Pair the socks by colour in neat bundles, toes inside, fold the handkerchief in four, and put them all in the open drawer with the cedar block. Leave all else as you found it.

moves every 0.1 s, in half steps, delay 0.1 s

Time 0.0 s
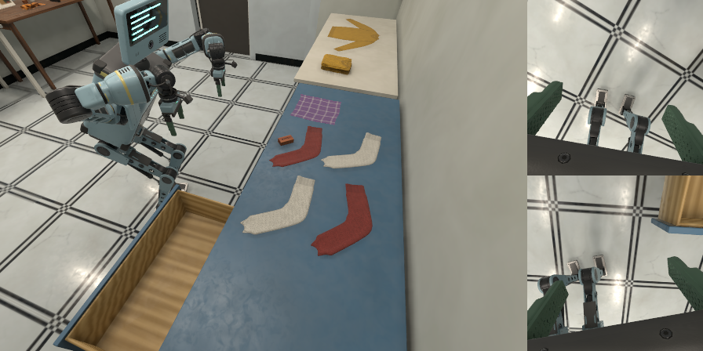C547 R409661468500600500495500400110e345610426 L441681576499600500495500400110e413636647

hold
R500494500 L500494500e502504499
R498482501e497480503 L500482500e506512498
R498468501e493464504 L498466501e507508496
R500456500499500498500e493454506 L498454501e504498493
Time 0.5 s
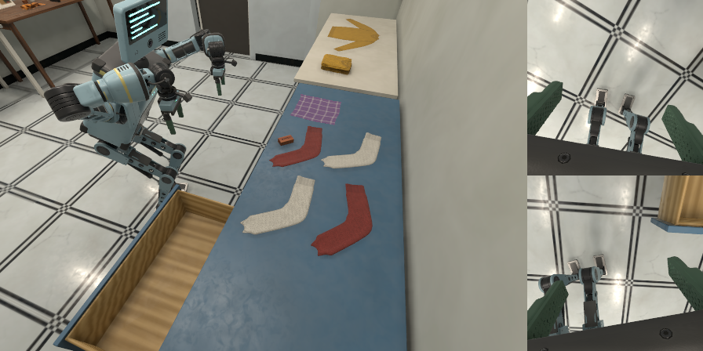C547 R409657468500600500495500400110e344606427 L441676576499600500494500400110e414638647

R500446500e494450508 L500446500e503488491
R500448500e494450508 L500450500e502480491
R500458500e497456505 L500460500e500478494
R500460500e497458505 L500460500e498476494
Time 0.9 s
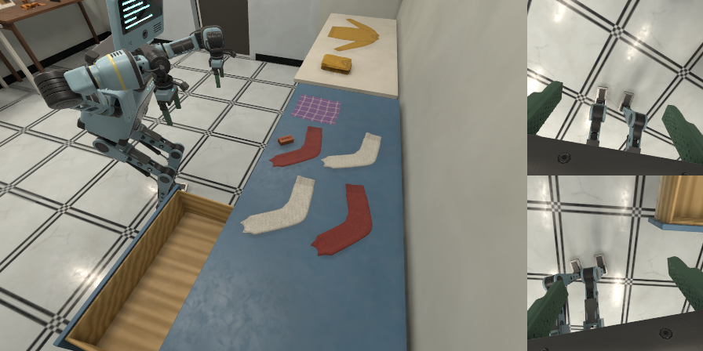C547 R409646468501600499495499400110e343595428 L441665576499600500494500400110e414634645

R500462500e497458505 L502462499499500498500e498476494
R500462500e499458504 L500462500e498476494
R500460500e499456504 L500460500e498474492
R502464499e501456504 L500466500501500502500e498476492
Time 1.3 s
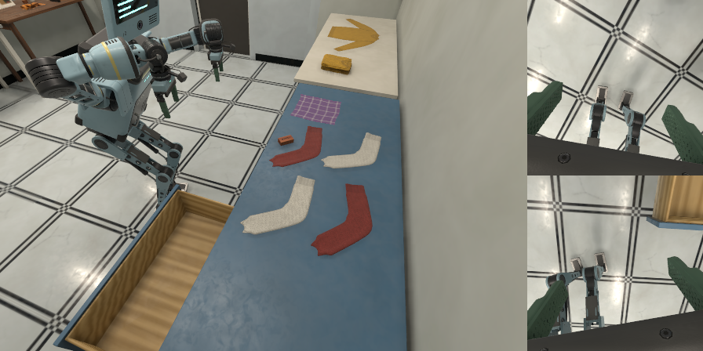C547 R409637468501600499495499400110e342586429 L441656576500600500494500400110e414628644

R502480499501500502500e502466501 L500482500e498488494
Le501500496
L502502499
R500500500
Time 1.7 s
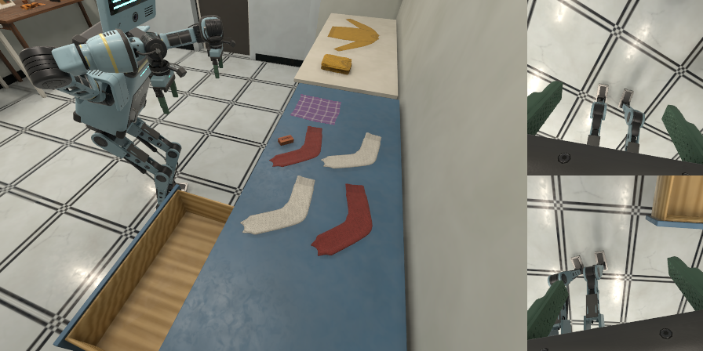C547 R409635468500600500495500400110e343582429 L441654576499600500494500400110e414627643

hold
hold
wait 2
L496500495496498501500
L493502490493496504500
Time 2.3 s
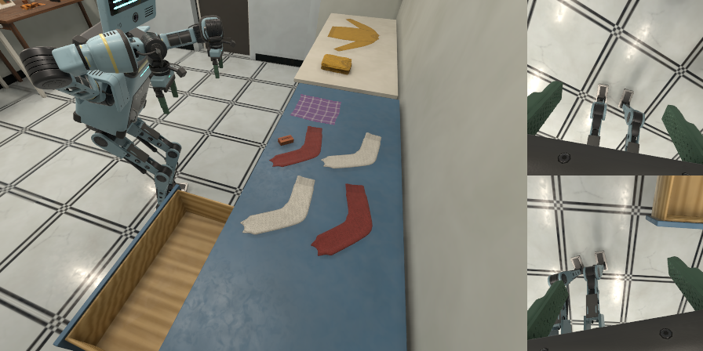C547 R409635468500600500495500400110e343582429 L441654576499600500495500400110e414627643

L490502486489496505500
L489502483485494506500e498500507
L486500479484492509500e497498509
L482500474481490512500e496502514
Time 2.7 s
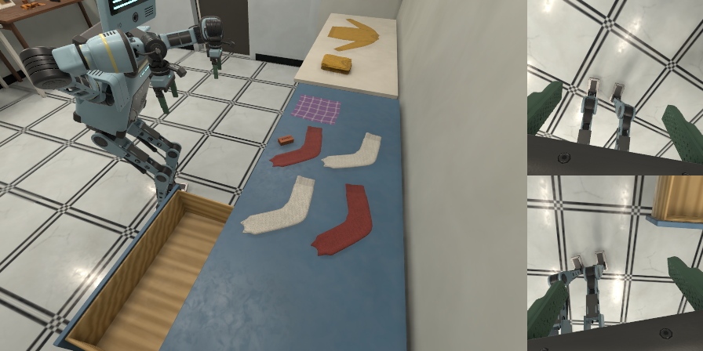C547 R409635468500600500495500400110e343581429 L439655573496600492498492400110e413628644

L476500469477488515500e496504514
L475492466474486516500e494504516
L472486462470484519500e493502519
L470486461470480526500e494510516
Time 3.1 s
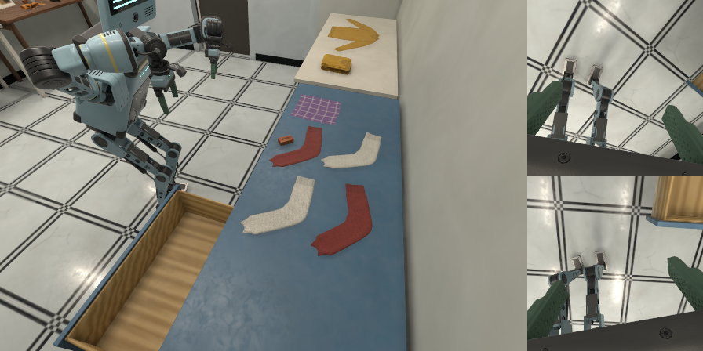C547 R409634468500600500495500400110e343581429 L434654566487596475509476403110e412628647

L469476459469478528500e493510519
L467468458465476531500e492506521
L469462457465474537500e490510524
L471450459464472542500e490506522
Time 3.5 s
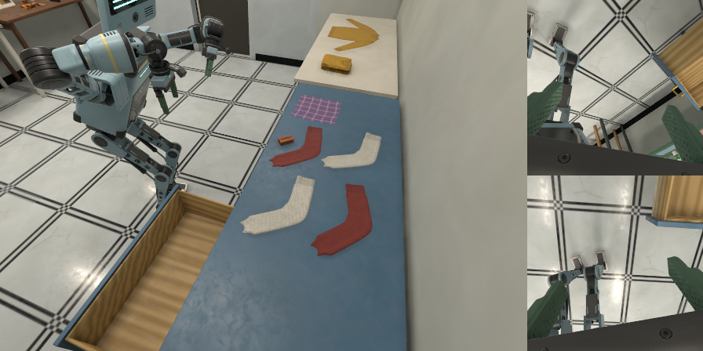C547 R409635468500600500495500400110e343582429 L427649557474583450531458415110e411630651

L476442461464468546500e487508527
L482434466463466553500e486510529
L490428472463466557500e486514529
L499420477464464561500e484510530
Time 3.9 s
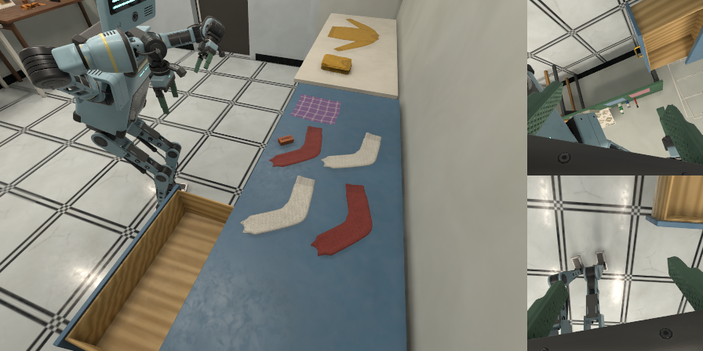C547 R409635468500600500495500400110e343581429 L422635548465550421569457442110e407632658

L511416486465464567500e485514527
L524414495465464573500e483512528
L538420503466464577500e480512531
L552424514467464579500e481512528
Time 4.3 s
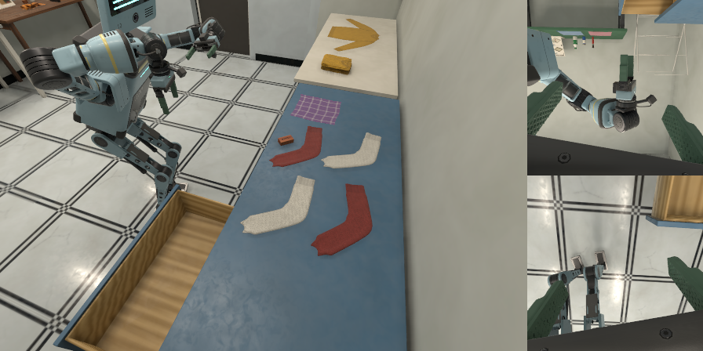C547 R409634468500600500495500400110e343581429 L425616546474511404596491473110e404634664

L564436527467464585500e479514529
L575446536468466589500e476512532
L585460546468466589500e476508530
L593484552467466591500e476512530
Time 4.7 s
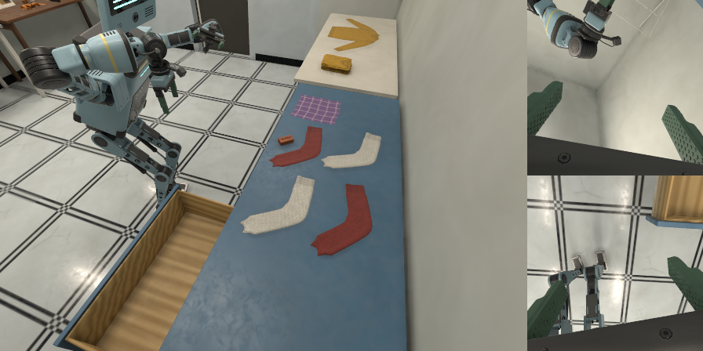C547 R409634468500600500495500400110e343581429 L438604551499482402590542492110e400636669

L595502561467464593500e475510528
L593524566470466595500
L586542572470466595500
L575566576469464593500
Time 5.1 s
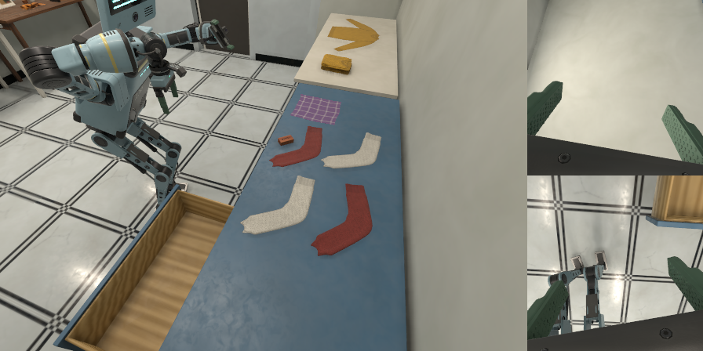C547 R409635468500600500495500400110e343581429 L461605565546476414534594492110e394637676

L563582579471464592500
L549598581473464591500
L530604581474462589500
L516608581477460584500
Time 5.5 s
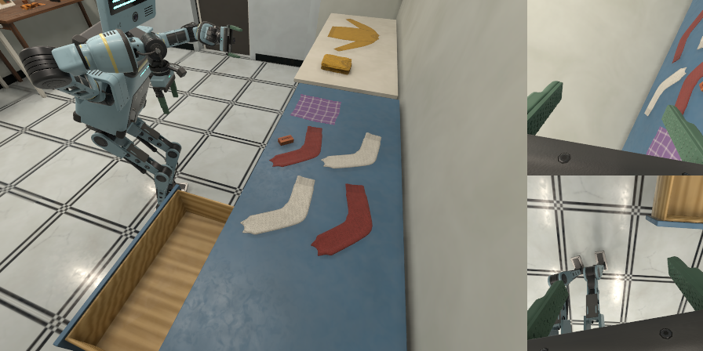C547 R409635468500600500495500400110e343581429 L472622581573499432478594475110e389638681

L504602584480458579500
L491598588482456574500
L478592586485456569500
L463586580486458567500
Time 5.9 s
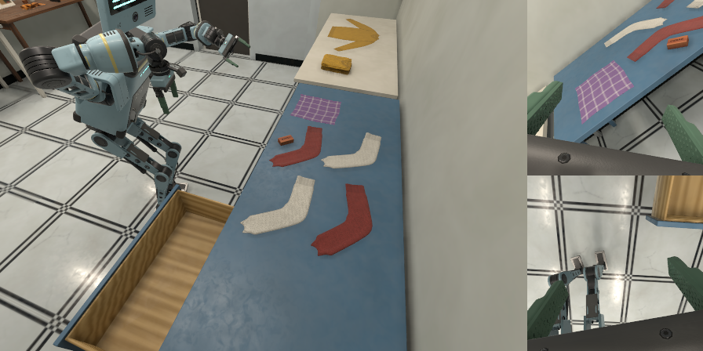C547 R409635468500600500495500400110e343581429 L473645599580538454441561448110e383639685

L452580577488458564500
L442574571491458561500
L434566565494460558500
L430556560497462553500
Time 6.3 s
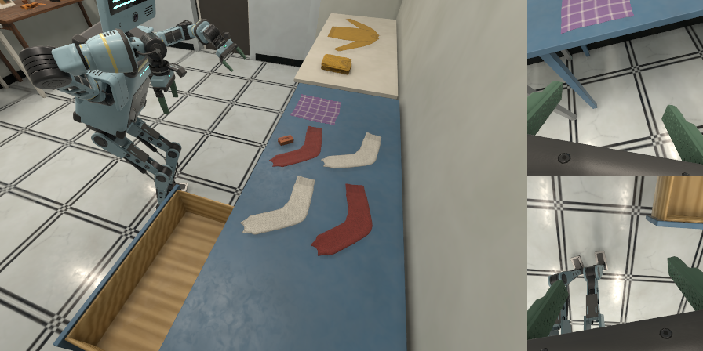C547 R409635468500600500495500400110e343581429 L463662616565571472440525424110e377638689

L429544556500464548500
L430536552501466546500
L433528547500468542500
L436520544503468537500
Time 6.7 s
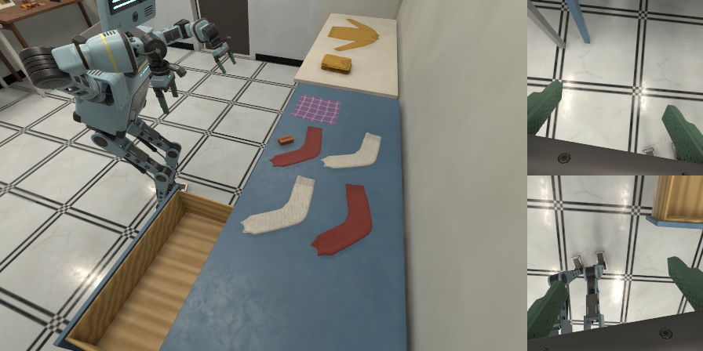C547 R409635468500600500495500400110e343581429 L447673629540591486458505409110e373637692

L439514541503472532500
L444508537505474530500
L451506531504476526500
L457502525504480522500
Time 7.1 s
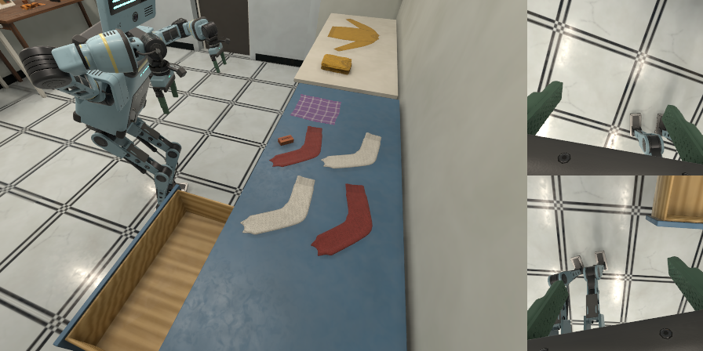C547 R409635468500600500495500400110e343581429 L434676638518598495479499402110e369637694

L463502522504484520500
L470500517503488516500
L477500513503490512500
L484500509502494508500
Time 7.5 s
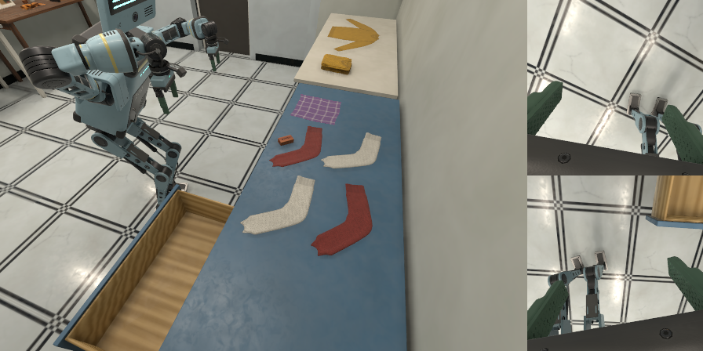C547 R409635468500600500495500400110e343581429 L425676643503600499493499400110e367636695

L491500505501496504500
L497500503501498502500
hold
hold
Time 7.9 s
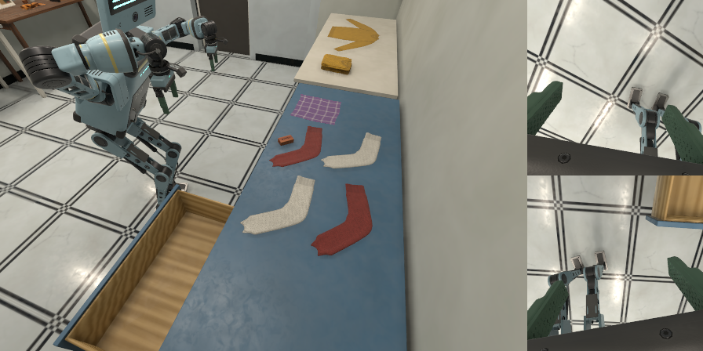C547 R409635468500600500495500400110e343581429 L423676644500600500495500400110e366636695

hold
R499500498
R498500492500502500500
R497500484499504498500
R495500476499506498500
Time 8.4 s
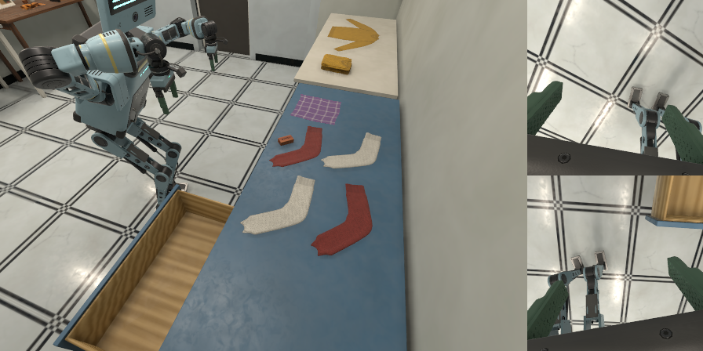C547 R409635467500600500494500400110e342582428 L423676644500600500495500400110e366636695

R493500471501508498500e478510490
R491502463501510498500e472512490 Le500494500
R487502458501512496500e468516484
R486504452501514496500e467520481
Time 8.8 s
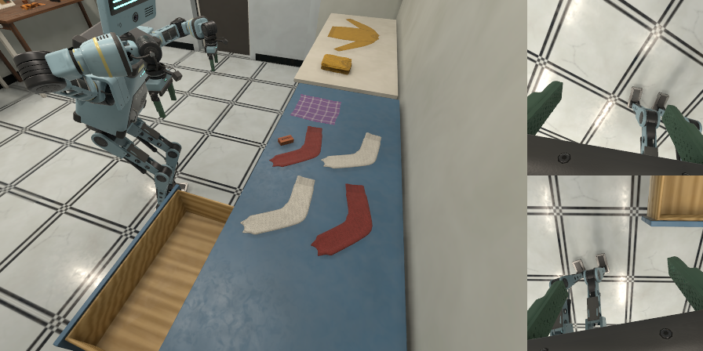C547 R407635460502600500487500401110e336585425 L423676644500600500495500400110e366635695

R483510451501514498500e467524479
R481516449503514497500e464532477
R480518447503514497500e464536477
R478522448504514499500e466540477
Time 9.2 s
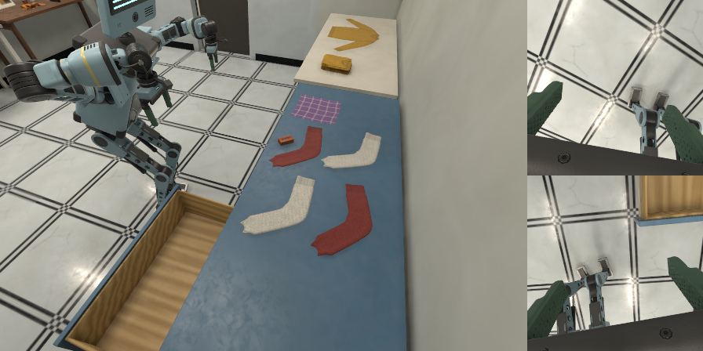C547 R404637449506600502477503403110e328592420 L423676644500600500495500400110e366635695

R479528452506512498500e468544476
R481536458506512500500
R483540463506510500500
R485544469508508500500e479562477
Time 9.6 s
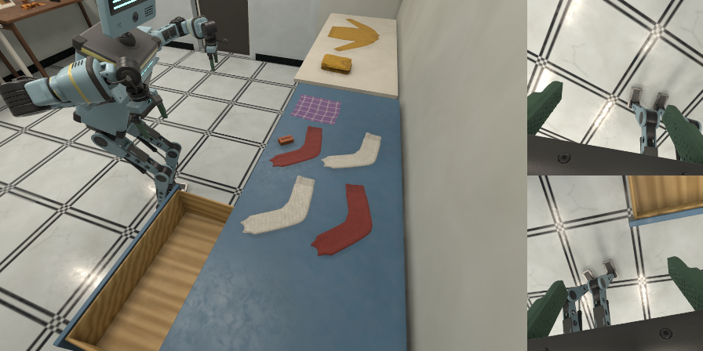C547 R400643440507600506468508405110e323600416 L423676644500600500495500400110e366635695

R489548476509506502500e487564479
R494550487507504502500e499560482
R499552496507500502500e503562482
R505552503505498503500e512562484 L500500500
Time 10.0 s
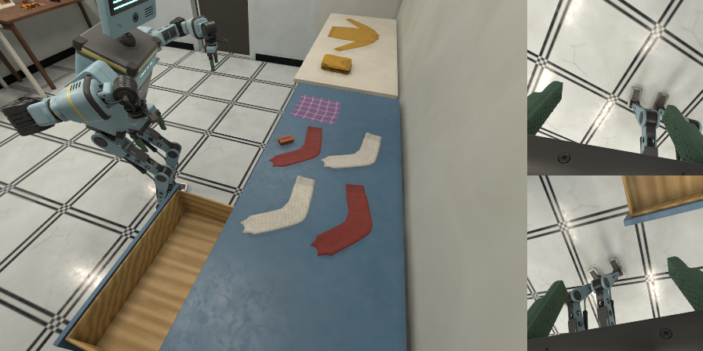C547 R397654434507599513464514408110e320617411 L423676644500600500495500400110e366635695

R509550510505496503500e519556488
R515546516503492503500e528556490
R519542522501490504500e535552492
R521540527501490502500e538542493
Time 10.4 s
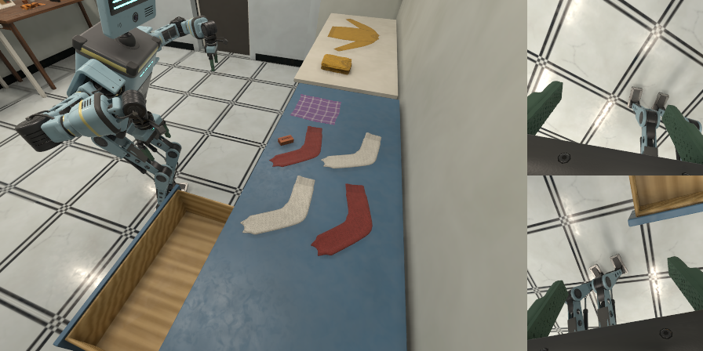C547 R400665437504599516468517407110e326629408 L423676644500600500495500400110e366635695

R522534531498488501500
R524526531496486501500
R524524531494486502500e547524503 Le501500502
R526520530494488500500e543514504 Le501500502
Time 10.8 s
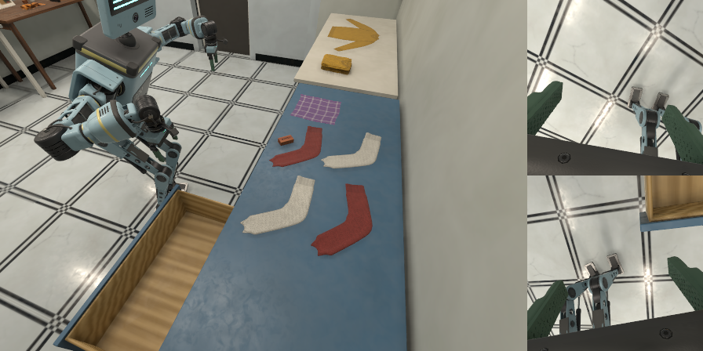C547 R404672442501599515475515404110e333635408 L423676644500600500495500400110e366635695

R524514531494488500500e543508504
R521512527492486500500e541506505
R519506523492488500500e540504507
R519504522491490498500e535498506
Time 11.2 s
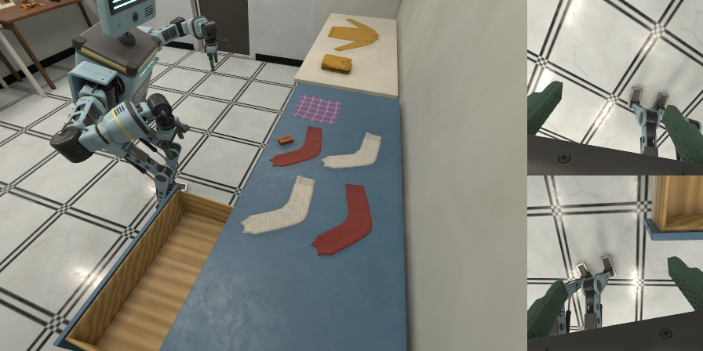C547 R409675449500599510485510402110e343637409 L423676644500600500495500400110e366636695

R518504518491490498500e531498507
R513502515491492498500e527496507
R512500511494494500500e523494506
R509500510494494500500e518494505
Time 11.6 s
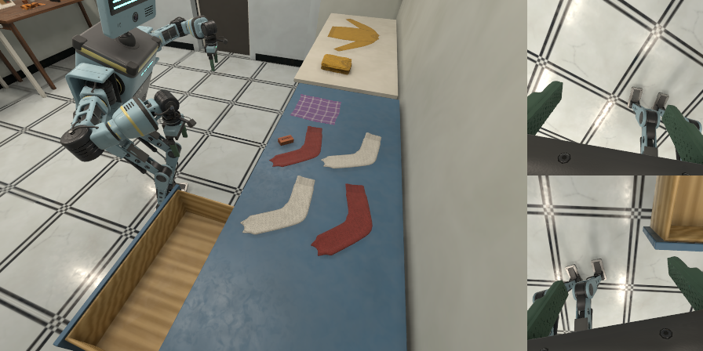C547 R413676453500600503492503400110e351636411 L423676644500600500495500400110e366636695

R506500507496496499500
R504500505498498499500
hold
hold
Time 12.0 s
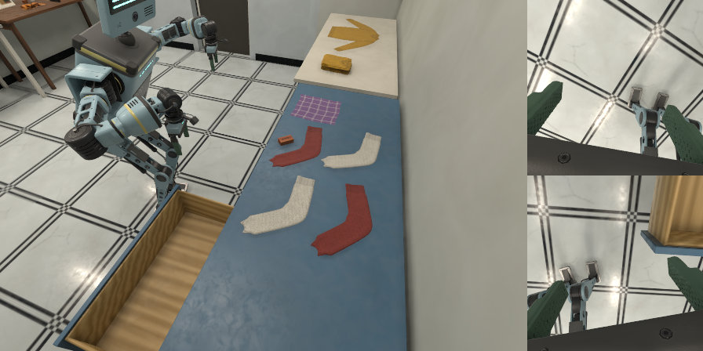C547 R414676454500600500495500400110e352636412 L423676644500600500495500400110e366635695

hold
B502500499
B506499498
B513498496
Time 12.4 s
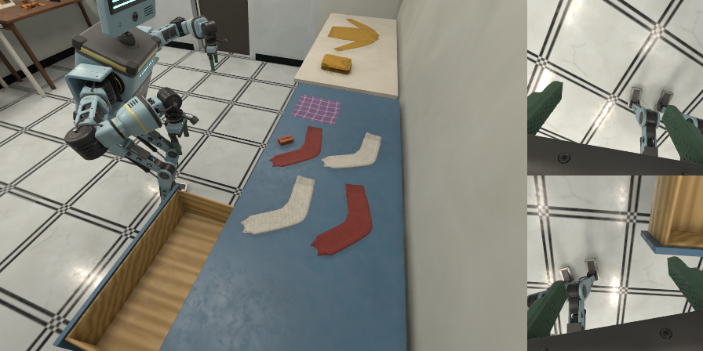C547 R414676454500600500495500400110e353636412 L424676644500600500495500400110e366635695

R504502499 B521496493
B528495490
B534494489
B540492487
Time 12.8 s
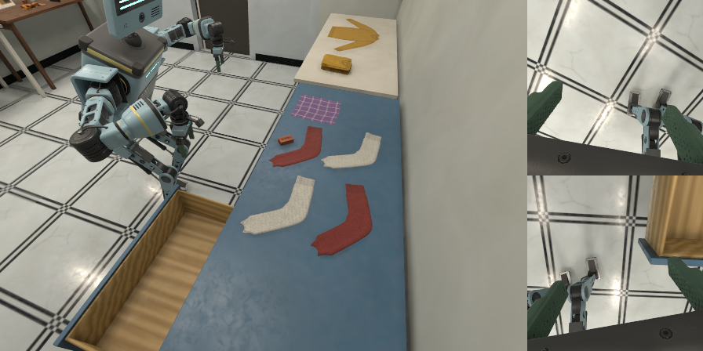C547 R423676449500600500492500400110e361636408 L438676638500600500492500400110e382635690

B545491485
B550490483
B556489481
B560489479
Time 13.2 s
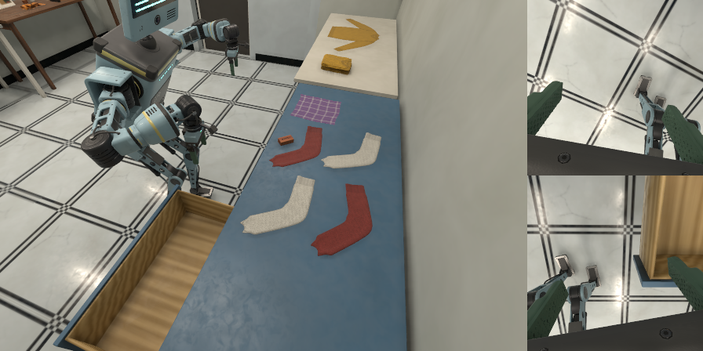C547 R437676439500600500488500401110e370636402 L460676628500600500488500401110e402635684

B563488478
B565487478
B568487477
B570486476
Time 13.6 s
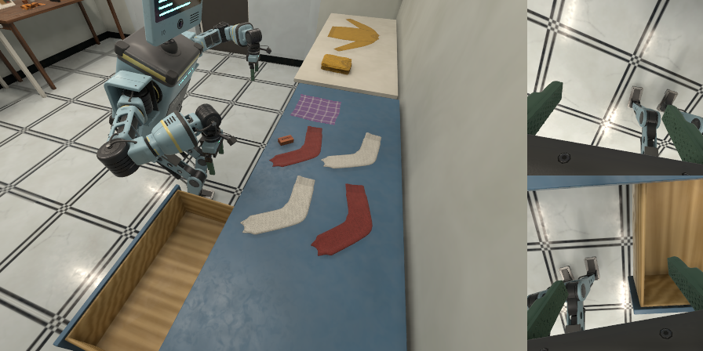C547 R457676424500600500481500402110e387636392 L492676611500600500481500402110e438635671

B570486476
B570486476
B570486476
B569487477
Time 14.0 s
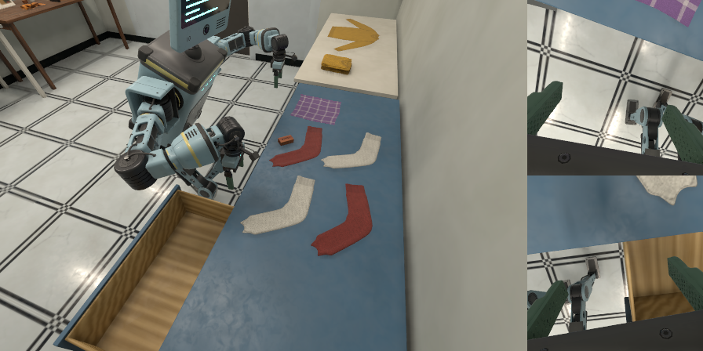C547 R477676406500600500474500403110e406636379 L526676590500600500474500403110e476635654

B566487478
B564488478
B560488479
B556489481
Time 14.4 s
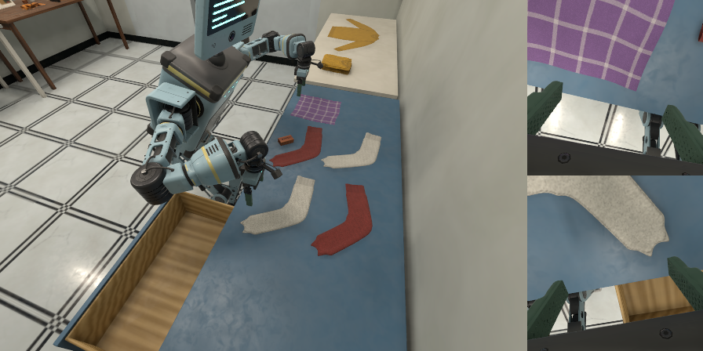C547 R495676388500600500467500405110e422636366 L557676567500600500468500405110e512635634

B552490483
B547491484
B541492486
B535494488
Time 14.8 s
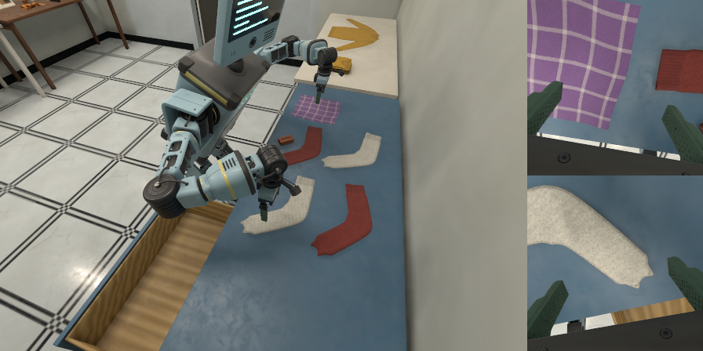C547 R509676371500600500462500407110e437636352 L581676547500600500462500407110e544635614

B529495490
B522496492
B515497495
B508498497
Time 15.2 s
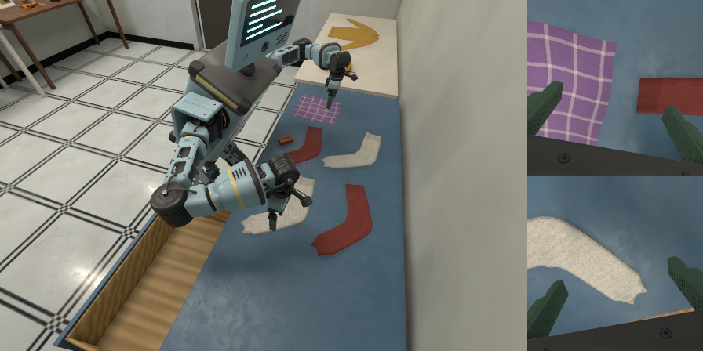C547 R515676364500600500460500408110e442636347 L591676538500600500460500408110e555635606

hold
hold
hold
hold
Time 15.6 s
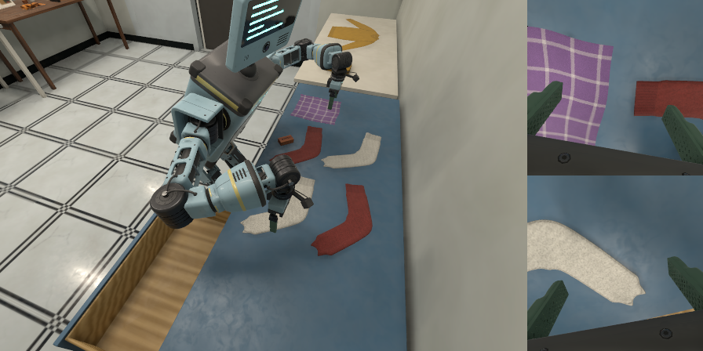C547 R515676364500600500460500409110e442636346 L591676538500600500460500408110e556635606

hold
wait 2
E501501
E506516
E517545
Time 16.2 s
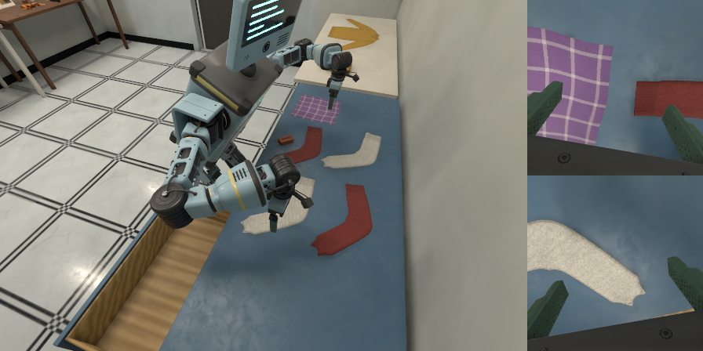C547 R515676364500600500460500409110e442636346 L591676538500600500460500408110e556635606

E530577
E540601
E543607
E538594
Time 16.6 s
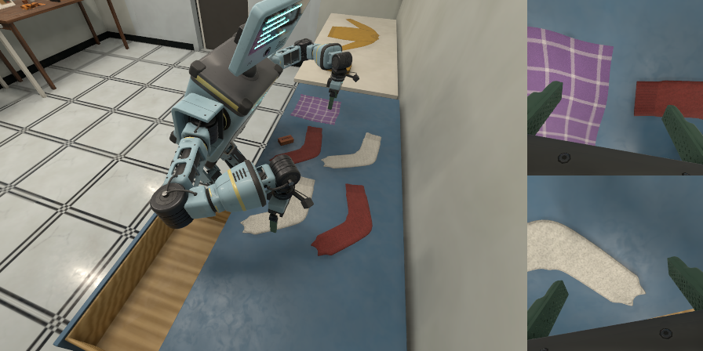C547 R515676364500600500460500409110e442636346 L591676538500600500460500408110e556635606

E525563
hold
hold
hold
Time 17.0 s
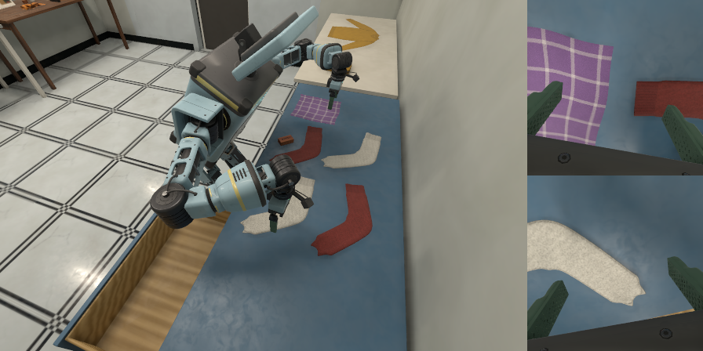C547 R515676364500600500460500409110e442636346 L591676538500600500460500408110e556635606

hold
hold
hold
R526504539503512501460 L538510481498502496460
R552510580503522503460 L577518462497502493460
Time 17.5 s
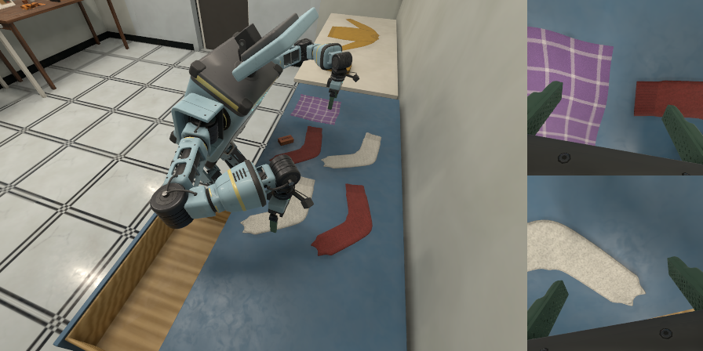C547 R515676365500600500458500409110e442636346 L592676537501600500460500408110e556635606

R565514594504526505460 L593524453497502493460
R565512594506526504460 L593522453496502491460
R561510593505526502460e597504516 L591520454496502491460
R561510593505526502472 L591522454496502491470e541506438
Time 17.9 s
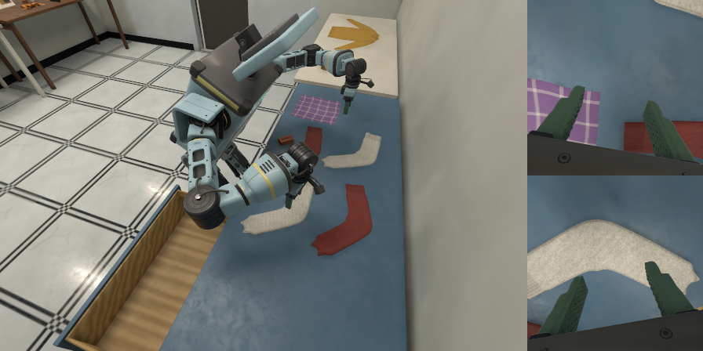C547 R531679387497600504440502420050e467639348 L614681526507600497458500409051e568639592

R563510593505526502500 L592524455496504491500e535502441
R563512593505526502500 L590526456495504489500
R563512593503526503500 L585536456495502489500
R563510593503526503500 L582544458495502489500
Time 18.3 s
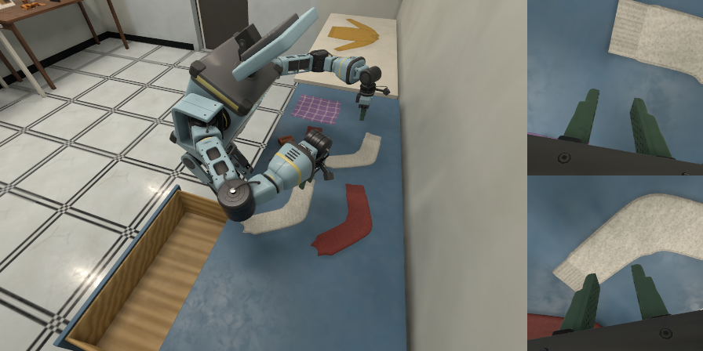C547 R543681405496600508427503432036e483640354 L631687517512599494456499410036e573640581

R563510595505526502500 L579554461496502491500
R563510593505526502500 L570556465498502490500
R562510591505526502500 L543538479499502492500
R561512593505526502500e570502570
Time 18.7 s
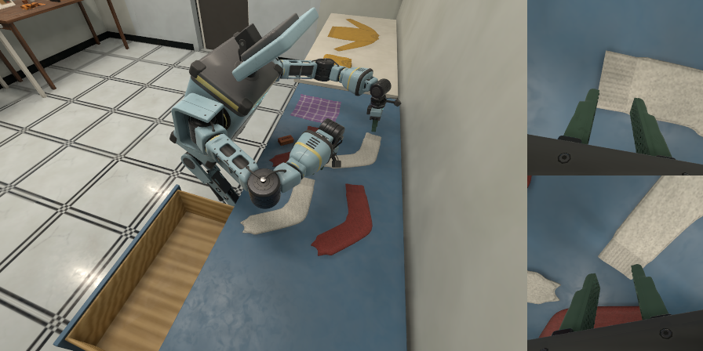C547 R559684428495599512413502450036e506643370 L647699509518598491455500411036e579646566

R561512593505526502500e565500574
R561514593505526502500e557506575 L500500500
R559526590506528504500e552512578
R557540584505528502500
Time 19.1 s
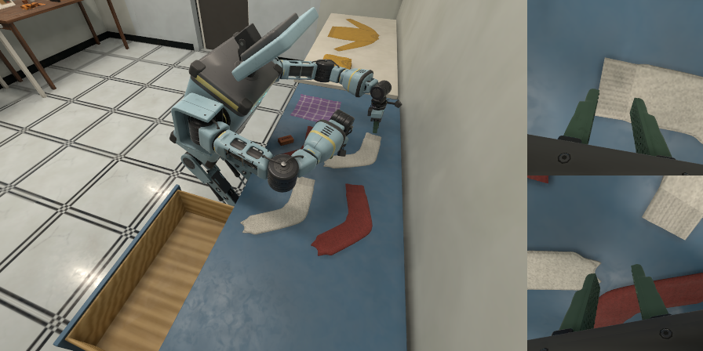C547 R572687448495598517405501469036e519644387 L647699509519598491455500411036e579646566

R554556579505526502500
R548560569505524502500
R528540540503516501500
hold
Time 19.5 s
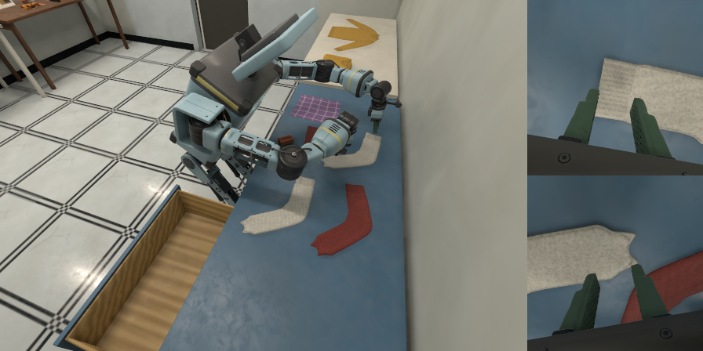C547 R581698462496598520401499485036e525649400 L647699509519598491455500411036e579646566

R501502497
hold
hold
R500500500
R500510500 L499510498
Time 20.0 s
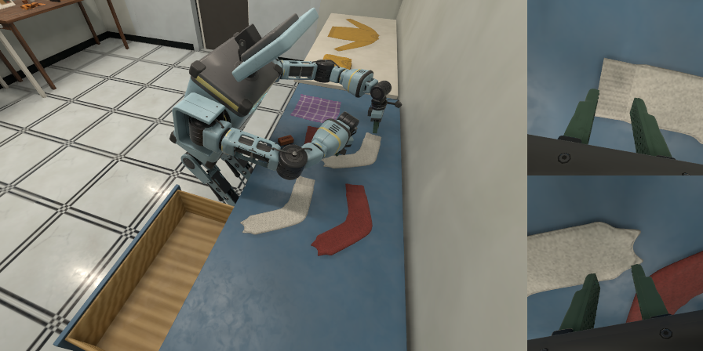C547 R582698462497598521401500486036e525650402 L647699509519598491455500411036e579646566

R501528497 L500528496
R502542495500502500500 L499542494
R502546495500504500500 L499546492
R501536497 L499536494
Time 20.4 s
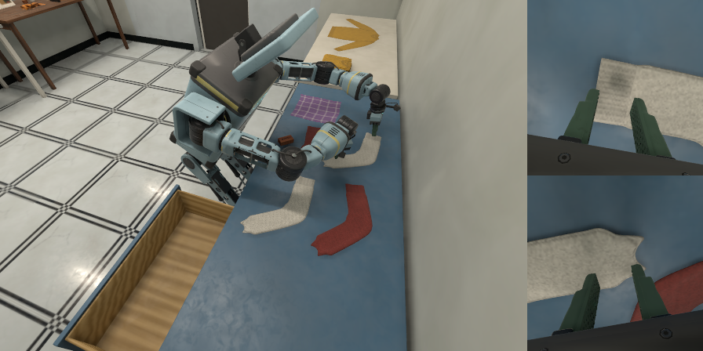C547 R582704461497598521401500486036e525653402 L647704508519598491455500411036e579648565

R500520500 L501520497
R500508500 L502508499
R500506500 L500506500
R500508500 L500506500
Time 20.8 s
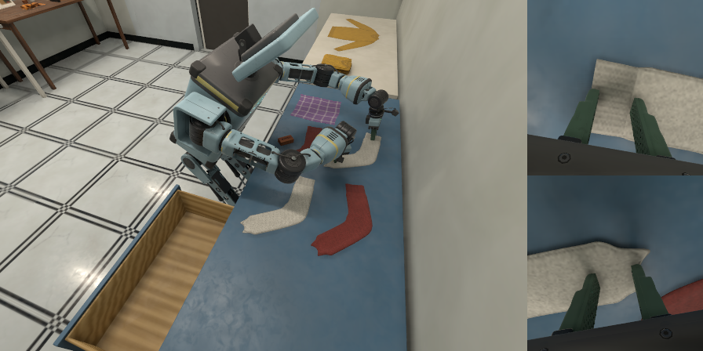C547 R582709461497598521401500487036e524655402 L647709507519598491455500411036e578651563

L502508499
R500506500500500500500 L502508499
L502510499
hold
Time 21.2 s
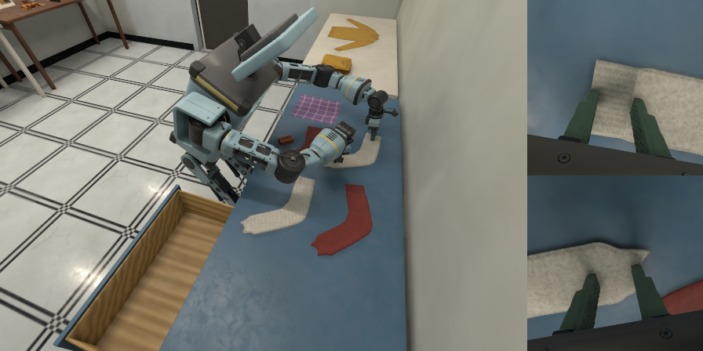C547 R582709461498598521401501487036e524656402 L647710507519598491455500411036e578651563

R501508502 L502508499
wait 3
R500508500501500502490 L500508500501500502490
R500506500501500502490 L500508500501500502490
R500506500501500502490 L502508499500500500490
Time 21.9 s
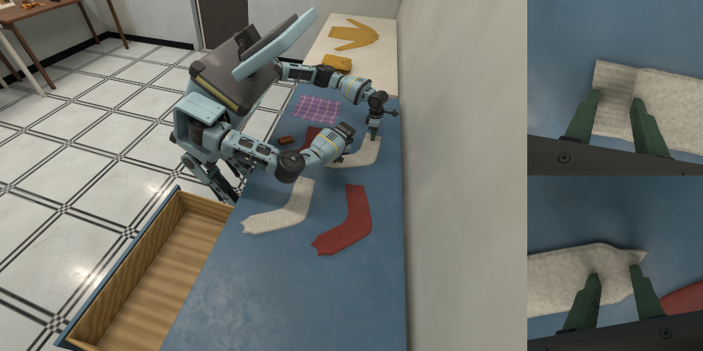C547 R582709461498598521401501487027e524656402 L647710507518598491455500411028e579651563

R498508501498500501490 L501508502500500500490
R498508501498500501490 L501508502500500500490
R497506499501498502492 L500508500500500500492
R499506498501500502494 L500508500501500502492
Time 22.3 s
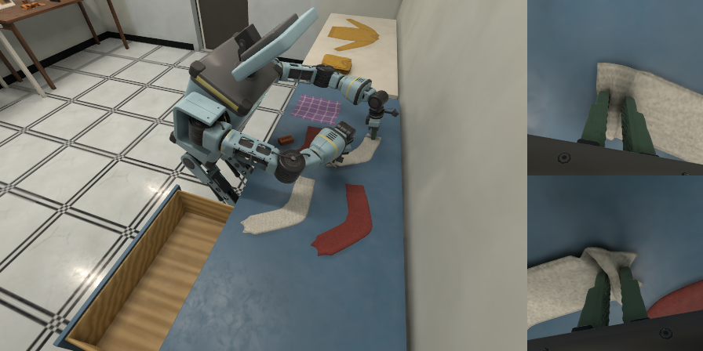C547 R582709461498598520401501487008e524656402 L647710507519598490454500411009e579651563

R499508498
R500508500499500503495 L501508502500500500495
hold
hold
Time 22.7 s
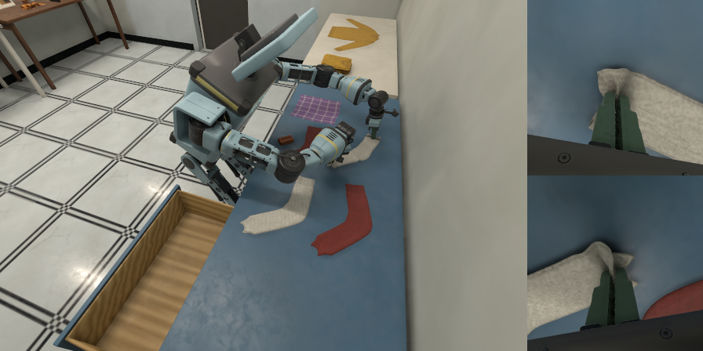C547 R582709461498598521401500487003e524656402 L647710507519598490454500411003e579651563

R497508499500500500500
hold
hold
hold
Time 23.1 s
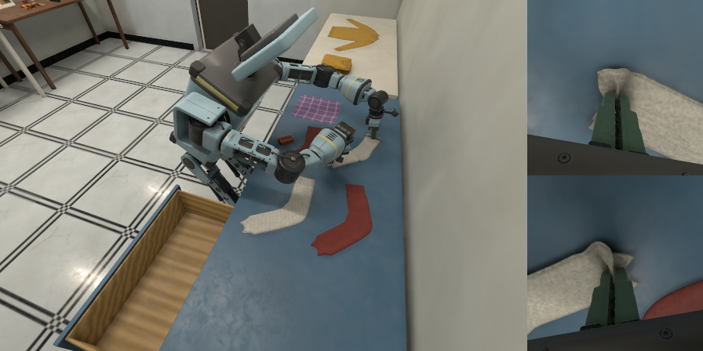C547 R582709461499598521401501487003e524656402 L647710507519598490454500411003e579651563

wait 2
R496476495 L488476492
R492444492 L476442484501498502500
R492424491 L471420478
R490424487500498500500 L467420475
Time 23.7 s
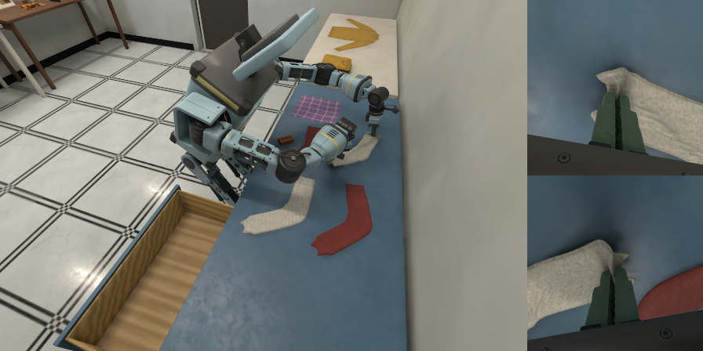C547 R581701460498598521401501487003e524653400 L644702504518598491455500411003e579649564

R484432479e494462472 L461430467
R472444466 L455442457498498501500
R459460446501498502500 L442460442e505482487
R445476430501496502500 L433476431500498500500e507486477
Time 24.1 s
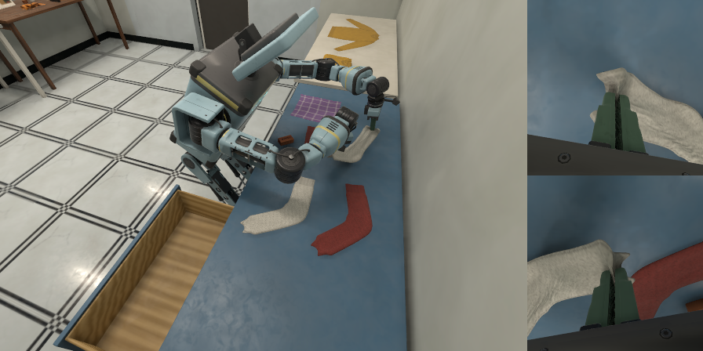C547 R575687453498598521401501486003e521646390 L633687495518598491456500410003e580643564

R439488420 L429488424500498500500
R436496419499496503500 L430496426
R436498419 L432500425498496501500
R434500420498496501500e432500429 L431502423
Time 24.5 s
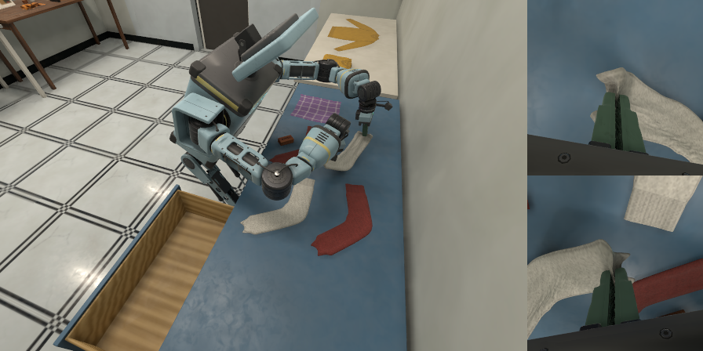C547 R563685437497598521401500484003e512647377 L619685481519598491457500410003e581642558

R434500420500496500500e427498434 L429500424501498502500
R435500417501496502500e423498438 L429498424501498502500
R435500417 L430500426
R436500419499498503500 L432500425498498501500
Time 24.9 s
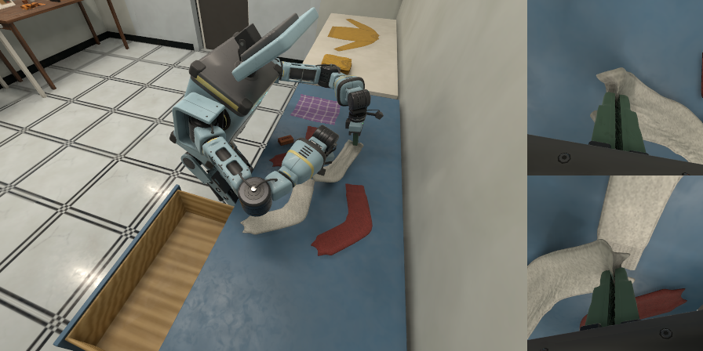C547 R548685420496598521402500482003e496647362 L604685464518598492459500409003e582643546

R436498419498496501500 L430500426498496501500e495496430
R436498419500496500500 L430498426
R434500420500496500500 L430498426500498500500
R434500420 L431500423500498500500
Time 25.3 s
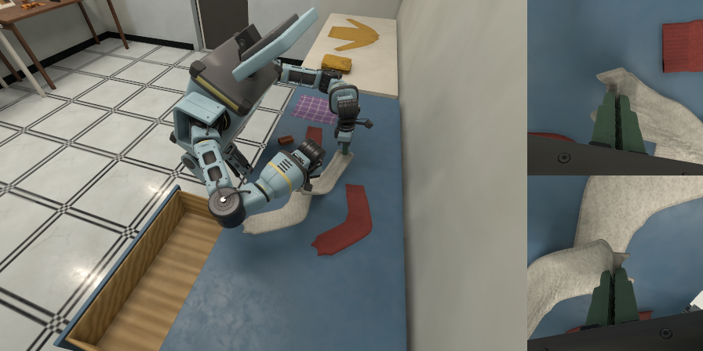C547 R532684400496598520402500479003e471646350 L586684446519598492461500408003e580643527

R435498417499496503500 L431500423500498500500
R435500417e406478485 L430498426500498500500e473494423
R434500420 L430498426498496501500e469492424
R434498420500496500500 L430498426e464494422
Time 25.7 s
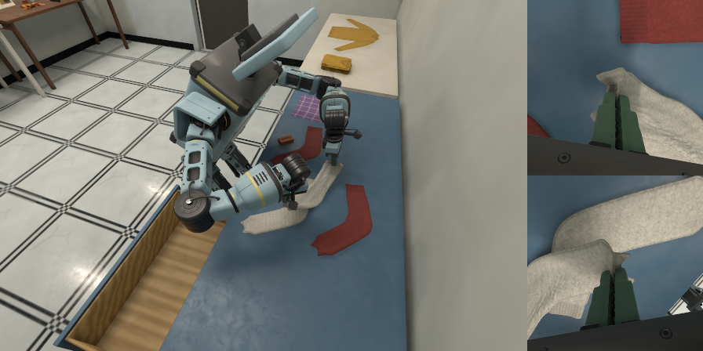C547 R518684382495598520403500478003e449642346 L571684429519598492463500407003e574642509

R434502420 L431502428500498500500e457496423
R435506430501496502500 L431508437500498500500e456500430
R436528469499494503500 L433530472500494500500e473516464
R440552509498492501500 L439552511498494501500
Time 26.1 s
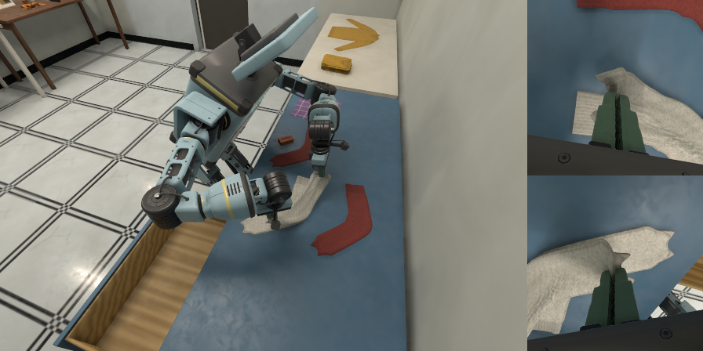C547 R505685369494598521403500475003e435638347 L557686417519598493465500406003e567642497

R457558526 L456558528498496501500
R470554526 L470556526
R478552520 L478554520
R483550516 L483552516
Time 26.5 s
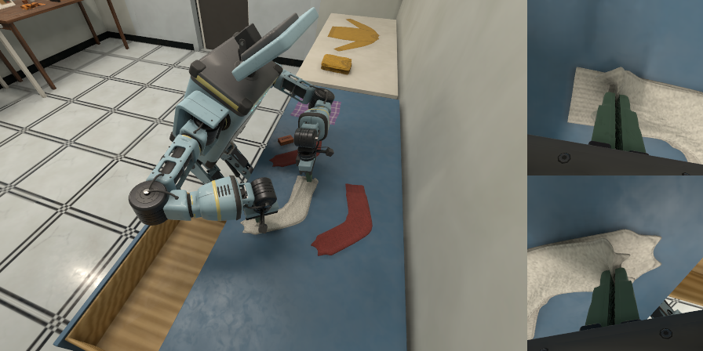C547 R496698374493598519404499472003e425637349 L549698422519598493468499405003e566650498

R490544511 L490548511
R492538508 L494542507
R497522503 L496524502
R500508500 L498508501
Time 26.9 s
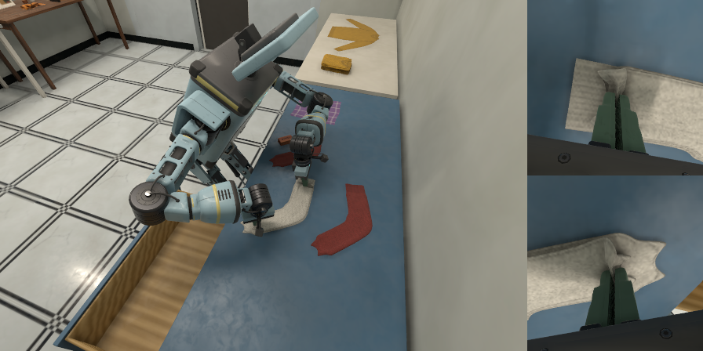C547 R494707376493598520404499472003e424638349 L546708424519598493468499405003e566657500

hold
hold
L502500499
R500500500500500500540 L502500499500500500540
R500500500500500500540 L500500500500500500540
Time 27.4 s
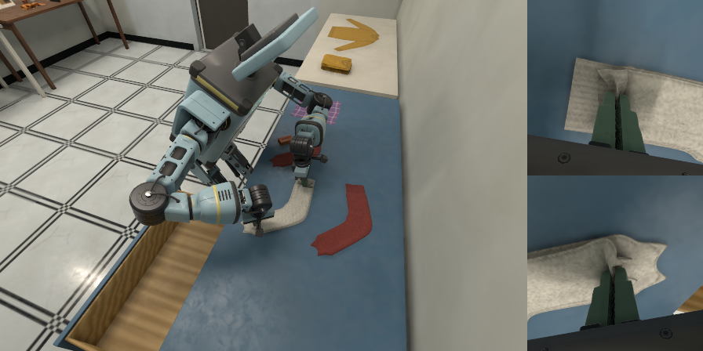C547 R494707376493598520404499472003e424638349 L546708424519598493468499405006e566657500

R500500500500500500540 L500500500500500500537
R500500500500500500532
hold
hold
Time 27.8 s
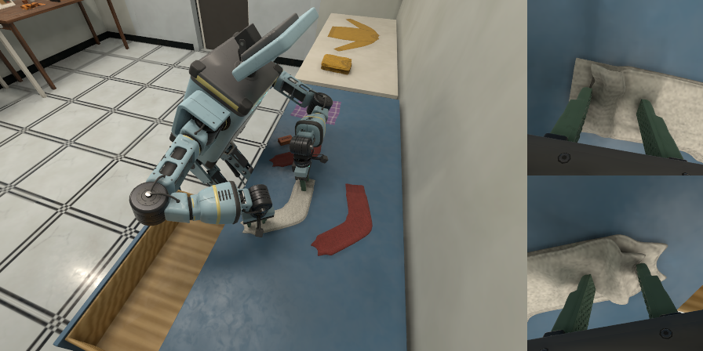C547 R494707376494598520404499472050e424638349 L546708424519598493468499405050e566657500

hold
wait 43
L501494502e504488498
L501462508501500502500
L503432521502500505500
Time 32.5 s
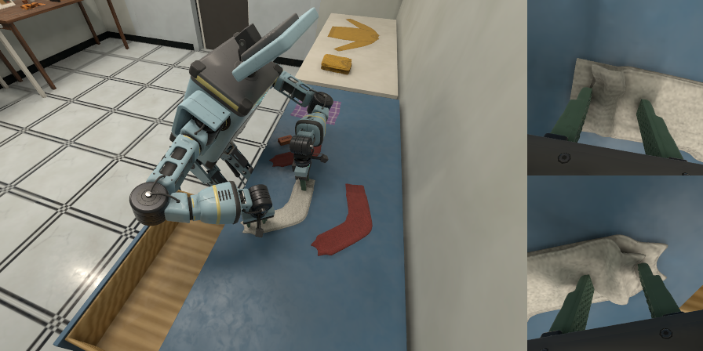C547 R494707376494598520404499472050e424639349 L547707425519598493467500405050e566656500

L510436548503500507500
L519460577503500507500
L524474590503500507500e542490580
L523478593503500507500e541468584
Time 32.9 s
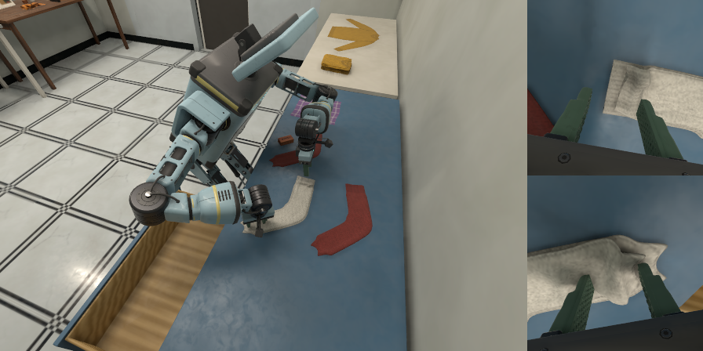C547 R494707376494598520404499472050e424639349 L549695437514599495467500405050e572651508

L523478593503500507500e536466587
L523480593504500509500e526484589
L523480593504500509500e520492590
L523478593503500507500
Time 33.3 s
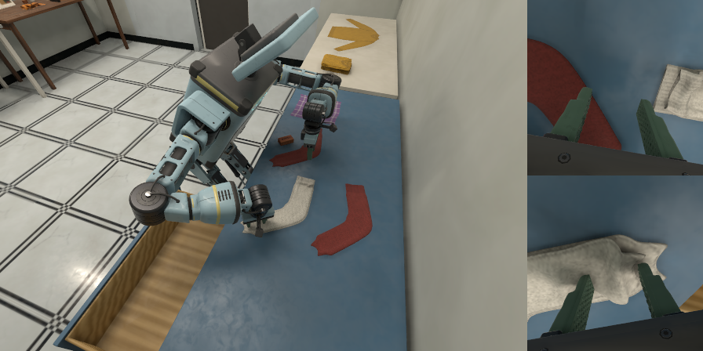C547 R494707376494598520404499472050e424638349 L555689460507600497467499405050e580646532

L523478593505500507500
L523478593505500507500
L522478591503500507500
L522480584503500507500
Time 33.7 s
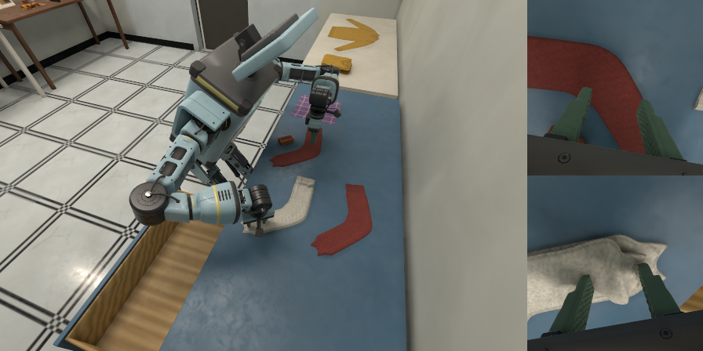C547 R494707376494598520404499472050e424639349 L560684480502600499467500406050e581644553

L513488553
hold
R499500498
L501500497
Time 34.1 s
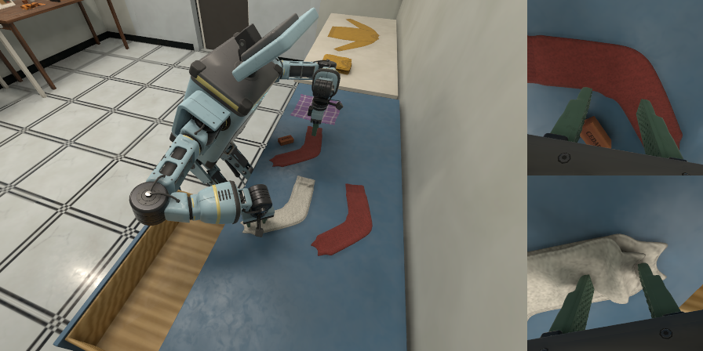C547 R494707376494598520404499472050e424639349 L562683486501600500467500406050e580644560

hold
hold
R497502499
R493504499502498499500
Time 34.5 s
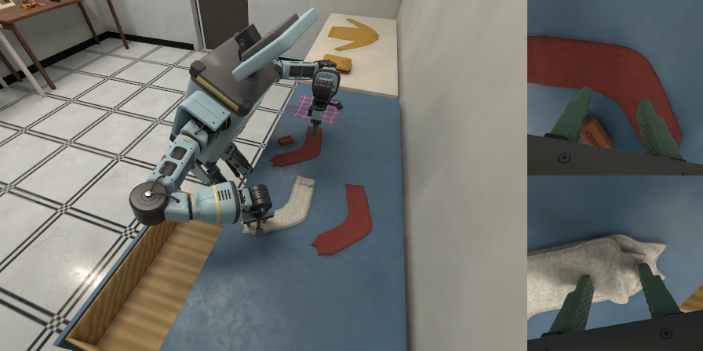C547 R494707376494598520404499472050e424638350 L562683486501600500467500406050e580644560

R491506500
R496506502
R501506502
R500506500
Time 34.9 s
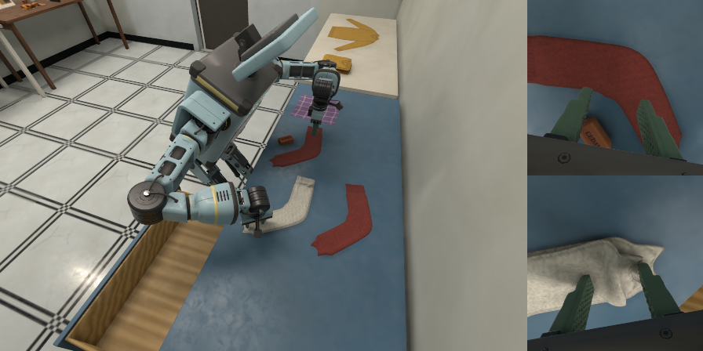C547 R493708376494598520404500471050e423638350 L562683486501600500467500406050e580644560

R498506501
R498506501
hold
hold
R498506501501500502490
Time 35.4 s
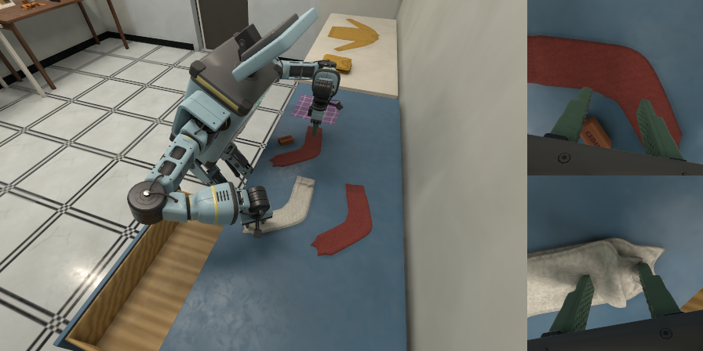C547 R493708376494598520404500471050e423638350 L562683486501600500467500406050e580644560

R498506501501500502490
R498504501499500503490
R498504501499500503490
R497506499500500500490
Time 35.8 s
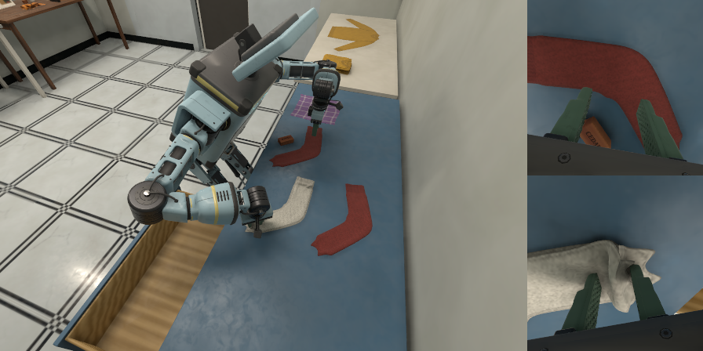C547 R493708376494598520404500471031e423638350 L562683486501600500467500406050e580644560

R497506499500500500490
R497506499499500503490
R497506499499500503490
R497506499501500502494
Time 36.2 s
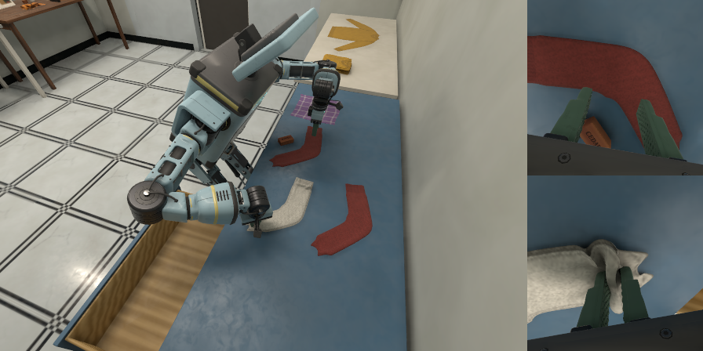C547 R493708376495598520404501471012e423638350 L562683486501600500467500406050e580644560

R497506499501500502494
hold
hold
R514472507495492502500
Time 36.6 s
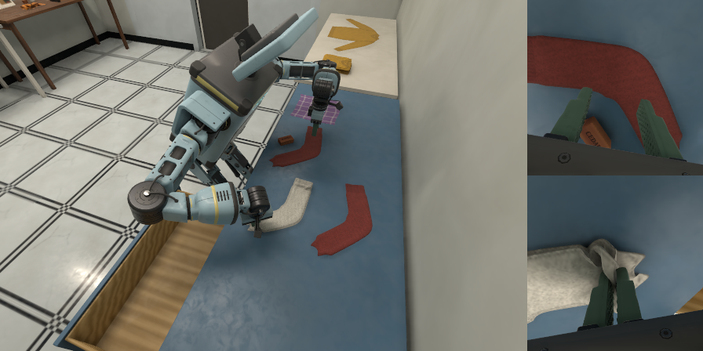C547 R493708376494598520404500471006e423638350 L562683486501600500467500406050e580644560

R528446514489484505490
R540438522486480504500
R547442527486480504500
R555452531486478504500
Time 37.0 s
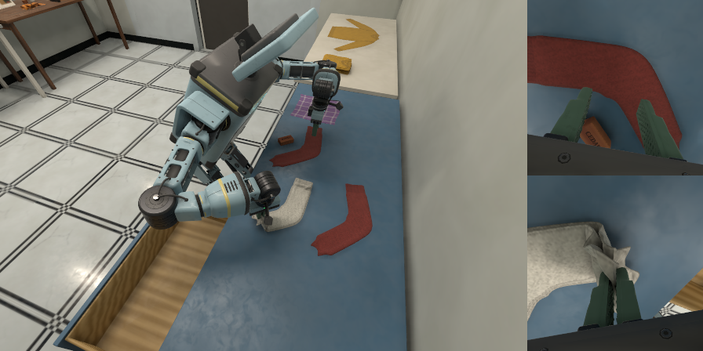C547 R501696381489599510409494459005e435642347 L562683486501600500467501406050e580644560

R561466534486478504500
R565482539486478504500
R566498541488476503500
R563520538488476503500e599520518
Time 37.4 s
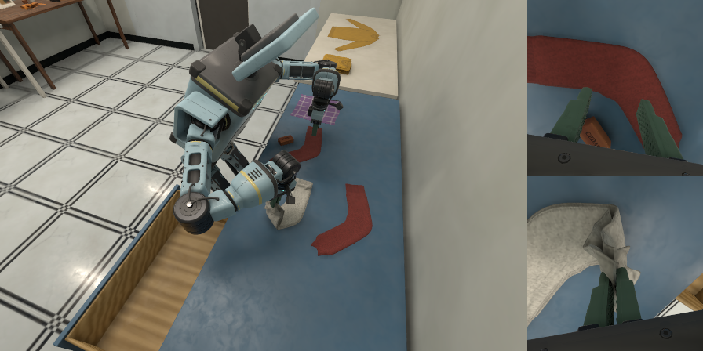C547 R513692388486599499416488446005e453646347 L562683486501600500467501406050e580644560

R559534535488476503500e589510520
R548540529490478502500e572502519
R536542521494482501500e552508519
R530544518494482501500
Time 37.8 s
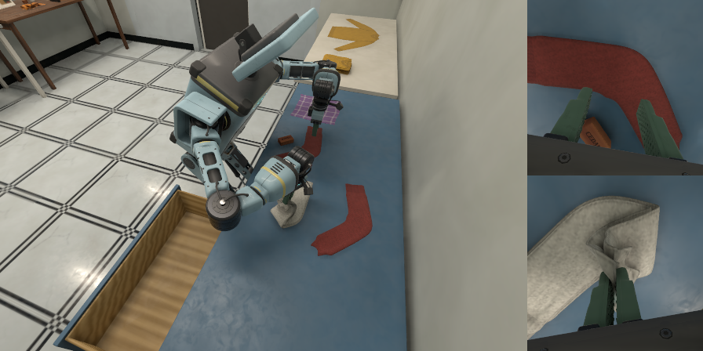C547 R525700395485598488428481434005e475649352 L562683486501600500467501406050e580644560

R523542514494484501500
R515526509
hold
hold
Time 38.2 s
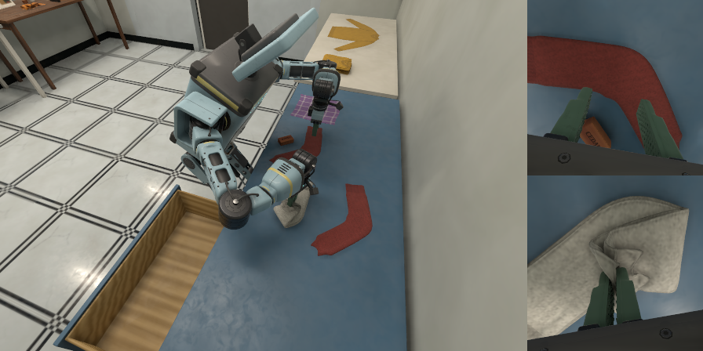C547 R529706397485598484433478429005e480652354 L562683486501600500467500406050e580644560

R498500501500498500500
R500500500500498500540
R500500500500500500540
R500500500500500500540
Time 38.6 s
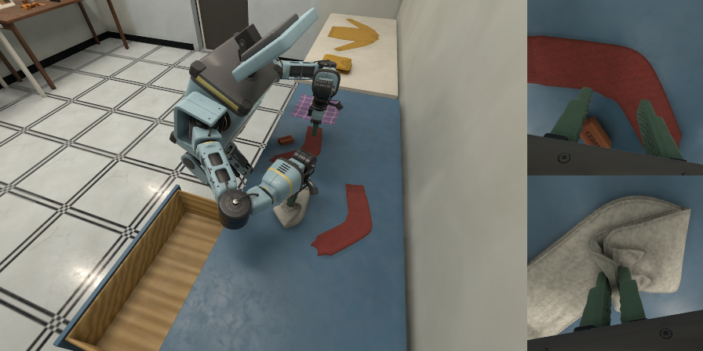C547 R529706397486598484433479429025e480652354 L562683486501600500467500406050e580644560

hold
hold
hold
R500496500
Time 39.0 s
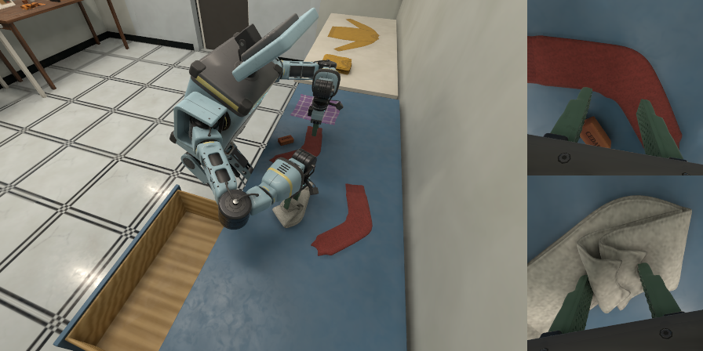C547 R529706397486598484433479429050e480652354 L562683486501600500467500406050e580644560

R504468505505490498500
R508436514511478495500
R518440540512472493500
R528464569512470493500
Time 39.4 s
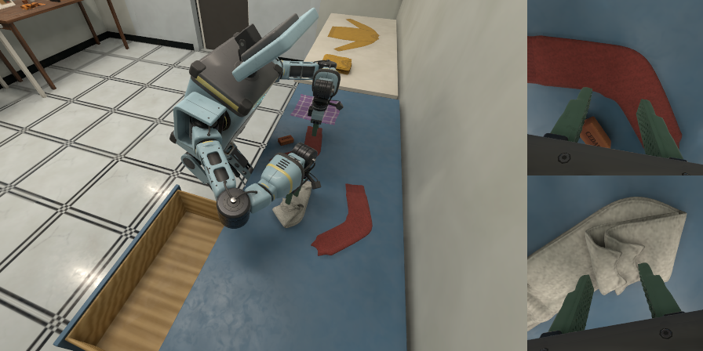C547 R530697399490599488441484421050e480650354 L562683486501600500467500406050e580644560

R534484583512472493500e556498528
R535494585512474493500
R533510584512472493500
R529526577513474494500
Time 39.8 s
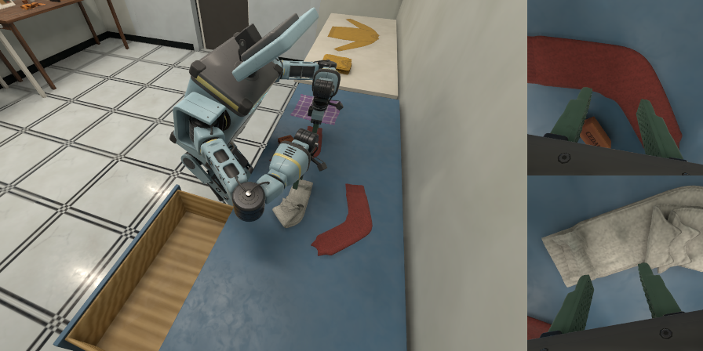C547 R538695419498600496461496408050e493650361 L562683486501600500467501406050e580643560

R519522548509484496500
R507508516
hold
hold
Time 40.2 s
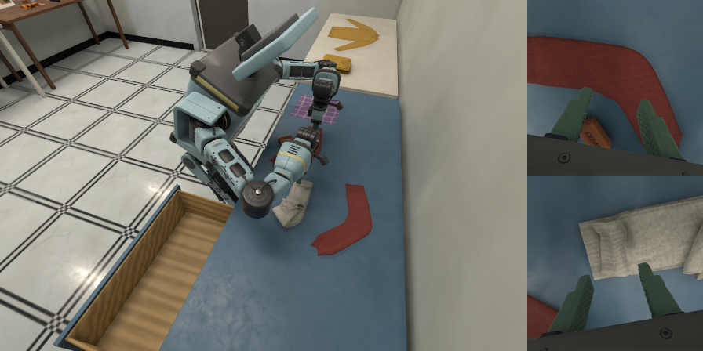C547 R540698425500600500468500405050e497653364 L562683486501600500467500406050e580644560

R501502497
R505520496500502500500
R512538493500506500500
R514548492500508500500
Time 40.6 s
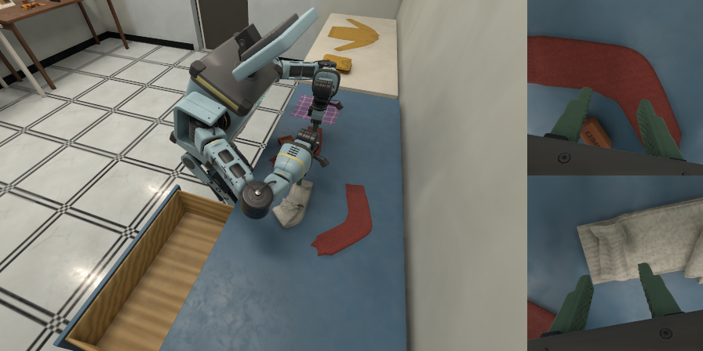C547 R541700425500600500466500406050e496654364 L562683486501600500467500406050e580643560

R514548492499506498500
R508532494499504498500
R503514497
R499506498
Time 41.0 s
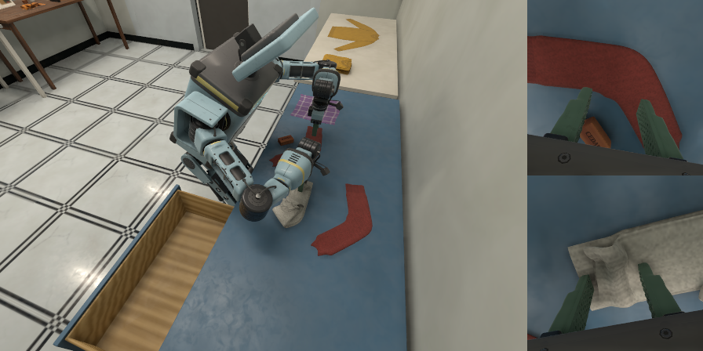C547 R544709423500600500462500407050e495658365 L562683486501600500467500406050e580644560

R500506500
R500506500
R500506500
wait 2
R500506500502500499460
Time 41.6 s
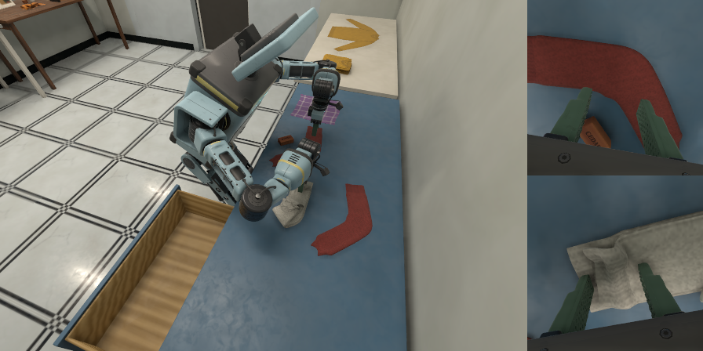C547 R544709423500600499462500407050e495659365 L562683486501600500467500406050e580644560

R500506500502498499460
R498506501503498501490
R499504503501500502490
R498506501500500500490
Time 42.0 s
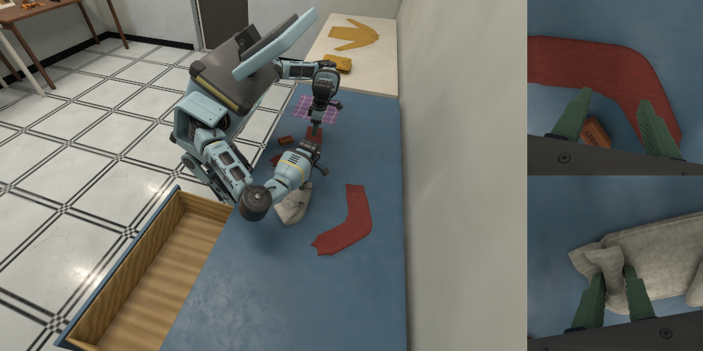C547 R544709423500600500463500407019e495659365 L562683486501600500467500406050e580644560

R500506500502500499490
R500506500502500499494
R499506503500500500495
hold
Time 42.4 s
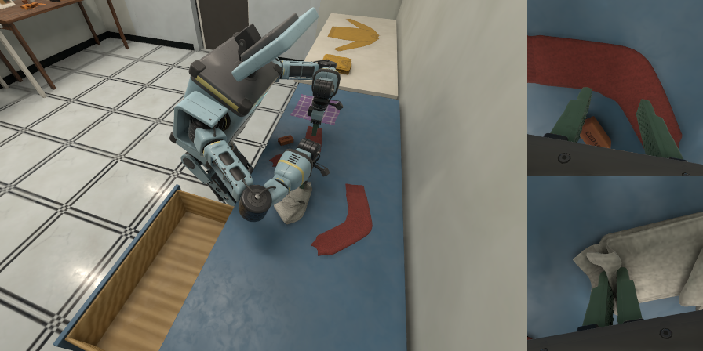C547 R544709423501600500463500407006e495659364 L562683486501600500467500406050e580644560

hold
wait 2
R493474488507506497500
R483448477514512492500
R479436468517516488500
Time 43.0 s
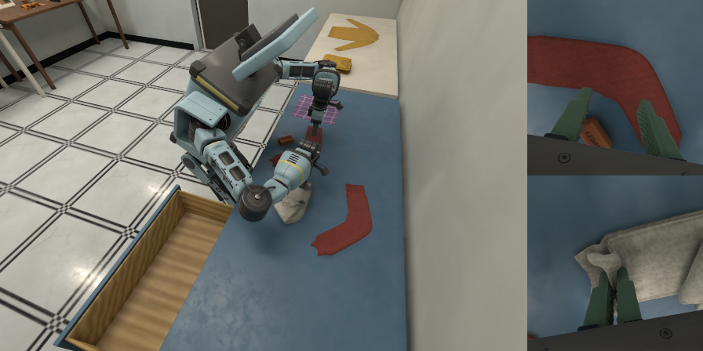C547 R543707422502600501461502408006e493658363 L562683486501600500467500406050e580644560

R476440465517516488500
R473446457517516488490
R468456453517516488500
R464472448519518487500
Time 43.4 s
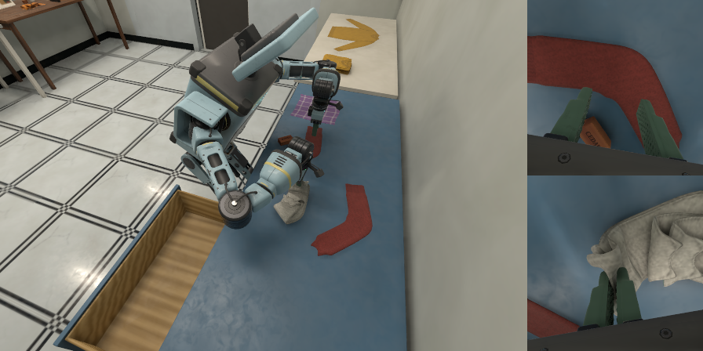C547 R537693413513598514450519415005e473652352 L562683486501600500467500406050e580644560

R462488444520518487500
R462508444520518487500e375478479
R466524447521518489500
R473534457519516489500
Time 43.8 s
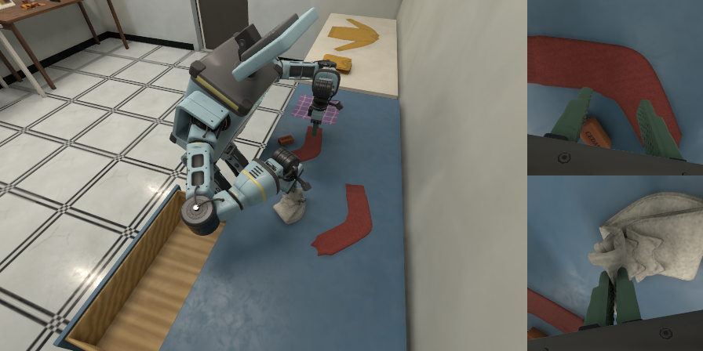C547 R530691403524594524443534425005e453649347 L562683486501600500467500406050e580643560

R479538468516512491500
R482540475515512494500
R484538479513510494500
R492524486507506497500
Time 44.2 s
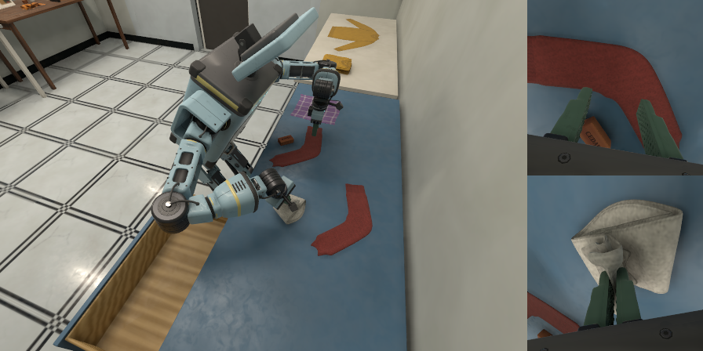C547 R525699395533588533439547437005e436646348 L562683486501600500467500406050e580643560

R498508496
hold
hold
hold
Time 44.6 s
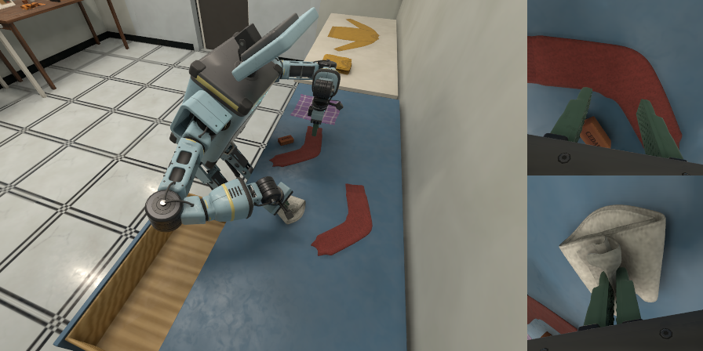C547 R524702393536587535438550440005e433645348 L562683486501600500467500406050e580643560

R500500500502500499531 L523502462498500495486e507478471
L547504423495500489500e510472439
L555502406496500486500e508484424
L555502406495500485500e505492426
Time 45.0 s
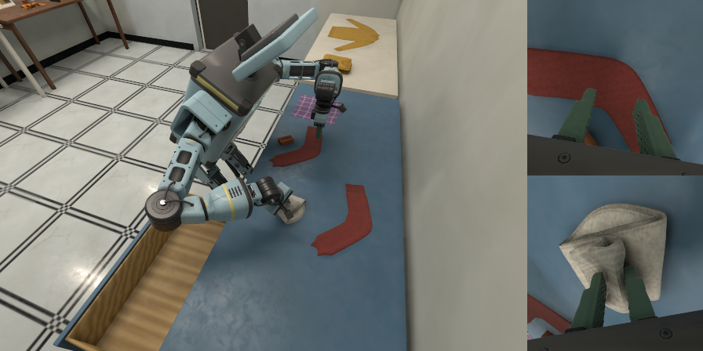C547 R524702394536586536438551440029e433645348 L567683478505600499467500406036e582640554

L554504409493500484500e500494426
R497498499 L555504406493500484500
R485492487 L555504406494500485500
R474480474498502501500 L553504407494500485500
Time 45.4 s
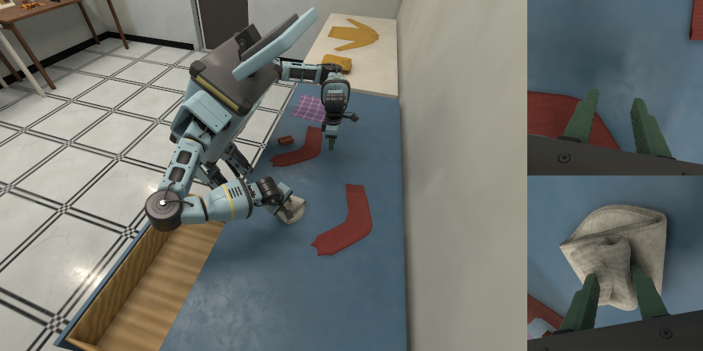C547 R524702393536586536438551440036e433645348 L579684458516599495468500405036e582639537

R473452468491506510500 L553504407494500485500
R481430462487512519500 L554508409495500483500
R514440452484514522500 L554522413495500483500
R550462441485512522500 L550538415493500484500
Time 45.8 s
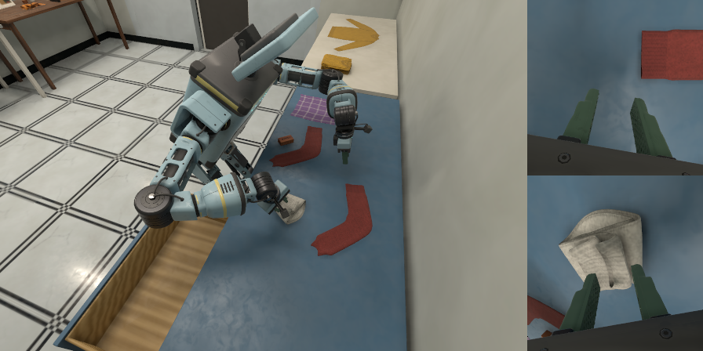C547 R518690385530591527430540441036e431641348 L592686436528596491468500405036e577639516

R573480437487510519500e603526490 L548554420494502485500
R580490439486510517500 L543560429494502485500
R582496438486512517500 L525538458495500489500
R580502439488512516500 L507514486
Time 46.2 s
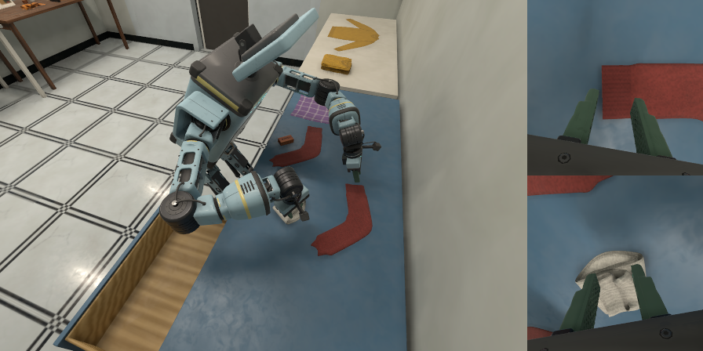C547 R532686373519597517422526443036e448645347 L601695421536592488467500405036e571643505

R579516441486510517500
R574536444486510517500
R569554448485510515500 L500500500
R561560454487510515500
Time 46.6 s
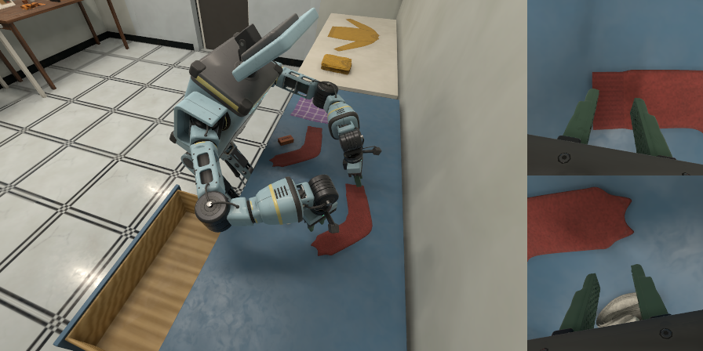C547 R549690360507599507415510448036e470648350 L602697419538591487468500405036e570644503

R535540471491506508500
R513516490
R501504497
hold
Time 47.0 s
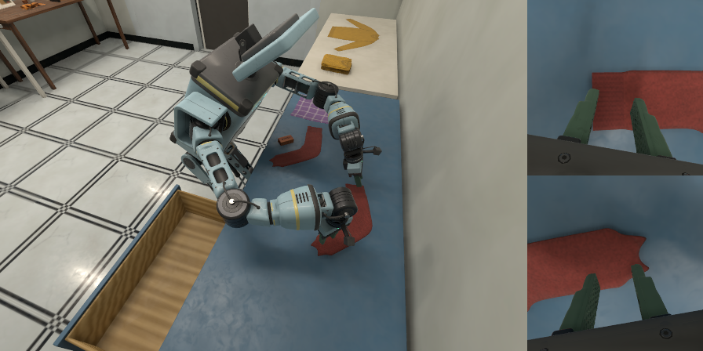C547 R557697354500600501412501452036e481651354 L602697419538591487468500405036e571644503

hold
hold
hold
R502502499
hold
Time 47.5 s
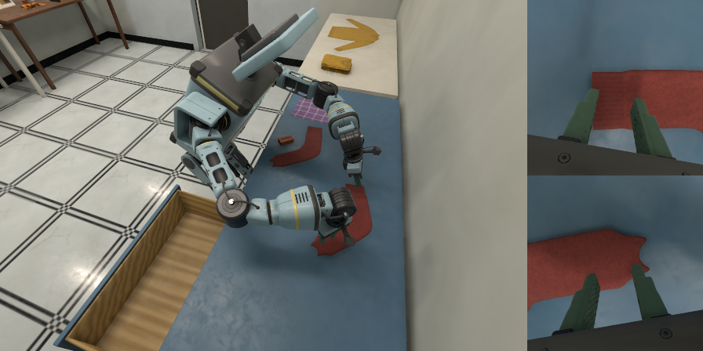C547 R557698354501600500412501452036e480651354 L602697419538591486468500405036e571644503

hold
hold
R498510501 L497512499
R496532502501502502500 L497536497
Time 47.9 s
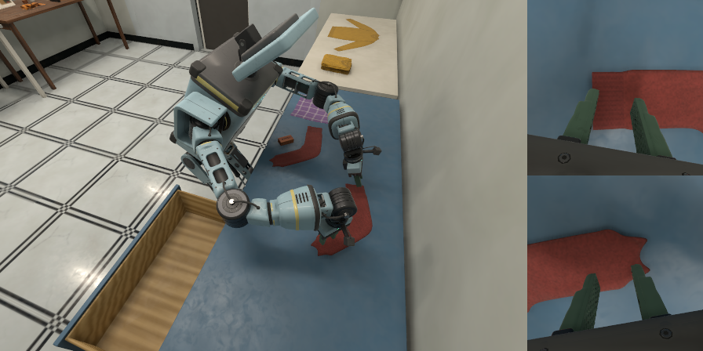C547 R557699354501600500412501452036e481651354 L601698419538591486468500405036e570645503

R496546500 L494552496
R497550497498502501500 L494556496502500499500
R497540497 L495542498
R498524501 L497524499
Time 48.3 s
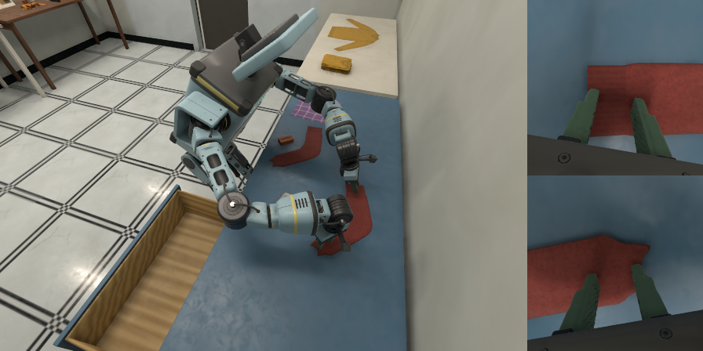C547 R556709353500600500412500453036e480655355 L600709418538591487468501405036e568651502

R500508500 L502510499
R500508500 L502508499
L504508498
hold
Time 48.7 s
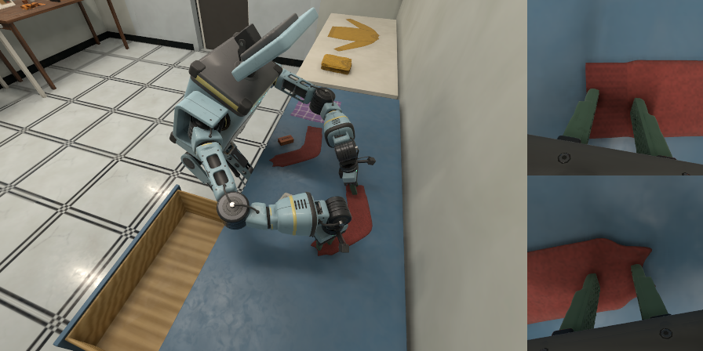C547 R556709353500600500412500453036e480655355 L600709418539591487468500405036e568651502

R500506500501500502500
hold
hold
R500508500501500502490 L500508500500500500490
R500508500501500502490 L500508500500500500490
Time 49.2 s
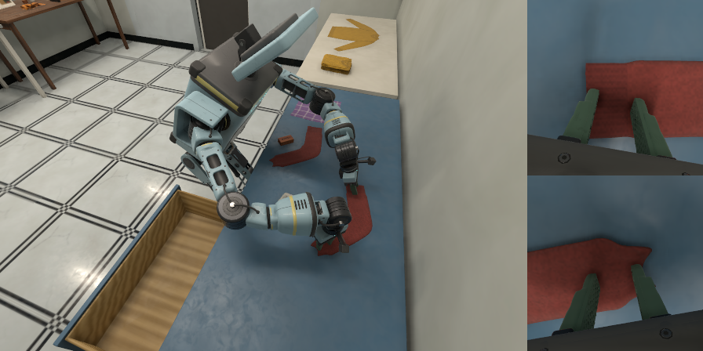C547 R556709353500600500411500454035e480655355 L600709418539591487468500405035e568651501

R497506499500500500490 L501508502501500502490
R497506499498500501490 L501508502501500502490
R499508498499500503490 L502508499501500502491
R500508500501498502492 L502508499501500502491
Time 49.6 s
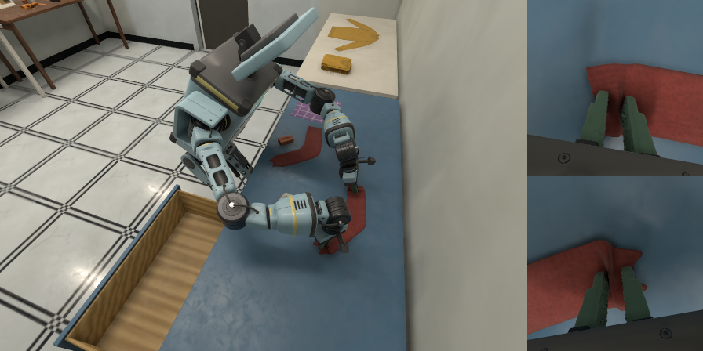C547 R556709354501600500411500454016e480656355 L600709418539591487467500405011e568651502

R499506498501500502492 L501508502500500500495
R497506497501500502495 L501508502
R497508499
hold
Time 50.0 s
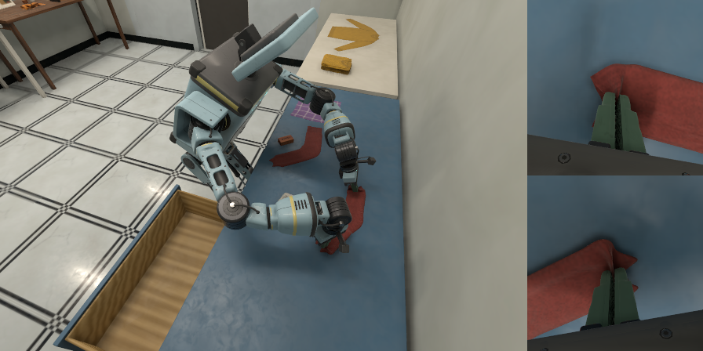C547 R556709354500600501412501453002e480656355 L601709418539591487467500405003e568651502

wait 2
R499474513 L495474504
R499438527 L489438509502500504500
R500418535 L486418513
R498422540500502500500 L486420517502500504500
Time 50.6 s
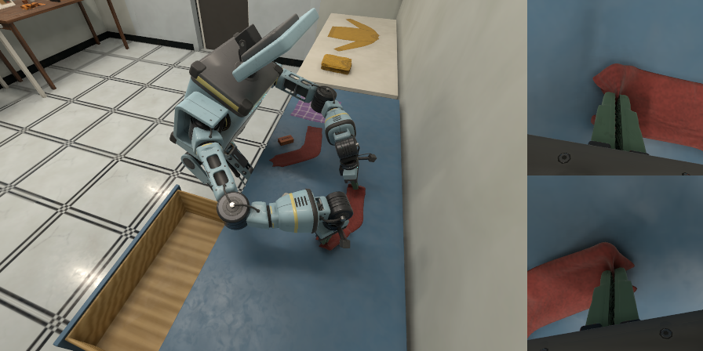C547 R556700357500600500412500453002e480652354 L599700419538592487467500405003e571647504

R499432553 L490430533502500505500e520460531
R501442567 L494442551502502505500
R501462587500502500500 L499464572504502509500
R500482598e526488510 L504482588505502511500
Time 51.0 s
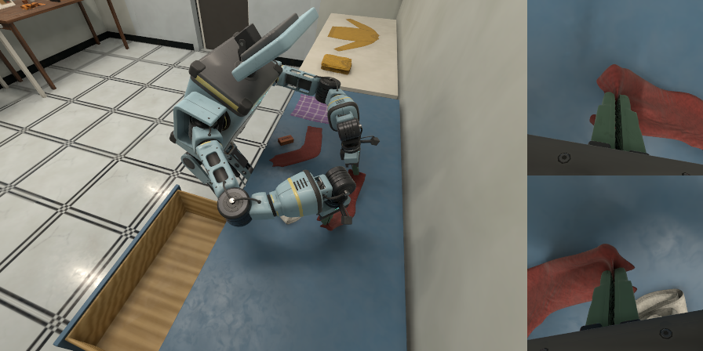C547 R556688368500600500411500454002e483649355 L597687426535593488467500406003e574641510

R499492603500504500500e529480511 L507494595506502513500
R499496603e536490517 L508500597506504513500
R498498606501502502500e540490522 L508500597506504513500
R498498606501502502500e544484525 L508500599506502513500
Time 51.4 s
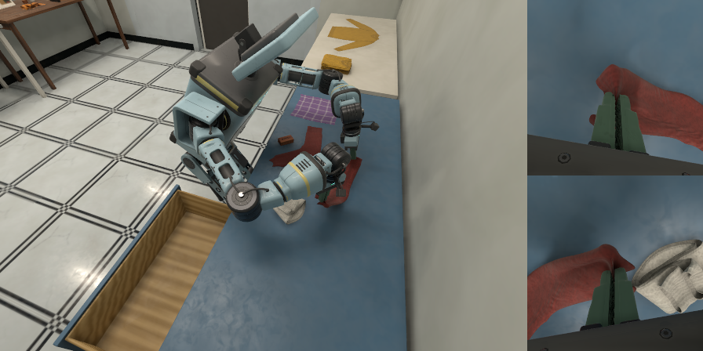C547 R556685390500600500410500456002e489647358 L598685446527596490465501406003e580641528

R500496605500504500500e545488528 L508498599505502511500
R499500603e548500534 L507502600505502511500
R497498604502502499500e549490537 L506500598506502513500
R496498605502502499500e552480543 L504500599506504513500
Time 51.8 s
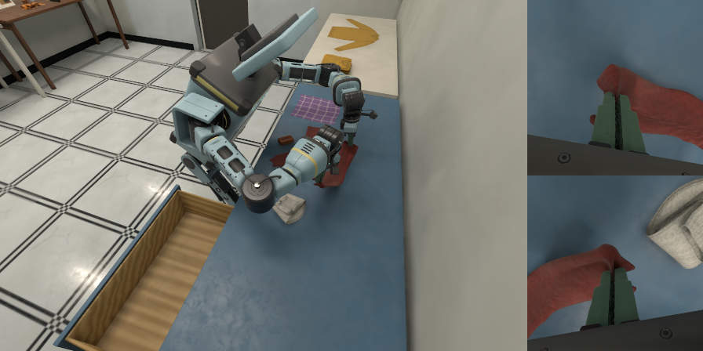C547 R556685416499600500409499458002e502644366 L600685471517598494463501407003e581642553

R489500603500504500500e551484547 L497502597506504513500
R478504599 L485506594506504513500
R463508595500502500500 L468508591505502511500
R448512586502502499500 L452512584504502509500e474498579
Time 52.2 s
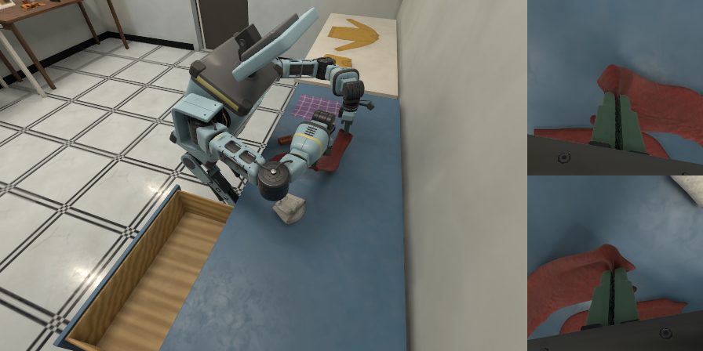C547 R553685436499600499408499460002e510642374 L599685489509600497460500408003e579642566

R433514575502502499500 L436516574504502509500
R425518568 L426518565504502509500
R423524562501502502500 L422526561503502507500
R426530556501504502500 L426532556503502507500
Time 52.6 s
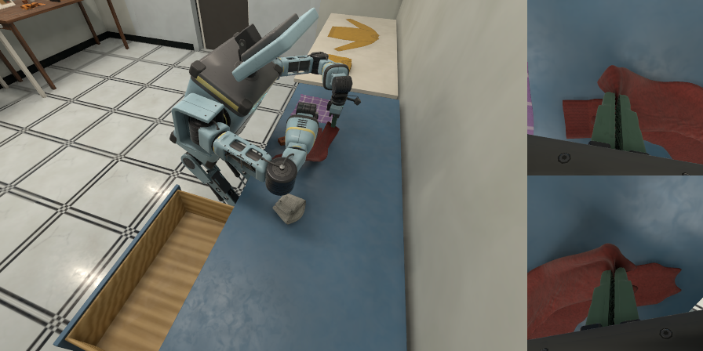C547 R540688453500600499408500461002e516645382 L586688506503600499459500409003e573642583

R442538543e512522527 L443540545
R461546530 L462548528
R474550520 L473552518
R480550515 L480552515
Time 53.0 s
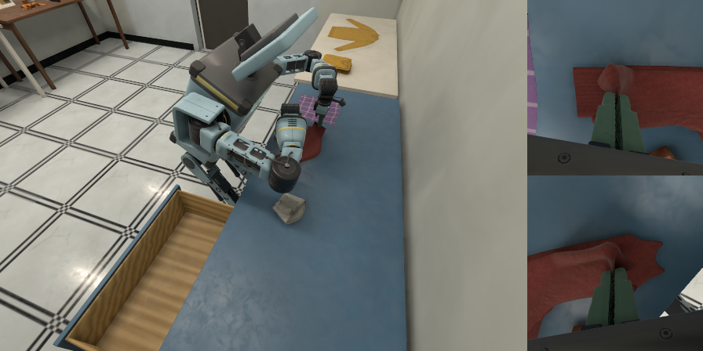C547 R526698463499600499407499463002e518653388 L573698516500600500458500409003e565646594

R487544510 L488548512
R492536506 L493542505
R496522502 L498524501
L500508500
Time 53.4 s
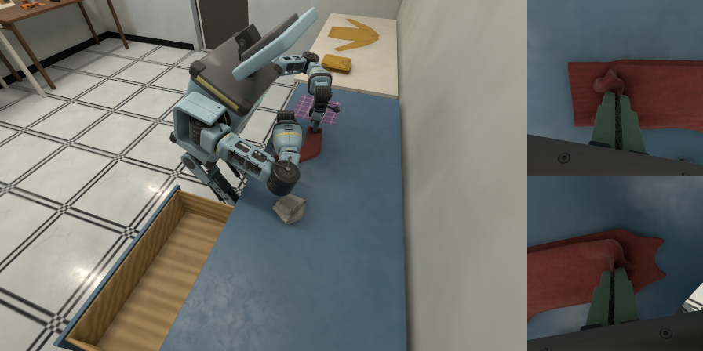C547 R524706465499600499407499463002e518657389 L570707518499600500458500409003e564649595

hold
hold
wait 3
R500498500
hold
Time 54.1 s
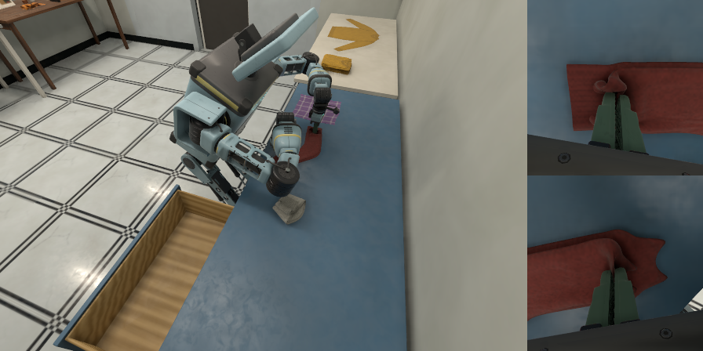C547 R523707465499600500407499463002e518658389 L570708518499600500458500409003e564649595

hold
hold
R500500500500500500540 L500500500500500500540
R500500500500500500540 L500500500500500500540
R500500500500500500540 L500500500500500500540
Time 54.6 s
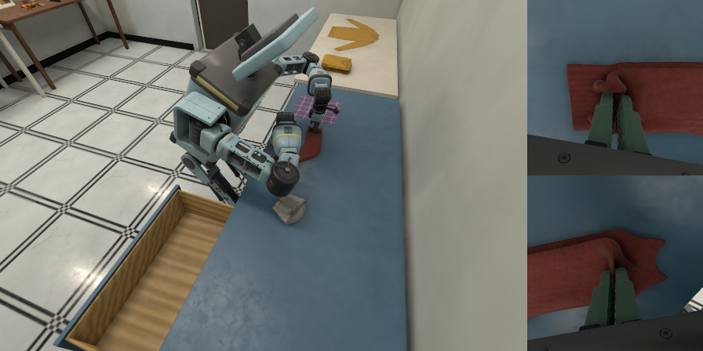C547 R523707465499600500407499463011e518658389 L570708518499600500458500409015e564649595

R500500500500500500532 L500500500500500500528
hold
hold
R501478497500494500500 L495480493500506500500e508488492
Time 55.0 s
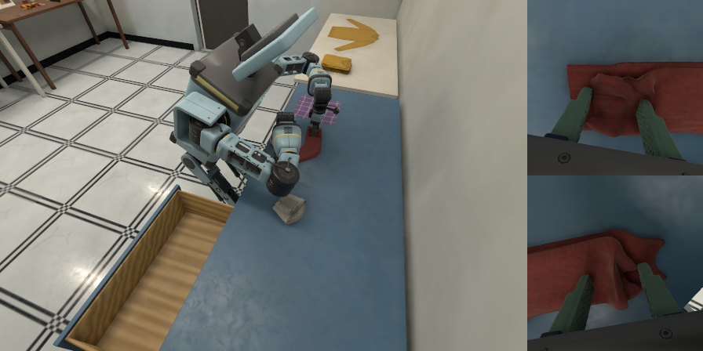C547 R523707465499600500407499463050e518658389 L570708518499600500458500409050e564649595

R500436491500486500500 L483444481500518500500e516480482
R497412473500482500500 L466432462500528500500e528482464
R495416448500480500500e484436453 L448452442500530500500e540494437
R494434426500478500500e462426429 L437478425500528500500e549506413
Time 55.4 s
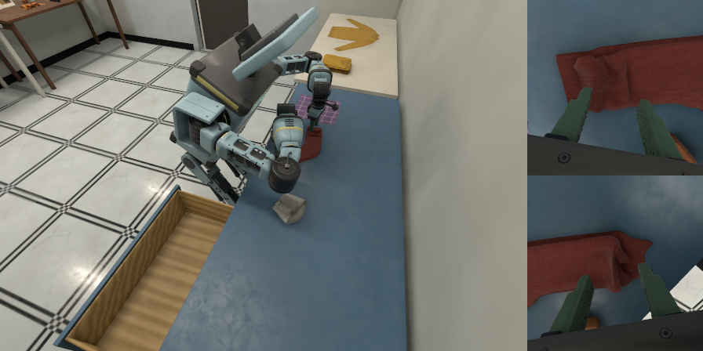C547 R523693461499600500412499453050e518651387 L565698513500600500445500417050e567646591

R494454411500478500500e443440414 L432496420500528500500
R492472401500480500500 L430504421500528500500
R492484397498480501500 L430506421500528500500
R493488394498480501500 L430508421500528500500
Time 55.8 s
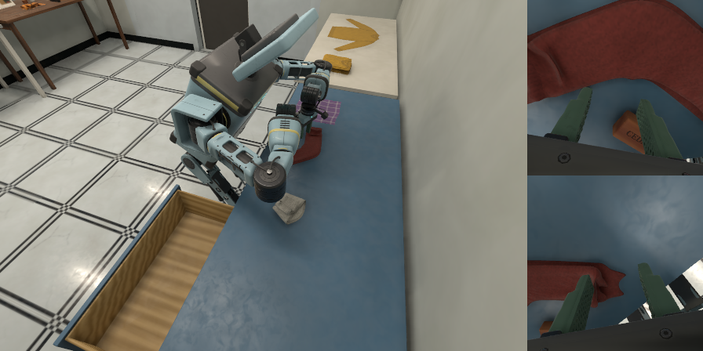C547 R521684441500600500420500440050e506639370 L550696496500600501428501430050e577649571

R491490395500480500500 L431508421500526500500
R491490395500480500500 L431506421500526500500e505510378
R491488395498480501500 L430506419498528501500e495506380
R492488397498480501500 L431506421498528501500
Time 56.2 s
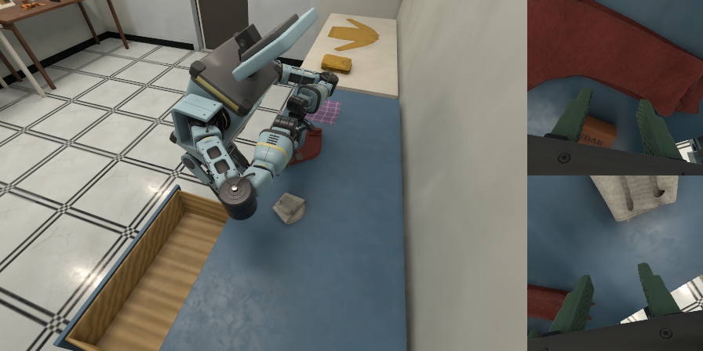C547 R519681415500600500432500427050e479638352 L533698476501600501414501449050e580653537

R492490397498480501500 L430508421500528500500
R490490397500480500500 L447504440500522500500
R489488396500478500500 L475502472
R492488397498478501500
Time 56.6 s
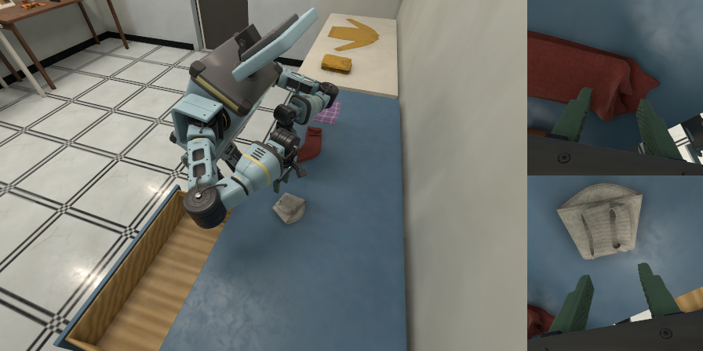C547 R517679395500600501442501419050e462638347 L522699464501600501407501462050e576654520

R493488398498480501500e430486496
R492488397498480501500
R491490395499480498500 L500500500
R491494421500484500500
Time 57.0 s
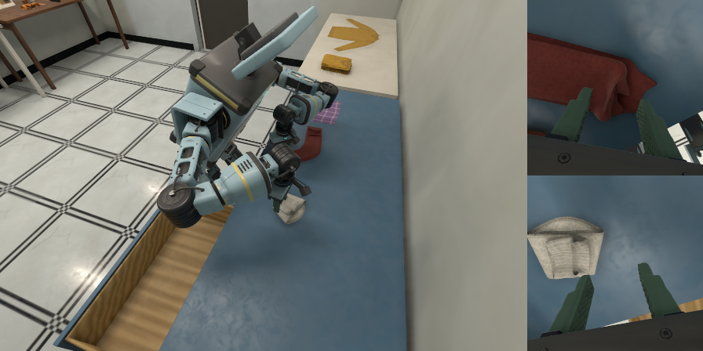C547 R515676373500600500455500411050e446635346 L522699464501600500407501462050e575653519

R497496462
R501498493
hold
hold
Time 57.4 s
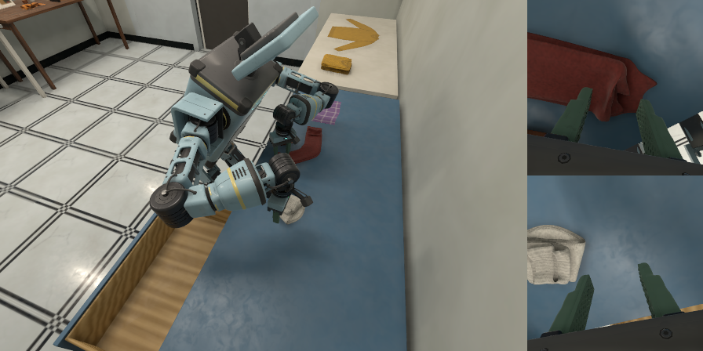C547 R514675365500600500460500408050e442635346 L522699464501600500407501462050e576654519

hold
L500502500
L500518500
L500536500
L501544502499500503500
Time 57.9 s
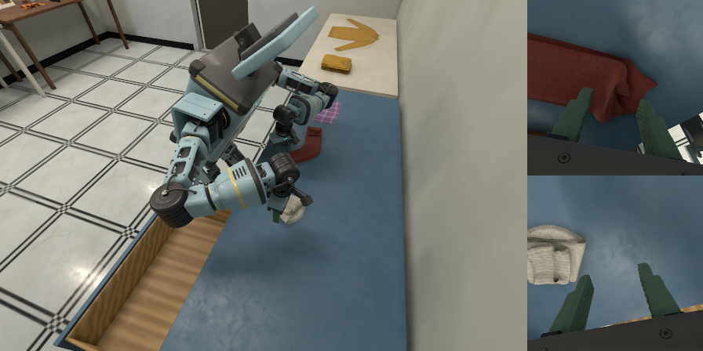C547 R514675365500600500460500408050e442635346 L522701464501600500407501462050e575654519

L501542502
L500528500
L500512500
L500506500
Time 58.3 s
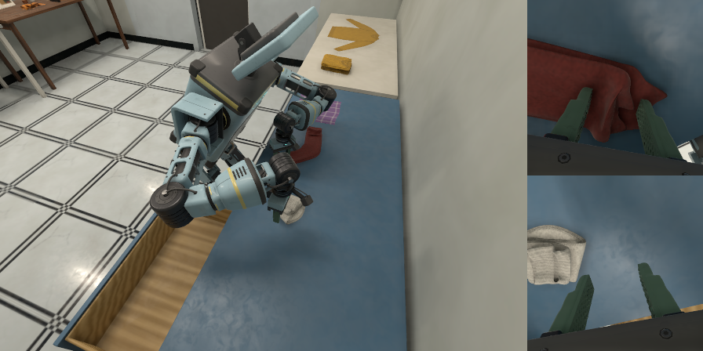C547 R514675365500600500460500408050e442635346 L522709464500600500407500462050e575659522

L500506500
hold
L500506500
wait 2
L500504500500500500460
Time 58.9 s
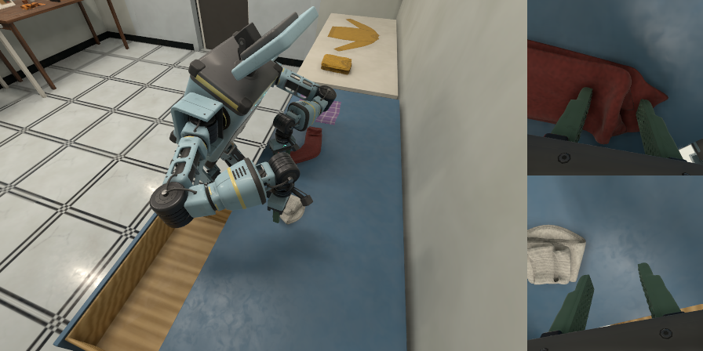C547 R514675365500600500460500408050e442635346 L522710464500600500407500462050e574660521

L500506500500500500490
L500506500501500502490
L498504501501500502490
L498504501501500502490
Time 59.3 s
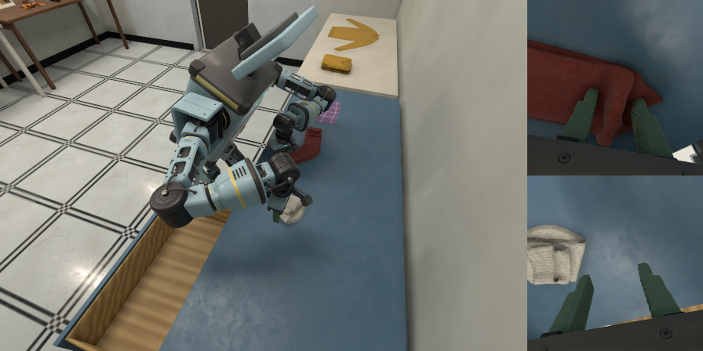C547 R514675365500600500460500408050e442635346 L522709464500600500408501462028e574659521

L497506499499500503490
L497506499499500503490
L498504501500500500490
L500504500500500500491
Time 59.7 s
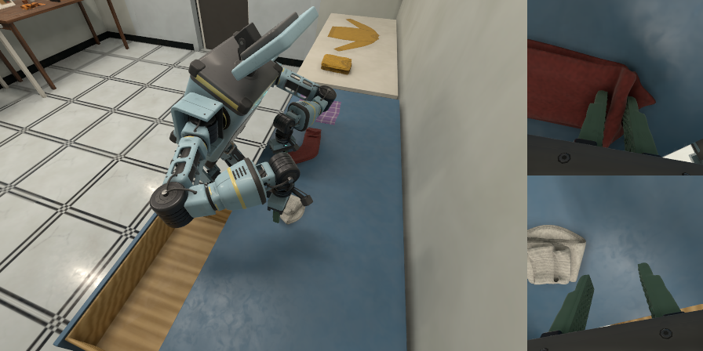C547 R514675365500600500460500408050e442635346 L522709464500600500408500462012e574660521

L500506500501500502495
L498506501501500502495
hold
hold
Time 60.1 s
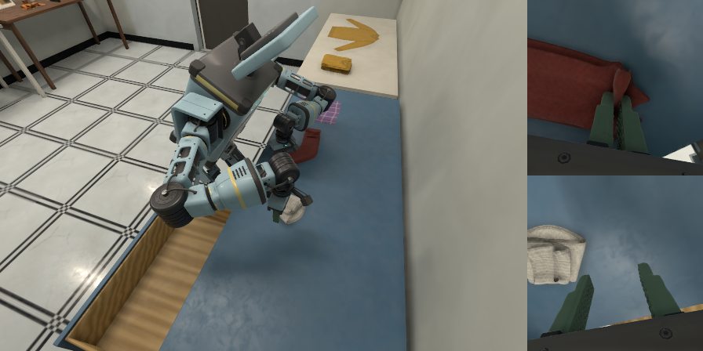C547 R514675365500600500460500408050e442635346 L522709464500600500408500462006e574660521

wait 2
L513472510497492503500
L527446521493484505500
L537438530493480505500
L541442534494478507500
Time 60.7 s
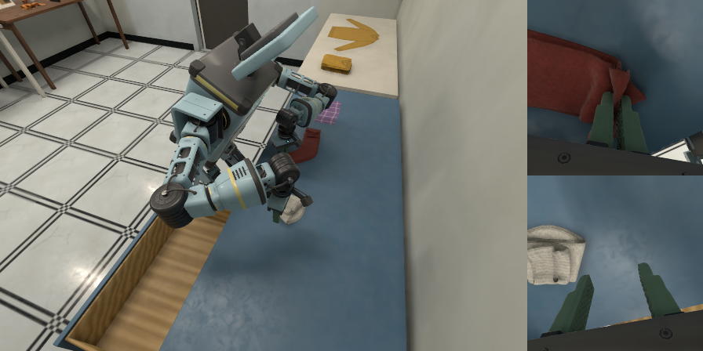C547 R514675365500600500460500408050e442635346 L526702467498600497411497455006e578656529

L549452537494478507500
L557464540494478507500
L561482543494478507500
L561498545494476507500
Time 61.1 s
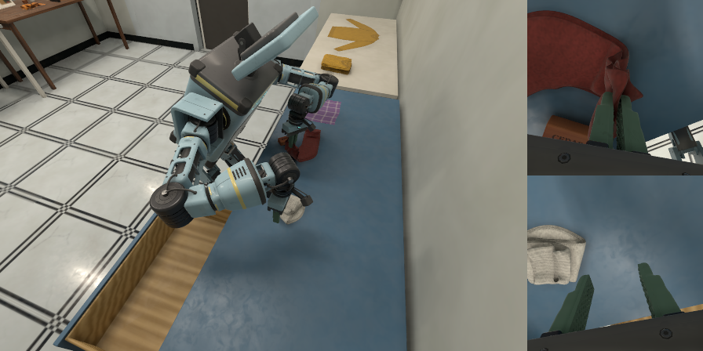C547 R514675365500600500460500408050e442635346 L538692476494599492420490441006e580652548

L559518544494476507500
L555534541496478506500
L545542533496480506500
L535542526496482506500
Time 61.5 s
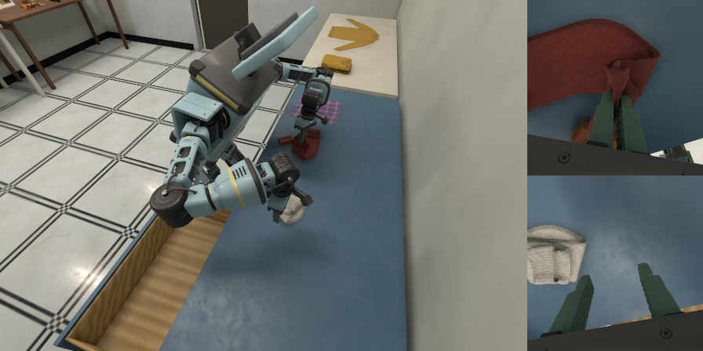C547 R514675365500600500460500408050e442635346 L549696484490599487430484430006e577654564

L529542520498484505500e483510545
L524540516498488505500e485508535
L513526510499492503500e492506521
L504510505
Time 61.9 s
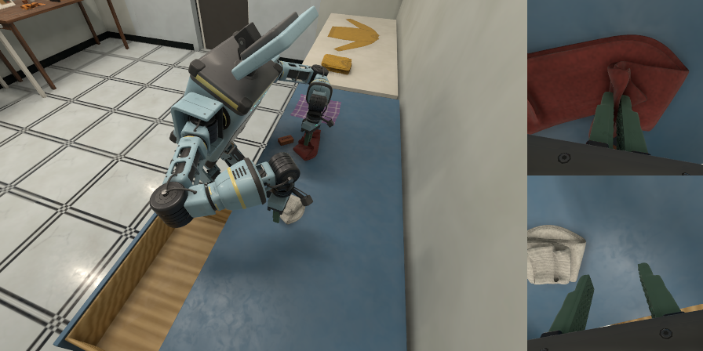C547 R514675365500600500460500408050e442635346 L556706489487598483440479423006e573657575

hold
hold
L500500500500500500540
L500500500500500500540
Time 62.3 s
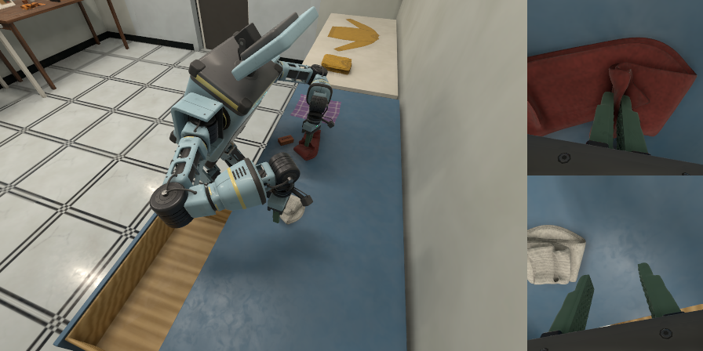C547 R514675365500600500460500408050e442635346 L556706489488598483441479422006e573657575

L500500500500500500540
L500500500500500500529
hold
hold
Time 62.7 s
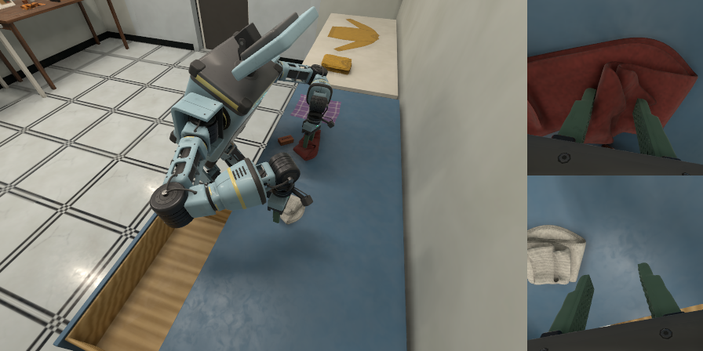C547 R514675365500600500460500408050e442635346 L556706489488598483441479422049e573657575

hold
L499476503503492503500
L501440508511482506500
L507430530518476507500
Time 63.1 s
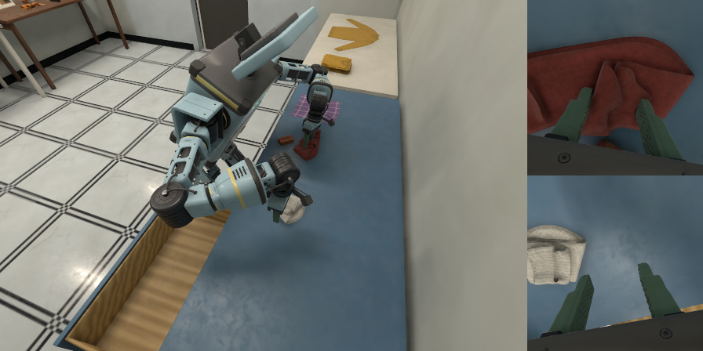C547 R514675365500600500460500408050e442635346 L556703490487598485444480419050e573656575

L518446560518472507500
L525472583518472507500
L527492591518474507500
L526512589518476507500
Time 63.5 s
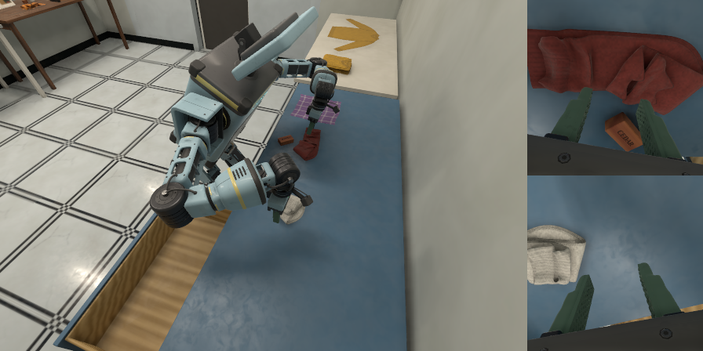C547 R514675365500600500460500408050e442635346 L560693503484599496463490408050e572649581

L524528585518474507500e466488556
L518528562513482505500
L508512527507492501500
L502502504503498501500
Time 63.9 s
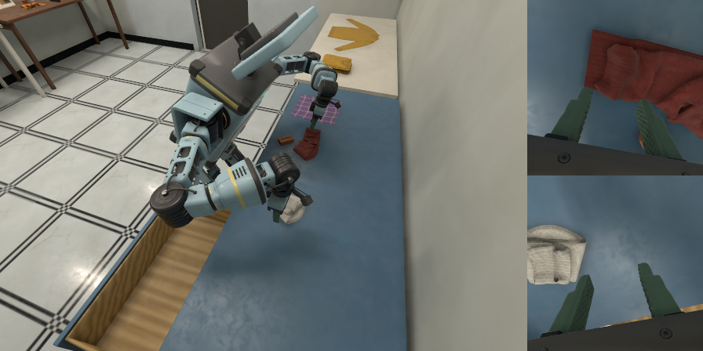C547 R514675365500600500460500408050e442635346 L565697519480598504478499403050e566647593

hold
L500500500
L503514501500502500500
L507534497500504500500
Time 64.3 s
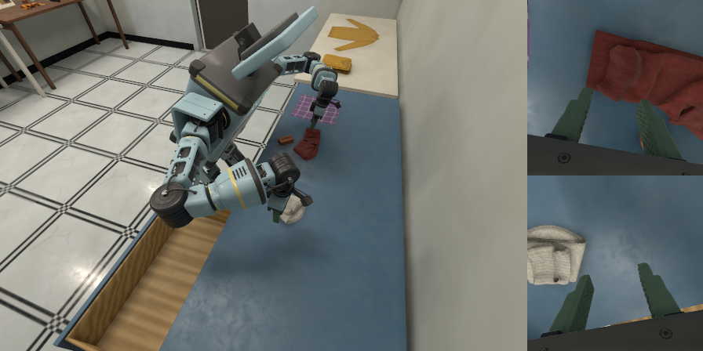C547 R514675365500600500460500408050e442635346 L565698519479598504477500403050e565647593

L513548494502506499500
L514550496
L508538499499504498500
L504520498499502498500
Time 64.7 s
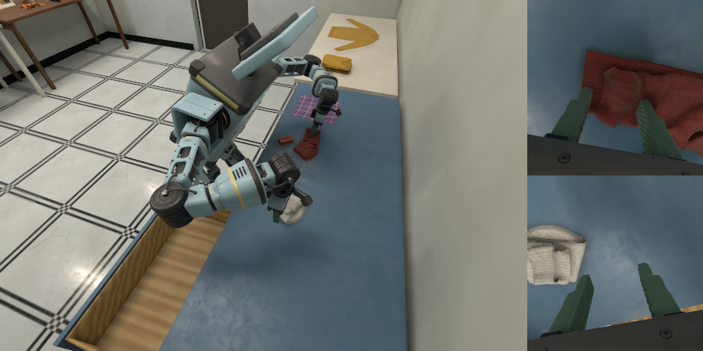C547 R514675365500600500460500408050e442635346 L567707518480598506475500403050e566651591

L499508498
L497506499
L498506501
hold
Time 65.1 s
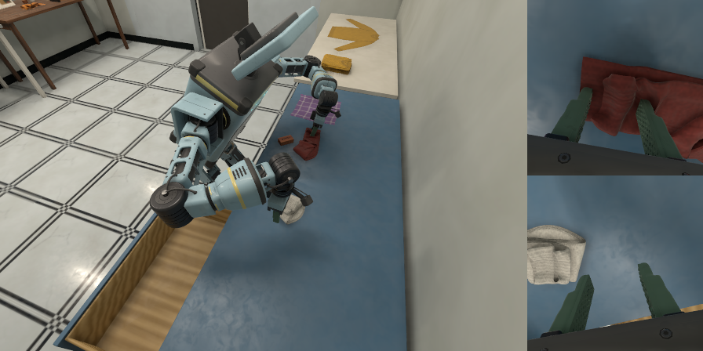C547 R514675365500600500460500408050e442635346 L567709518480598505474500403049e566652591

hold
hold
L498506501501500502460
L498506501501500502460
R500500500 L499504503502500499460
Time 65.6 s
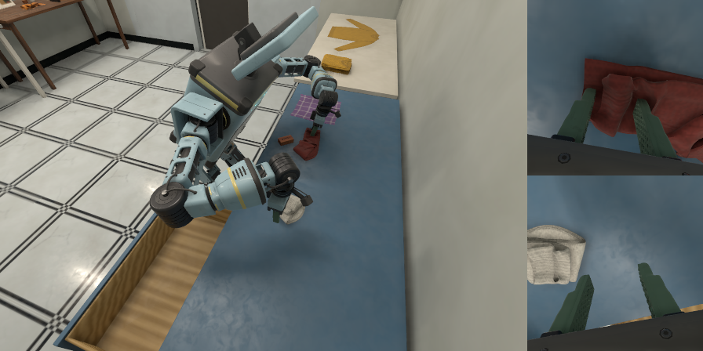C547 R514675365500600500460500408050e442635346 L567709517480598505474499403028e566652591

L501504502502500499490
L501506502502500499493
L500506500500500500491
L499504503501500502493
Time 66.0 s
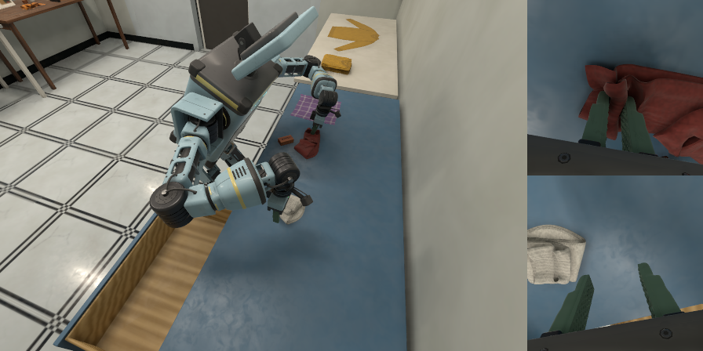C547 R514675365500600500460500408050e442635346 L567709517481598505474500403009e566652591

hold
L501506502
L500506500
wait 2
L499496498502500499500
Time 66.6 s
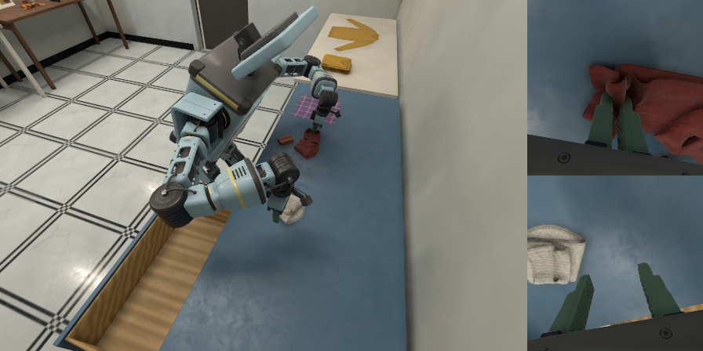C547 R514675365500600500460500408050e442635346 L567709518480598505474500403007e566652591

L494472487507506490500
L487448475511512484500
L482438464514514483500
L480438459514516483500e544472426
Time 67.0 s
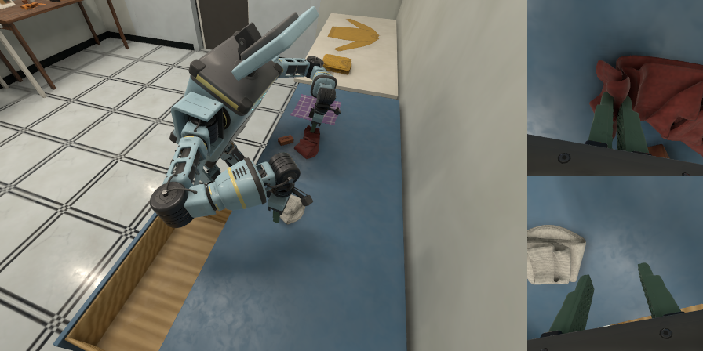C547 R514675365500600500460500408050e442635346 L565702514488599512469507405007e569651587

L475446452513518481500e545452415
L471456445513518481500e543440400
L469472439516520482500e537438385
L466488436519520483500e527440368
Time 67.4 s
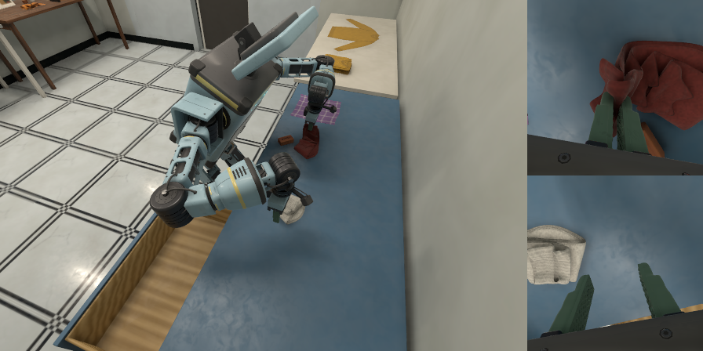C547 R514675365500600500460500408050e442635346 L560691503505597523458523412006e578642568

L467508436519520483500e514446367
L470526441517522484500e499454369
L476534451513520485500e490460387
L479542463512516488500e483468401
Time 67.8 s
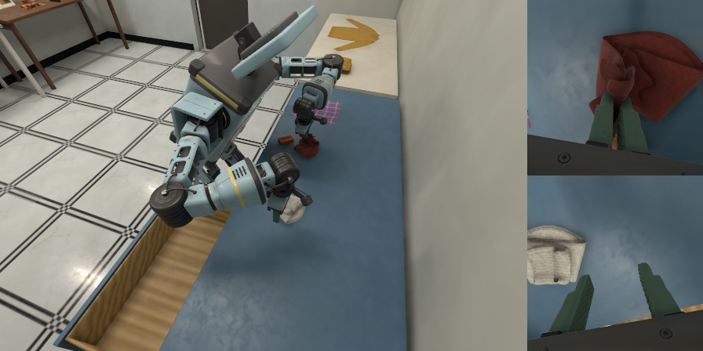C547 R514675365500600500460500408050e442635346 L553694490522591534449540424006e582630539

L485540472511514491500e482476418
L488540477510512493500e484498435
L492524486505508496500
hold
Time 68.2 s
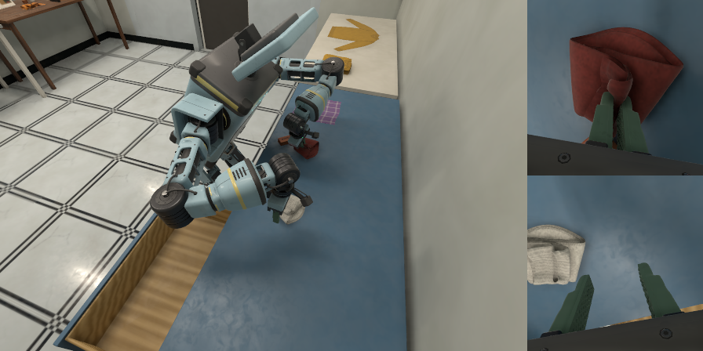C547 R514675365500600500460500408050e442636346 L550702484532586539445550433006e577626519

L500500500500500500500
hold
hold
L500500500500500500530
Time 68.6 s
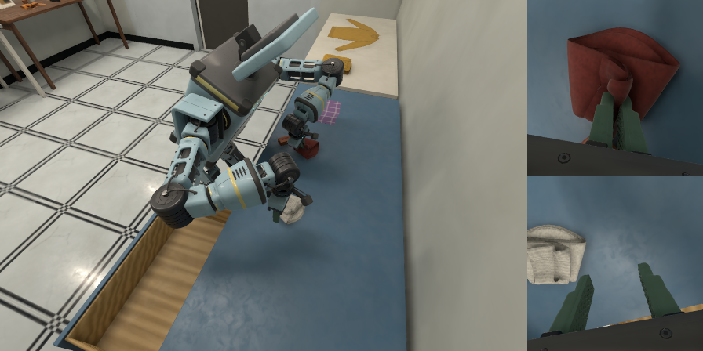C547 R514675365500600500460500408050e442636346 L550702484532586539445550433006e577626519

hold
hold
hold
hold
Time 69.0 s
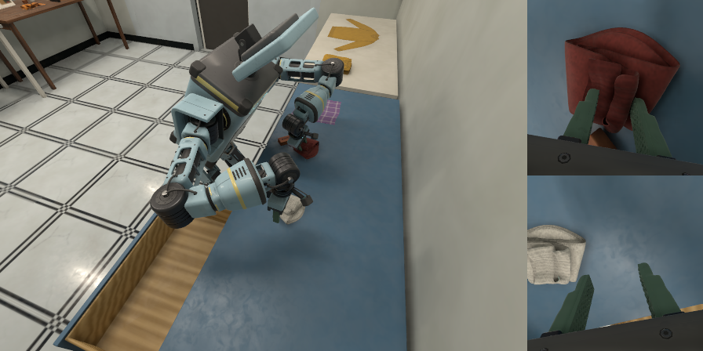C547 R514675365500600500460500408050e442636346 L550702484533586539445550433036e577626519

hold
L499500498
L489492485
L477478473499500503500
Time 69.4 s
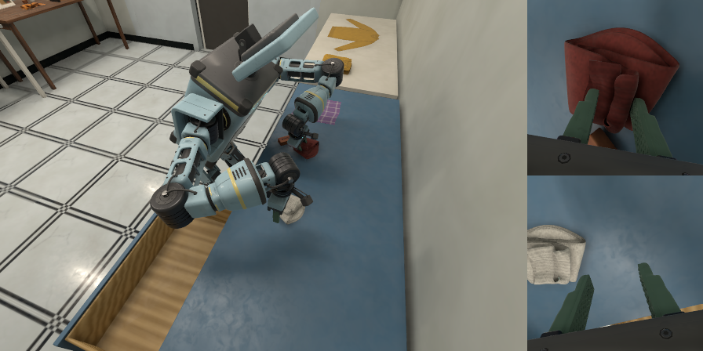C547 R514675365500600500460500408050e442636346 L549702483532586539445550433036e577626517

L474448470492496506500
L482424479482490510500
L511432519481488513500
L541456558483490512500
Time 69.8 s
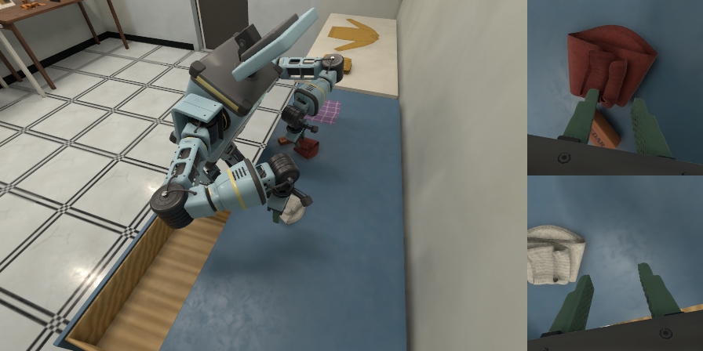C547 R514675365500600500460500408050e442636346 L546689480525592531446540426036e578620524

L559476579484492509500e520488644
L562482582486492508500e505494646
L560486583488492507500e493502647
L560486583489492509500e479510647
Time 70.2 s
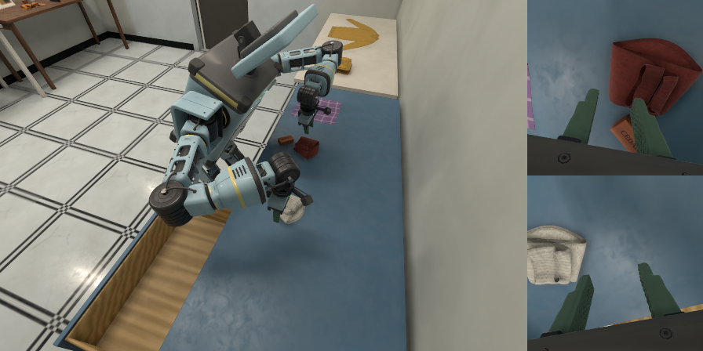C547 R514676365500600500460500408050e442635346 L559684498516596522449528418036e580619556

L562482582488492507500e466510642
L562482582488492507500e456516633
L561484585488492507500e445518624
L563482584486492508500e438518612
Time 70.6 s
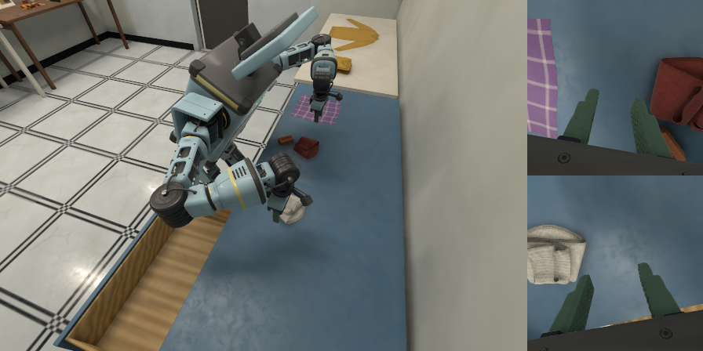C547 R514675365500600500460500408050e442635346 L571681513510598514452517414036e574621579

L562484582488492507500e439520595
L561484580488492507500e442518576
L561482580488492507500
L558484577488492507500
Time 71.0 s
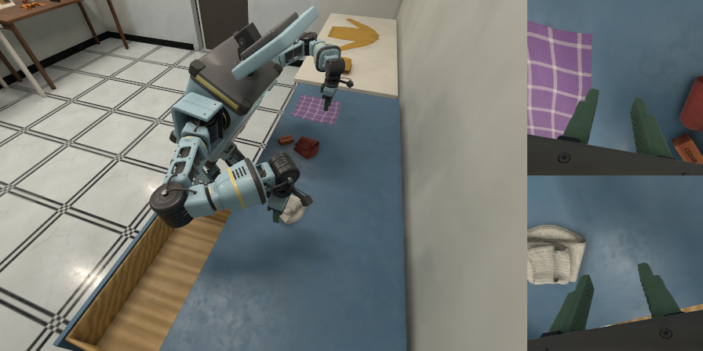C547 R514675365500600500460500408050e442635346 L586677533502600503457504410036e557626604

L534490548493494505500
hold
L500500500
hold
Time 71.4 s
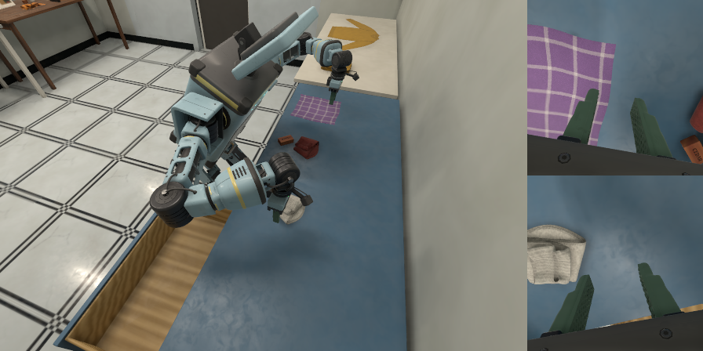C547 R514675365500600500460500408050e442635346 L591675539499600500460500409036e554628607

L500500500
B500503504
B499507512
B498512521
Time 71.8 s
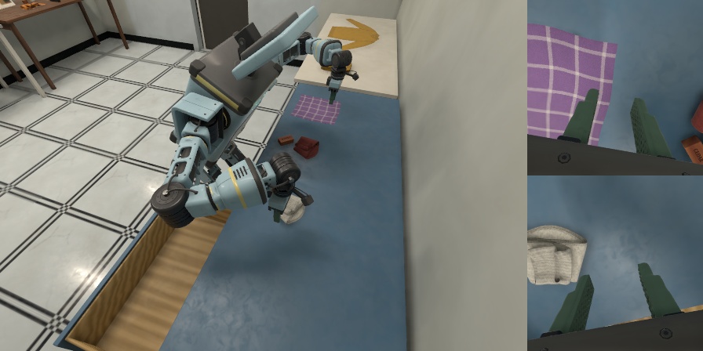C547 R517675367500600500461500408050e445635347 L590675542500600500461500408036e553627610

B498518529
B497522537
B496526543
B496529549
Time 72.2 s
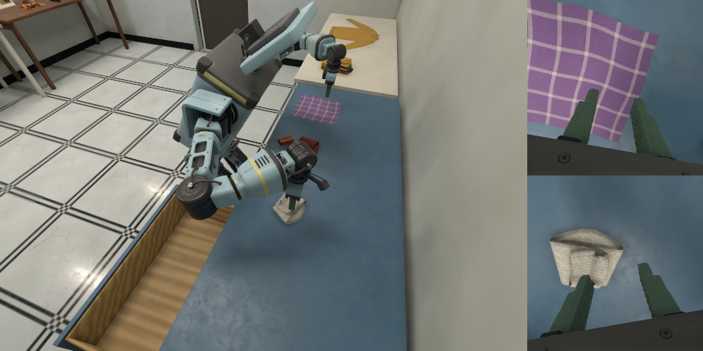C547 R530675381500600500470500405050e457635353 L588675562500600500470500405036e546627622

B495532554
B495534557
B495535559
B494536561
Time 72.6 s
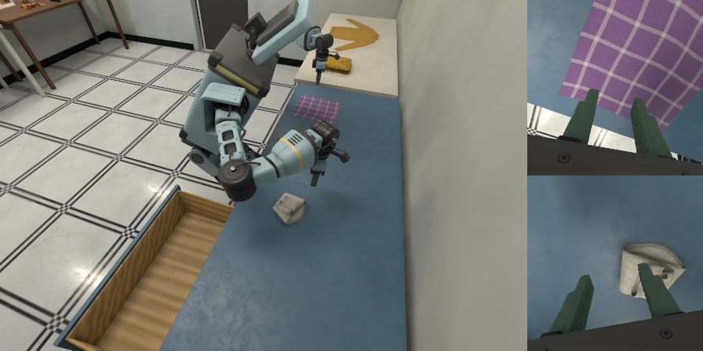C547 R551675408500600500486500401050e483635368 L578675597500600500486500401036e527628648

B494536561
B494535559
B495534556
B495531552
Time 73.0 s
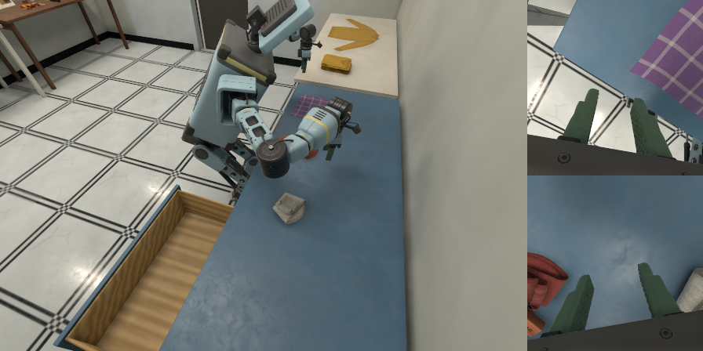C547 R568675443500600500504500400050e509635391 L560675633500600500504500400036e501628674

B496528548
B497524542
B497520534
B498516527
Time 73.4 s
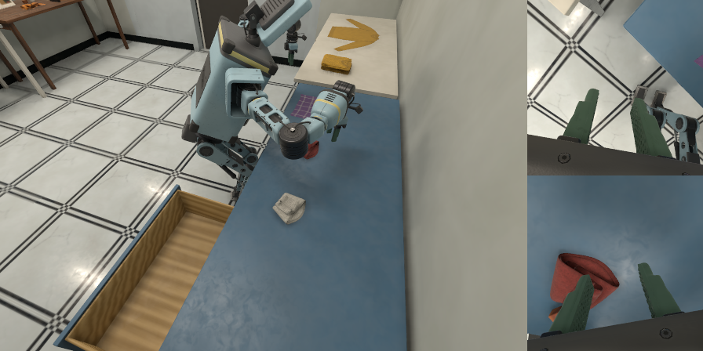C547 R578675473500600500519500402050e530635415 L542675659500600500519500402036e473628694

B499512519
B499506511
hold
hold
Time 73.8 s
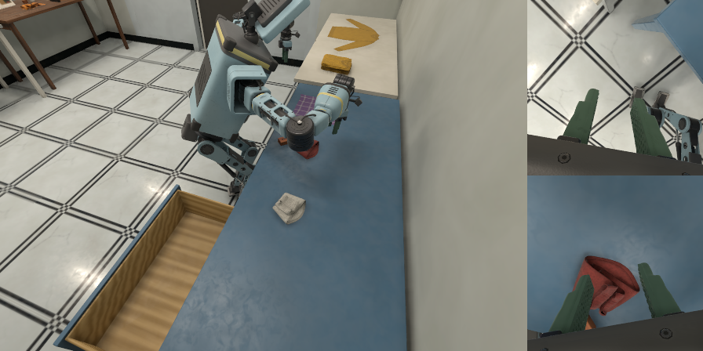C547 R580675481500600500523500403050e534635422 L536675666500600500523500403036e466628697

hold
hold
hold
hold
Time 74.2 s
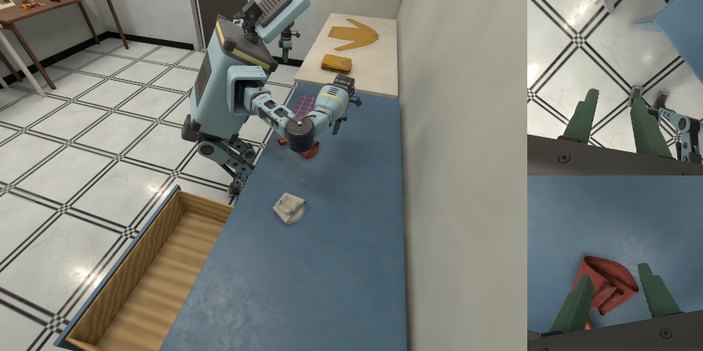C547 R580675480500600500523500403050e533635421 L536675665500600500523500403036e466628697

hold
R512506544500508500488 L511506455500510500500
R524512590500516500500 L521514412500520500500
R530516608500520500500 L528518398500522500500
R529516605500520500500 L529518396500522500500e583486480
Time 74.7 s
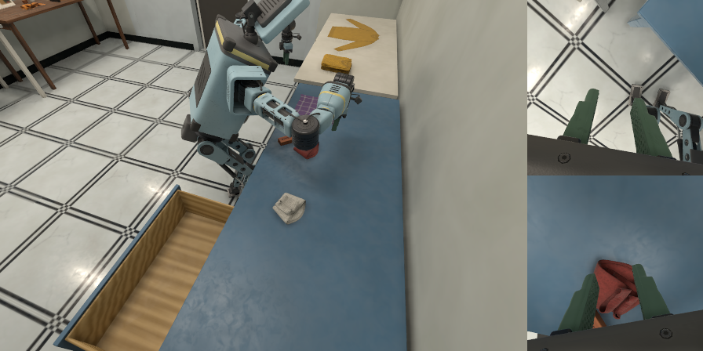C547 R582676489500600500517500401038e541636427 L538677656500600500516500401036e472627696

R525514604500520500500 L525516395500522500500e586486475
R527514605500520498500 L522516396498522500500e588486465
R529516605500520498500 L524516397498524500500
R527514605502520499500e551506590 L526516397498524500500
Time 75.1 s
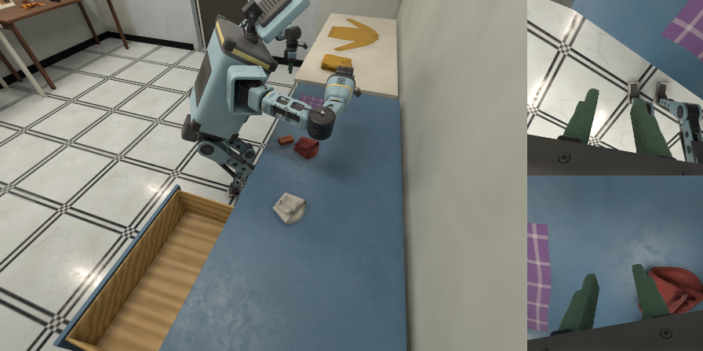C547 R589680515500600499500499400038e560640450 L544681630499600500497500400036e497623688

R527514603502520500500e543502588 L526516397500522500500
R527514603500520500500e539502597 L524518397500522498500
R527514603500518498500e530504598 L523526401499522498500
R527516605500518498500e524504600 L523536403498524500500
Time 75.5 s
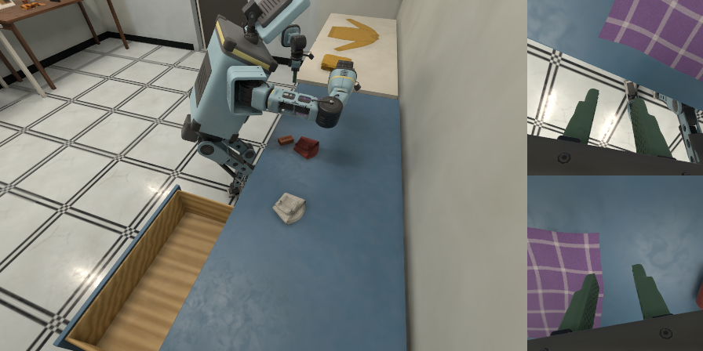C547 R596683538499600500485499401038e569640471 L550685608500600501479501402036e516623674

R525526603500520498500e517508601 L522548409500524500500
R524536598500520498500e510514599 L519552418500520500500
R524548592502520500500e503518599 L512534449498512500500
R522550581502518500500
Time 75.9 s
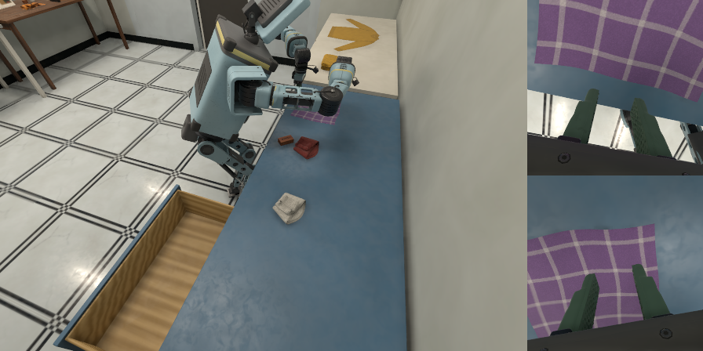C547 R601688558500600499472499404038e571642488 L554694590500600501465501406036e527628662

R513534550500510498500
hold
R502502499
hold
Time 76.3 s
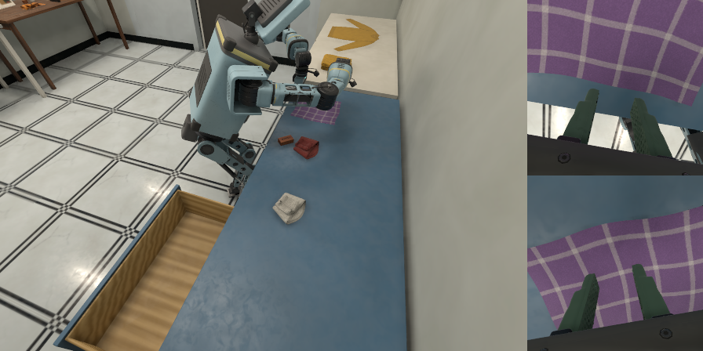C547 R604695569500600499464499407038e570644501 L554695589500600500463500407036e528628661

R502504499 L502504500
R515524497 L506526499
R526548496 L513552499
R526560494 L515564497500498500500
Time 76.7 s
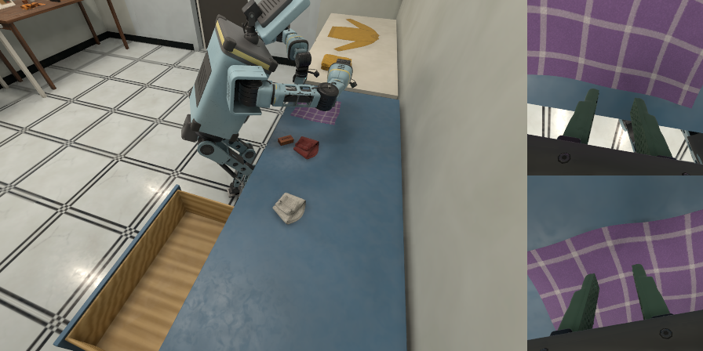C547 R606699569500600500464500407038e570647502 L555699588500600500464500407036e529632660

R519558496502498500500 L515560497
R509538498 L509538498
R502516500 L502516500
R500504500 L500506500
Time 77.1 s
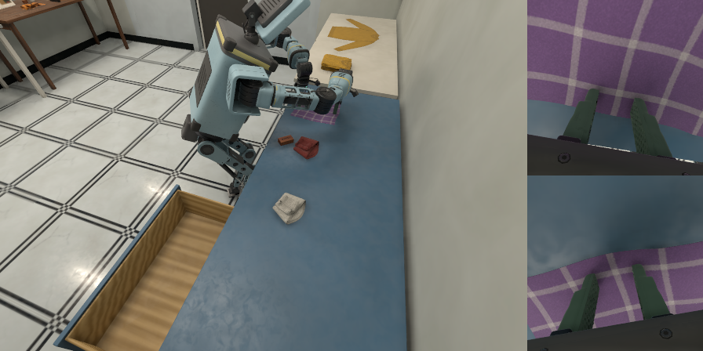C547 R609709568500600501464500407038e569651503 L557710588500600500464500407036e530637658

R500506500 L500506500
R500508500 L500506500
R500508500 L500506500
hold
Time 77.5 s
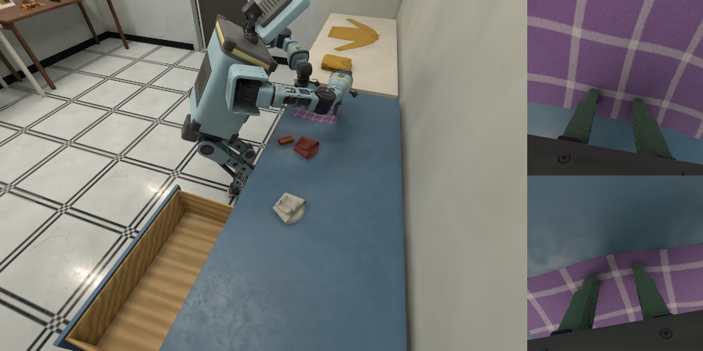C547 R609709568500600501464501407038e569651503 L557710588500600500464500407036e530638658

hold
R500508500500500500490 L500506500500500500490
R500508500500500500490 L500506500500500500490
R500508498500500502490 L500506500500500500490
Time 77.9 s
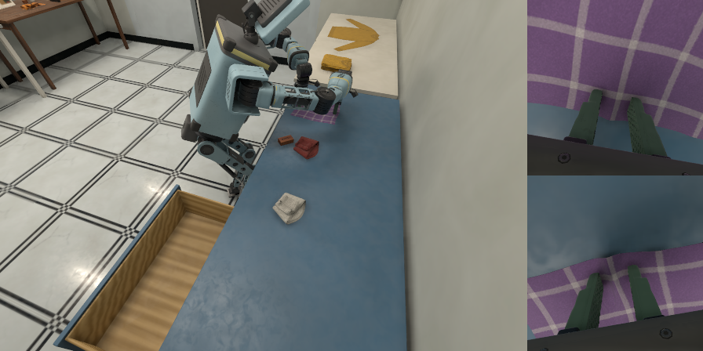C547 R609709568501600500464501407028e569651503 L557710588500600500464500407027e530638658

R500506498500500502490 L500506500500500500490
R500506500500500500490 L500506500500500500490
R500508500500500500491 L500506502502500500492
R500506498500500500492 L500506502502500500495
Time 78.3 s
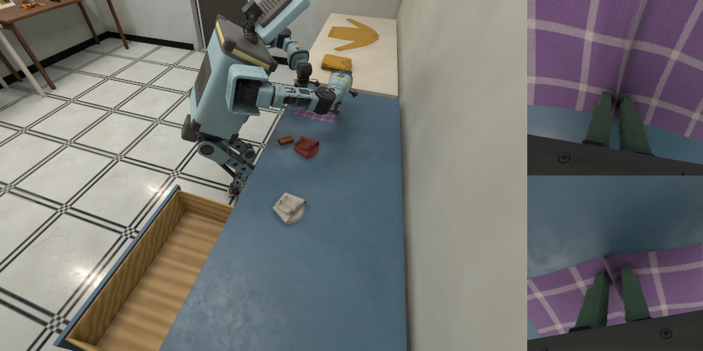C547 R609709568500600500465501406010e569651503 L557710588500600500464500407008e530638658

R500508498500500502495
hold
R500508500500500500500
hold
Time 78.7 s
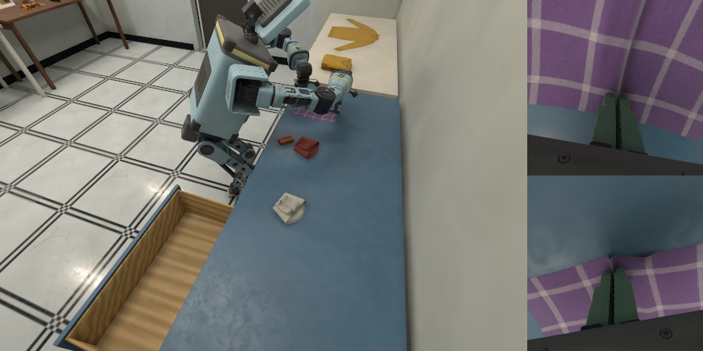C547 R609709568500600500465500406002e569651503 L557710588500600500464501407002e530638658

hold
R503470507 L503468507
R505432514 L505428514
R505408515 L507408516498498500500
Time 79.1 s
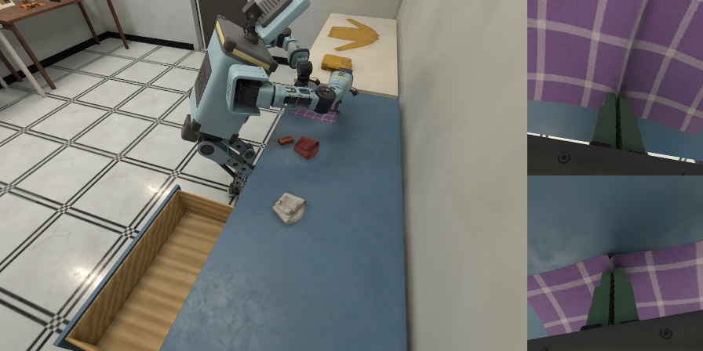C547 R610705569500600500465501406002e569651503 L558705589500600501464501407002e530636659

R503410515500500502500 L505410515e486448517
R505410515 L507410516
R504418511 L505416512
R496450491 L496450489502500500500
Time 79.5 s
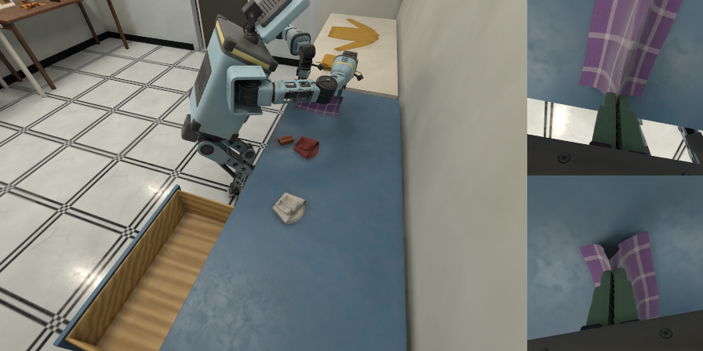C547 R611683572500600501465500406002e570638508 L559684592500600500465500406002e526624663

R487486466e507494452 L488488464
R482524446502502499500 L482526446504500499500
R481546440504502499500 L479546440504500499500
R478554437506500499500 L476552437504500499500
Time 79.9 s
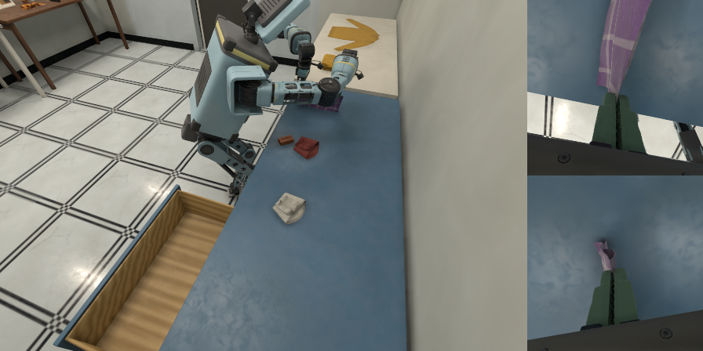C547 R607686563500600502464502407002e571641495 L556687582501600502465502406002e531624655

R476548437507500497500 L474550436504500499500e533516440
R476548435507500497500e490530413 L474550434505500497500e530514433
R478548437507500497500 L475548439507500497500
R481546442507500497500 L479548442507500497500
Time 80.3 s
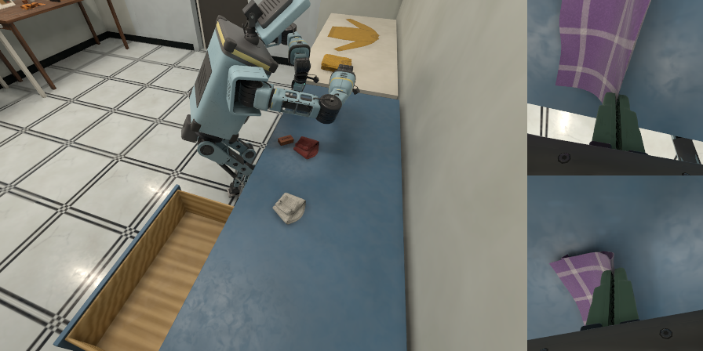C547 R602695550502600507464507407002e570647480 L551696570502600506465507406002e537627644

R480552444506500499500 L478552445507500497500
R483544451509500498500 L481544450507500497500
R486538456507500497500 L481536457507500497500
R492522473 L489522475
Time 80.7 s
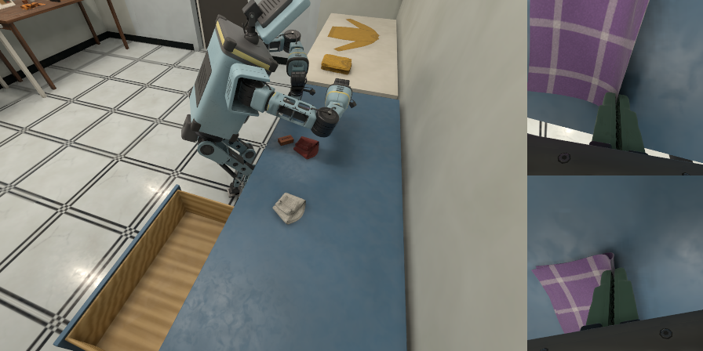C547 R598705539504599512464513407002e565653464 L546706559504599512466512407002e541633629

hold
R500500502500500500500 L500500502
hold
hold
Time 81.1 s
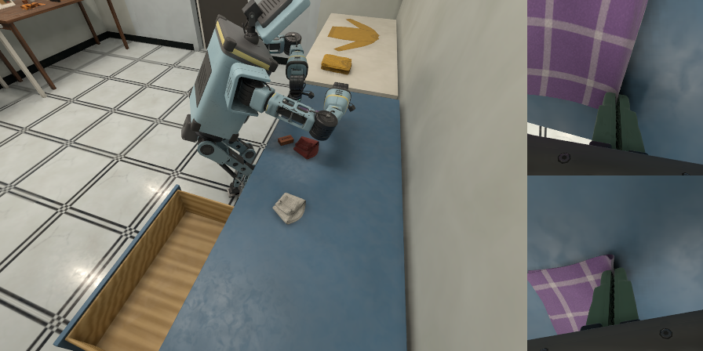C547 R597707537504599513464514408002e563654460 L545708557505599513466513407002e542634625

R500500500500500500540 L500500500500500500540
R500500500500500500540 L500500500500500500540
R500500500500500500540 L500500500500500500540
R500500500500500500530 L500500500500500500540
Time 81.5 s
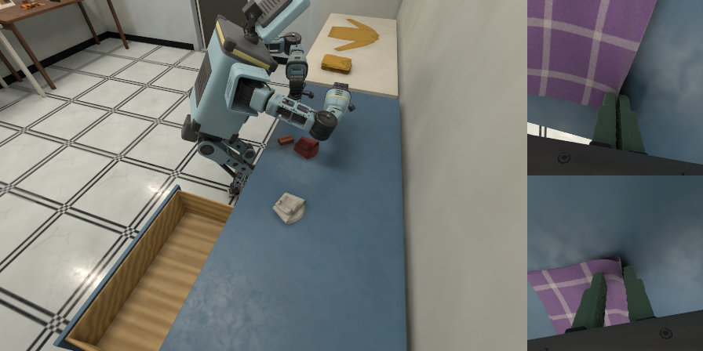C547 R597707537504599513464514408028e563654460 L545708557505599513466513407002e542634625

L500500500500500500540
L500500500500500500540
L500500500500500500529
hold
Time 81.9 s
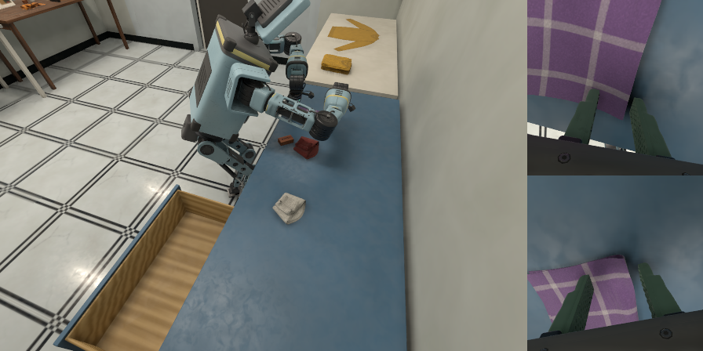C547 R597707537504599513464514408050e563654460 L545708557505599513466513407042e542634625

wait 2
R499500498 L499500498
R498500491 L496500491
R495500486 L495500486
R495500485 L495500486
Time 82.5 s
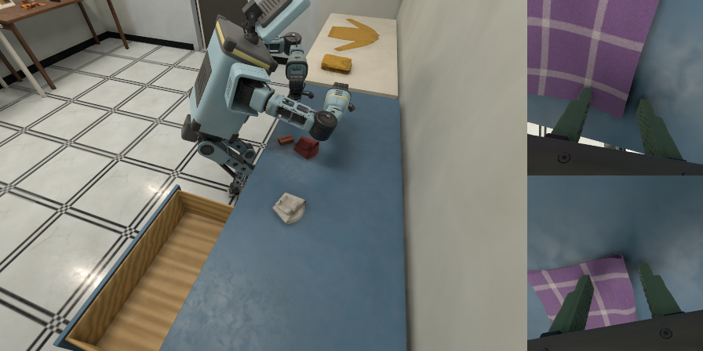C547 R597707536504599513464514408050e563654460 L545708556505599513466513407050e542635624

R495486486 L496486489
R492460490 L500462492
R489452495500490498500e501472488 L511452507498514500500e496468516
R486464499499472494500 L527464527492536500500e492474550
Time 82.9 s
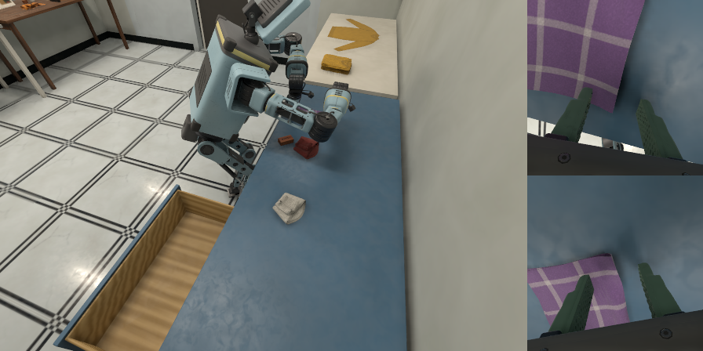C547 R596703533504599513464514408050e562653457 L544704553505599513466514407050e542633622

R483478504500458490500 L539476542488552499500e487486571
R478484507500454490500 L546482550488558499500e482492576
R478484507500454490500 L548482550488560499500e477496579
R478484507500454490500 L548482550487560501500
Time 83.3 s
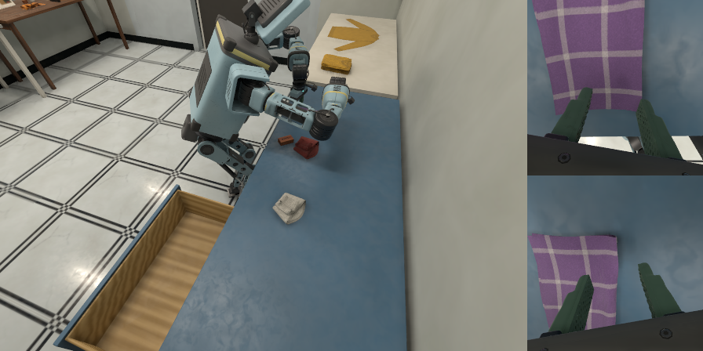C547 R591696534508599515496516401050e561648454 L553697562508600501432506427050e538629640

R475488509498454489500 L545484552487560501500
R477486511500454490500 L545484552488560499500
R477490511500454490500 L545486545486558499500
R477490511500454490500 L547488538488558499500
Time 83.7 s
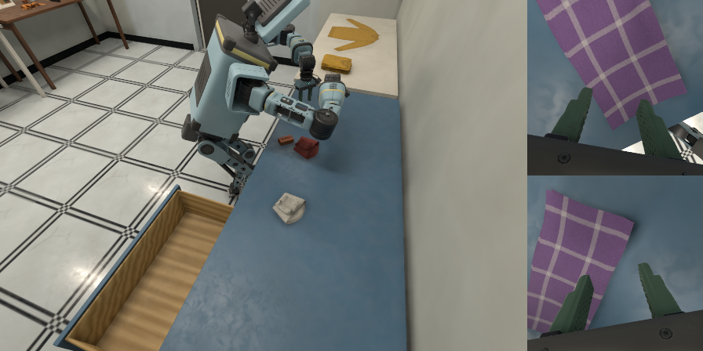C547 R586694536510598518532514406050e560647453 L563694573505599488407500464050e532631653

R476494515501452488500 L542492520488556499500
R470496522501448488500 L534498502490550500500
R466500529499444487500 L530504485492544500500
R465506535499442485500 L529508472492542498500
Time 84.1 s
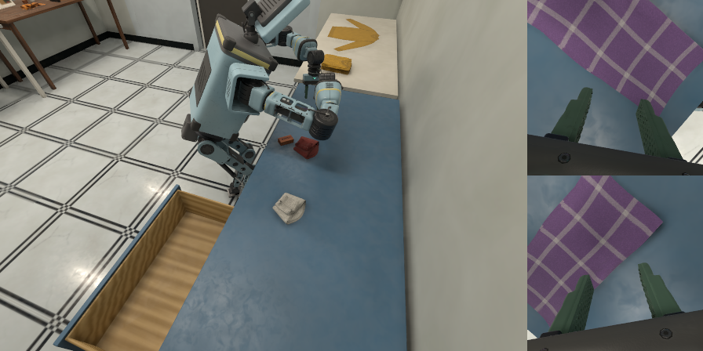C547 R580692540511597522566510425050e561648454 L572692576498598478400498502050e533635653

R466510539501442486500 L529510466490542498500
R466510539501442488500e511502521 L529512464490542500500e520514458
R474508531500454490500 L523508471494532501500
L510504486
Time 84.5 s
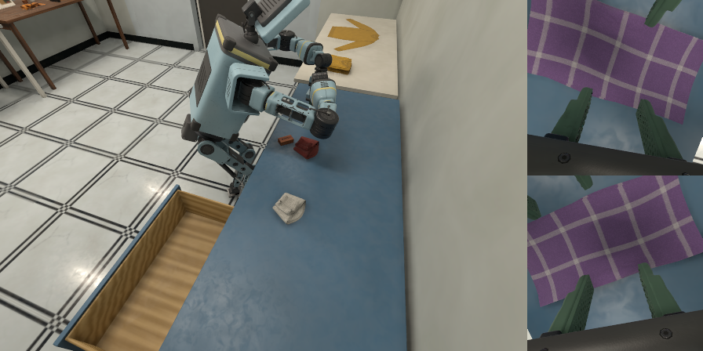C547 R573695548510596527592501460050e563649458 L578695569490596473406499533050e537638645

R497498503500496498500 L501500496499502498500
hold
hold
R499514498 L501514502
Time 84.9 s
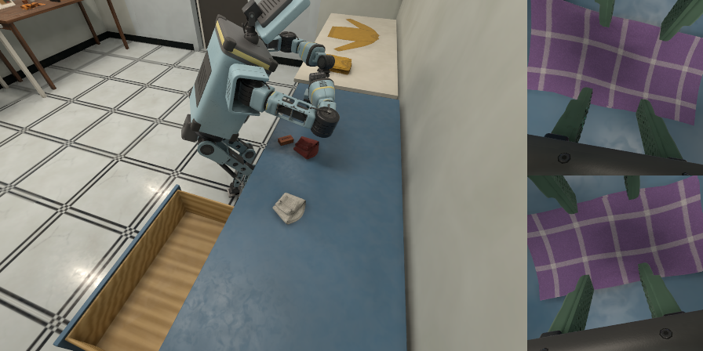C547 R572695549510596527594500465050e563649458 L579695568490596472407500536050e537639644

R497538495 L501540502
R495556495 L499560504
R496560493 L499566504
R497548495 L500552502
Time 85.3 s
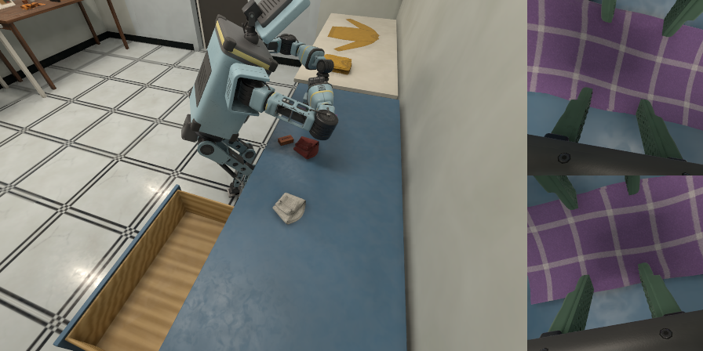C547 R571702548510596527594500465050e562652457 L579702568490596472407500536050e536643644

R499526498 L499528498502500500500
R500510502 L499512498
R501506502 L499508498500500500500
R501506502 L499510498
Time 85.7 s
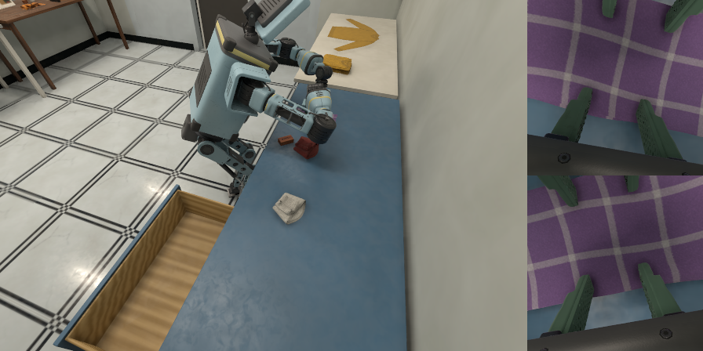C547 R571709548510596527594500465050e561656457 L579709568490596473407500536049e536647643

R501506502
R500508500
hold
hold
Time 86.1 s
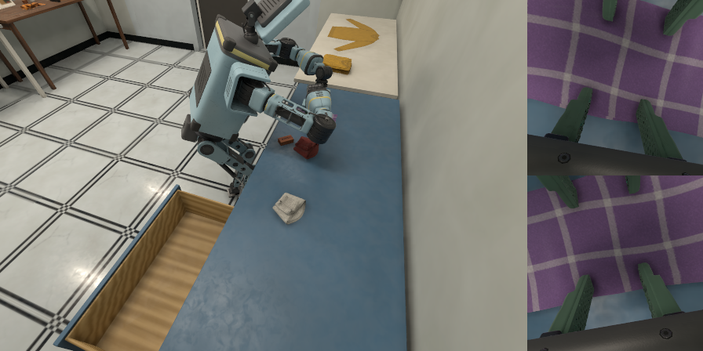C547 R571709548510596528594500465050e561656457 L579709568490596473407500536050e536647643

R500508500500500500490 L498508500500500500490
R500508500500500500490 L500508500500500500490
R502508499498500500490 L500508500500500500490
R502506499498500501490 L500508500498498500490
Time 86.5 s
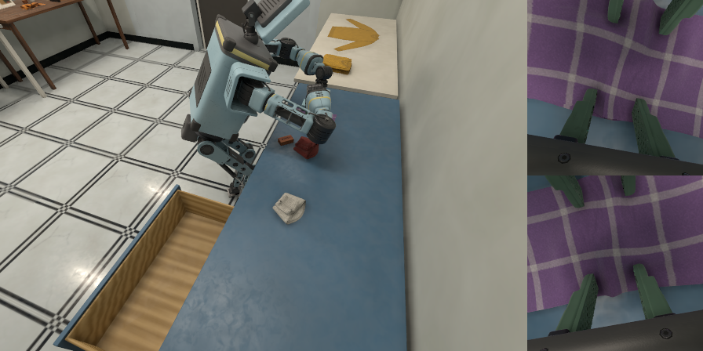C547 R571709549510595528594500465039e561656457 L578709568489596473407500536040e536647643

R502508499498500501490 L500508500498498500490
R500508498500500500490 L500508500500500500490
R500508498500500500490 L500508500500500500490
R500508498500500500490 L500508500500500500490
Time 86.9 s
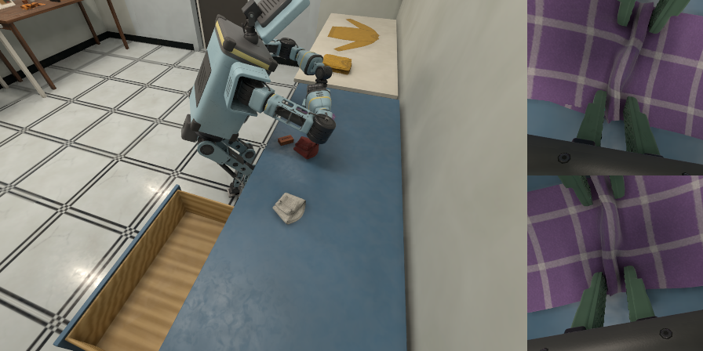C547 R571709549510595528594500465015e561656457 L578709568490596473406500535020e536647643

R502508499498500500493 L502508500500500500490
R502508499498502501494 L502510500500500500494
L500508500500500500494
R500508498500500500500
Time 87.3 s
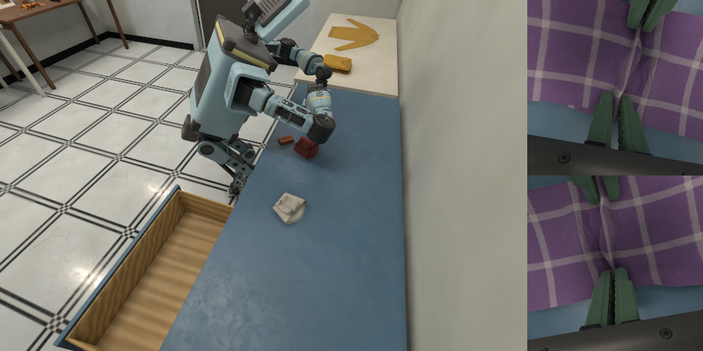C547 R571709549510596528594500465003e561656457 L579709568490596472406500535008e536647643

hold
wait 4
R501506496498502501500 L500506502
hold
hold
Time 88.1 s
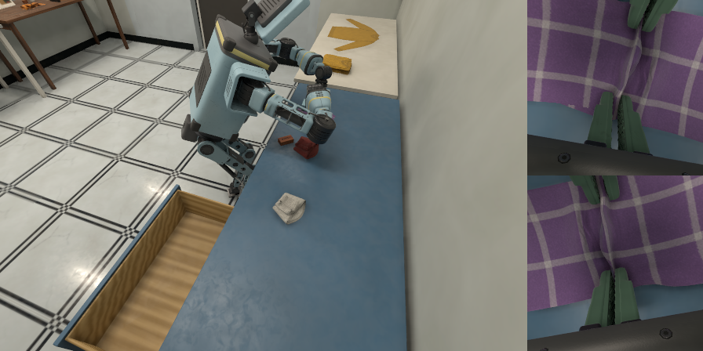C547 R571709548510596528594500465003e561656457 L579709568490596472406501535008e536647644

hold
R500468498 L500470502
R503432497 L500434502
R502412499 L501414502502502500500
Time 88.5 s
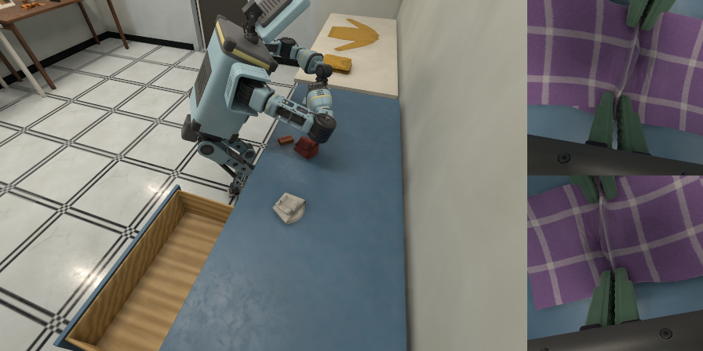C547 R571702548510596527593500464003e562653457 L579702568490596472406500535007e536644644

R499412498 L498414501e503452503
R499414498 L498414501e501450504
R500416500500498500500 L497418503500498500500e499454506
R497424505500490500500 L488426507500490500500
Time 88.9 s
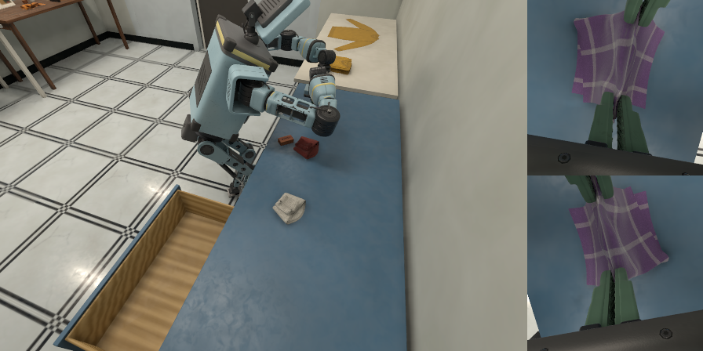C547 R571683548510596528594500465003e564644458 L578684569490596473407500535007e537634645

R492438508498480500500 L478438513500480502500
R489446512498470500500 L471444518500472502500
R489454514500466502500e508472518 L464452520500466500500
R488462516500464502500 L460460519500464500500
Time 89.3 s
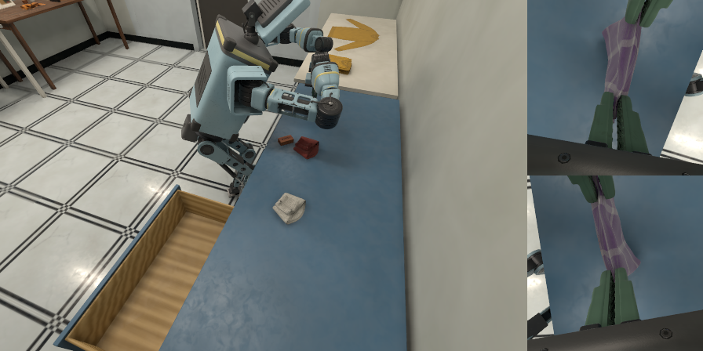C547 R569671550506596528598500481003e565639460 L573673572494596472402499520007e534629650

R488470518500464500500 L459470519500464502500
R487480520500464500500 L461480517500466502500e475476535
R487488520500466500500 L461486516500466500500
R487492520500466500500 L461490516500464500500
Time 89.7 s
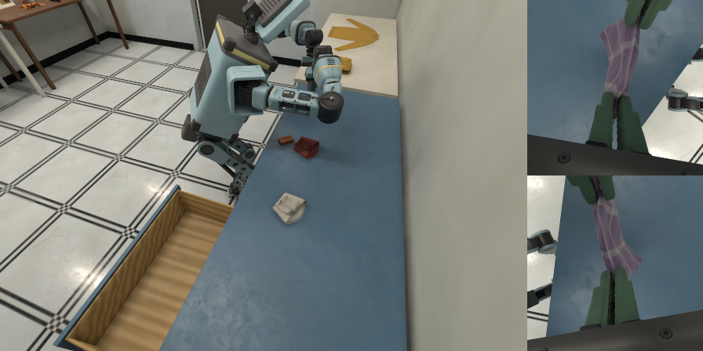C547 R566665555497596529599500511003e567636466 L563666576503596471401500489003e527622661

R489494520500464500500 L461494516500464500500
R487496522500464500500 L461496516500464502500
R487498522500466500500 L462498514498464501500
R486500523500464500500 L462498514498466500500
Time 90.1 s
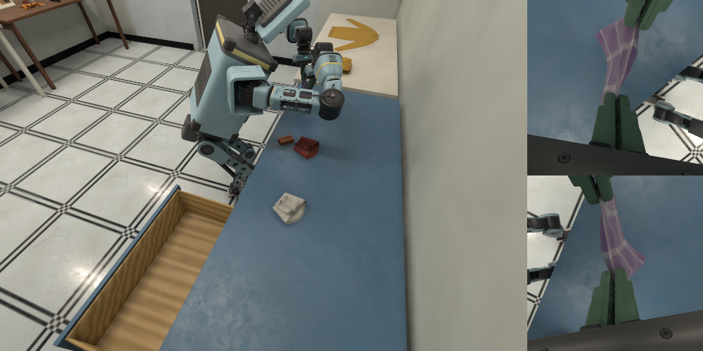C547 R564664559490596527594500535003e569636470 L556665579510596473406500466003e523620666

R487500522500466500500 L464500512500468500500e480478516
R493500513500480500500e504498517 L478500507500480502500e490484508
R497500503 L491500502
hold
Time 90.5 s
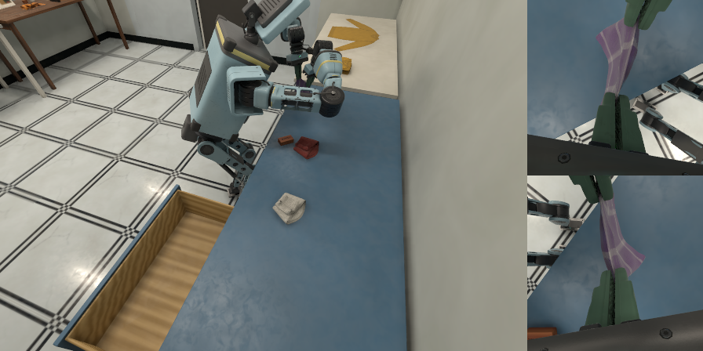C547 R561664562485596525585500552003e570637476 L550665581515596474414499449003e519617669

R500502500 L500502500502500500500
hold
L500500500500500500500
hold
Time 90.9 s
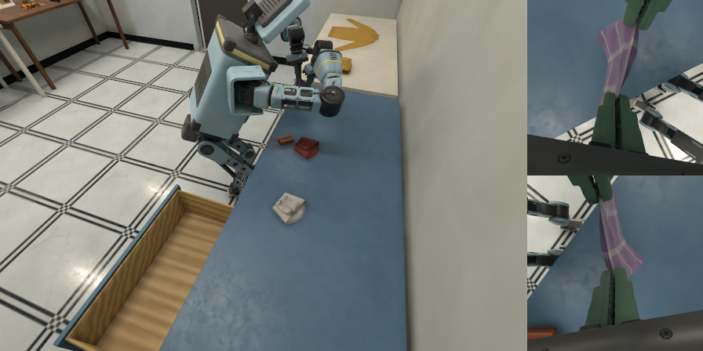C547 R561664562485596525586500552003e570636476 L550665581514596475414500449003e519617669

hold
B499499498
B498496493
B495493487
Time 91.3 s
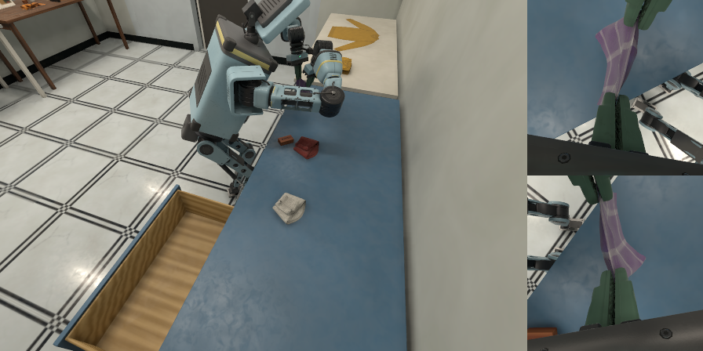C547 R561664561485596525586500551003e569636475 L550665580514596475414499449003e520617668

B492489480
B489485474
B487482468
B485480462
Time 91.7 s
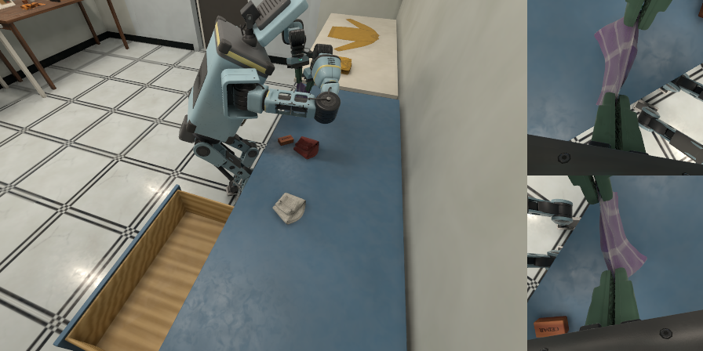C547 R559664546487596526590500544003e560636459 L549665566512596474410499456003e526617656

B483477456
B481474452
B479471447
B476469443
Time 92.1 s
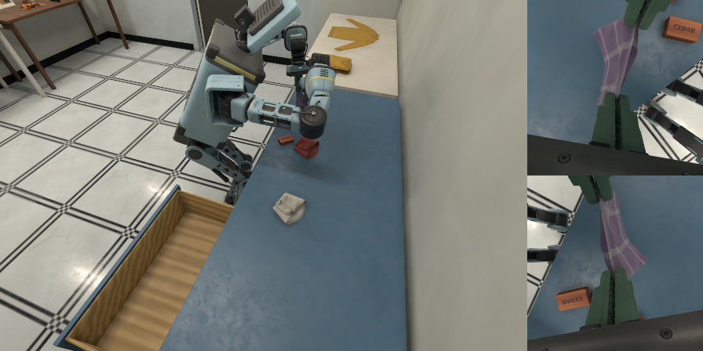C547 R552664518491596527595500531003e541636433 L545665540508596472405499469003e535617632

B475468439
B474467436
B473465434
R500500500 L500500500 B472464432
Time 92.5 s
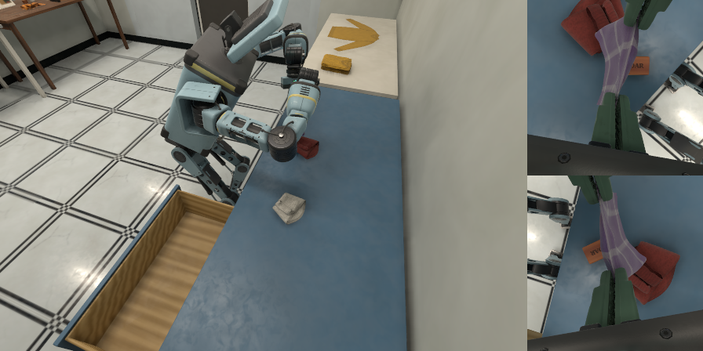C547 R538664489496596529599500514003e517636410 L535665511503596471401499486003e540617608

B471463431
B471463430
B471463430
B471464431
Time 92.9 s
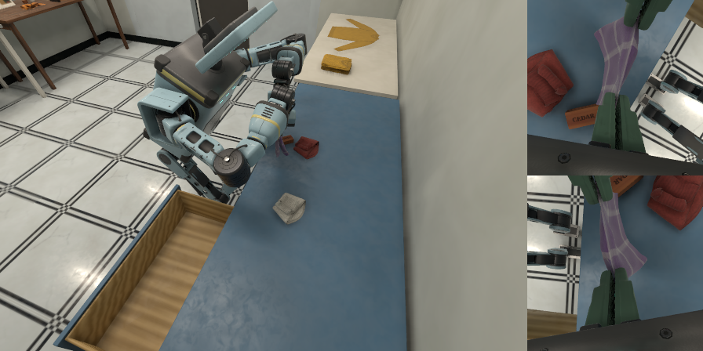C547 R514664454502596529600500493003e478636382 L516665477497596471400499507003e542617571

B472465432
B473466434
B474467437
B476468440
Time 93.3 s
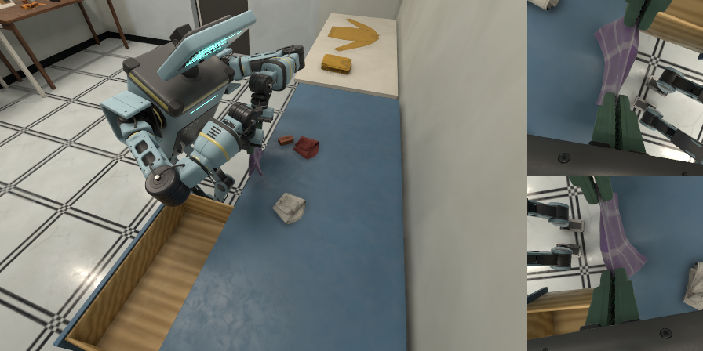C547 R481664424508596528596500471003e423636361 L488665446491596473404499530003e533617527

B478470444
B479472448
B481475453
B483477458
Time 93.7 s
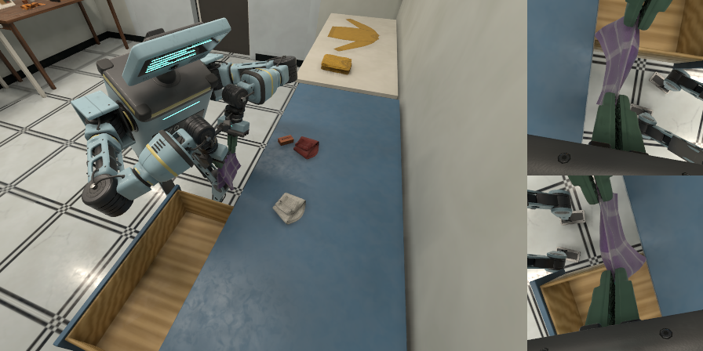C547 R457664409512596526590500457003e394636355 L466665430487596474410499543003e524617507

B485480463
B488483469
B491487475
B493490482
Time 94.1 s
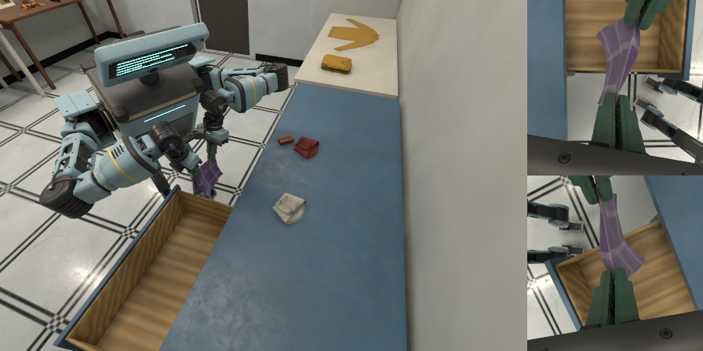C547 R438664401515596525585500448003e368636354 L449665420485596476415499552003e514617489

B495494489
B498497495
hold
hold
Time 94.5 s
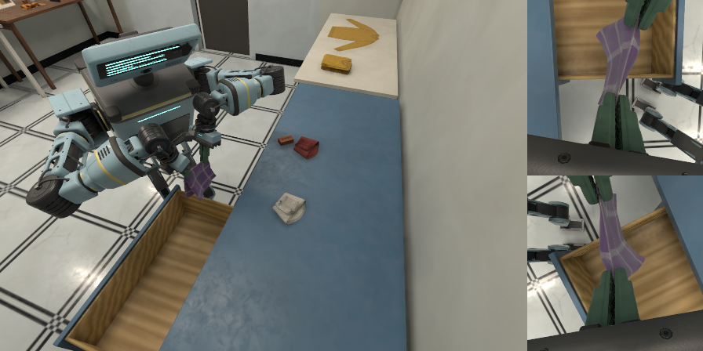C547 R432664399516596524584500445003e359636354 L444665418484596476416499555003e511617483

hold
hold
hold
hold
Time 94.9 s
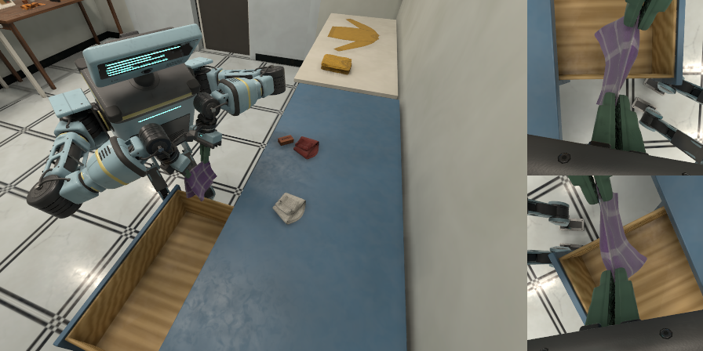C547 R433664399516596524584500445003e359636354 L445665418484596476416499555003e511617483

hold
hold
hold
hold
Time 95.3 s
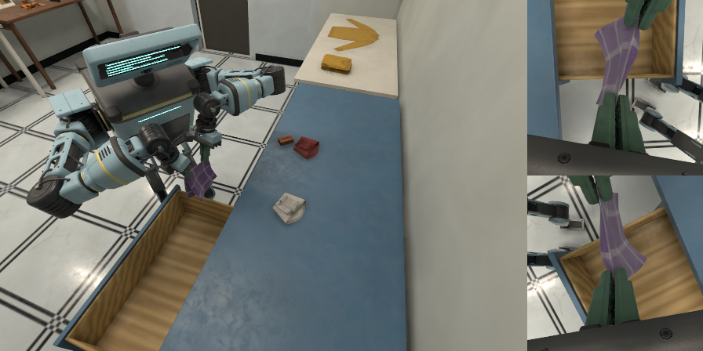C547 R433664399516596524584500445003e359636354 L445665418484596476416499555003e511617483

hold
hold
hold
hold
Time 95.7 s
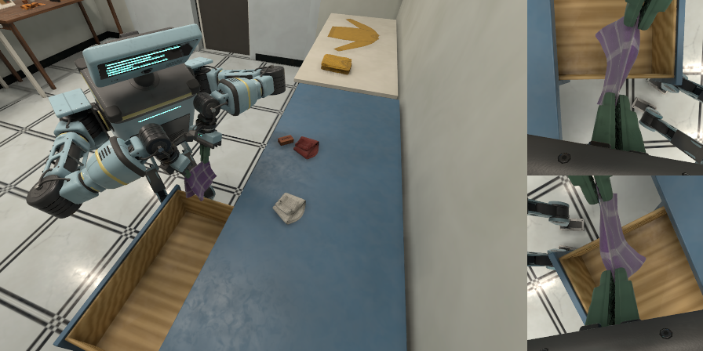C547 R433664399516596524584500445003e359636354 L445665418484596476416499555003e511617483

hold
hold
hold
hold
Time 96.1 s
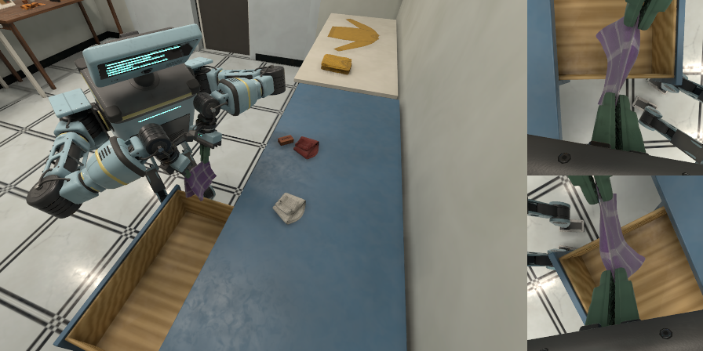C547 R433664399516596524584500445003e359636354 L445665418484596476416499555003e511617483

B501498501
B502493501
B504488502
B506483503
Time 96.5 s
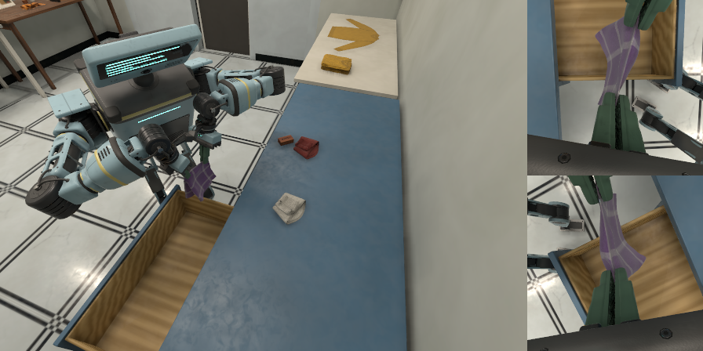C547 R431664397515596524584500446003e358636351 L444665416484596476416499555003e509617481

B508478504
B509474505
B510471505
B511468506
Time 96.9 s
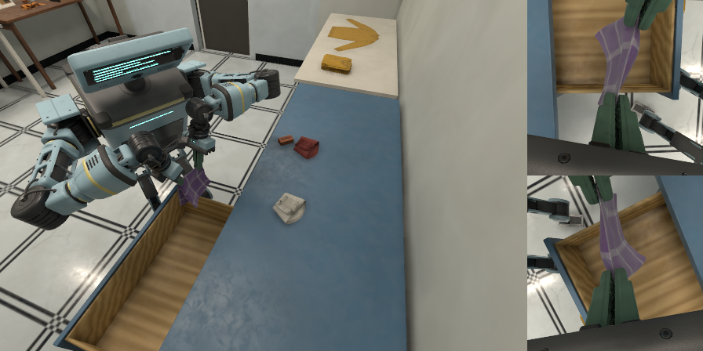C547 R427664388515596524585500447003e354636341 L438665407484596476415499553003e503617473

B512466506
B512464506
B512464506
B512464507
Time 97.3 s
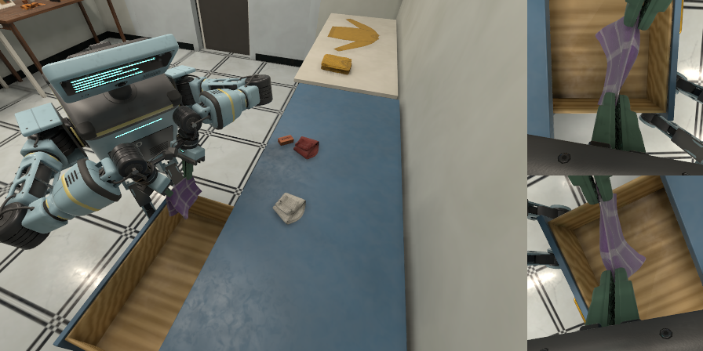C547 R420664375515596525586500448003e348636327 L431665394484596476414499552003e495617462

B512465507
B512466506
B511468506
B509472505
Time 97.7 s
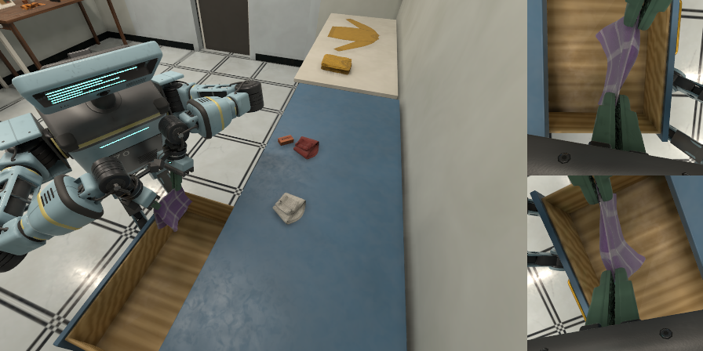C547 R414664363514596525587500450003e344636316 L425665383485596475414499550003e489617453

B508476504
B507480503
B505485503
B503490502
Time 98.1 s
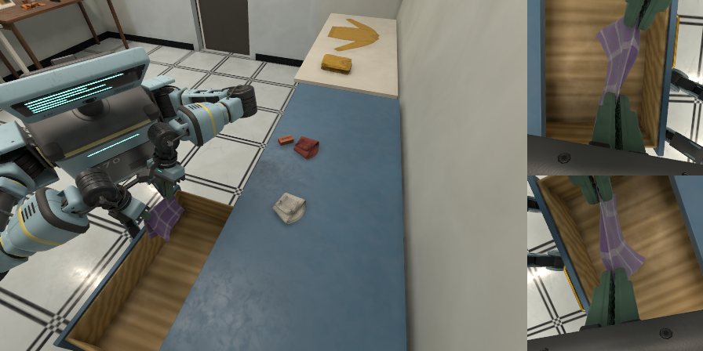C547 R410664355514596525587500451003e340636306 L421665374485596475413499549003e483617445

B502495501
hold
hold
hold
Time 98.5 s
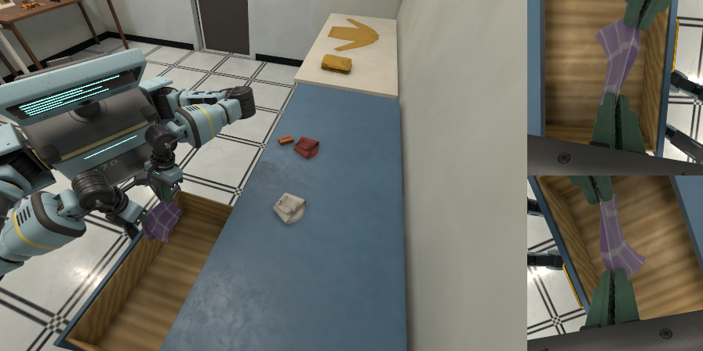C547 R410664353514596525587500451003e339636303 L420665373485596475413499549003e482617443

hold
hold
hold
hold
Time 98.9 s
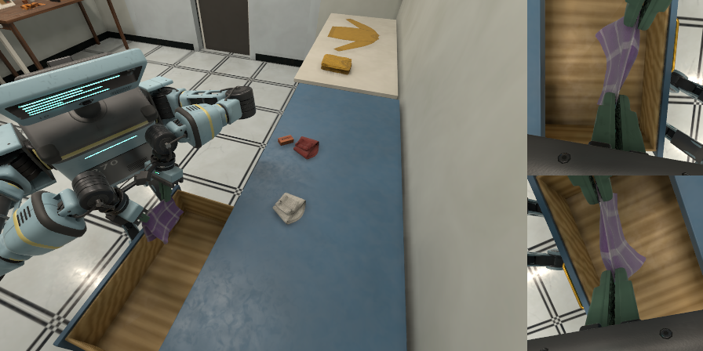C547 R409664353514596525587500451003e339636303 L420665373485596475413499549003e482617443

hold
hold
hold
hold
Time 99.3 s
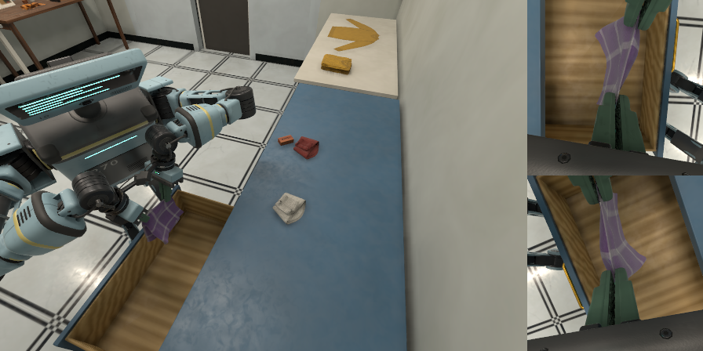C547 R409664353514596525587500451003e339636303 L420665373485596475413499549003e482617443

hold
hold
hold
hold
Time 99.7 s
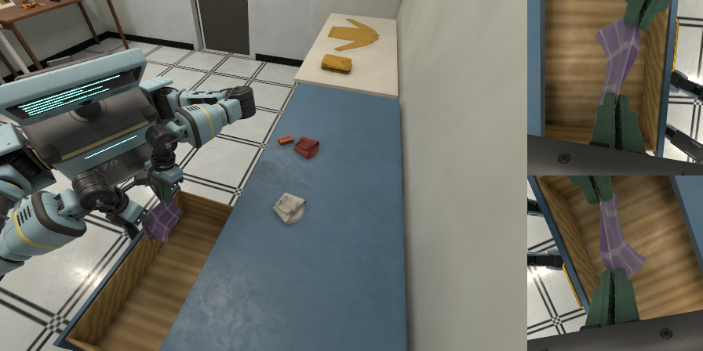C547 R409664353514596525587500451003e339636303 L420665373485596475413499549003e482617443

hold
hold
hold
hold
hold
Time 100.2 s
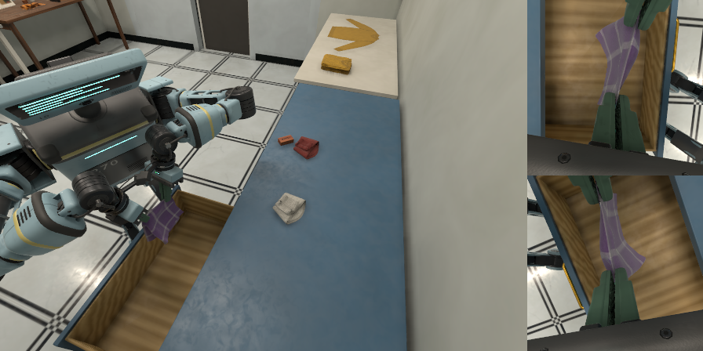C547 R409664353514596525587500451003e339636303 L420665373485596475413499549003e482617443

hold
R509528464498496496500 L504528466498496496500
R517558429497490492500 L510556430495490490500
R520572412497488489500 L511570415494488489500
R518568413495488487500 L510566416494488489500
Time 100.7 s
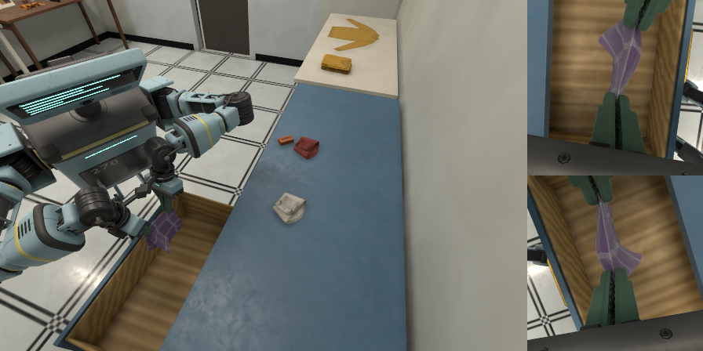C547 R412672343517595525589496456003e336640302 L421673363491596473411504545003e480620437

R518566419494490489500 L511566420494488489500e471526437
R518568422494490489500 L513568422494488489500e470524442
R520576426494490489500 L514576429494488489500
R520582437495490487500 L515582437495490487500
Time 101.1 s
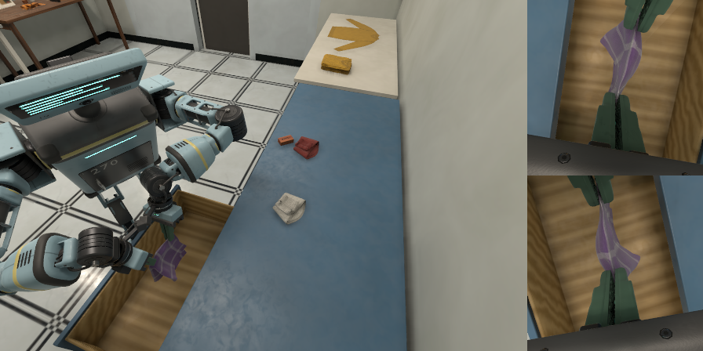C547 R416689324523595523592486464003e329650302 L424690344502595468408514536003e472628421

R520582455495494487500e490534505 L517582453494494486500
R519584471495498487500e492534506 L517584470494498489500
R518584484495500487500 L518586484494500489500
R519586491495500490500 L521588489495500487500e487542488
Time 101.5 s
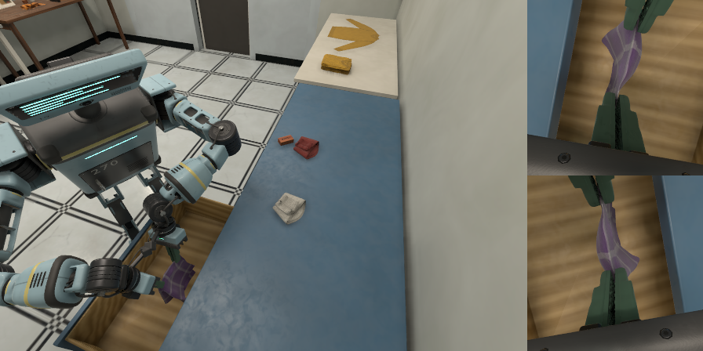C547 R421708316531593521592476468003e327659304 L428709337511593465408523533003e468638415

R520588494495500490500 L518588492497500489500e485542489
R518588495497502489500 L517588494495500490500e487548493
R510586498497502489500 L510586498495500490500e484550491
R499580501497500492500 L499580501498500493500e481548491
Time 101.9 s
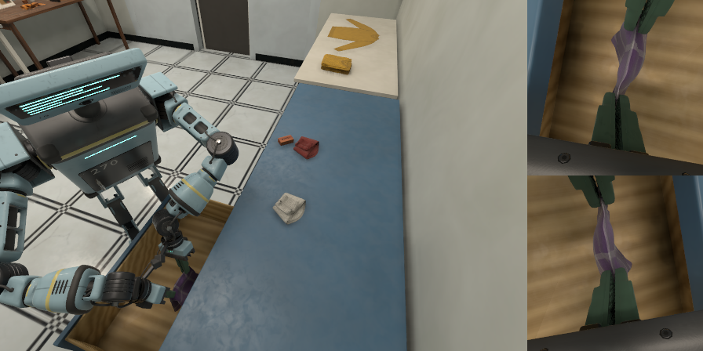C547 R424727315538591518589469468003e327668307 L431728336519591462411531532003e465648413

R472560509499500499500 L473562508500500500500e480538489
R447542519502500507500 L447544519502500507500
R433536522503500511500 L434536524503500511500
R431538524505500513500 L431538524505500513500
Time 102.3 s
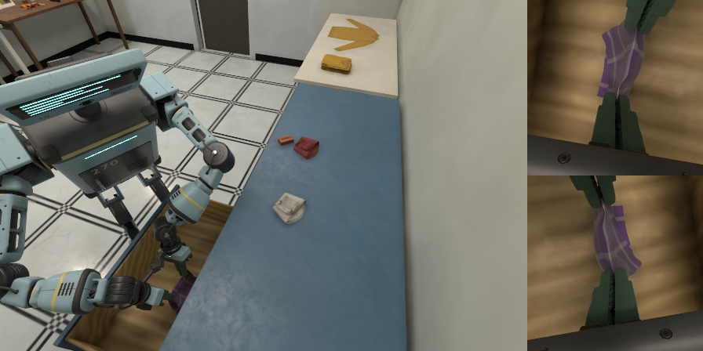C547 R414738318535592519590472468003e321672308 L422739339515592464410528532003e461656411

R434540524506500517500 L434540524505500515500
R437542523506500520500 L437544523506500520500
R441548522508500521500 L441550522508500521500
R444554519509500525500 L444554519508500524500e482536502
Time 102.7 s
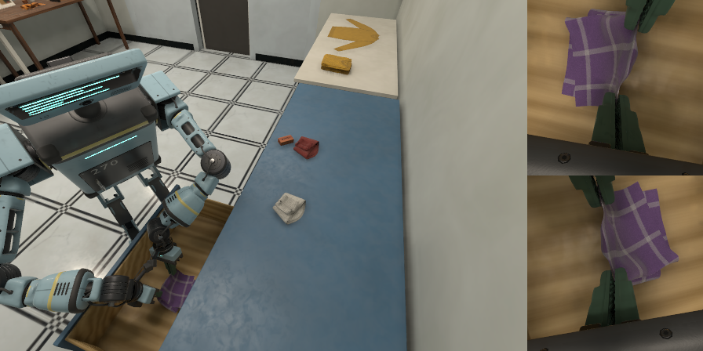C547 R402747323524594522593484467003e316674309 L409748343504594467407516533003e458662411

R450554519509500525500 L450552516508500524500
R459546514508500521500 L459546514508500521500
R475528509 L476530511505500513500
R492510503
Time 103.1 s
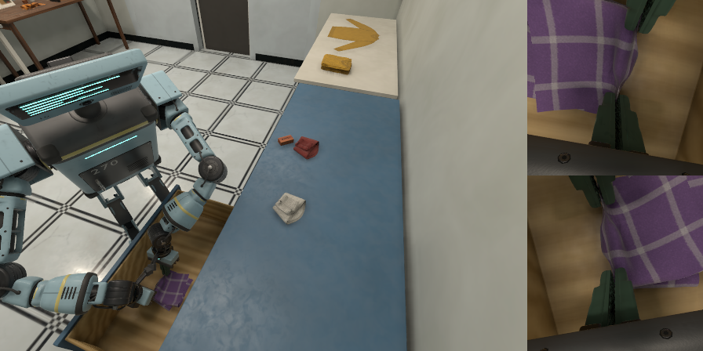C547 R392757326509595528594501466003e316677310 L399758347489596473406499533003e454670412

R500502500499500501500 L500502500
hold
hold
hold
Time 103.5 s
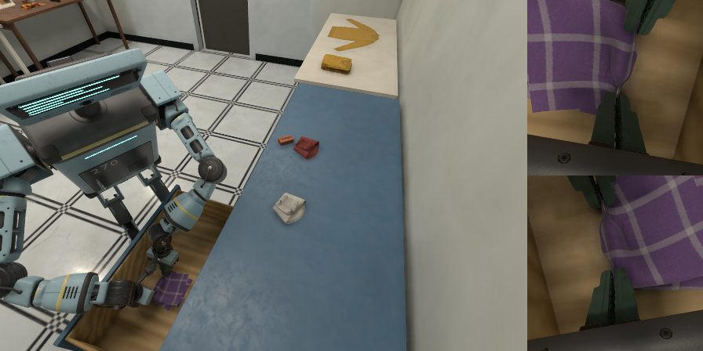C547 R392758326508596528594502467003e316678311 L399758347489596473406498533004e453671412

hold
R500500500500500500533 L503502500500500500532
hold
hold
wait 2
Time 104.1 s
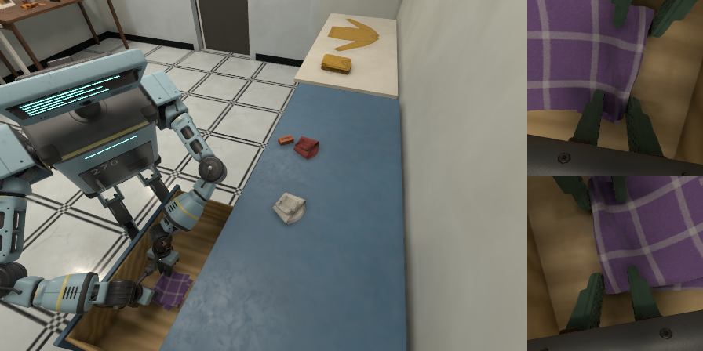C547 R392758326508596528594502467036e316678311 L399759347489596473406498533036e453672412

hold
R497500500 L497500500
R490500502 L492500503
R486492503 L485492505
R486478503e484484491 L485480505
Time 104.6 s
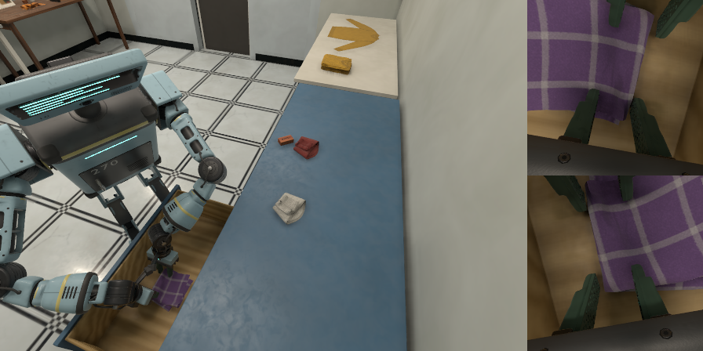C547 R391758327508596528594502467036e314677310 L398759347489596473406498533036e453672412

R492456500e487474485 L492460503
R501434496 L503438503
R511416488 L514420502
R521406481 L526406502e538438506
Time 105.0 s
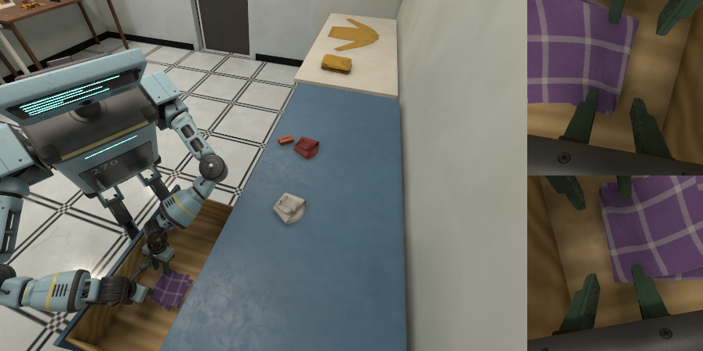C547 R389749327508596528594502466036e312673308 L397750348489596473406498533036e456668412

R525402476 L531402502e541430508
R526398475 L533400503
R519422482 L524426503
R510464493 L511464500
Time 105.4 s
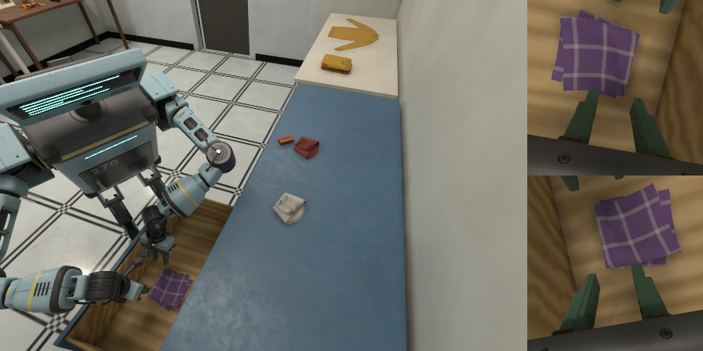C547 R394727322508596528594502466036e314664304 L403729349489596473406498533036e464654414

R501494499
hold
hold
R512458490500500500540 L514458502500500500540
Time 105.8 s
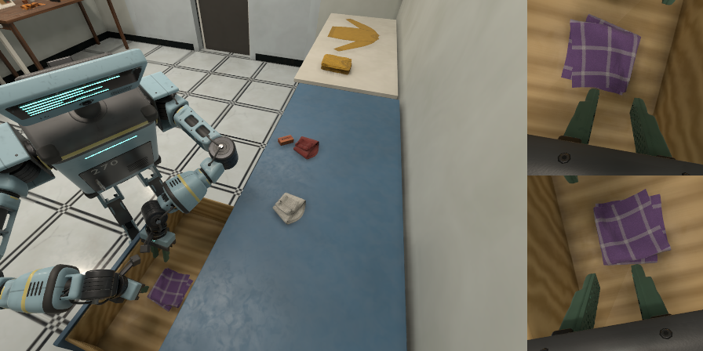C547 R395722321508596528594502467036e315662303 L405725349489596473406498533036e466652415

R522414479500500500540e517458488 L528416502500500500540
R519394477500500500540 L538400503500500500540
R506400479499502501540 L540406507500500500540e528436526
R478408480493516504539 L553416514501502499537
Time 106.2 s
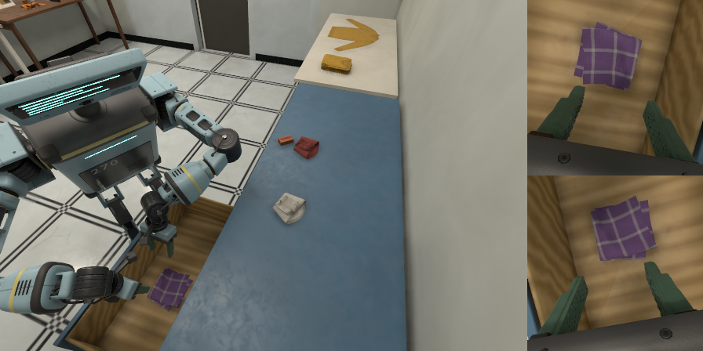C547 R399705317508596528594502466078e318653301 L411708349489596473406498533080e471639419

R447418483489532509500 L569430523503504497500
R423434489485542510500 L582452533504506498500
R409452495483546512500e419460499 L590474538506508497500
R402458496483548512500 L595488542507510496500
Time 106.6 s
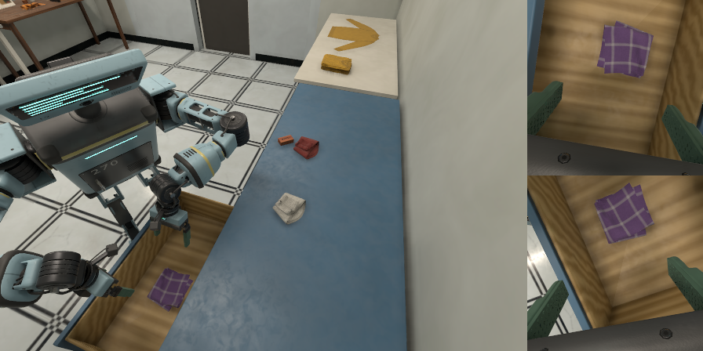C547 R388690314508598519585503448109e309647299 L424695354489596475407499536110e477633429

R399460494485546513500 L596492543507510496500
R398460495485546513500 L598494545507508496500
R405462496486542512500 L598494545507508496500e519492564
R441478499490526507500 L596494546507508496500e515488560
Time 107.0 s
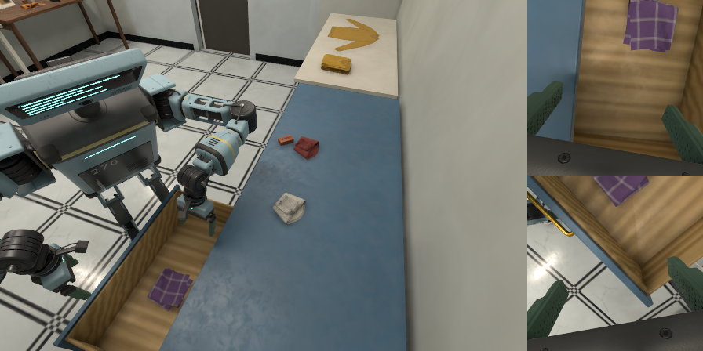C547 R364679313503600503558501418109e286638302 L448693364490598481410500543110e485631448

R480494501 L595494545507508496500e512492560
L598494545507508496500e509498555
L596494543507508496500e506498546
R500502500 L596494543507508496500e504496542
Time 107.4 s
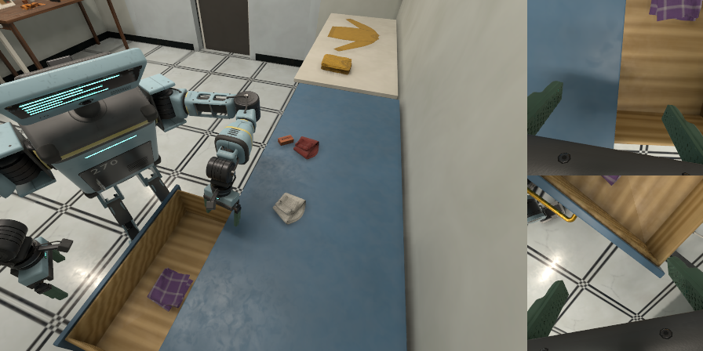C547 R359678313501600500552500414109e285638303 L469691374492599486413500549110e487631459

L596492543504510496500e503496538
L595496545505510494500e501498534
L595494545507508496500e501496523
L595494545507508496500
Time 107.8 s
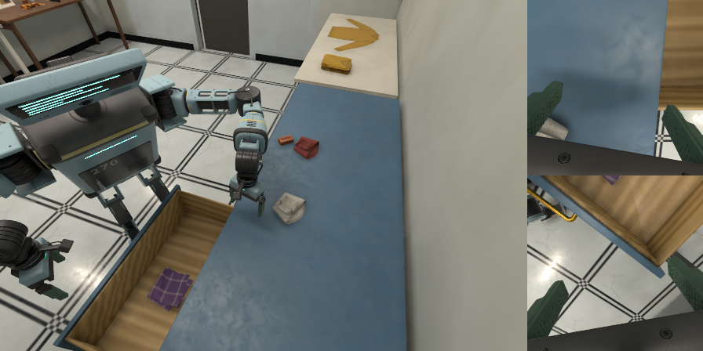C547 R359678313501600500552500414109e285637303 L490690384494599490417501555110e487630467

L595492545507508496500
L598492545505508494500
L596496543505510494500
L596494543507510496500e498492496
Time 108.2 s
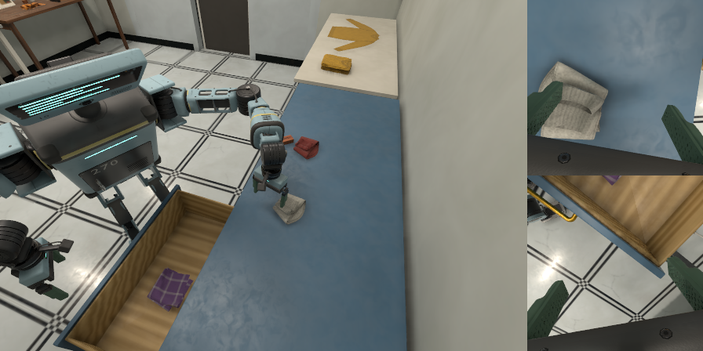C547 R359678313500600500552500415109e285638303 L511688393497600495420500560110e487630469

L594494543507508496500
L588502541507508496500
L576512536504508496500
L546510521503504497500
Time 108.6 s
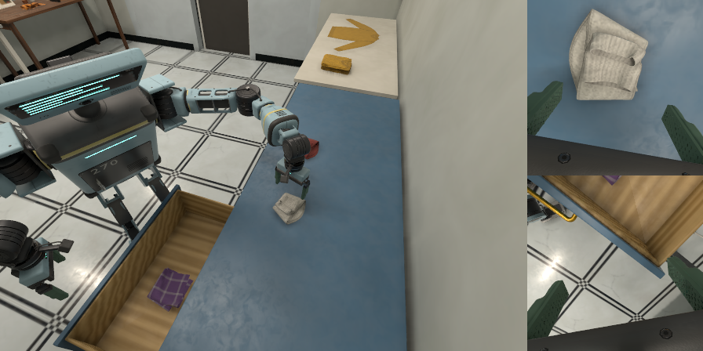C547 R359678313500600500552500415109e285637303 L531688402499600500425499566110e487630466

hold
L501500499
hold
L498504496
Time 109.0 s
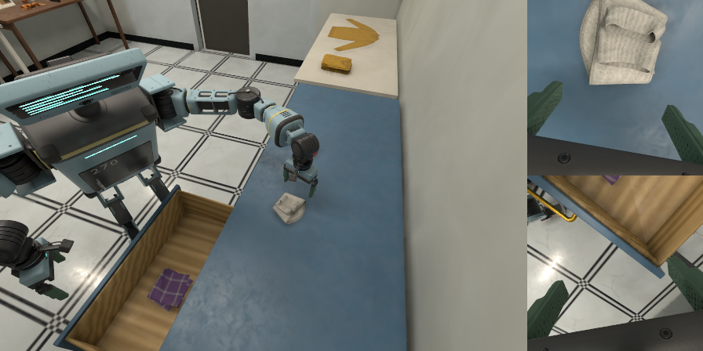C547 R359678313500600500552500415109e285637303 L535689404500600500425500566110e487631465

L484520479
L469538460
L467550459499500499500
L476552467e499516483
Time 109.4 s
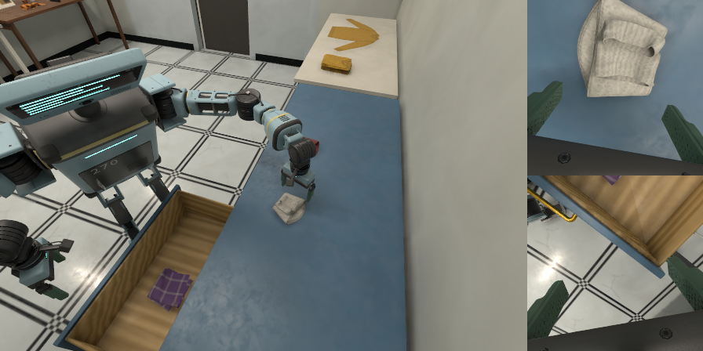C547 R359678313500600500552500415109e285637303 L531695398500600500425500566110e487634462

L487550482
L494544492
L499542499
L500540500
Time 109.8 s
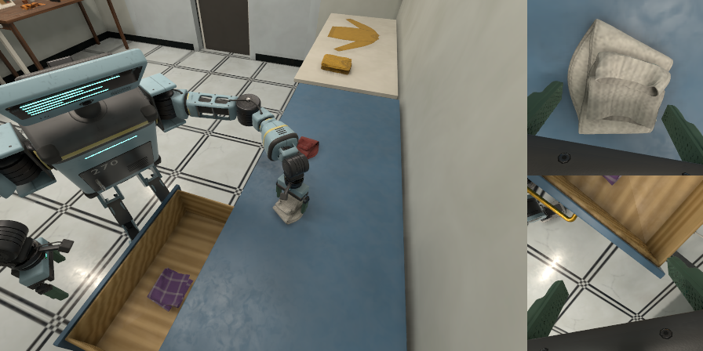C547 R359678313500600500552500415109e285638303 L528705395500600500425500566110e487638460

L500526500
hold
hold
L501500501500500500460
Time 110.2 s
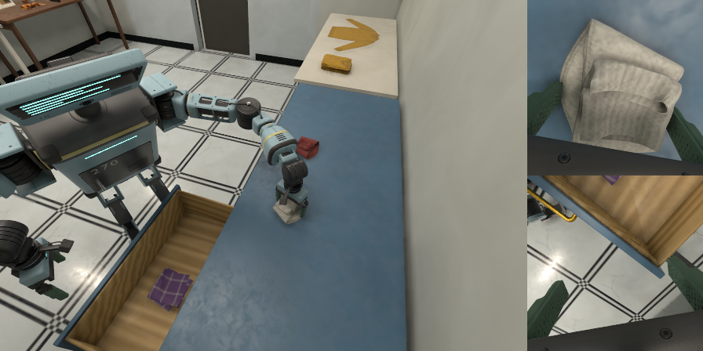C547 R359678313500600500552500415109e285638303 L528710395500600500425501566110e487639459

L500500500500500500460
L500500500500500500460
L500500500500500500490
L500500500500500500490
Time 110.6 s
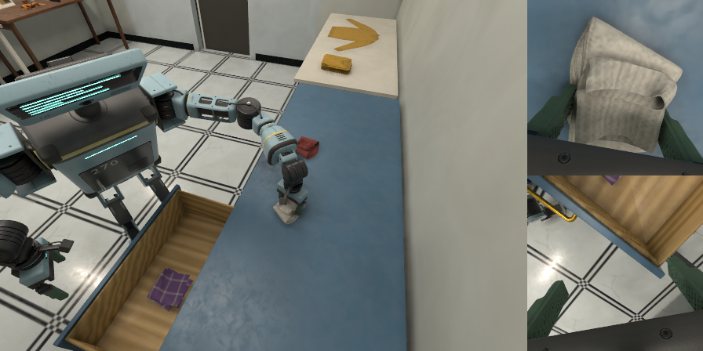C547 R359678313500600500552500415109e285638303 L528710395500600500425501566073e487639459

L500500500500500500490
L500500500500500500490
L500500500500500500490
L500500500500500500490
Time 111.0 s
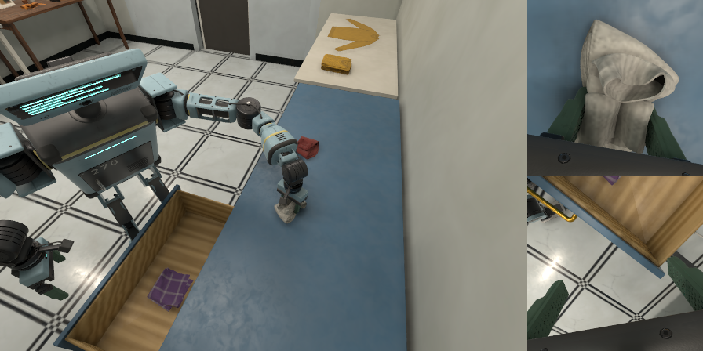C547 R359678313500600500552500415109e285638303 L528710395501600500425501566060e487639459

L500500500500500500490
L500500500500500500490
L500500500500500500490
L500502500500500500490
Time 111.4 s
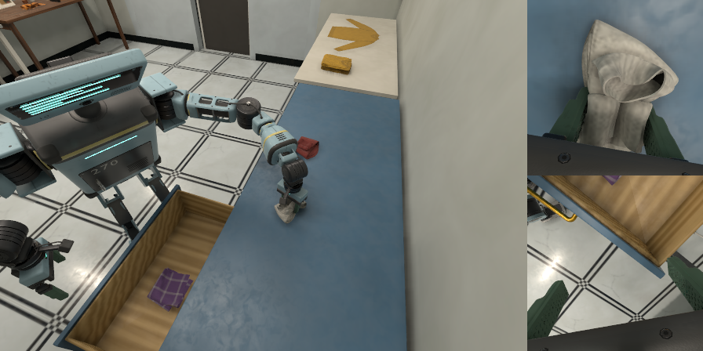C547 R359678313500600500552500415109e285638303 L528709395501600499425501566041e487639459

L500502500500500500490
L500502500500500500490
L500502500500500500490
hold
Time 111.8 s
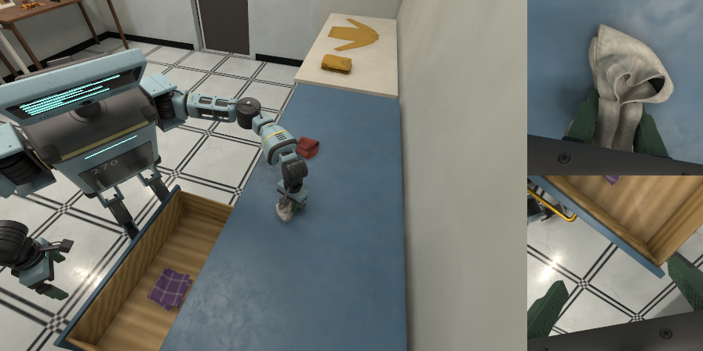C547 R359678313500600500552500415109e285638303 L528709395501600499425501566032e487639459

L501502501501500501496
hold
hold
hold
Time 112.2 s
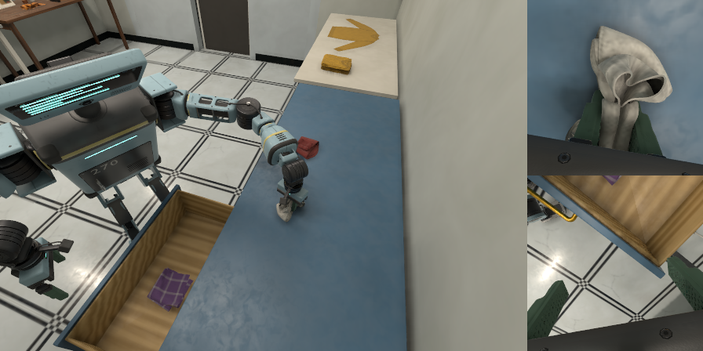C547 R359678313500600500552500415109e285638303 L528709395500600500425500566024e487639459

hold
L500456500500478500490
L496410502500456500500e502454515
L479398499499444499500
L455416496500440500500
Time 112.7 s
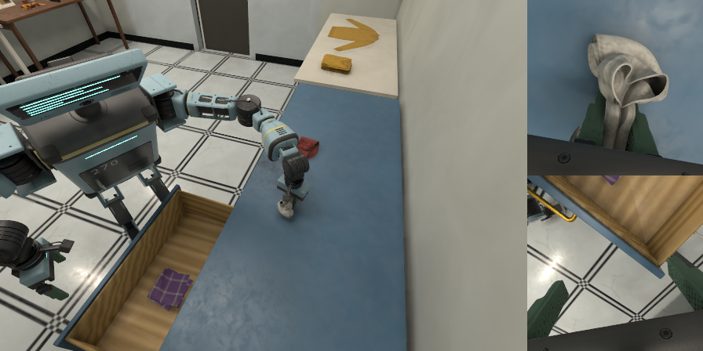C547 R359678313500600500552500415109e285638303 L528700395500600500415500553019e487635461

L428450495499440501500
L404482495499442501500
L392502495500446503500e500492530
L389506493500446503500e499492518
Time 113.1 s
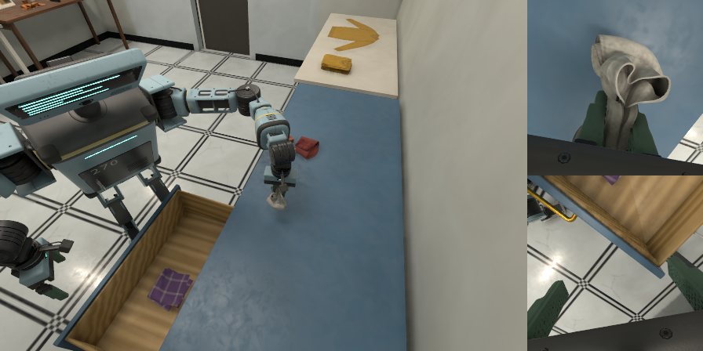C547 R359678313500600500552500415109e285638303 L510688395501600500400501507018e487629469

L387508493500446503500e499494513
L388506494499448501500
L389508493499448501500
L388510491500448503500
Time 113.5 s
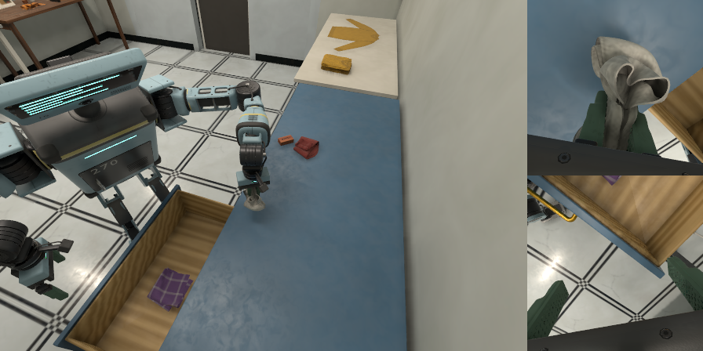C547 R359678313500600500552500415109e285637303 L489689394501600500404501473018e487628471

L387508493500448503500e501498476
L388506494499446501500e499490469
L388506494499446501500
L391506494500448503500
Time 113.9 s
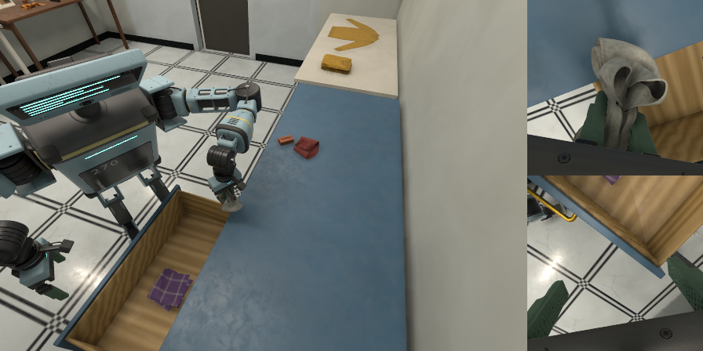C547 R359678313500600500552500415109e285637303 L461691392501600500424501435018e487627464

L391510494500446503500
L394514494499446501500
L406536495499454501500e489512435
L425562496500462503500e488528440
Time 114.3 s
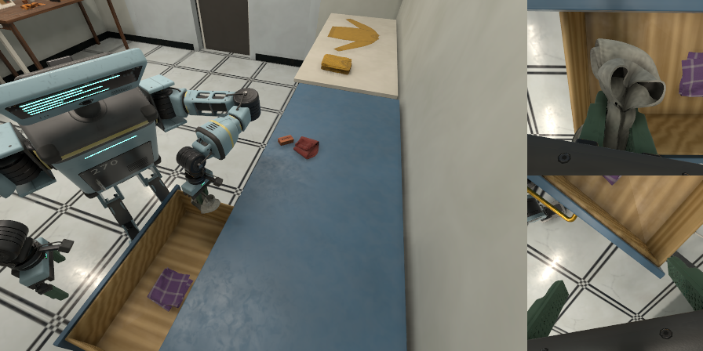C547 R359678313500600500552500415109e285637303 L438694391500600500454500411017e485628450

L456586497501478501500e491546456
L482602499e495560476
L497606500e494564489
L501608501e493562493
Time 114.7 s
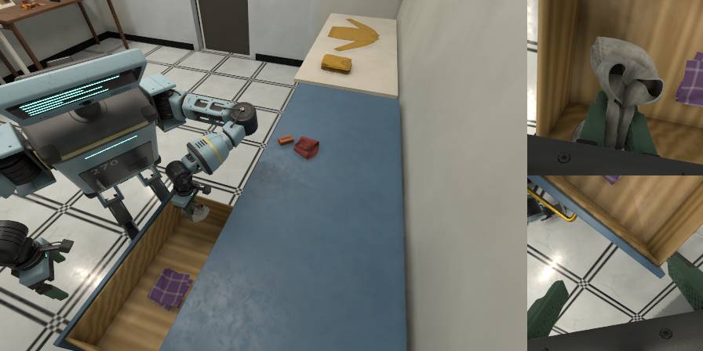C547 R359678313500600500552500415109e285638303 L430711391500600501466501406017e483637443

L501608501e490562493
L501608499e487560491
L500608500e484560491
L500602500e483558492
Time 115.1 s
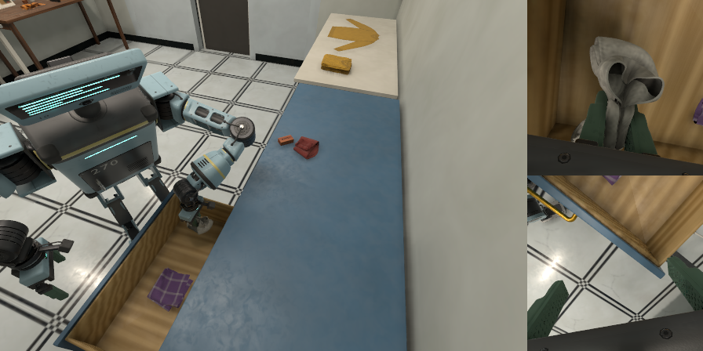C547 R359678313500600500552500415109e285638303 L430735391500600501466501406017e481651441

L501588501e483550495
L501572501e484540496
L500556500
L500544500
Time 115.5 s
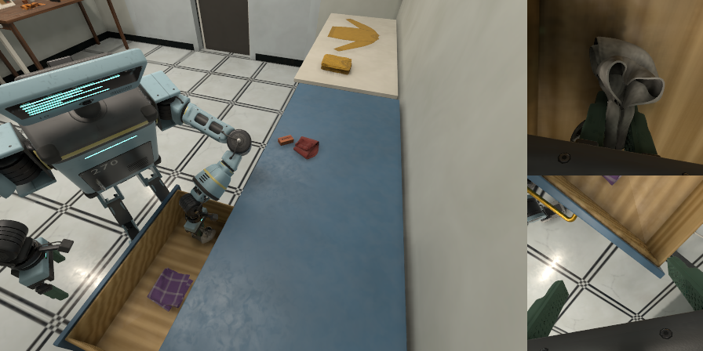C547 R359678313500600500552500415109e285638303 L430754391500600501466501406017e477662439

L501524499
L500508500
hold
hold
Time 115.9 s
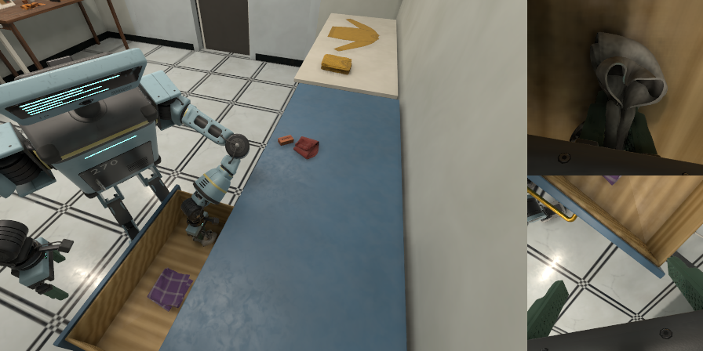C547 R359678313500600500552500415109e285638303 L430760391500600500466500406017e476665439

hold
L501500501500500500540
L501500501500500500540
L500502500500498500540
L500502500500498500540
L500500500500500500540
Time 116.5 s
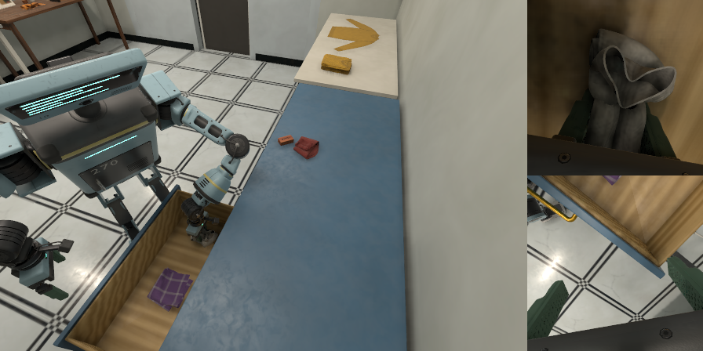C547 R359678313500600500552500415109e285638303 L430760391500600500467500406049e476665439

L500498500500500500537
hold
hold
L500486500
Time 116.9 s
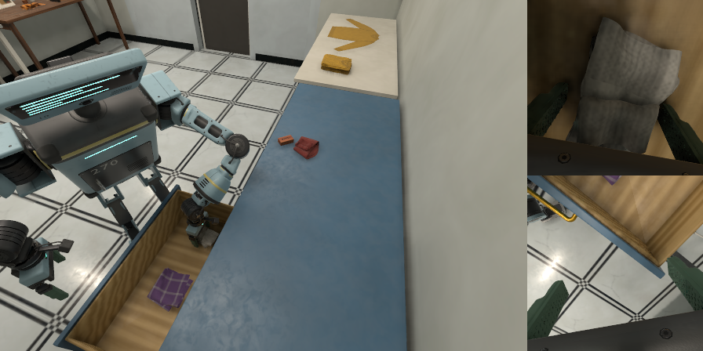C547 R359678313500600500552500415109e285638303 L430760391500600500467500406100e476665439

L500454500
L500424500e519454504
L500414500e520446502
L499428499e516458504
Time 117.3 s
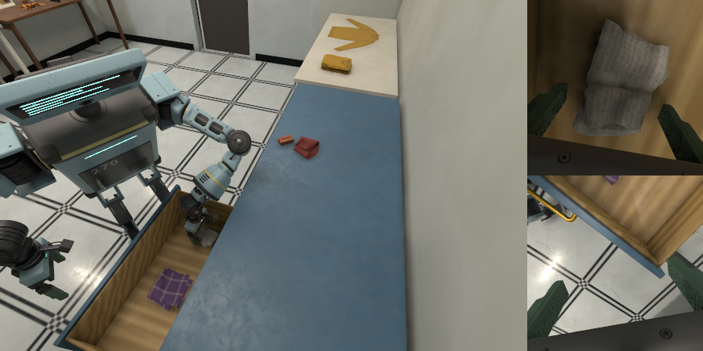C547 R359678313500600500552500415109e285638303 L430749391500600500467500406100e479657440

L500462500e507478501
Le500496500
hold
hold
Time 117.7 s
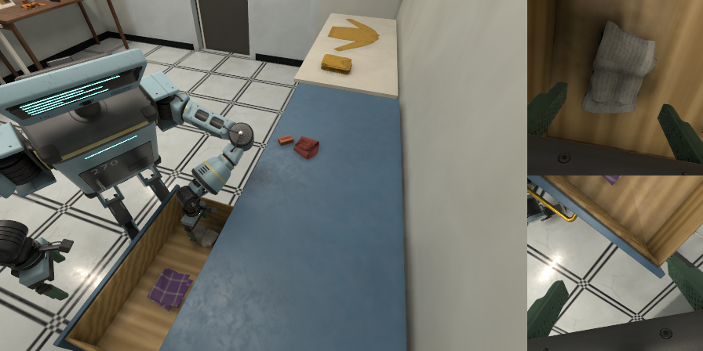C547 R359678313500600500552500415109e285638303 L430741391500600500467500406100e480654441

hold
hold
L500508500500500500460
L500516500500500500460
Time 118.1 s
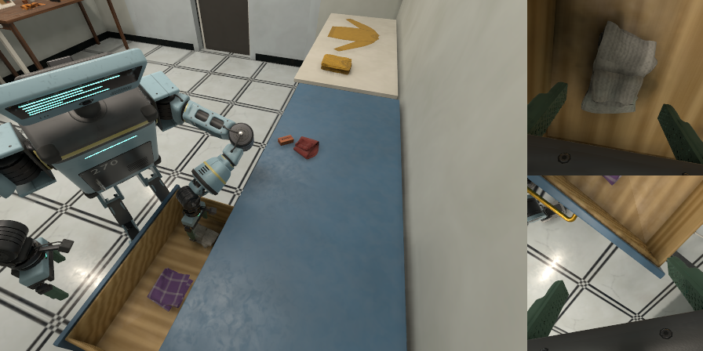C547 R359678313500600500552500415109e285638303 L430742391500600500467500406098e480655441

L500530500500500500460
L499540499500500500460
L500544500500500500460
L500544500e490520493
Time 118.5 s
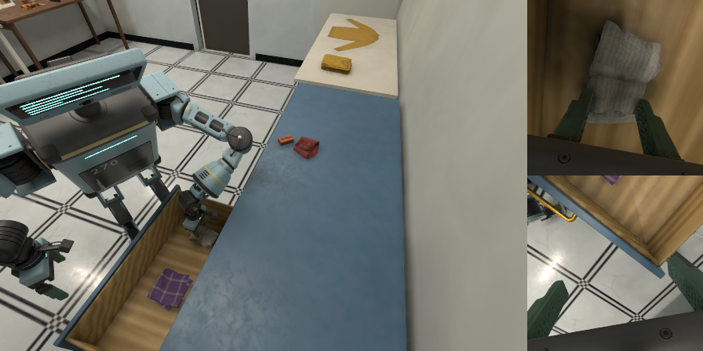C547 R359678313500600500552500415109e285638303 L430749391500600501467500406040e479658440

L500544500
L499542499
L500526500
L500508500
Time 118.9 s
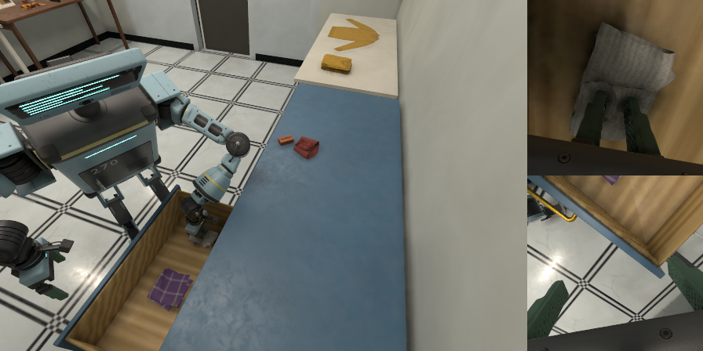C547 R359678313500600500552500415109e285637303 L430758391500600501467500406022e476664439

hold
hold
L500460500500500500540
L500416500500500500540e521450506
L500396500500500500540e524436506
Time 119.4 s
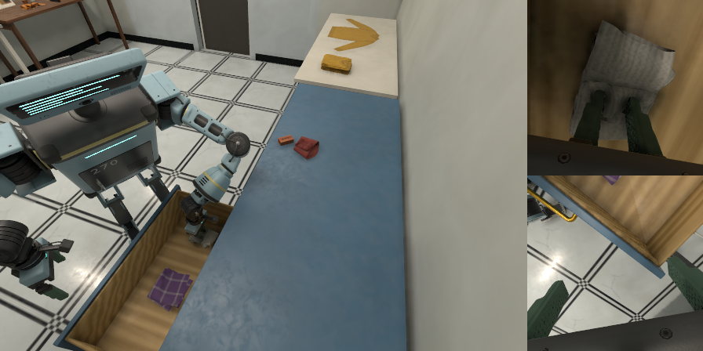C547 R359678313500600500552500415109e285638303 L430752391500600500467500406039e478659440

L500394500500500500529e520438508
L500396500e516442509
L497396500e514440508
L497396500e512440508
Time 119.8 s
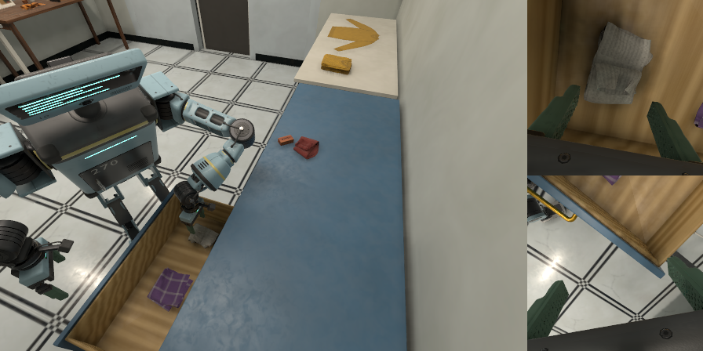C547 R359678313500600500552500415109e285638303 L430729391500600500467500406075e482645442

L500396500e510442512
L504396504e509440517
L509402514e508440524
L525412532500498500500
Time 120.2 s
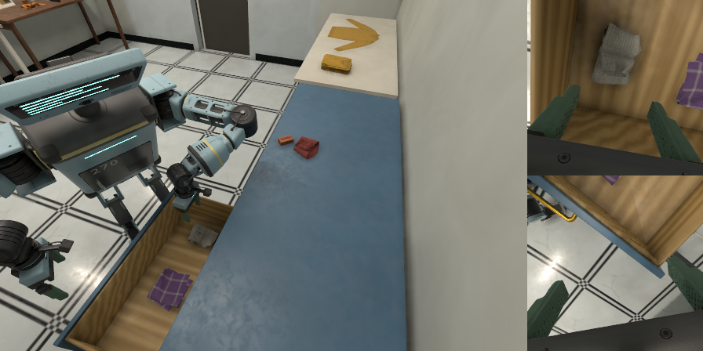C547 R359678313500600500552500415109e285638303 L430706392500600500467500406075e484632446

L543428548500496500500
L557450562500494500500
L565466571500494500500
L566474575500494500500e499490625
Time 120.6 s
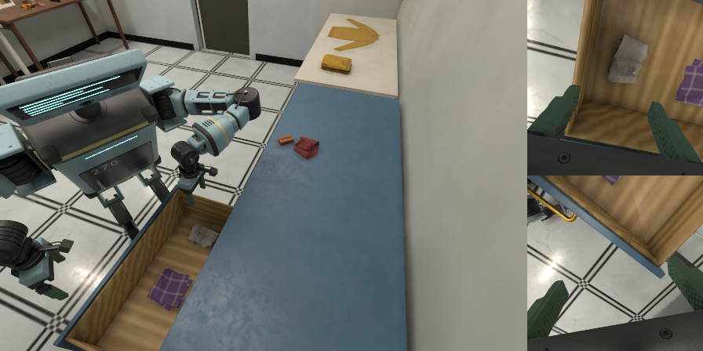C547 R359678313500600500552500415109e285638303 L440692403500600500470500405075e487627468

L568476577501494499500
L569478575501494499500
L569478575503494500500
L569478575501494501500
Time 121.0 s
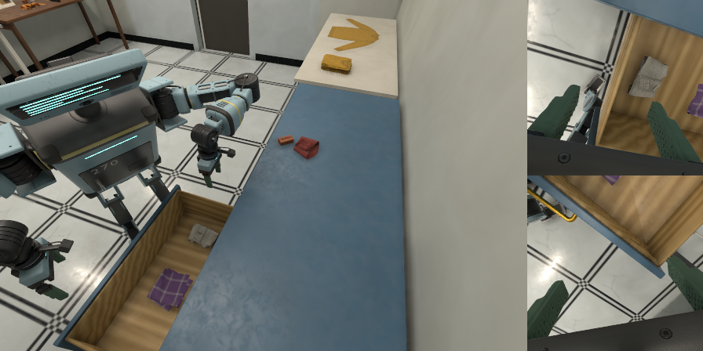C547 R359678313501600500552500415109e285638303 L453687417500600499474500404075e484627488

L566478575500494500500
L566478575501492499500
L569476575501494499500
L569476575501494499500
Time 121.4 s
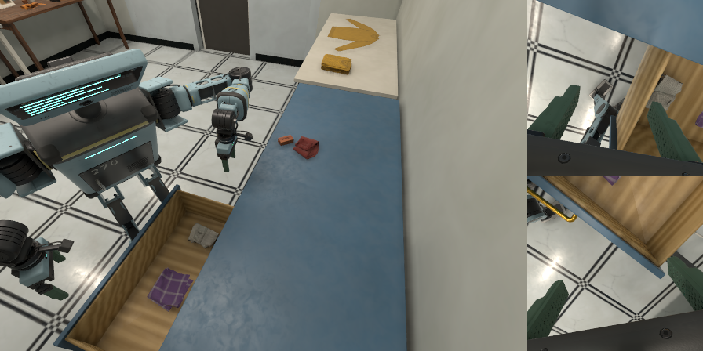C547 R359678314500600500552500415109e285638303 L470681436500600500479500402075e472632515

L562480571501494499500
L538488544
L513496515
hold
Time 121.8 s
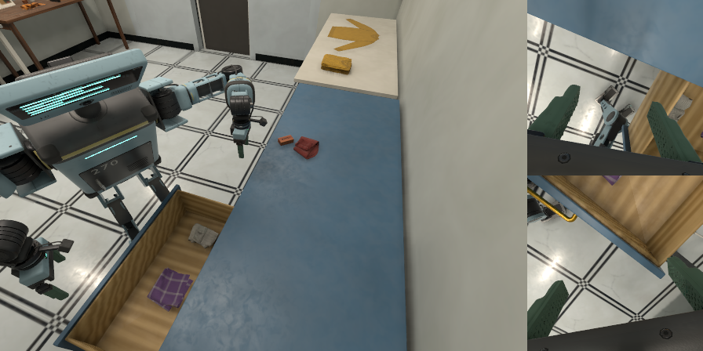C547 R359678314500600500552500415109e285638303 L480678448500600500482500402075e466634523

hold
hold
B500502501
B501505504
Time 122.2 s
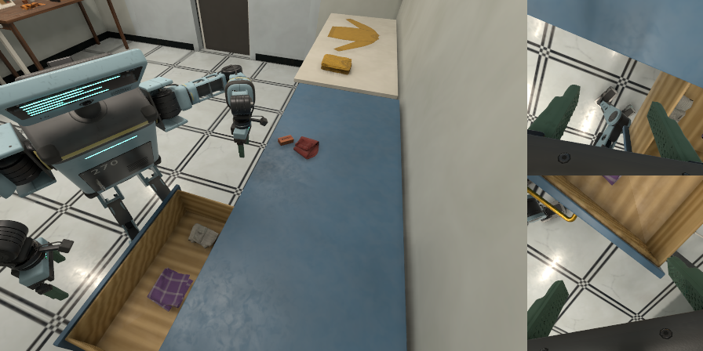C547 R359678313500600500552500415109e285638303 L480678448500600500482500402075e466634523

B501509507
B501512510
B502515513
B502518515
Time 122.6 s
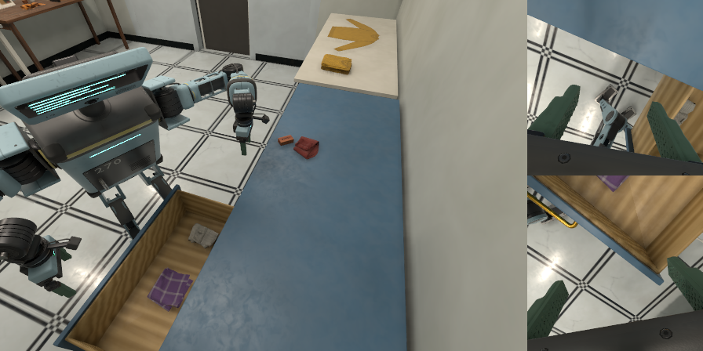C547 R366678316500600500554500416109e293638304 L483678453500600500484500401075e468634530

B502522517
B502525520
B503527522
B503529524
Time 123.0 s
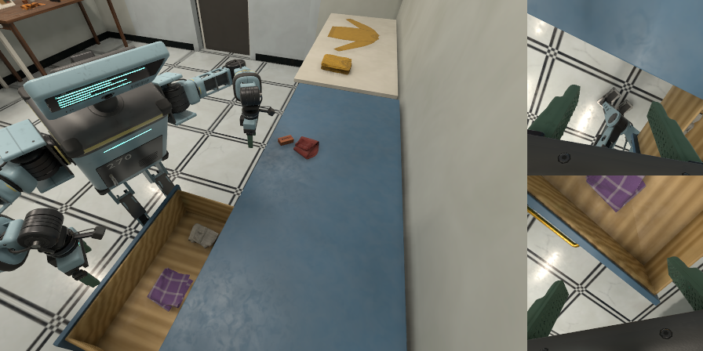C547 R378678323500600500558500418109e304638307 L489678465500600500489500401075e470634539

B503531526
B503534528
B504535528
B504536529
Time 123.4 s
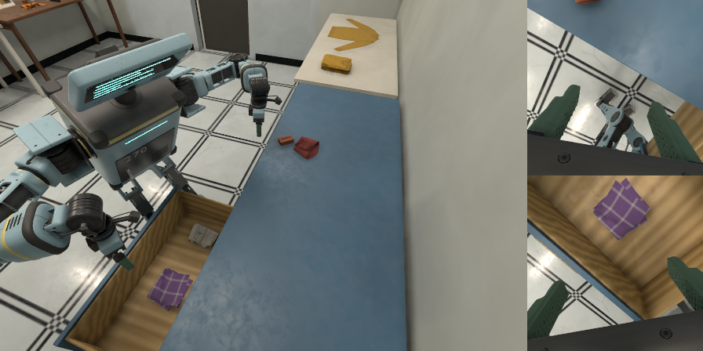C547 R398678334500600500564500423109e326638313 L497678485500600500497500400075e472634557

B503537531
B503538532
B504539532
B504539531
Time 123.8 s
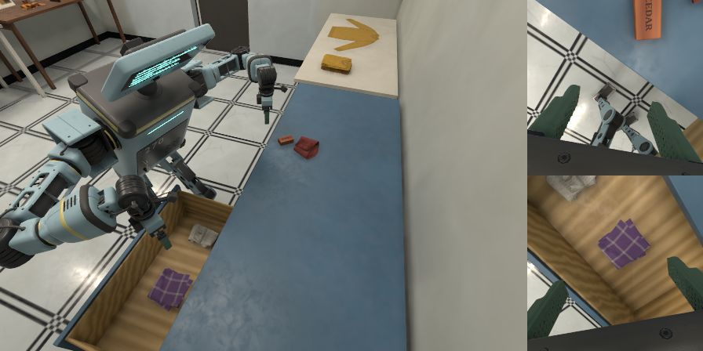C547 R423678352500600500572500430109e357638324 L506678512500600500507500400075e474634585

B503539531
B503538531
B504537531
B504536530
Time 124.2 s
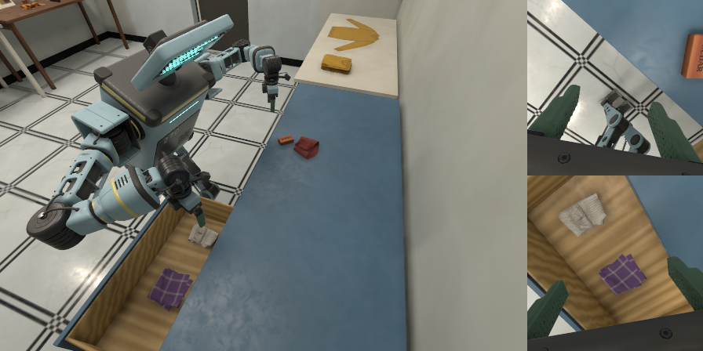C547 R441678368500600500577500437109e375638333 L511678535500600500516500401075e473634601

B503535528
B503533526
B503530525
B503528524
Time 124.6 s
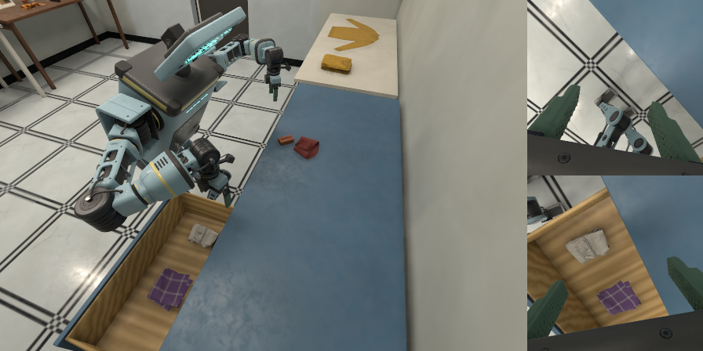C547 R459678386500600500583500444109e396638346 L514678559500600500524500403075e470634621

B503526522
B502523519
B502520516
B502518514
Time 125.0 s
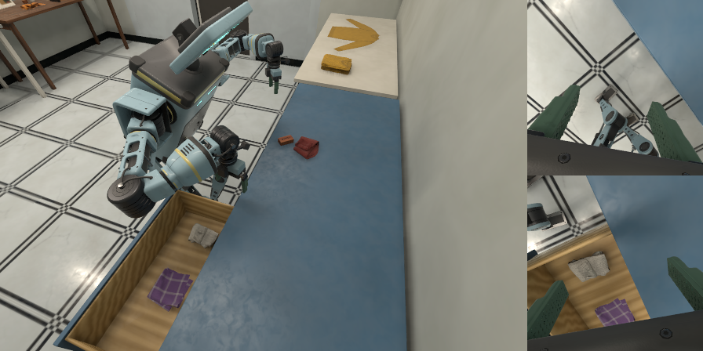C547 R472678401500600500586500449109e411638356 L515678577500600500531500405075e467634636

B502514512
B501511509
B501507506
B500504503
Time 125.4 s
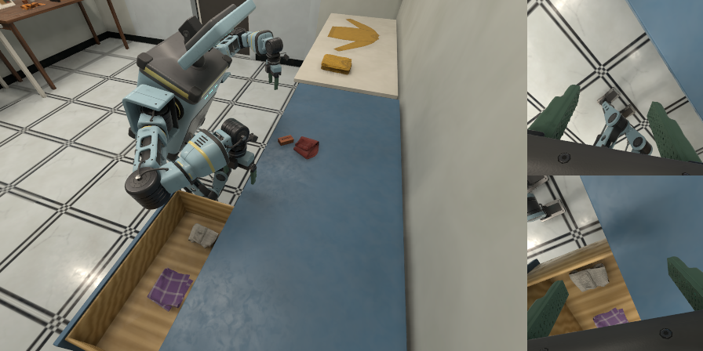C547 R478678410500600500588500453109e419638363 L515678587500600500534500406075e464634645

hold
hold
hold
hold
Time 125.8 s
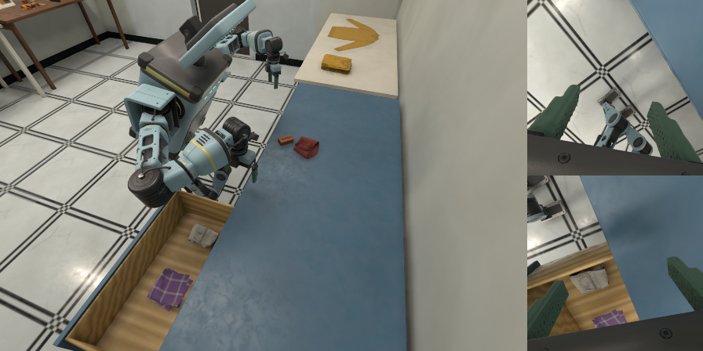C547 R479678411500600500588500453109e420638364 L515678588500600500535500406075e464634646

hold
L507504454
L513508409
L518512389
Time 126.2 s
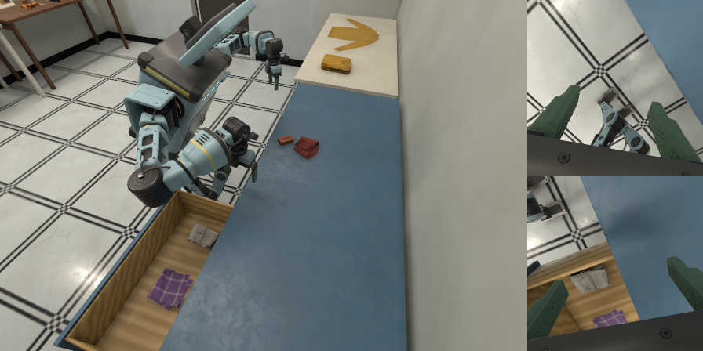C547 R479678411500600500588500453109e420638364 L515678582500600500535500406075e467633645

L516512389500498500500
L514510392e598478436
L515510394e590480430
L517510393e583484422
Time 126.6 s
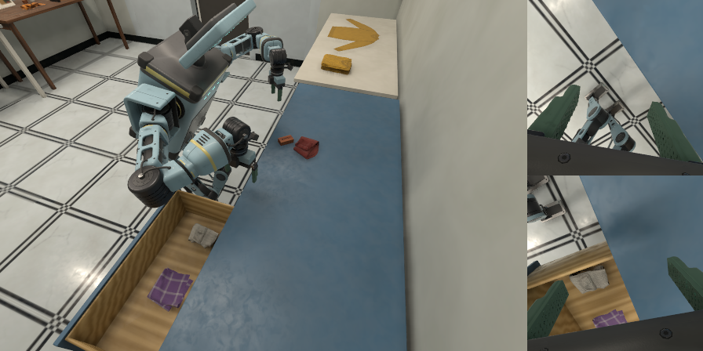C547 R479678411500600500588500453109e420638364 L519681555500600501536501407075e495628628

L516510391498500501500e577490415
L516510391e571494408
L515512394498498501500e562494405
L515512394
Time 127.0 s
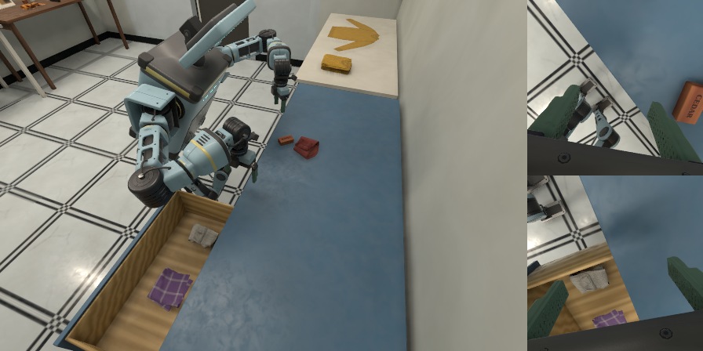C547 R479678411500600500588500453109e420638364 L522684531499600501536501407075e511626608

L515514394
L514532398
L516546404
L514560413e522524412
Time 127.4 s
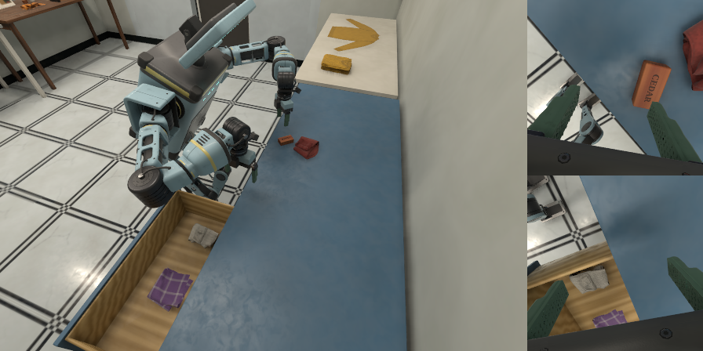C547 R479678411500600500588500453109e420638364 L525689511499600500537501407075e518627591

L511564424499498498500
L506542457
L502514487
hold
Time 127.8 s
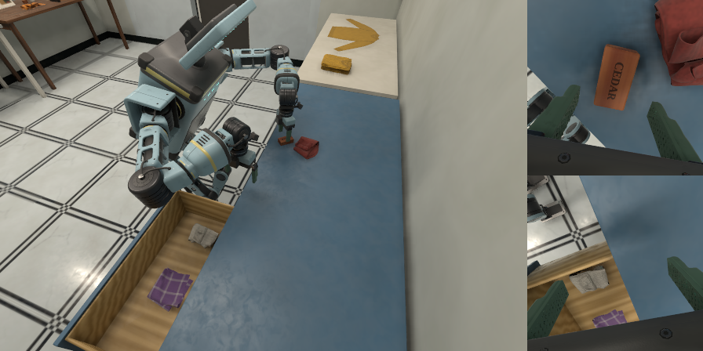C547 R479678411500600500588500453109e420638364 L527699498500600500538500407075e521633575

hold
hold
hold
L512522507500502500500
L522544510
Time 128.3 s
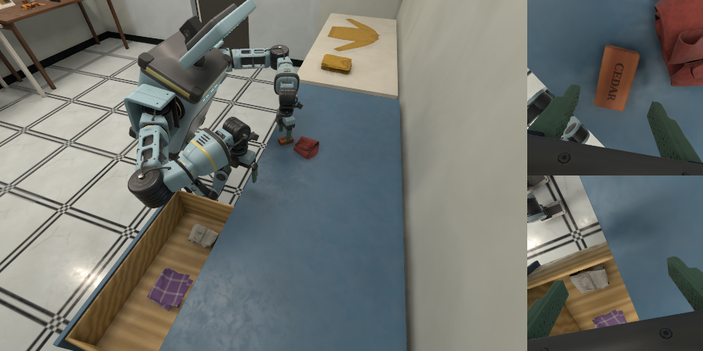C547 R479678411500600500588500453109e420638364 L527699498500600500537500407075e521634575

L515550508
L505542503
L500526500
hold
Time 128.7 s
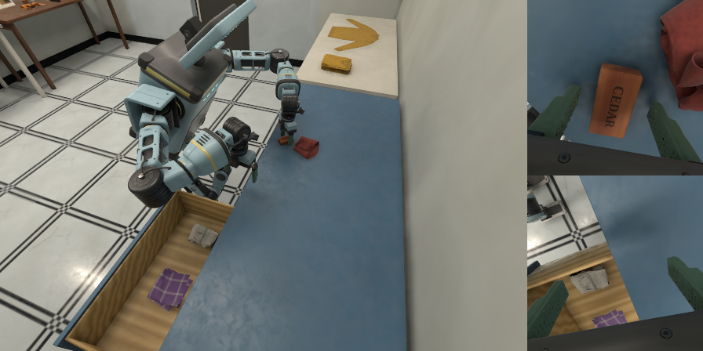C547 R479678411500600500588500453109e420638364 L530708500500600500537500407075e521638575

hold
L500500500500500500460
L500500500500500500460
L500500500500500500460
L500500500500500500471
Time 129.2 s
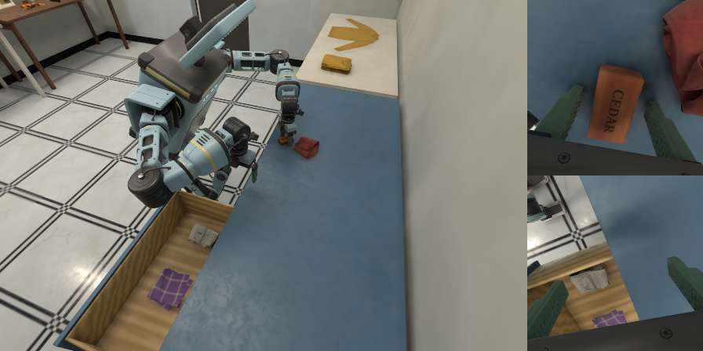C547 R479678411500600500588500453109e420638364 L530709500500600500537500407054e521639575

hold
hold
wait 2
R529506529502502499500 L500454500500504500490e500472506
R561510559505506496500 L499410502500510500500e499448511
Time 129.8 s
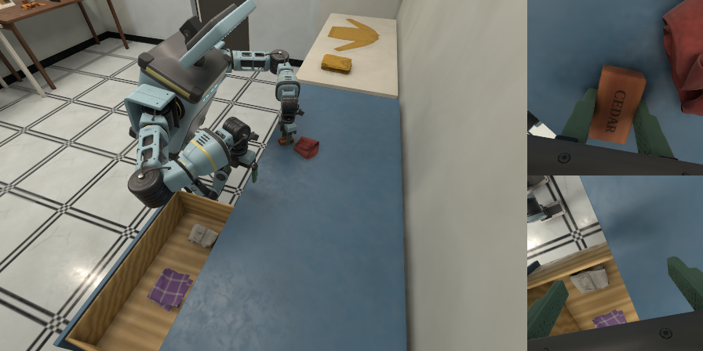C547 R480678411500600501588500453109e424638365 L530709500500600500536500407039e521637576

R573512572505506496500 L499396519500512500500e496446528
R570514569505506496500 L496412543501512502500e491458548
R570512569507506496500 L493438569500512500500e484470573
R570512569507506494500 L491466592500510500500e476480588
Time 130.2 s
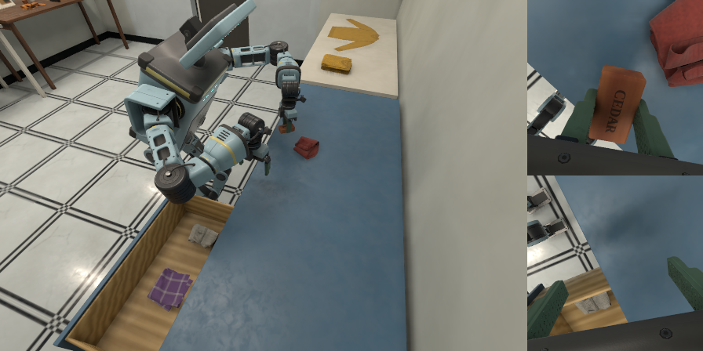C547 R495681426503600505586500449109e443641372 L529688506500600500528500404039e519627586

R571512571505506494500 L491484605501510502500
R570514569505506496500 L490492607501510502500
R570514569507506496500 L489492605500510500500
R570512569507506494500 L488490603502510499500
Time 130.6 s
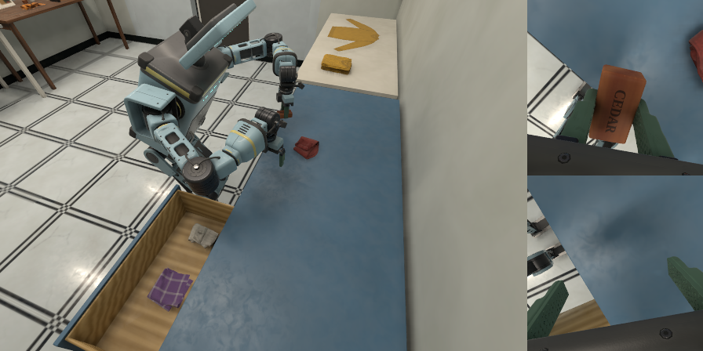C547 R511683441506599509583500445109e458644384 L527685529500600499520499402039e511627608

R568512570505506496500 L489490605502510499500
R568512568505506496500e553502562 L491492598500510500500e438502581
R570512569507506494500e550500563 L495496562
R572512567507508494500 L497500520
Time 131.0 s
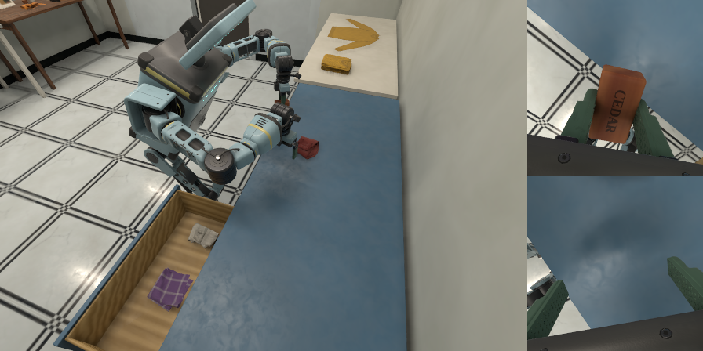C547 R527686457509599512581500441109e471645397 L525683550500600499513499401039e498628624

R571514567505508496500 L500500500502500501500
R566512562505506496500
R539506541
hold
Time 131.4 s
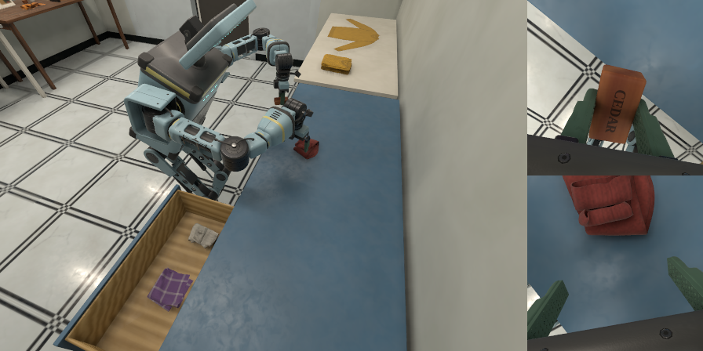C547 R540688469512598516578501437109e478646410 L525683551500600500513500401039e499628624

R501498498 L499500498
hold
R503502503
R519514522500494500500
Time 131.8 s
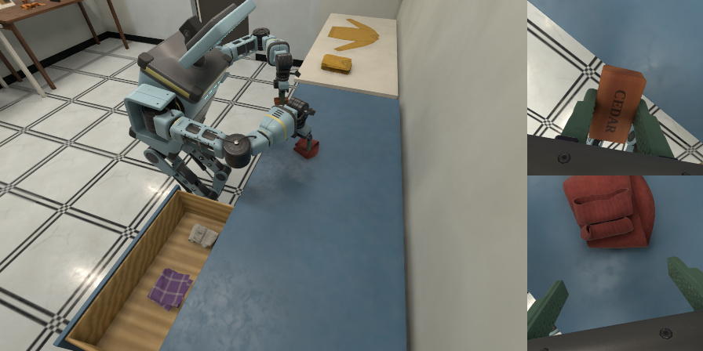C547 R542689471513598516578500437109e478646412 L525683551500600500513500401039e499628624

R536524539502488499500
R546530549502486499500
R545530547499488498500
R539534541499488498500
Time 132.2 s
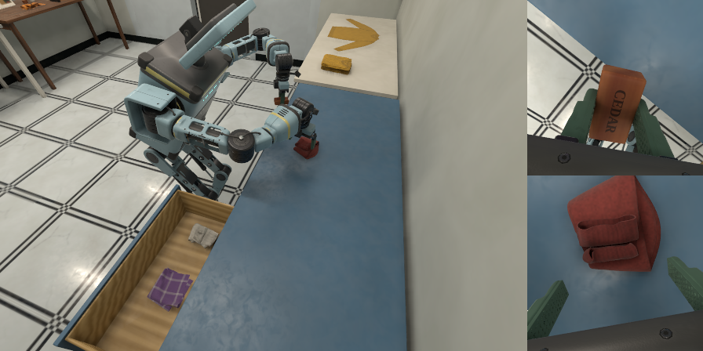C547 R549693478512598518582501443109e482647422 L525683551500600500513500401039e499628624

R532538532499490498500
R518542520500494500500
R509542508
R502540501
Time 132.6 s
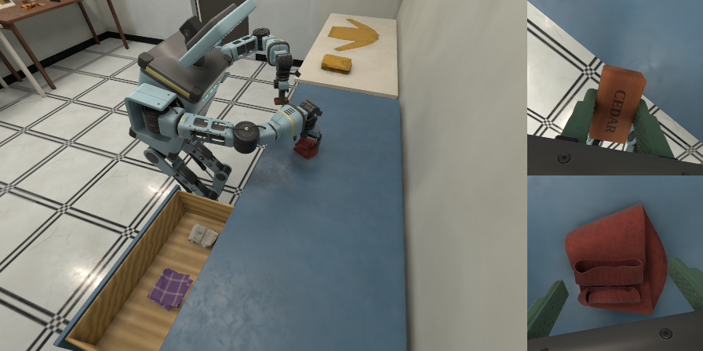C547 R555701485511598518586500449109e484650435 L525683551500600500513500401039e499628624

R501536502
R498524501
hold
hold
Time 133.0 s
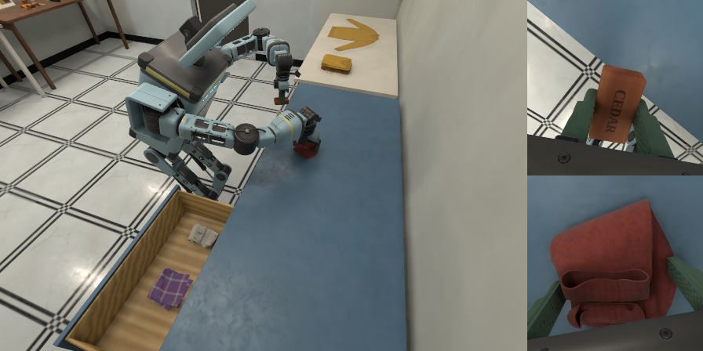C547 R556708485511598518586500449109e484653436 L525683551500600500513500401039e499628624

hold
R500502500500500500460
R500500500500500500460
R500500500500500500460
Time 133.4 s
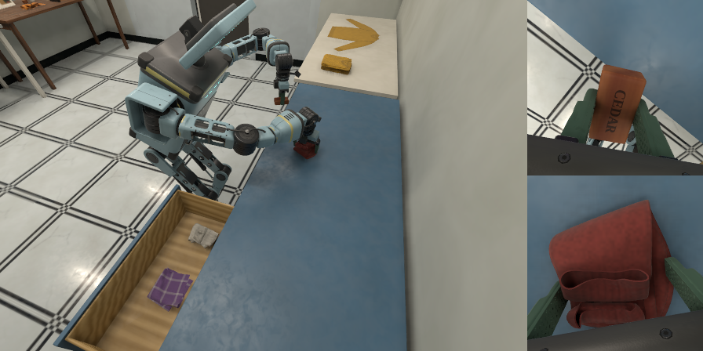C547 R556708485511598518586499449097e484653436 L525683551500600500513500401039e499628624

R500500500502500499490
R500502500502500499490e503494497
R500502500501500502490
R500500500501500502490
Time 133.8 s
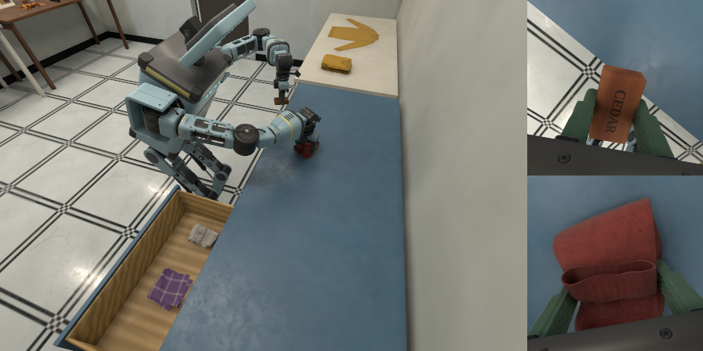C547 R556708485512598518586499449080e484653435 L525683551500600500513500401039e499628624

R500500500500500500490
R500502500500500500490
R500502500500500500490
R500500500500500500490
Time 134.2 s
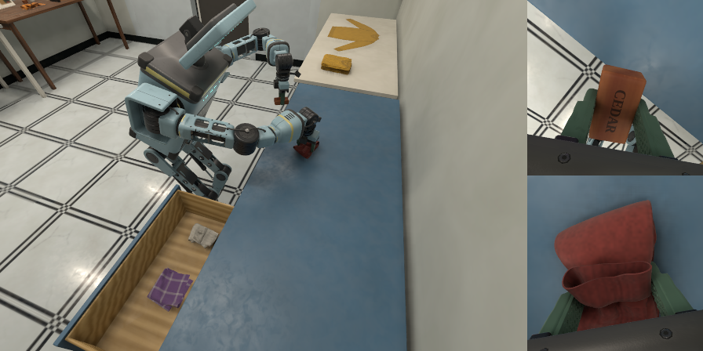C547 R556708485511598518586500449060e484652435 L525683551500600500513500401039e499628624

R500502500500500500490
R500502500500500500490
R500500500501500502490
R498500501501500502490
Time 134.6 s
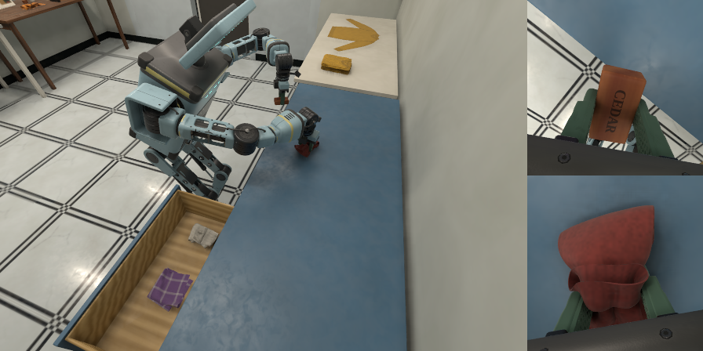C547 R556708485511598518586500449040e484652435 L525683551500600500513500401039e499628624

R499502502500500500490
R500502500500500500490
hold
R500502500500500500497
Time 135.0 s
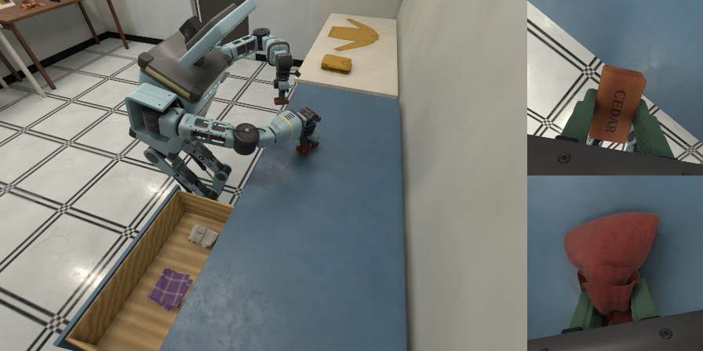C547 R556708485511598518586500449025e484652435 L525683551500600500513500401039e499628624

hold
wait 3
R500500500
R500490500500502500490
R502452499500512500490
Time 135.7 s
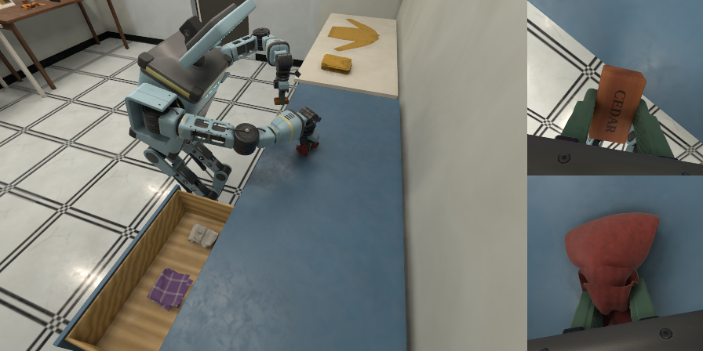C547 R556708485511598518586500449023e484652435 L525683551500600500513500401039e499628624

R499414496500522500490
R487400485500528500500
R470414469500530500500
R448444451500530500500e481480414
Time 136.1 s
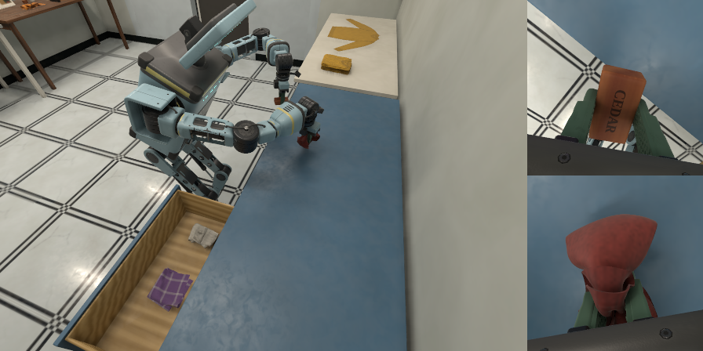C547 R555693484514598516578499437017e484646431 L525683551500600500513500401039e499628624

R431472435501530502508e468494399
R423490429501528502500e460506399
R423494429501526502500e454508405
R421498429501524502500e449508411
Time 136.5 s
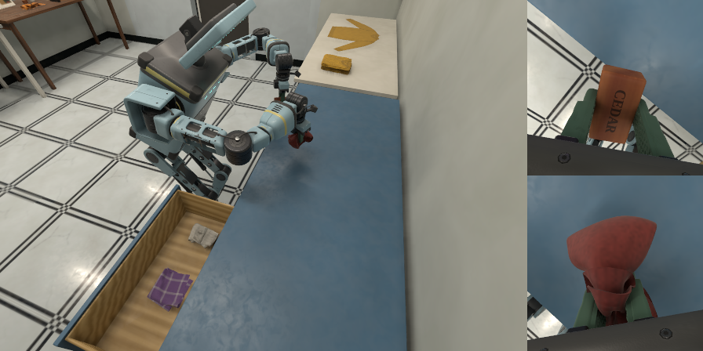C547 R541685471518598513562499422018e478644410 L525683551500600500513500401039e499628624

R423496429501524502500
R422498427501526502500
R420496427501526502500
R420496427499526502500
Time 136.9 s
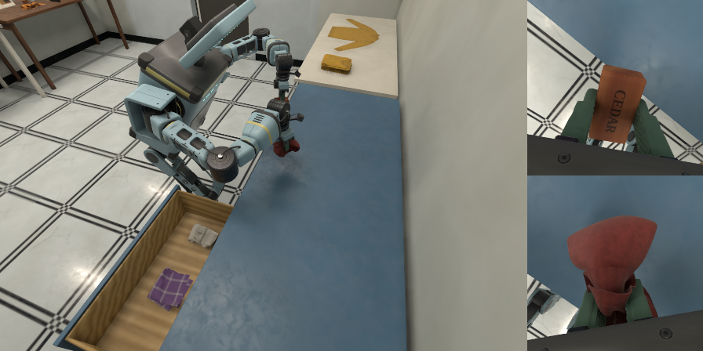C547 R524684456519598510547500412018e466645392 L525683551500600500513500401039e499628624

R421496429499526502500
R421498429500526500500e419492436
R420498427500526500500e411486438
R420496427501526502500
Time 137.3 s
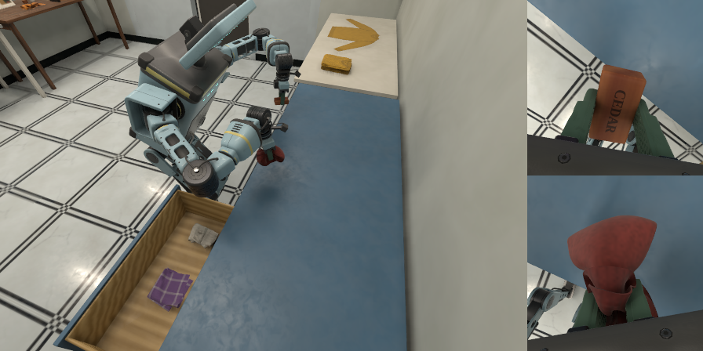C547 R504683438521598505526500404018e445644374 L525683551500600500513500401039e499628624

R429496435501522502500
R458498462499514502500
R486500487
hold
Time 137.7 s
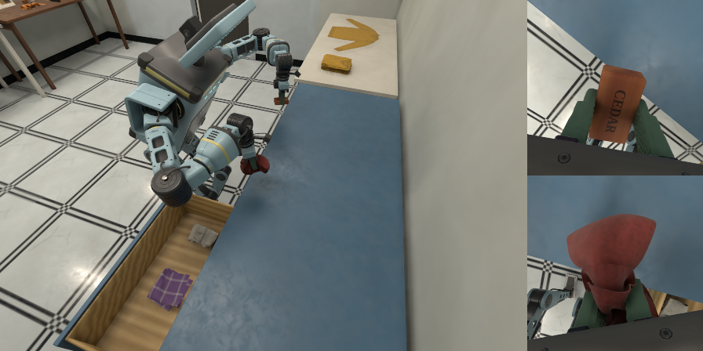C547 R491682428521598503513500401017e433643368 L525683551500600500513500401039e499628624

hold
hold
hold
B500498498
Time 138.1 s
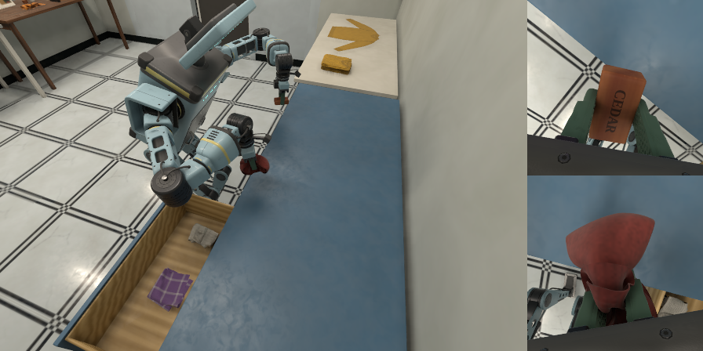C547 R491682428520598502513500401017e433643368 L525683551500600500513500401039e499628624

B499495496
B499491493
B499487490
B498483487
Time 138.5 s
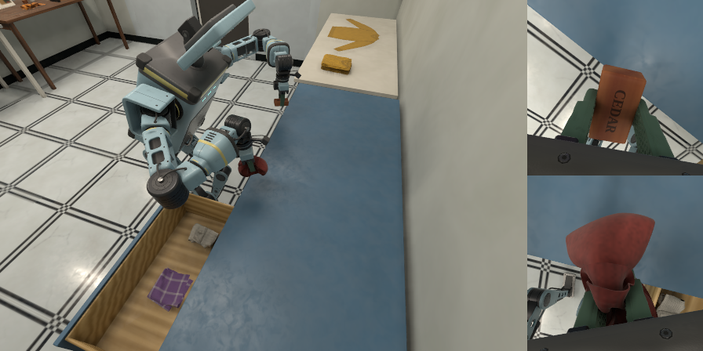C547 R488682423520598502511500401017e429643364 L524683545500600500511500401039e500628619

B497480485
B497477483
B497474481
B496472479
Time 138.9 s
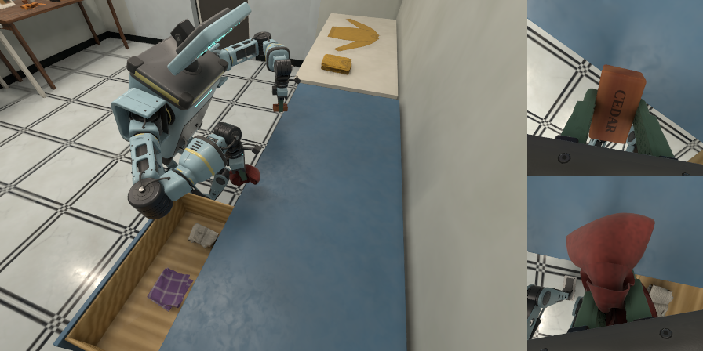C547 R480682409521598501506500400017e417643354 L522683530500600500506500400039e501628604

B496470477
B496468475
B495465473
B495464472
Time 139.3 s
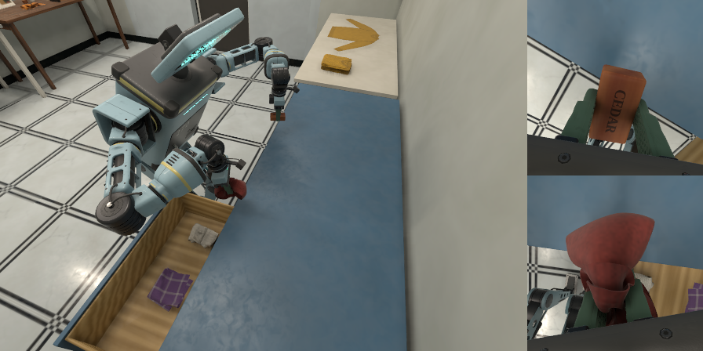C547 R468682394521598500500500400017e404643344 L518683511500600500499500400039e502628590

B495463472
B495462471
B495462471
R500500500 B494462471
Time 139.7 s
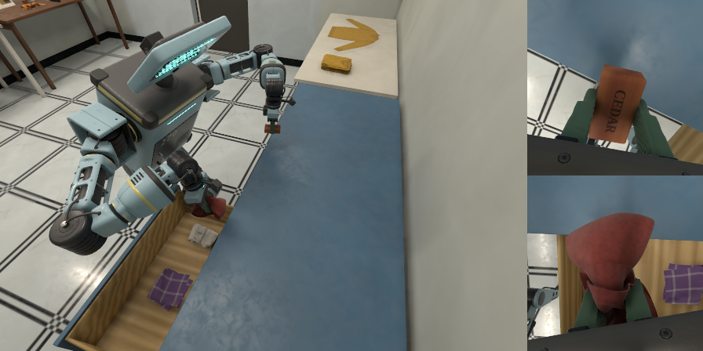C547 R448682371520598498490500401017e377643326 L509683483500600500489500401039e501628560

B494462471
B495462471
B495463472
B495465473
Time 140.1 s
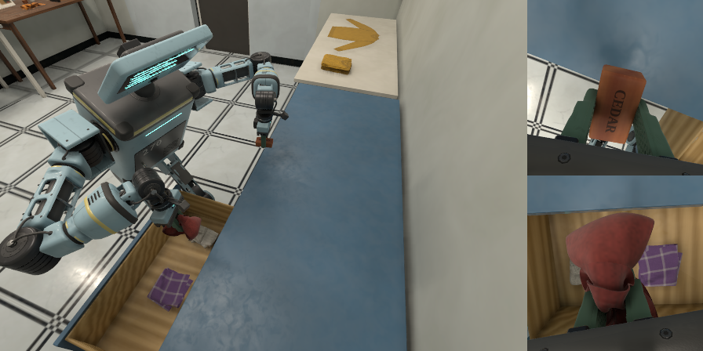C547 R431682355520598496482500402017e360643317 L501683461500600500482500402039e498628542

B496467474
B496468475
B496470477
B496473480
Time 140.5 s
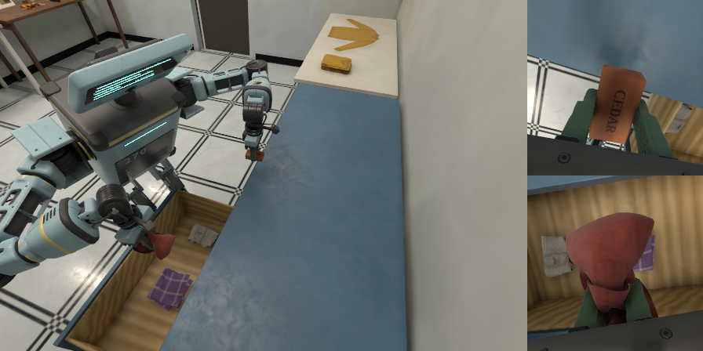C547 R412682339520598495474500403017e338643308 L490683440500600500474500403039e494628520

B497476482
B497479484
B498482486
B498485489
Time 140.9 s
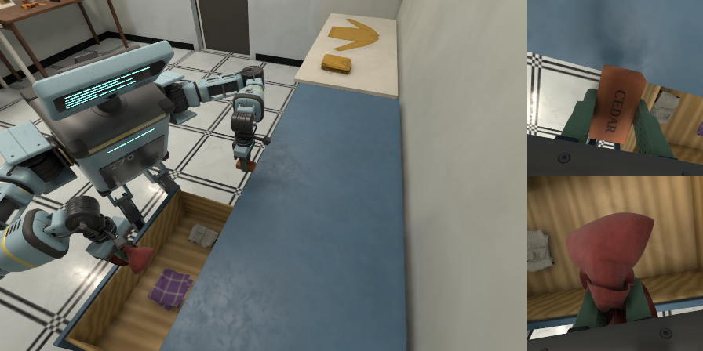C547 R399682330520598494469500405017e322643302 L482683427500600500469500405039e490628505

B499489491
B499493494
B500496497
hold
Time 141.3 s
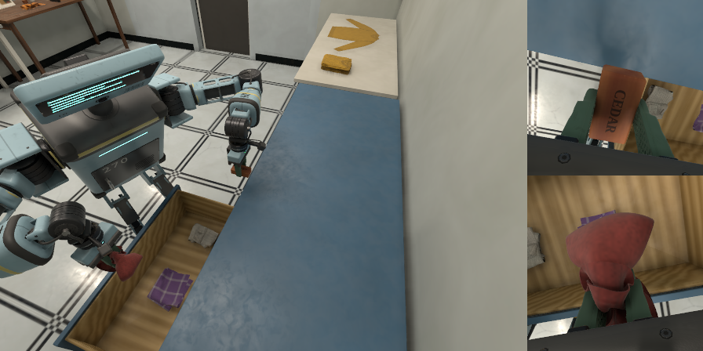C547 R393682326519598493467500406017e314643299 L478683421500600500467500406039e488628498

hold
hold
hold
hold
hold
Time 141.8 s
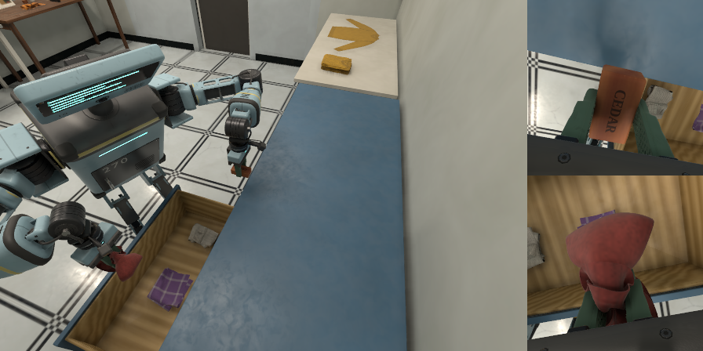C547 R393682326519598493467500406017e314643299 L478683420500600500467500406039e488628498

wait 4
R511512459 L468506469
R520524419 L436510437
R523530402 L425512423
R524530403 L426514424e510492400
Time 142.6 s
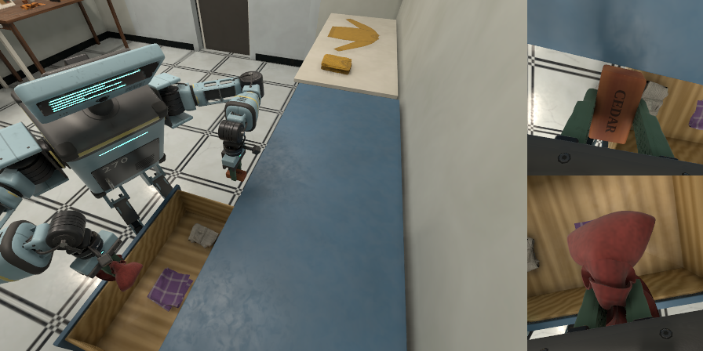C547 R396685315519598493467500406017e312645299 L469684412500600500467500406039e491628484

R524538412 L426514427e505494400
R521550420 L424512428e498494398
R515570440 L426512427
R510586464 L425512425
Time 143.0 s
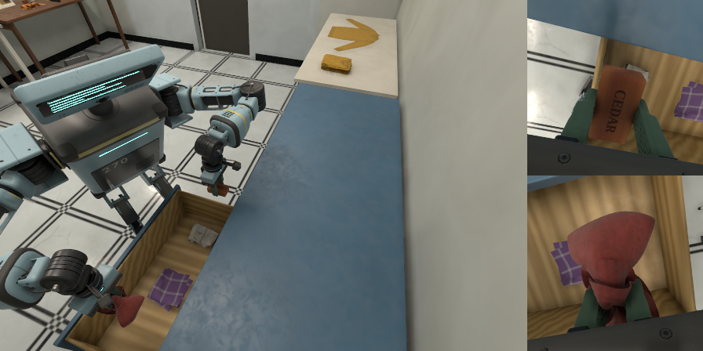C547 R400695296519598493467500406017e314648300 L453687396500600500467500406039e490626460

R505598485 L425514425
R503600497e504534507 L426512427
R500602503e504532507 L426512427
R499600501 L427514428e456502409
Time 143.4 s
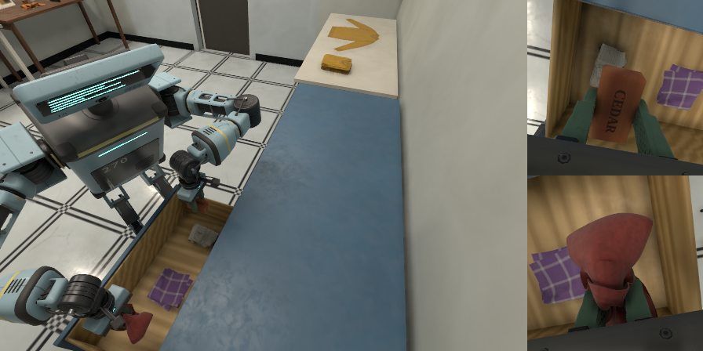C547 R401713293519598493467500406017e315654301 L439690382500600501467501406039e485628443

R500600500 L430524431
R501600501 L434538436
R500600503 L453564453
R500596503 L474586472
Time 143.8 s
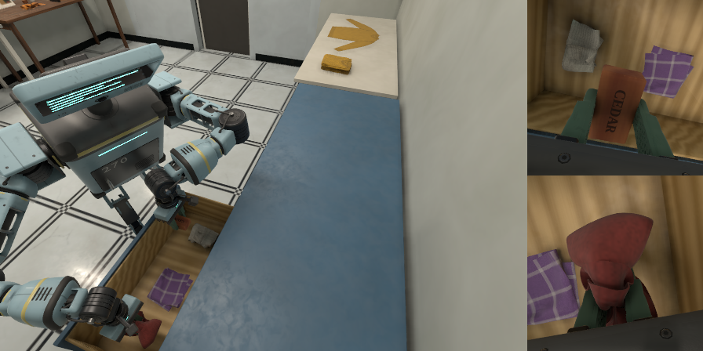C547 R401736292519598493467500406017e317663304 L423695367500600501467501406039e475631424

R500580503 L490600490e485552484
R499560501 L499602499e490550493
R500548500 L501604501e490558498
R500540500 L501602501e487558498
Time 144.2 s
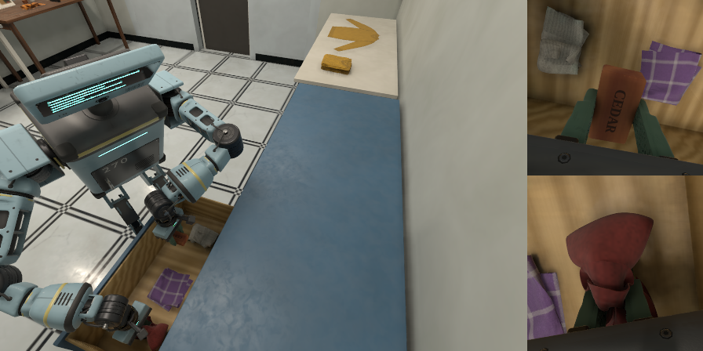C547 R401753293520598493467500406017e320671307 L420716363500600500467500406039e470642419

R500522500501500499500 L501602501e483556497
R499508501 L501602501e480558497
L500602500e477560499
L500598500e475558499
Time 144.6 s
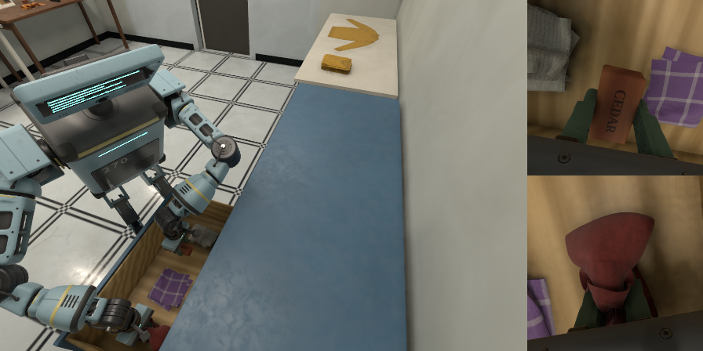C547 R401759293520598493467500406017e322673308 L420738363500600500467500406039e467655418

R500500500 L500578500e477546499
L501554501e483532499
L501544501
L500538500
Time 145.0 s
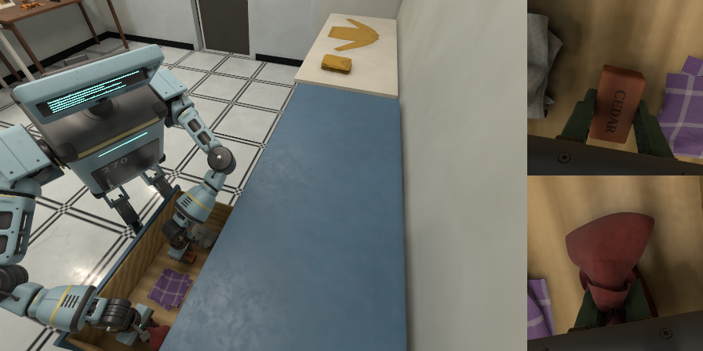C547 R401759293520598493467500406017e322673308 L420756363500600500467500406039e462665418

L499522501
L500508500
hold
hold
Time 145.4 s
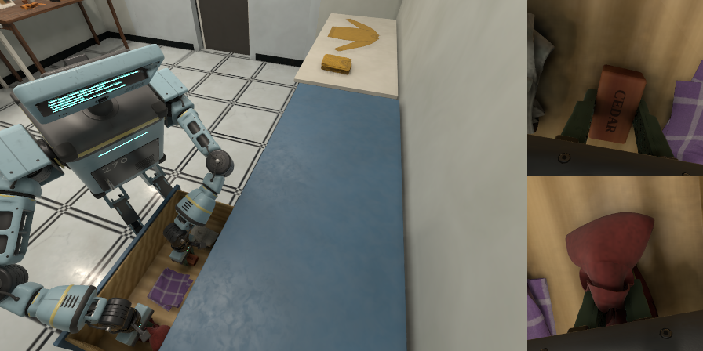C547 R401759293520598493467500406017e322673308 L420761363500600500467500406039e460669418

R500500500500500500540 L500500500500500500526
R500500500500500500540
R500500500500500500540
R500500500500500500540
R500500500500500500540
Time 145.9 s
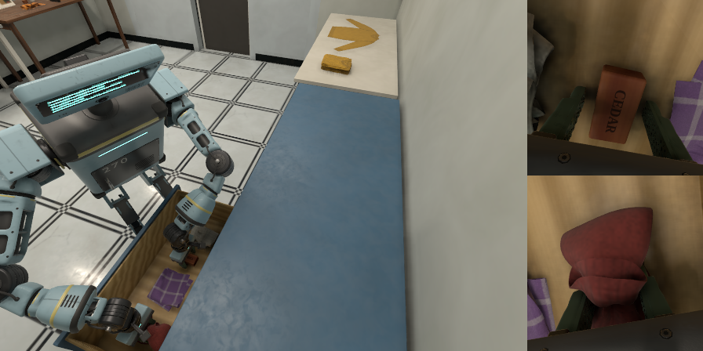C547 R401759293520598493467500406055e322673308 L420761363500600500467500406065e460669418

R500500500500500500538
hold
hold
hold
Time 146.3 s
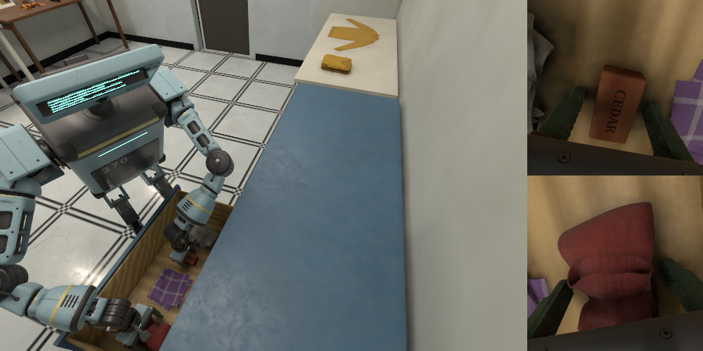C547 R401759293520598493467500406100e322673308 L420761363500600500467500406065e460669418

R500474500 L500474500
R501438499 L500438500
R500416497e484458480 L500418500e526448498
R500416500 L500416500e523446495
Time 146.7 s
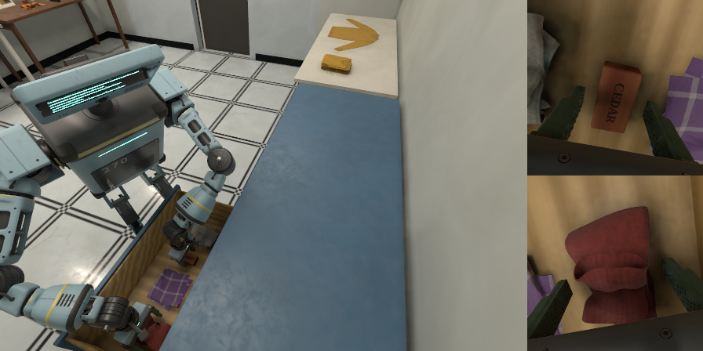C547 R401750293520598493467500406100e319668305 L420752363500600500467500406065e464662418

R499440499 L501440499
R500478500 L500478500
hold
hold
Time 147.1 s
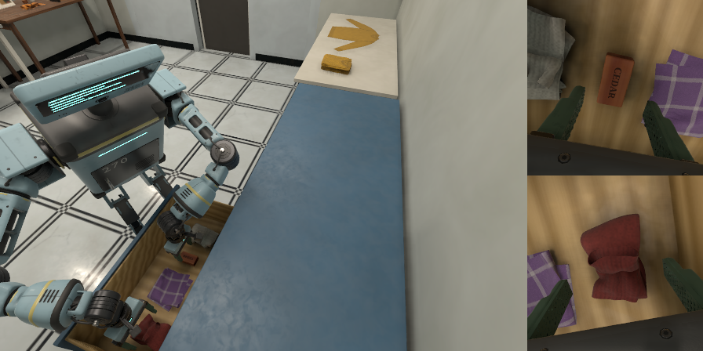C547 R401740293520598493467500406100e317665304 L420742363500600500467500406065e466658418

R500508500500500500460
R500516500500500500460
R500530500500500500460
R500540500500500500460
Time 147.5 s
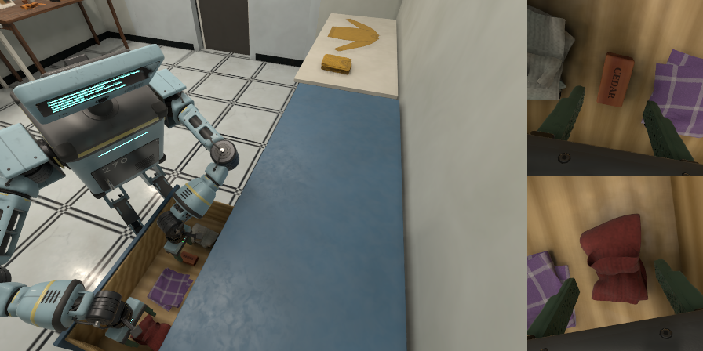C547 R401743293520598493467500406069e318666305 L420742363500600500467500406065e466658418

R500544500499500501460
R500544500
R499544501500500500500
R499540499
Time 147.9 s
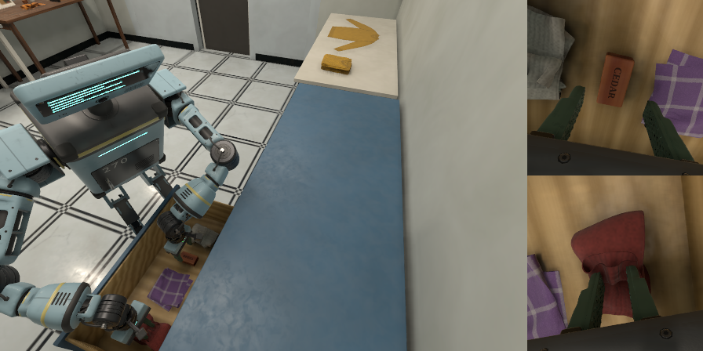C547 R401751293519598493467500406022e320670306 L420742363500600500467500406065e466658418

R500526500
hold
hold
R499496501500500500540 L500492500500500500525
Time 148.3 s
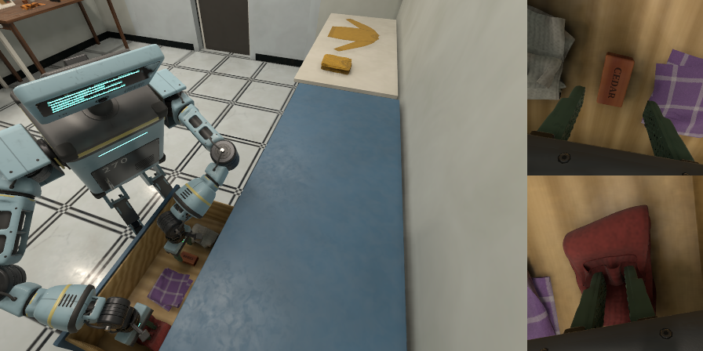C547 R402756292520598493467500406022e321672307 L420742363500600500467500406065e466658418

R497460500500500500540 L499456499
R497420497500500500540e481460482 L499416499
R496400498500500500540e478452479 L500396500
R491402503501500501533e476456484 L499396501
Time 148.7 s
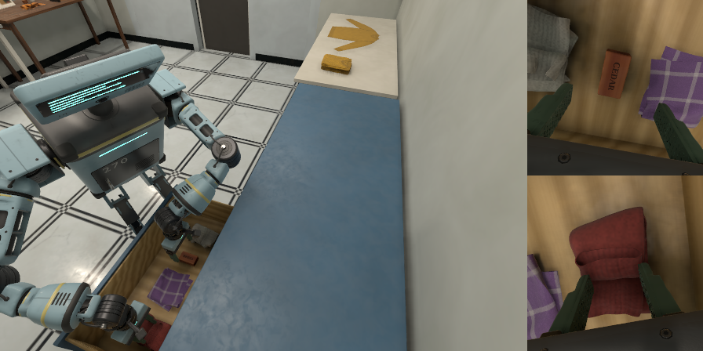C547 R401748292520598493467500406057e319668305 L420733363500600500467500406090e468653418

R491402503e476458486 L497398500
R493400501e478458488 L499398501
R491402503e479460489 L507400510
R490402504500500500500e482462492 L519406520
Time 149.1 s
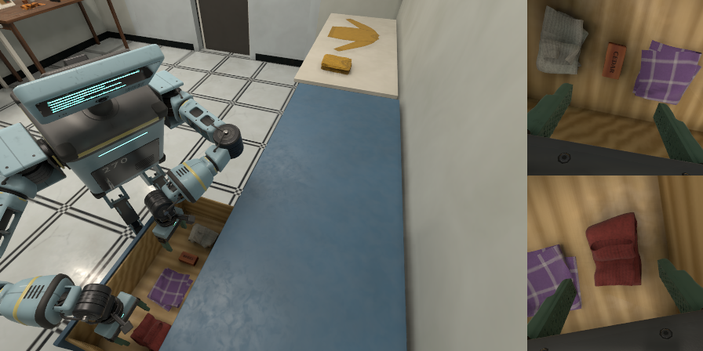C547 R399726293520598493467500406090e314659302 L419710363500600500467500406090e471640419

R490402504e483464494 L540428539
R486404505e483460494 L559454557
R471412513 L571476567
R455418520 L574486570
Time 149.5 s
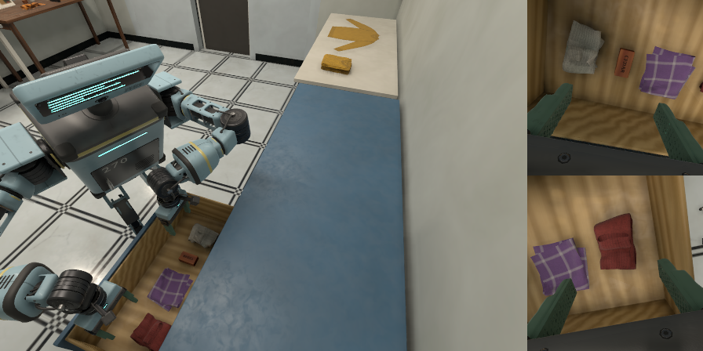C547 R396702295520598493467500406090e307648301 L430694373500600500467500406090e481630434

R438436531 L574490570e539490592
R427450536 L574488570e535488599
R421458538 L574488570e528492600
R425464537 L574490570e521496601
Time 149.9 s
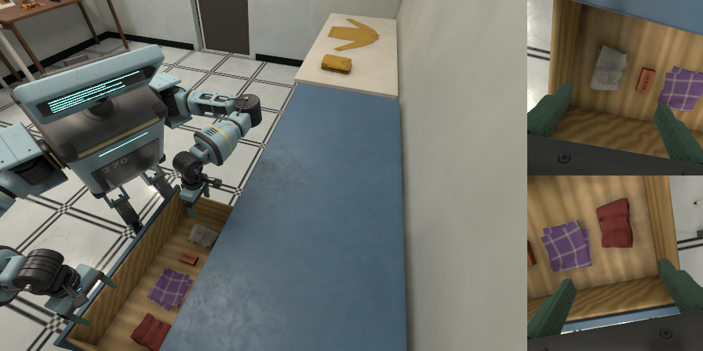C547 R384690301520598493467500406090e297643302 L444691387500600500467500406090e488628450

R452480525 L576490569e515498604
L576490569e507498601
L577490570e500500599
L576490569e494500599
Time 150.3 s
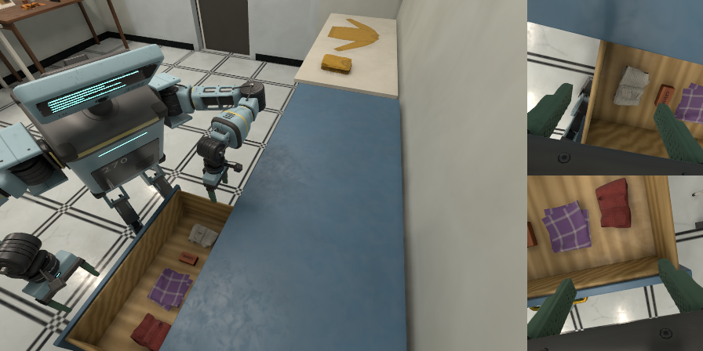C547 R374685306520598493467500406090e287639306 L462688404500600500467500406090e491628479

L573490572
L574488570
L576490569
L570490566
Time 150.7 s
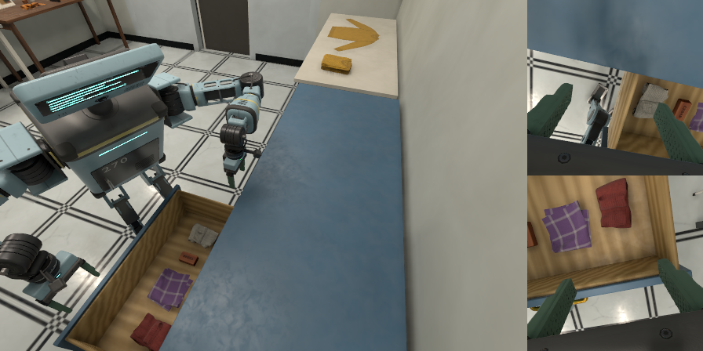C547 R374685306520598493467500406090e287639306 L479686419499600500467499406090e488629499

L542494542
hold
L501500499
hold
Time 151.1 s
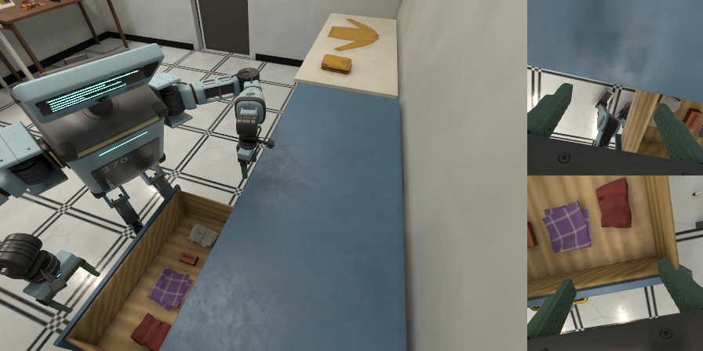C547 R374685306520598493467500406090e287639306 L486685427499600500467499406090e486630504

hold
hold
hold
hold
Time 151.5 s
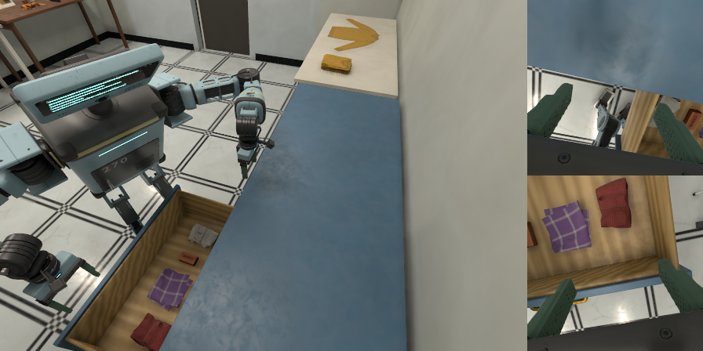C547 R374685306520598493467500406090e287639306 L486685426500600500467500406090e486630504

hold
R500500503
hold
R500500500
hold
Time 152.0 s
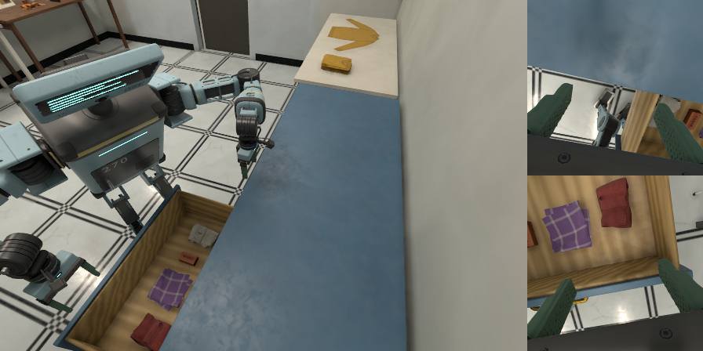C547 R374685306520598493467500406090e287639306 L486685426500600500467500406090e486630504

hold
hold
hold
hold
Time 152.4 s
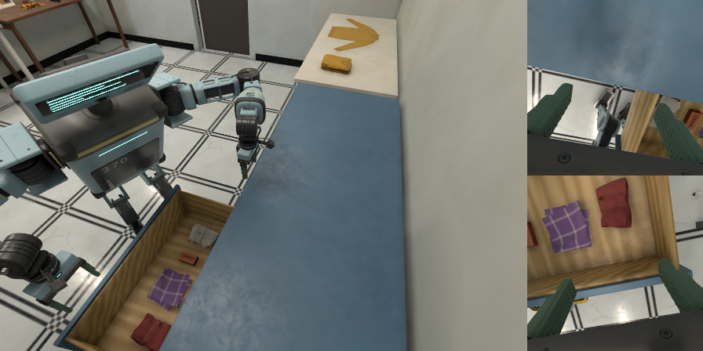C547 R374685306520598493467500406090e287639306 L486685426500600500467500406090e486630504

hold
hold
hold
hold
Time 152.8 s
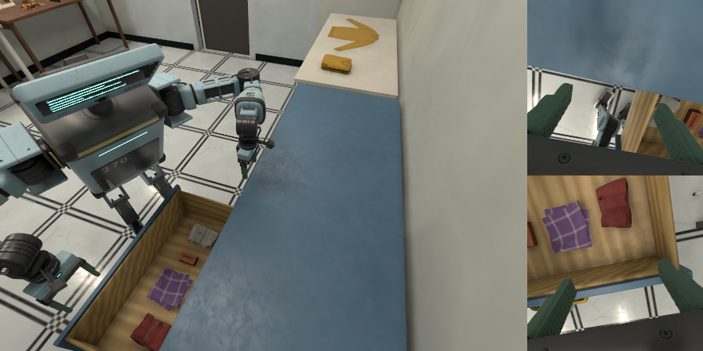C547 R374685306520598493467500406090e287639306 L486685426500600500467500406090e486630504

done
